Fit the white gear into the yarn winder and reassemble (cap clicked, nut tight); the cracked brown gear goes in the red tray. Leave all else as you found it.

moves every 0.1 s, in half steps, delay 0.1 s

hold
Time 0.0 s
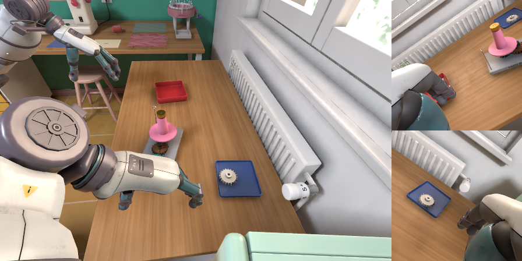C545 R487597295501600500599499515119t521486652i530630654m506630655e463561177 L412592408501600500401501486119t521514652i530370654m506370654e295603419

hold
Li501500500m501500500
Li503500500m502500500
Li503500500m503500500
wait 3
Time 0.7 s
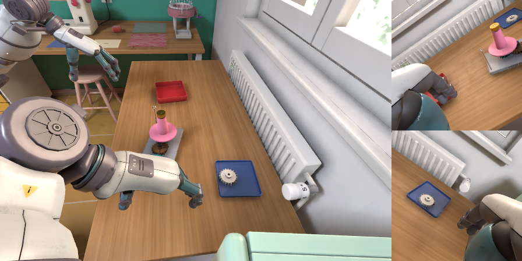C545 R487597295501600500599499515119t521486652i530630654m506630655e463561177 L412592408501600500401501486119t521514652i534371654m509370654e295603420

Li501500500
hold
Ri499500500m500498500
Ri497500500m500476498
Ri494500500m501446482
Ri493500499m502434454
Rm502453449
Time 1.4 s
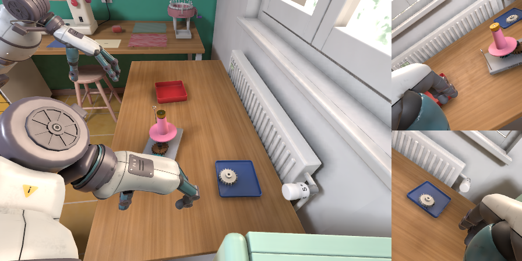C545 R487597295501600500599499515101t521486652i525629653m506587644e463561177 L412592408501600500401501486119t521514652i534371654m509370654e295603420

Rm502480464
hold
Rm500498492
Rm500500494 Li500501500
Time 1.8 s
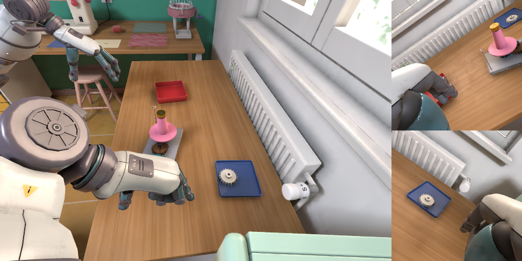C545 R486597295501600500599499515083t521486652i522625654m508554598e463561177 L412592408501600500401501486119t521514652i534371654m509370654e295603420

L508498497500502500500t500497501i500507501m500504500
L522494491500506500500t500493501i500510501m500507500
L544486481500512500500t500490501i500511500m500510500
L567478472500516500500t500489500i500510500m500510500
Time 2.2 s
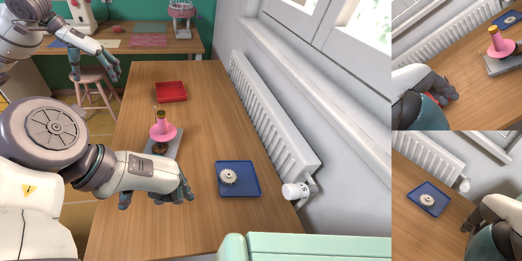C545 R486597295501600500599499515083t521486652i522625654m508555593e463561177 L416590406501600500401501490107t522506653i534382655m509377654e298600423

L583474462500520500500t500490500i500510500m500511500
L593472458500524500500t500490500i500510500m500511500
L596474458500526500500t500490500i500510500m500511500
L599476457499526499500t500489500i500510500m500511500
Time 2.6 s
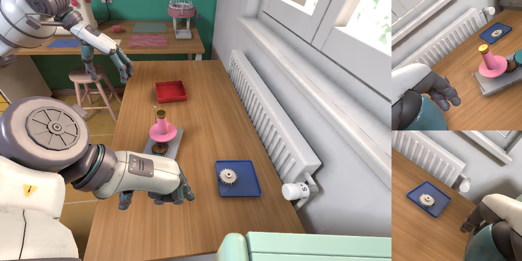C545 R487597295501600500599499515083t521486652i522625654m508555593e463561177 L434585398499600501400499506081t522494653i534395655m509391654e311578433

L599480457500526497500t500489500i500511500m500511500
L600484456500526497500t500489500i500505500m500511500
L600488456499526499500t500491500i500505500m500505500
L603492456497526497500t500498500m500504500e586342495
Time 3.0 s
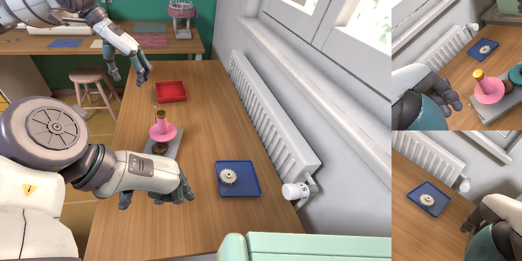C545 R486597295501600500599499515083t521486652i522625654m508555593e463561177 L454581389499600501403498524057t522481653i534404655m509404655e326545438

L603496456497526497500t500498500i500502500e596366484
L601502454498528496500t500497500i500503500m500504500
L599506457500526497500t501485498i499508499m500508498
L593506460499524499500t500499500i500501500m500501500
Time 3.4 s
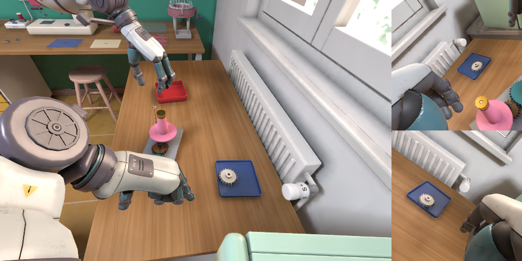C545 R487597295501600500599499515083t521486652i522625654m508555593e463561177 L474581380499600501409499542046t522475653i533409654m509408654e346520433

L578508465499520499500i500497500m500497500
L556506475499516499500t499507501
L532504486
L513500495
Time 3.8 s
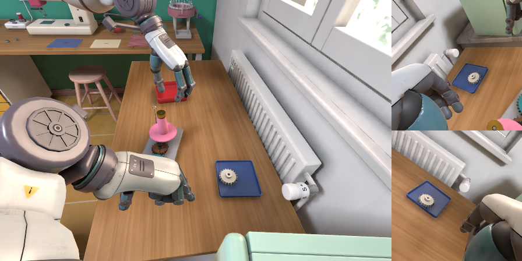C545 R487597295501600500599499515083t521486652i522625654m508555593e463561177 L487582374499600500414499552052t521478653i533406655m509406654e361514429

L501502499500500497500
L499500501
hold
L500500500500506500500
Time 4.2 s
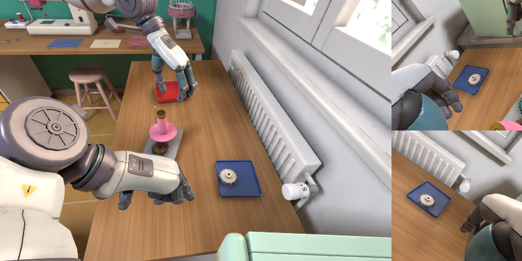C545 R486597295501600500599499515083t521486652i522625654m508555593e463561177 L487582375500600500414500552052t521478653i533406655m509406654e361514429

L498502496500528500500
L494504495499552501500
L493506493499570501500
L494506492499578501500
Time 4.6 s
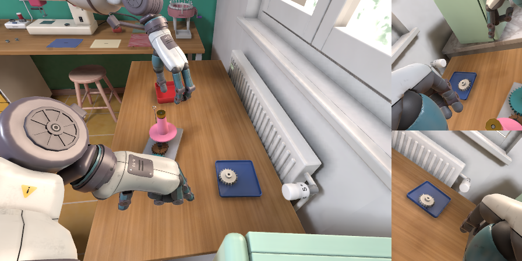C545 R486597295501600500599499515083t521486652i522625654m508555593e463561177 L486583374500600500434500575052t521478653i533406655m509406654e365518429

L492504490499582501500
L492504490499582501500
L492504490499582501500
L494504489500582503500
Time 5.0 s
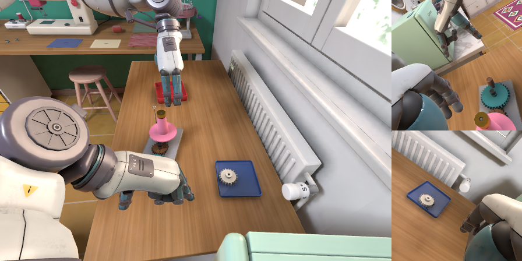C545 R486597295501600500599499515083t521486652i522625654m508555593e463561177 L484584372501600500485500599052t521478653i533406655m509406654e377521426

L494506489500584503500
L492506490500584503500
L491504489500582503500
L492504490503582503500
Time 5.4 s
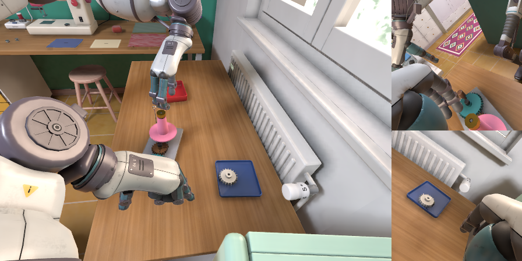C545 R487597295501600500599499515083t521486652i522625654m508555593e463561177 L483585370501600499541501591052t521478653i533406655m509406654e391521419

L492504490503582503500
L492504490503582503500
L492504490503582503500
L492502490501582501500
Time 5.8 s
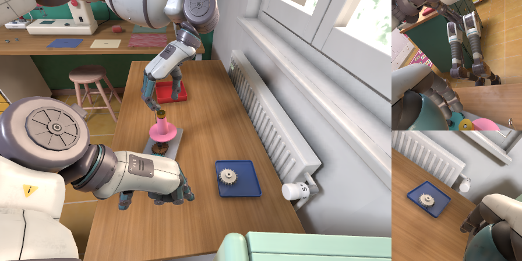C545 R487597295501600500599499515083t521486652i522625654m508555593e463561177 L481586368501600499580500560052t521478653i533406655m509406654e400521413

L492502490501582501500
L492504490501580501500
L492504490504576501500
L494504492504564501500
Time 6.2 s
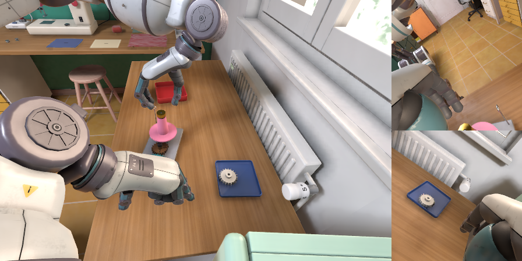C545 R487597295501600500599499515083t521486652i522625654m508555593e463561177 L480587366500600499600500502052t521478653i533406655m509406654e408519406

L496502496501538501500
L499500499501514501500
hold
hold
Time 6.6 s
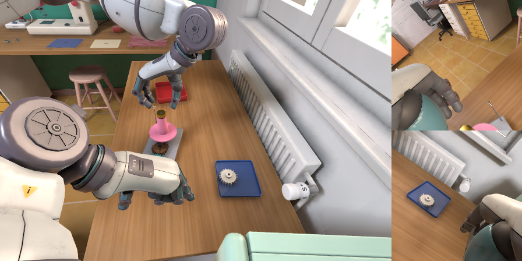C545 R486597295501600500599499515083t521486652i522625654m508555593e463561177 L479587366500600500599500485052t521478653i533406655m509406654e409518405

L500502500t500498500
L497512500t500496500i500504500m500503500
L496524502t500494499i500502500m500501500
L496534502t501480496i499508499m500508498
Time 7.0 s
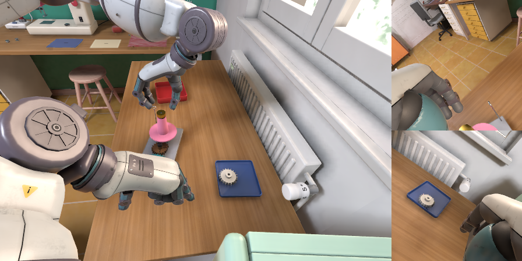C545 R486597295501600500599499515083t521486652i522625654m508555593e463561177 L479589366500600500599500485046t521474653i533408654m509407654e409519405

L497538500t499500500i500501500m500502500
L497534500t500495500i500504500m500504500
L500526500t500510502i501498501m500498502
L500514500m500499501
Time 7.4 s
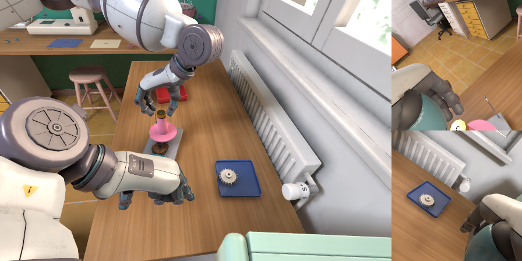C545 R487597295501600500599499515083t521486652i522625654m508555593e463561177 L478596366500600500599500485037t521468653i533412655m509411654e409521406

Li500498500
hold
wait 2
Lt500495500i500504500m500504500
Lt500494500i500505500m500505500
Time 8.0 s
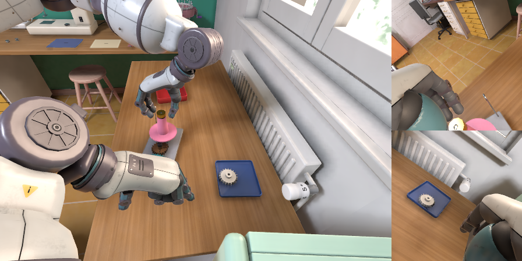C545 R487597295501600500599499515083t521486652i522625654m508555593e463561177 L478596366500600500599500485044t522474653i533410655m509410655e409521406

Lt500494500i500505500m500505500
Lt500495500i500505500m500505500
Lt500496500i500505500m500505500
Lt500496500i500505500m500505500
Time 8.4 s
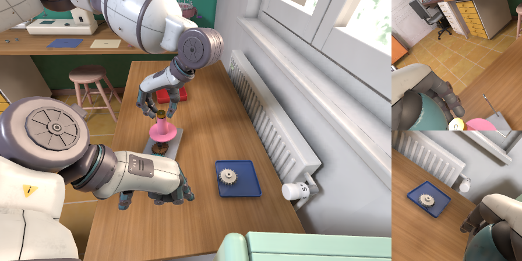C545 R487597295501600500599499515083t521486652i522625654m508555593e463561177 L478596366500600500599500485030t522467653i533417655m509417655e409521406

Lt499496500i500505500m500505500
Lt499495500i500505500m500505500
Lt499500500i500505500m500502500
Lt500494498i500502499m500502498
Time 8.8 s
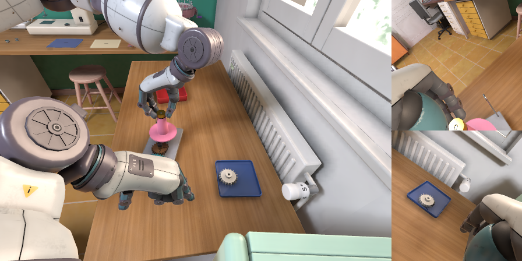C545 R486597295501600500599499515083t521486652i522625654m508555593e463561177 L478596366500600500599500485023t521465654i534422655m509421655e409521406

Lt501488496i499504498m500505497
Lt502483495i499506498m500507497
hold
Lt501485496i499507498
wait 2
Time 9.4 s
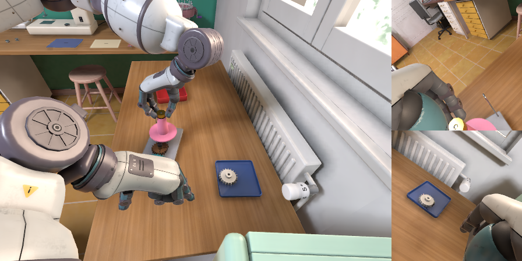C545 R487597295501600500599499515083t521486652i522625654m508555593e463561177 L478596366500600500599500485020t522463653i534422654m509422654e409521406

L500498500499484499500
L500500500499462499500
L499500501500430500500
L499500501500406500500
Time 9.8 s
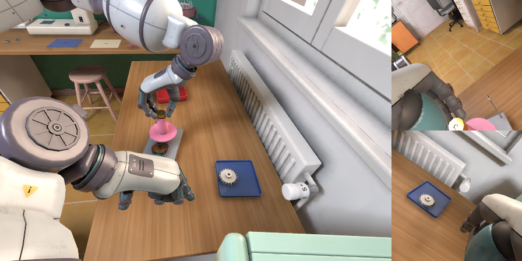C545 R487597295501600500599499515083t521486652i522625654m508555593e463561177 L478596366500600500600500502020t522463653i534423654m509422654e408522407

L500500500499392499500
L500500500499388499500
L500500500499386499500
L500502500499386499500
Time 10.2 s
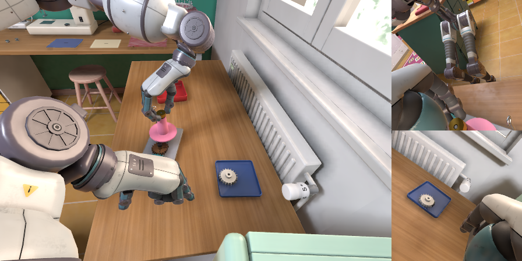C545 R486597295501600500599499515083t521486652i522625654m508555593e463561177 L478596366499600501564500577020t522463653i534423654m509422654e397524416

L500502500498386496500
L500502500498388496500
L500502500498392496500
L501502499497396497500
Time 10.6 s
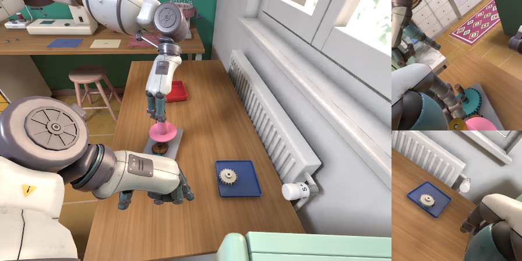C545 R486597295501600500599499515083t521486652i522625654m508555593e463561177 L478596366500600501491499600020t522463653i534423654m509422654e376524427

L501502499497406497500
L501500499499416499500
L501502499500422497500
L503500500500428497500
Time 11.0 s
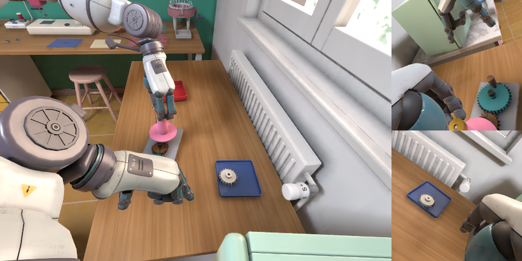C545 R486597295501600500599499515083t521486652i522625654m508555593e463561177 L478596366499600500435500576020t522463653i534423654m509423654e362521431

L503500500500436497500
L503500500501440499500
L503500500501440499500e490456488
L503500500501440499500
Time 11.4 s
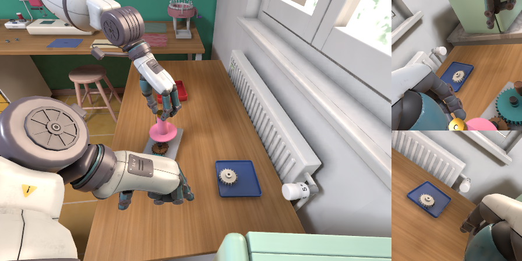C545 R486597295501600500599499515083t521486652i522625654m508555593e463561177 L478596366500600499409500541020t522463653i534423654m509423654e357513429

L503500500501442499500e505480491
L503500500503442500500e510508501
L504500501501436501500e520532508
L504500501501426499500e534538504
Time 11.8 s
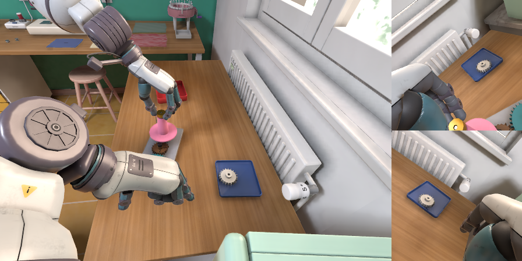C545 R486597295501600500599499515083t521486652i522625654m508555593e463561177 L478596365500600499400500500020t521463653i534423654m509422654e359514429

L504500501501416499500e552520493
L504498501503406500500
L504498501503398500500
L504498501504392501500e610444436
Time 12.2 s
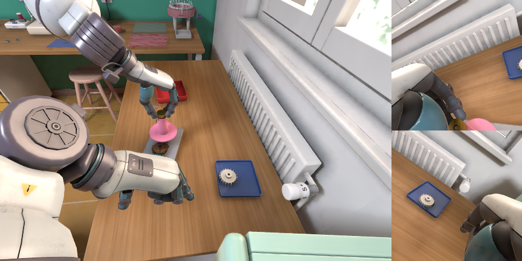C545 R486597295501600500599499515083t521486652i522625654m508555593e463561177 L478596365501600498419500441020t521463653i534424654m509422654e371512425

L504498501504388501500
L503498503503386503500t503484496
L503496503503386503500
L501496501503400503500
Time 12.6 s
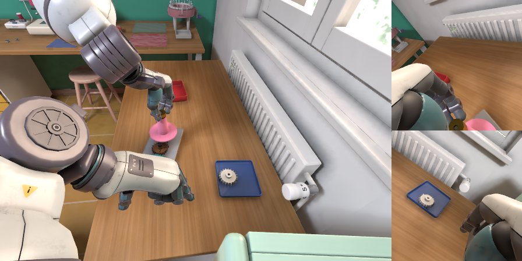C545 R487597295501600500599499515083t521486652i522625654m508555593e463561177 L478596366502600498474499403020t521464653i533424654m509422654e387505415

L501498501503420503500e567500453
L501496501503450503500
L500498500502478504500
hold
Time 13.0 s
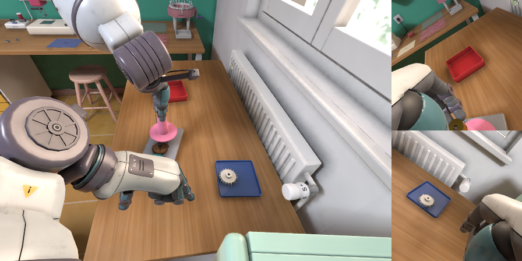C545 R487597295501600500599499515083t521486652i522625654m508555593e463561177 L478596366501600499523499403020t521463653i533424654m509422654e400504405

hold
L501498501501500501500t502487497i499504499m500505498
Lt501494498i500502499m500502499
Lt501500500i501500500m499500500
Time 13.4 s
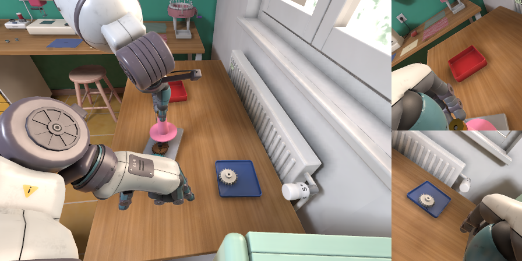C545 R487597295501600500599499515083t521486652i522625654m508555593e463561177 L478596366500600500523500403021t521464653i533423654m509422654e401504405

L500498500500502500500t500501500i500499500m500499500
L500498500500504500500
L500498500500506500500t500500499i499499500m500499500
L500500500500510500500t500501500i500498500m500498500
L500500500500524500500t500505500i500495500m500495500
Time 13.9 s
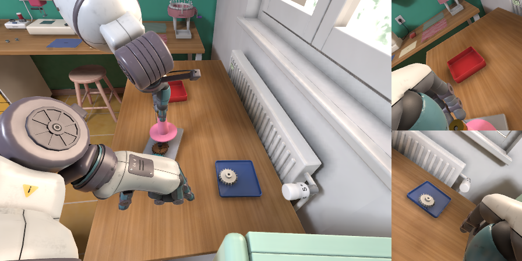C545 R487597295501600500599499515083t521486652i522625654m508555593e463561177 L478596366501600500520500402025t521466653i533422654m509420655e400504405

L499500501500542500500t500507500i500492500m500492500
L499500501499572501500t500505500i500493500
L497500500499596501500e423516557
L497500500500608500500
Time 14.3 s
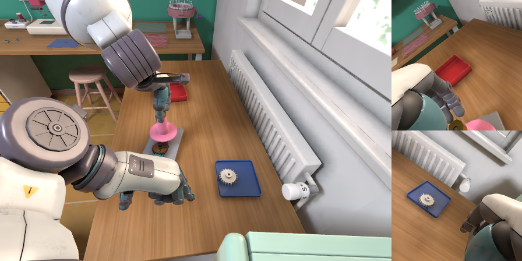C545 R487597295501600500599499515083t521486652i522625654m508555593e463561177 L479596366500600500483500402038t521472653i533414654m509413655e391504412

L497502500499610499500
L499502501499610499500e387552573
L497502500499608499500
L499502501499598499500
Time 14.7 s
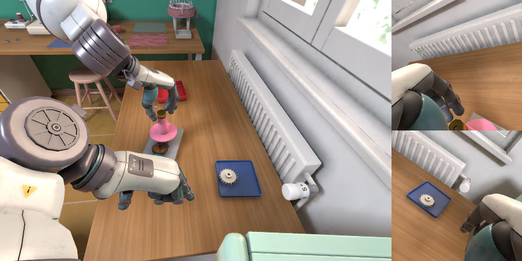C545 R486597295501600500599499515083t521486652i522625654m508555593e463561177 L478596366499600500425500433039t521472653i534413654m509412655e376510422

L499500501499590499500
L501500501497582500500
L501502501496574499500
L501502501496568499500
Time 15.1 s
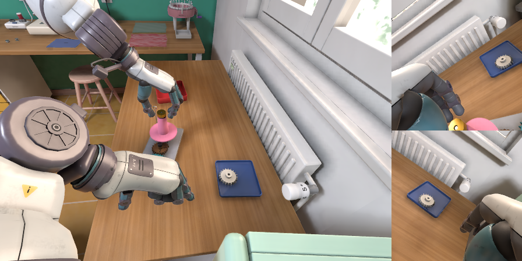C545 R486597295501600500599499515083t521486652i522625654m508555593e463561177 L478596366500600501400500499039t521472653i534413654m509412655e359520431

L499502501497566500500
L500500500497566500500
L500500500497566500500
L501500501499566501500
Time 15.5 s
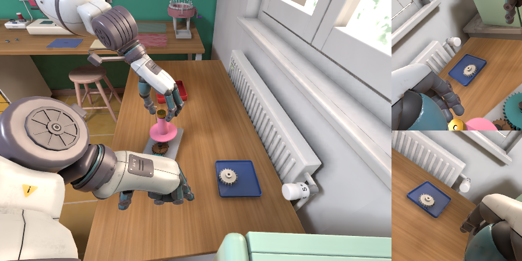C545 R486597295501600500599499515083t521486652i522625654m508555593e463561177 L478596366501600501408500538039t521472653i534413654m509412655e357522432

L501502501499566501500e528524499
L501502499497570503500
L500502500497574503500
L500500500499582501500
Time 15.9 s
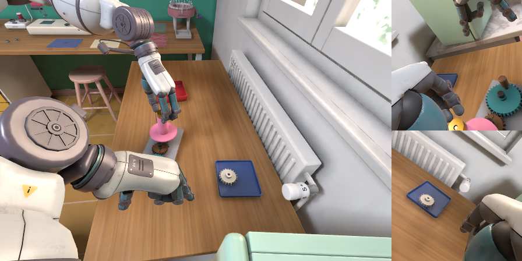C545 R486597295501600500599499515083t521486652i522625654m508555593e463561177 L478596366501600500440500580039t521472653i534413654m509412655e364527432

L500500500500592503500
L501500499499600504500
L503500497499606504500
L503500497500610503500
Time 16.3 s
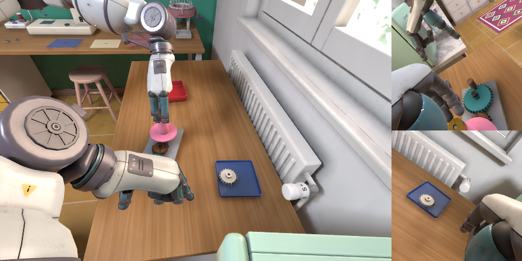C545 R486597295501600500599499515083t521486652i522625654m508555593e463561177 L478596366501600500501500600039t521472653i534413654m509412655e380528426

L501500499502612504500e608500444
L501498499502612504500
L501500499502612504500e589482438
L501498499503612503500
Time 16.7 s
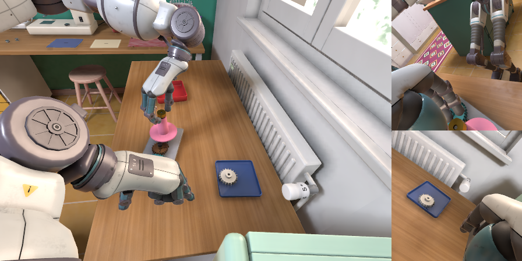C545 R487597295501600500599499515083t521486652i522625654m508555593e463561177 L478596366501600499564500577039t521472653i534413654m509412655e395528418

L500498497504612501500
L500498497504604501500
L499498499503584503500
L500498500503558503500
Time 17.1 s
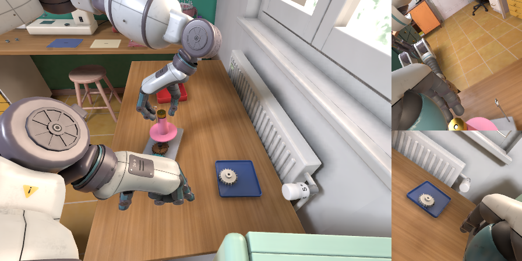C545 R487597295501600500599499515083t521486652i522625654m508555593e463561177 L478596366501600498600499504039t521472653i534413654m509412655e408523408

L500500500503530503500
L500500500
hold
hold
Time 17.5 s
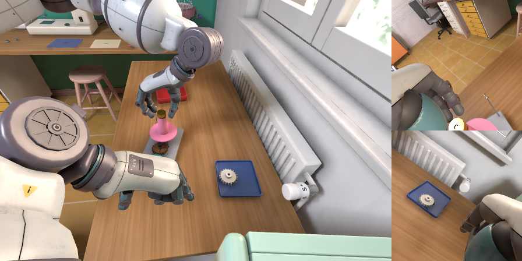C545 R486597295501600500599499515083t521486652i522625654m508555593e463561177 L478596366500600499599500485039t521472653i534413654m509412655e409522406

Lt500496500i500502500m500503500
Lt500494500i500504500m500505500
L500500500501498499500t500494500m500505500
L500500500500496500500t500495500i500504500m500505500
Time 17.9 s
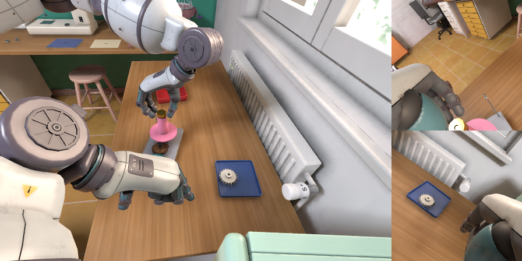C545 R486597295501600500599499515083t521486652i522625654m508555593e463561177 L478596366500600500599500485032t521468653i534416654m509416655e409522406

L500500500500494500500t500496500i500504500m500505500
L500500500500490500500t500496500i500504500m500505500
L500500500500476500500t500501500i500504500m500505500
L499500501500458500500i500504500m500505500
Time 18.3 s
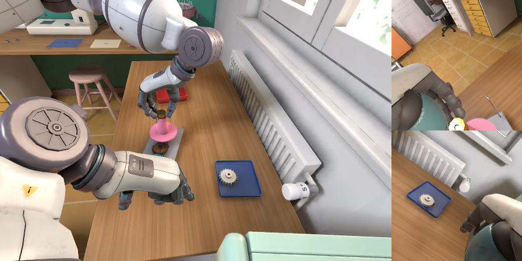C545 R487597295501600500599499515083t521486652i522625654m508555593e463561177 L478596365500600500600500491023t521464653i534420654m509422655e409522406

L499502501499428499500i500499500m500502500
L500502503499404499500t501492499i500501500m500501499
L500502503499392499500t501485497i499504499m500503498
L499500501499388499500t502482495i499507498m500506497e433514553
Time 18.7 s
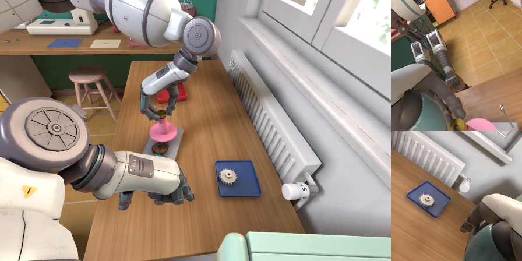C545 R487597295501600500599499515083t521486652i522625654m508555593e463561177 L478596366500600500586500551021t521464653i534422655m509423654e403524412

L499500501499388499500
L497500500499388499500t502484496i499507498m500507497
L497500500497388497500
L497500500498388496500
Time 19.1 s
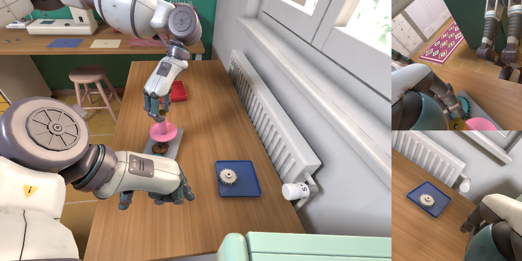C545 R487597295501600500599499515083t521486652i522625654m508555593e463561177 L479596366500600501525499597020t521463653i534422654m509424654e386525423

L497500500498392496500
L499500499498396496500
L499500499497406497500
L499500499498418496500e429500522
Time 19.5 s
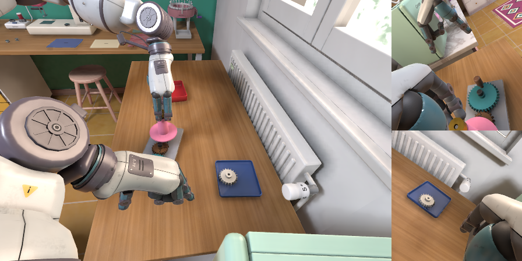C545 R486597295501600500599499515083t521486652i522625654m508555593e463561177 L478596366499600501454499589020t521463653i534422654m509424654e367524430

L499500499498426496500
L499500499500430497500
L500500497500434497500
L500500497500438497500
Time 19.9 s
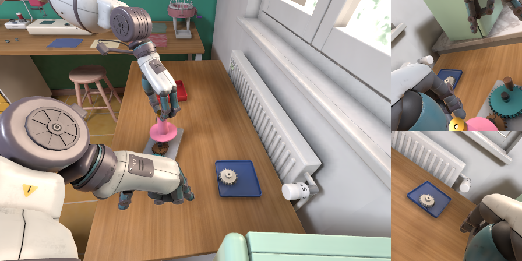C545 R486597295501600500599499515083t521486652i522625654m508555593e463561177 L478596366499600500417500556020t521463653i534422654m509424654e358521432

L500500497500438497500
L500500497501438499500
L500500497503438500500e507470490
L501500496503436497500e517494494
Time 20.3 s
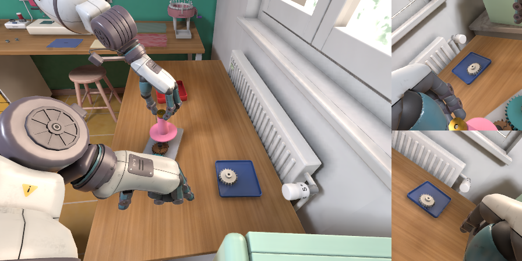C545 R486597295501600500599499515083t521486652i522625654m508555593e463561177 L478596366499600499401500516020t521463653i534422654m509424654e357515430

L501498496503428497500e527520500
L503498497501418499500e551520492
L503498497501408499500
L503498497503400500500
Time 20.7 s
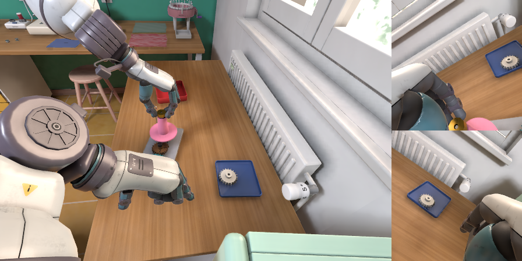C545 R486597295501600500599499515083t521486652i522625654m508555593e463561177 L478596366500600498408499462020t521463653i534422654m509424654e365517428

L503496497504396498500t503484496m499507498e608444439
L504496498504392501500
L504496498503390500500
L504496498503388500500
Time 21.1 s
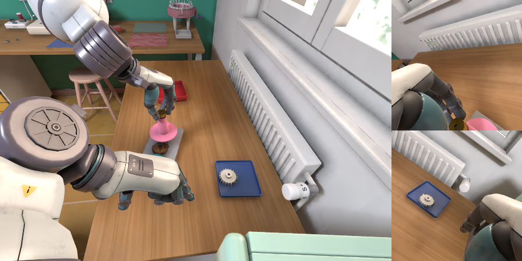C545 R486597295501600500599499515083t521486652i522625654m508555593e463561177 L478596366500600498458499409020t521463653i533422654m509425654e385507416

L504496498504394501500
L503496500504414501500e574492446
L503496500504438501500
L501496501501468501500
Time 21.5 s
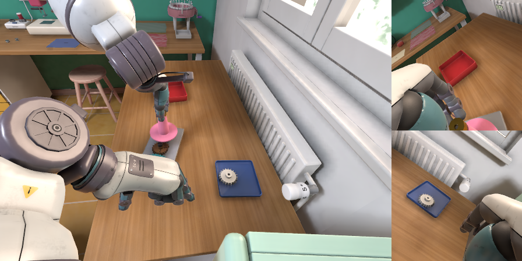C545 R487597295501600500599499515083t521486652i522625654m508555593e463561177 L478596366501600499514499401020t521463653i534422654m508424655e398504407

L501496501501488501500
hold
hold
L500500500500500500500
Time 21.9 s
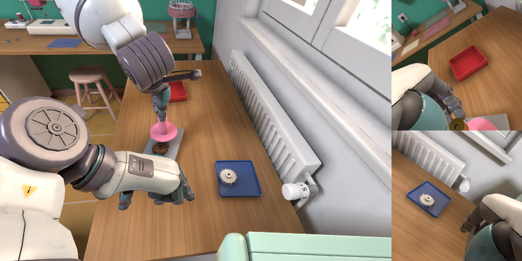C545 R487597295501600500599499515083t521486652i522625654m508555593e463561177 L478596366500600500524500403020t521463653i534422654m508424655e401504405

hold
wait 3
L501498501500502500500t501492498i500504499m500503499
Lt500501500i500501500m500501500
L501496501501504501500i500499500m500499500
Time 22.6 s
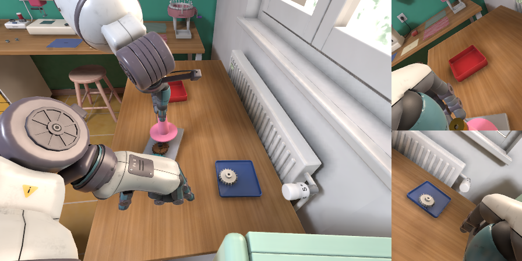C545 R487597295501600500599499515083t521486652i522625654m508555593e463561177 L478596366500600500523500403020t522463654i534422655m508424655e401504405

hold
L500498500500506500500t500499500i500498500m500499500
L500500500500510500500t500500499m500499500
L500500500500524500500t500504500i500495500m500494500
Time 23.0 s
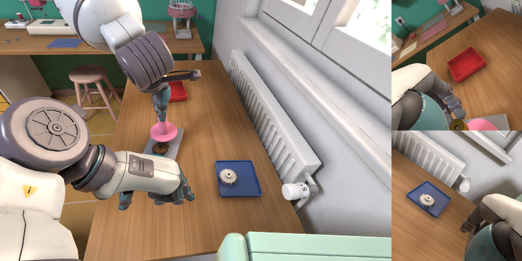C545 R487597295501600500599499515083t521486652i522625654m508555593e463561177 L478596366500600500519500402024t521466654i534420655m508423655e400504405

L500500500500542500500t500508499i500492500m500488499
L500500500500572500500t500507500m500491500
L499500501499596499500t500503500i500497500e422518559
L497500500499608499500
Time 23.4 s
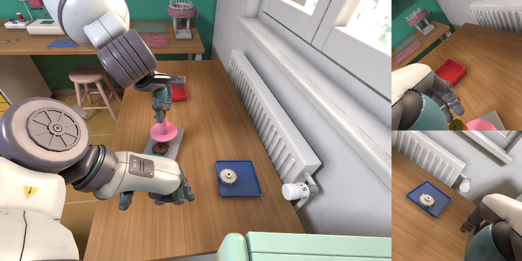C545 R487597295501600500599499515083t521486652i522625654m508555593e463561177 L479596366499600501473500404040t521473653i534412655m509412655e391504412

L496500502497610500500
L497502500499610499500
L500502500499608499500e391562566
L500502500499598499500
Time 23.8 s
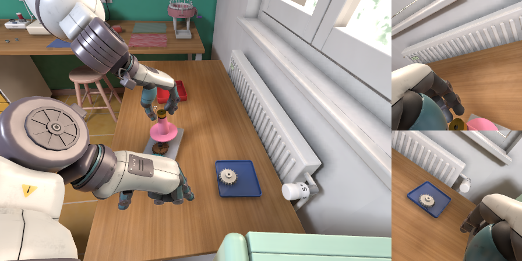C545 R486597295501600500599499515083t521486652i522625654m508555593e463561177 L478596366499600501414500449040t521472653i534413655m509412655e371513425

L500500503497588500500
L499500501497582500500
L500500500496576499500
L500500500496570499500
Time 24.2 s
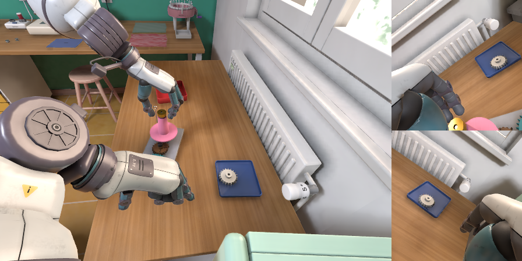C545 R486597295501600500599499515083t521486652i522625654m508555593e463561177 L478596366500600501400500505040t521472653i534413655m509412655e358521431

L501500501497566500500
L501500501497564500500
L501500501497564500500
L501500501497564500500
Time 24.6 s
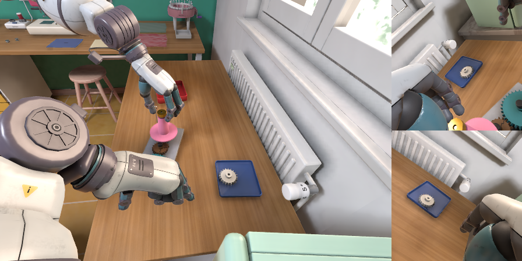C545 R487597295501600500599499515083t521486652i522625654m508555593e463561177 L478596366501600501413500549040t521472653i534413655m509412655e357524433

L500500500499566501500
L500502500499570501500
L501502499497574503500
L503500500499580504500
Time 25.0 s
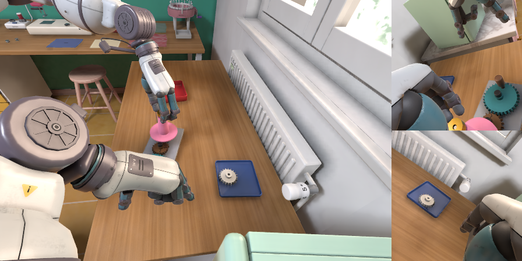C545 R486597295501600500599499515083t521486652i522625654m508555593e463561177 L478596366501600501445500584040t521472653i534413655m509412655e363527432

L501500499500588503500
L500500500500598503500e589510471
L500500500499606504500
L501500499499610504500
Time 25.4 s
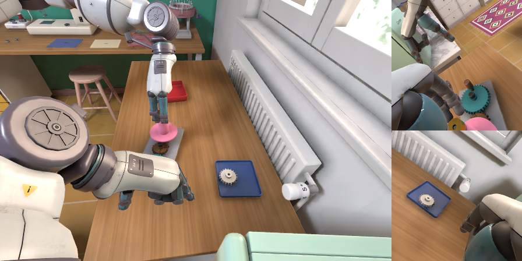C545 R486597295501600500599499515083t521486652i522625654m508555593e463561177 L478596366502600500509500600040t521472653i534413655m509412655e380528426

L503500497502612504500
L501498496502612504500
L500498497503612503500e593478436
L500498497503612503500
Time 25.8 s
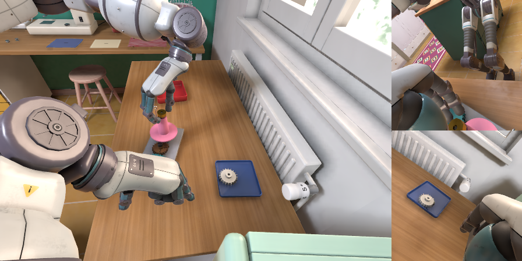C545 R487597295501600500599499515083t521486652i522625654m508555593e463561177 L478596366502600498576500565040t521472653i534413655m509412655e398526416

L501496499503612503500
L500498500504604504500
L500498500504586504500
L500498500504562501500
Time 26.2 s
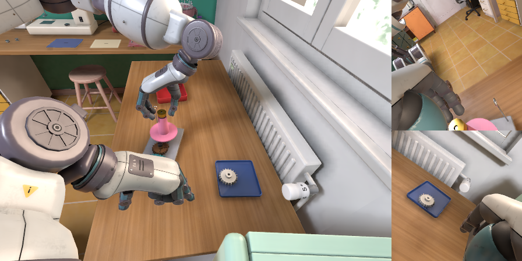C545 R487597295501600500599499515083t521486652i522625654m508555593e463561177 L478596366500600498600500499040t521472653i534413655m509412655e408523407

L500498500503532500500
hold
hold
L500500500501500501500
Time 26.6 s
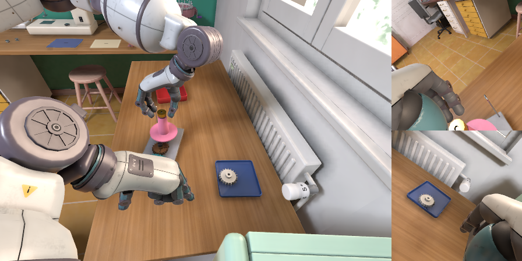C545 R486597295501600500599499515083t521486652i522625654m508555593e463561177 L478596366500600499599500485040t521472653i534413655m509412655e409522406

hold
Lt500498500i500501500m501501500
Lt500494500i500504500m501505500
L500502500500498500500t500494500i500505500m500506500
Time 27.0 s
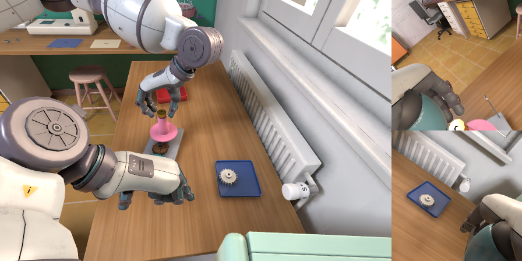C545 R486597295501600500599499515083t521486652i522625654m508555593e463561177 L478596366500600500599500485036t521470653i534414655m509414655e409522406

Lt500494500i500505500m500506500
L500500500500498500500t500495500i500505500m500506500
L500498500500496500500t500501500i500505500m500506500
L500500500500492500500i500505500m500506500
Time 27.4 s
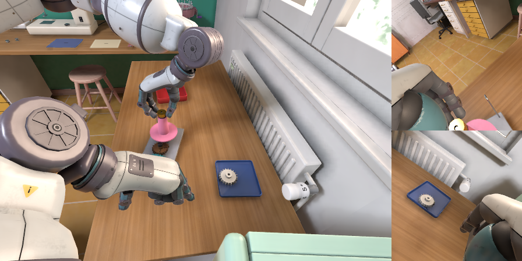C545 R487597295501600500599499515083t521486652i522625654m508555593e463561177 L478596366500600500599500486025t521465654i534420655m509421655e409522406

L500500500500480500500i500505500m500501500
L500500500500464500500i500506500m500500499
L500502500499436499500t500497500i500501500m500503499
L500502500500410497500t501492498i499503498m500506498
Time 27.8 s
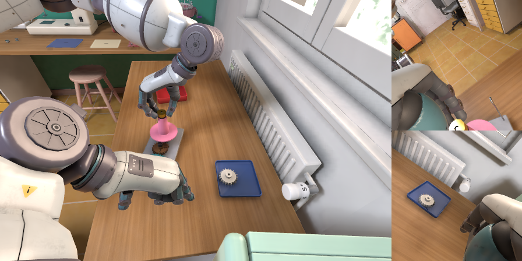C545 R487597295501600500599499515083t521486652i522625654m508555593e463561177 L478596366500600500599500512023t521467653i534425655m509423655e407523408

L500502503500394497500t501487497i498505498m499508498e454516542
L499500501499390499500t501484496i498507498m499508497
L499500501499388499500i499507498
L499500501497388497500
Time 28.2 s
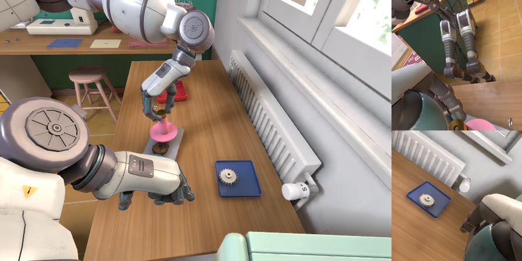C545 R487597295501600500599499515083t521486652i522625654m508555593e463561176 L478596366500600501571499570019t521464653i533425655m509425654e400525414

L499500501497388497500t502486496
L499500501497388497500
L499500501498390496500
L499500501498394496500
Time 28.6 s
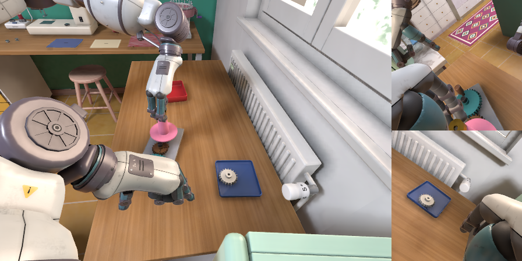C545 R487597295501600500599499515083t521486652i522625654m508555593e463561176 L478596366499600501492499600019t521464653i534425654m509425654e377525427

L499500501498404496500
L497500500500416497500
L497500500500422497500e441492514
L497500500500428497500
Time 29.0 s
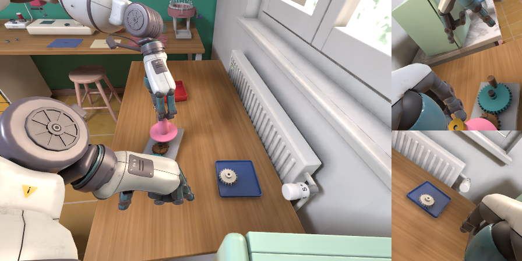C545 R487597295501600500599499515083t521486652i522625654m508555593e463561176 L478596366499600501441499581019t521464653i534425654m509425655e365524431

L497500500500432497500
L499500499500436497500
L499500499501436499500
L497500500501438499500e494468492
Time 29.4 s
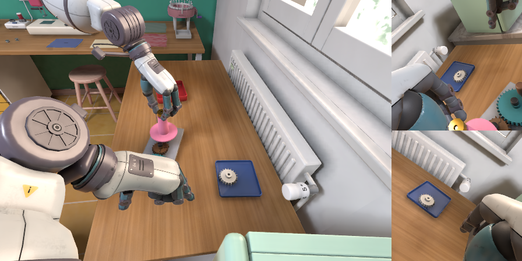C545 R486597295501600500599499515083t521486652i522625654m508555593e463561177 L478596366500600499408500539019t521463653i534425654m509425655e357518431

L497500500503438500500
L499498499503436500500e513490495
L499498499503430500500e524516500
L499498499501420499500m500509496e541524497
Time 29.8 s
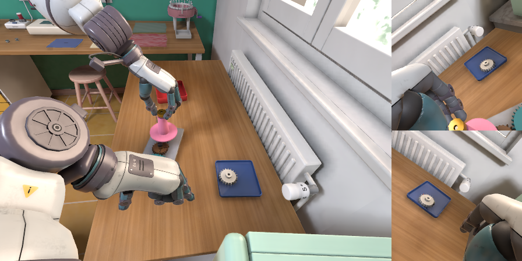C545 R487597295501600500599499515083t521486652i522625654m508555593e463561177 L478596366499600499400499495019t521463653i534425655m509425655e359516430

L499498499504410498500e564492480
L500498497504402498500
L500496497503396500500
L501496499503392500500
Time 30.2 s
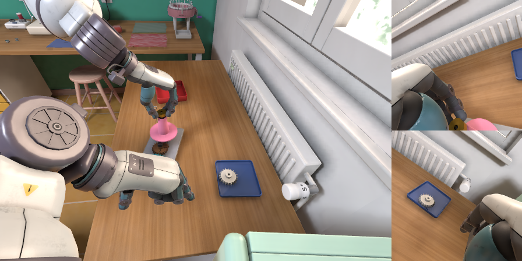C545 R487597295501600500599499515083t521486652i522625654m508555593e463561177 L478596366500600499419500441019t522463653i534425655m509425654e369514426

L501496499504390501500e614454426
L501496499504388501500
L501496499503392503500
L500496497503410503500
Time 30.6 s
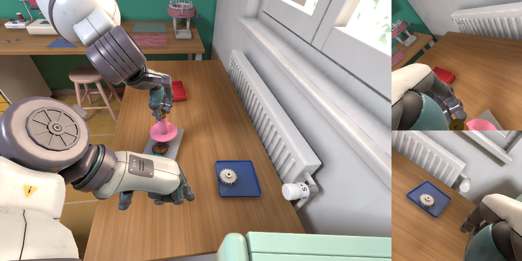C545 R487597295501600500599499515083t521486652i522625654m508555593e463561177 L478596366501600499492499400019t521464653i534425654m509425654e394505410

L500496497503432503500
L501496499503462500500
Lt500487497
hold
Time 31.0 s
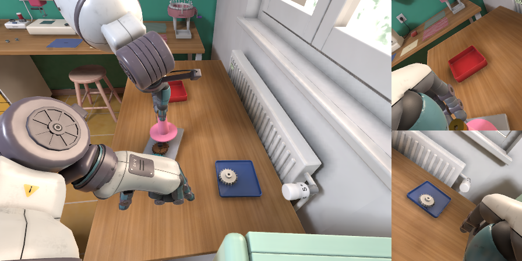C545 R487597295501600500599499515083t521486652i522625654m508555593e463561177 L478596366501600500524500403019t521464653i534425654m509425654e401504405

hold
hold
Lt500493498i499503499m500504498
L501496499500502500500t501500500i500501500m500501500
Lt500501500i500499500m500499500
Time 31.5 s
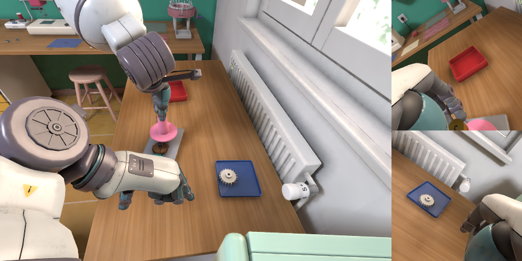C545 R487597295501600500599499515083t521486652i522625654m508555593e463561177 L478596366500600500523500403020t521465653i534424655m509424655e401504405

L500496500500504500500t500501500
L500498500500506500500t500501500i500499500
L500498500500510500500t500501500i500499500m500499500e495508509
L501500499500524500500t500505500i500495500m500495500e486506515
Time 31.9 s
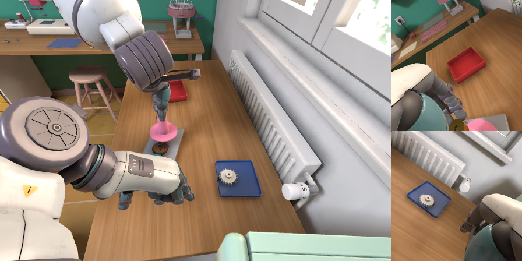C545 R486597295501600500599499515083t521486652i522625654m508555593e463561177 L478596366500600500519500402023t521466653i534423655m509422655e400504406

L500500500500542500500t500508500i500488499m500488499
L497502500499572501500t500506500i499490500m500488499
L497500500499596501500t500502500i499494500m500493499
L497500500500608500500i500499500m500499500e404528569
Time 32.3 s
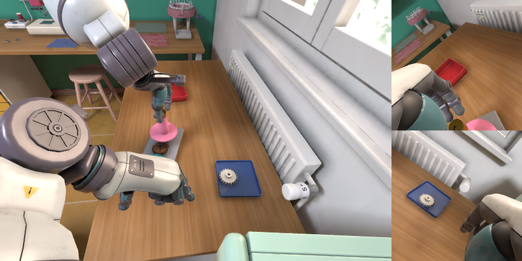C545 R487597295501600500599499515083t521486652i522625654m508555593e463561176 L478596366499600500474500404041t521473653i534412655m509410654e391504412

L499500501499610499500m500502500
L499504501499610499500
L499502501499608499500
L497500500499598499500
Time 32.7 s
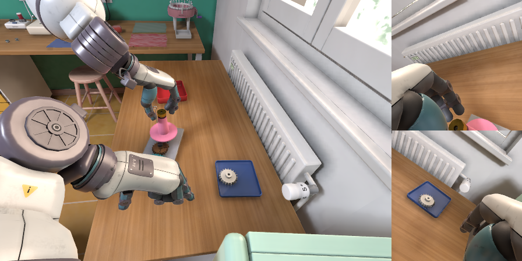C545 R486597295501600500599499515083t521486652i522625654m508555593e463561177 L478596366499600501414500449040t521472653i534412654m509412654e371513425

L499500501497588500500
L501500501497582500500
L501502501497576500500
L499502501496570499500
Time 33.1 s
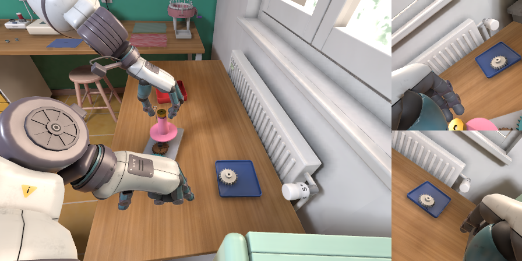C545 R486597295501600500599499515083t521486652i522625654m508555593e463561176 L478596366500600502400500498040t521472653i534412654m509412654e361519430

L499500501496568499500
L501500501497566500500
L501500501499566501500
L500502500497566503500
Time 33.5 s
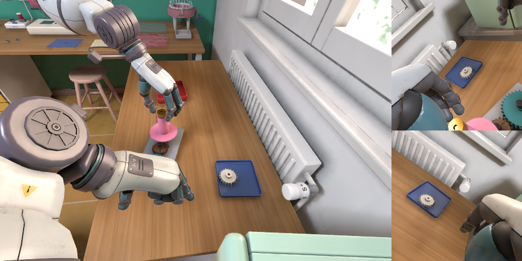C545 R486597295501600500599499515083t521486652i522625654m508555593e463561177 L478596366501600502413500549040t521472653i534412654m509412654e357523432

L500502500497568503500e527526500
L500502500497572503500
L501500501499576501500
L501500499499582501500
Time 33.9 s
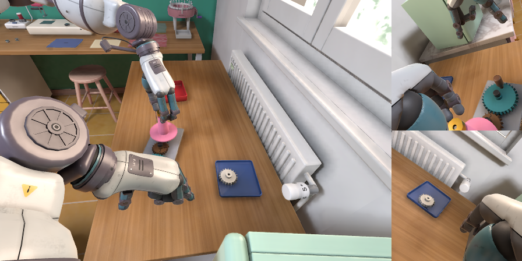C545 R486597295501600500599499515083t521486652i522625654m508555593e463561177 L478596366501600501442500581040t521472653i534412654m509412654e361527432

L501500499499592504500
L501500499499600504500
L501500499499606504500
L501500499500610503500
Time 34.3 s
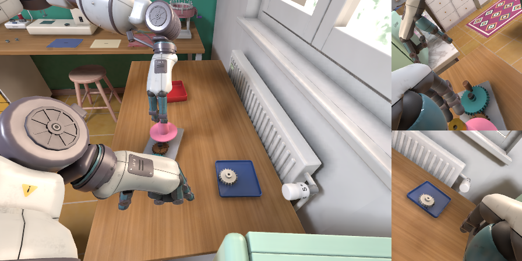C545 R487597295501600500599499515083t521486652i522625654m508555593e463561177 L478596366502600500512500599040t521472653i534412654m509412654e381528426

L500500497502612504500
L500498497502612504500
L500498497502612504500
L501498499502612504500
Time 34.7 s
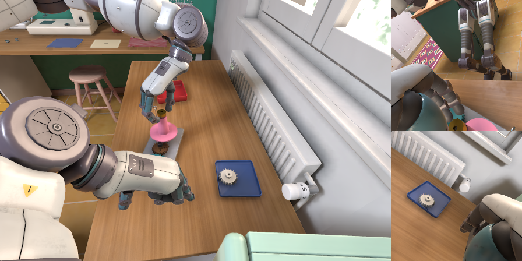C545 R487597295501600500599499515083t521486652i522625654m508555593e463561177 L478596366502600499578499562040t521472653i534412654m509412654e399526415

L501498499503612503500
L501498499503602503500
L499498499503584503500
L499500499504556501500
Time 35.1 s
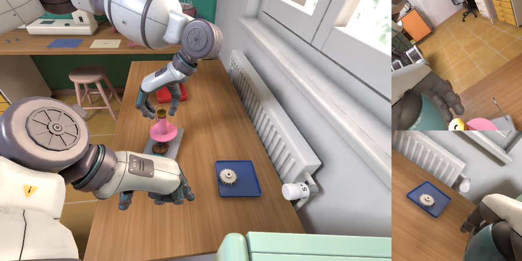C545 R487597295501600500599499515083t521486652i522625654m508555593e463561177 L478596366501600498600499497040t521472653i534412654m509412654e408523408

L500500500504528501500
hold
hold
hold
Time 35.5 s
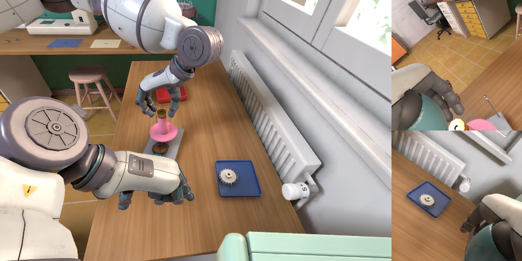C545 R487597295501600500599499515083t521486652i522625654m508555593e463561177 L478596366500600500599500485040t521472653i534412654m509412654e409523406

L500500500500498500500t500497500i500502500m500502500
Lt500496500i500504500m500504500
L500500500500498500500t500496500
L500500500500496500500t500496500i500504500m500504500
L500500500500494500500t500496500i500504500m500504500
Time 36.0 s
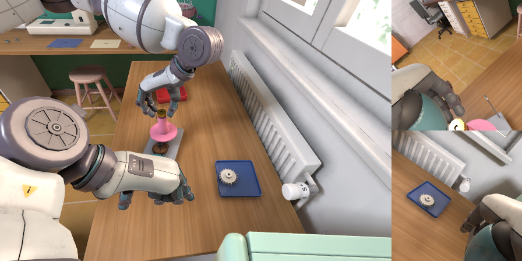C545 R487597295501600500599499515083t521486652i522625654m508555593e463561177 L478596366500600500599500486032t521468653i534416654m509416654e409523406

L500500500500490500500i500504500m500504500
L500500500500476500500t500497500i500504500m500504500
L499500501500458500500t500502500i500504500m500504500
L499502501500428500500t500502500i500504500m500504500
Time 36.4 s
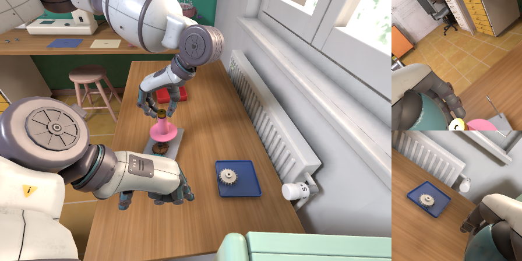C545 R487597295501600500599499515083t521486652i522625654m508555593e463561177 L478596366500600500600500498024t521465653i534421654m509421654e408523407

L499502501499404499500i500504500m500504500
L499500501499392499500i499500500m500504500
L499500501499388499500t501494499i499502499m500501499
L500500500500388497500t501488498i499504499m500503498
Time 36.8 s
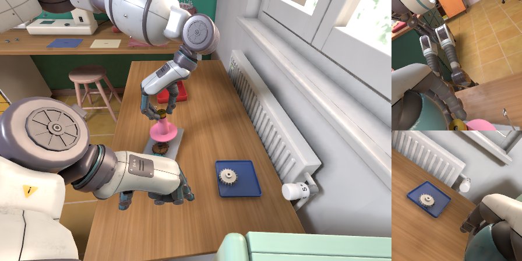C545 R486597295501600500599499515083t521486652i522625654m508555593e463561177 L478596366500600501580500559024t521467653i534423655m509424655e399525415

L500500500500388497500t502484496i499507498m500506497
L500500500497388497500
L500500500497388497500i499508498m499507498
L499500501498392496500t501486497e393512549
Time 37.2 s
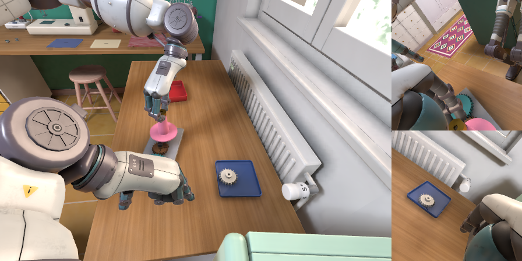C545 R487597295501600500599499515083t521486652i522625654m508555593e463561176 L478596366499600502525499597020t522464653i534424654m509424654e386525423

L499500499498396496500
L499500499498406496500t500487497
L500500500498418496500
L500500500498424496500
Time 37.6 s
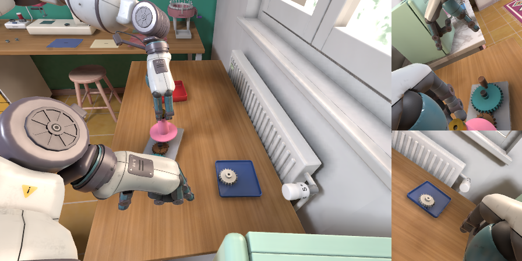C545 R486597295501600500599499515083t521486652i522625654m508555593e463561177 L478595366499600501448499586019t522464653i534424655m508424654e364525431

L499500499500430497500
L499500499500434497500
L500500500501436496500
L500500500503436497500e490470493
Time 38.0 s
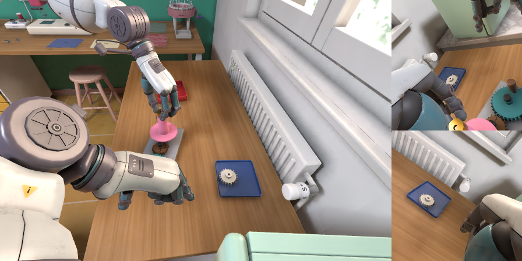C545 R486597295501600500599499515083t521486652i522625654m508555593e463561177 L478596366499600499414500551019t522464653i534424655m508424654e357519431

L500498500501436499500
L501498499501438499500e507500498
L500500500501436499500e517512499
L500502500501430499500
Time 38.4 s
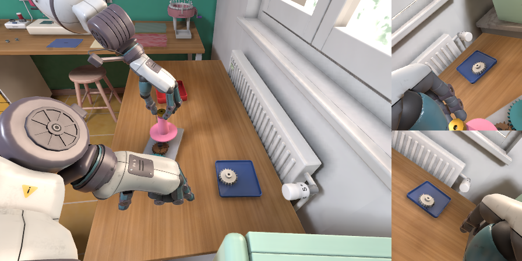C545 R486597295501600500599499515083t521486652i522625654m508555593e463561177 L478595366500600500400500509019t522464653i534424655m508424654e358518431

L500498500501422499500e547470478
L501498499503414500500
L501498499503404500500
L500498500503396500500t498487496
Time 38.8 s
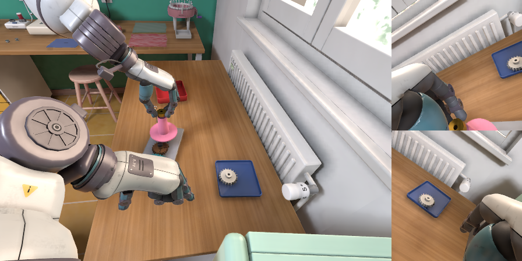C545 R486597295501600500599499515083t521486652i522625654m508555593e463561177 L478596366500600500407500462019t522463653i534424655m508424654e366513427

L500498500503392500500e607446430
L500498500501390501500
L500500500501388501500
L500500500501394501500
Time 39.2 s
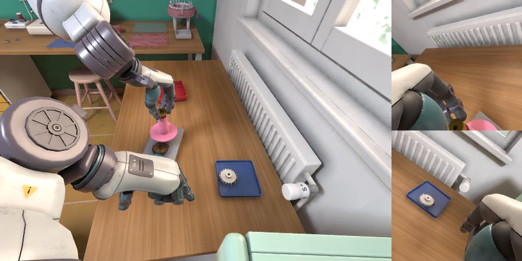C545 R487597295501600500599499515083t521486652i522625654m508555593e463561177 L478595366501600499466499406019t521464653i534425655m508424654e390501411

L500500500501412501500
L499500499500436503500e549502464
L499500499500464503500
hold
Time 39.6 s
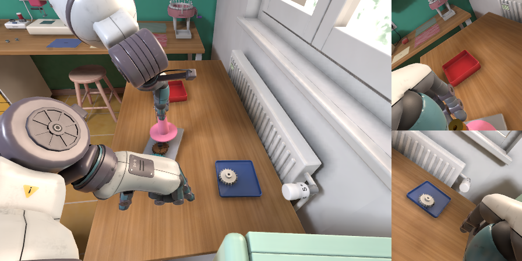C545 R487597295501600500599499515083t521486652i522625654m508555593e463561177 L478595366501600500521500402019t521464653i534425654m508424654e400501403

hold
hold
L500498500
L500496500
L500492500
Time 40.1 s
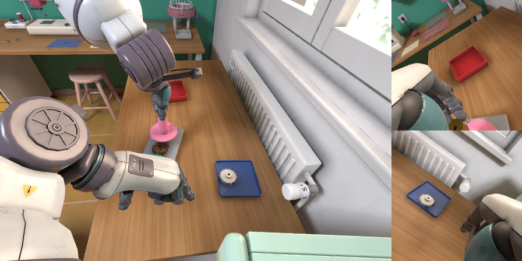C545 R487597295501600500599499515083t521486652i522625654m508555593e463561177 L478595366500600500524500403019t521464653i534425654m508424654e401501403

L500490500
L500488500
L500488500
L500490500
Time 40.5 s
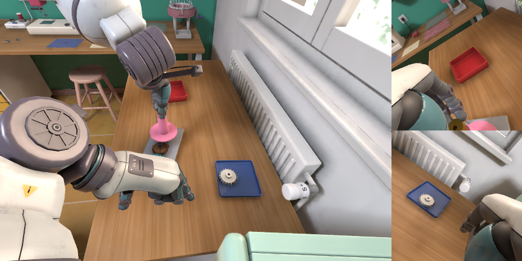C545 R487597295501600500599499515083t521486652i522625654m508555593e463561177 L478593366500600500523500403019t521464653i534425654m508424654e400499403

hold
hold
hold
L501486499
L506470500500504500500
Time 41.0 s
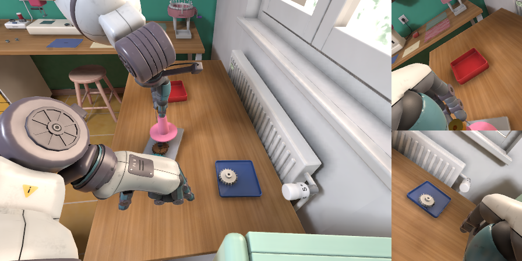C545 R487597295501600500599499515083t521486652i522625654m508555593e463561177 L478592366500600500523500403019t521464653i534425654m508424654e400499403

L523466502500522500500t500487497i498508497m501506497
L540476504500542500500e490500508
L556492507500558500500
L563508509500568500500
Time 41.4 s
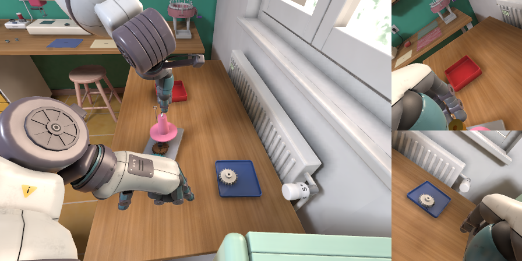C545 R486597295501600500599499515083t521486652i522625654m508555593e463561177 L484587366500600500504500400019t520464653i534425654m509424654e398498404

L565528508500572500500
L565544508500570500500
L568556508499572499500
L571562508498576496500
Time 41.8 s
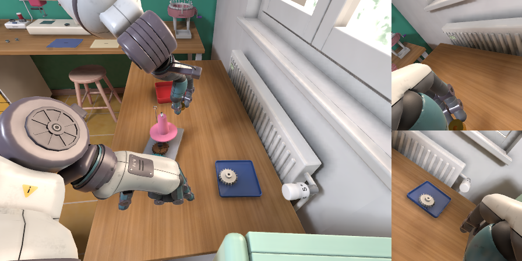C545 R486597295501600500599499515083t521486652i522625654m508555593e463561177 L497593368498600501457500410020t520465653i534426654m509424654e397503407

L573562510498578496500e490554534
L570562510499578499500t501486496i498507498m499506498e494556530
L571562511499578499500
L573562510497578497500
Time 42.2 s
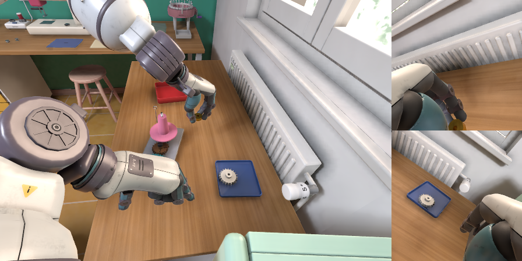C545 R486597295501600500599499515083t521486652i522625654m508555593e463561177 L512605369498600501417499444019t520464653i534425654m509424654e397513412

L570560510497576497500
L565558508497572497500
L558552507497564497500
L553546508497556497500
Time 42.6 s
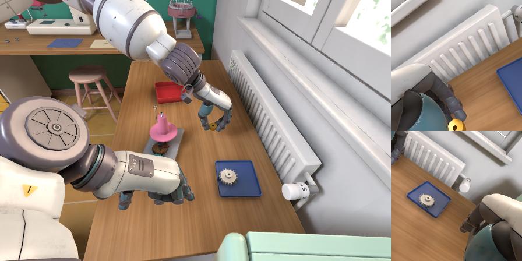C545 R487597295501600500599499515083t521486652i522625654m508555593e463561177 L524615370498600501401498487019t520464653i533425654m508424654e400519412

L536546505497536497500
L519548503500516497500
L506542500
L500532500
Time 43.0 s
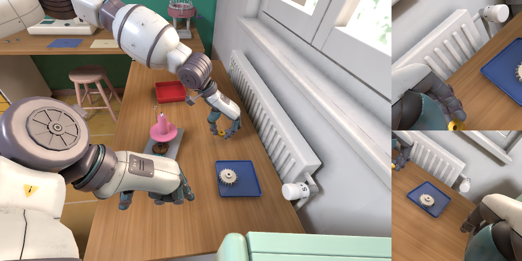C545 R487597295501600500599499515083t521486652i522625654m508555593e463561177 L532626372499600501401499514019t520464653i533425654m508424654e406529411

L499524501
L500520500
L500512500
hold
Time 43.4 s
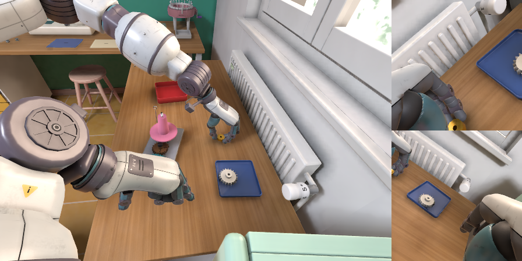C545 R486597295501600500599499515083t521486652i522625654m508555593e463561177 L532630372500600500401500514019t520464653i533426654m508424654e407530410

hold
L500504500t501492499i499504499m500503499
L500500500t500499500i500501500m500501500
Lt500501500i500499500m500499500
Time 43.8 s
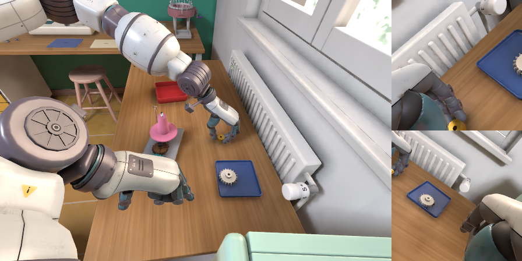C545 R486597295501600500599499515083t521486652i522625654m508555593e463561177 L532630372500600500401500514020t520465653i533425655m508424654e407530410

hold
Li500499500m500499500
Lt500501500i500498500m500499500
Lt500504500i500495500m500496500
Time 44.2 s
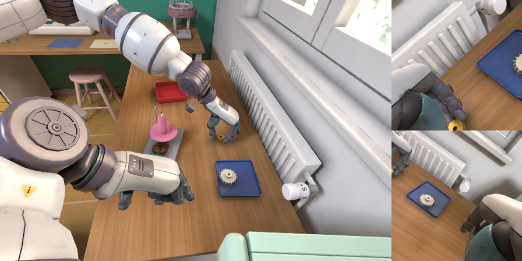C545 R486597295501600500599499515083t521486652i522625654m508555593e463561177 L532630371500600500401500514023t520467653i534424654m508422655e407530410

L500500500t501508500i500487500m500489500
Lt501511500i500485500m500489500
Lt501506500i500486500m501493500
L500492500t501500500i500494500m501500500
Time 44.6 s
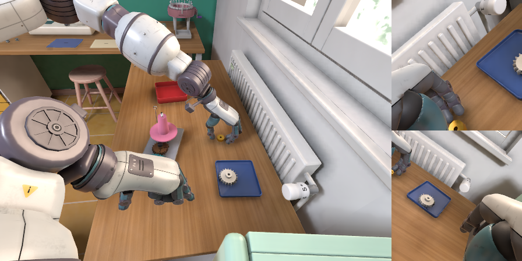C545 R486597295501600500599499515083t521486652i522625654m508555593e463561177 L532630371500600501401500514046t521476653i534409654m509411655e407530410

L500478500t500501500i500494500m500498500
L496458499t500505500i500497500m500494500
L486444498t500508500i500496500m500491500
L470434497t500506500i500498500m500493500
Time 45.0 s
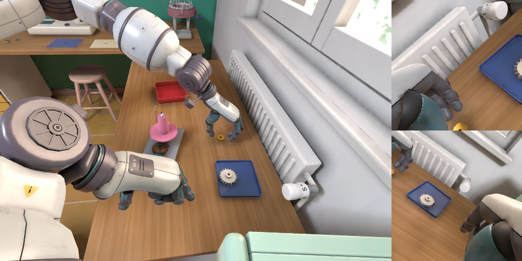C545 R487597295501600500599499515083t521486652i522625654m508555593e463561177 L531624371500600501401500514053t521478653i534404654m509407655e406528411

L450432495499500501500t500502500
L436428493
L425426491
L420424489
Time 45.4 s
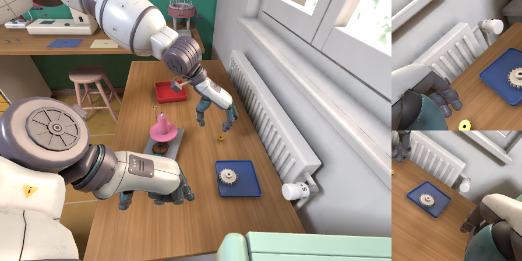C545 R487597295501600500599499515083t521486652i522625654m508555593e463561177 L519608370500600500401500514060t521482653i534402654m509402655e392519417

L419422491
L420422492
L419426491
L413438491
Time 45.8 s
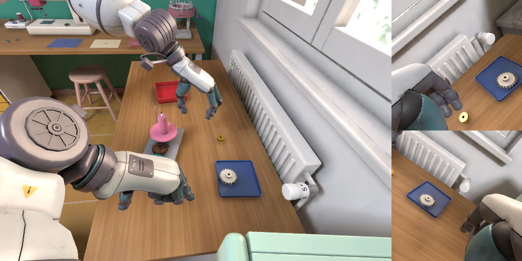C545 R487597295501600500599499515083t521486652i522625654m508555593e463561177 L502593368501600500401501514060t521482653i534402654m509402655e376514424

L405456489
L405476489e421522533
L415494490
L436506493
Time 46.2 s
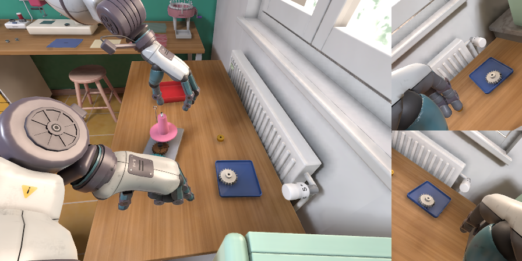C545 R486597295501600500599499515083t521486652i522625654m508555593e463561177 L486586366501600501401501514060t521482653i534402654m509402655e364516429

L460514496
L480514498499500501500
L493508499
hold
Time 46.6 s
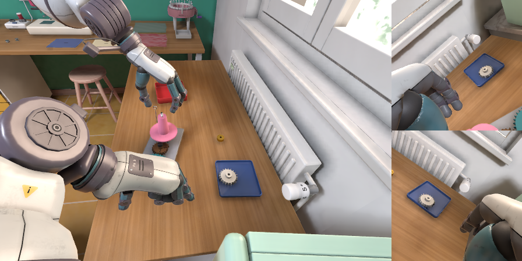C545 R487597295501600500599499515083t521486652i522625654m508555593e463561176 L478589366500600500401500514060t521482653i534402654m509402655e356520432

hold
hold
L500514500
L501532501500502500500
L501552501
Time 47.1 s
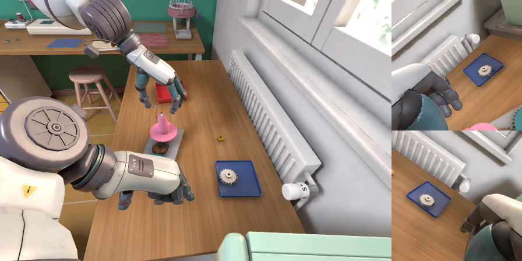C545 R486597295501600500599499515083t521486652i522625654m508555593e463561177 L478591366500600500401500514060t521482653i534402654m509402655e356521432

L501566501500502500500
L500574500500502500500
L500572500
L499558501
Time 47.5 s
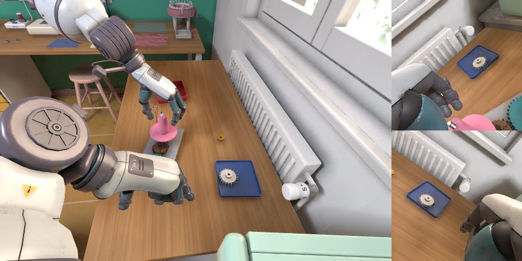C545 R487597295501600500599499515083t521486652i522625654m508555593e463561177 L479605366500600500401500516060t521482653i534402654m509402655e359523432

L499542501500500500500e506516503
L500522500e504510501
Le501506501
hold
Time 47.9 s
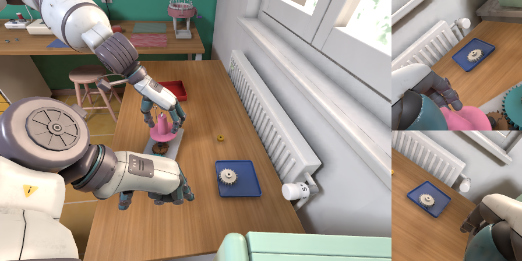C545 R487597295501600500599499515083t521486652i522625654m508555593e463561177 L479611366500600500401500516060t521482653i534402654m509402655e360525432

hold
hold
Lt500496500i500503500m500504500
Lt500494500i500505500m500505500
Lm500505500
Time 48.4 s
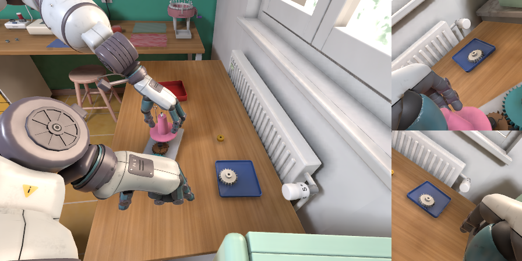C545 R487597295501600500599499515083t521486652i522625654m508555593e463561177 L478611366500600500401500516056t521480653i534404654m509404655e360526432

Lt500496500i500504500m500505500
Lt500497500i500504500m500505500
Lt500497500i500504500m500505500
Lt500497500i500504500m500505500
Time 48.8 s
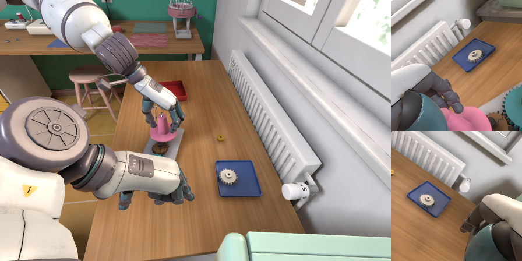C545 R487597295501600500599499515083t521486652i522625654m508555593e463561177 L478611366500600500401500516044t521475653i534410654m509412655e360526432

Lt500497500i500504500m500505500
Lt500496500i500504500m500505500
Lt500496500i500504500m500505500
Lt500496500i500504500m500505500
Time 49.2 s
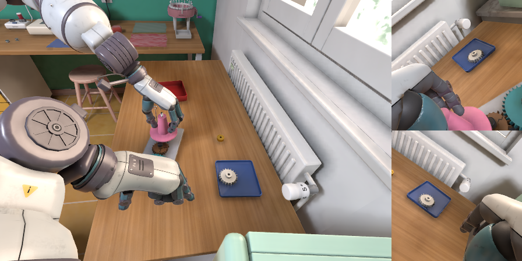C545 R487597295501600500599499515083t521486652i522625654m508555593e463561177 L478611366500600500401500516035t521471653i534414654m509417655e360526432

Lt500496500i500504500m500505500
Lt500501500i500504500m500501500
Li500504500
Li500504500
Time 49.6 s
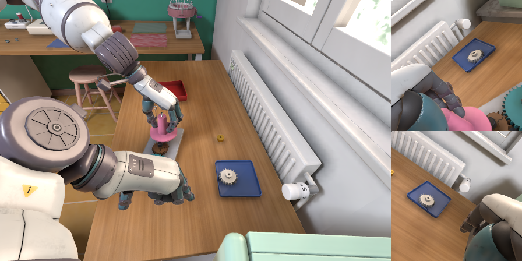C545 R487597295501600500599499515083t521486652i522625654m508555593e463561177 L478611366500600500401500516031t522470653i534419654m509420655e360526432

Lt500495500i500500499m500503499
Lt500491498i499502499m500505498
Lt501488498i499503499m500506498
Lt500492498m500505498
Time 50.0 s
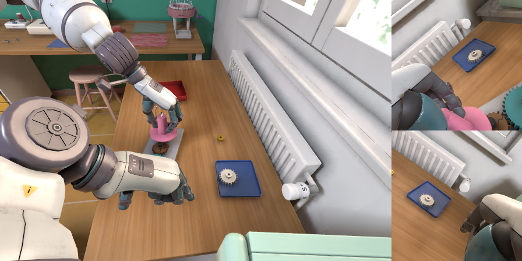C545 R487597295501600500599499515083t521486652i522625654m508555593e463561177 L478611366500600500401500516028t522468653i533419654m509420655e360526432

hold
hold
L500482500
L500464500
L500440500
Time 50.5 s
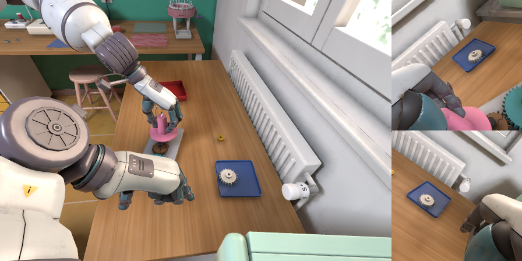C545 R487597295501600500599499515083t521486652i522625654m508555593e463561177 L479609366500600500401500516028t521468653i533420654m509421654e359525432

L500426500
L500418500
L501418501
L502428507e487488499
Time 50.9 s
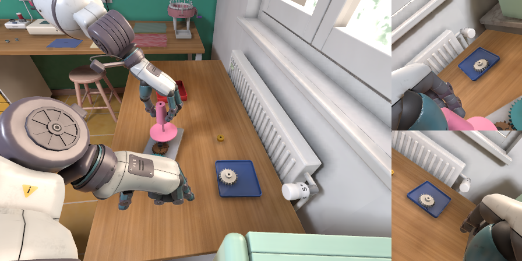C545 R487597295501600500599499515083t521486652i522625654m508555593e463561177 L478594366500600500401500516028t522468653i533420654m509421654e356520432

L501444520
L502470542t500491498
L506488565t500490498i500504499m500506498
L504514585t500491498m500505498
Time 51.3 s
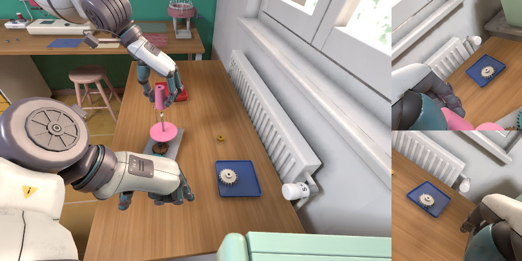C545 R487597295501600500599499515083t521486652i522625654m508555593e463561177 L479584372500600500401500516028t521468653i533419654m509421654e352522433

L504532599t500493499i500503500m500505499
L505550602t500492498i499503499
L504562599t500490498i499504499m499506498
L504572588t500489498
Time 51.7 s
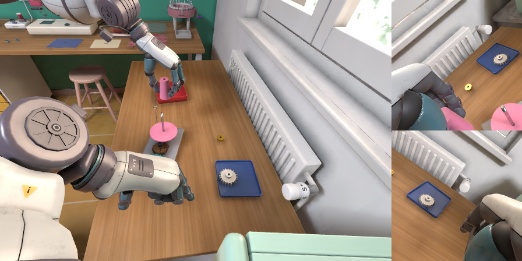C545 R486597295501600500599499515083t521486652i522625654m508555593e463561177 L480591391500600500401500516028t521468653i534420654m509421655e347529435

L504582579
L502586572e495532506
L502586566i499505499e502530504
L501580550e506522503
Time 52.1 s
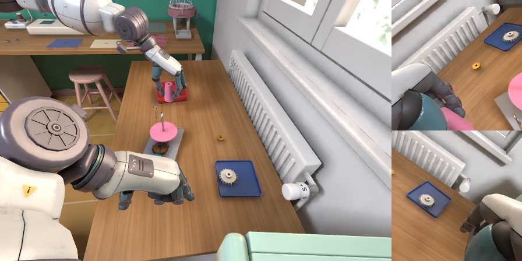C545 R487597295501600500599499515083t521486652i522625654m508555593e463561177 L481605405500600500401500516028t521468653i534420654m508421655e345534436

L501574531e510516501
L501564514
L499556504t500491498i500504499
L500540500t500493499i500503499m500504498
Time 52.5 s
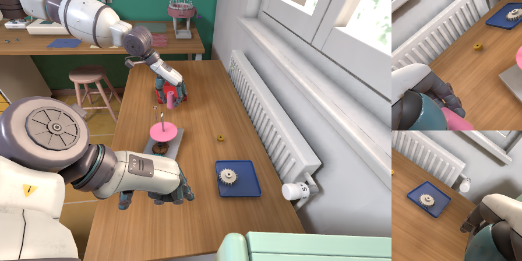C545 R487597295501600500599499515083t521486652i522625654m508555593e463561177 L481622413500600500401500516028t521468653i533420654m508421655e348538437

L500528500
L500516500
hold
hold
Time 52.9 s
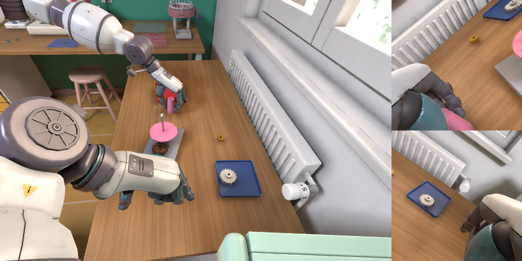C545 R486597295501600500599499515083t521486652i522625654m508555593e463561177 L481627413500600500401500516028t521469653i534420654m508421654e349538436

Lt500490498m500505499
Lt500489497i499504499
L500502500t500495499i500502499m500503499
L500500500t500501500i500501500m500500499
Li500499500
Lt500501500m500499500
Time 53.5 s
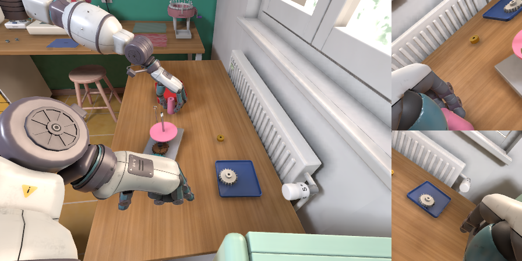C545 R486597295501600500599499515083t521486652i522625654m508555593e463561177 L481627413500600500401500516029t521469653i534420654m508420654e349538436

Lt500501500i500498500m500499500
Lt500501500m500498500
Lt500505500i500495500m500494500
Lt500507500i500491500m500489500
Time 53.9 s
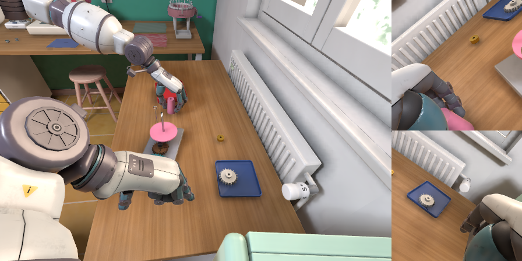C545 R486597295501600500599499515083t521486652i522625654m508555593e463561177 L481627413500600500401500516034t521472653i534417654m508417654e349538436

hold
Lt501502500i500495500
L500496500t501499500i500499500m500499500
L500482500t500502500i500496500m501497500
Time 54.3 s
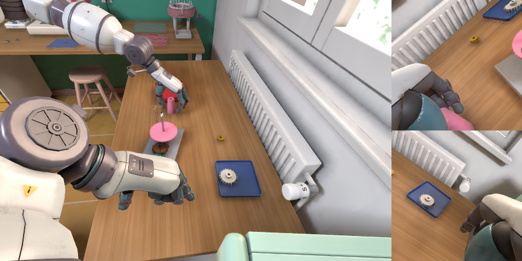C545 R487597295501600500599499515083t521486652i522625654m508555593e463561177 L481627413500600500401500516048t521476653i534409654m508408654e349538436

L500466500t500506500i500493500m501494500
L500444500t500509500i500490500m500491500
L501428499t500511500i500489500m500489500
L501422493t500511500i500489500m500489500
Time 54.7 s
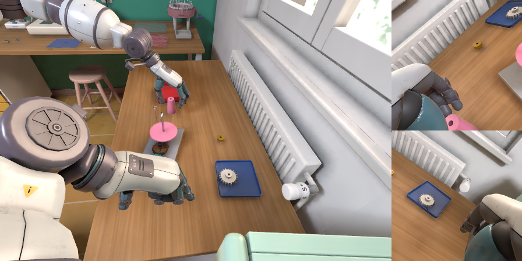C545 R487597295501600500599499515083t521486652i522625654m508555593e463561177 L481617413501600500401501516066t521485653i534398654m509399654e346537437

L501426484t500512500i500489500m500489500
L498436466t500511500i500490500m500489500
L498444446t500511500i500490500m500489500
L497444424t500511500i500489500m500489500
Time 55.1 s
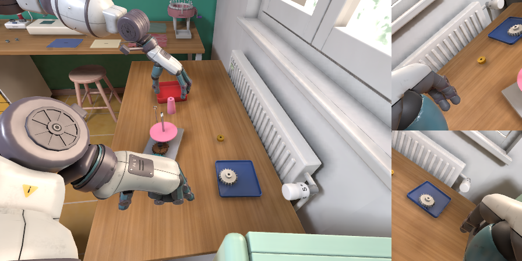C545 R487597295501600500599499515083t521486652i522625654m508555593e463561177 L481603407500600500401500516094t521499653i534385654m509384654e345534436

L497438411t500511500i500489500m500489500e517476494
L497440402t501509499i500491500m500491500e517472494
L497446400e525468490
L497454397
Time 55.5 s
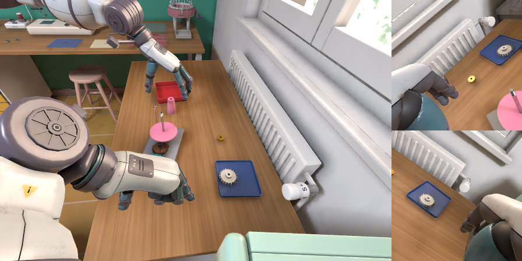C545 R487597295501600500599499515083t521486652i522625654m508555593e463561177 L480593390500600500401500516118t521510653i534372654m509373654e347530435

L495464398t500501500
L495480411
L497496429
L498514455
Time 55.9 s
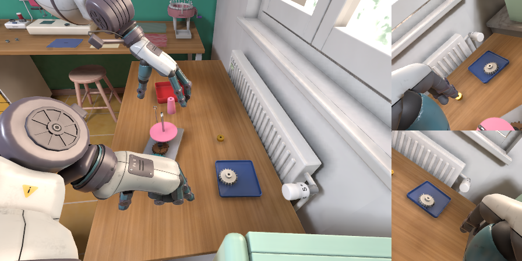C545 R487597295501600500599499515083t521486652i522625654m508555593e463561177 L479587369500600501401500516119t521512652i534372654m509372654e354520432

L499524475
L498520490
hold
hold
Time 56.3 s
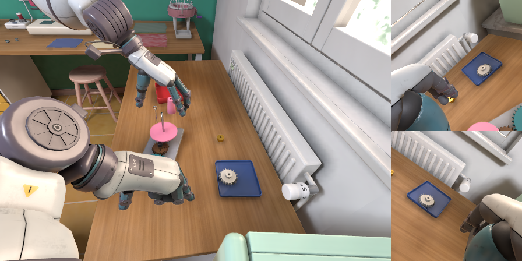C545 R487597295501600500599499515083t521486652i522625654m508555593e463561177 L478590366500600500401500516119t521512652i534372654m509372654e356520432

hold
L501516501
L501536501
L500564500
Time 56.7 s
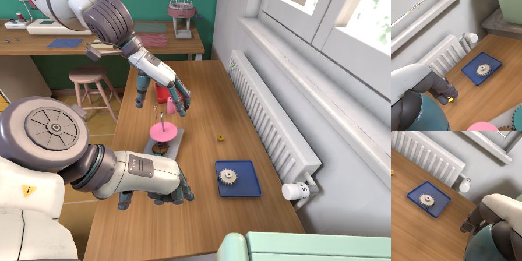C545 R486597295501600500599499515083t521486652i522625654m508555593e463561177 L479593366500600500401500516119t521512652i534372654m509372654e357520432

L501580499e516526504
L499590499
L500590500
L500572500
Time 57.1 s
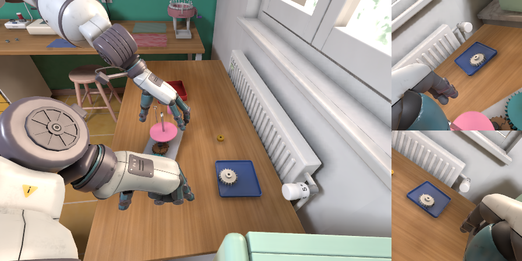C545 R487597295501600500599499515083t521486652i522625654m508555593e463561177 L479610366500600500401500516119t521512652i534372654m509372654e361525432

L500550500
L499524499
hold
hold
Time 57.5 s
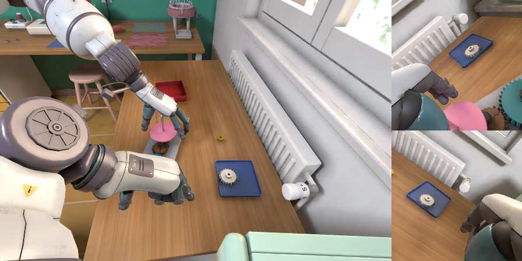C545 R487597295501600500599499515083t521486652i522625654m508555593e463561177 L479617366500600500401500516119t521512652i534372654m509372654e362527432

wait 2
Lt500497501i500504500m500504500
Lt500496501i500506500m500505500
Lt500495501i500505500m500505500
Lt500495500i500505500m500505500
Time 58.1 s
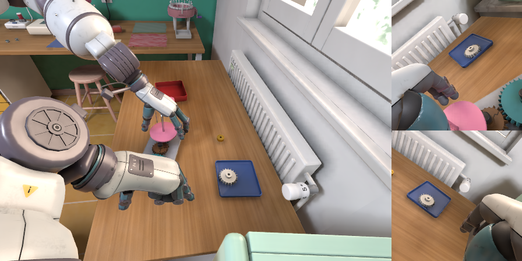C545 R487597295501600500599499515083t521486652i522625654m508555593e463561177 L479617366500600500401500516114t522510653i534377655m509375654e362527432

Lt500496500i500506500m500505500
Lt500497500m500505500
Lt500496500i500505500m500505500
Li500505500m500505500
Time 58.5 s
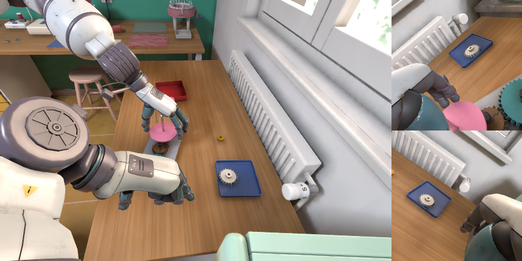C545 R487597295501600500599499515083t521486652i522625654m508555593e463561177 L479617366500600500401500516101t522504654i534384655m509381654e362527432

Lt500497500i500505500m500505500
Lt499497500i500505500m500505500
Lt499499500i500501500m500505500
Lt500501500m500505500
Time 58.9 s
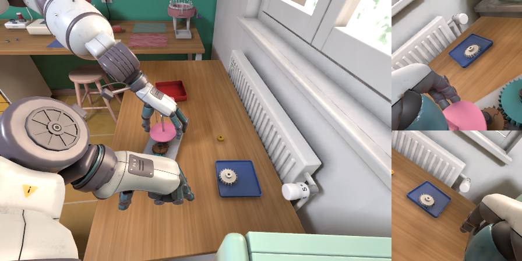C545 R487597295501600500599499515083t521486652i522625654m508555593e463561177 L479617366500600500401500516092t521501653i534389654m509388654e362527432

Lt500497500i500502500m500501500
Lt500491501i499505500m500503500
Lt500486501i499507500m500505499
hold
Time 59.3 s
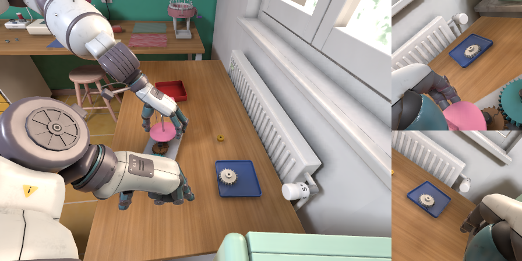C545 R487597295501600500599499515083t521486652i522625654m508555593e463561177 L479617366500600500401500516090t521499654i534390654m509389654e362527432

Lt501487501i500508501m500507500
hold
hold
L500484500
L500466500
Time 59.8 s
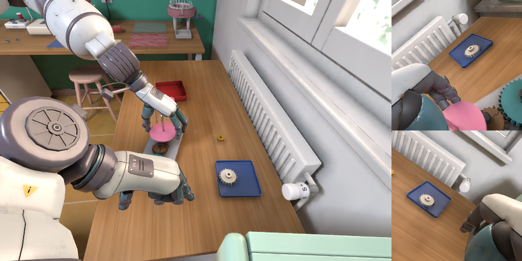C545 R487597295501600500599499515083t521486652i522625654m508555593e463561177 L479617366500600500401500516089t521499654i534390655m509389655e362527432

L500442500
L500428500
L501418501e484484499
L501418501
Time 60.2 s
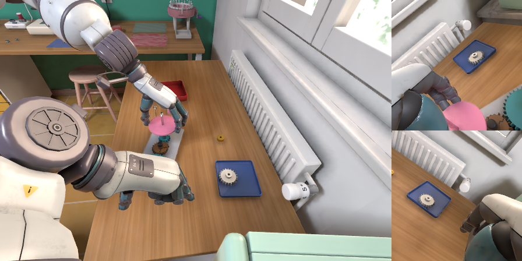C545 R486597295501600500599499515083t521486652i522625654m508555593e463561177 L479605366500600500401500516089t522499654i534390655m509389655e359523432

L501422501
L506430500
L520448502
L540466504
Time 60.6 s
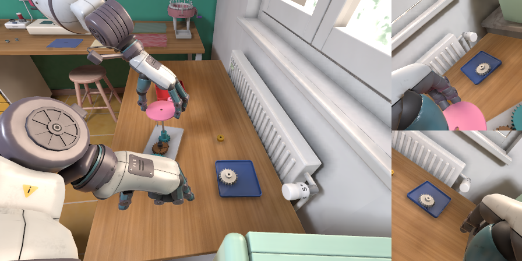C545 R486597295501600500599499515083t521486652i522625654m508555593e463561177 L479591366500600500401500516089t522499654i534390655m509390655e357520432

L565484508
L585494510
L598512511e579484470
L600526510
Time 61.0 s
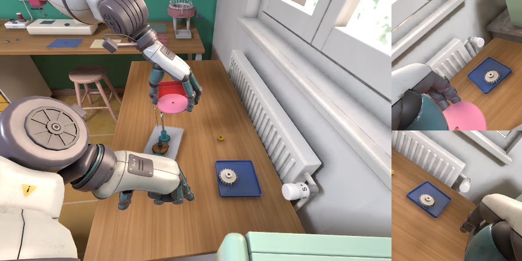C545 R487597295501600500599499515083t521486652i522625654m508555593e463561177 L493587367499600500401499516089t522499654i534390655m509390655e370513426

L590552512
L583568510
L575584509
L574588511
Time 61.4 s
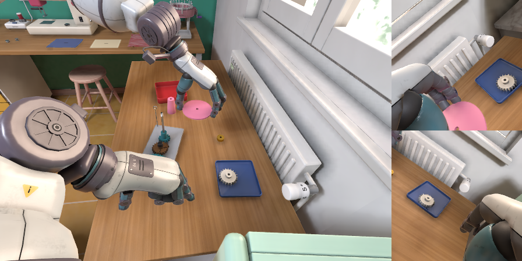C545 R486597295501600500599499515083t521486652i522625654m508555593e463561177 L511597369499600500401499516089t522499654i534390655m509390655e387515419

L573590510
L570586510
L561578507
L548568506501502499500
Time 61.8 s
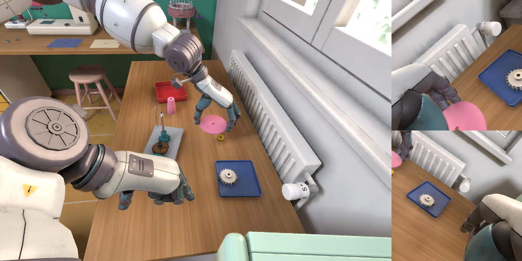C545 R487597295501600500599499515083t521486652i522625654m508555593e463561177 L524613371499600499401499516089t522499654i534390655m509390655e398521414

L529558504
L513552504
L501540501
L499530501
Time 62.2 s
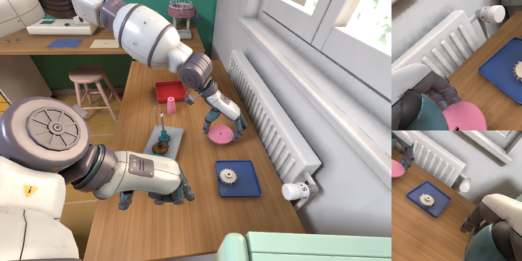C545 R487597295501600500599499515083t521486652i522625654m508555593e463561177 L531626371499600500401499517089t522499654i534390655m509390655e406528410

L499516501
hold
Lt499486501i499507500
hold
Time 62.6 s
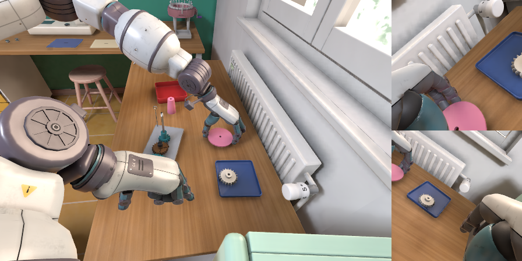C545 R486597295501600500599499515083t521486652i522625654m508555593e463561177 L531628371500600500401500517089t522499654i534391655m509390655e407529410

hold
L500502500t500493501i500503500m500503500
L500500500t501500500i501500500m500501500
Lt501500500i500499500m500499500
Lt501500500
Lt500500501i500499500m500499500
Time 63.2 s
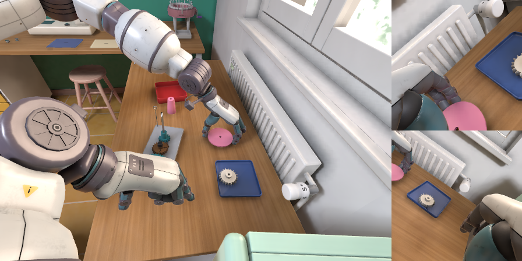C545 R487597295501600500599499515083t521486652i522625654m508555593e463561177 L531628371500600500401500517093t522501653i534389655m509388655e407528410

Lt500501500i500499500m500498500
Lt500504500i500494500m500494500
Lt500507499i500490500m500490500
Li499491500
Lt500502500
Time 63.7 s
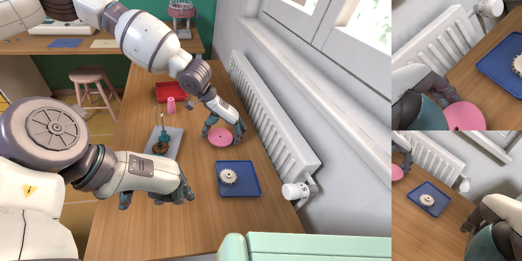C545 R487597295501600500599499515083t521486652i522625654m508555593e463561177 L531629371499600500401499517108t521508653i534379655m509379655e407528410

L500492500t500499500
L500482500t500498500
L500466500
L500458500
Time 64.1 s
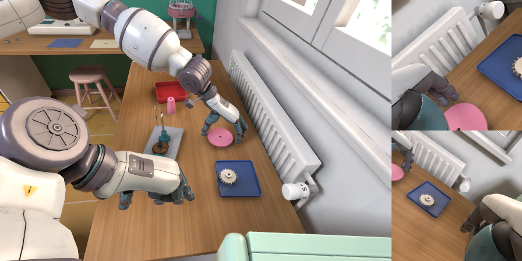C545 R487597295501600500599499515083t521486652i522625654m508555593e463561177 L531625371500600500401500517108t522507653i534378655m509378655e406527410

L500460500
L500468500e489494506
L500482500
hold
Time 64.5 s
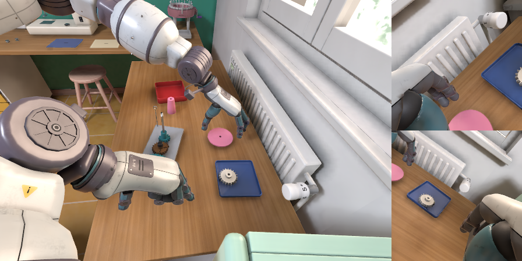C545 R486597295501600500599499515083t521486652i522625654m508555593e463561177 L531618371500600500401500517108t522507653i533378655m509378655e404525411

hold
Lt502498501i500498499
Lt533478502i501485495m500491500
Lt565445489i502469486m499474498
Lt568414465i503459477m498454488
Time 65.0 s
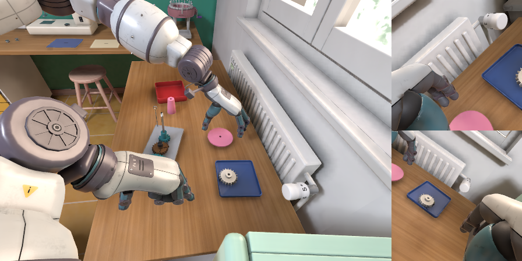C545 R487597295501600500599499515083t521486652i522625654m508555593e463561177 L531618371500600500401500517104t542495656i534368652m509372655e404525411

Lt530400445i503464474m497452479
Lt487417448m498467480
Lt480454469
Lt487484489i499500500m500495495
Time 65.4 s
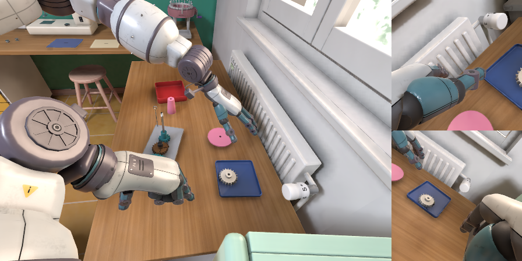C545 R487597295501600500599499515083t521486652i522625654m508555593e463561177 L531618371499600500401500517047t593392603i537328626m507321636e404525411

Lt497505505i493521518m499518512
Lt492523516i488560534m499573522
Lt480540517i490594528m501616489
Lt464550505i497592509m503601448
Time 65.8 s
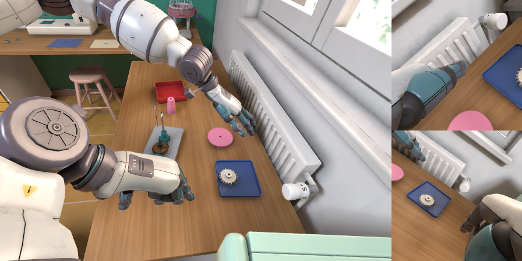C545 R487597295501600500599499515083t521486652i522625654m508555593e463561177 L531618371499600500401499517003t574390605i527366652m506368654e404525411

Lt462546493i501554497m501551447
Lt474530493i501518496m500512469
Li500505498m501503491
Lt492503495i500502499m500500494
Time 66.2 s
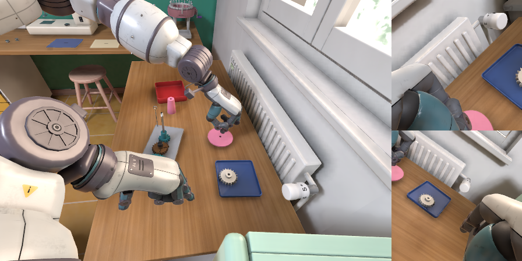C545 R486597295501600500599499515083t521486652i522625654m508555593e463561177 L531618371500600500401500517000t535442605i526437655m508446597e404525411

R499500507t500502501i499497501 L496498502499504499500t497502497
R497502521500504500500t500506501i499493500 L485496502494518500500i500501500
R492504541500506500500t500509501i500491500 L471494506492534500500t498502498i500504499
R489506566500510500500t500511501i500490500 L459490509489548501500
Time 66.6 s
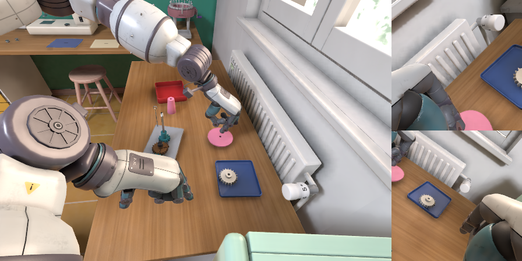C545 R486597297501600500599499513077t521489652i521619655m508555593e464562181 L529618371500600498403500524000t531445601i526440654m508445593e401529415

R488506578500512500500t500511501i500491500e520498591 L452488511486556501500i500502499e457580544
R487510591500514500500i500490500e519494610 L447488511482562499500i500501500
R485512600500516500500t500504499i500490500e518470614 L443488512479568497500i500498501
R479518609500518500500t500506499i500490500e514454624 L440488510478572494500
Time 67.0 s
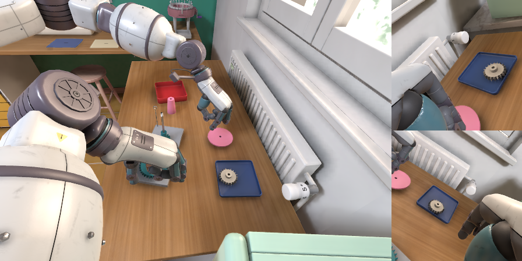C545 R484598311500600500600500506059t522502654i521608655m508555593e467561195 L521616373498600491416503555000t529446600i526443653m508445593e394541421

R482518611499518499500t500509500i500489500e507440629 L440490510477574493500
R481522610500518500500t500510500i501489500e499436629 L438494511478574491500
R484522607500518500500t500510500i501489500e491452622 L438498511477574490500
R486522593501516499500t500510500i501489500e486482610 L437502510477572487500
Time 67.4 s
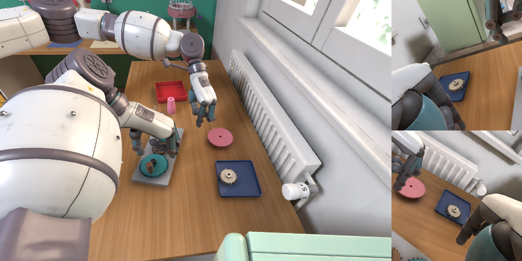C545 R480603336500600500600500492041t522512654i522593655m508555593e468548227 L507613375497597477459520589000t529446600i526440654m508445593e392554422

R486524574501512499500t500510500i500494500e486508590 L438504508477572484500
R492530547501508499500t500510500i500495500e490518556 L447506508481562485500
R495532526t500511500 L459502506485550489500
R499526507t500503500i500497500 L475502504491532495500
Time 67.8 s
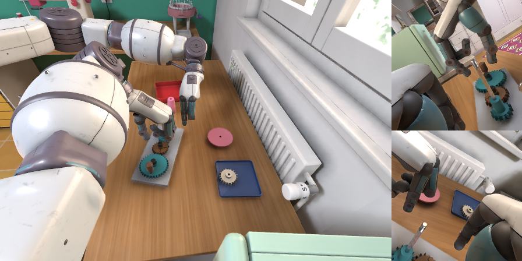C545 R478608350500600499599500484025t522524654i523585655m508555593e466551241 L496614377496594465505535594000t529446600i526440654m508445593e395559421

R499512501t501514497i503484496m500500498
Rt500502500i500499500m500500501
Rt500501500i500502500m500500501 L499500499
Rt499499501i498508502m500500501
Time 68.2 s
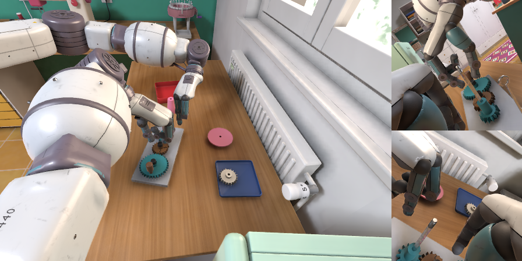C545 R478611350500600500599500484010t522534652i524575653m508554592e466552241 L494614377494593463515537592000t529446600i526440654m508445593e396559420

L497504497
L488512489
Ri500501500 L479522481
L473530473
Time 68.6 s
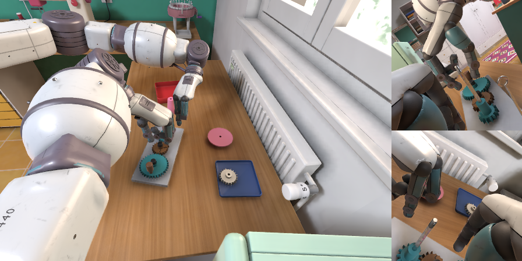C545 R478611350500600500599500484015t521533653i523583655m508555593e466552241 L492616375494593464515537592000t529446600i526440654m508445593e395560421

L473536473e482500511
L479538478e485494508
L488534489e494498503
L494532497
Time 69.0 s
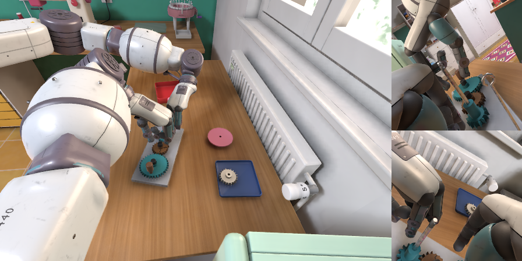C545 R478611350500600500599500484015t521533653i523583655m508555593e466552241 L487623371494593464515537592000t529446600i526440654m508445593e392560422

L500528500
L500522500
L500524500
L500530500
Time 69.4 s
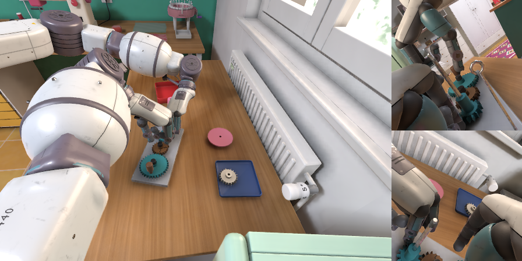C545 R477610350501600500599499484015t521533653i523583655m508555593e466552241 L487626370494593463515537592000t529446600i526440654m508445593e392561422

L500536500
Li499501500
hold
L500536497
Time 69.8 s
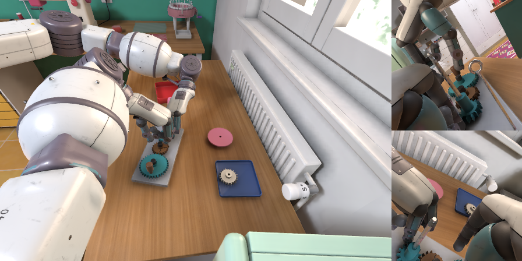C545 R477610350501600500599499484015t521533653i523583655m508555593e466552241 L487626371494592462515538591000t529446600i526440654m508445593e393561422

hold
hold
R505516507
R505534515
R505550521
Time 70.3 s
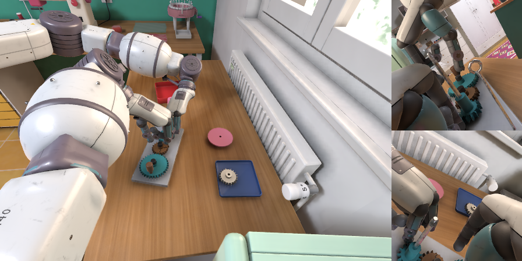C545 R477613351501600500599499484015t521533653i523583655m508555593e466554242 L487626371494592462515538591000t529446600i526440654m508445593e393561422

R505556524e494524522
R504550517
R503536508
R504520501
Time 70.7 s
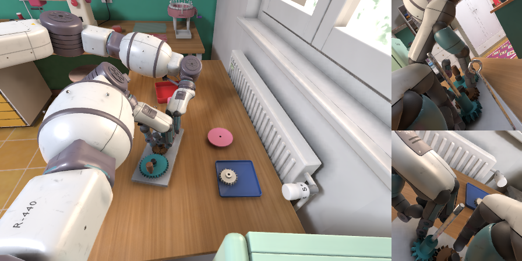C545 R477622354501600500599499484015t521533653i523583655m508555593e465558245 L487626371494592462515538591000t529446600i526440654m508445593e393561422

hold
hold
R504502501t500501500i500499500 L501536499
R504494501t500505500i500495500 L501538499
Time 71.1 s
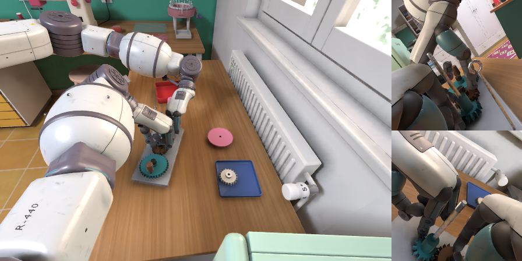C545 R477622354500600500599500484015t521533653i523583655m508555593e465558245 L487626371494592462515538591000t529446600i526440654m508445593e393562422

Ri500494500
R504498504t500505500i501494500 L500540497i499500500
Rt500505500i501494500 L500542497
Rt500505500i501494500
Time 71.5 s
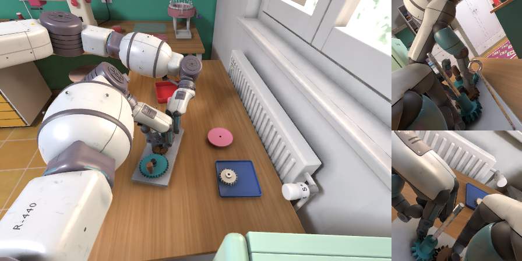C545 R477620354501600500599499484007t522538653i524576655m508554593e465558245 L487626371494592462515538591000t529446600i526440654m508445593e393562422

R504504501t500505500i501494500 L501544496i500501499
Rt500502499i500497499 L501546496i500502499
Rt501506498i501493497m500500497 Li500501499
Rt501510497i502489496m500499496 Li500501499
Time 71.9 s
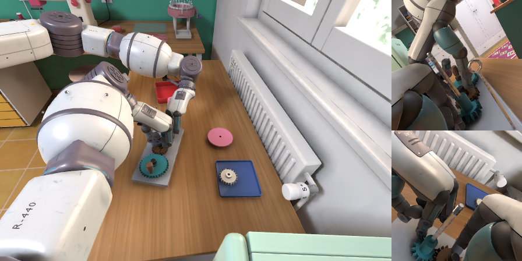C545 R477620354501600500599499484003t522541653i524574655m508555592e465558245 L487626371494592462515539591000t529446600i526440653m508445593e393562422

Rm500500496
Rt501510497i502489497m500500496
Rm500500496
R506504503m500500496 Li500500499
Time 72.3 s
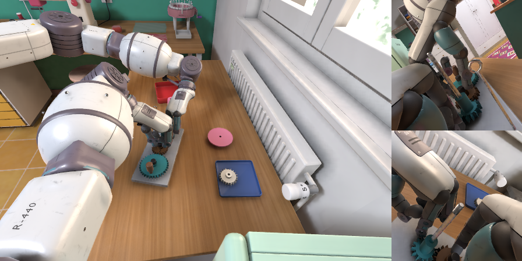C545 R477620354501600500599499484002t522542653i525573655m509554587e465558245 L487626371494592462515539591000t529447600i526440653m508445593e393562422

Rm500500496
Li500499500
Rm500500496
R507506504 Li499498500
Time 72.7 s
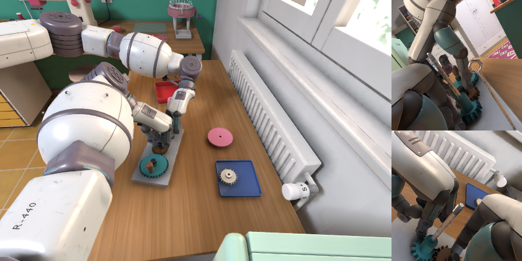C545 R477620354501600500599499484002t522541653i525573655m509554582e465558245 L487626371494592462515539591000t529447600i526440653m508445593e393562422

R510508504m500501497 Li499498500
Li499497500
Li499497500
Li499496501
hold
Rt503513497i501490497 Li499495501
Rt504526491i503477490m500500501 Li499495501
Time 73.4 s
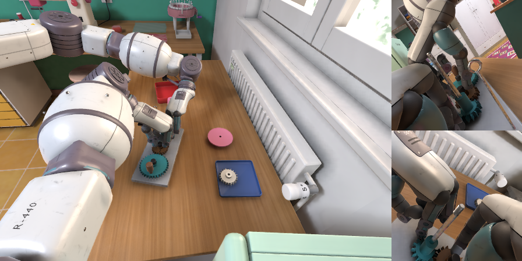C545 R478620354501600500599499484002t521541653i524571654m509555580e465558245 L487626371494592462515539591000t529447600i526439654m508445593e393562422

R507506504t506542481i507462480 Li499494501
Rt508548475i510456474
R507506504t509549475m500500499 Li499494501
Li499494501
Rt511548475 Li498493501
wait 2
R507502501 Li498492501
R507500501
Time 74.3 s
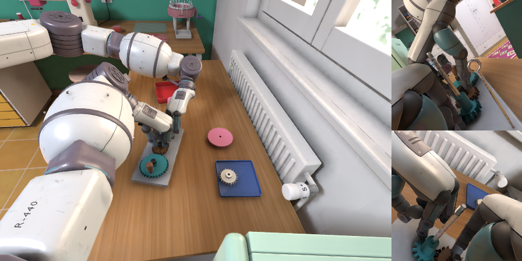C545 R477620355501600500599499484000t519542653i524570654m509555579e465558245 L487626371494592462515539591000t529446600i526438654m508445593e393562422

R509496502
R509494502 Li498492501
R507492501
R507496501 Li498491502
R506498503t513547476
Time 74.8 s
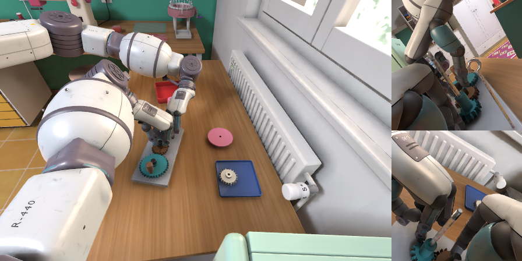C545 R478619355501600500599499484000t518543652i524571654m509555579e465557245 L487626371494592462515539591000t529446600i525438654m508445593e393562422

R506496503
R504496501e500488500
R504496501
R504496501 Li498491502
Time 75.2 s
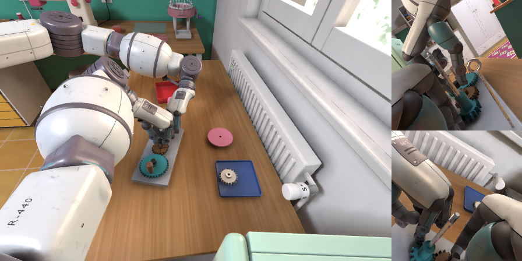C545 R478616355501600500599499484000t524543653i524571654m509555579e465555245 L487626371494592462515539591000t529446600i525438654m508445593e393561422

R504496501
R507494501 Li498490502
R506494503 Li498490502
R506498503 Li498490502
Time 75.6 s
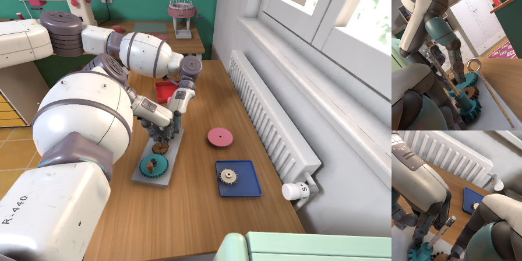C545 R478615355501600500599499484000t526543653i524571654m509555579e465555245 L487626371494592462515539591000t529446600i525438654m508445593e393562422

Rt504547475 Li498490502
Li498490502
hold
hold
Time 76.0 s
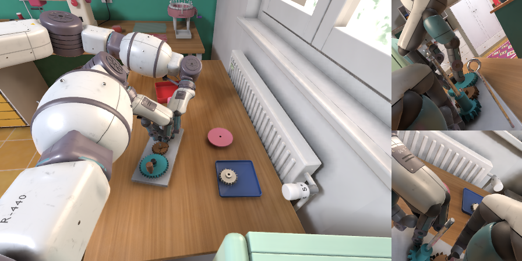C545 R478614355501600500599499484000t525543653i524571654m509555579e465554245 L487626371494592462515539591000t529446600i525438654m508445593e393562422

R504500501t503541480i508461479m500501499 Li498489502
R504498501t503536484i507466483m500501498
Rt501529488i505472487m500501498 Li498489502
R506504503t501523492i504478491m500500498
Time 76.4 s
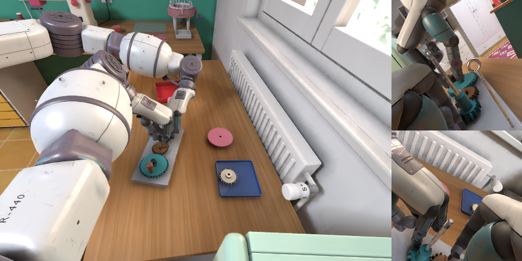C545 R478613355501600500599499484001t524543653i525571655m509557578e465554245 L487626371494592462515539591000t529446600i525438654m508445593e393561422

Rt500516495i502484494
Rt501513496i501486495m500500501 Li498489502
Rt501512496i502488496 Li498489502
R506496500t501511497i502490497 L501536493i498489502
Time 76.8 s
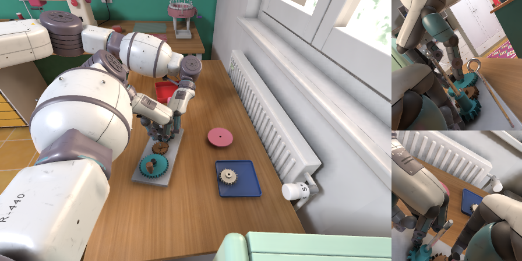C545 R478613355501600500599499484002t523542653i524572655m509556577e465554245 L487626371494592462515539591000t529446600i525438654m508445593e393562422

R506482500t501510497 L501524493i498489502
R505468494t500509498i501490497 L501508493i498489502
R504462487i501491497e504474487 L501492493
R503466470m500499501e507476471 L500476494i498490502
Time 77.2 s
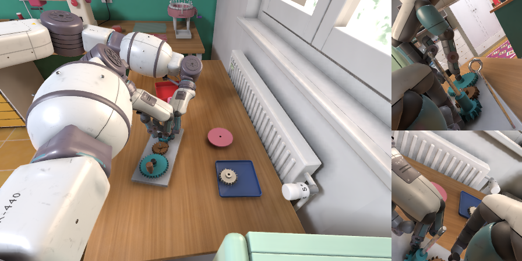C545 R479608353501600500599499484003t522541653i524572655m509557578e465551243 L487626371493593463515538591000t529446600i525433656m508445593e393561422

R501480455t501509498e509486457 L500462497
R498494434e513496436 L504454504503500497500i501504499
R499504412500500503500i501492498e513494420 L512454511506500497500i501509498
R501508398e513468400 L524456522511500499500i501508498
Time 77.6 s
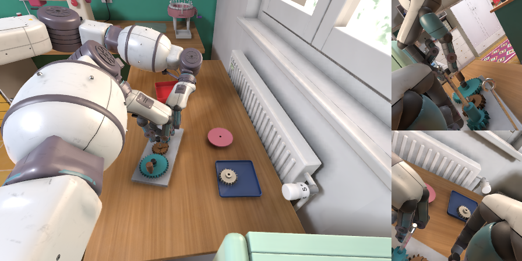C545 R478605341501600500599500484002t522541653i524573655m509556579e468548231 L488618372495594465515535592000t529446600i525437655m508445593e392557423

R502510391e508464396 L535454532517500499500
R501510390e504478395 L540450542521498498500
R499518391e501502392 L535452548524494498500
R498524393e495510398 L526460548523476502500
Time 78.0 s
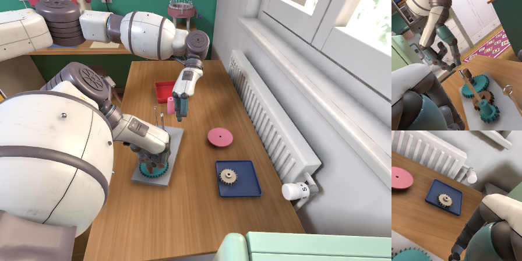C545 R478607319500600501599500484002t522542653i524573655m509556579e469544210 L495608380497597477514523596000t529446600i526440654m508445593e396550420

R500530394e491514397 L515470549517450508500
R498532398e487514401 L505476548513430509500
R497534405e484516404 L498480547512424508500
R499528421e484512423 L494480546512422505500
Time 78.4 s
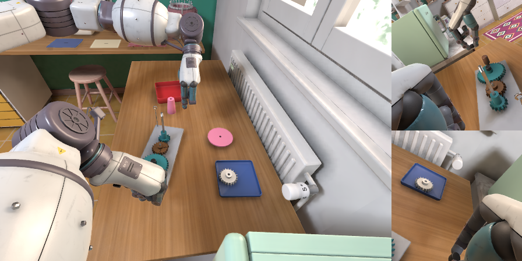C545 R478613298500600501599500484002t522542653i524573655m509556579e466547189 L497603390497599487472512595000t529446600i526440654m508445593e385545426

R500520441 L494480546510422504500
R500512465 L495482547510422504500
R499506486t500508498 L495482547510422504500
L495482547510422501500
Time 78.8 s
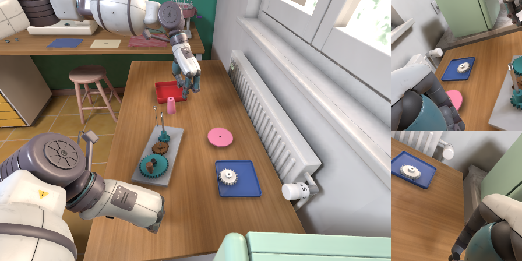C545 R478616290500600501599501484002t522542653i524573655m509556579e464549180 L496599400498600493426503568000t529446600i526440654m508445593e369540432

L494480546510422498500
L495482541510428498500e451490512
L496484534510440498500
L498492523507458498500
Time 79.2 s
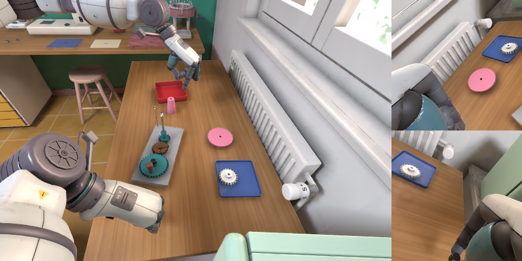C545 R478616290499600500599501484002t522542653i524573655m509556579e464548180 L495595408499600498404500529000t529446600i526440654m508445593e360537434

L499498510
hold
hold
L500500500500500500500
hold
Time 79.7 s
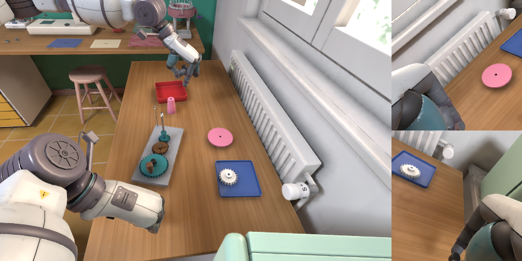C545 R478616290499600500599501484002t522542653i524573655m509556579e464548181 L495594410500600500401500516000t529446600i526440654m508445593e358536435

R499498499
R496496499
hold
R499500499
hold
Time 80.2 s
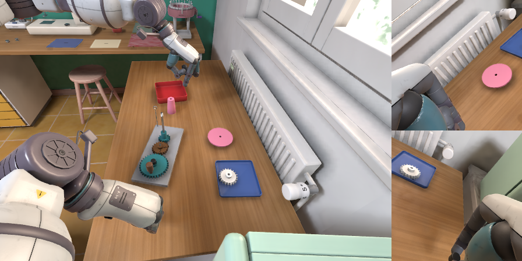C545 R477616290499600500599501484002t522542653i524573655m509556579e464548180 L495594410500600500401500516000t529446600i526440654m508445593e358536435

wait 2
Lt500499505i499494502
Lt499503524i497475505
Lt495526548i496452504
Lt493560546i497444499
Lt494563525i499456494
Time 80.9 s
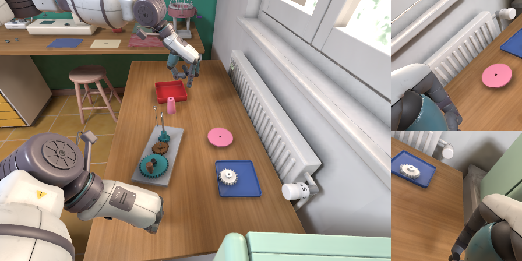C545 R477616290499600500599501484002t522542653i524573655m509556579e464548180 L495594410500600500401500516013t526458639i522405659m508445593e358536435

Lt497542504
Lt499517497
hold
hold
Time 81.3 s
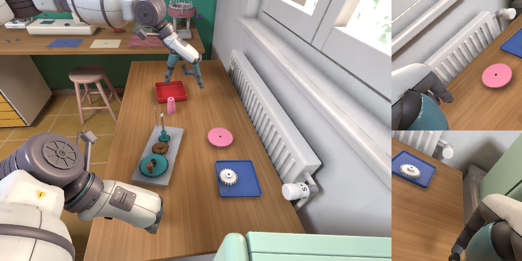C545 R477616290499600500599501484002t522542653i524573655m509556579e464548180 L495594410500600500401500516082t522513652i522376654m508445593e358536435

L495498485t500495501i500501500
L490492464t500491501i500505500
L480486433t500489501i500507500
L473480411t500489501i500506499
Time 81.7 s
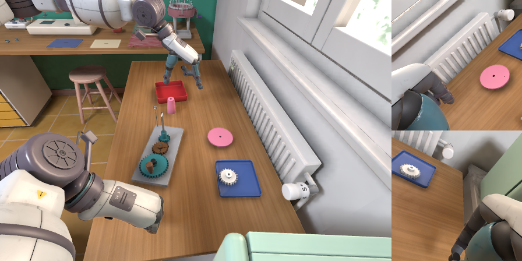C545 R477616290499600500599501484002t522542653i524573655m509556579e464548180 L494594407500600500401500516075t522509653i522381656m508445593e357536435

L468476395t500489500i500505498
L468474392t500489500i500506499
L468478390t500489500i500507500e508490497
L467482388t500490500i500509500e511490497
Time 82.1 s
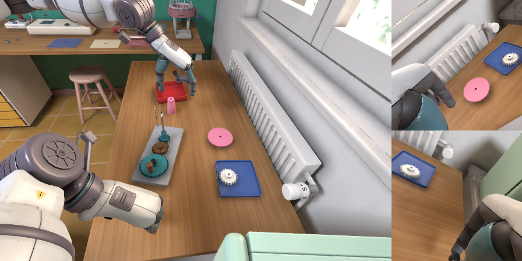C545 R477616290499600500599501484002t522542653i524573655m509556579e464548180 L487589384500600500401500516055t522493653i522390655m508445593e357533434

R500500500 L468486390t500496500i500505500e520486493
L470490397t500497500i500504500e524484492
L475500412t500499500e525482490
L479514432t500496500i500505500m500500498e520490493
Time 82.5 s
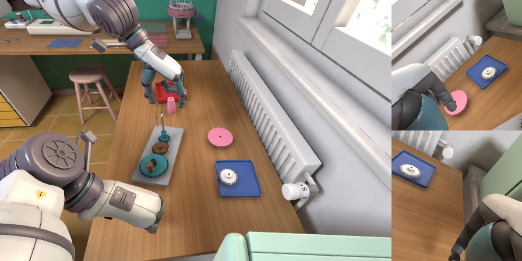C545 R477616290499600500599501484002t522542653i524573655m509556579e464548180 L481586363500600500401500516045t522486653i522397655m508445593e361530433

L487538455t499499500i499502500m501500500e517502496
L493564478t500497500i500503500e514516499
Rt499508498i501490497 L497586492t500501500i500499500m500500501e509522502
L497596494i500499500e509526502
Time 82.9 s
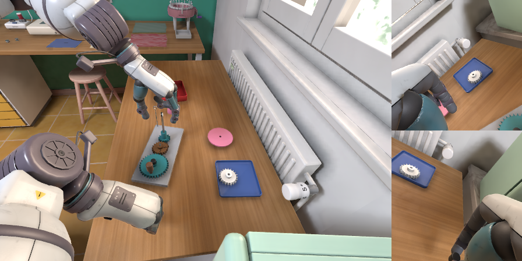C545 R477616290500600500599501484002t522542653i524573655m509556579e464548180 L478593355500600501401500516041t521484653i522400655m509445592e364530432

L498580496t500501500e509526502
L500556497e506518503
L500526500
hold
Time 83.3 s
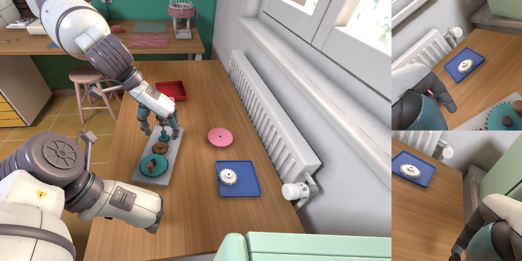C545 R477616290500600500599501484002t520542653i524573655m509556579e464548180 L478609354500600500401500516042t521484653i522400655m508445593e366535432

L500500500
hold
hold
Rt502508497i501491497 L497512500500498500500
L494526500500496500500
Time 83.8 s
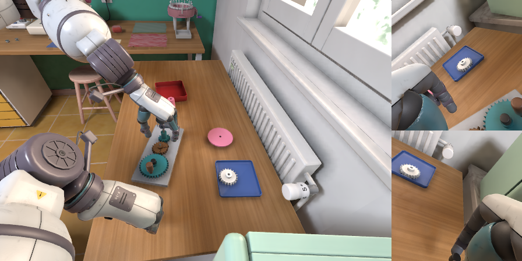C545 R477616290499600500599501484002t520541653i524573655m509556579e464548180 L478611354500600500401500516042t521484653i522400655m508445593e366536432

L493546502500494500500
L493556502
L494556500501498499500
L497546500
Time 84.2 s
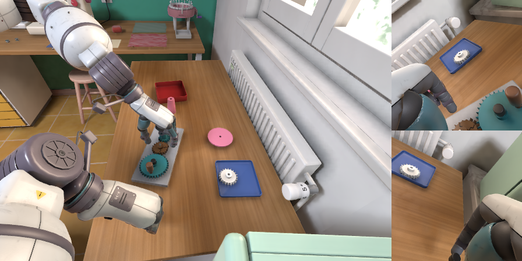C545 R477616290499600500599501484002t521541653i524572655m509556579e464548180 L477620354500600500401500513042t521484653i522400655m508445593e367538433

L499534499
L500520500
L500510500
hold
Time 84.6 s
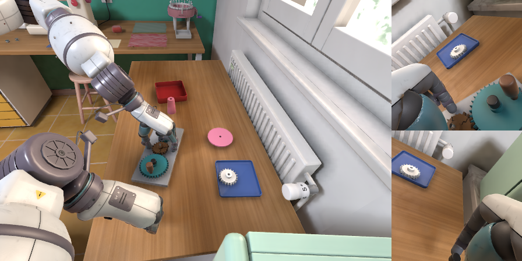C545 R477616290499600500599501484002t521541653i524572655m509556579e464548180 L477625354501600500401501513041t521484653i521400655m508445593e368539432

hold
L500504500t500498500i500502500
L499500501t500495500i500505500
hold
L500498500t500495500i500505500
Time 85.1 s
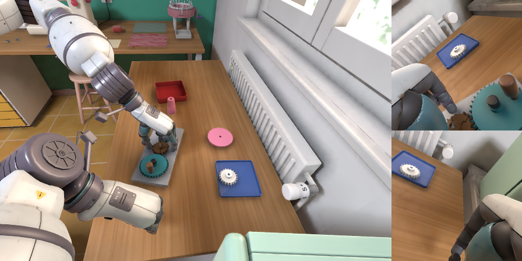C545 R477616290499600500599501484002t521541653i524572655m509556579e464548180 L477625354501600500401501513037t521481653i521403655m508445593e368539432

L500500500t500501500i500505500
Li501505500
Li501505500
Li501505500
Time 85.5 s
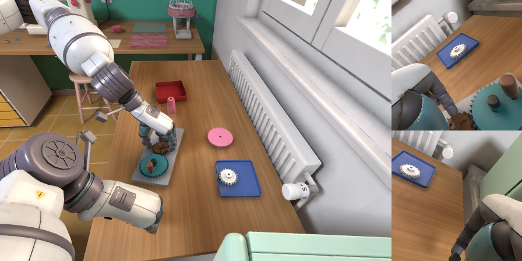C545 R477616290499600500599501484002t521541653i524572655m509556579e464548180 L477625354500600500401500513036t521482653i522407655m508445593e368539432

L500500500i500506500
Lt500496500i500503500
Lt500492499i500506499m500500498
Lt501488499i501510498m500501496
hold
Lt501488499i502512498m500500496
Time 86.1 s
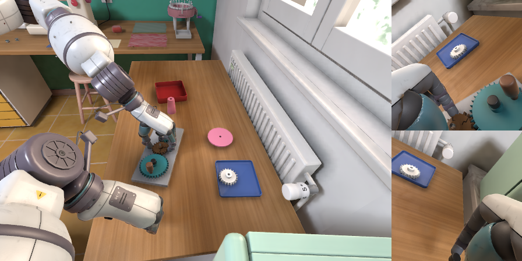C545 R477616290499600500599501484002t521541653i524572655m509556579e464548180 L477625354500600500401500513033t521481653i522410655m509446590e368539432

Lm500500496
Lm500500496
L500498500m500500496
L500484500
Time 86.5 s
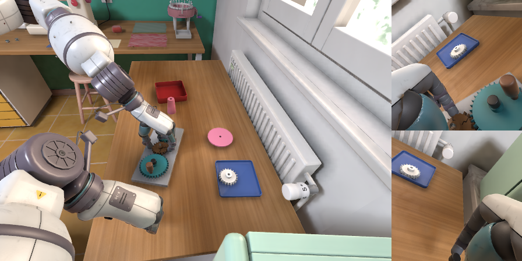C545 R477616290499600500599501484002t521541653i524572655m509556579e464548180 L477625354500600500401500513032t521480653i522410655m509446585e368539432

L500464500m500500496e489494503
L500440500e487490502
L500428500m500499497
Rt502509498i501492498 L500418500
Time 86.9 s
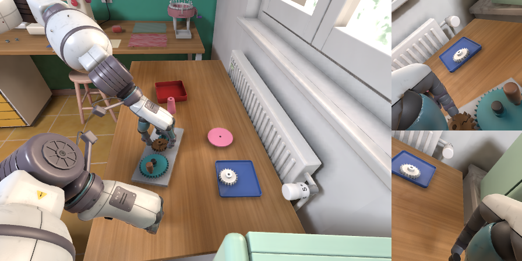C545 R477616290499600500599501484002t521541653i524572655m509556579e464548180 L477617354500600501401500513032t521480653i522410655m509446581e366537433

L500418500
L503416500499498501500
L503420500e493480499
L501424501
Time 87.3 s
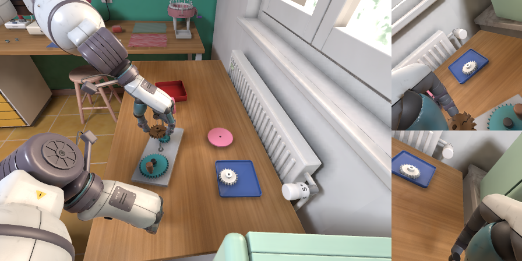C545 R477616290499600500599501484002t522542653i524573655m509556579e464548180 L477600354500600500401500512033t521480653i522410655m509445580e363532433

L499432507
L500448524500498500500
L501470544500494500500
L500488571500490500500
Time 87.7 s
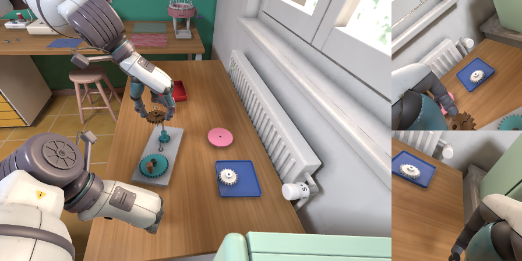C545 R477616289499600500599501484002t522542653i524573655m509556579e464548180 L477587357500600500401500511033t521480653i522410655m509445580e360530433

L500496592500488500500
L500506606500486500500
L499514610500486500500e454534512
L499526610501486501500e457538512
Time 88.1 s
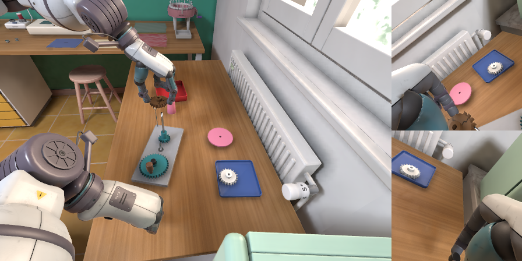C545 R477616290499600500599501484002t522542653i524573655m509556579e464548180 L477587376500600500400500502033t521480653i522410655m509445580e350535436

L499536610501486501500
L499542608500484500500
L499544608501484499500
L499544605501486499500
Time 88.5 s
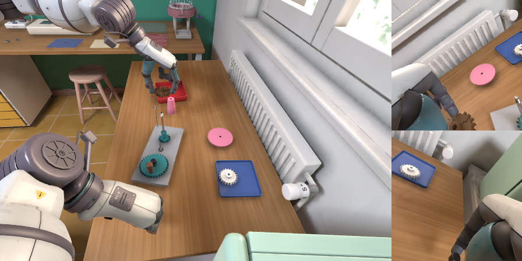C545 R477616290499600500599501484002t522542653i524573655m509556579e464548180 L477594398500600499400500492033t521480653i522410655m509445580e342541437

L499546605503486500500
L499546605501486501500
L499546605500486500500
L499548605501486499500
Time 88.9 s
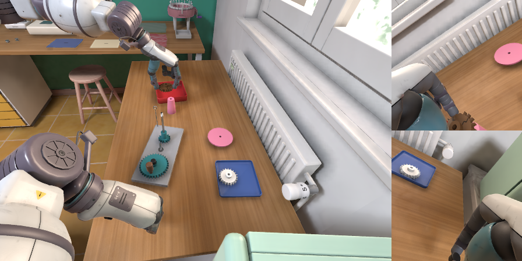C545 R477616290499600500599501484002t522542653i524573655m509556579e464548180 L477602417499600499401499483033t521480653i522410655m509445580e339543438

L499554602501486499500
L498552591503488500500
L499552575503490500500e504510501
L501552552501492499500e507510501
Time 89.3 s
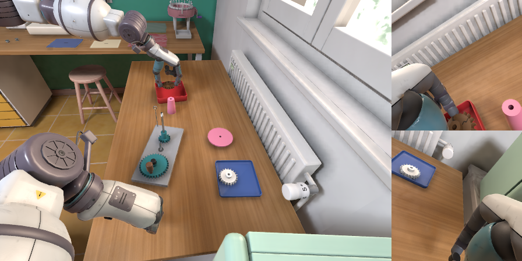C545 R477616290499600500599501484002t522542653i524573655m509556579e464548180 L477613437500600499403499474033t521480653i522410655m509445580e338545438

L500558533e507510501
L499554513e510506498
L499550504e510506498
L500538497e507506498
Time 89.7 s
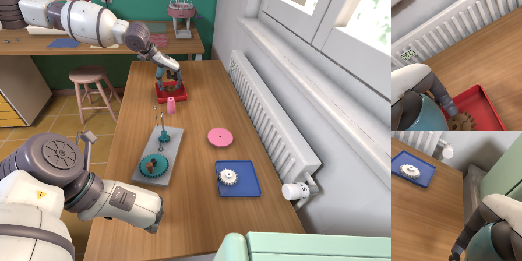C545 R477616290499600500599501484002t522542653i524573655m509556579e464548180 L477625445500600499404500471033t521480653i522410655m509445580e340547438

L500528497
L500514500
hold
L500512500500500503500
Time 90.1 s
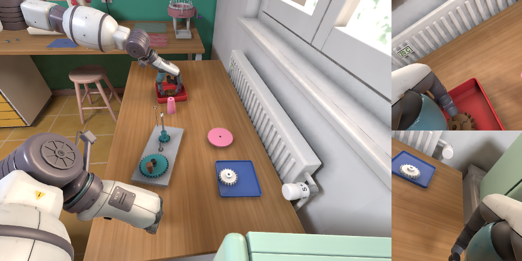C545 R477616289500600500599501484002t522542653i524573655m509556579e464548180 L477628445501600500404501471033t521481653i522410655m509445580e340548438

hold
hold
L497506500t500494499i500505499
Rt501507498i502490497 L497502500t500499500i500500501
L500500500t500501500i500499500
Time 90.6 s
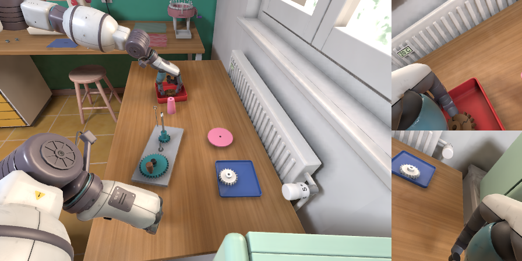C545 R477616289499600500599501484002t522542653i524573655m509556579e464548180 L477628445501600500404501471034t521481653i522410655m509445580e340548438

L500500500
Lt500501500i500499500
Li500499500
Lt500504500i499494500m500500501
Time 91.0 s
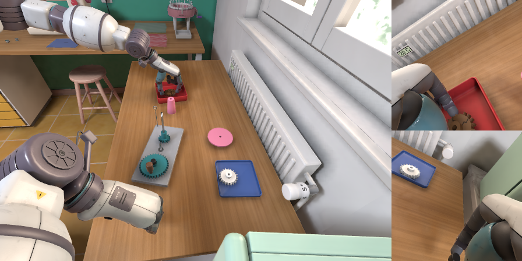C545 R477616290499600500599501484002t522541653i525572655m509556579e464548180 L477628445500600500404500471036t521483654i522409655m509445580e340548438

Lt500508500i499487500m500501506
Lt500505500i499486500m500500507
Lt500501499i500489499m500500508
L500492500t500495500i500498500m500500507
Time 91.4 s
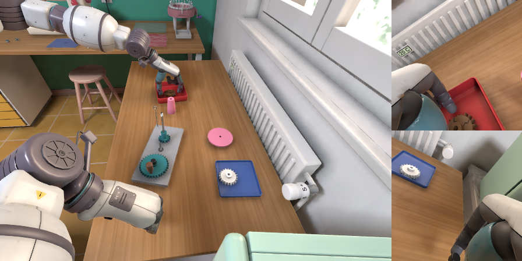C545 R477616290499600500599501484003t522541653i525572655m509556579e464548180 L477628445500600500404500471048t521489654i521396655m509445586e340547438

L500476500i500504500m500500506
L503454497i500506500
L505440491
L513438477500498500500
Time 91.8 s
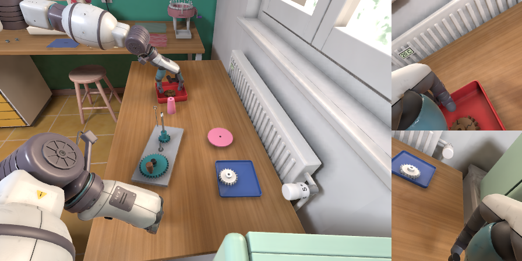C545 R477616290499600500599501484003t522541653i525572655m509556579e464548180 L477622445500600500404500471042t521484654i521399654m509445593e339547438

L522444458500496500500
L534452436500496500500
L542456419500496500500e544480497
L547466407500494500500
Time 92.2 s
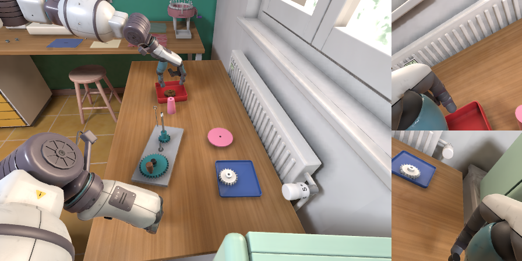C545 R477616290499600500599501484003t522541653i525572655m509556579e464548180 L481612437500600500405500469042t521484654i521399654m509445593e342544438

L549480399500492500500
L552492396500494500500
L552500396500494500500
L552504396500494500500e583474478
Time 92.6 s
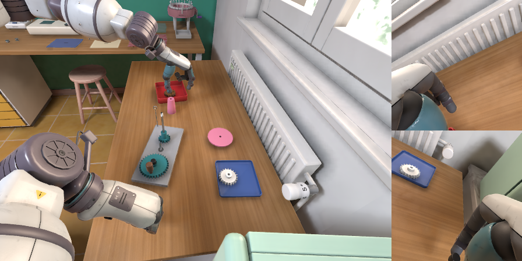C545 R477616290499600500599501484003t522541653i525572655m509556579e464548180 L492607415500600500407500464042t521484654i521400654m509445593e358537435

L551504397500494500500e587478474
L552506396500494500500e586482471
L552508396500494500500
L552510396500494500500
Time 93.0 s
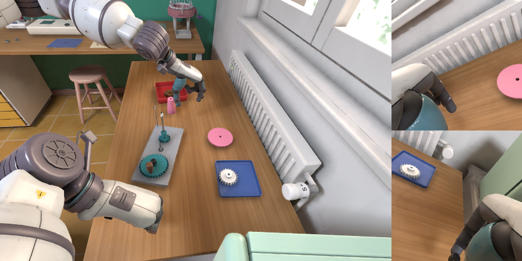C545 R477616290499600500599501484003t522541653i525572655m509556579e464548180 L502609393500600500408500460042t521484654i521400654m509445593e376533429

L553506397501494499500
L551508397501494499500e591486451
L551510397500492500500e588490448
L551510397499492499500e591496442
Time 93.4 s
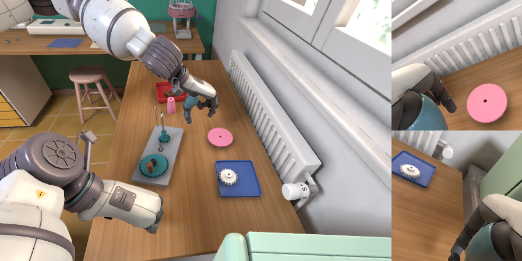C545 R477616290499600500599501484003t522541653i525572655m509556579e464548180 L513610372500600500410500456042t521484654i521400654m509445593e395529419

L553510397500494500500e586492438
L552510396501494499500e588494431
L551514397500494500500e583502430
L552508399500494497500
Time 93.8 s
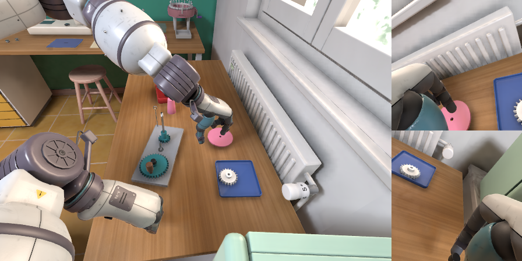C545 R477616290499600500599501484003t522541653i525572655m509556579e464548180 L523613351500600500413500451042t521484654i521400654m509445593e412528405

L547510404500494500500
L540508418501496499500
L530506438501496499500e542528457
L517504464e521544486
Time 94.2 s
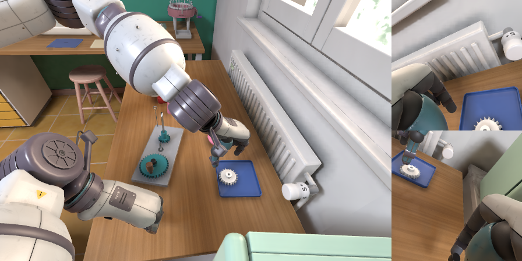C545 R477616289499600500599501484003t522541653i525572655m509556579e464548180 L532615333500600500414500448042t521484654i521400654m509445593e425530392

L505504488e507538501
hold
hold
hold
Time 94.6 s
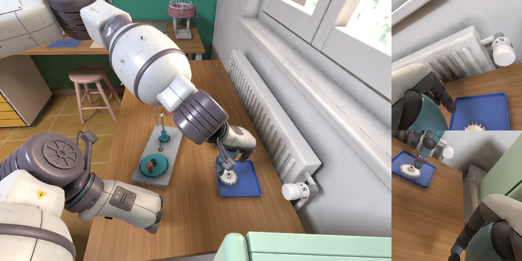C545 R477616290499600500599501484003t522541653i525572655m509556579e464548180 L533615330500600500415500447042t521484654i521400654m509445593e426535392

hold
hold
L500518500500496500500e506528500
L501538499500490500500e508558500
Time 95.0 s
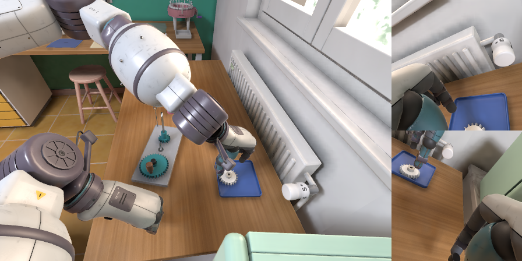C545 R477616290499600500599501484003t522541653i525572655m509556579e464548180 L533615330500600500415500447042t521484654i521400654m509445593e426536392

L500558497499486501500e508588500
L503562497500486500500e507612498
L499558499500488500500e501608499
L499544501e499580499
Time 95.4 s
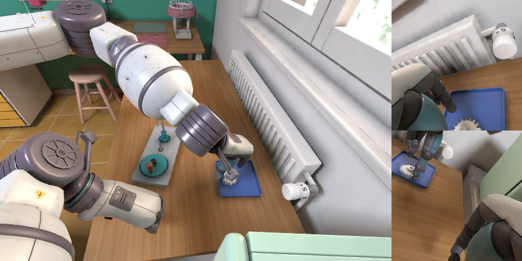C545 R477616290499600500599501484003t522541653i525572655m509556579e464549180 L534626330500600500420500440042t521484654i521400654m509445593e428556392

L501516501
L497516500t501499500
hold
hold
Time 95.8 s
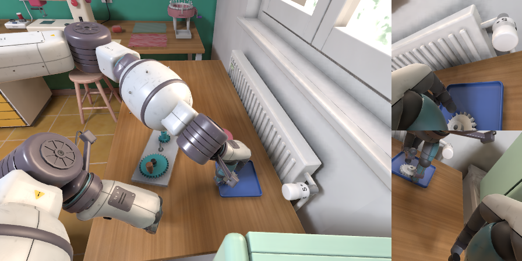C545 R477616289500600500599500484003t522541653i525572655m509556579e464548180 L534628330500600499421499438041t521484653i521400654m509445593e427559392

L500506500i500501500
L500500500t501497500i500504500
L500498500t500496500i500505500e501488501
Lt500496500i500505500e501488501
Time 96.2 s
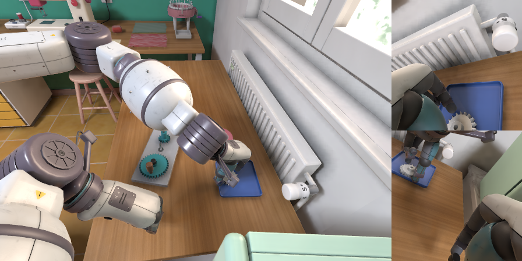C545 R477616290499600500599501484003t522541653i525572655m509556579e464548180 L534627330499600499421499438039t521483653i521402654m509445593e428558392

Lt500496500i500505500
Lt500496500i500505500
Lt500496500i500504500
Lt500501500i500504500
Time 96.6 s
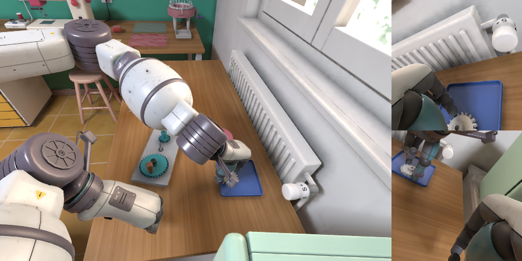C545 R477616290499600500599501484003t522541653i525572655m509556579e464548180 L534627330500600500421500439033t521480653i522407654m509445593e428558392

Lt501498500i500502500
Rt502508498i501491497 Lt501493499i501506499m500500497
Lt501488498i501509498m500501496
Li501510498m500500496
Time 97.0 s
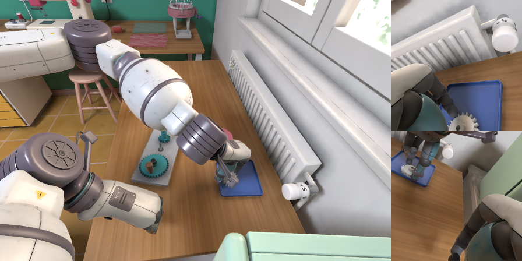C545 R477616290499600500599501484003t522541653i524572655m509556579e464548180 L534627330500600500421500439030t521478653i522410654m509445591e428558392

Li501507499m500500496
Lm500500496
Lm500500496
Lm500500496
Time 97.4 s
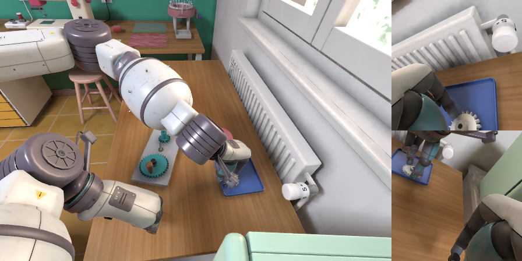C545 R477616290499600500599501484003t523541653i524572655m509556579e464549180 L534627330500600500421500439024t521474652i523413654m509446586e428558392

L500500500m500500496
L500486500m500500496
L499470501m500500497e499468501
L490454505500504500500t501492499i501507499m500499498e491448510
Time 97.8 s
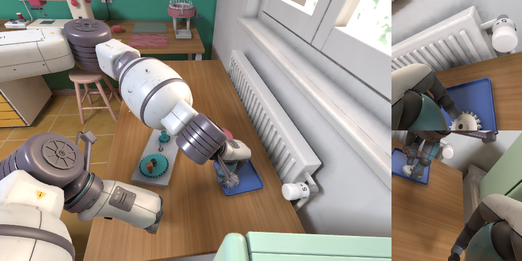C545 R477616290499600500599501484003t523541653i524572655m509556579e464548180 L534626330500600500421500439018t522469652i523417653m509445581e428555392

L478446509500508500500t501493500i501506500m500499498e481452523
L457456517500516500500t500505502i499494502m500501513e460466547
L464476519499514501500t499504502i499495502m500501514e466484540
Lt499500501i499499501
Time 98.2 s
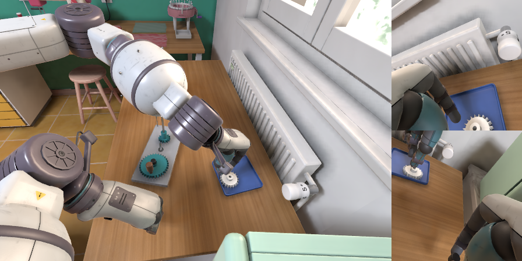C545 R477616289499600500599501484003t523541653i524572655m509556579e464548180 L528617332500600500417500445015t522467653i523418654m509446586e422547399

Lt499495500
Lt500494500i501504500
Lt500496500i500504500
Lt500496500i500504500
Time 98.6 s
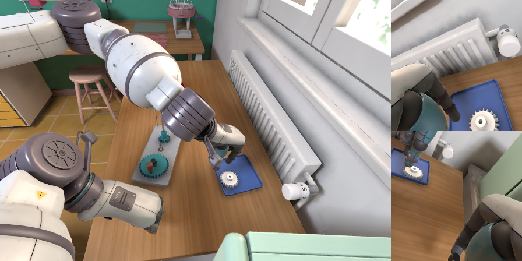C545 R477616289499600500599501484003t523541653i524572655m509556579e464548180 L527616333500600500416500446011t521464653i523420655m509446593e422548399

Lt500497500i500504500
Lt500497500i501504500
Lt500496500i501504500
Li501504500
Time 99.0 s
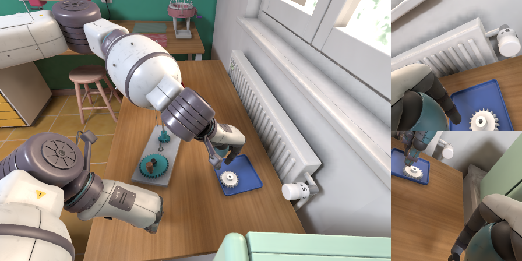C545 R477616290499600500599501484003t523541653i524572655m509556579e464548180 L527616333500600499416499446004t522459653i524425655m509446593e422548399

Rt500508498 Lt500496500i500504500
Lt500496500i500504500
Lt500496500i500504500
Lt500496500i501504500
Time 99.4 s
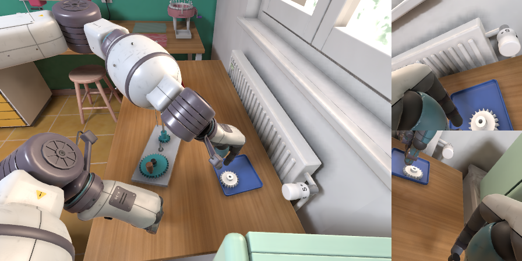C545 R477616290499600500599501484003t522541653i524572655m509556579e464548180 L527616333500600499416499446000t522455653i524429655m509446593e422548399

Lt499501500i500501500
L504500498500518500500t499506500i499493500
L508500494500544500500t500510500i499489500
L511500494500564500500t500511500i498487500e473506530
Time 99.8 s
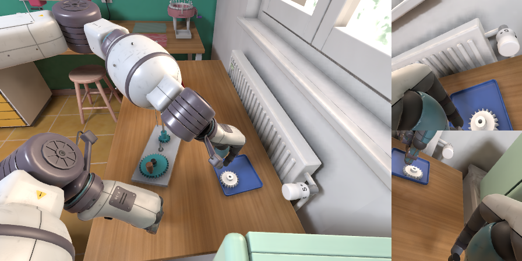C545 R477616289499600500599501484003t522541653i524572655m509556579e464548180 L528616333500600500412500453000t521456653i524429655m509446593e420547401

L514500494500576500500t500511500i498488500e467506533
L517502494499582501500t500511500i498489500e473510527
L517498491497584500500t500511500i499489500e484486515
L515502492497578500500t500512500i499489500e493466505
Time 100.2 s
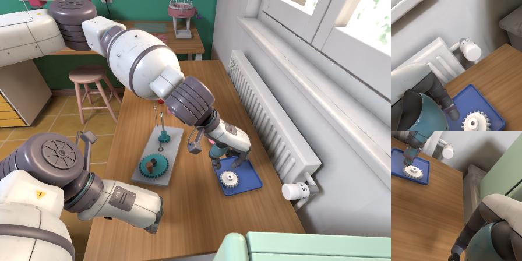C545 R477616290500600500599500484003t522541653i524572655m509556579e464548180 L530616331499600501400499496018t521468653i522415655m509446593e416548405

L517496494497570497500t500511500i499490500e499468499
L514496494497566500500e505502494
L514498494497564500500e511532491
L513500495497560500500
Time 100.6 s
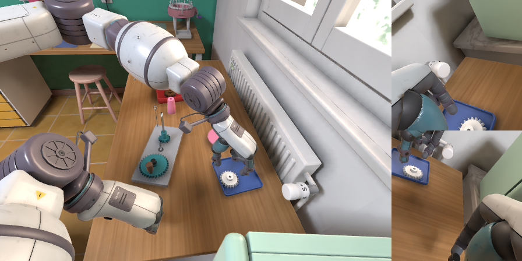C545 R477616289500600500599501484003t522541653i524572655m509556579e464548180 L533616329500600501414499550038t521482653i521402655m509446593e417546404

L508502497497538500500
hold
hold
L500498500
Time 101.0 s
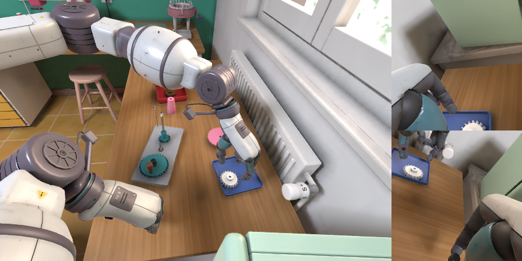C545 R477616290499600500599501484003t522541653i524572655m509556579e464548180 L535616329500600500427500568039t521482653i521402655m509446593e419550402

hold
L500512500
L501528499
L501548499
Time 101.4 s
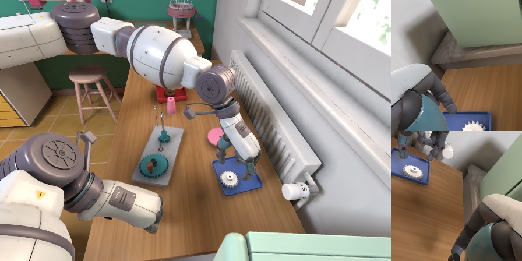C545 R477616290499600500599501484003t522541653i524572655m509556579e464548180 L535617329500600499427500568039t521482653i521402655m509446593e419550402

L501560499
L500556500503500500500
L500538500
L501518499
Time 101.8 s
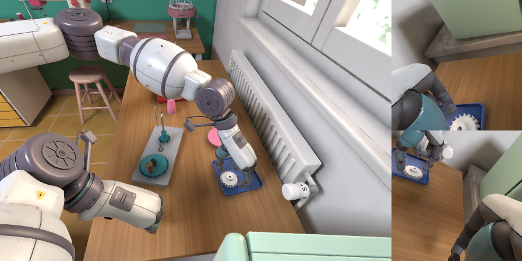C545 R477616290499600500599501484003t522541653i524572655m509556579e464548180 L535628328500600500427500568039t521482653i521402655m509446593e420554401

L499508499
hold
hold
hold
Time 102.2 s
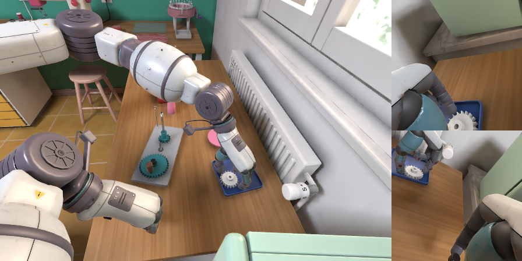C545 R477616290500600500599501484003t522541653i524572655m509556579e464548180 L535628328501600500427500568038t521482653i521402655m509446593e420554401

L500502500t500497500i500502500
L499500499t500494500i500505500
L499498499i501505500
Lt500499500i500501500
Lt501496499i501505499m500500498
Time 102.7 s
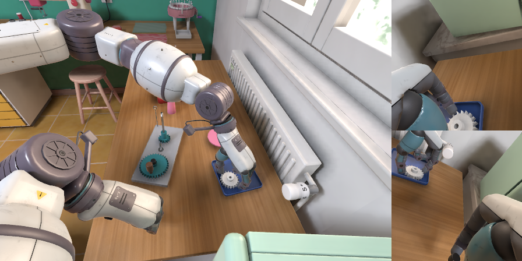C545 R477616290499600500599501484003t522541653i524572655m509556579e464548180 L535628328500600500427500568035t521480653i521404655m509446593e420554401

Lt501491499i501510499m500501496
Lt501488499i502512499
Lm500500496
Lt500487498i501512498m500500496
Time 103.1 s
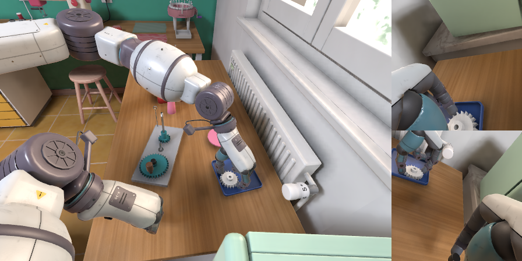C545 R477616290499600500599501484003t522541653i524572655m509556579e464548180 L535628328500600501427500568032t522478653i522406655m509446589e420554401

L500494500m500500496
L500480500t501488498m500500496
L497464503e495492506
L493454505t501490499i501509499m500500496
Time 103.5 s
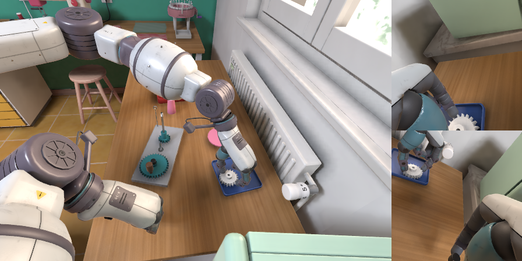C545 R477616290499600500599501484003t522541653i524572655m509556579e464548180 L534624328500600501427499568025t522473652i522411654m509446584e419552401

L481450509499494499500m500500496
L464458516499488499500i501509499
L443466527499482501500t500489498i501510499m500499498
L425468534499476501500
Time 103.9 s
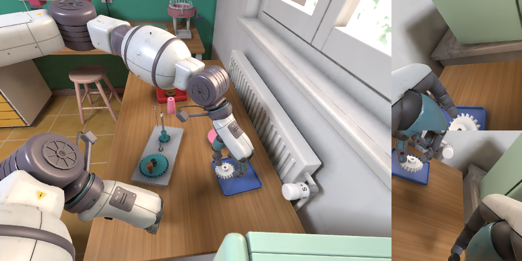C545 R477616290499600500599501484003t522541653i524572655m509556579e464548180 L528616331500600500422500563024t522473653i522412654m509446580e413547408

L414466541500472500500t501488498i502511498m500498499e418466563
L408464541500470500500e416470559
L407464542499470501500e415480555
L410462542499470501500
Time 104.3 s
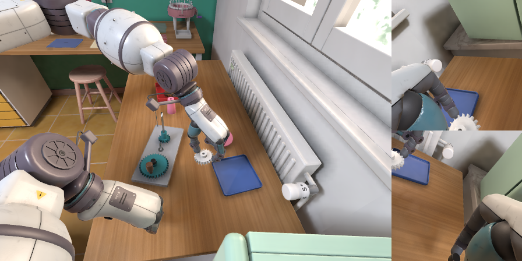C545 R477616290499600500599501484003t522541653i524572655m509556579e464548180 L510609339501600500411501545025t521473653i523412654m509444579e396541420

L409466544501470501500
L407468542501470501500
L408472541500470503500e415498539
L414476541499472501500e415506533
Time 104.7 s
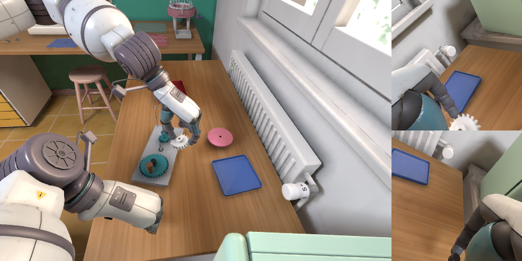C545 R477616290499600500599501484003t522541653i524572655m509556579e464548180 L491602348501600500403501525025t521473653i523412654m509444579e377538429

L428484534500478503500e429508527
L447488525500484503500
L471494514500490503500
L489498506
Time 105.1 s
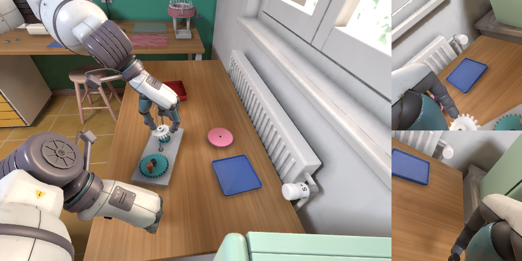C545 R477616290499600500599501484003t522541653i524572655m509556579e464548180 L479600354501600499401501513025t521473653i523412654m509444579e366540433

hold
hold
L501516501t502487498i501509499
L500534503501502501500
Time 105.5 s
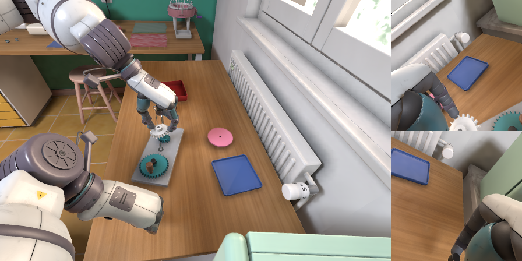C545 R477616290499600500599501484003t522541653i524572655m509556579e464548180 L479600354500600500401500512025t521473653i523412654m509444579e366540433

L497556506
L497566506500502500500
L497562506t501489498i501511498
Re500498500 L500546503e501520501
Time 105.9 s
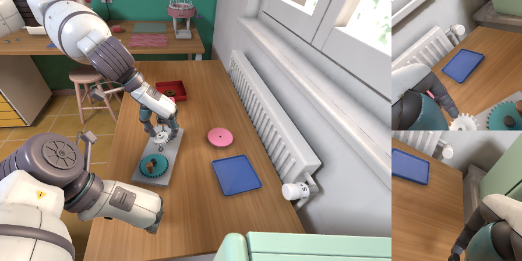C545 R477616290499600500599501484003t522541653i524572655m509556579e464548180 L479612355499600500401499514025t522472653i522411655m509444579e366543433

L500524500
L500508500
hold
Rt499508498
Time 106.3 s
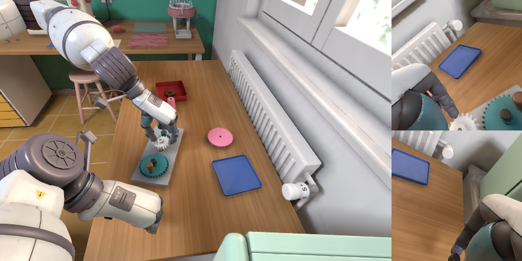C545 R477616290499600500599501484003t522541653i524572655m509556579e464548180 L479615355500600500401500514025t522472653i522411655m509444579e366545433

L500502500
hold
hold
L500506500
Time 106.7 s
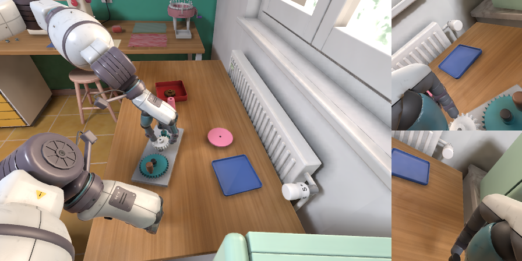C545 R477616290499600500599501484003t521540653i524572655m509556579e464548180 L479615355500600500401500514025t522472653i522411655m509444579e366545433

L500510500
L500514500
Rt502508498 L500500500
hold
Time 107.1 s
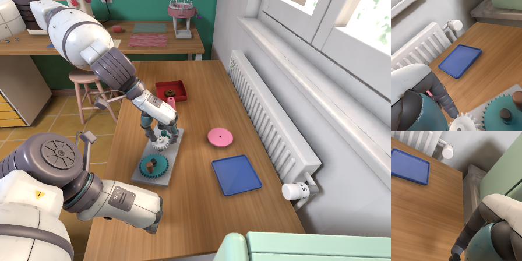C545 R477616290500600500599501484003t521540653i524572655m509556579e464548180 L479616355500600500401500514025t522473653i522412655m509444579e366545433

hold
hold
hold
hold
L503504500
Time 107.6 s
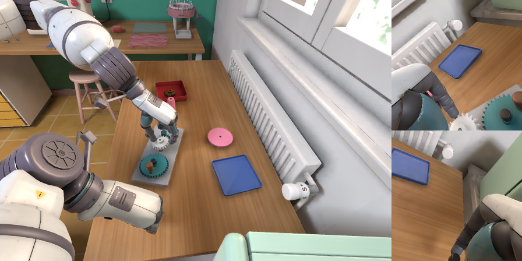C545 R477616290499600500599501484003t521540653i524571655m509556579e464548180 L479615355500600500401500514025t522473653i522412655m509444579e366544433

L504506501
hold
L500506503
hold
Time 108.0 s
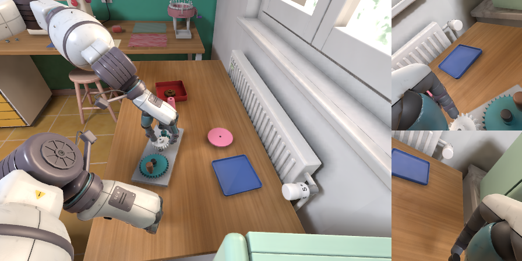C545 R477616290499600500599501484003t521540653i524571655m509556579e464548180 L479616355500600500401500514025t522473653i522412655m509444579e366544433

L499504501
L497504500
hold
L499504499
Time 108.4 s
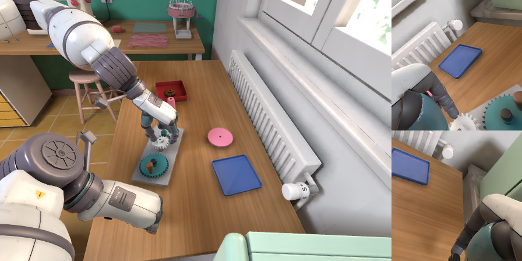C545 R477616290499600500599501484003t521540653i524571655m509556579e464548180 L479616355500600500401500514025t522473653i522412655m509444579e366544433

L500504497
L501504496
L503504497
hold
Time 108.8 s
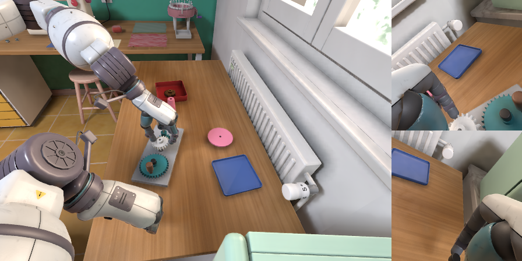C545 R477616290499600500599501484003t521540653i524571655m509556579e464548180 L479616355500600500401500514025t522473653i522412655m509444579e366544433

L504504501
hold
L503506503
L500506503
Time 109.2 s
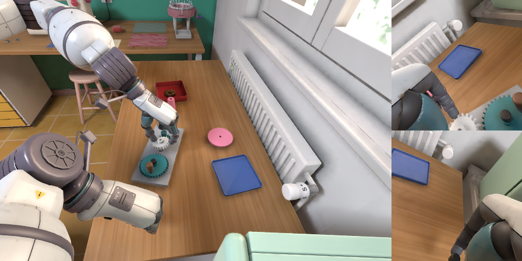C545 R477616290499600500599501484003t521540653i524571655m509556579e464548180 L479616355500600500401500514025t522473653i522413655m509444579e367544433

hold
L500506503
hold
hold
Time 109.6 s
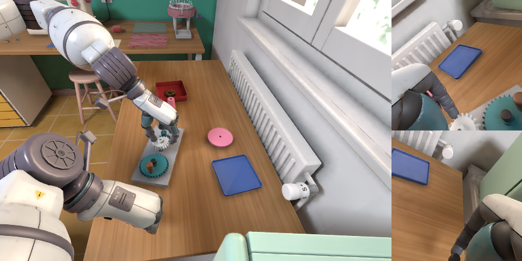C545 R477616289499600500599501484003t521540653i524571655m509556579e464548180 L479616355500600500401500514025t522473653i522413655m509444579e366544433

hold
L501504501
L503504500
L501504501
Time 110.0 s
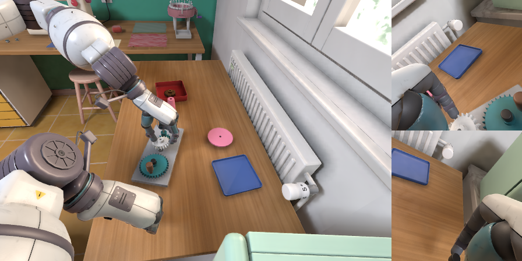C545 R477616290499600500599501484003t521540653i524571655m509556579e464548180 L479616355500600500401500514025t522473653i522413654m509444579e366544433

L500504503
L497504503
L496504502
L494504500
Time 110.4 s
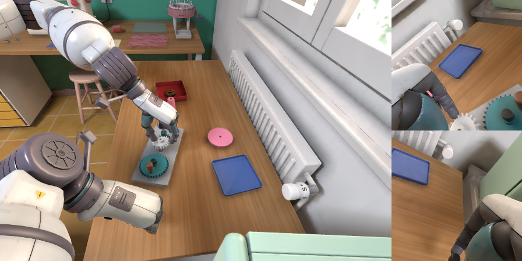C545 R477616290499600500599501484003t521540653i524571655m509556579e464548180 L479616355500600500401500514025t522473653i522413655m509444579e366544433

L497504497
L498504496
Rt502509498i501492497 L500504494
L503504494
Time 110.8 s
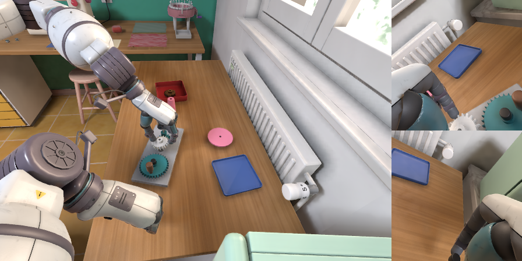C545 R477616290499600500599501484003t521540653i524571655m509556579e464548180 L479616355500600500401500514025t522473653i522413655m509444579e366544433

L504504496
L506504500
L506504503
L504504504
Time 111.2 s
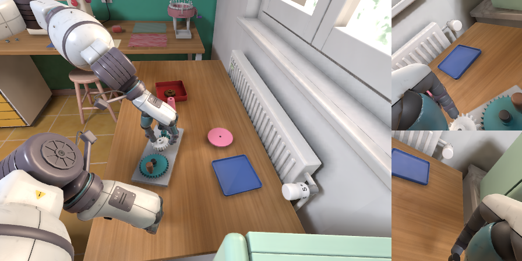C545 R477616290499600500599501484003t522541653i524572655m509556579e464548180 L479616354500600500401500514025t522473653i522413654m509444579e367544433

L503504506
hold
L500504506t499488497
L499504504
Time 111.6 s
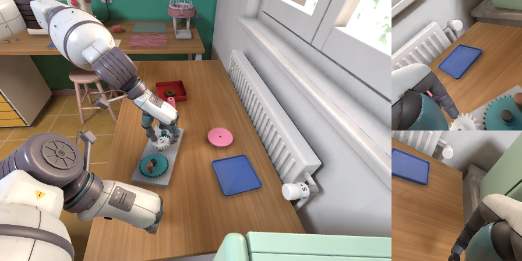C545 R477616290499600500599501484003t522541653i524572655m509556579e464548180 L480616355500600500401500514025t522473653i522413655m509444579e367544433

hold
hold
hold
L500506500t501488498
hold
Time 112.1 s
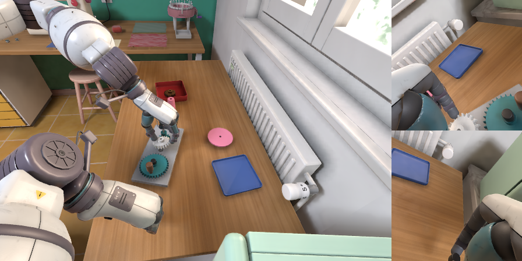C545 R477616290499600500599501484003t522541653i524572655m509556579e464548180 L479616356500600500401500514025t521473653i522413655m509444579e366544433

L500508500
L500510500
Lt503487498
hold
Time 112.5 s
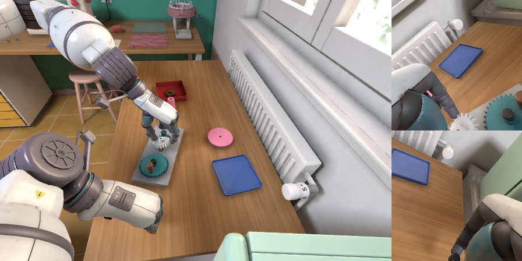C545 R477616290499600500599501484003t522541653i524572655m509556579e464548180 L480616356500600500401500514025t520473653i522413655m509444579e366544433

hold
L503506497
L504506496
L501506499
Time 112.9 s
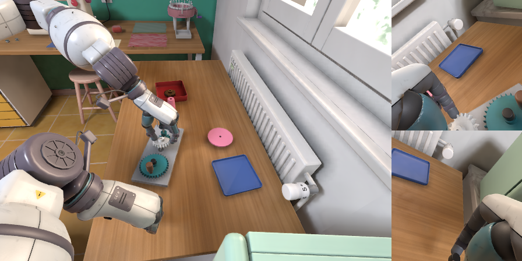C545 R477616290499600500599501484003t522541653i524572655m509556579e464548180 L480616356500600500401500514025t520473653i522413654m509444579e366544433

L499506501
L494506503
L493506502
L491506498
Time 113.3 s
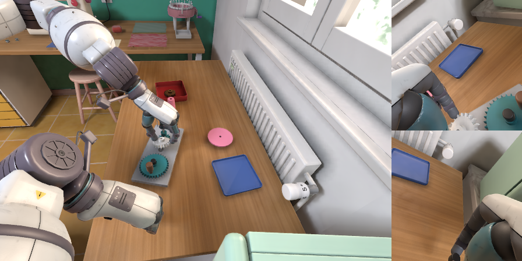C545 R477616289499600500599501484003t522541653i524572655m509556579e464548180 L480616356500600500401500514025t521473653i522413655m509444579e366544433

L491506495
L495506493
L500506492
L505502491
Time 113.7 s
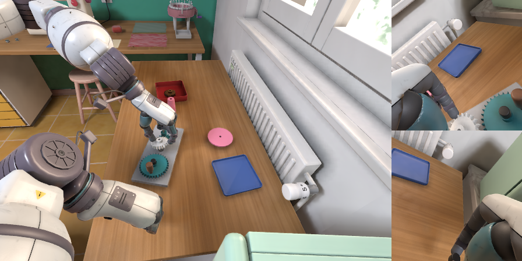C545 R477616290499600500599501484003t522541653i524572655m509556579e464548180 L478616355500600500401500514025t521473653i522413655m509444579e365544434

L507500493
L510498498
L510498501
L509498505
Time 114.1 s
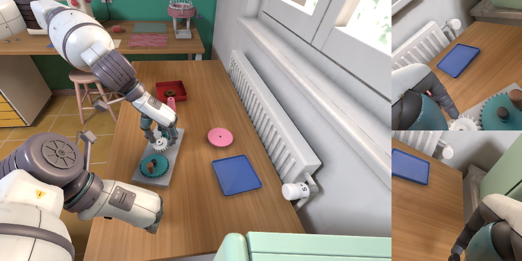C545 R477616290499600500599501484003t522541653i524572655m509556579e464548180 L479617354499600500401499514025t521474653i522414654m509444579e367544433

L506500505
L502500507
L499498507
L499498507
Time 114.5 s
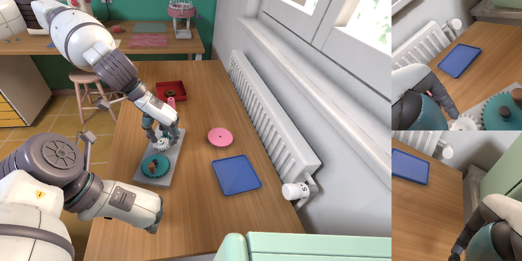C545 R477616290499600500599501484003t522541653i524572655m509556579e464548180 L480617355499600500401499514025t522473653i522414654m509444579e367544433

Lt500487498i501510498
Li502510498
Li502511498
L499502499t501493499
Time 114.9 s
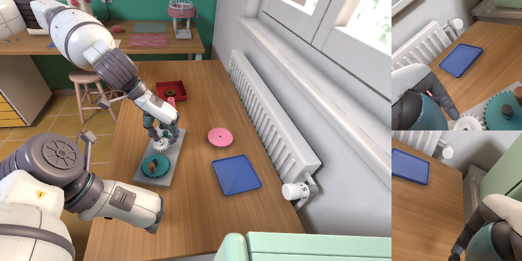C545 R477616290499600500599501484003t522541653i524572655m509556579e464548180 L480616356500600500401500514015t522465652i523416654m509444579e366544433

hold
Rt500509498i501492498 L500506500
Le499510501
L500508500
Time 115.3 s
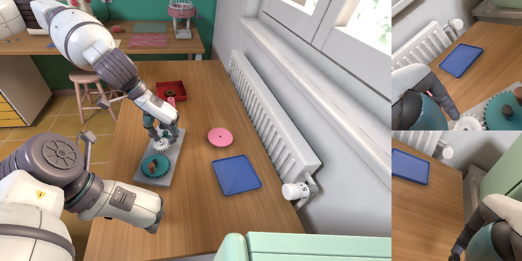C545 R477616290499600500599501484003t522541653i524572655m509556579e464548180 L480617356500600500401500514015t522465653i523416654m509444579e366544433

Lt501492498i501508498
Lt500495499i500504500
Lt498507502i498492503m500502514
Lt499505503i499494503
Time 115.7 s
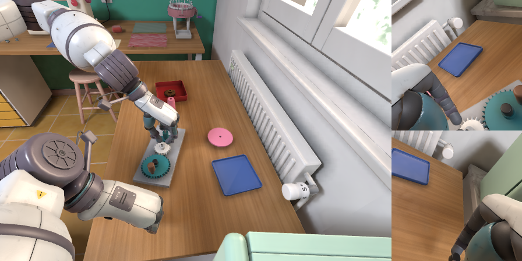C545 R477616290499600500599501484002t522541653i524572655m509556579e464548180 L480617356500600500401500514000t523456651i524428652m509444579e366545433

Lt499502502i500499502
Lt500496500i501504500
Lt500494500i501506500
L500504500t500495500i501506500
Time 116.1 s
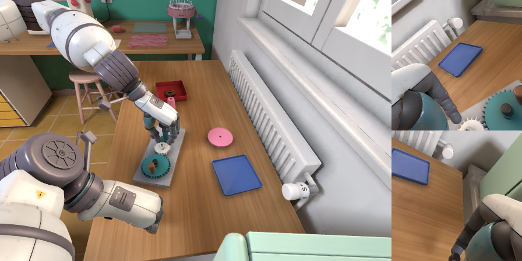C545 R477616290499600500599501484002t522541653i524572655m509556579e464548180 L480617356500600500401500514004t522459653i524424655m509446592e366545433

L500508500t500496500i500505500
L500510500t499496500i500506500
L500510500t499496500i500506500
L500510500t500496500
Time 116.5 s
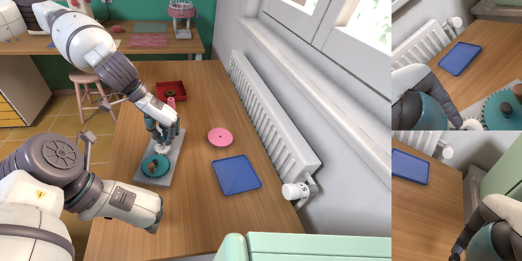C545 R477616290499600500599501484002t522541653i524572655m509556579e464548180 L480619356500600500401500514000t521453653i524431656m509446593e367545433

L500510500
L500510500t502495498i501507498m500500499
L500514500t502494498i501508498m500500497
L500500500t502493498i501508497m500501496
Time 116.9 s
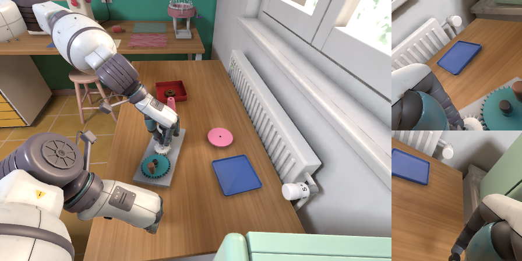C545 R477616290499600500599501484002t522541653i524572655m509556579e464548180 L480620356500600500401500514000t520452653i525434655m509446592e367546433

Li501507498m500500496
Lm500500497
Lt502493498i501507498m500500497
Lt502492498m500500497
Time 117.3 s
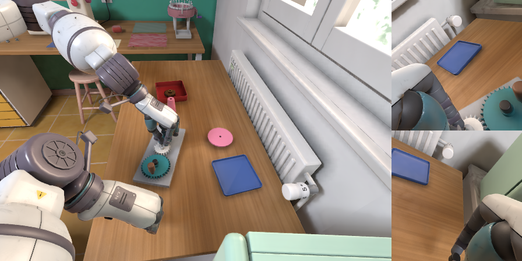C545 R477616290499600500599501484002t522541653i524572655m509556579e464548180 L480620356500600500401500514000t520451653i525436655m509446587e367545433

Li501507498m500500497
L500502497t503490498i502510497m500499497
L500506497t503489497i502511496m500499497
L499510499t503488496i502512495m500499497
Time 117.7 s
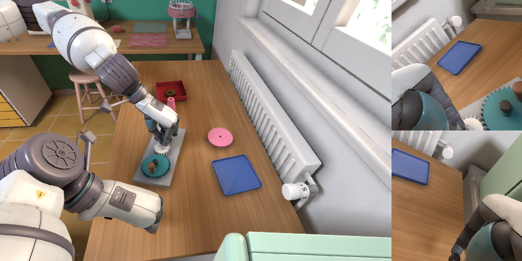C545 R477616290499600500599501484002t522541653i524572655m509556579e464548180 L480620356500600500401500514000t519450653i525437655m509446584e367545433

L499514499t504487496i502512495m500499497
L500500500
Lm500500498
hold
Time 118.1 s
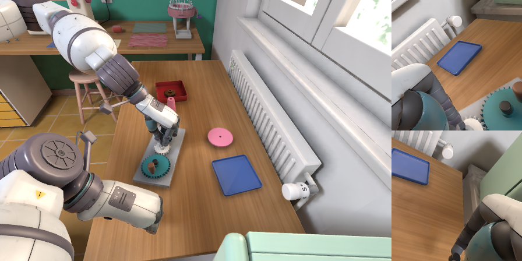C545 R477616290499600500599501484002t522541653i524572655m509556579e464548180 L480620356500600500401500514000t518451653i526439654m509444580e367545433

hold
hold
hold
L496502499
L496506499
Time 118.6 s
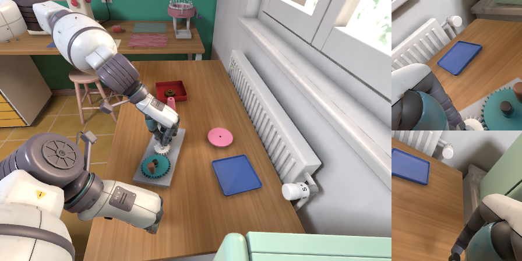C545 R477616290499600500599501484002t522541653i524572655m509556579e464548180 L480620356500600500401500514000t518451653i526439654m509444579e367545433

L496510499
L497512500
L500500500500500500500
L499500499
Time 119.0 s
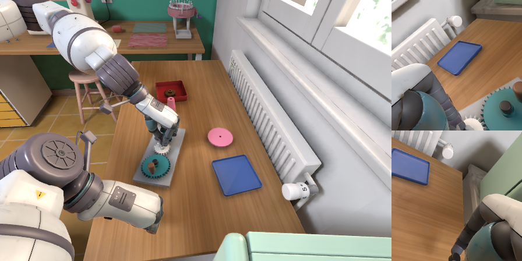C545 R477616290499600500599501484002t522541653i524572655m509556579e464548180 L480620356500600500401500514000t518451653i526440654m509444579e367545433

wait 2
L497500500
hold
L497502500
L496504499
L496508499
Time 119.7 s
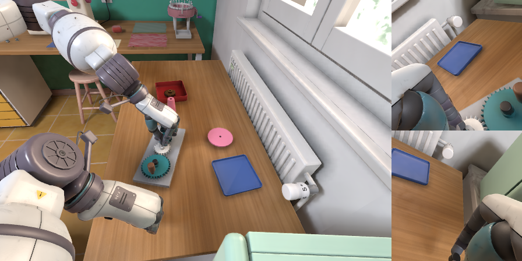C545 R477616290499600500599501484002t522541653i524572655m509556579e464548180 L480620356500600500401500513000t518451653i526439654m509444579e367545433

L497512500
L497514500
L499500499
hold
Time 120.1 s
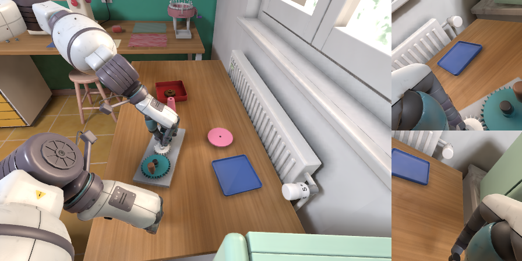C545 R477616290499600500599501484002t522541653i524572655m509556579e464548180 L480620356501600500401501513000t518451653i526440654m509444579e367545433

hold
hold
L497500500
hold
L497494500
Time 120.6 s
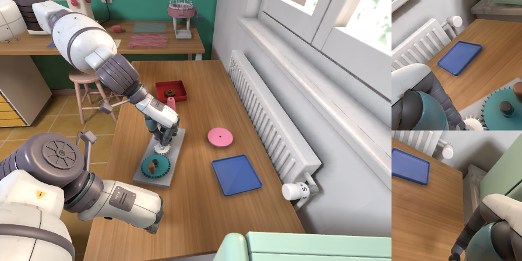C545 R477616290499600500599501484002t522541653i524572655m509556579e464548180 L480620356500600500401500513000t518451653i526440654m509444579e367545433

L496480499
L499458499
L500436500t505488497i501508497
L503424500t504497500i499495502m500501505
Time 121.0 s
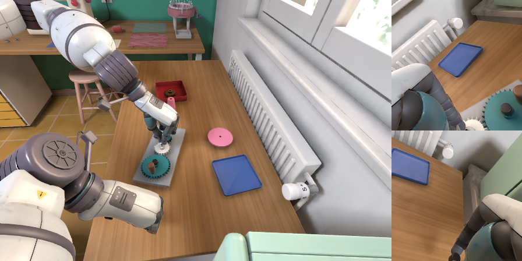C545 R477616290499600500599501484002t522541653i524572655m509556579e464548180 L480616356500600500401500514000t518452654i526440654m509444579e366544433

L501420501m500501508e496482499
L503420500i499496501m500501509
L500422500m500500507
L503426503m500500505
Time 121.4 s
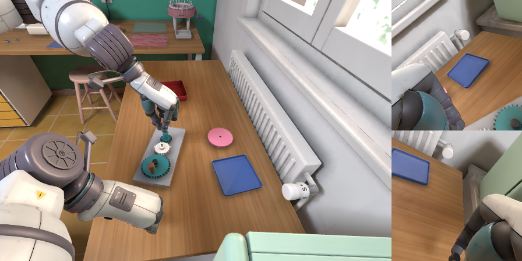C545 R477616290499600500599501484002t522541653i524572655m509556579e464548180 L480599356500600500401500514000t518451654i526436655m509446588e364538433

L505438510m500500503
L510456525m500500502
L513476545
L520492567e485512505
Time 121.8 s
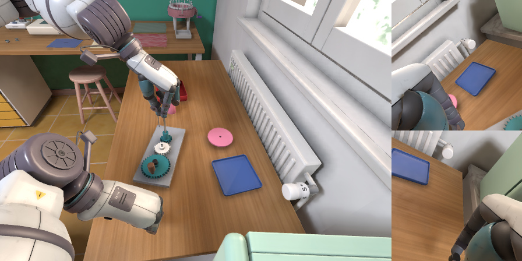C545 R477616289499600500599501484002t522541653i524572655m509556579e464548180 L481587359500600500401500514000t518452654i526437655m509446592e363535433

L525502588499502501500t503498499m500500501
L530508601i500498501
L532514605
R500498506 L532518605
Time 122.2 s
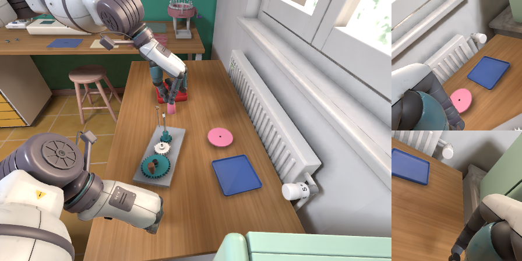C545 R477616290499600500599501484002t522541653i524572655m509556579e464548180 L486587374499600499401500515000t518452654i526436655m509446593e360537434

R501492520 L530522603501502501500t502495499i500503499m500500498e494514503
R502484542 L529524602t502495499m500500496e497518503
R503476565 L528524599
R504470585e517486586 L525520585501500499500m500500496
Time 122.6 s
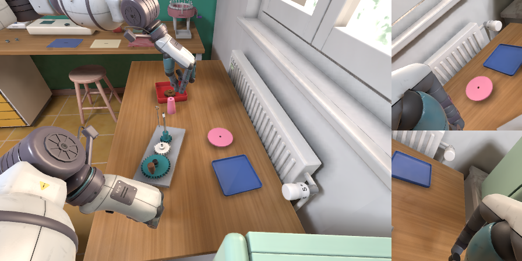C545 R477614295499600500599501484002t522541653i524572655m509556579e466547188 L493592398499600499401499516000t519450653i525435655m509446590e358541435

R503468598e516484598 L518514560i501503499
R503470603e512484606 L510508536t502497499
R503474603e507488604 Lm500500499
R505480605e503490603 L502500504
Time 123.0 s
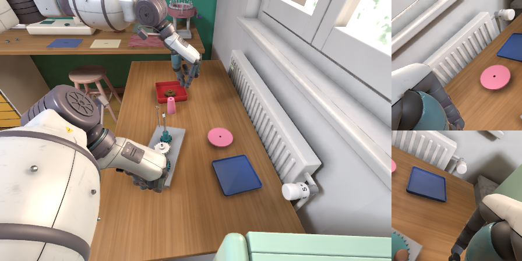C545 R478608315499600500599501484002t522541653i524572655m509556579e469544208 L496594409499600500401499516000t519450653i526435655m509446587e359541435

R503488606e499496605 Lm500500499
R503494606e495498601 Lt502497499i500502499
R505498602e490502600 Lm500500499
R504502590e488504587
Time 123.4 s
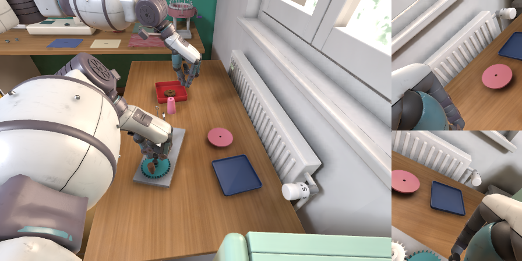C545 R479605336499600500599501484002t522541653i524572655m509556579e468543229 L496594409499600500401499516000t519450653i526434655m509446586e359541435

R502510572e489508568
R502516551
R501526528
R502526510
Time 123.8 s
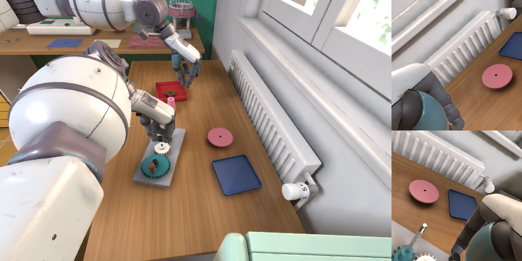C545 R480607350499600500599501484002t522541653i524572655m509556579e466545241 L496594409499600500401499516000t519450653i526434655m509446586e359541435

R500518503
hold
hold
Li501502500
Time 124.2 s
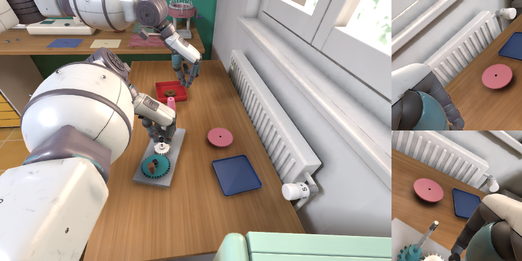C545 R480610351499600500599501484002t522541653i524572655m509556579e466547241 L496594409499600500401499516000t519450653i526434655m509446586e359541435

R500500500t501509497i501490497
R498510509t501512497i502488496 Lt501498499
R495522517 Li500502499
R494532519
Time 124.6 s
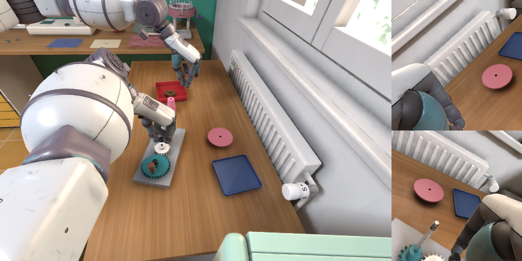C545 R479612352499600500599501484002t522542653i524572655m509556579e465548243 L496594409499600500401499516000t519450653i527434656m509446586e359541435

R496532513
R497524506
hold
hold
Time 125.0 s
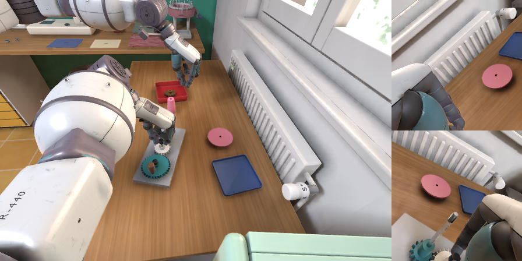C545 R479617354499600500599501484002t521542653i524572655m509556579e465551244 L496594409499600500401499516000t519450652i526434655m509446586e359541435

hold
hold
hold
R500504500e500494500
R500506500e500500500
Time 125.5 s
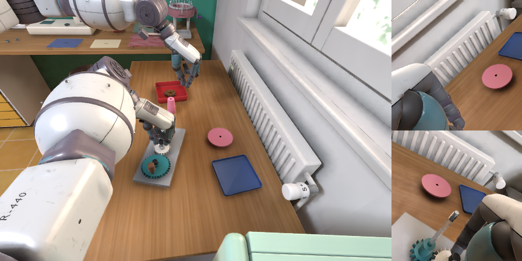C545 R479617354499600500599501484002t521542653i524572655m509556579e465551244 L496594409499600500401499516000t519450652i526434655m509446586e359541435

R500508500e500514500
R500508500e500528500
R500508500e500530500
R500508500e500526500
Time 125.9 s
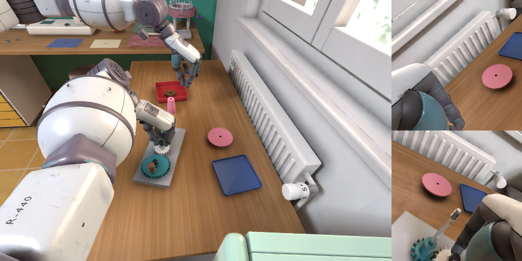C545 R479619354499600500599501484002t521542653i524572655m509556579e465555244 L496594409499600500401499516000t519450652i526434655m509446586e359541435

R501508501
R500508500
R499508501
R500506500
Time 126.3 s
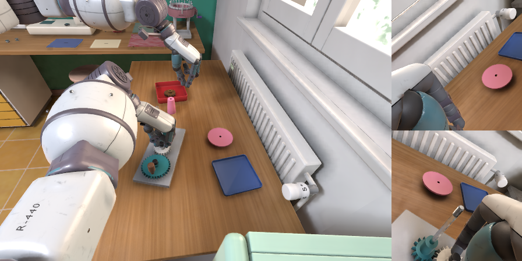C545 R479620354500600500599501484002t521542653i524572655m509556579e465557244 L496594409499600500401499516000t519450652i526434655m509446586e359541435

R500504500
hold
hold
Rt502507498i501494498
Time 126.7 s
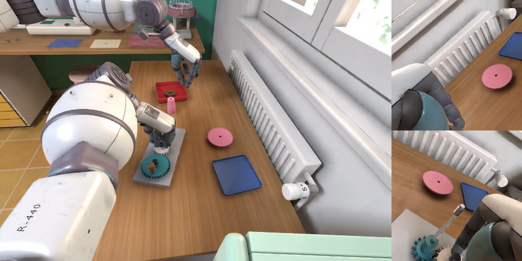C545 R479620354500600500599500484002t521542653i524572655m509556579e465557244 L496594409499600500401499516000t519450652i526434655m509446586e359541435

R499500501t500501500i500499500
Rt500499500i500501500
hold
Rt500499500
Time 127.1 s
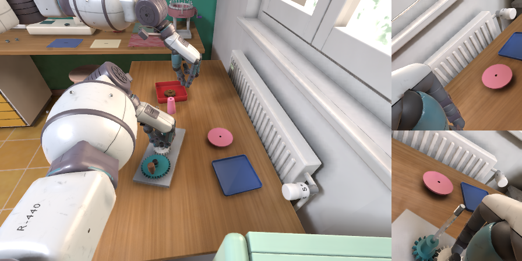C545 R479620354500600500599500484004t521540654i524574655m509556579e465557244 L496594409499600500401499516000t519450652i526434655m509446586e359541435

Rt500499500i500501500
Rt500495500i499504500
Rt501492499i499509499m500498504
Rt501494500i499509500m500497506
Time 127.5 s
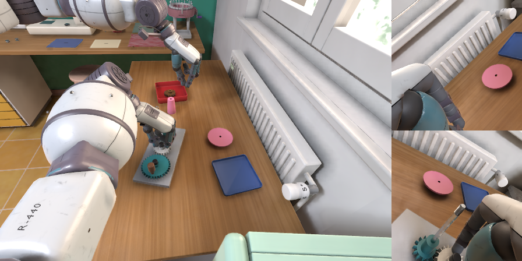C545 R479620354499600500599501484011t521536653i523578655m509555580e465557244 L496594409499600500401499516000t519450652i526434655m509446586e359541435

Ri499505500m500501507 Li501502500
Rm500500505 Lt508500500i499491502m500500503
Lt536483493i498455502m499501524
Rm500500503 Lt554466478i502417487m497464562
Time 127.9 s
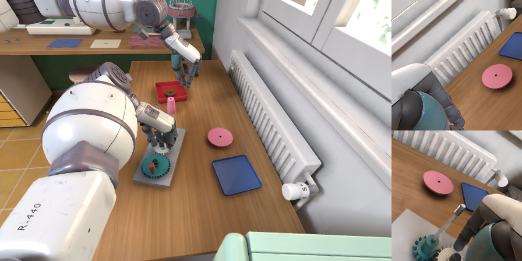C545 R479620354499600500599501484016t521532654i523584655m509554587e465557244 L496594409499600500401499516000t533447652i526423658m509448593e359541435

Rt500501500m500500503 Lt550450460i509405467m497398557
Lt523445450i511433464m499373516
Rm500500503 Lt501457459i509470476m501409482
Rm500500503 Lt494474474i505486486m501464479
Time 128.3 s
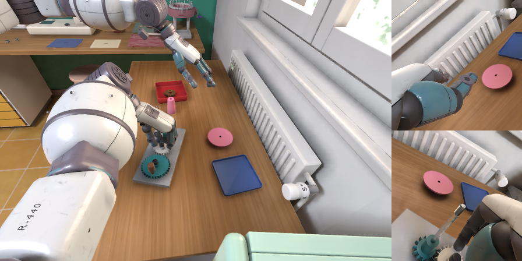C545 R479620354499600500599501484015t522533654i523584655m509554590e465557244 L496594409499600500401499516038t583391607i534332630m506334646e359541435

Lt494490492i500503503m500496496
Rm500501501 Lt496507507i491534524m499530515
Rm500501501 Lt491528516i487576534m499594513
Lt479545515i493596521m502617468
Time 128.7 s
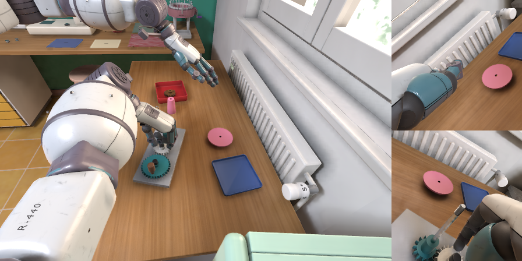C545 R479620354499600500599501484015t522533654i523583655m509554593e465557244 L496594409499600500401499516003t572385602i527363651m505360652e359541435

Lt464554501i499575504m503585443
Lt466544494i501540495m503532451
Lt480525493
Lt488507494i500502499m500501494
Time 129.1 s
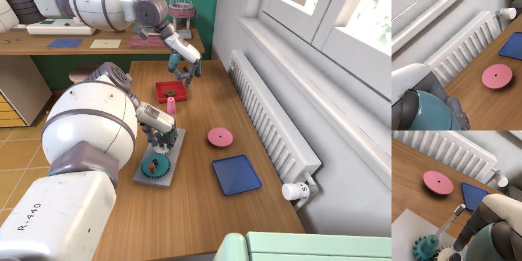C545 R479620354499600500599501484015t522533654i523583655m509555593e465557244 L496594409499600500401499516000t540441606i525437655m508445597e359541435

Lt496502497i501506498
R500488500 Lt498502498i500504499
R500474500 Lt498502499
R501454499 Li500502499
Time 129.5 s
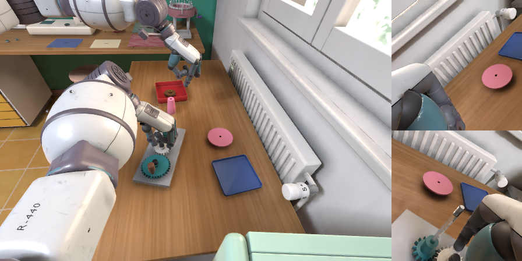C545 R479618354500600500599501484015t522533654i523583655m509555593e465556244 L496594409499600500401499516000t531445600i526440654m508445593e359541435

R501440499 Li500499500
R501436490e502462491 Li500499500
R499446477e505464480 Li500500501
R501462455e509474457 L497498489i500500501
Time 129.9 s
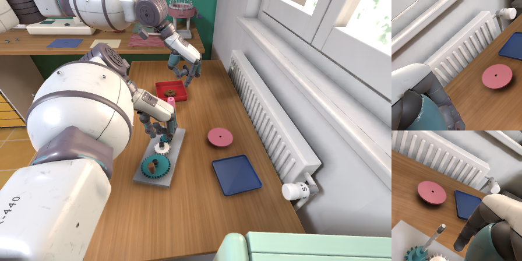C545 R479608353500600500599500484015t522533654i523583655m509555593e465552243 L496594409499600500401499516000t530445600i526440653m508445593e359541435

R503474435e511472440 L493494472
R502480415e512452419 L486486444
R501478401e510450406 L479480419i500501500
R501474392e508468393 L474476401
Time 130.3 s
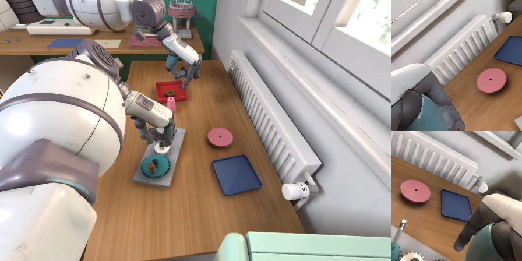C545 R479602336500600501599500484015t522533654i523583655m509555593e468542226 L494592399499600500401499516000t530445600i526440654m508445593e359541435

R501476392e504482395 L474474392i500501500
R501478392e499486391 L474478389i499500500
R501480392e494486394 L471482389i500501500
R501482395497500500500 L473486391
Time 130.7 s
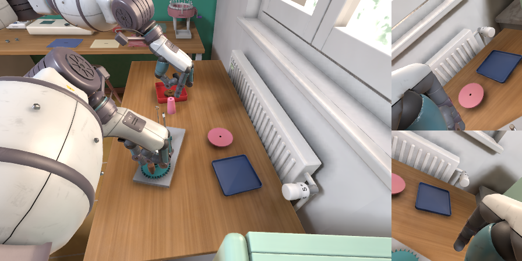C545 R479597317500600501599500484015t522533654i523583655m509555593e468539210 L489588380500600501401499516000t530445600i526440654m508445593e360539435

R501484401 L472490391
R502488421 L476500405
R502492445e489496444 L481508426
R500496470e493494469 L488526451
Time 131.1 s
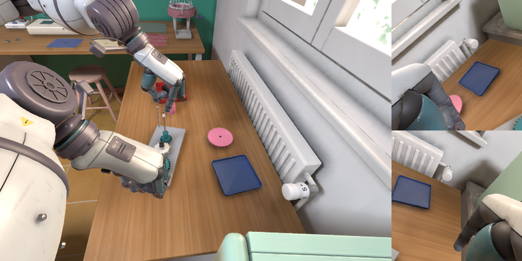C545 R479594298500600500599500484015t522533654i523583655m509555593e465538188 L483587358499600501401499516000t530445600i526441653m508445593e366534432

Re497492489 L493546475
L497570492e506526503
L497586497e502530504
L497582500e502528504
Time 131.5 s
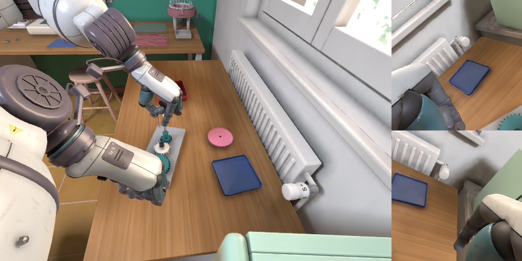C545 R479594296500600500599500484015t522533654i523583655m509555593e465537186 L482600354499600500401499516000t530445600i526441653m508445593e368538432

L500562500
L500532500
L499514501
hold
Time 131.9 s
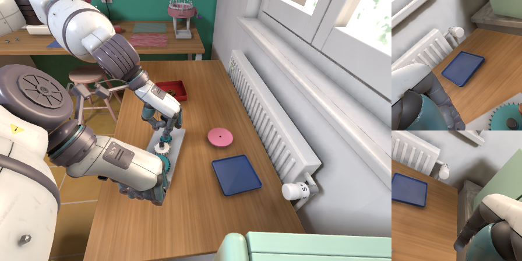C545 R479594296500600500599500484015t522533654i523583655m509555593e465537187 L482608354499600500401499516000t530445600i526441653m508445593e368541432

L500500500
hold
L497502500
L489510503
L482522505
L479530505
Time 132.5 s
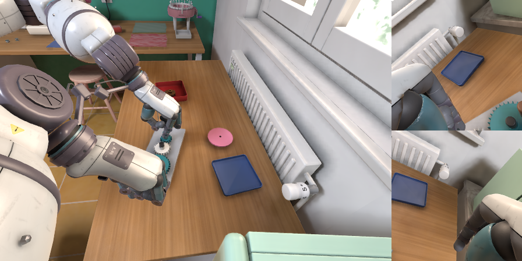C545 R479594296500600500599500484015t522533654i523583655m509555593e465537187 L481609355499600500401499516000t530445600i526441653m508445593e367541433

L482532505
L490530502
L496526502
L500520500
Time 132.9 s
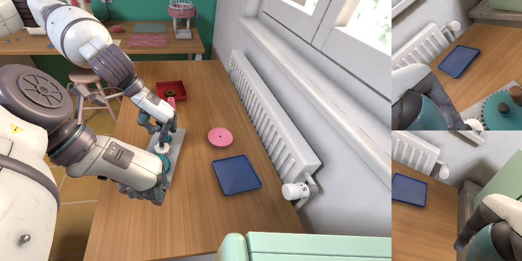C545 R479594296500600500599500484015t522533654i523583655m509555593e465537187 L477616356499600500401499516000t530445600i526441653m508445593e365543434

L499520499
L497528500500500500500
L499534501
L496538502
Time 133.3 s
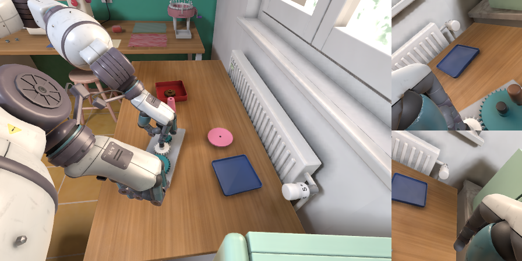C545 R479594296500600500599500484015t522533654i523583655m509555593e465537187 L478616355501600500401501516000t530445600i526443653m508445593e365544434

L496542502i499496501
hold
L493544502i499495502
Li499494502
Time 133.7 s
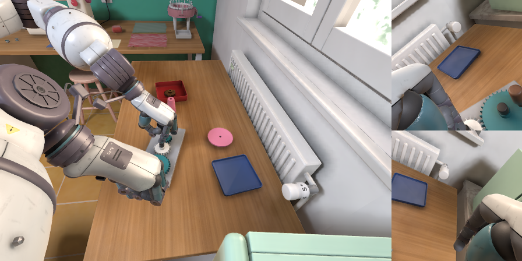C545 R478594296500600500599500484015t522533654i523583655m509555593e465537187 L478617355502600499401502516000t530445600i527444652m508445593e365544434

hold
L493542502i499493502
L493532502i499493503e503514500
L493516502i499491503
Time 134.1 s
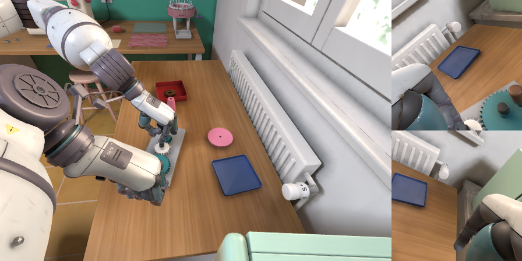C545 R478594296500600500599500484015t522533654i523583655m509555593e465537187 L478616355502600499401502516000t530445600i526443652m508445593e365544434

L494490503
L499462501i499493502
L500434500i499499500
L500418497i500502500
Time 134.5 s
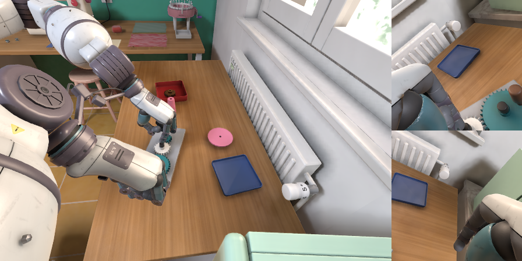C545 R479594297500600500599500484015t522533654i523583655m509555593e465537187 L478612356500600500401500516000t530445600i525435655m508445593e364542434

L499418499e494482500
L501422501i501504499
L503430503
L507434501
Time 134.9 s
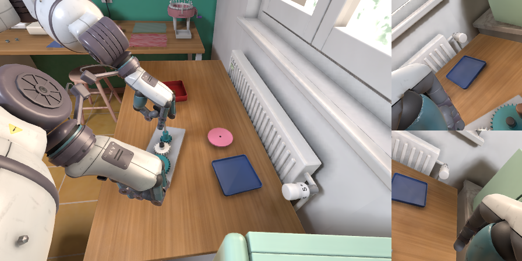C545 R479594296500600500599500484015t522533654i523583655m509555593e465537186 L477598356500600500401500516000t530445600i526438654m508445593e363539434

L520450505
L539468511
L562488519
L582500523e554496482
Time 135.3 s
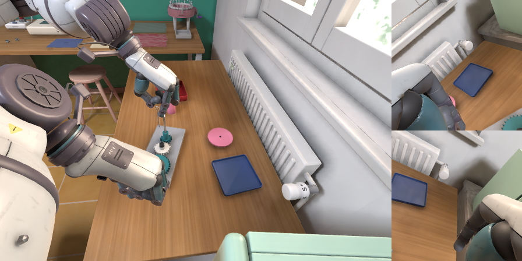C545 R479594296500600500599500484015t522533654i523583655m509555593e465537187 L481587357500600500401500516000t530445600i526440654m508445593e365535433

L593514528
L598528530
L595542530
L590556526e563516476
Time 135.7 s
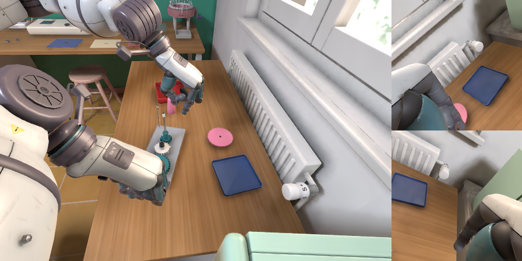C545 R479594296500600500599500484015t522533654i523583655m509555593e465537187 L499589362499600500401499516000t530445600i526440654m508445593e377534429

L586564527e560524476
L586568527e560526473
L582566526
L579560523
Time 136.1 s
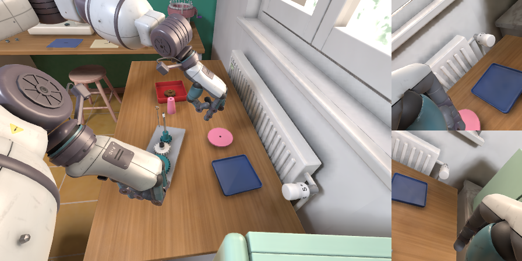C545 R479594296500600500599500484015t522533654i523583655m509555593e465537187 L517600367498600499401499516000t530445600i526440654m508445593e389537423

L563548520
L544536514
L523520507
hold
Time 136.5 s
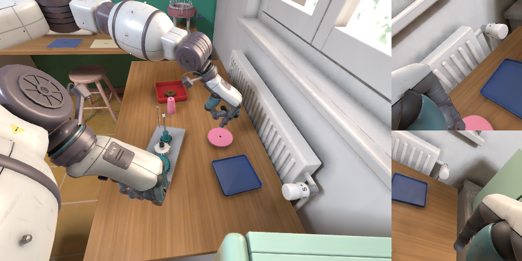C545 R479594296500600500599500484015t522533654i523583655m509555593e465537187 L531611371499600499401499516000t530445600i526440654m508445593e400541417

hold
hold
hold
Li499499501
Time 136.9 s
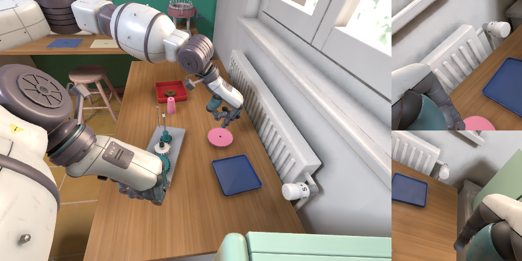C545 R479594296500600500599500484015t522533654i523583655m509555593e465537187 L531611371500600500401500516000t530445600i526440654m508445593e400541417

Lt499500514i499486504m500500508
Lt497513538i500464506m499491532
Lt493543551i505446502m499460554
Lt493563536i505450497m501433549
Lt496552514i507470496m502442526
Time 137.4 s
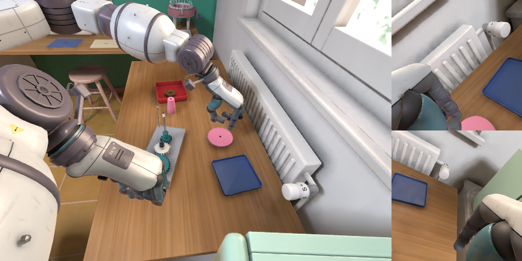C545 R479594296500600500599500484015t522533654i523583655m509555593e465537187 L531611371500600500401500516018t526459639i526405659m507435629e400541417

Lt499527500i505485496m502468505
Lt500510498i503491497m501484499
Lt499506499i501494498m500491500
Lm500494500
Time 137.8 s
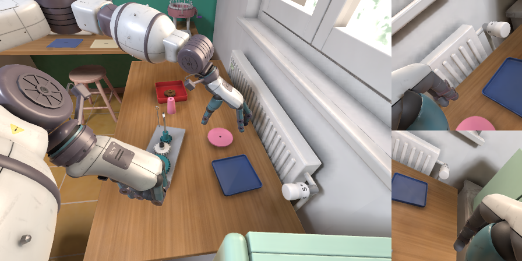C545 R479594296500600500599500484015t522533654i523583655m509555593e465537187 L531611371500600500401500516116t522511653i533376655m509373654e400541417

hold
hold
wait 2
L501518501t500493502i500501500m500502500
L500538503i500504500m500505500
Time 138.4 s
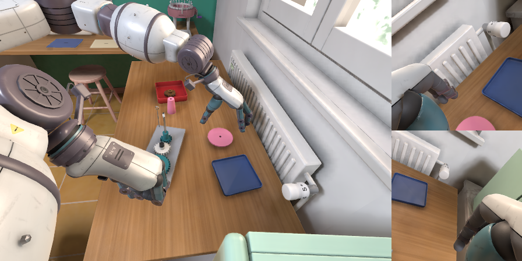C545 R479594296500600500599500484015t522533654i523583655m509555593e465537187 L531612371500600500401500516119t521513652i533374655m509370654e400541417

L500562503i501502499m500505500e503528500
L500570503t500498500m500505500e507534498
L499568501
L500552500t500497500i500497500
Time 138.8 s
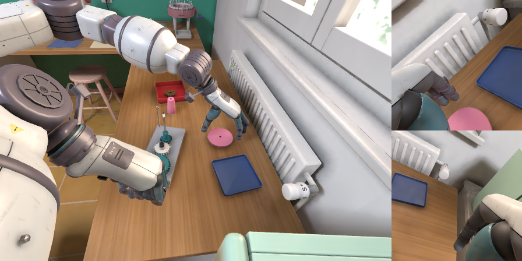C545 R479594296500600500599500484015t522533654i523583655m509555593e465537187 L531625372499600500401499516110t521507653i534377654m509376654e401547417

L500528500t500501500i499500500
Lt500501500i500501500
hold
hold
Lt500497500i500504500m500504500
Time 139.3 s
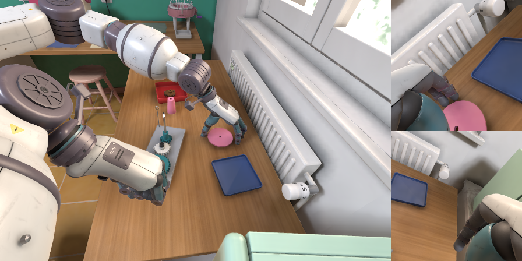C545 R479594296500600500599500484015t522533654i523583655m509555593e465537187 L531629372500600500401500516110t521507653i534377654m509377654e402548417

Lt500495500i500506500m500505500
Li500505500m500505500
Lt500496500i500505500m500505500
Lt500496500i500505500m500505500
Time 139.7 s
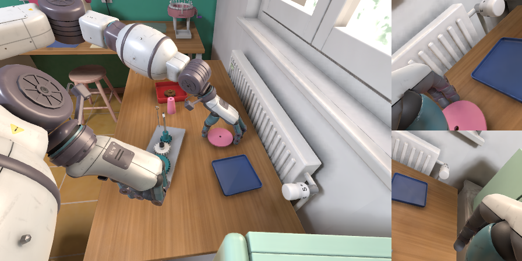C545 R479594296500600500599500484015t522533654i523583655m509555593e465537187 L531629372500600500401500516098t521502653i534384655m509383654e402548417

Lt500496500i500505500m500505500
Lt500496500i500505500m500505500
Lt500501500i500501500m500505500
Lt500499500i500501500m500501500
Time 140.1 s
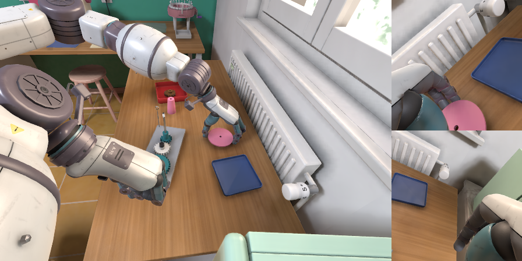C545 R479594296500600500599500484015t522533654i523583655m509555593e465537187 L531629372500600500401500516092t521500653i534388654m509388654e402548417

Lt500492501i500503501m500502500
Lt500486501i499506501m500504500
Lt500486501i499507501m500505500
Li499507500m500506500
hold
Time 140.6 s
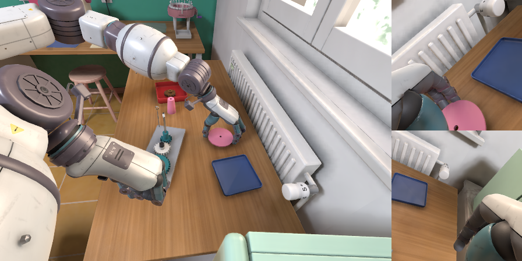C545 R479594296500600500599500484015t522533654i523583655m509555593e465537187 L531629372500600500401500516089t521498654i534389655m509388654e402548417

hold
L499482499
L496464499
L482440499
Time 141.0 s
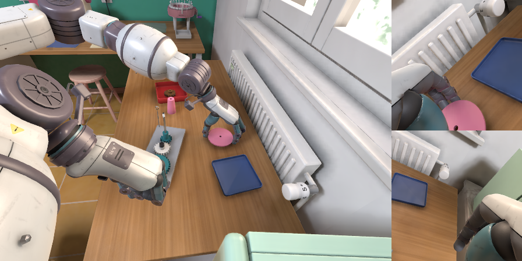C545 R479594296500600500599500484015t522533654i523583655m509555593e465537187 L531628372499600500401500516089t521498654i534389655m509388655e401547417

L463430502e463476523
L446416502
L435412503
L429406500
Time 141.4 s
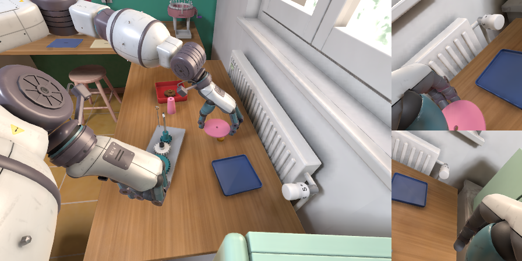C545 R479594296500600500599500484015t522533654i523583655m509555593e465537186 L523612372500600500401500516089t521498654i534389655m509388655e391540423

L426408500e433474531
L424412501e433480528
L418420501e428484529
L411438503e422490529
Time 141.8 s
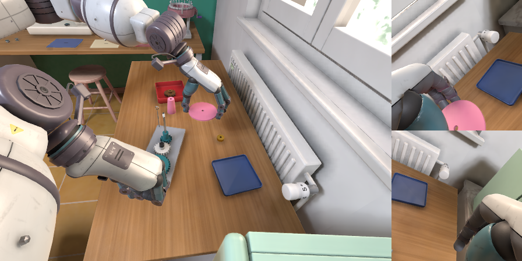C545 R479594296500600500599500484015t522533654i523583655m509555593e465537186 L508594372501600500401500516089t521498654i534389655m509388655e377536429

L408458503e419502529
L422478502
L445490501
L473500500
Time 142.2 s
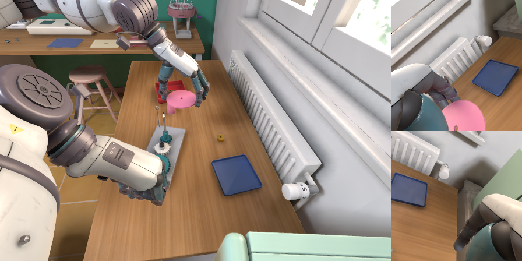C545 R479594296500600500599500484015t522533654i523583655m509555593e465537186 L492586373501600500401501516089t521498654i534389655m509388655e366536433

hold
L500502500
hold
hold
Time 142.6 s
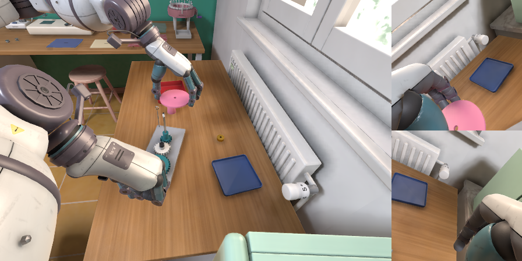C545 R479594296500600500599500484015t522533654i523583655m509555593e465537186 L489586373500600500401500516089t521498654i534389655m509388655e363536433

L488504492
L478510483
L466518472
L460520466
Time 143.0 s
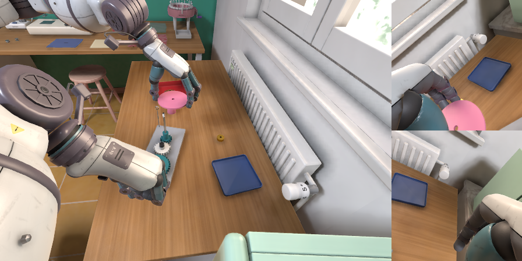C545 R479594296500600500599500484015t522533654i523583655m509555593e465537187 L487587371500600500401500516089t521498654i534389655m509388655e362537434

L468524470
L479526481500502500500
L491526492t502487500i500506500
L497520497
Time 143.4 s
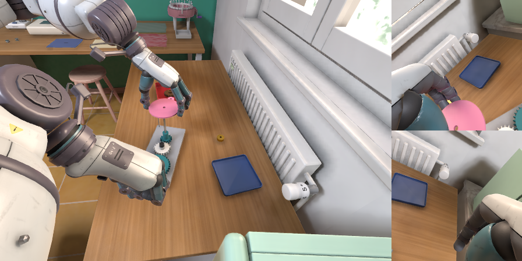C545 R479594296500600500599500484015t522533654i523583655m509555593e465537187 L480593366500600500401500517089t521498654i534389655m509388655e359538435

L500514500
L500512500
L500508500
hold
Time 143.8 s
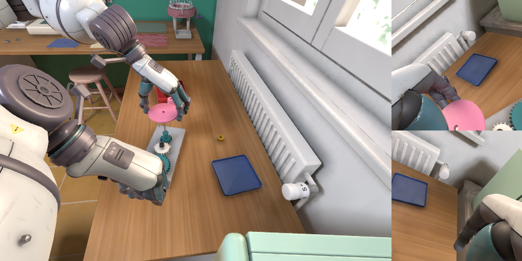C545 R479594296500600500599500484015t522533654i523583655m509555593e465537187 L480595365500600500401500517089t522498653i534389655m509388655e359539435

hold
L500514500e501512501
L500530500t500488501
L499548501
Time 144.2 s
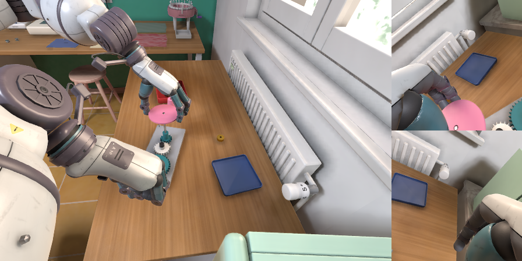C545 R479594296500600500599500484015t522533654i523583655m509555593e465537187 L480598365500600500401500517089t522498653i534389655m509388655e359539435

L499552501
L500556500t500485500i499508500m500505499
L501556499i500507500m500505499
L503554500t499489500i500508500m500506500
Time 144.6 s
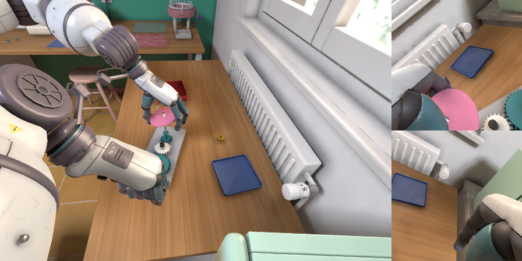C545 R479594296500600500599500484015t522533654i523583655m509555593e465537187 L480608365500600500401500517074t522489654i533395655m509396654e359542435

L501550501t499489500
L500544503m500503500
L501524501
L501510501t501489500
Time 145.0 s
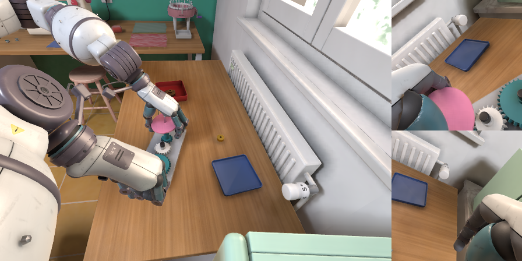C545 R479594296500600500599500484015t522533654i523583655m509555593e465537187 L480617365500600500401500517071t521490653i534396654m509401654e361544435

hold
hold
hold
hold
L499504501
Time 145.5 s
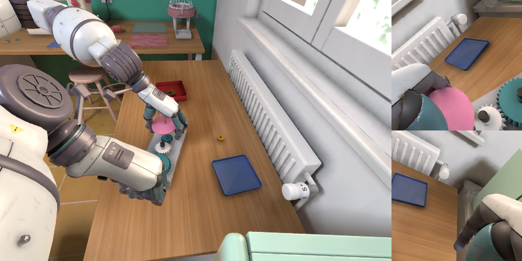C545 R479594296500600500599500484015t522533654i523583655m509555593e465537187 L480617365500600500401500517071t521489653i534396654m509401654e361544435

L499506501
L500508500
L500498500
hold
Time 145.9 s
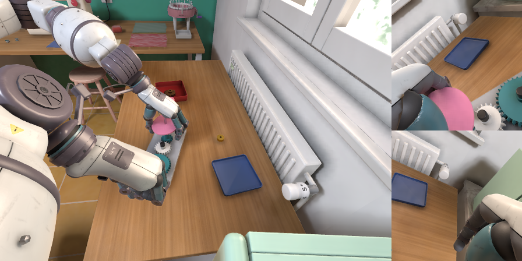C545 R479594296500600500599500484015t522533654i523583655m509555593e465537187 L480618365500600500401500517070t521489653i535396654m509401654e361544435

hold
hold
hold
hold
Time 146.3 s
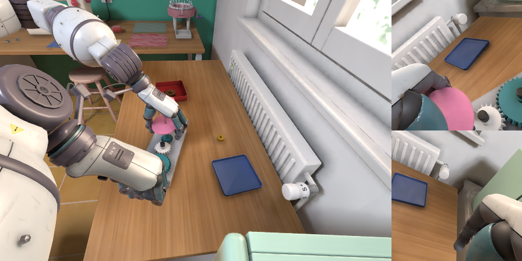C545 R479594296500600500599500484015t522533654i523583655m509555593e465537187 L480617366500600500401500517070t521489653i534396654m509401654e361544435

L500498500t501494500i499504500
Lt500499500i500501500
Lt500501500i500499500m500499500
Li500499500
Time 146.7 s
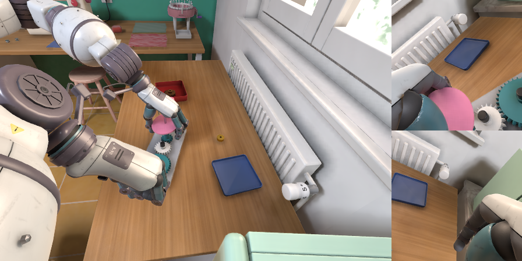C545 R479594296500600500599500484015t522533654i523583655m509555593e465537187 L480617366500600500401500517071t521490653i534396654m509401654e361544435

Lt501500500i500499500m500498500
Lt501500500i500499500m500498500
Lt500504500i500496500m500495500
Lt500508500i499492500m500488500
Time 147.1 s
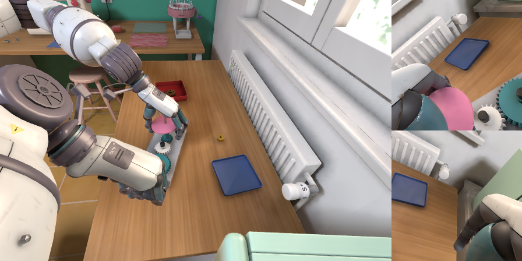C545 R479594296500600500599500484015t522533654i523583655m509555593e465537187 L480617366500600500401500517076t522492653i535393654m509399654e361544435

Lt500512500i499489501m500486501
Lt500508500i499495501m500492501
L500490500t500491500i500510500m500501500
L500474500t500487500i500511500m501500500
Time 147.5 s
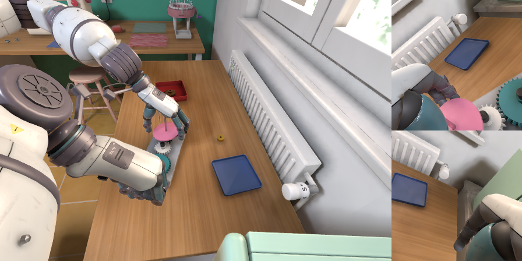C545 R479594296500600500599500484015t522533654i523583655m509555593e465537187 L480617366500600500401500517098t522503653i534384655m509386655e361544435

L500450500t500488500i500503500m500499500
L500432500t500491500i500496500
L500418500t500491500
L500418500t500499500i500503500m500502500
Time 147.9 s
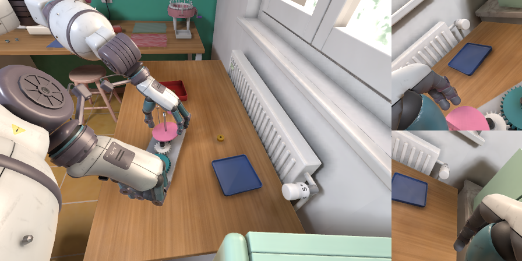C545 R479594296500600500599500484015t522533654i523583655m509555593e465537187 L480607366500600500401500517080t522487653i534388655m509386655e359540435

L500422500t500496500i499508500m500506500e494484500
L501426501500500500500t499500500i500503500m500503500e494486500
L500440511t500498500i500502500m500505500e494492500
L500454530t500498500i500504500m500506500
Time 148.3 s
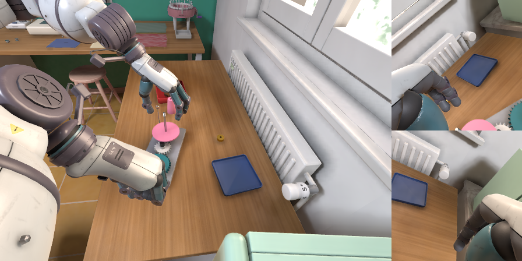C545 R479594296500600500599500484015t522533654i523583655m509555593e465537187 L480593366500600500401500517072t522484653i534393655m509390655e358538435

L500476554i500508500m500509500
L500498574i500505500m500505500
L501520591i500505500m500505500
L502538599500498500500i500501500m500501500
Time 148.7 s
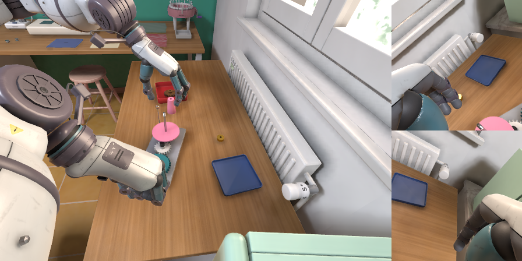C545 R479594296500600500599500484015t522533654i523583655m509555593e465537187 L480587377500600500401500517064t522482653i534399655m509398655e352539436

L502548602t500495500i500503500m500503500
L502552602t499500500
L500552598t500499500e475526507
L500552592t500502500m500502500
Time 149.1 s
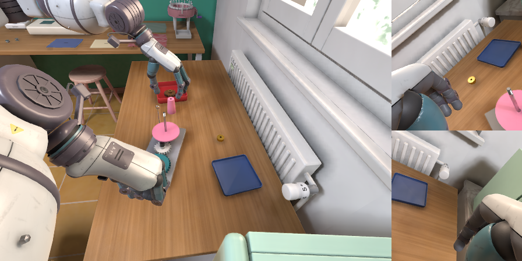C545 R479594296500600500599500484015t522533654i523583655m509555593e465537186 L481597398500600500401500516059t521480653i534402655m509401655e345543437

L501544576
L500530557
L500516530
L499506513
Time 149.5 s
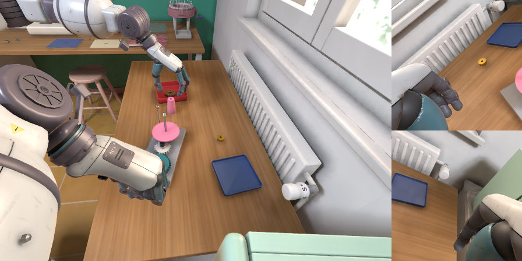C545 R479594297500600500599500484015t522533654i523583655m509555593e465537187 L481604411500600500401500516059t521482653i534402655m509402655e343546438

hold
hold
L501502499
L503514500
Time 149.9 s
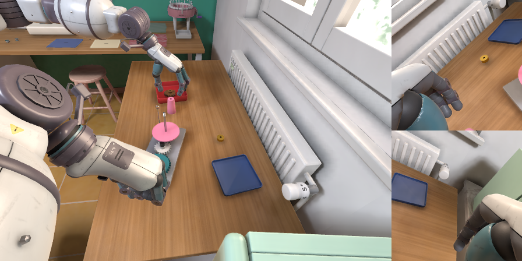C545 R479594296500600500599500484015t522533654i523583655m509555593e465537187 L481605413500600500401500516059t521482653i534402655m509402655e343546438

L503530500
L501550501
L501566501
L500574500
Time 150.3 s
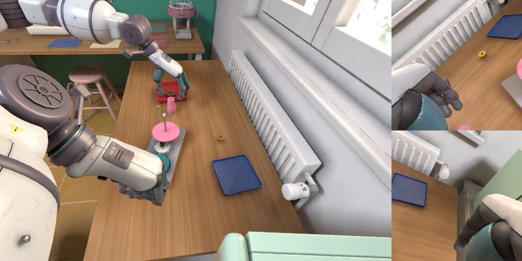C545 R479594296500600500599500484015t522533654i523583655m509555593e465537187 L481614413500600500401500516059t521482653i534402655m509402655e344547438

L501572499
L500558500
L500542500
L499522501
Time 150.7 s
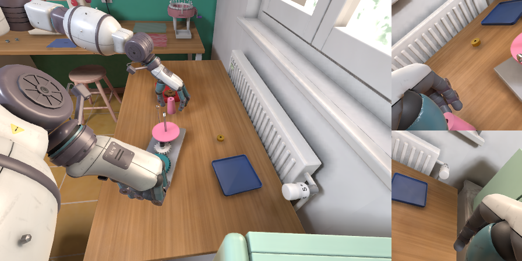C545 R479594296500600500599500484015t522533654i523583655m509555593e465537187 L482626413500600500401500516059t521482653i534402655m509402655e346548437

hold
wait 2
Lt500498500i500502500m500502500
Lt500495500i500505500m500505500
Li500505500m500505500
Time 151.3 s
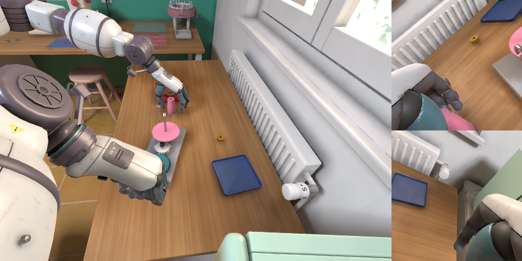C545 R479594296500600500599500484015t522533654i523583655m509555593e465537187 L481627413500600500401500516057t521481653i534403655m509403655e346548437

Lt500496500i500505500m500505500
Lt500496500i500506500m500505500
Lt500496500i500506500m500505500
Lt500496500i500506500m500505500
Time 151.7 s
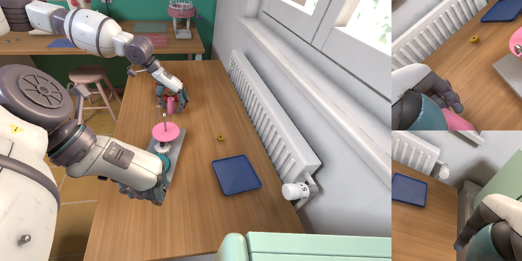C545 R479594296500600500599500484015t522533654i523583655m509555593e465537187 L481627413500600500401500516045t522475653i534410655m509410655e346548437

Lt500496500i500506500m500505500
Lt500496500i500506500m500505500
Lt500495500i500506500m500505500
Lt500495500i500506500m500505500
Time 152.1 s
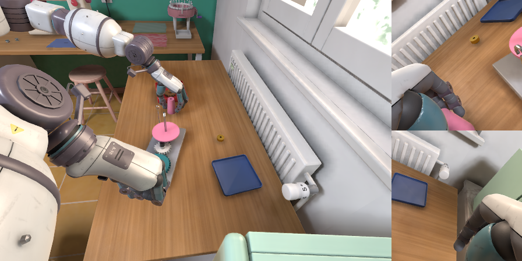C545 R479594296500600500599500484015t522533654i523583655m509555593e465537187 L481627413500600500401500516033t522471653i534418655m509417655e346548437

Lt499500500i500501500m500505500
Lm500505500
Lt500497499i500503499m500501499
Lt501491499i499505499m500501499
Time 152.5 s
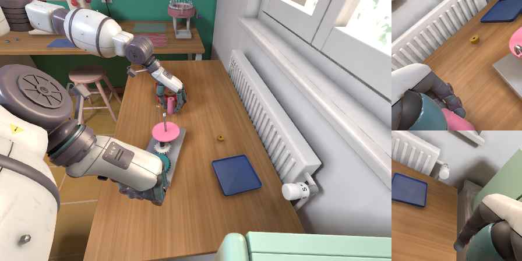C545 R479594296500600500599500484015t522533654i523583655m509555593e465537187 L481627413500600500401500516030t521471654i534419655m509422655e346548437

Lt501487498i499506499m500502499
Lt501489498m500504499
Li499507498
Lm500504498
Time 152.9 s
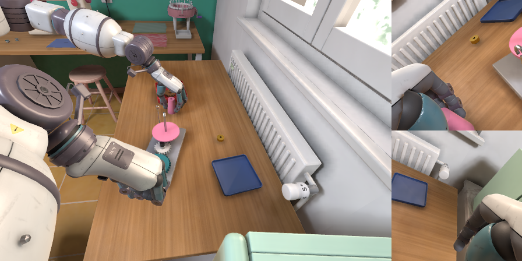C545 R479594296500600500599500484015t522533654i523583655m509555593e465537187 L481627413500600500401500516028t521468654i534420655m509421655e346548437

hold
hold
L500482500t501489498e494504500
L500464500e494502500
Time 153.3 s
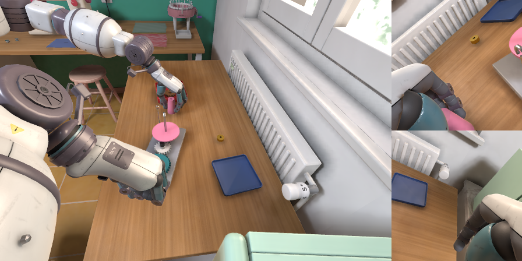C545 R479594296500600500599500484015t522533654i523583655m509555593e465537187 L481627413500600500401500516028t521469654i534421655m509421654e346548438

L501440496t501488497e492496500
L501424490
L503416473i499507498m500504498
L505418456
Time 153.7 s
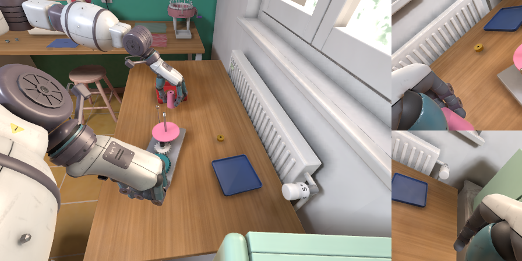C545 R479594296500600500599500484015t522533654i523583655m509555593e465537187 L481614412501600500401501516028t521468653i534420655m509421654e344547438

L507414439t501487497i499508498m500505498
L505412429m500505499
L505416421
L506424413e532478494
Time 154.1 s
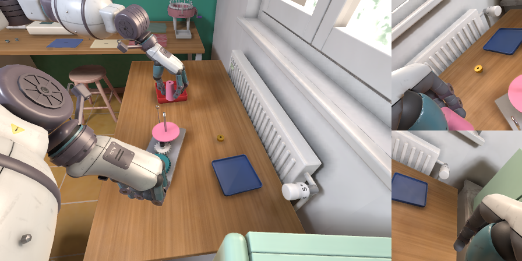C545 R479594296500600500599500484015t522533654i523583655m509555593e465537187 L482597399501600500401501516027t521468653i534420655m509421654e348542437

L509436405e539478493
L508448402
L507464406
L506480416
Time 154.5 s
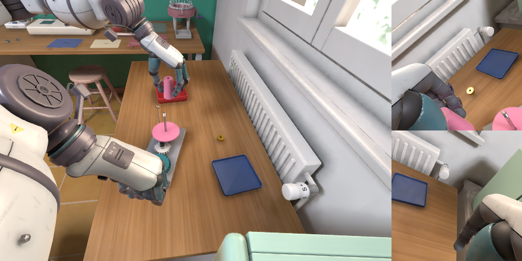C545 R479594296500600500599500484015t522533654i523583655m509555593e465537187 L483585380500600500401500516027t521468653i534421655m509421655e356537435

L504496439
L503502462
L501504484
hold
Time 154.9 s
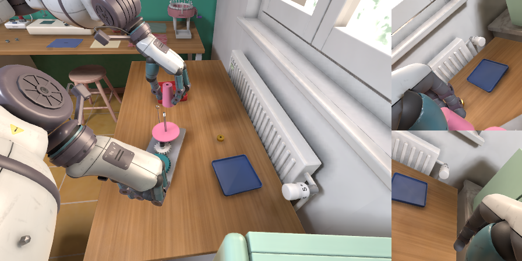C545 R479594296500600500599500484015t522533654i523583655m509555593e465537187 L484584369500600501401500516027t521468653i534421655m509421655e360534434

hold
hold
L491504495
L482510487
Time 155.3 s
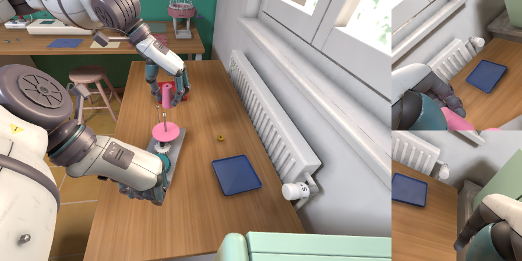C545 R479594296500600500599500484015t522533654i523583655m509555593e465537187 L484584368500600500401500516027t521468653i534421655m509421655e360535434

L480516487t502487498
L487522491
L494522497e499512501
L499520499e497512503
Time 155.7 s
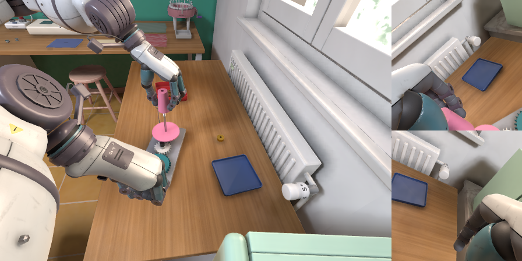C545 R479594296500600500599500484015t522533654i523583655m509555593e465537187 L481588366500600500401500516027t521468654i534420655m509421655e359536434

L500516500
L500512500
hold
L500504500
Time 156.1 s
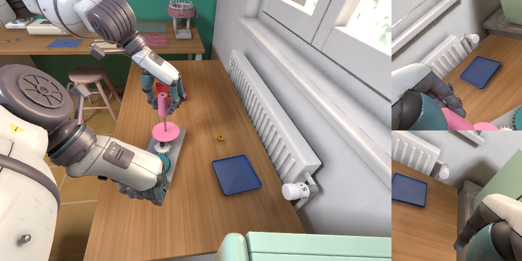C545 R479594296500600500599500484015t522533654i523583655m509555593e465537187 L481590366500600500401500516027t522468654i534420655m509421655e359537435

hold
hold
hold
L500512500
L500528500
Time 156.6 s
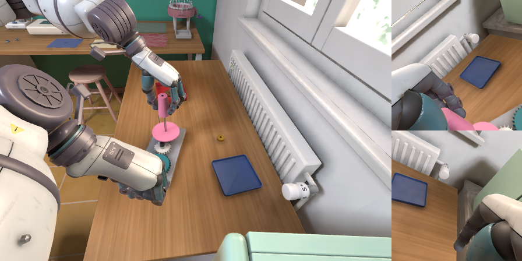C545 R479594296500600500599500484015t522533654i523583655m509555593e465537187 L481591366500600500401500516027t522468654i534421655m509421655e359537435

L500544500
L500550500
L500556500
L500554500
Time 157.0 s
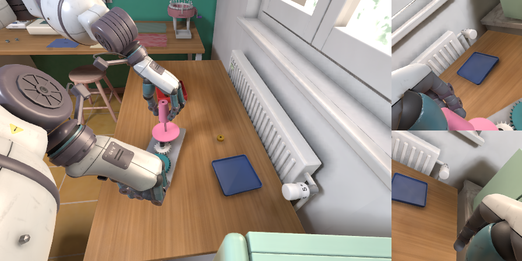C545 R479594296500600500599500484015t522533654i523583655m509555593e465537187 L481599366500600500401500516027t521469654i534421655m509421654e359539435

L500548500e503518503
L500540500
L499530501
L500520500
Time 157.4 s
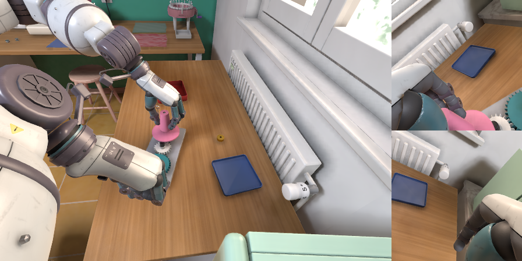C545 R479594296500600500599500484015t522533654i523583655m509555593e465537187 L481608366500600500401500516027t521469654i534421655m509421654e360542435

hold
L499502499
hold
hold
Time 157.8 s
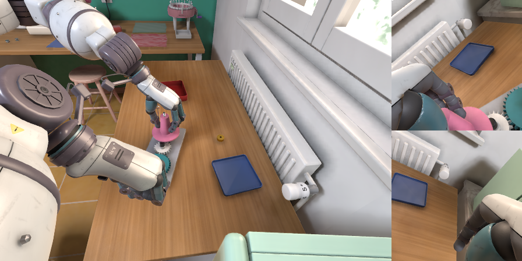C545 R479594296500600500599500484015t522533654i523583655m509555593e465537187 L481610366500600500401500516027t521469654i534421655m509421655e360542435

hold
L500502500
L500504500
L500508500
L500508500
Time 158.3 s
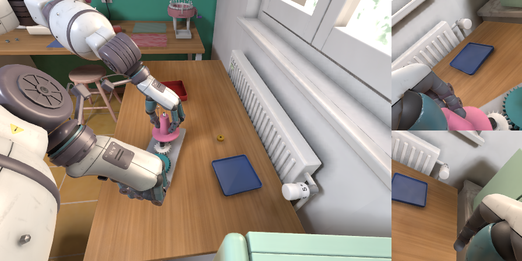C545 R479594296500600500599500484015t522533654i523583655m509555593e465537187 L481611366500600500401500516027t521468654i534421655m509421654e360542435

L500500500
hold
hold
L500500500
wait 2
Lt501493499i499505499m500502499
L500498500t500499500i500501500m500501500
Lt500501500i500499500m500499500
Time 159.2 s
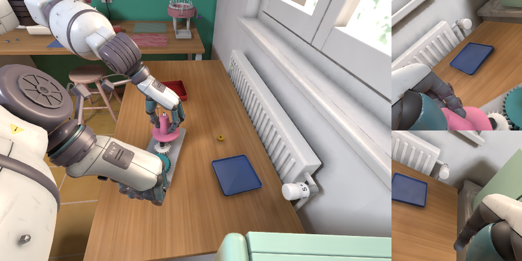C545 R479594296500600500599500484015t522533654i523583655m509555593e465537187 L481611366500600500401500516028t521469654i534420655m509421655e360542435

hold
Lt500501500i500499500m500499500
Li500499500m500499500
Lt500504500i500495500m500495500
Lt500506499i499491499m500490499
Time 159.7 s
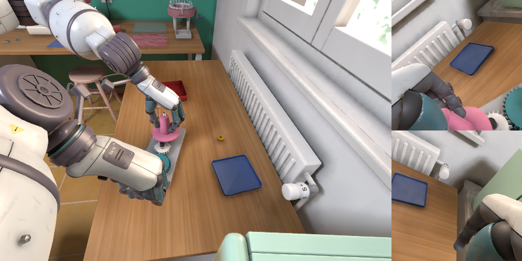C545 R479594296500600500599500484015t522533654i523583655m509555593e465537187 L481610366500600500401500516032t521471654i534418655m509419655e360542435

Lt500507499i499490499m500489499
Lt500499500i500497500m500496500
L500490500t500498500
L500474500t500501500i500498500m500498500
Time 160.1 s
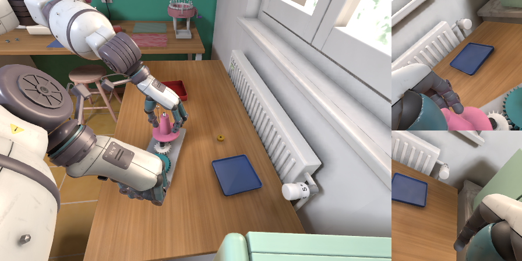C545 R479594296500600500599500484015t522533654i523583655m509555593e465537187 L481610366500600500401500516047t521477653i534409654m509409654e360542435

L500450500t500502500m500497500
L501430501
L503420500
L503420500
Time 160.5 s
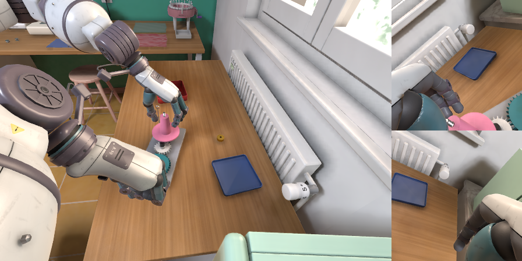C545 R479594296500600500599500484015t522533654i523583655m509555593e465537187 L481602366500600500401500516049t521477653i534408654m509408654e359540435

L510434501e510484495
L526450505e518490495
L548472506
L573488510
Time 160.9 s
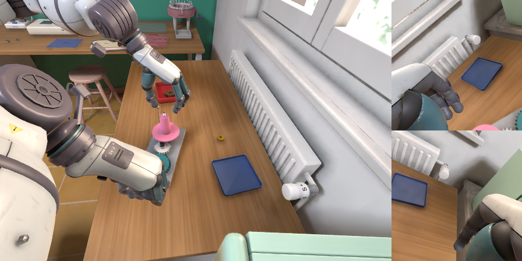C545 R479594296500600500599500484015t522533654i523583655m509555593e465537187 L484587367500600500401500516049t521477653i534407654m509407654e362535433

L587510512
L594534513
L593556514e571508476
L590570514e572520474
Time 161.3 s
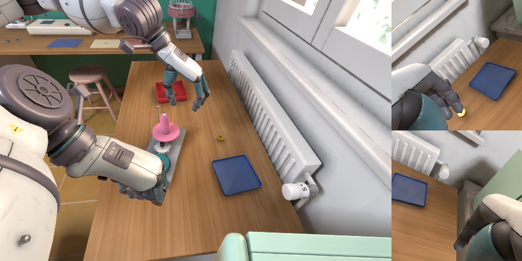C545 R479594296500600500599500484015t522533654i523583655m509555593e465537187 L501590369499600500401500516049t521477653i534407654m509407654e377533428

L586578513
L584582512
L581580512
L578576512
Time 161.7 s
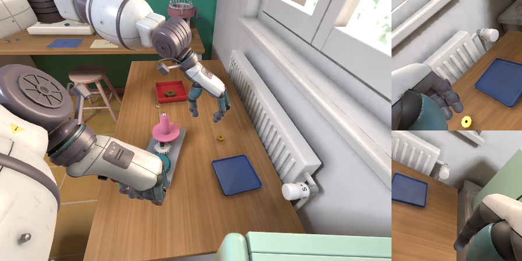C545 R479594296500600500599500484015t522533654i523583655m509555593e465537187 L519605372499600500401499516049t521477653i534407654m509407654e391537422

L566564511e554528471
L547548508501500499500e539530478
L527528503e523516486
L511510502e507506495
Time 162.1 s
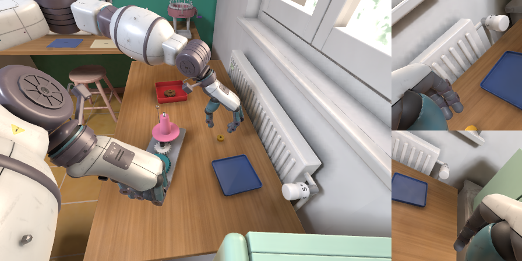C545 R479594296500600500599500484015t522533654i523583655m509555593e465537187 L531617373499600500401499516049t521477653i534407654m509407654e400542417

hold
hold
hold
L500516497
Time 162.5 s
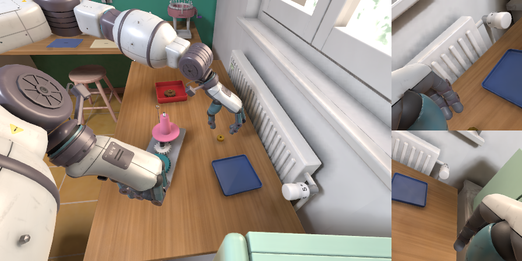C545 R479594296500600500599500484015t522533654i523583655m509555593e465537187 L532617374500600500401500516049t521477653i534407654m509407654e400542417

L500534494
L501554493
L503558494
L501548496
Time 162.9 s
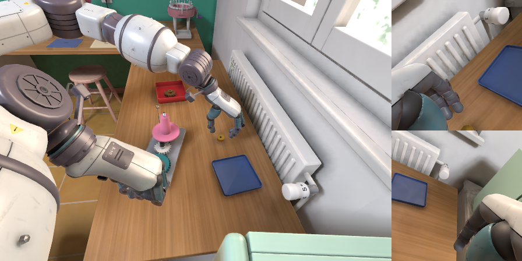C545 R479594296500600500599500484015t522533654i523583655m509555593e465537187 L532625373500600500401500516049t521477653i534407654m509407654e402545416

L500530497
L500512500
hold
hold
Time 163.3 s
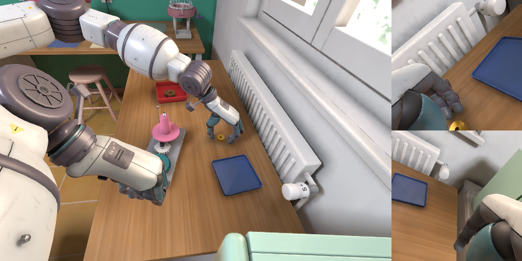C545 R479594296500600500599500484015t522533654i523583655m509555593e465537187 L532630372500600500401500516049t521476653i534407654m509407654e403546416

hold
L500504500t500495500i500503500m500503500
L500500500t500494500i500504500m500505500
hold
Lt500495500i500504500m500505500
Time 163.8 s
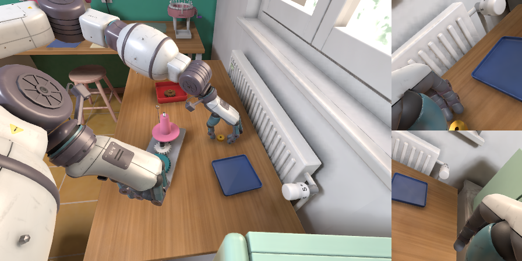C545 R479594296500600500599500484015t522533654i523583655m509555593e465537187 L532629372500600500401500516042t521472654i534410654m509411654e403546416

Lt500495500i500504500m500505500
L500500500t500495500i500504500m500505500
Lt500495500i500504500m500505500
Lt500495499i500504500m500505500
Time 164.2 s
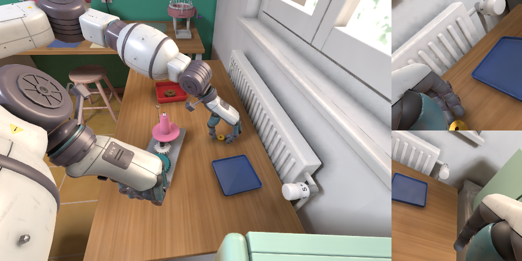C545 R479594296500600500599500484015t522533654i523583655m509555593e465537187 L532629372500600500401500516030t521467654i534415654m509418654e403546416

Lt500495499i500504500m500505500
Lt500495500i500504500m500505500
Lt500501500i500504500m500505500
Lt500502500i500504500m500499500
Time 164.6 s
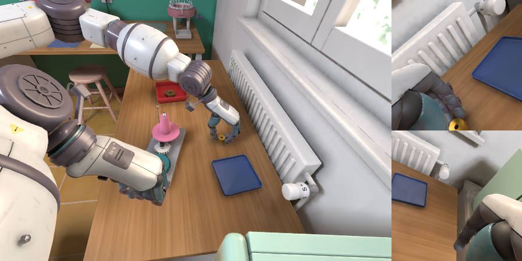C545 R479594296500600500599500484015t522533654i523583655m509555593e465537187 L532629372500600500401500516023t521464653i534420654m509422655e403546416

Li500505500
Li500502500
Lt501495499i500500499m500504499
Lt501491498i499501499m500506498
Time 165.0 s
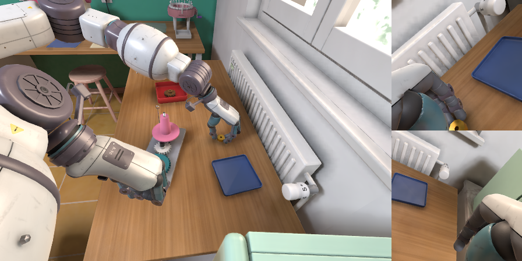C545 R479594296500600500599500484015t522533654i523583655m509555593e465537187 L532629372500600500401500516024t521466653i534423655m509421655e403546416

Lt501491498
L500494500i499503500
L497478500
L490460499500494500500i500503499m500505499
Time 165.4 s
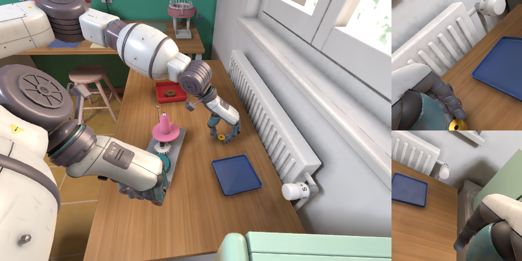C545 R479594296500600500599500484015t522533654i523583655m509555593e465537187 L532628372500600500401500516021t522464653i533423655m509423654e402545416

L473446497500474500500e475474515
L455438496500452500500t500492499e464474521
L437426494500434500500t500491498i499503499m499506498e460474523
L428418493500424500500t500490498i499504499e465462517
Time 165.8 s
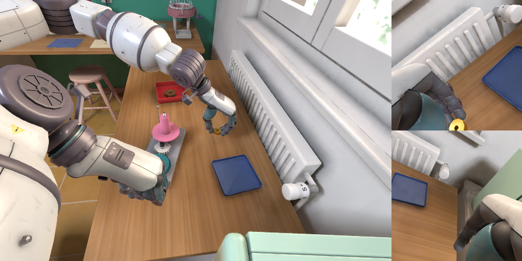C545 R479594296500600500599500484015t522533654i523583655m509555593e465537187 L526618372500600499400500494020t522464653i534423654m509423655e398542419

L422416491503420500500t500489497m499506497e482460508
L422416491503418500500i500505499m500507497
L422418491501418501500t500489497
L422418491500418503500
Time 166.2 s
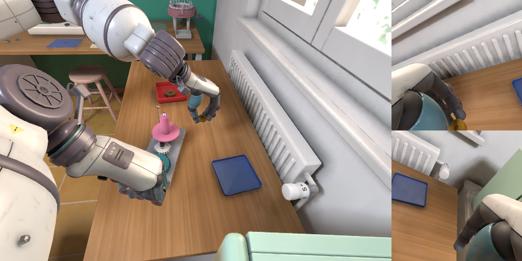C545 R479594296500600500599500484015t522533654i523583655m509555593e465537186 L508599370502600499423501436019t522463653i534423654m509424654e392532421

L422426491502420504500e518458481
L423440492502420504500
L423462492502420504500e524448471
L425480491502420504500e521420462
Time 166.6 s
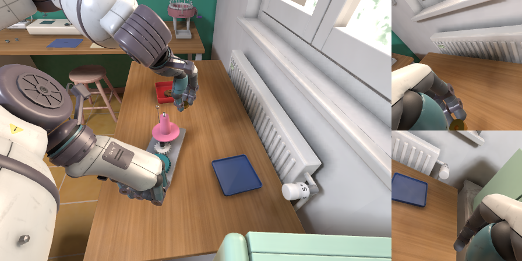C545 R479594296500600500599500484015t522533654i523583655m509555593e465537187 L494588369502600499462500407019t522463653i534423654m509424654e394526419

L426492492502422504500e518410457
L430498493502430504500e512414457
L449504497502448504500e508436467
L469508499500468506500e508466480
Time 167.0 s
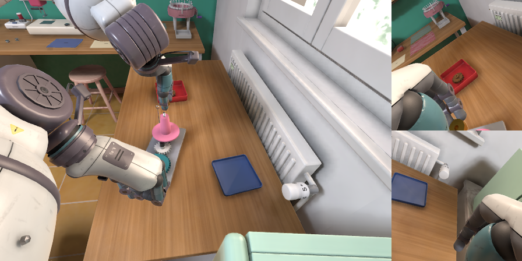C545 R479594296500600500599500484015t522533654i523583655m509555593e465537187 L480587367502600500512500401019t522463653i534424654m509424654e396511412

L486508501
L496506499500496503500
Lt499493498i499502499m500505498
hold
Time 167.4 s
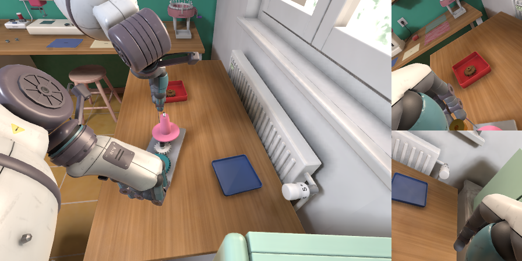C545 R479594297500600500599500484015t522533654i523583655m509555593e465537187 L477588367500600500522500402019t522463653i534423654m509424654e397507409

hold
L507500498
L515504495
L518510492
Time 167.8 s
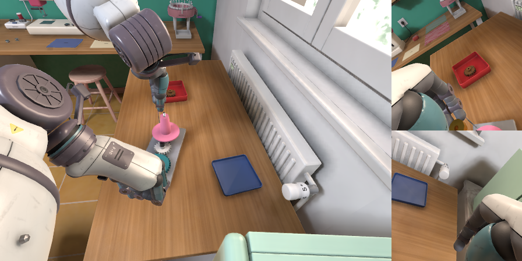C545 R479594296500600500599500484015t522533654i523583655m509555593e465537187 L478588367500600500521500402020t521464653i534423654m509424654e398507409

L514518494
L507516498
L503510500
hold
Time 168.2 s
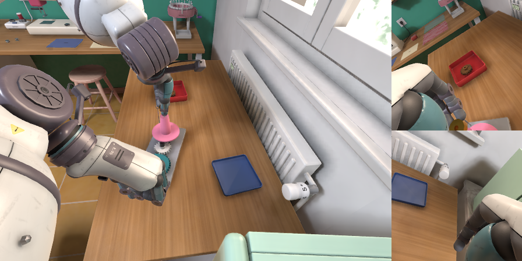C545 R479594296500600500599500484015t522533654i523583655m509555593e465537187 L480591366500600500521500402020t521464653i534423654m509424654e400507407

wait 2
L500500500
L500504500
L500508500
L500510500
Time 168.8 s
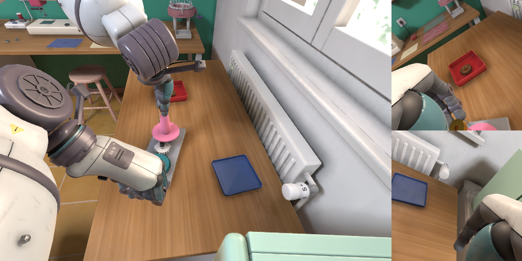C545 R479594296500600500599500484015t522533654i523583655m509555593e465537187 L480591366500600500521500402020t521464653i534423654m509424654e401507407

L500508500
L500508500
L500508500
L500508500
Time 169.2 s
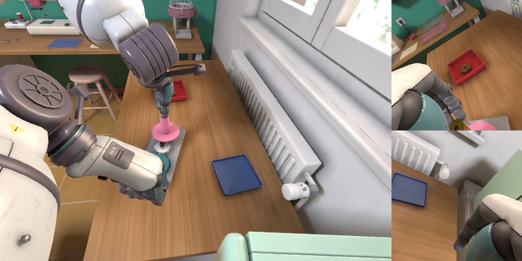C545 R479594296500600500599500484015t522533654i523583655m509555593e465537187 L480593366500600500521500402020t521464653i534423654m509424654e401508407

L500508500
L499508499
L499508499
L500508500
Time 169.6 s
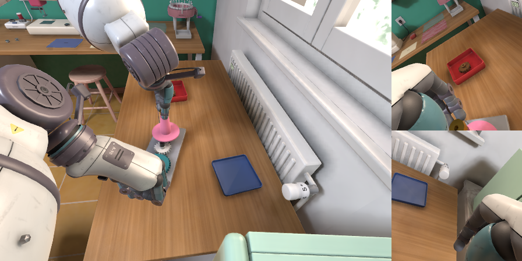C545 R479594296500600500599500484015t522533654i523583655m509555593e465537187 L480595366500600500521500402020t521464653i534423654m509424654e402509407

hold
L500500500
Lt500491498i500503500m499506498
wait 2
Lm500506498
hold
Lt500492498
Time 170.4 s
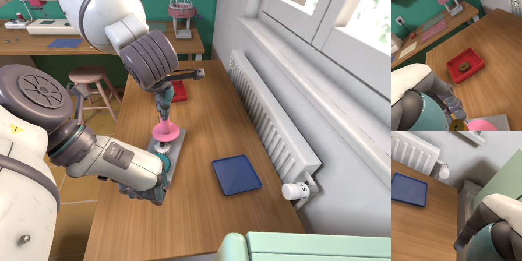C545 R479594296500600500599500484015t522533654i523583655m509555593e465537187 L480596366500600500521500402020t521463653i534424655m509424654e402509407

L500500500500510500500t500490498i499503499
L500500500500526500500t500489498i499504499m500507498
L500500500500556500500m500507497
L500502500499586501500
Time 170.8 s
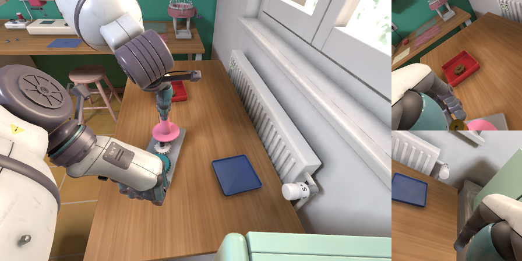C545 R479594296500600500599500484015t522533654i523583655m509555593e465537187 L480596366500600500503500400019t521463653i534424655m509424655e398508409

L500502500497606500500e412520563
L499502501497612500500t501488497m500508497
L499504501499612499500t501486496i499505498m500509496
L500504500499610499500t501484495i499506497m499510496e390554567
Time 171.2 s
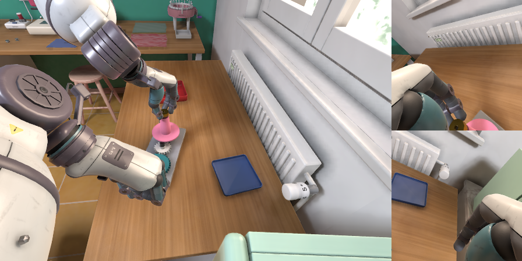C545 R479594297500600500599500484015t522533654i523583655m509555593e465537186 L480596366499600500433500426019t521463653i534424654m509424654e380513422

L500504500497604497500i499506498m499509496
L500504500496598499500t501485496e413534539
L500504500496590499500e430498520
L500504500497580500500e452472505
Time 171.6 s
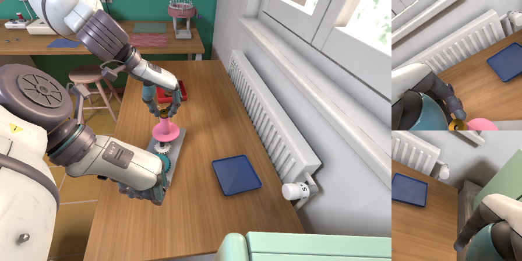C545 R479594297500600500599500484015t522533654i523583655m509555593e465537187 L480596366500600501401500486018t521463653i534424654m508424654e363518430

L499504501497570500500e467464497
L499504501497564500500
L500504500497560500500
L501504501496560502500
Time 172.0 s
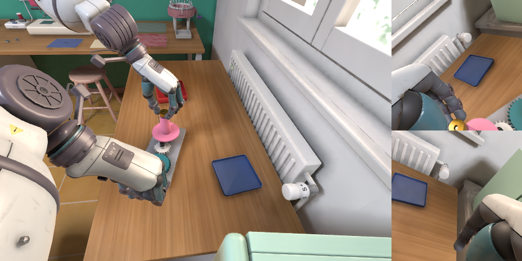C545 R479594296500600500599500484015t522533654i523583655m509555593e465537186 L480595366501600501405500532018t521463653i534424654m508424654e358515430

L500504500497560503500
L500506500499560501500
L500506500499564501500
L500506500497570503500
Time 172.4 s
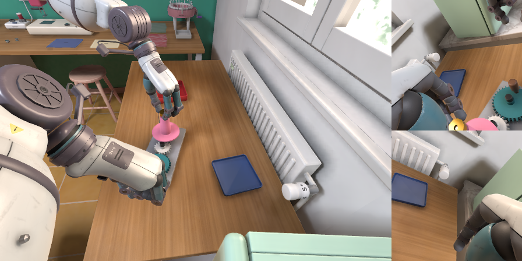C545 R479594296500600500599500484015t522533654i523583655m509555593e465537187 L480595366501600501427500569018t521463653i534424654m508424654e361521431

L500506500497574503500
L500506500497584503500
L500506500499594504500
L501506499499602504500
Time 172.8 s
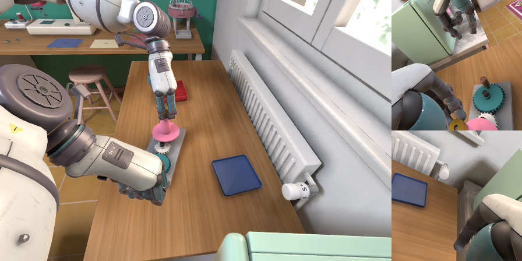C545 R479594296500600500599500484015t522533654i523583655m509555593e465537187 L480595366501600500477501597018t521462653i534424654m508424654e373525428

L500506497500608503500
L500506497500612503500
L500504497502614504500
L500504497503614506500
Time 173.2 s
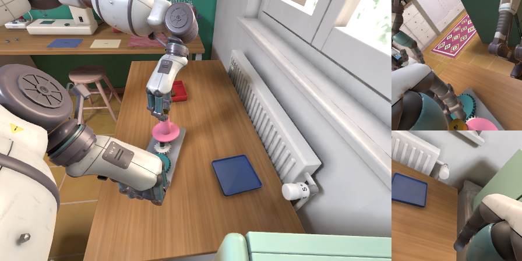C545 R479594297500600500599500484015t522533654i523583655m509555593e465537187 L480596366502600499551500586018t522463653i534424654m508424654e393525419

L500504497503614506500
L499504499503614503500
L499504499503614503500
L499504499503602503500
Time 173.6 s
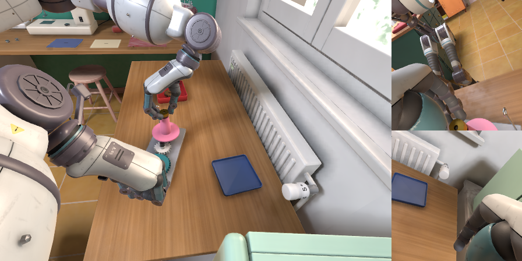C545 R479594296500600500599500484015t522533654i523583655m509555593e465537187 L480596366501600498594499534018t522463653i534424654m508424654e405524410

L501504499504580504500e530496473
L500502500503552503500
L499504499503526503500
Lt499484495m500508497
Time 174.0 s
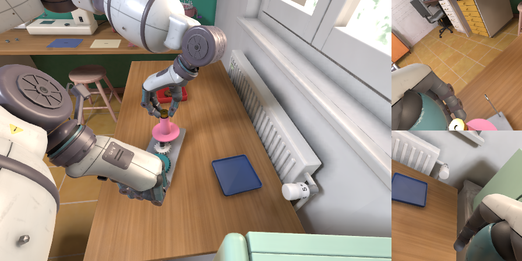C545 R479594296500600500599500484015t522533654i523583655m509555593e465537187 L480596366500600499599500483018t522463653i534424654m508425654e410522405

hold
hold
L500500500500500500500
hold
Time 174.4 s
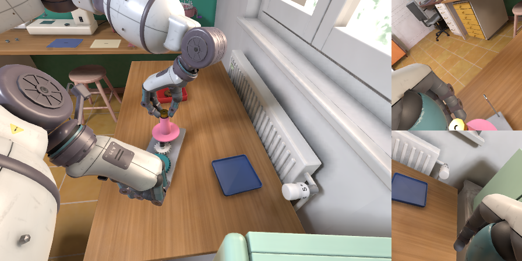C545 R479594296500600500599500484015t522533654i523583655m509555593e465537187 L480596366500600499598500483018t522463653i534424654m509425654e410522405

hold
hold
L500500500500500500500
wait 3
L500502500500498500500t499489497i499504498m500506498
L499504499501496501500t500497500i500501500m500502500
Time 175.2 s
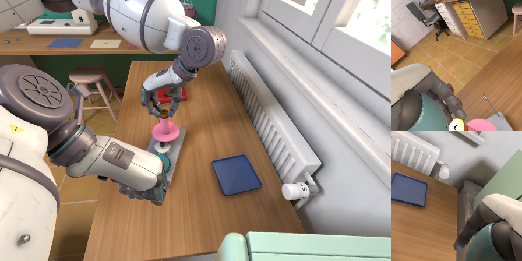C545 R479594296500600500599500484015t522533654i523583655m509555593e465537187 L480596366500600499598500483018t522463653i534424654m509424654e410522405

Lt500501500i500499500m500499500
L500504500500496500500
L500504500500494500500t500500499i500499500m500499500
L500502500500490500500t500500499i500499500m500499500
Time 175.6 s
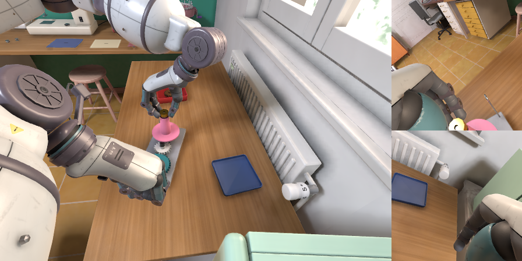C545 R479594296500600500599500484015t522533654i523583655m509555593e465537187 L480596366500600499599500486022t521465653i534422654m509423654e410522405

L500500500500476500500t500503500i500497500m500496500
L500500500500458500500t500507500i500491500m500490500
L499500501500428500500t500508501i499489500
L499502501500404500500t500504500i499493500
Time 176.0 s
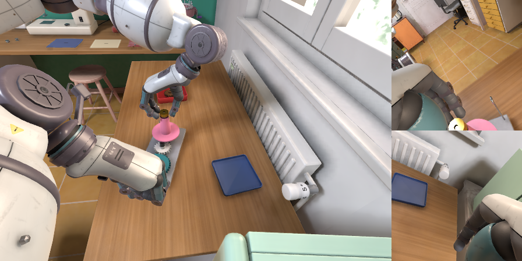C545 R479594296500600500599500484015t522533654i523583655m509555593e465537187 L480596366500600500600500507033t521470653i534416654m509416654e410523406

L500502503500392500500i500498500
L499500501499390499500t500499500i500501500
L499498501500388497500
L499498501500388497500
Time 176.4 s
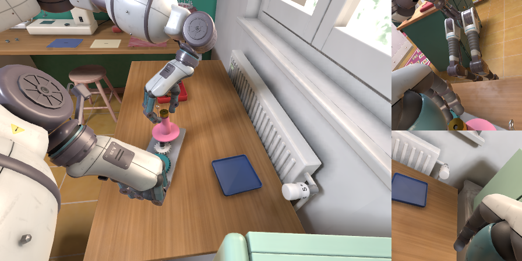C545 R479594296500600500599500484015t522533654i523583655m509555593e465537187 L480596366499600501561500579039t521472653i534412654m509413654e397524416

L499500501497388497500
L499500501497388497500
L499500501497392497500
L499498499498396496500
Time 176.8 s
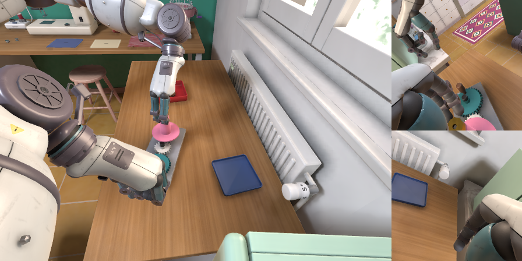C545 R479594297500600500599500484015t522533654i523583655m509555593e465537186 L480597366498600501497499600039t521472653i533412654m509413654e383524424

L499498499498406496500
L499498499498416496500
L500500500500422497500e441486514
L501500499500430497500
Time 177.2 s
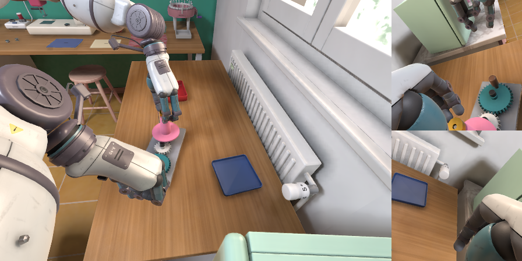C545 R479594296500600500599500484015t522533654i523583655m509555593e465537186 L480596366499600500438500579039t521471653i533413654m509413654e366522430

L500498500501436496500
L499498499501440496500
L499498499501440499500
L500498497501440499500
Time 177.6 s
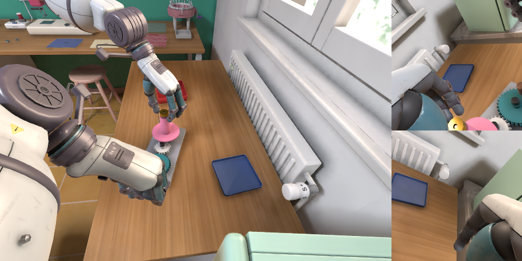C545 R479594296500600500599500484015t522533654i523583655m509555593e465537187 L480596366500600499410500543039t521471653i533413654m509413654e359516430

L501498499501440499500e503484494
L500500497501442499500e507518504
L500502500503434500500e519538509
L501500501503424500500e536536503
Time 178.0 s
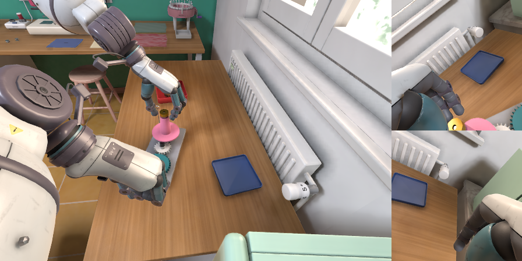C545 R479594296500600500599500484015t522533654i523583655m509555593e465537187 L480597366499600499400499496039t521471653i533413654m509413654e361515429

L503498500504414498500e556512489
L501498499503404500500
L501496496503398500500
L500498497503394500500e606446434
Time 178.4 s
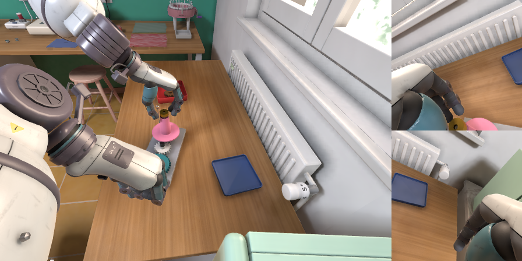C545 R479594297500600500599500484015t522533654i523583655m509555593e465537187 L480596366500600498423499436039t521471653i533413654m509413654e374513424

L501500499504390501500
L501500501504388501500e611470426
L501498499503390503500
L499500499503408503500e579476434
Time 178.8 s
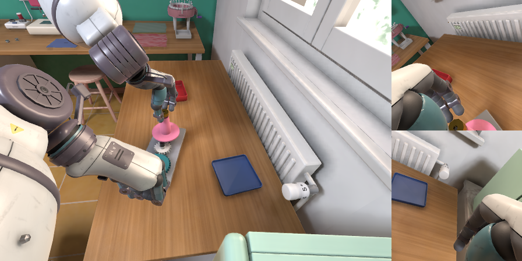C545 R479594296500600500599500484015t522533654i523583655m509555593e465537187 L480596366501600499480499402039t521471653i533413654m509413654e390507414

L499498499503430503500
L499498499503460503500
hold
hold
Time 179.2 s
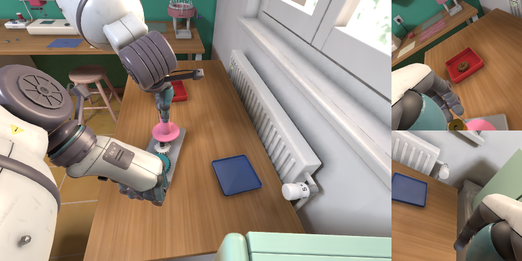C545 R479594296500600500599500484015t522533654i523583655m509555593e465537187 L480596366501600500522500402039t521471653i533413654m509413654e402504404

L500500500
hold
Lt500497500i500502500m500503500
Lt500495500i500504500m500505500
L500500500500502500500
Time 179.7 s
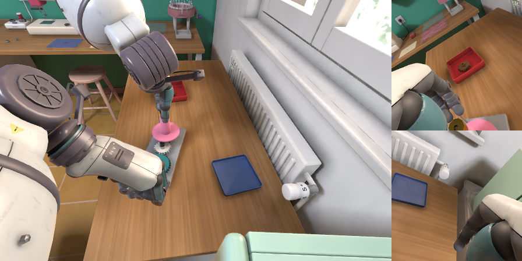C545 R479594296500600500599500484015t522533654i523583655m509555593e465537187 L480596366500600500522500402038t521471653i533413654m509413654e402504404

Lt500496500i500504500m500505500
L500500500500504500500t500497500i500504500m500505500
L500500500500506500500t500497500i500504500m500505500
L500500500500516500500t500502500i500504500m500505500
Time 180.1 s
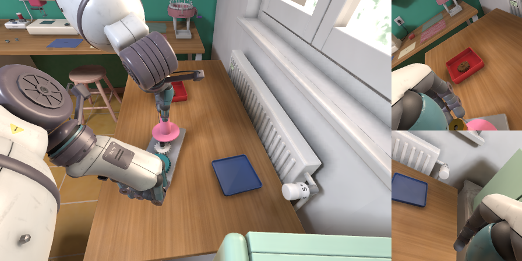C545 R479594296500600500599500484015t522533654i523583655m509555593e465537187 L480596366500600500520500402026t522466653i533419654m509421654e401503404

L500500500499530501500i500504500m500505500
L500500500499554501500i500504500m500499500
L500500500499582499500t500499500i500499500m500501500
L500502500499602499500t500493499i500502499m500503498e414524568
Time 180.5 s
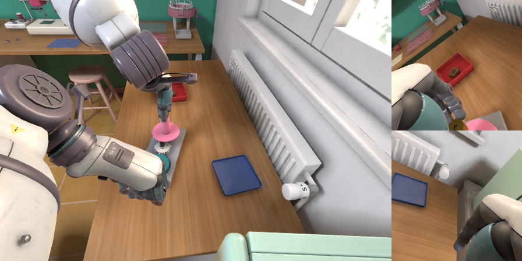C545 R479594296500600500599500484015t522533654i523583655m509555593e465537187 L480596366499600500492500400025t521468653i534422655m509423655e394503409

L497502500499610499500t501486497i499505498m500507497
L499502501499610499500t501484496i499507498m500509497
L500500500499610499500m500508497
L500500500497604500500i499506498m500508497
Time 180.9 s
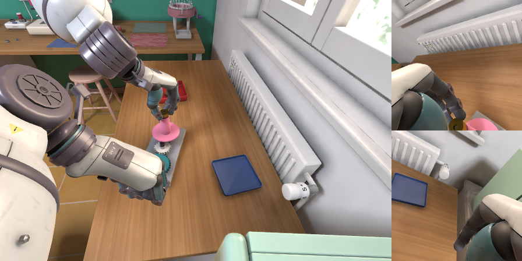C545 R479594297500600500599500484015t522533654i523583655m509555593e465537186 L480596366499600500432500426019t522463653i533423654m509424654e380508420

L500502500496596499500e415532539
L500502500496590499500e433492517
L499500499496578499500e455464499
L499502501497566500500e474470495
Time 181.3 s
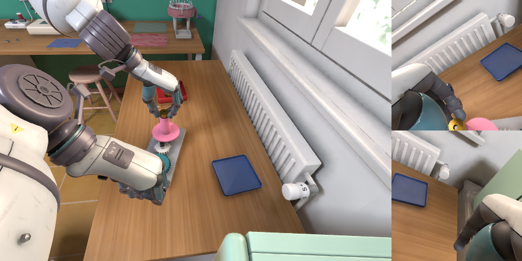C545 R479594297500600500599500484015t522533654i523583655m509555593e465537186 L480596366499600501401499487019t522463653i533424654m509424654e363513428

L499502501497558500500
L500502500497556500500e489514509
L500502500497558500500
L500502500499558501500
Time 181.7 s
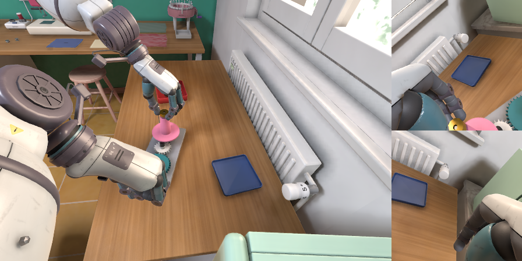C545 R479594296500600500599500484015t522533654i523583655m509555593e465537186 L480596366500600500405500530019t522463653i533424654m509424654e359510428

L500502500499558501500
L500502500499560501500
L500502500499566501500
L500502500499572501500
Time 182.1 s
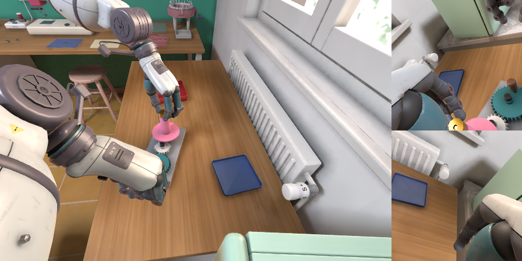C545 R479594296500600500599500484015t522533654i523583655m509555593e465537187 L480596366500600500428500570019t522463653i533424654m509424654e363520430

L500504500499578501500
L500504500499590501500
L500502500500600503500
L499502499500608503500
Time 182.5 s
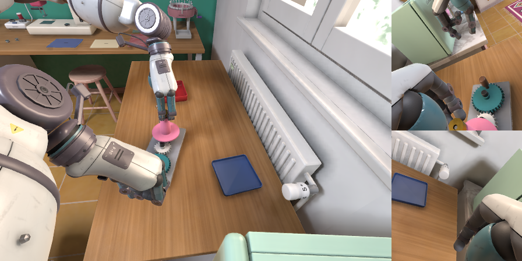C545 R479594296500600500599500484015t522533654i523583655m509555593e465537187 L480596366501600499470501595019t522463653i533424654m509424654e372524428

L499502499501612501500
L500502500501612501500
L500502500503612503500
L500500500504612504500
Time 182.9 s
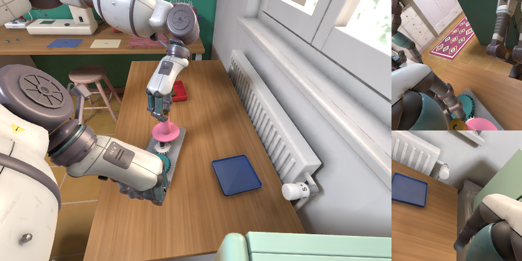C545 R479594296500600500599500484015t522533654i523583655m509555593e465537187 L480596366501600498552501585019t522463653i533424654m509424654e396524417

L500500500504612504500
L500500500504612501500
L500500500504608501500
L500500500504592501500
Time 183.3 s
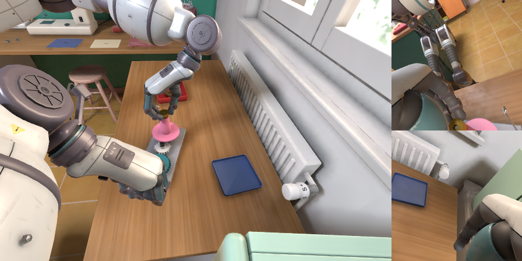C545 R479594296500600500599500484015t522533654i523583655m509555593e465537187 L480597366500600498597500524019t522463653i534424654m509425654e408522407

L500500500504568501500
L500498500504538501500
hold
Lt499485496i499505499
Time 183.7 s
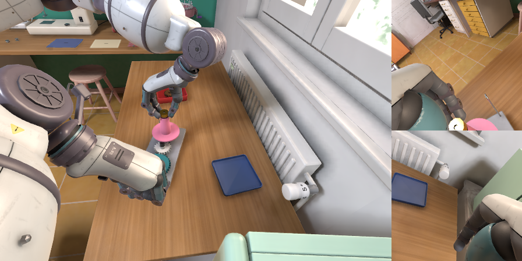C545 R479594296500600500599500484015t522533654i523583655m509555593e465537187 L480597366499600498599501484019t523463653i534424654m509425654e411521404

hold
Lt498488497i499504499m500506498
Lt499494499i500502500m500503499
Lt501500500i500500499m500501500
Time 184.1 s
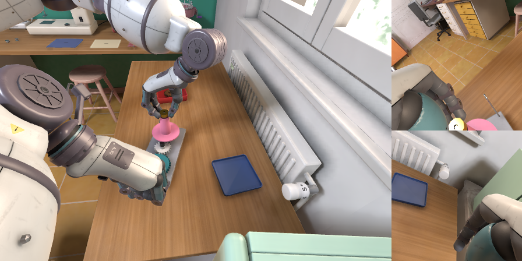C545 R479594296500600500599500484015t522533654i523583655m509555593e465537187 L480597366499600499599501483019t523463653i534423654m509425654e411521404

L500500500501498499500t500501500m500500499
Li500499500m500499500
L500500500500496500500t500500499i500499500
L500500500500494500500t500501500i500499500m500499500
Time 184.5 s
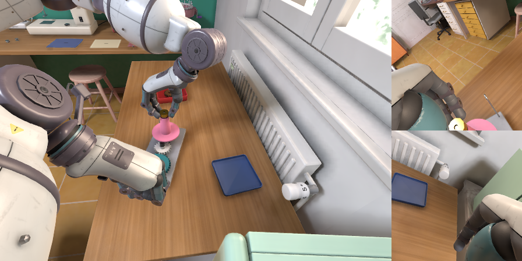C545 R479594296500600500599500484015t522533654i523583655m509555593e465537187 L480597366500600500599500484023t523465653i534422654m509423655e411520404

L500500500500482500500t500505500i500495500m500495499
L500500503500468500500t499508500i499490500m500488499
L500502503500444500500t499506500i499491501m500490500
L499502501500416500500t499502501i500496501m500495501
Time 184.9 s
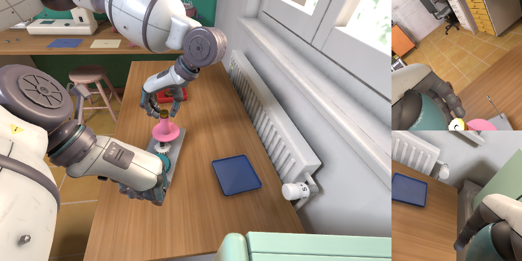C545 R479594296500600500599500484015t522533654i523583655m509555593e465537187 L480596366500600500600500501036t522471653i533415654m509415654e410521405

L500502500499396499500t499499500
L500500500499388499500
L499500501499388499500
L499500501499388499500
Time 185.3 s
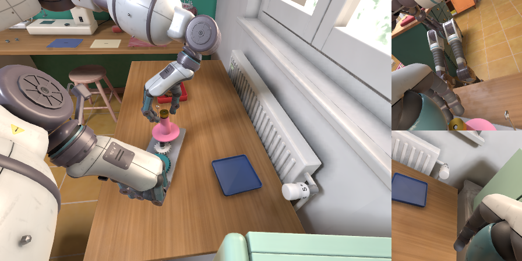C545 R479594296500600500599500484015t522533654i523583655m509555593e465537187 L480597366499600501575500566039t521471653i534413655m509412655e400523414

L499500501500388497500
L500498500500388497500
L499498499498390496500
L499498499498392496500
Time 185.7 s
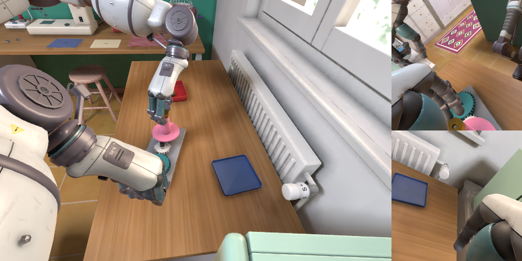C545 R479594296500600500599500484015t522533654i523583655m509555593e465537186 L480597366498600501516499599038t521471653i534413655m509412655e386523422

L499498499498398496500e400500538
L500498500498410496500
L500498500498420496500
L501498499498426496500
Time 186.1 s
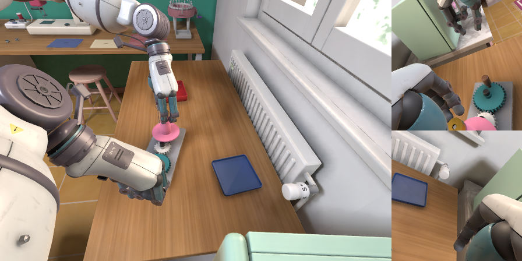C545 R479594296500600500599500484015t522533654i523583655m509555593e465537186 L480597366498600500443499582038t521471653i534413655m509412655e365521430

L500498497500432497500
L499498499500438497500
L500496500503442497500e486432479
L500498500503442497500
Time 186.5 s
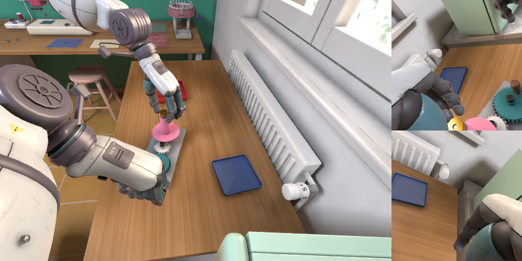C545 R479594296500600500599500484015t522533654i523583655m509555593e465537186 L480597366499600499412500547038t521471653i534413655m509412655e360511428

L500498497501444499500e505438474
L499500499501444499500e507478490
L500500500503444500500e510514504
L501500501503434500500e519540512
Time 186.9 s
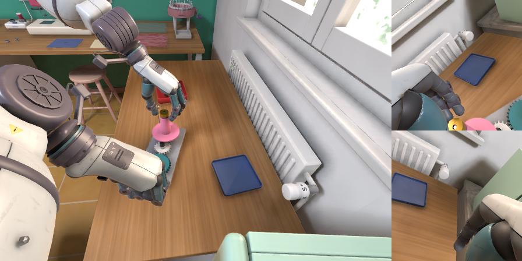C545 R479594296500600500599500484015t522533654i523583655m509555593e465537187 L480597366499600499400499509038t521471653i534413655m509412655e361505425

L501500499503422500500e537550510
L501498499503412497500e558520490
L501498499504402498500
L503496497503396500500
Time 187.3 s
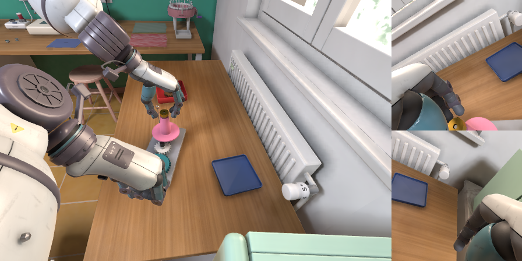C545 R479594297500600500599500484015t522533654i523583655m509555593e465537187 L480597366500600498411499455038t521471653i534413655m509412655e371509424

L501498496503392500500e609450429
L501498499504390501500
L500500500503390503500
L501498499503396503500
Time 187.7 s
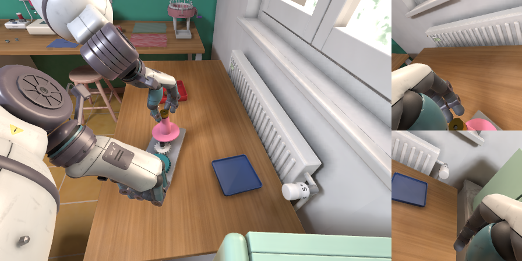C545 R479594296500600500599500484015t522533654i523583655m509555593e465537187 L480597366501600499466499406038t521471653i534413655m509412655e391501410

L500500497503414503500
L500498497503438503500
L499500499502468504500
hold
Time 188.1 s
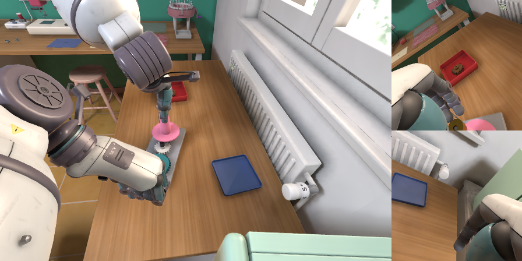C545 R479594296500600500599500484015t522533654i523583655m509555593e465537187 L480597366501600500520500402038t521471653i534413655m509412655e402499402

hold
L500500500500500500500
hold
L500500500i500501500m500501500
Lt500497501i500505500m500505500
L500500500500502500500t500496501i500506500m500505500
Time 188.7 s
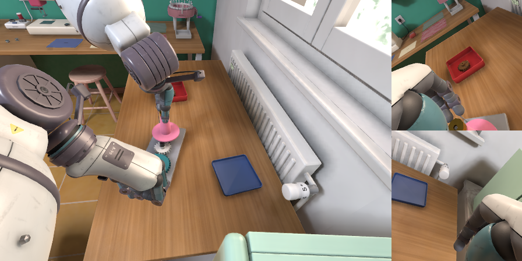C545 R479594296500600500599500484015t522533654i523583655m509555593e465537187 L480597366500600500522500402038t521471653i534413655m509413655e402499402

Lt500495500i500506500m500506500e499506504
L500500500500502500500t500494500i500506500m500506500
L500500500500504500500t500494500i500506500m500506500
L500500500500508500500t500500499i500506500m500506500
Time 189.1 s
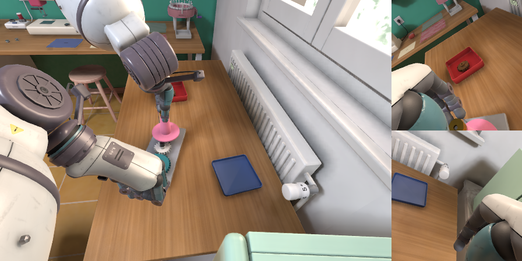C545 R479594296500600500599500484015t522533654i523583655m509555593e465537187 L480597366500600500520500402024t521466654i534421655m509421655e402500402

L500500500500520500500t500498499i500502499m500501499
L500500500500536500500t501491498i499504499m500503498
L500500500500564500500t501484497i499506498m500505498
L500500500500590500500t501481495i498508497m499508497e429512557
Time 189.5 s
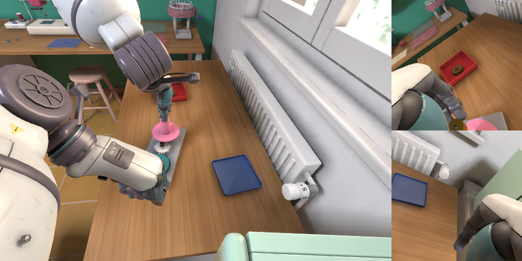C545 R479594296500600500599500484015t522533654i523583655m509555593e465537187 L480597366500600500507500400022t522465653i534423655m509423654e399500404

L499500501497606500500
L499502501497610500500t502482495i499509497
L499502501499610499500m500508497
L499502501499608499500t501482495
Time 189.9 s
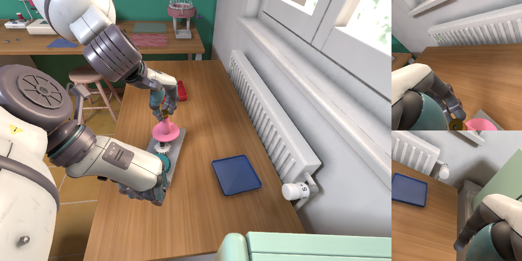C545 R479594296500600500599500484015t522533654i523583655m509555593e465537186 L480597366499600500435499424020t522463653i534424654m508423654e378505419

L499502501497602500500
L499502501497594500500e419518535
L500502503496586499500e441482511
L500502503496574499500
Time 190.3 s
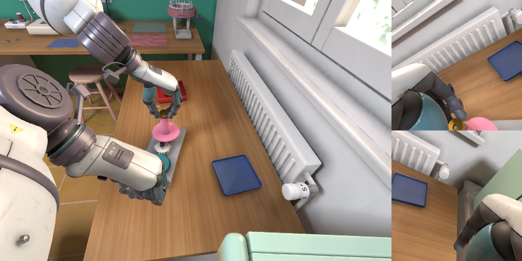C545 R479594297500600500599500484015t522533654i523583655m509555593e465537187 L480597366499600501401499484019t522463653i535424654m509423654e363508426

L500502503497564500500
L500504503497558500500
L501502501497556500500e493516507
L501502501497556500500
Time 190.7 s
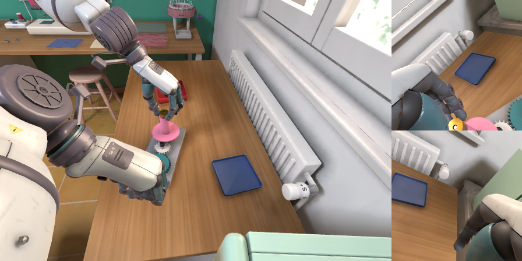C545 R479594296500600500599500484015t522533654i523583655m509555593e465537187 L480597366500600501404500529019t522463653i535424654m509424654e359511428

L501504501499558501500
L501504501499558501500
L501504501499562501500
L500504500497568503500
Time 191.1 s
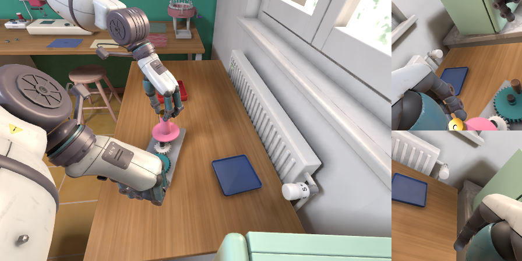C545 R479594296500600500599500484015t522533654i523583655m509555593e465537187 L480596366501600501423500564019t522463653i535424654m509424654e362518430

L500504500497574503500
L500504500499582504500
L500504500500592503500
L501504499500602503500t499483495
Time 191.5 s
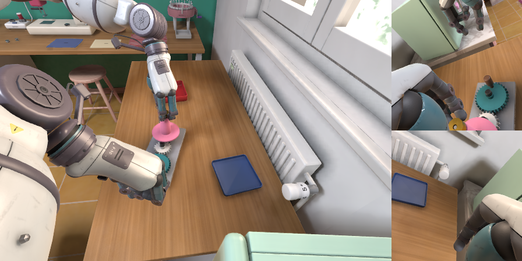C545 R479594296500600500599500484015t522533654i523583655m509555593e465537187 L480596366501600500467500594019t523463653i535424654m509424654e373523428

L501504499499608504500
L501502499500612506500
L500502497502612504500
L500502497502612504500
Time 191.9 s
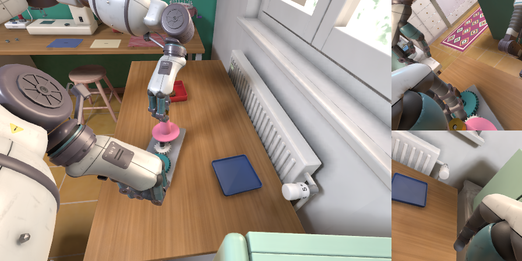C545 R479594297500600500599500484015t522533654i523583655m509555593e465537187 L480597366501600499540500591019t522463653i535424654m509424654e393524419

L500502497502612504500
L500502497503612503500
L500500497503612503500
L500500497503604503500
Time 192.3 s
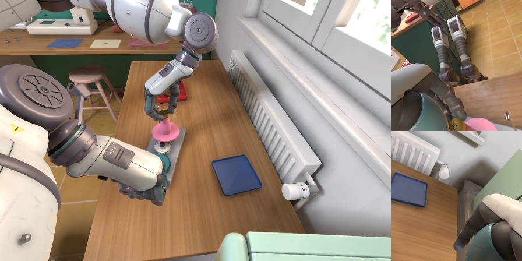C545 R479594296500600500599500484015t522533654i523583655m509555593e465537187 L480597366501600498589500546019t522463653i535425654m509424654e404523410

L500500497503586503500
L499500499504560501500
L499500499504530501500
hold
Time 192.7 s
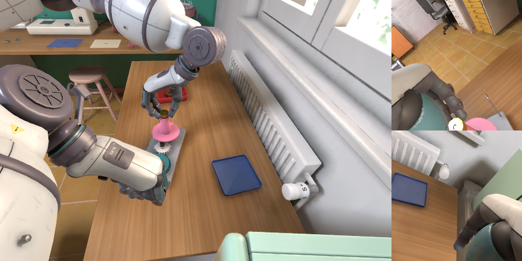C545 R479594296500600500599500484015t522533654i523583655m509555593e465537187 L480597366500600498599500487019t522463653i535425654m509424654e410521405

L499500499
hold
Lt499485496i498507498m500506498
Lt499494498i499503499m500502499
L499500499500498500500t500501500i500499500m500499500
hold
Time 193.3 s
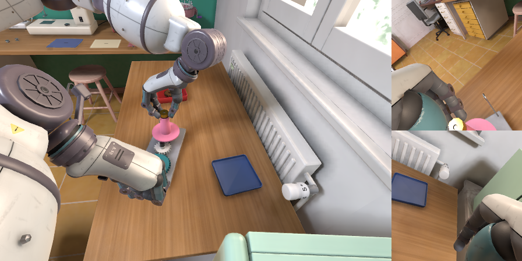C545 R479594296500600500599500484015t522533654i523583655m509555593e465537187 L480597366500600500599500483019t522464653i534424654m509424654e411520404

L499500499500498500500m500499500
L500500500500494500500t500500499i500499500m500499500
L500500500500490500500t500502500i500498500m500497500
L500500500500478500500t500505500i500492500m500493500
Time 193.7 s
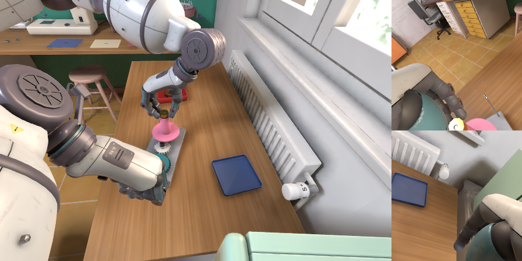C545 R479594296500600500599500484015t522533654i523583655m509555593e465537187 L480597366500600500599500485023t522466653i535422655m509422654e410520404

L500500500500462500500t500508500i499490500m500491500
L499502501500434500500t499505500i499493500
L499502501500410500500t499502500
L500502503500394500500t500499500
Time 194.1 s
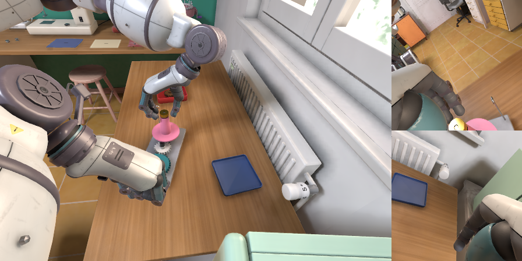C545 R479594296500600500599500484015t522533654i523583655m509555593e465537187 L480597366500600500599500512039t522472653i534413655m509414654e409521406

L499500501499388499500t500499500
L499500501499388499500
L499498501499388499500
L500498500499388499500
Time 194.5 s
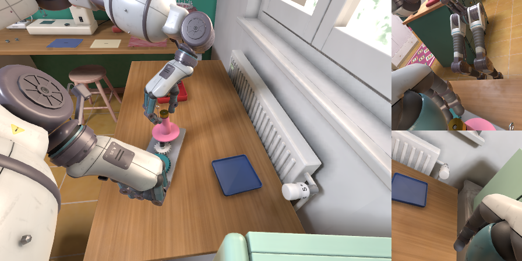C545 R479594296500600500599500484015t522533654i523583655m509555593e465537186 L480597366499600501556500583039t521472653i534413655m509413654e394523417

L500500500498388496500
L500500500498390496500
L497498500498392496500e393504546
L499498499498402496500
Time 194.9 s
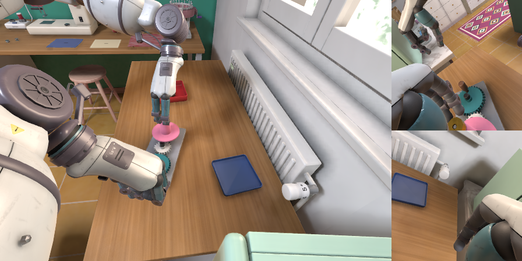C545 R479594297500600500599500484015t522533654i523583655m509555593e465537186 L480597366498600501482499598039t521472653i534413655m509413654e374523427

L499498499498414496500
L500498500498422496500
L500498500500428497500
L500498500501434496500
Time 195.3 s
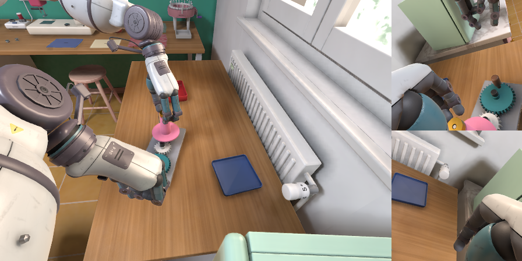C545 R479594296500600500599500484015t522533654i523583655m509555593e465537186 L480597366499600500434499575039t521472653i534413655m509413654e364520430

L500498497501440496500
L500498497501442499500e492428476
L500498500501442499500
L500498500503444500500e505446477
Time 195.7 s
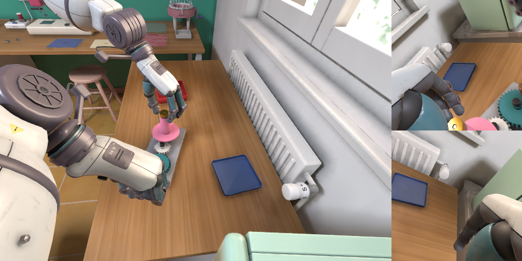C545 R479594297500600500599500484015t522533654i523583655m509555593e465537186 L480597366499600499408500540039t521472653i534413655m509413654e360510428

L499500499501444499500e506496497
L501498499501442499500e510528509
L501500501501430499500e523548513
L501500499503420500500e541540505
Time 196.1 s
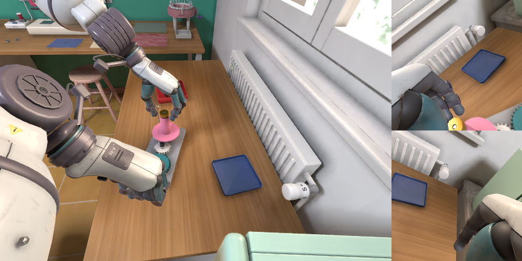C545 R479594296500600500599500484015t522533654i523583655m509555593e465537187 L480597366499600499400499495039t521472653i534413655m509413654e363509426

L501500499503408500500e567510483
L501498499504400498500
L501496499504394498500
L501498499504392501500
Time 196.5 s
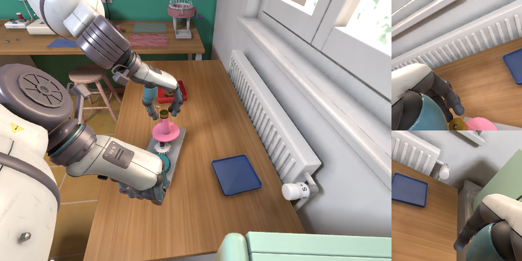C545 R479594297500600500599500484015t522533654i523583655m509555593e465537187 L480597366501600498424499435039t521472653i534413655m509413654e378506420

L501500499503390503500
L501500499503388503500
L500498497503400503500e588488434
L500500497503420503500
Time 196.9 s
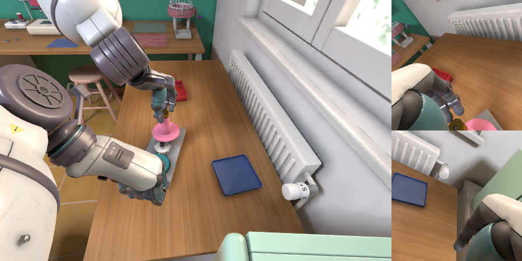C545 R479594296500600500599500484015t522533654i523583655m509555593e465537187 L480597366501600499481499402039t521472653i534413655m509413654e393501409

L499500499503448503500
L500500500501476501500
L499500499500494503500
L499500499
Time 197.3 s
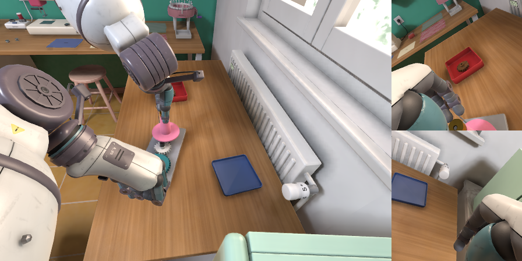C545 R479594296500600500599500484015t522533654i523583655m509555593e465537187 L480597366501600500522500402039t521472653i534413655m509413654e402500402

hold
Lt500498500i500502500m500501500
Lt500495500i500505500m500505500
L499500501500502500500i500505500
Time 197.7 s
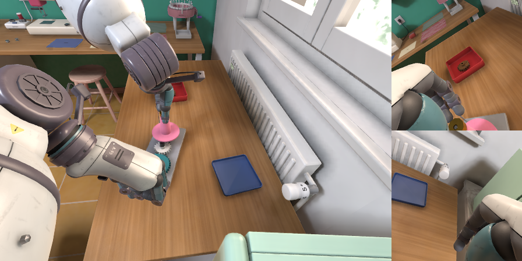C545 R479594296500600500599500484015t522533654i523583655m509555593e465537187 L480597366500600500521500402035t522470653i534415655m509414654e402500402

Lt500496500i500505500m500505500
L500500500500502500500t500496500i500505500m500505500
L501500499500506500500t500496500i500505500m500505500
L500500500500510500500t500501500i500505500m500505500
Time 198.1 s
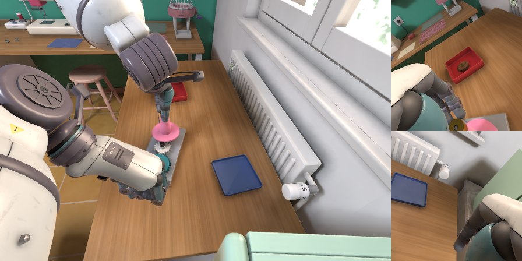C545 R479594296500600500599500484015t522533654i523583655m509555593e465537187 L480597366500600500520500402025t522466653i534420655m509420654e402500402

L500500500500524500500i500505500m501500500
L500500500500542500500i500506500
L500500500499572499500t500495499i499502499m500502499e447508543
L500500500497596500500t500488498i499504498m499506498
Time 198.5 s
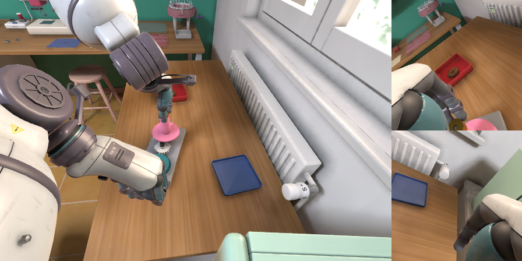C545 R479594296500600500599500484015t522533654i523583655m509555593e465537187 L480597366499600500490500400023t522466653i534425655m509421654e396500406

L497502500497610500500t501483496i498506497m499508497
L497500500499612499500t501484496i499508497
L497500500499610499500m500508498e390552576
L499502501499606499500
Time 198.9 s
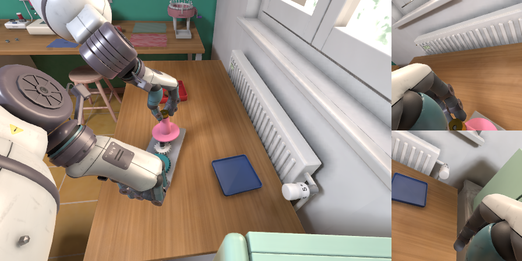C545 R479594296500600500599500484015t522533654i523583655m509555593e465537186 L480597366499600501424499435019t522463653i534425654m509423654e377506420

L499502501497600500500t500485496m500508497e406544552
L499502501497592500500e428504526
L499502501496584499500e447480508
L497502503496572499500
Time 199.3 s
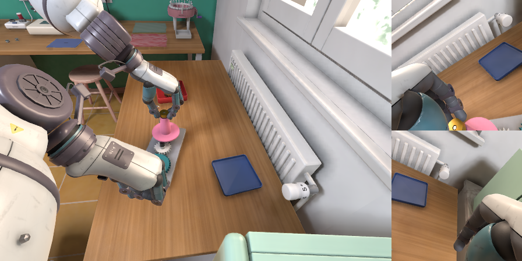C545 R479594297500600500599500484015t522533654i523583655m509555593e465537186 L480597366499600501401499488019t522464653i534425654m509423654e365510426

L497502503497562500500
L500502503497556500500
L500502503497556500500e495520509
L500502503497558500500
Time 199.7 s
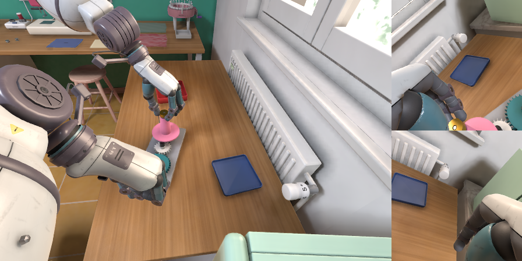C545 R479594296500600500599500484015t522533654i523583655m509555593e465537186 L480597366500600501405500531019t522463653i534425654m509423654e360510428

L500504503499558501500
L500504503499560501500
L501504501497564503500
L501504501497570503500
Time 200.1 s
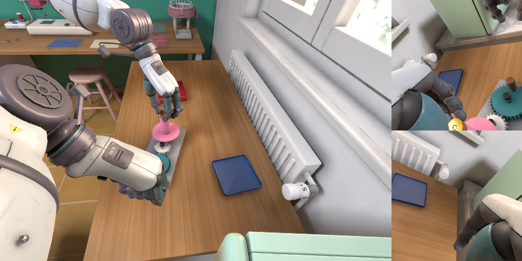C545 R479594296500600500599500484015t522533654i523583655m509555593e465537187 L480597366500600501429500571019t523463653i534425654m509423654e363519430

L500504500499576501500
L499504501499586501500
L501504501497596503500t496485496
L501504501499606504500
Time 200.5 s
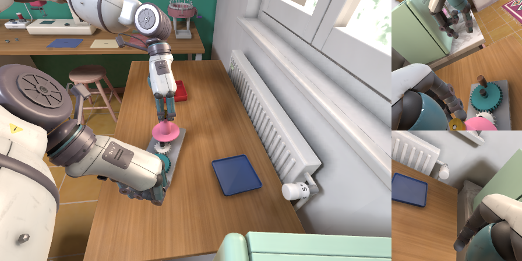C545 R479594296500600500599500484015t522533654i523583655m509555593e465537187 L480597366501600501471500596018t526463653i534425654m509424654e370523429

L501502499499612504500
L497502497500614503500
L496502499502614504500t494485495i498510497m500503499
L499498501500460500500
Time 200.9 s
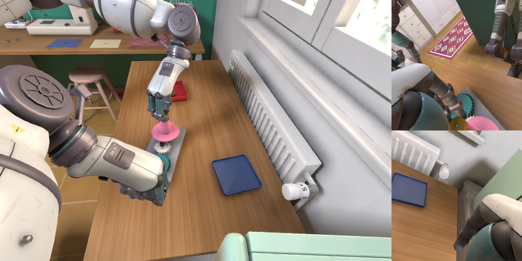C545 R479594296500600500599500484015t522533654i523583655m509555593e465537187 L481597366501600499553500585018t525463653i535422655m508428652e394524418

hold
Lt500487496m500502499
Lt506489498m500504498
Lt509490498m500505498
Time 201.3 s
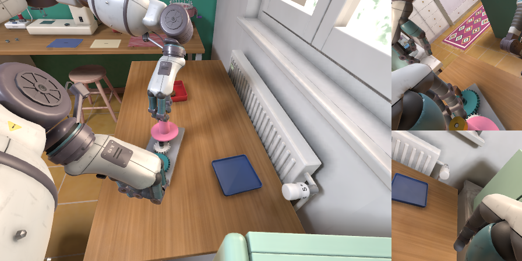C545 R478594297500600500599500484015t522533654i523583655m509555593e465537187 L480597367501600499519500598015t514460651i535423655m508427653e385524423

hold
L500496500500506500500t509488497m500502499
L499498499500514500500
L501498499500518500500
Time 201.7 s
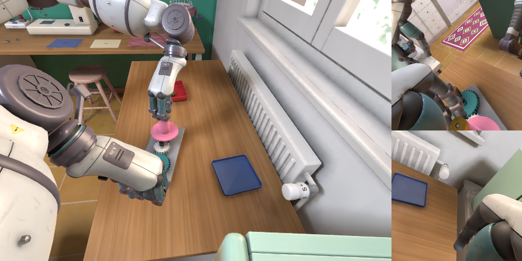C545 R479594296500600500599500484015t522533654i523583655m509555593e465537186 L480597366501600499523500597015t516461652i535423655m508430652e386524423

L501498499500520500500
L500498500500516500500
Lt507487497i497512497
hold
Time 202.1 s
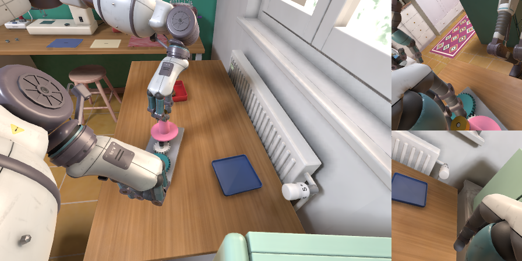C545 R479594296500600500599500484015t522533654i523583655m509555593e465537187 L481597366501600499534500594015t519461652i535422655m508430651e389524421

hold
hold
L500498500500510500500
L500498500500518500500t507487497i497513496
L500498500501522501500
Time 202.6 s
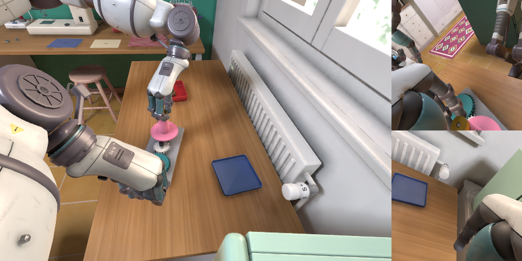C545 R479594296500600500599500484015t522533654i523583655m509555593e465537187 L481597366501600499539501592015t520461652i534422655m508430651e391524420

L500498500501520501500
L500498500500514500500
hold
hold
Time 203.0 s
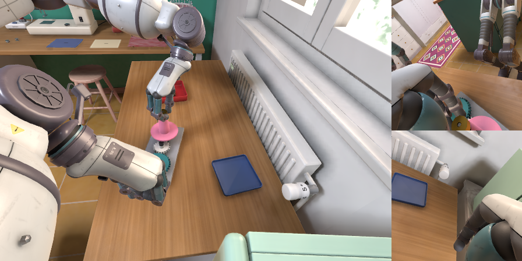C545 R479594296500600500599500484015t522533654i523583655m509555593e465537187 L481597366501600499549501587016t522462653i534421655m508431651e393524418

hold
Lt504486496m500499501
L500498500501510501500
L500498500500526500500
L500498500500546500500
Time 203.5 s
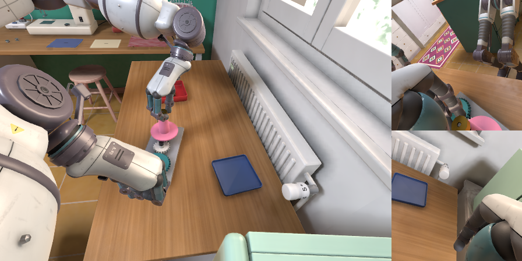C545 R479594296500600500599500484015t522533654i523583655m509555593e465537187 L481597366501600499553501585016t523462653i533421656m508430652e395524417

L500498500500566500500
L500498500501578501500t500486496
L500498500501582501500t498487496i499513496
L501498501503572500500
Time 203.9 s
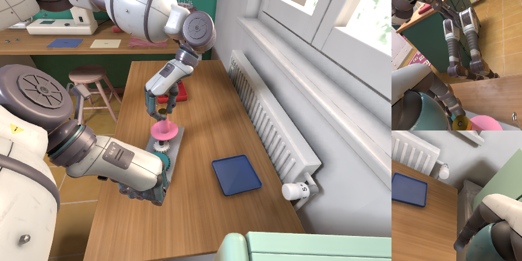C545 R479594296500600500599500484015t522533654i523583655m509555593e465537187 L481597366501600498585501553018t528463653i533420656m508430652e405523410

L501498501503552500500t495487496i500513496
L500500500500492500500
Lt494488497i499515496
L499500501
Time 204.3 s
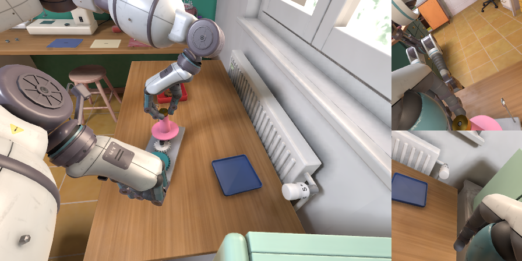C545 R479594296500600500599500484015t522533654i523583655m509555593e465537187 L481597366500600498595500532018t527463653i534420656m508430652e407523408

Lt497486496i498514496m500501499
L500500497500502500500
hold
L500500500500510500500
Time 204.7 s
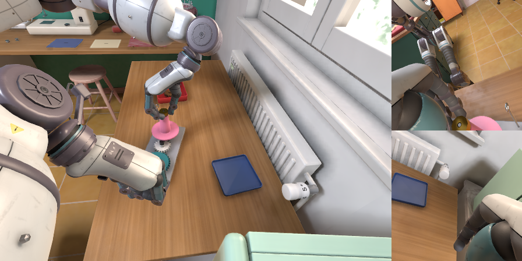C545 R479594296500600500599500484015t522533654i523583655m509555593e465537187 L480597366500600497592501539018t524463653i534421656m508430651e406523409

L500500500500518500500
L501500499500524500500
L501500499500522500500
L500500497500516500500t496486496
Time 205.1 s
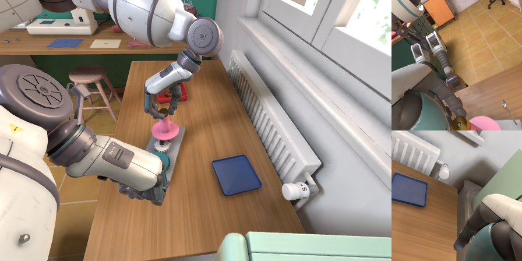C545 R479594296500600500599500484015t522533654i523583655m509555593e465537187 L480597366500600497596501528018t525463653i535421656m508430651e407523408

hold
hold
L501500496500510500500
L501498496500520500500
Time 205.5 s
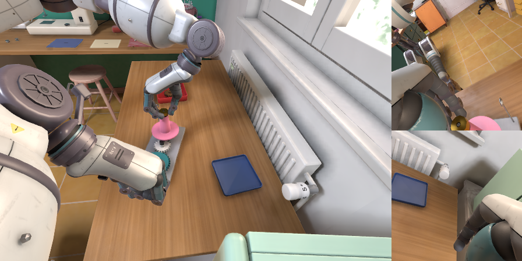C545 R479594297500600500599500484015t522533654i523583655m509555593e465537187 L480597366500600497597501524017t524463653i535421656m508430651e408522407

L501498496500524500500
L501500499500522500500
L501500501500514500500
Lt502488497i497516495m500501500
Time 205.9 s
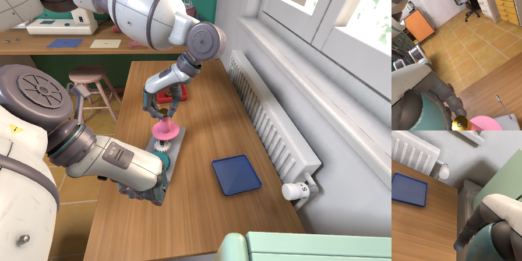C545 R479594296500600500599500484015t522533654i523583655m509555593e465537186 L480597366499600497600501509015t519461652i535421656m508431651e409522406

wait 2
Lt501493499i499508498
Lt500499500i500499500m500499500
L500500500500498500500t500500499
Lt500500499i500499500m500498500
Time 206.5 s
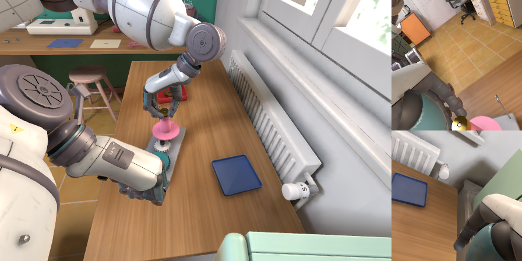C545 R479594296500600500599500484015t522533654i523583655m509555593e465537187 L480597366499600497600501508017t519462653i535419656m508431651e409522406

L500500500500494500500t500501500i500499500m500498500
L500500500500490500500m500498500
L500500500500476500500t501505500i500495499m500495500
L500500500500458500500t502509500i499492499m500488502
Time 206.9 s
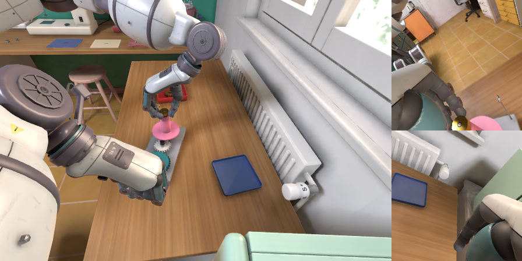C545 R479594296500600500599500484015t522533654i523583655m509555593e465537187 L481597366500600497599501517021t519464653i535418656m508428651e409522407

L499500501501426499500i499494499m500487502
L499500501501402499500t501505501m501490503
L499500501499388499500t501501501
L497500500497384497500i500501500m500497501
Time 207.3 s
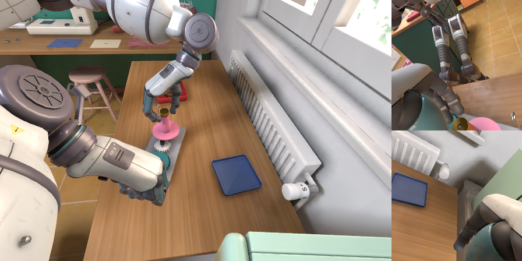C545 R479594296500600500599500484015t522533654i523583655m509555593e465537186 L481597366501600499571500570039t521472653i534412655m509414654e400523414

L497500500497384497500
L497500500497384497500
L500500500498386496500
L500498500498390496500
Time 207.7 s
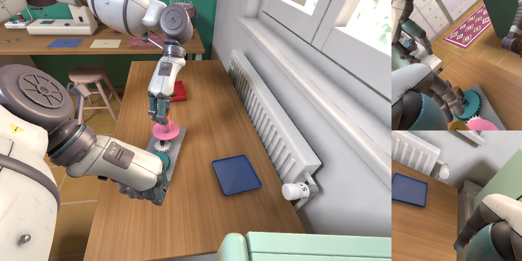C545 R479594297500600500599500484015t522533654i523583655m509555593e465537186 L480597366502600501498499600040t521472654i534413655m509412655e379523425

L500498497498402496500
L500498497498412496500
L500498497498420496500
L500498497498428496500
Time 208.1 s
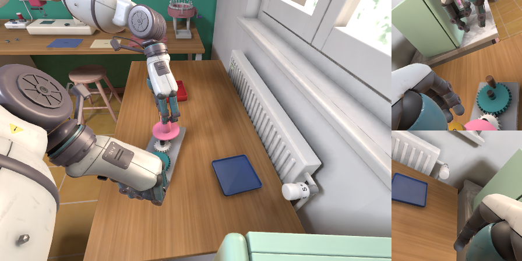C545 R479594296500600500599500484015t522533654i523583655m509555593e465537186 L481597366501600502439500579039t521472654i534413655m509412655e365520430

L499498499500436497500e466464499
L500498500500438497500
L501498499500440497500e493428475
L501498499501442499500
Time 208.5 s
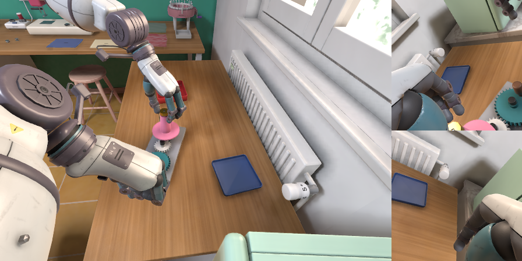C545 R479594297500600500599500484015t522533654i523583655m509555593e465537186 L481597366501600501411501545039t521472654i534413655m509412655e360510428

L499498499503446500500e505448477
L499498499503446500500e503492497
L500500500501444499500e508526510
L501500501501434499500e522544512
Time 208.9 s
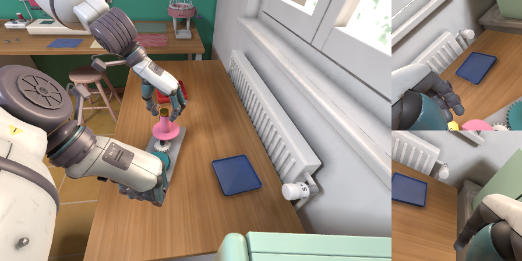C545 R479594296500600500599500484015t522533654i523583655m509555593e465537186 L480597366500600502400500508039t521472654i534413655m509412655e361506425

L503500500501422499500e540548507
L503498500503412497500e559518489
L501498499504406498500
L503498497503398500500
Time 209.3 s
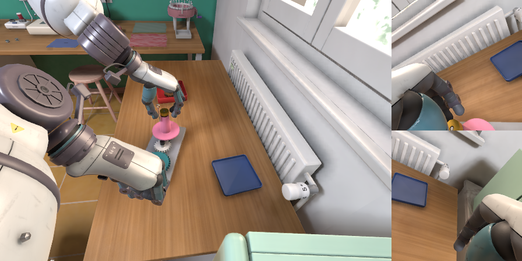C545 R479594297500600500599500484015t522533654i523583655m509555593e465537187 L480597366500600501413500451039t521472654i534413655m509412655e372509424

L503498497503392500500
L501500499504388501500
L500500500503386503500e608472420
L501500499503390503500
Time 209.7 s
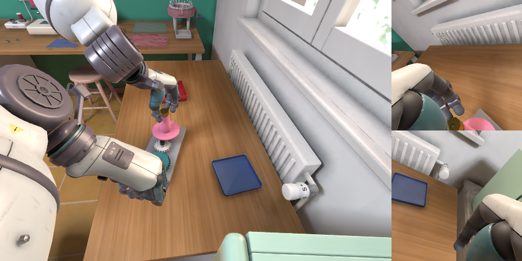C545 R479594296500600500599500484015t522533654i523583655m509555593e465537187 L480597366499600501462500407039t521472654i534413655m509412655e387502413

L500500500503410503500
L500498497503434503500
L499500499500464503500
L499500499
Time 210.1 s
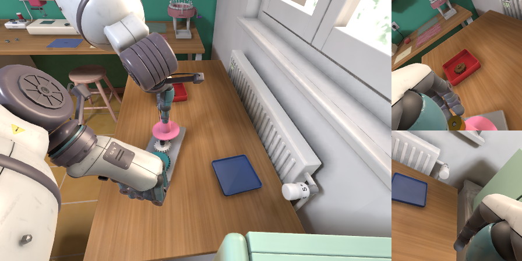C545 R479594296500600500599500484015t522533654i523583655m509555593e465537187 L481597366498600500521500402039t521472654i534413655m509412655e403500401

hold
hold
Lt500498500m500501500
Lt500495500i500504500m500504500
L500500500500502500500t500494500i500505500m500505500
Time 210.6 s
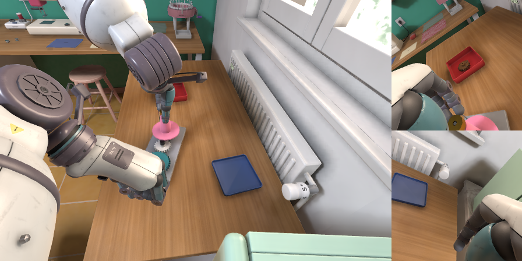C545 R479594296500600500599500484015t522533654i523583655m509555593e465537187 L480597366497600500521500402036t521470654i534414655m509414655e403500401

Lt500494500i500505500m500502500
L500500500500504500500t500495500i500501500m500500499
L501500499500506500500t500495500
L501500499500510500500t500495500
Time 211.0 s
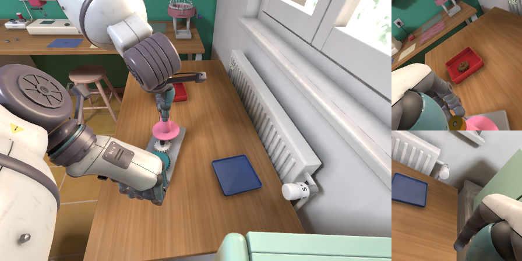C545 R479594296500600500599500484015t522533654i523583655m509555593e465537187 L480597366497600500518501402027t521463654i534416655m509415654e402500401

L500500497500524500500t500495500e486506515
L500500500500542500500t500495500m500500501
L500500500500572500500t500495500
L500500500500596500500t500498500
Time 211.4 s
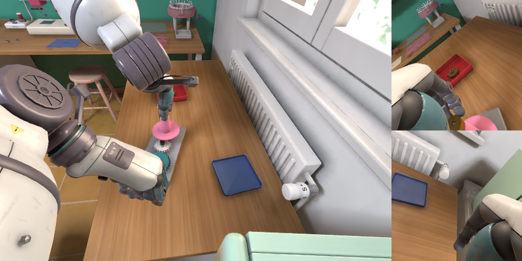C545 R479594296500600500599500484015t522533654i523583655m509555593e465537186 L481597366497600501497501400023t522458654i534416655m509414655e400501404

L497500500500608500500t500494498i499504499m500503499
L497502500497610500500t500489496i499507498m500507497e395538580
L497502500497610500500t501484494i499508498m500509496
L499502501497608500500
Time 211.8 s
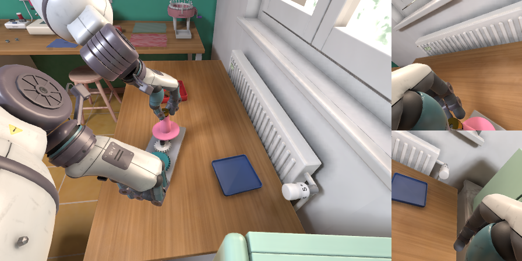C545 R479594296500600500599500484015t522533654i523583655m509555593e465537186 L480597366497600503430500428017t524455653i533421653m509415654e384503416

L500500503499600499500t498487496m500507498
L500500506497590497500t495488496e419522535
L500500506496582499500e439504520
L500500506497572500500i500501500m500506498
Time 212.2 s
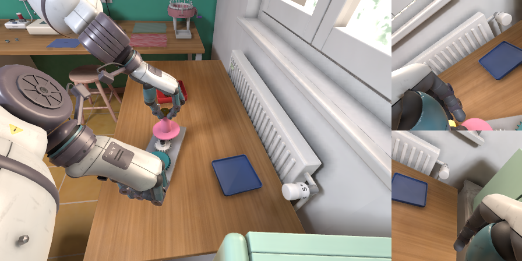C545 R479594296500600500599500484015t522533654i523583655m509555593e465537186 L480597365500600504401500488011t526452652i533425653m508417654e366511426

L502502504497566500500t497489496e475510510
L502502504497562500500i500501500m500505499
L503500506497560500500i500501500
L503500506497558500500i500502500
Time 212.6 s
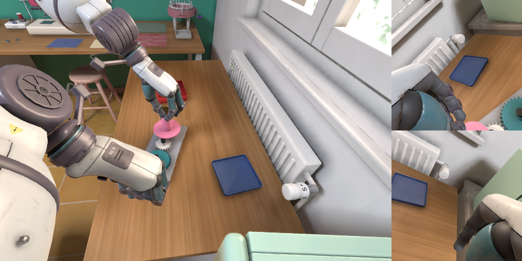C545 R479594296500600500599500484015t522533654i523583655m509555593e465537187 L480597365501600504408500539000t526442649i533426653m509422652e360513429

L503500506497558500500m500502500
L503502506497558503500t497497500
L503502506497564503500i499503499
L503502503499562501500t497497499m500502499
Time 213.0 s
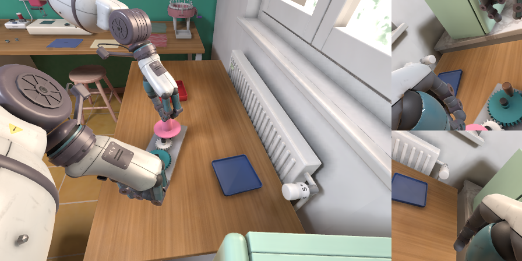C545 R479594296500600500599500484015t522533654i523583655m509555593e465537187 L480597366502600503427500568000t526441649i533426653m509424652e361518430

L503502503499538501500t497496498i500504499
L503502503499514501500t497497499m500502500
hold
hold
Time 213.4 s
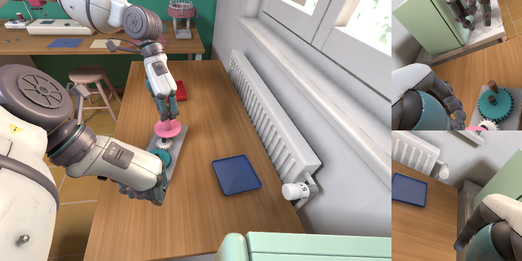C545 R479594296500600500599500484015t522533654i523583655m509555593e465537187 L480597366503600502445500583000t526440649i534426653m509426652e365522430

L501502501500500500500t497497499i499505499m500501500
hold
Lt498496499
Lm500501500
Lt498496498
Lt497500499i500504499m500499500
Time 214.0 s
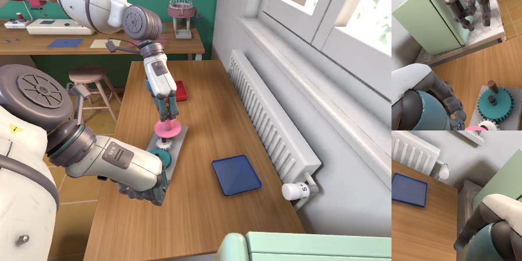C545 R479594296500600500599500484015t522533654i523583655m509555593e465537187 L480597366503600502445500584000t525440649i533426654m508428652e365522430

Lt496507502i500500501m500496502
L501500501t496511504i500499501m501498503
Lt496509504i500503501m501501502
Li500505500m500504500
L500500506t496516503i500502500m500502500
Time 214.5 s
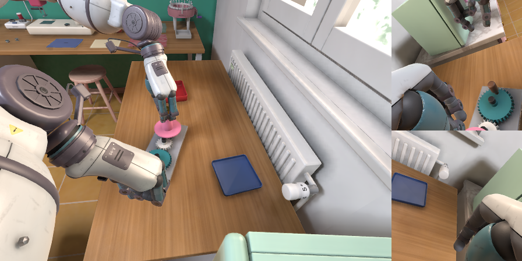C545 R479594296500600500599500484015t522533654i523583655m509555593e465537186 L480597365503600502445500584000t524443651i534426655m509426655e365522430

L500490503499500501500t496522502i500497499m500497500
L500476500497498503500t496528502i500493499m500493500
L501462501497496506500t496528501i500490500m500490500
L503456506497492506500t496526499i500489500m500489500
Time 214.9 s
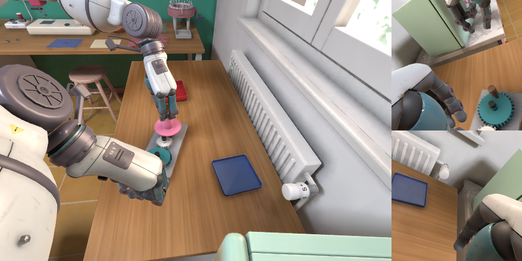C545 R479594296500600500599500484015t522533654i523583655m509555593e465537187 L480595365502600501445500584014t523459653i534425654m509424654e365522430

L506464514497482503500t499511499i500489500m500489500
L507478522499474501500t501500500i500491500m500491500
L507488528499470501500t502495501
L507490525500472500500
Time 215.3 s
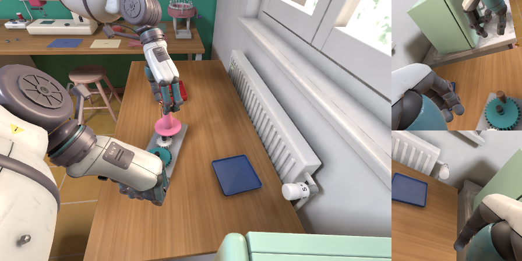C545 R479594296500600500599500484015t522533654i523583655m509555593e465537187 L481587368500600500434500575049t520479653i534410655m509410654e362519430

L505494515500482500500
Lt500499500
hold
hold
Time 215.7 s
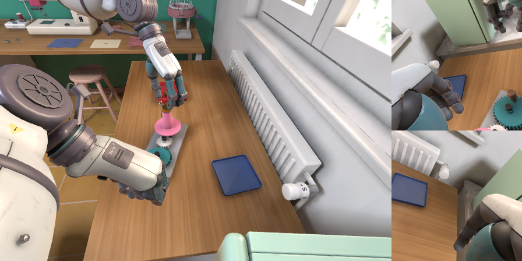C545 R479594296500600500599500484015t522533654i523583655m509555593e465537187 L482586371499600499427500568047t521476653i534409655m509409654e360518430

L502514504t500498500i500501500m500501500
L502528510t500497500
L502540510t501492499i499504499m500504499
L500542508501500499500t500499500i500501500m500501500
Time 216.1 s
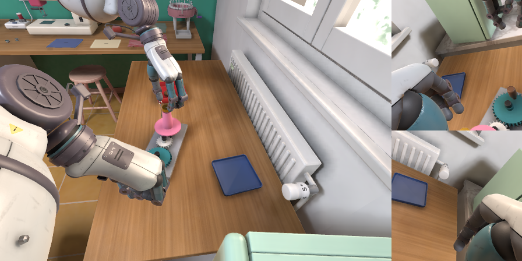C545 R479594296500600500599500484015t522533654i523583655m509555593e465537187 L482591372499600499427500568042t522472653i534410654m509410654e361520431

L502538504t500495499i500503499m500503499
L499530501t499503501i500499501m500500501
L500516500
hold
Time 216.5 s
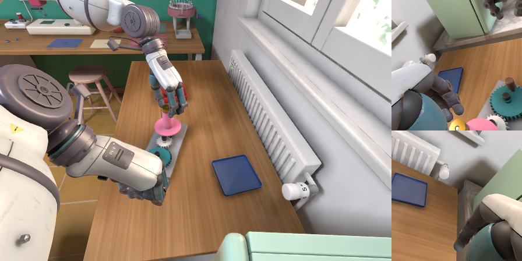C545 R479594296500600500599500484015t522533654i523583655m509555593e465537187 L482597373500600500427500568041t521472653i533411655m509411655e361521431

L500500500t500501500
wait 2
Lt500495500i500505500m500504500
Lt500494500i500507500m500506500
Li500507500m500506500
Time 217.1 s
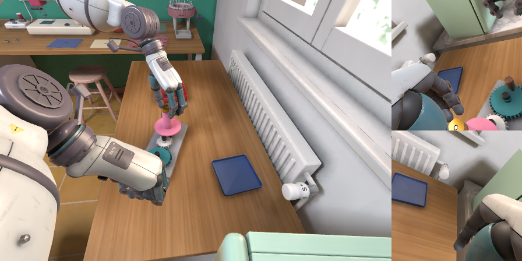C545 R479594296500600500599500484015t522533654i523583655m509555593e465537187 L482597373500600500427500568037t521471653i533413655m509413655e361521431

Lt500495500i500507500m500506500
Lt500501500i500507500m500506500
Lt500501500i500507500m500506500
Li500507500m500506500
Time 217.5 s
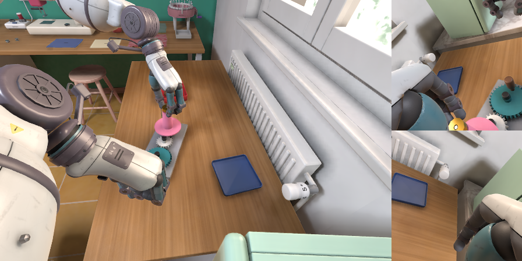C545 R479594296500600500599500484015t522533654i523583655m509555593e465537187 L482597373500600500427500568026t521469654i533423655m509422655e361521431

Li500507500m500506500
Li500501499m500506499
Lt500497500i500503499m500501500
Lt501486497i499509497m499505497
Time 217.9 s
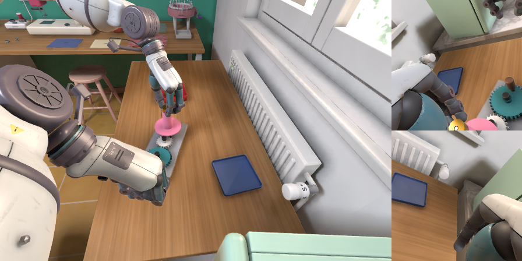C545 R479594296500600500599500484015t522533654i523583655m509555593e465537186 L482597373500600500427500568021t521468654i534426655m509427655e362521431

Lt502475493i498514496m499510495
Lt503475493i497515495m499511495
Lt503478494i497514496
Li497514495
Lm499509496
hold
Lt503475492i497515494m499510495
Lt503478494i497513495m500509496
L500500500500502500500
L500500500500510500500i497514495
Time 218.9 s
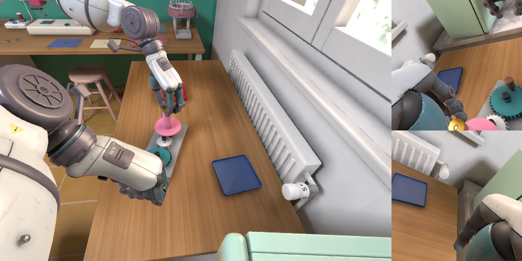C545 R479594296500600500599500484015t522533654i523583655m509555593e465537187 L482597373500600500427500568019t520467653i534427655m509428654e361521431

L500500500500518500500
L500500500500522500500
L499500501501524501500
L499500501501524501500t502477493i498515495
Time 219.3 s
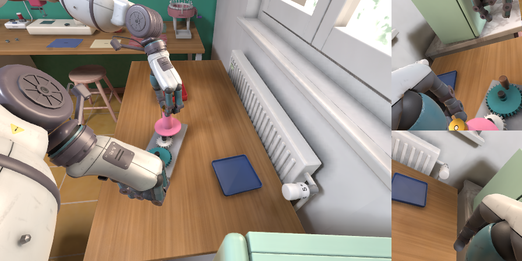C545 R479594296500600500599500484015t522533654i523583655m509555593e465537187 L482597373500600500437500578019t522466653i534426655m509429654e364523431

L499500501499524501500t501474492i497517494m499509496
L497500500499522501500t501471491i497519493m499510495
L499500499500520500500t501471490i496521492m499510495
L499500499500516500500
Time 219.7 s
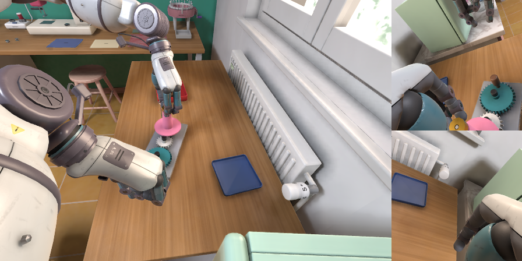C545 R479594296500600500599500484015t522533654i523583655m509555593e465537187 L482597373500600499448500585017t523465653i534425656m508430654e366524430

L497498500500512500500t500471490
L497498500501508501500
L500498500501508501500
L500498500500508500500
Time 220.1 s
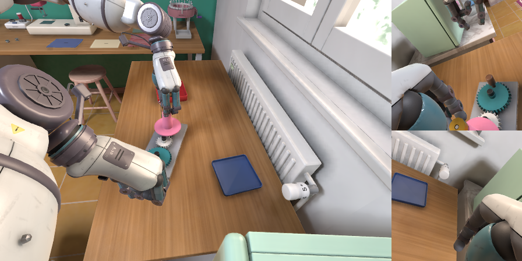C545 R479594296500600500599500484015t522533654i523583655m509555593e465537187 L482597373500600500455500589017t524465653i533425656m508431653e369524430

L500498500500508500500
L499498499500508500500t498471490m500508496
L499500499500508500500
L500500500500506500500
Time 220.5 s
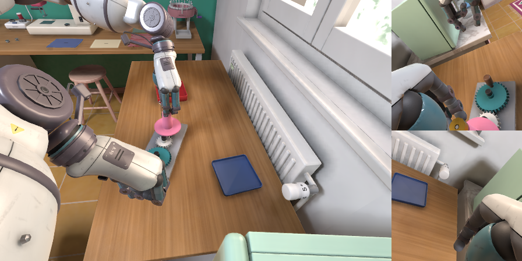C545 R479594296500600500599500484015t522533654i523583655m509555593e465537187 L482597373500600499459500591017t524465653i534425656m508431653e370525429

L500498500500506500500
L499498501500508500500
L499498501500508500500t497471490m500507497
L500498500500510500500
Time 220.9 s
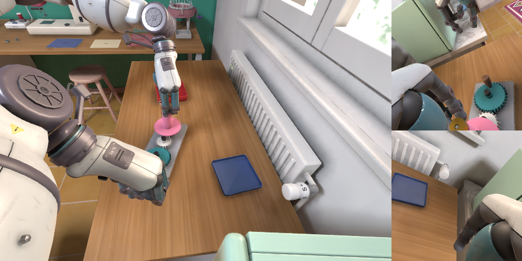C545 R479594296500600500599500484015t522533654i523583655m509555593e465537187 L482597373500600499462501593017t524465653i534425656m508431653e370525429

L500498500500512500500
L500500500500496500500
L500500500500492500500t496471490i497523491m500506497
hold
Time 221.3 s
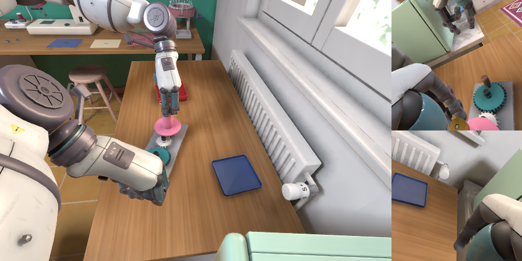C545 R479594296500600500599500484015t522533654i523583655m509555593e465537187 L482597373500600499462501592017t523465653i534425656m508431654e371525429

hold
hold
L500500500500498500500t498486496i496510497m500504498
L499500499500494500500t501500500i499500500m500501500
L499500499500492500500t501501500i500499500m500499500
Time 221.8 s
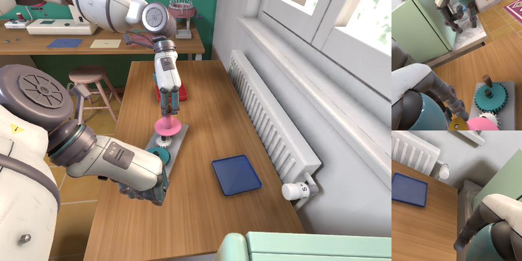C545 R479594296500600500599500484015t522533654i523583655m509555593e465537187 L482597373500600499462501592016t521465653i536426656m508430654e370525429

L500500500500492500500i500499500
L499500501500494500500t500500499m500499500
L500500500500494500500i500499500m500499500
L500500500t500504500i500495499m500495500
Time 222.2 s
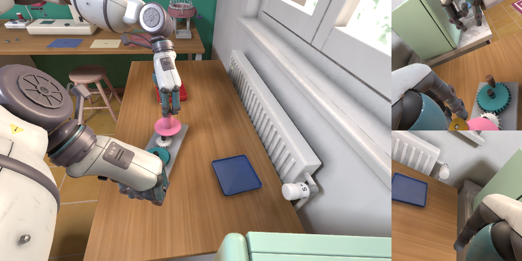C545 R479594296500600500599500484015t522533654i523583655m509555593e465537187 L482597373500600499457501590021t522467653i536424656m508428654e369525430

Lt500507500i498489498m500486499
Lt500510501i498488499m500484500
Lt500510501i498489500m501486501
Lt500509500i499491500m501490501
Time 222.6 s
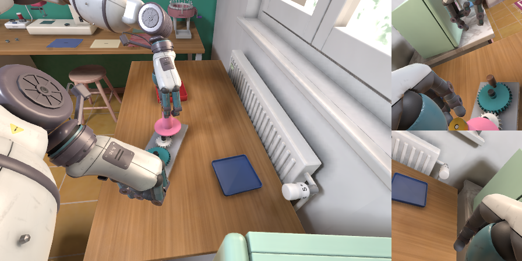C545 R479594296500600500599500484015t522533654i523583655m509555593e465537187 L482597373500600499455501589042t522476653i535412655m508414654e369525430

Lt500499500i499500500m500499500
L500488500t500500499i500499500m500499500
L500472500t500503500i500497500m500496500
L502452504t500508500i500492500m500491500
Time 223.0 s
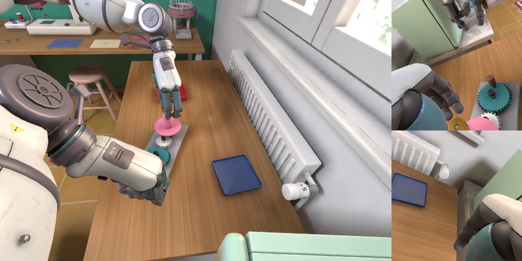C545 R479594296500600500599500484015t522533654i523583655m509555593e465537187 L482597373500600499455501589049t522478653i534409655m509409654e368524430

L503442508503498500500t500510500i500490500m500489500
L511446524503486500500t500507500i500492500
L520458543501472501500t500503500
L530468571500456500500t500499500
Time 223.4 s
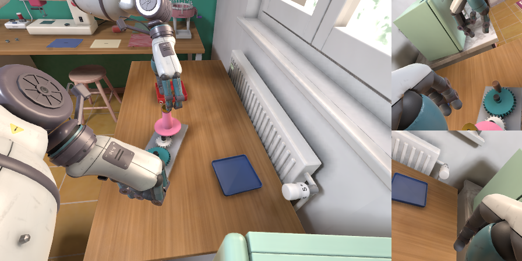C545 R479594296500600500599500484015t522533654i523583655m509555593e465537187 L483586375500600500452500588070t521488653i534398655m509398654e367521429

L538470589500444500500
L538470595501440499500
L538468592501442499500
L532474575501452499500
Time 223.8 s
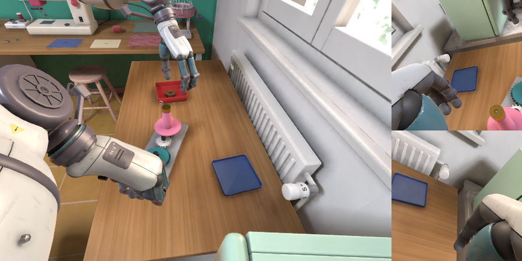C545 R479594297500600500599500484015t522533654i523583655m509555593e465537187 L491579393499600500422500562070t521487653i534397655m509397654e362517430

L522482553501466499500
L514492529501480499500
L506496511
hold
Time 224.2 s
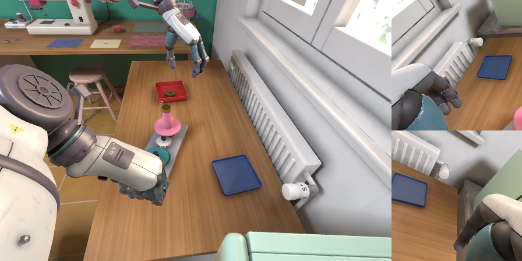C545 R479594296500600500599500484015t522533654i523583655m509555593e465537187 L495576402500600499410500544070t521487653i534397655m509397654e361516429

hold
hold
hold
hold
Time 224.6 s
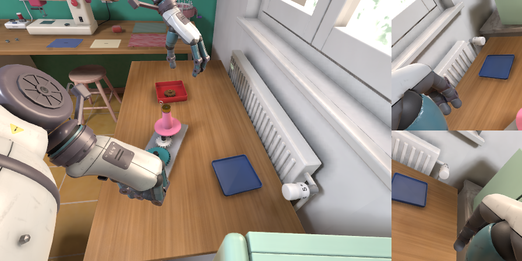C545 R479594296500600500599500484015t522533654i523583655m509555593e465537187 L495576403500600500410500544070t521487653i534397655m509397654e361515429

hold
hold
hold
hold
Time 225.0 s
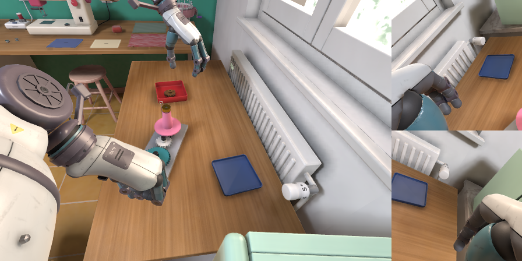C545 R479594296500600500599500484015t522533654i523583655m509555593e465537187 L495576403500600500410500544070t521487653i534397655m509397654e361515429

done
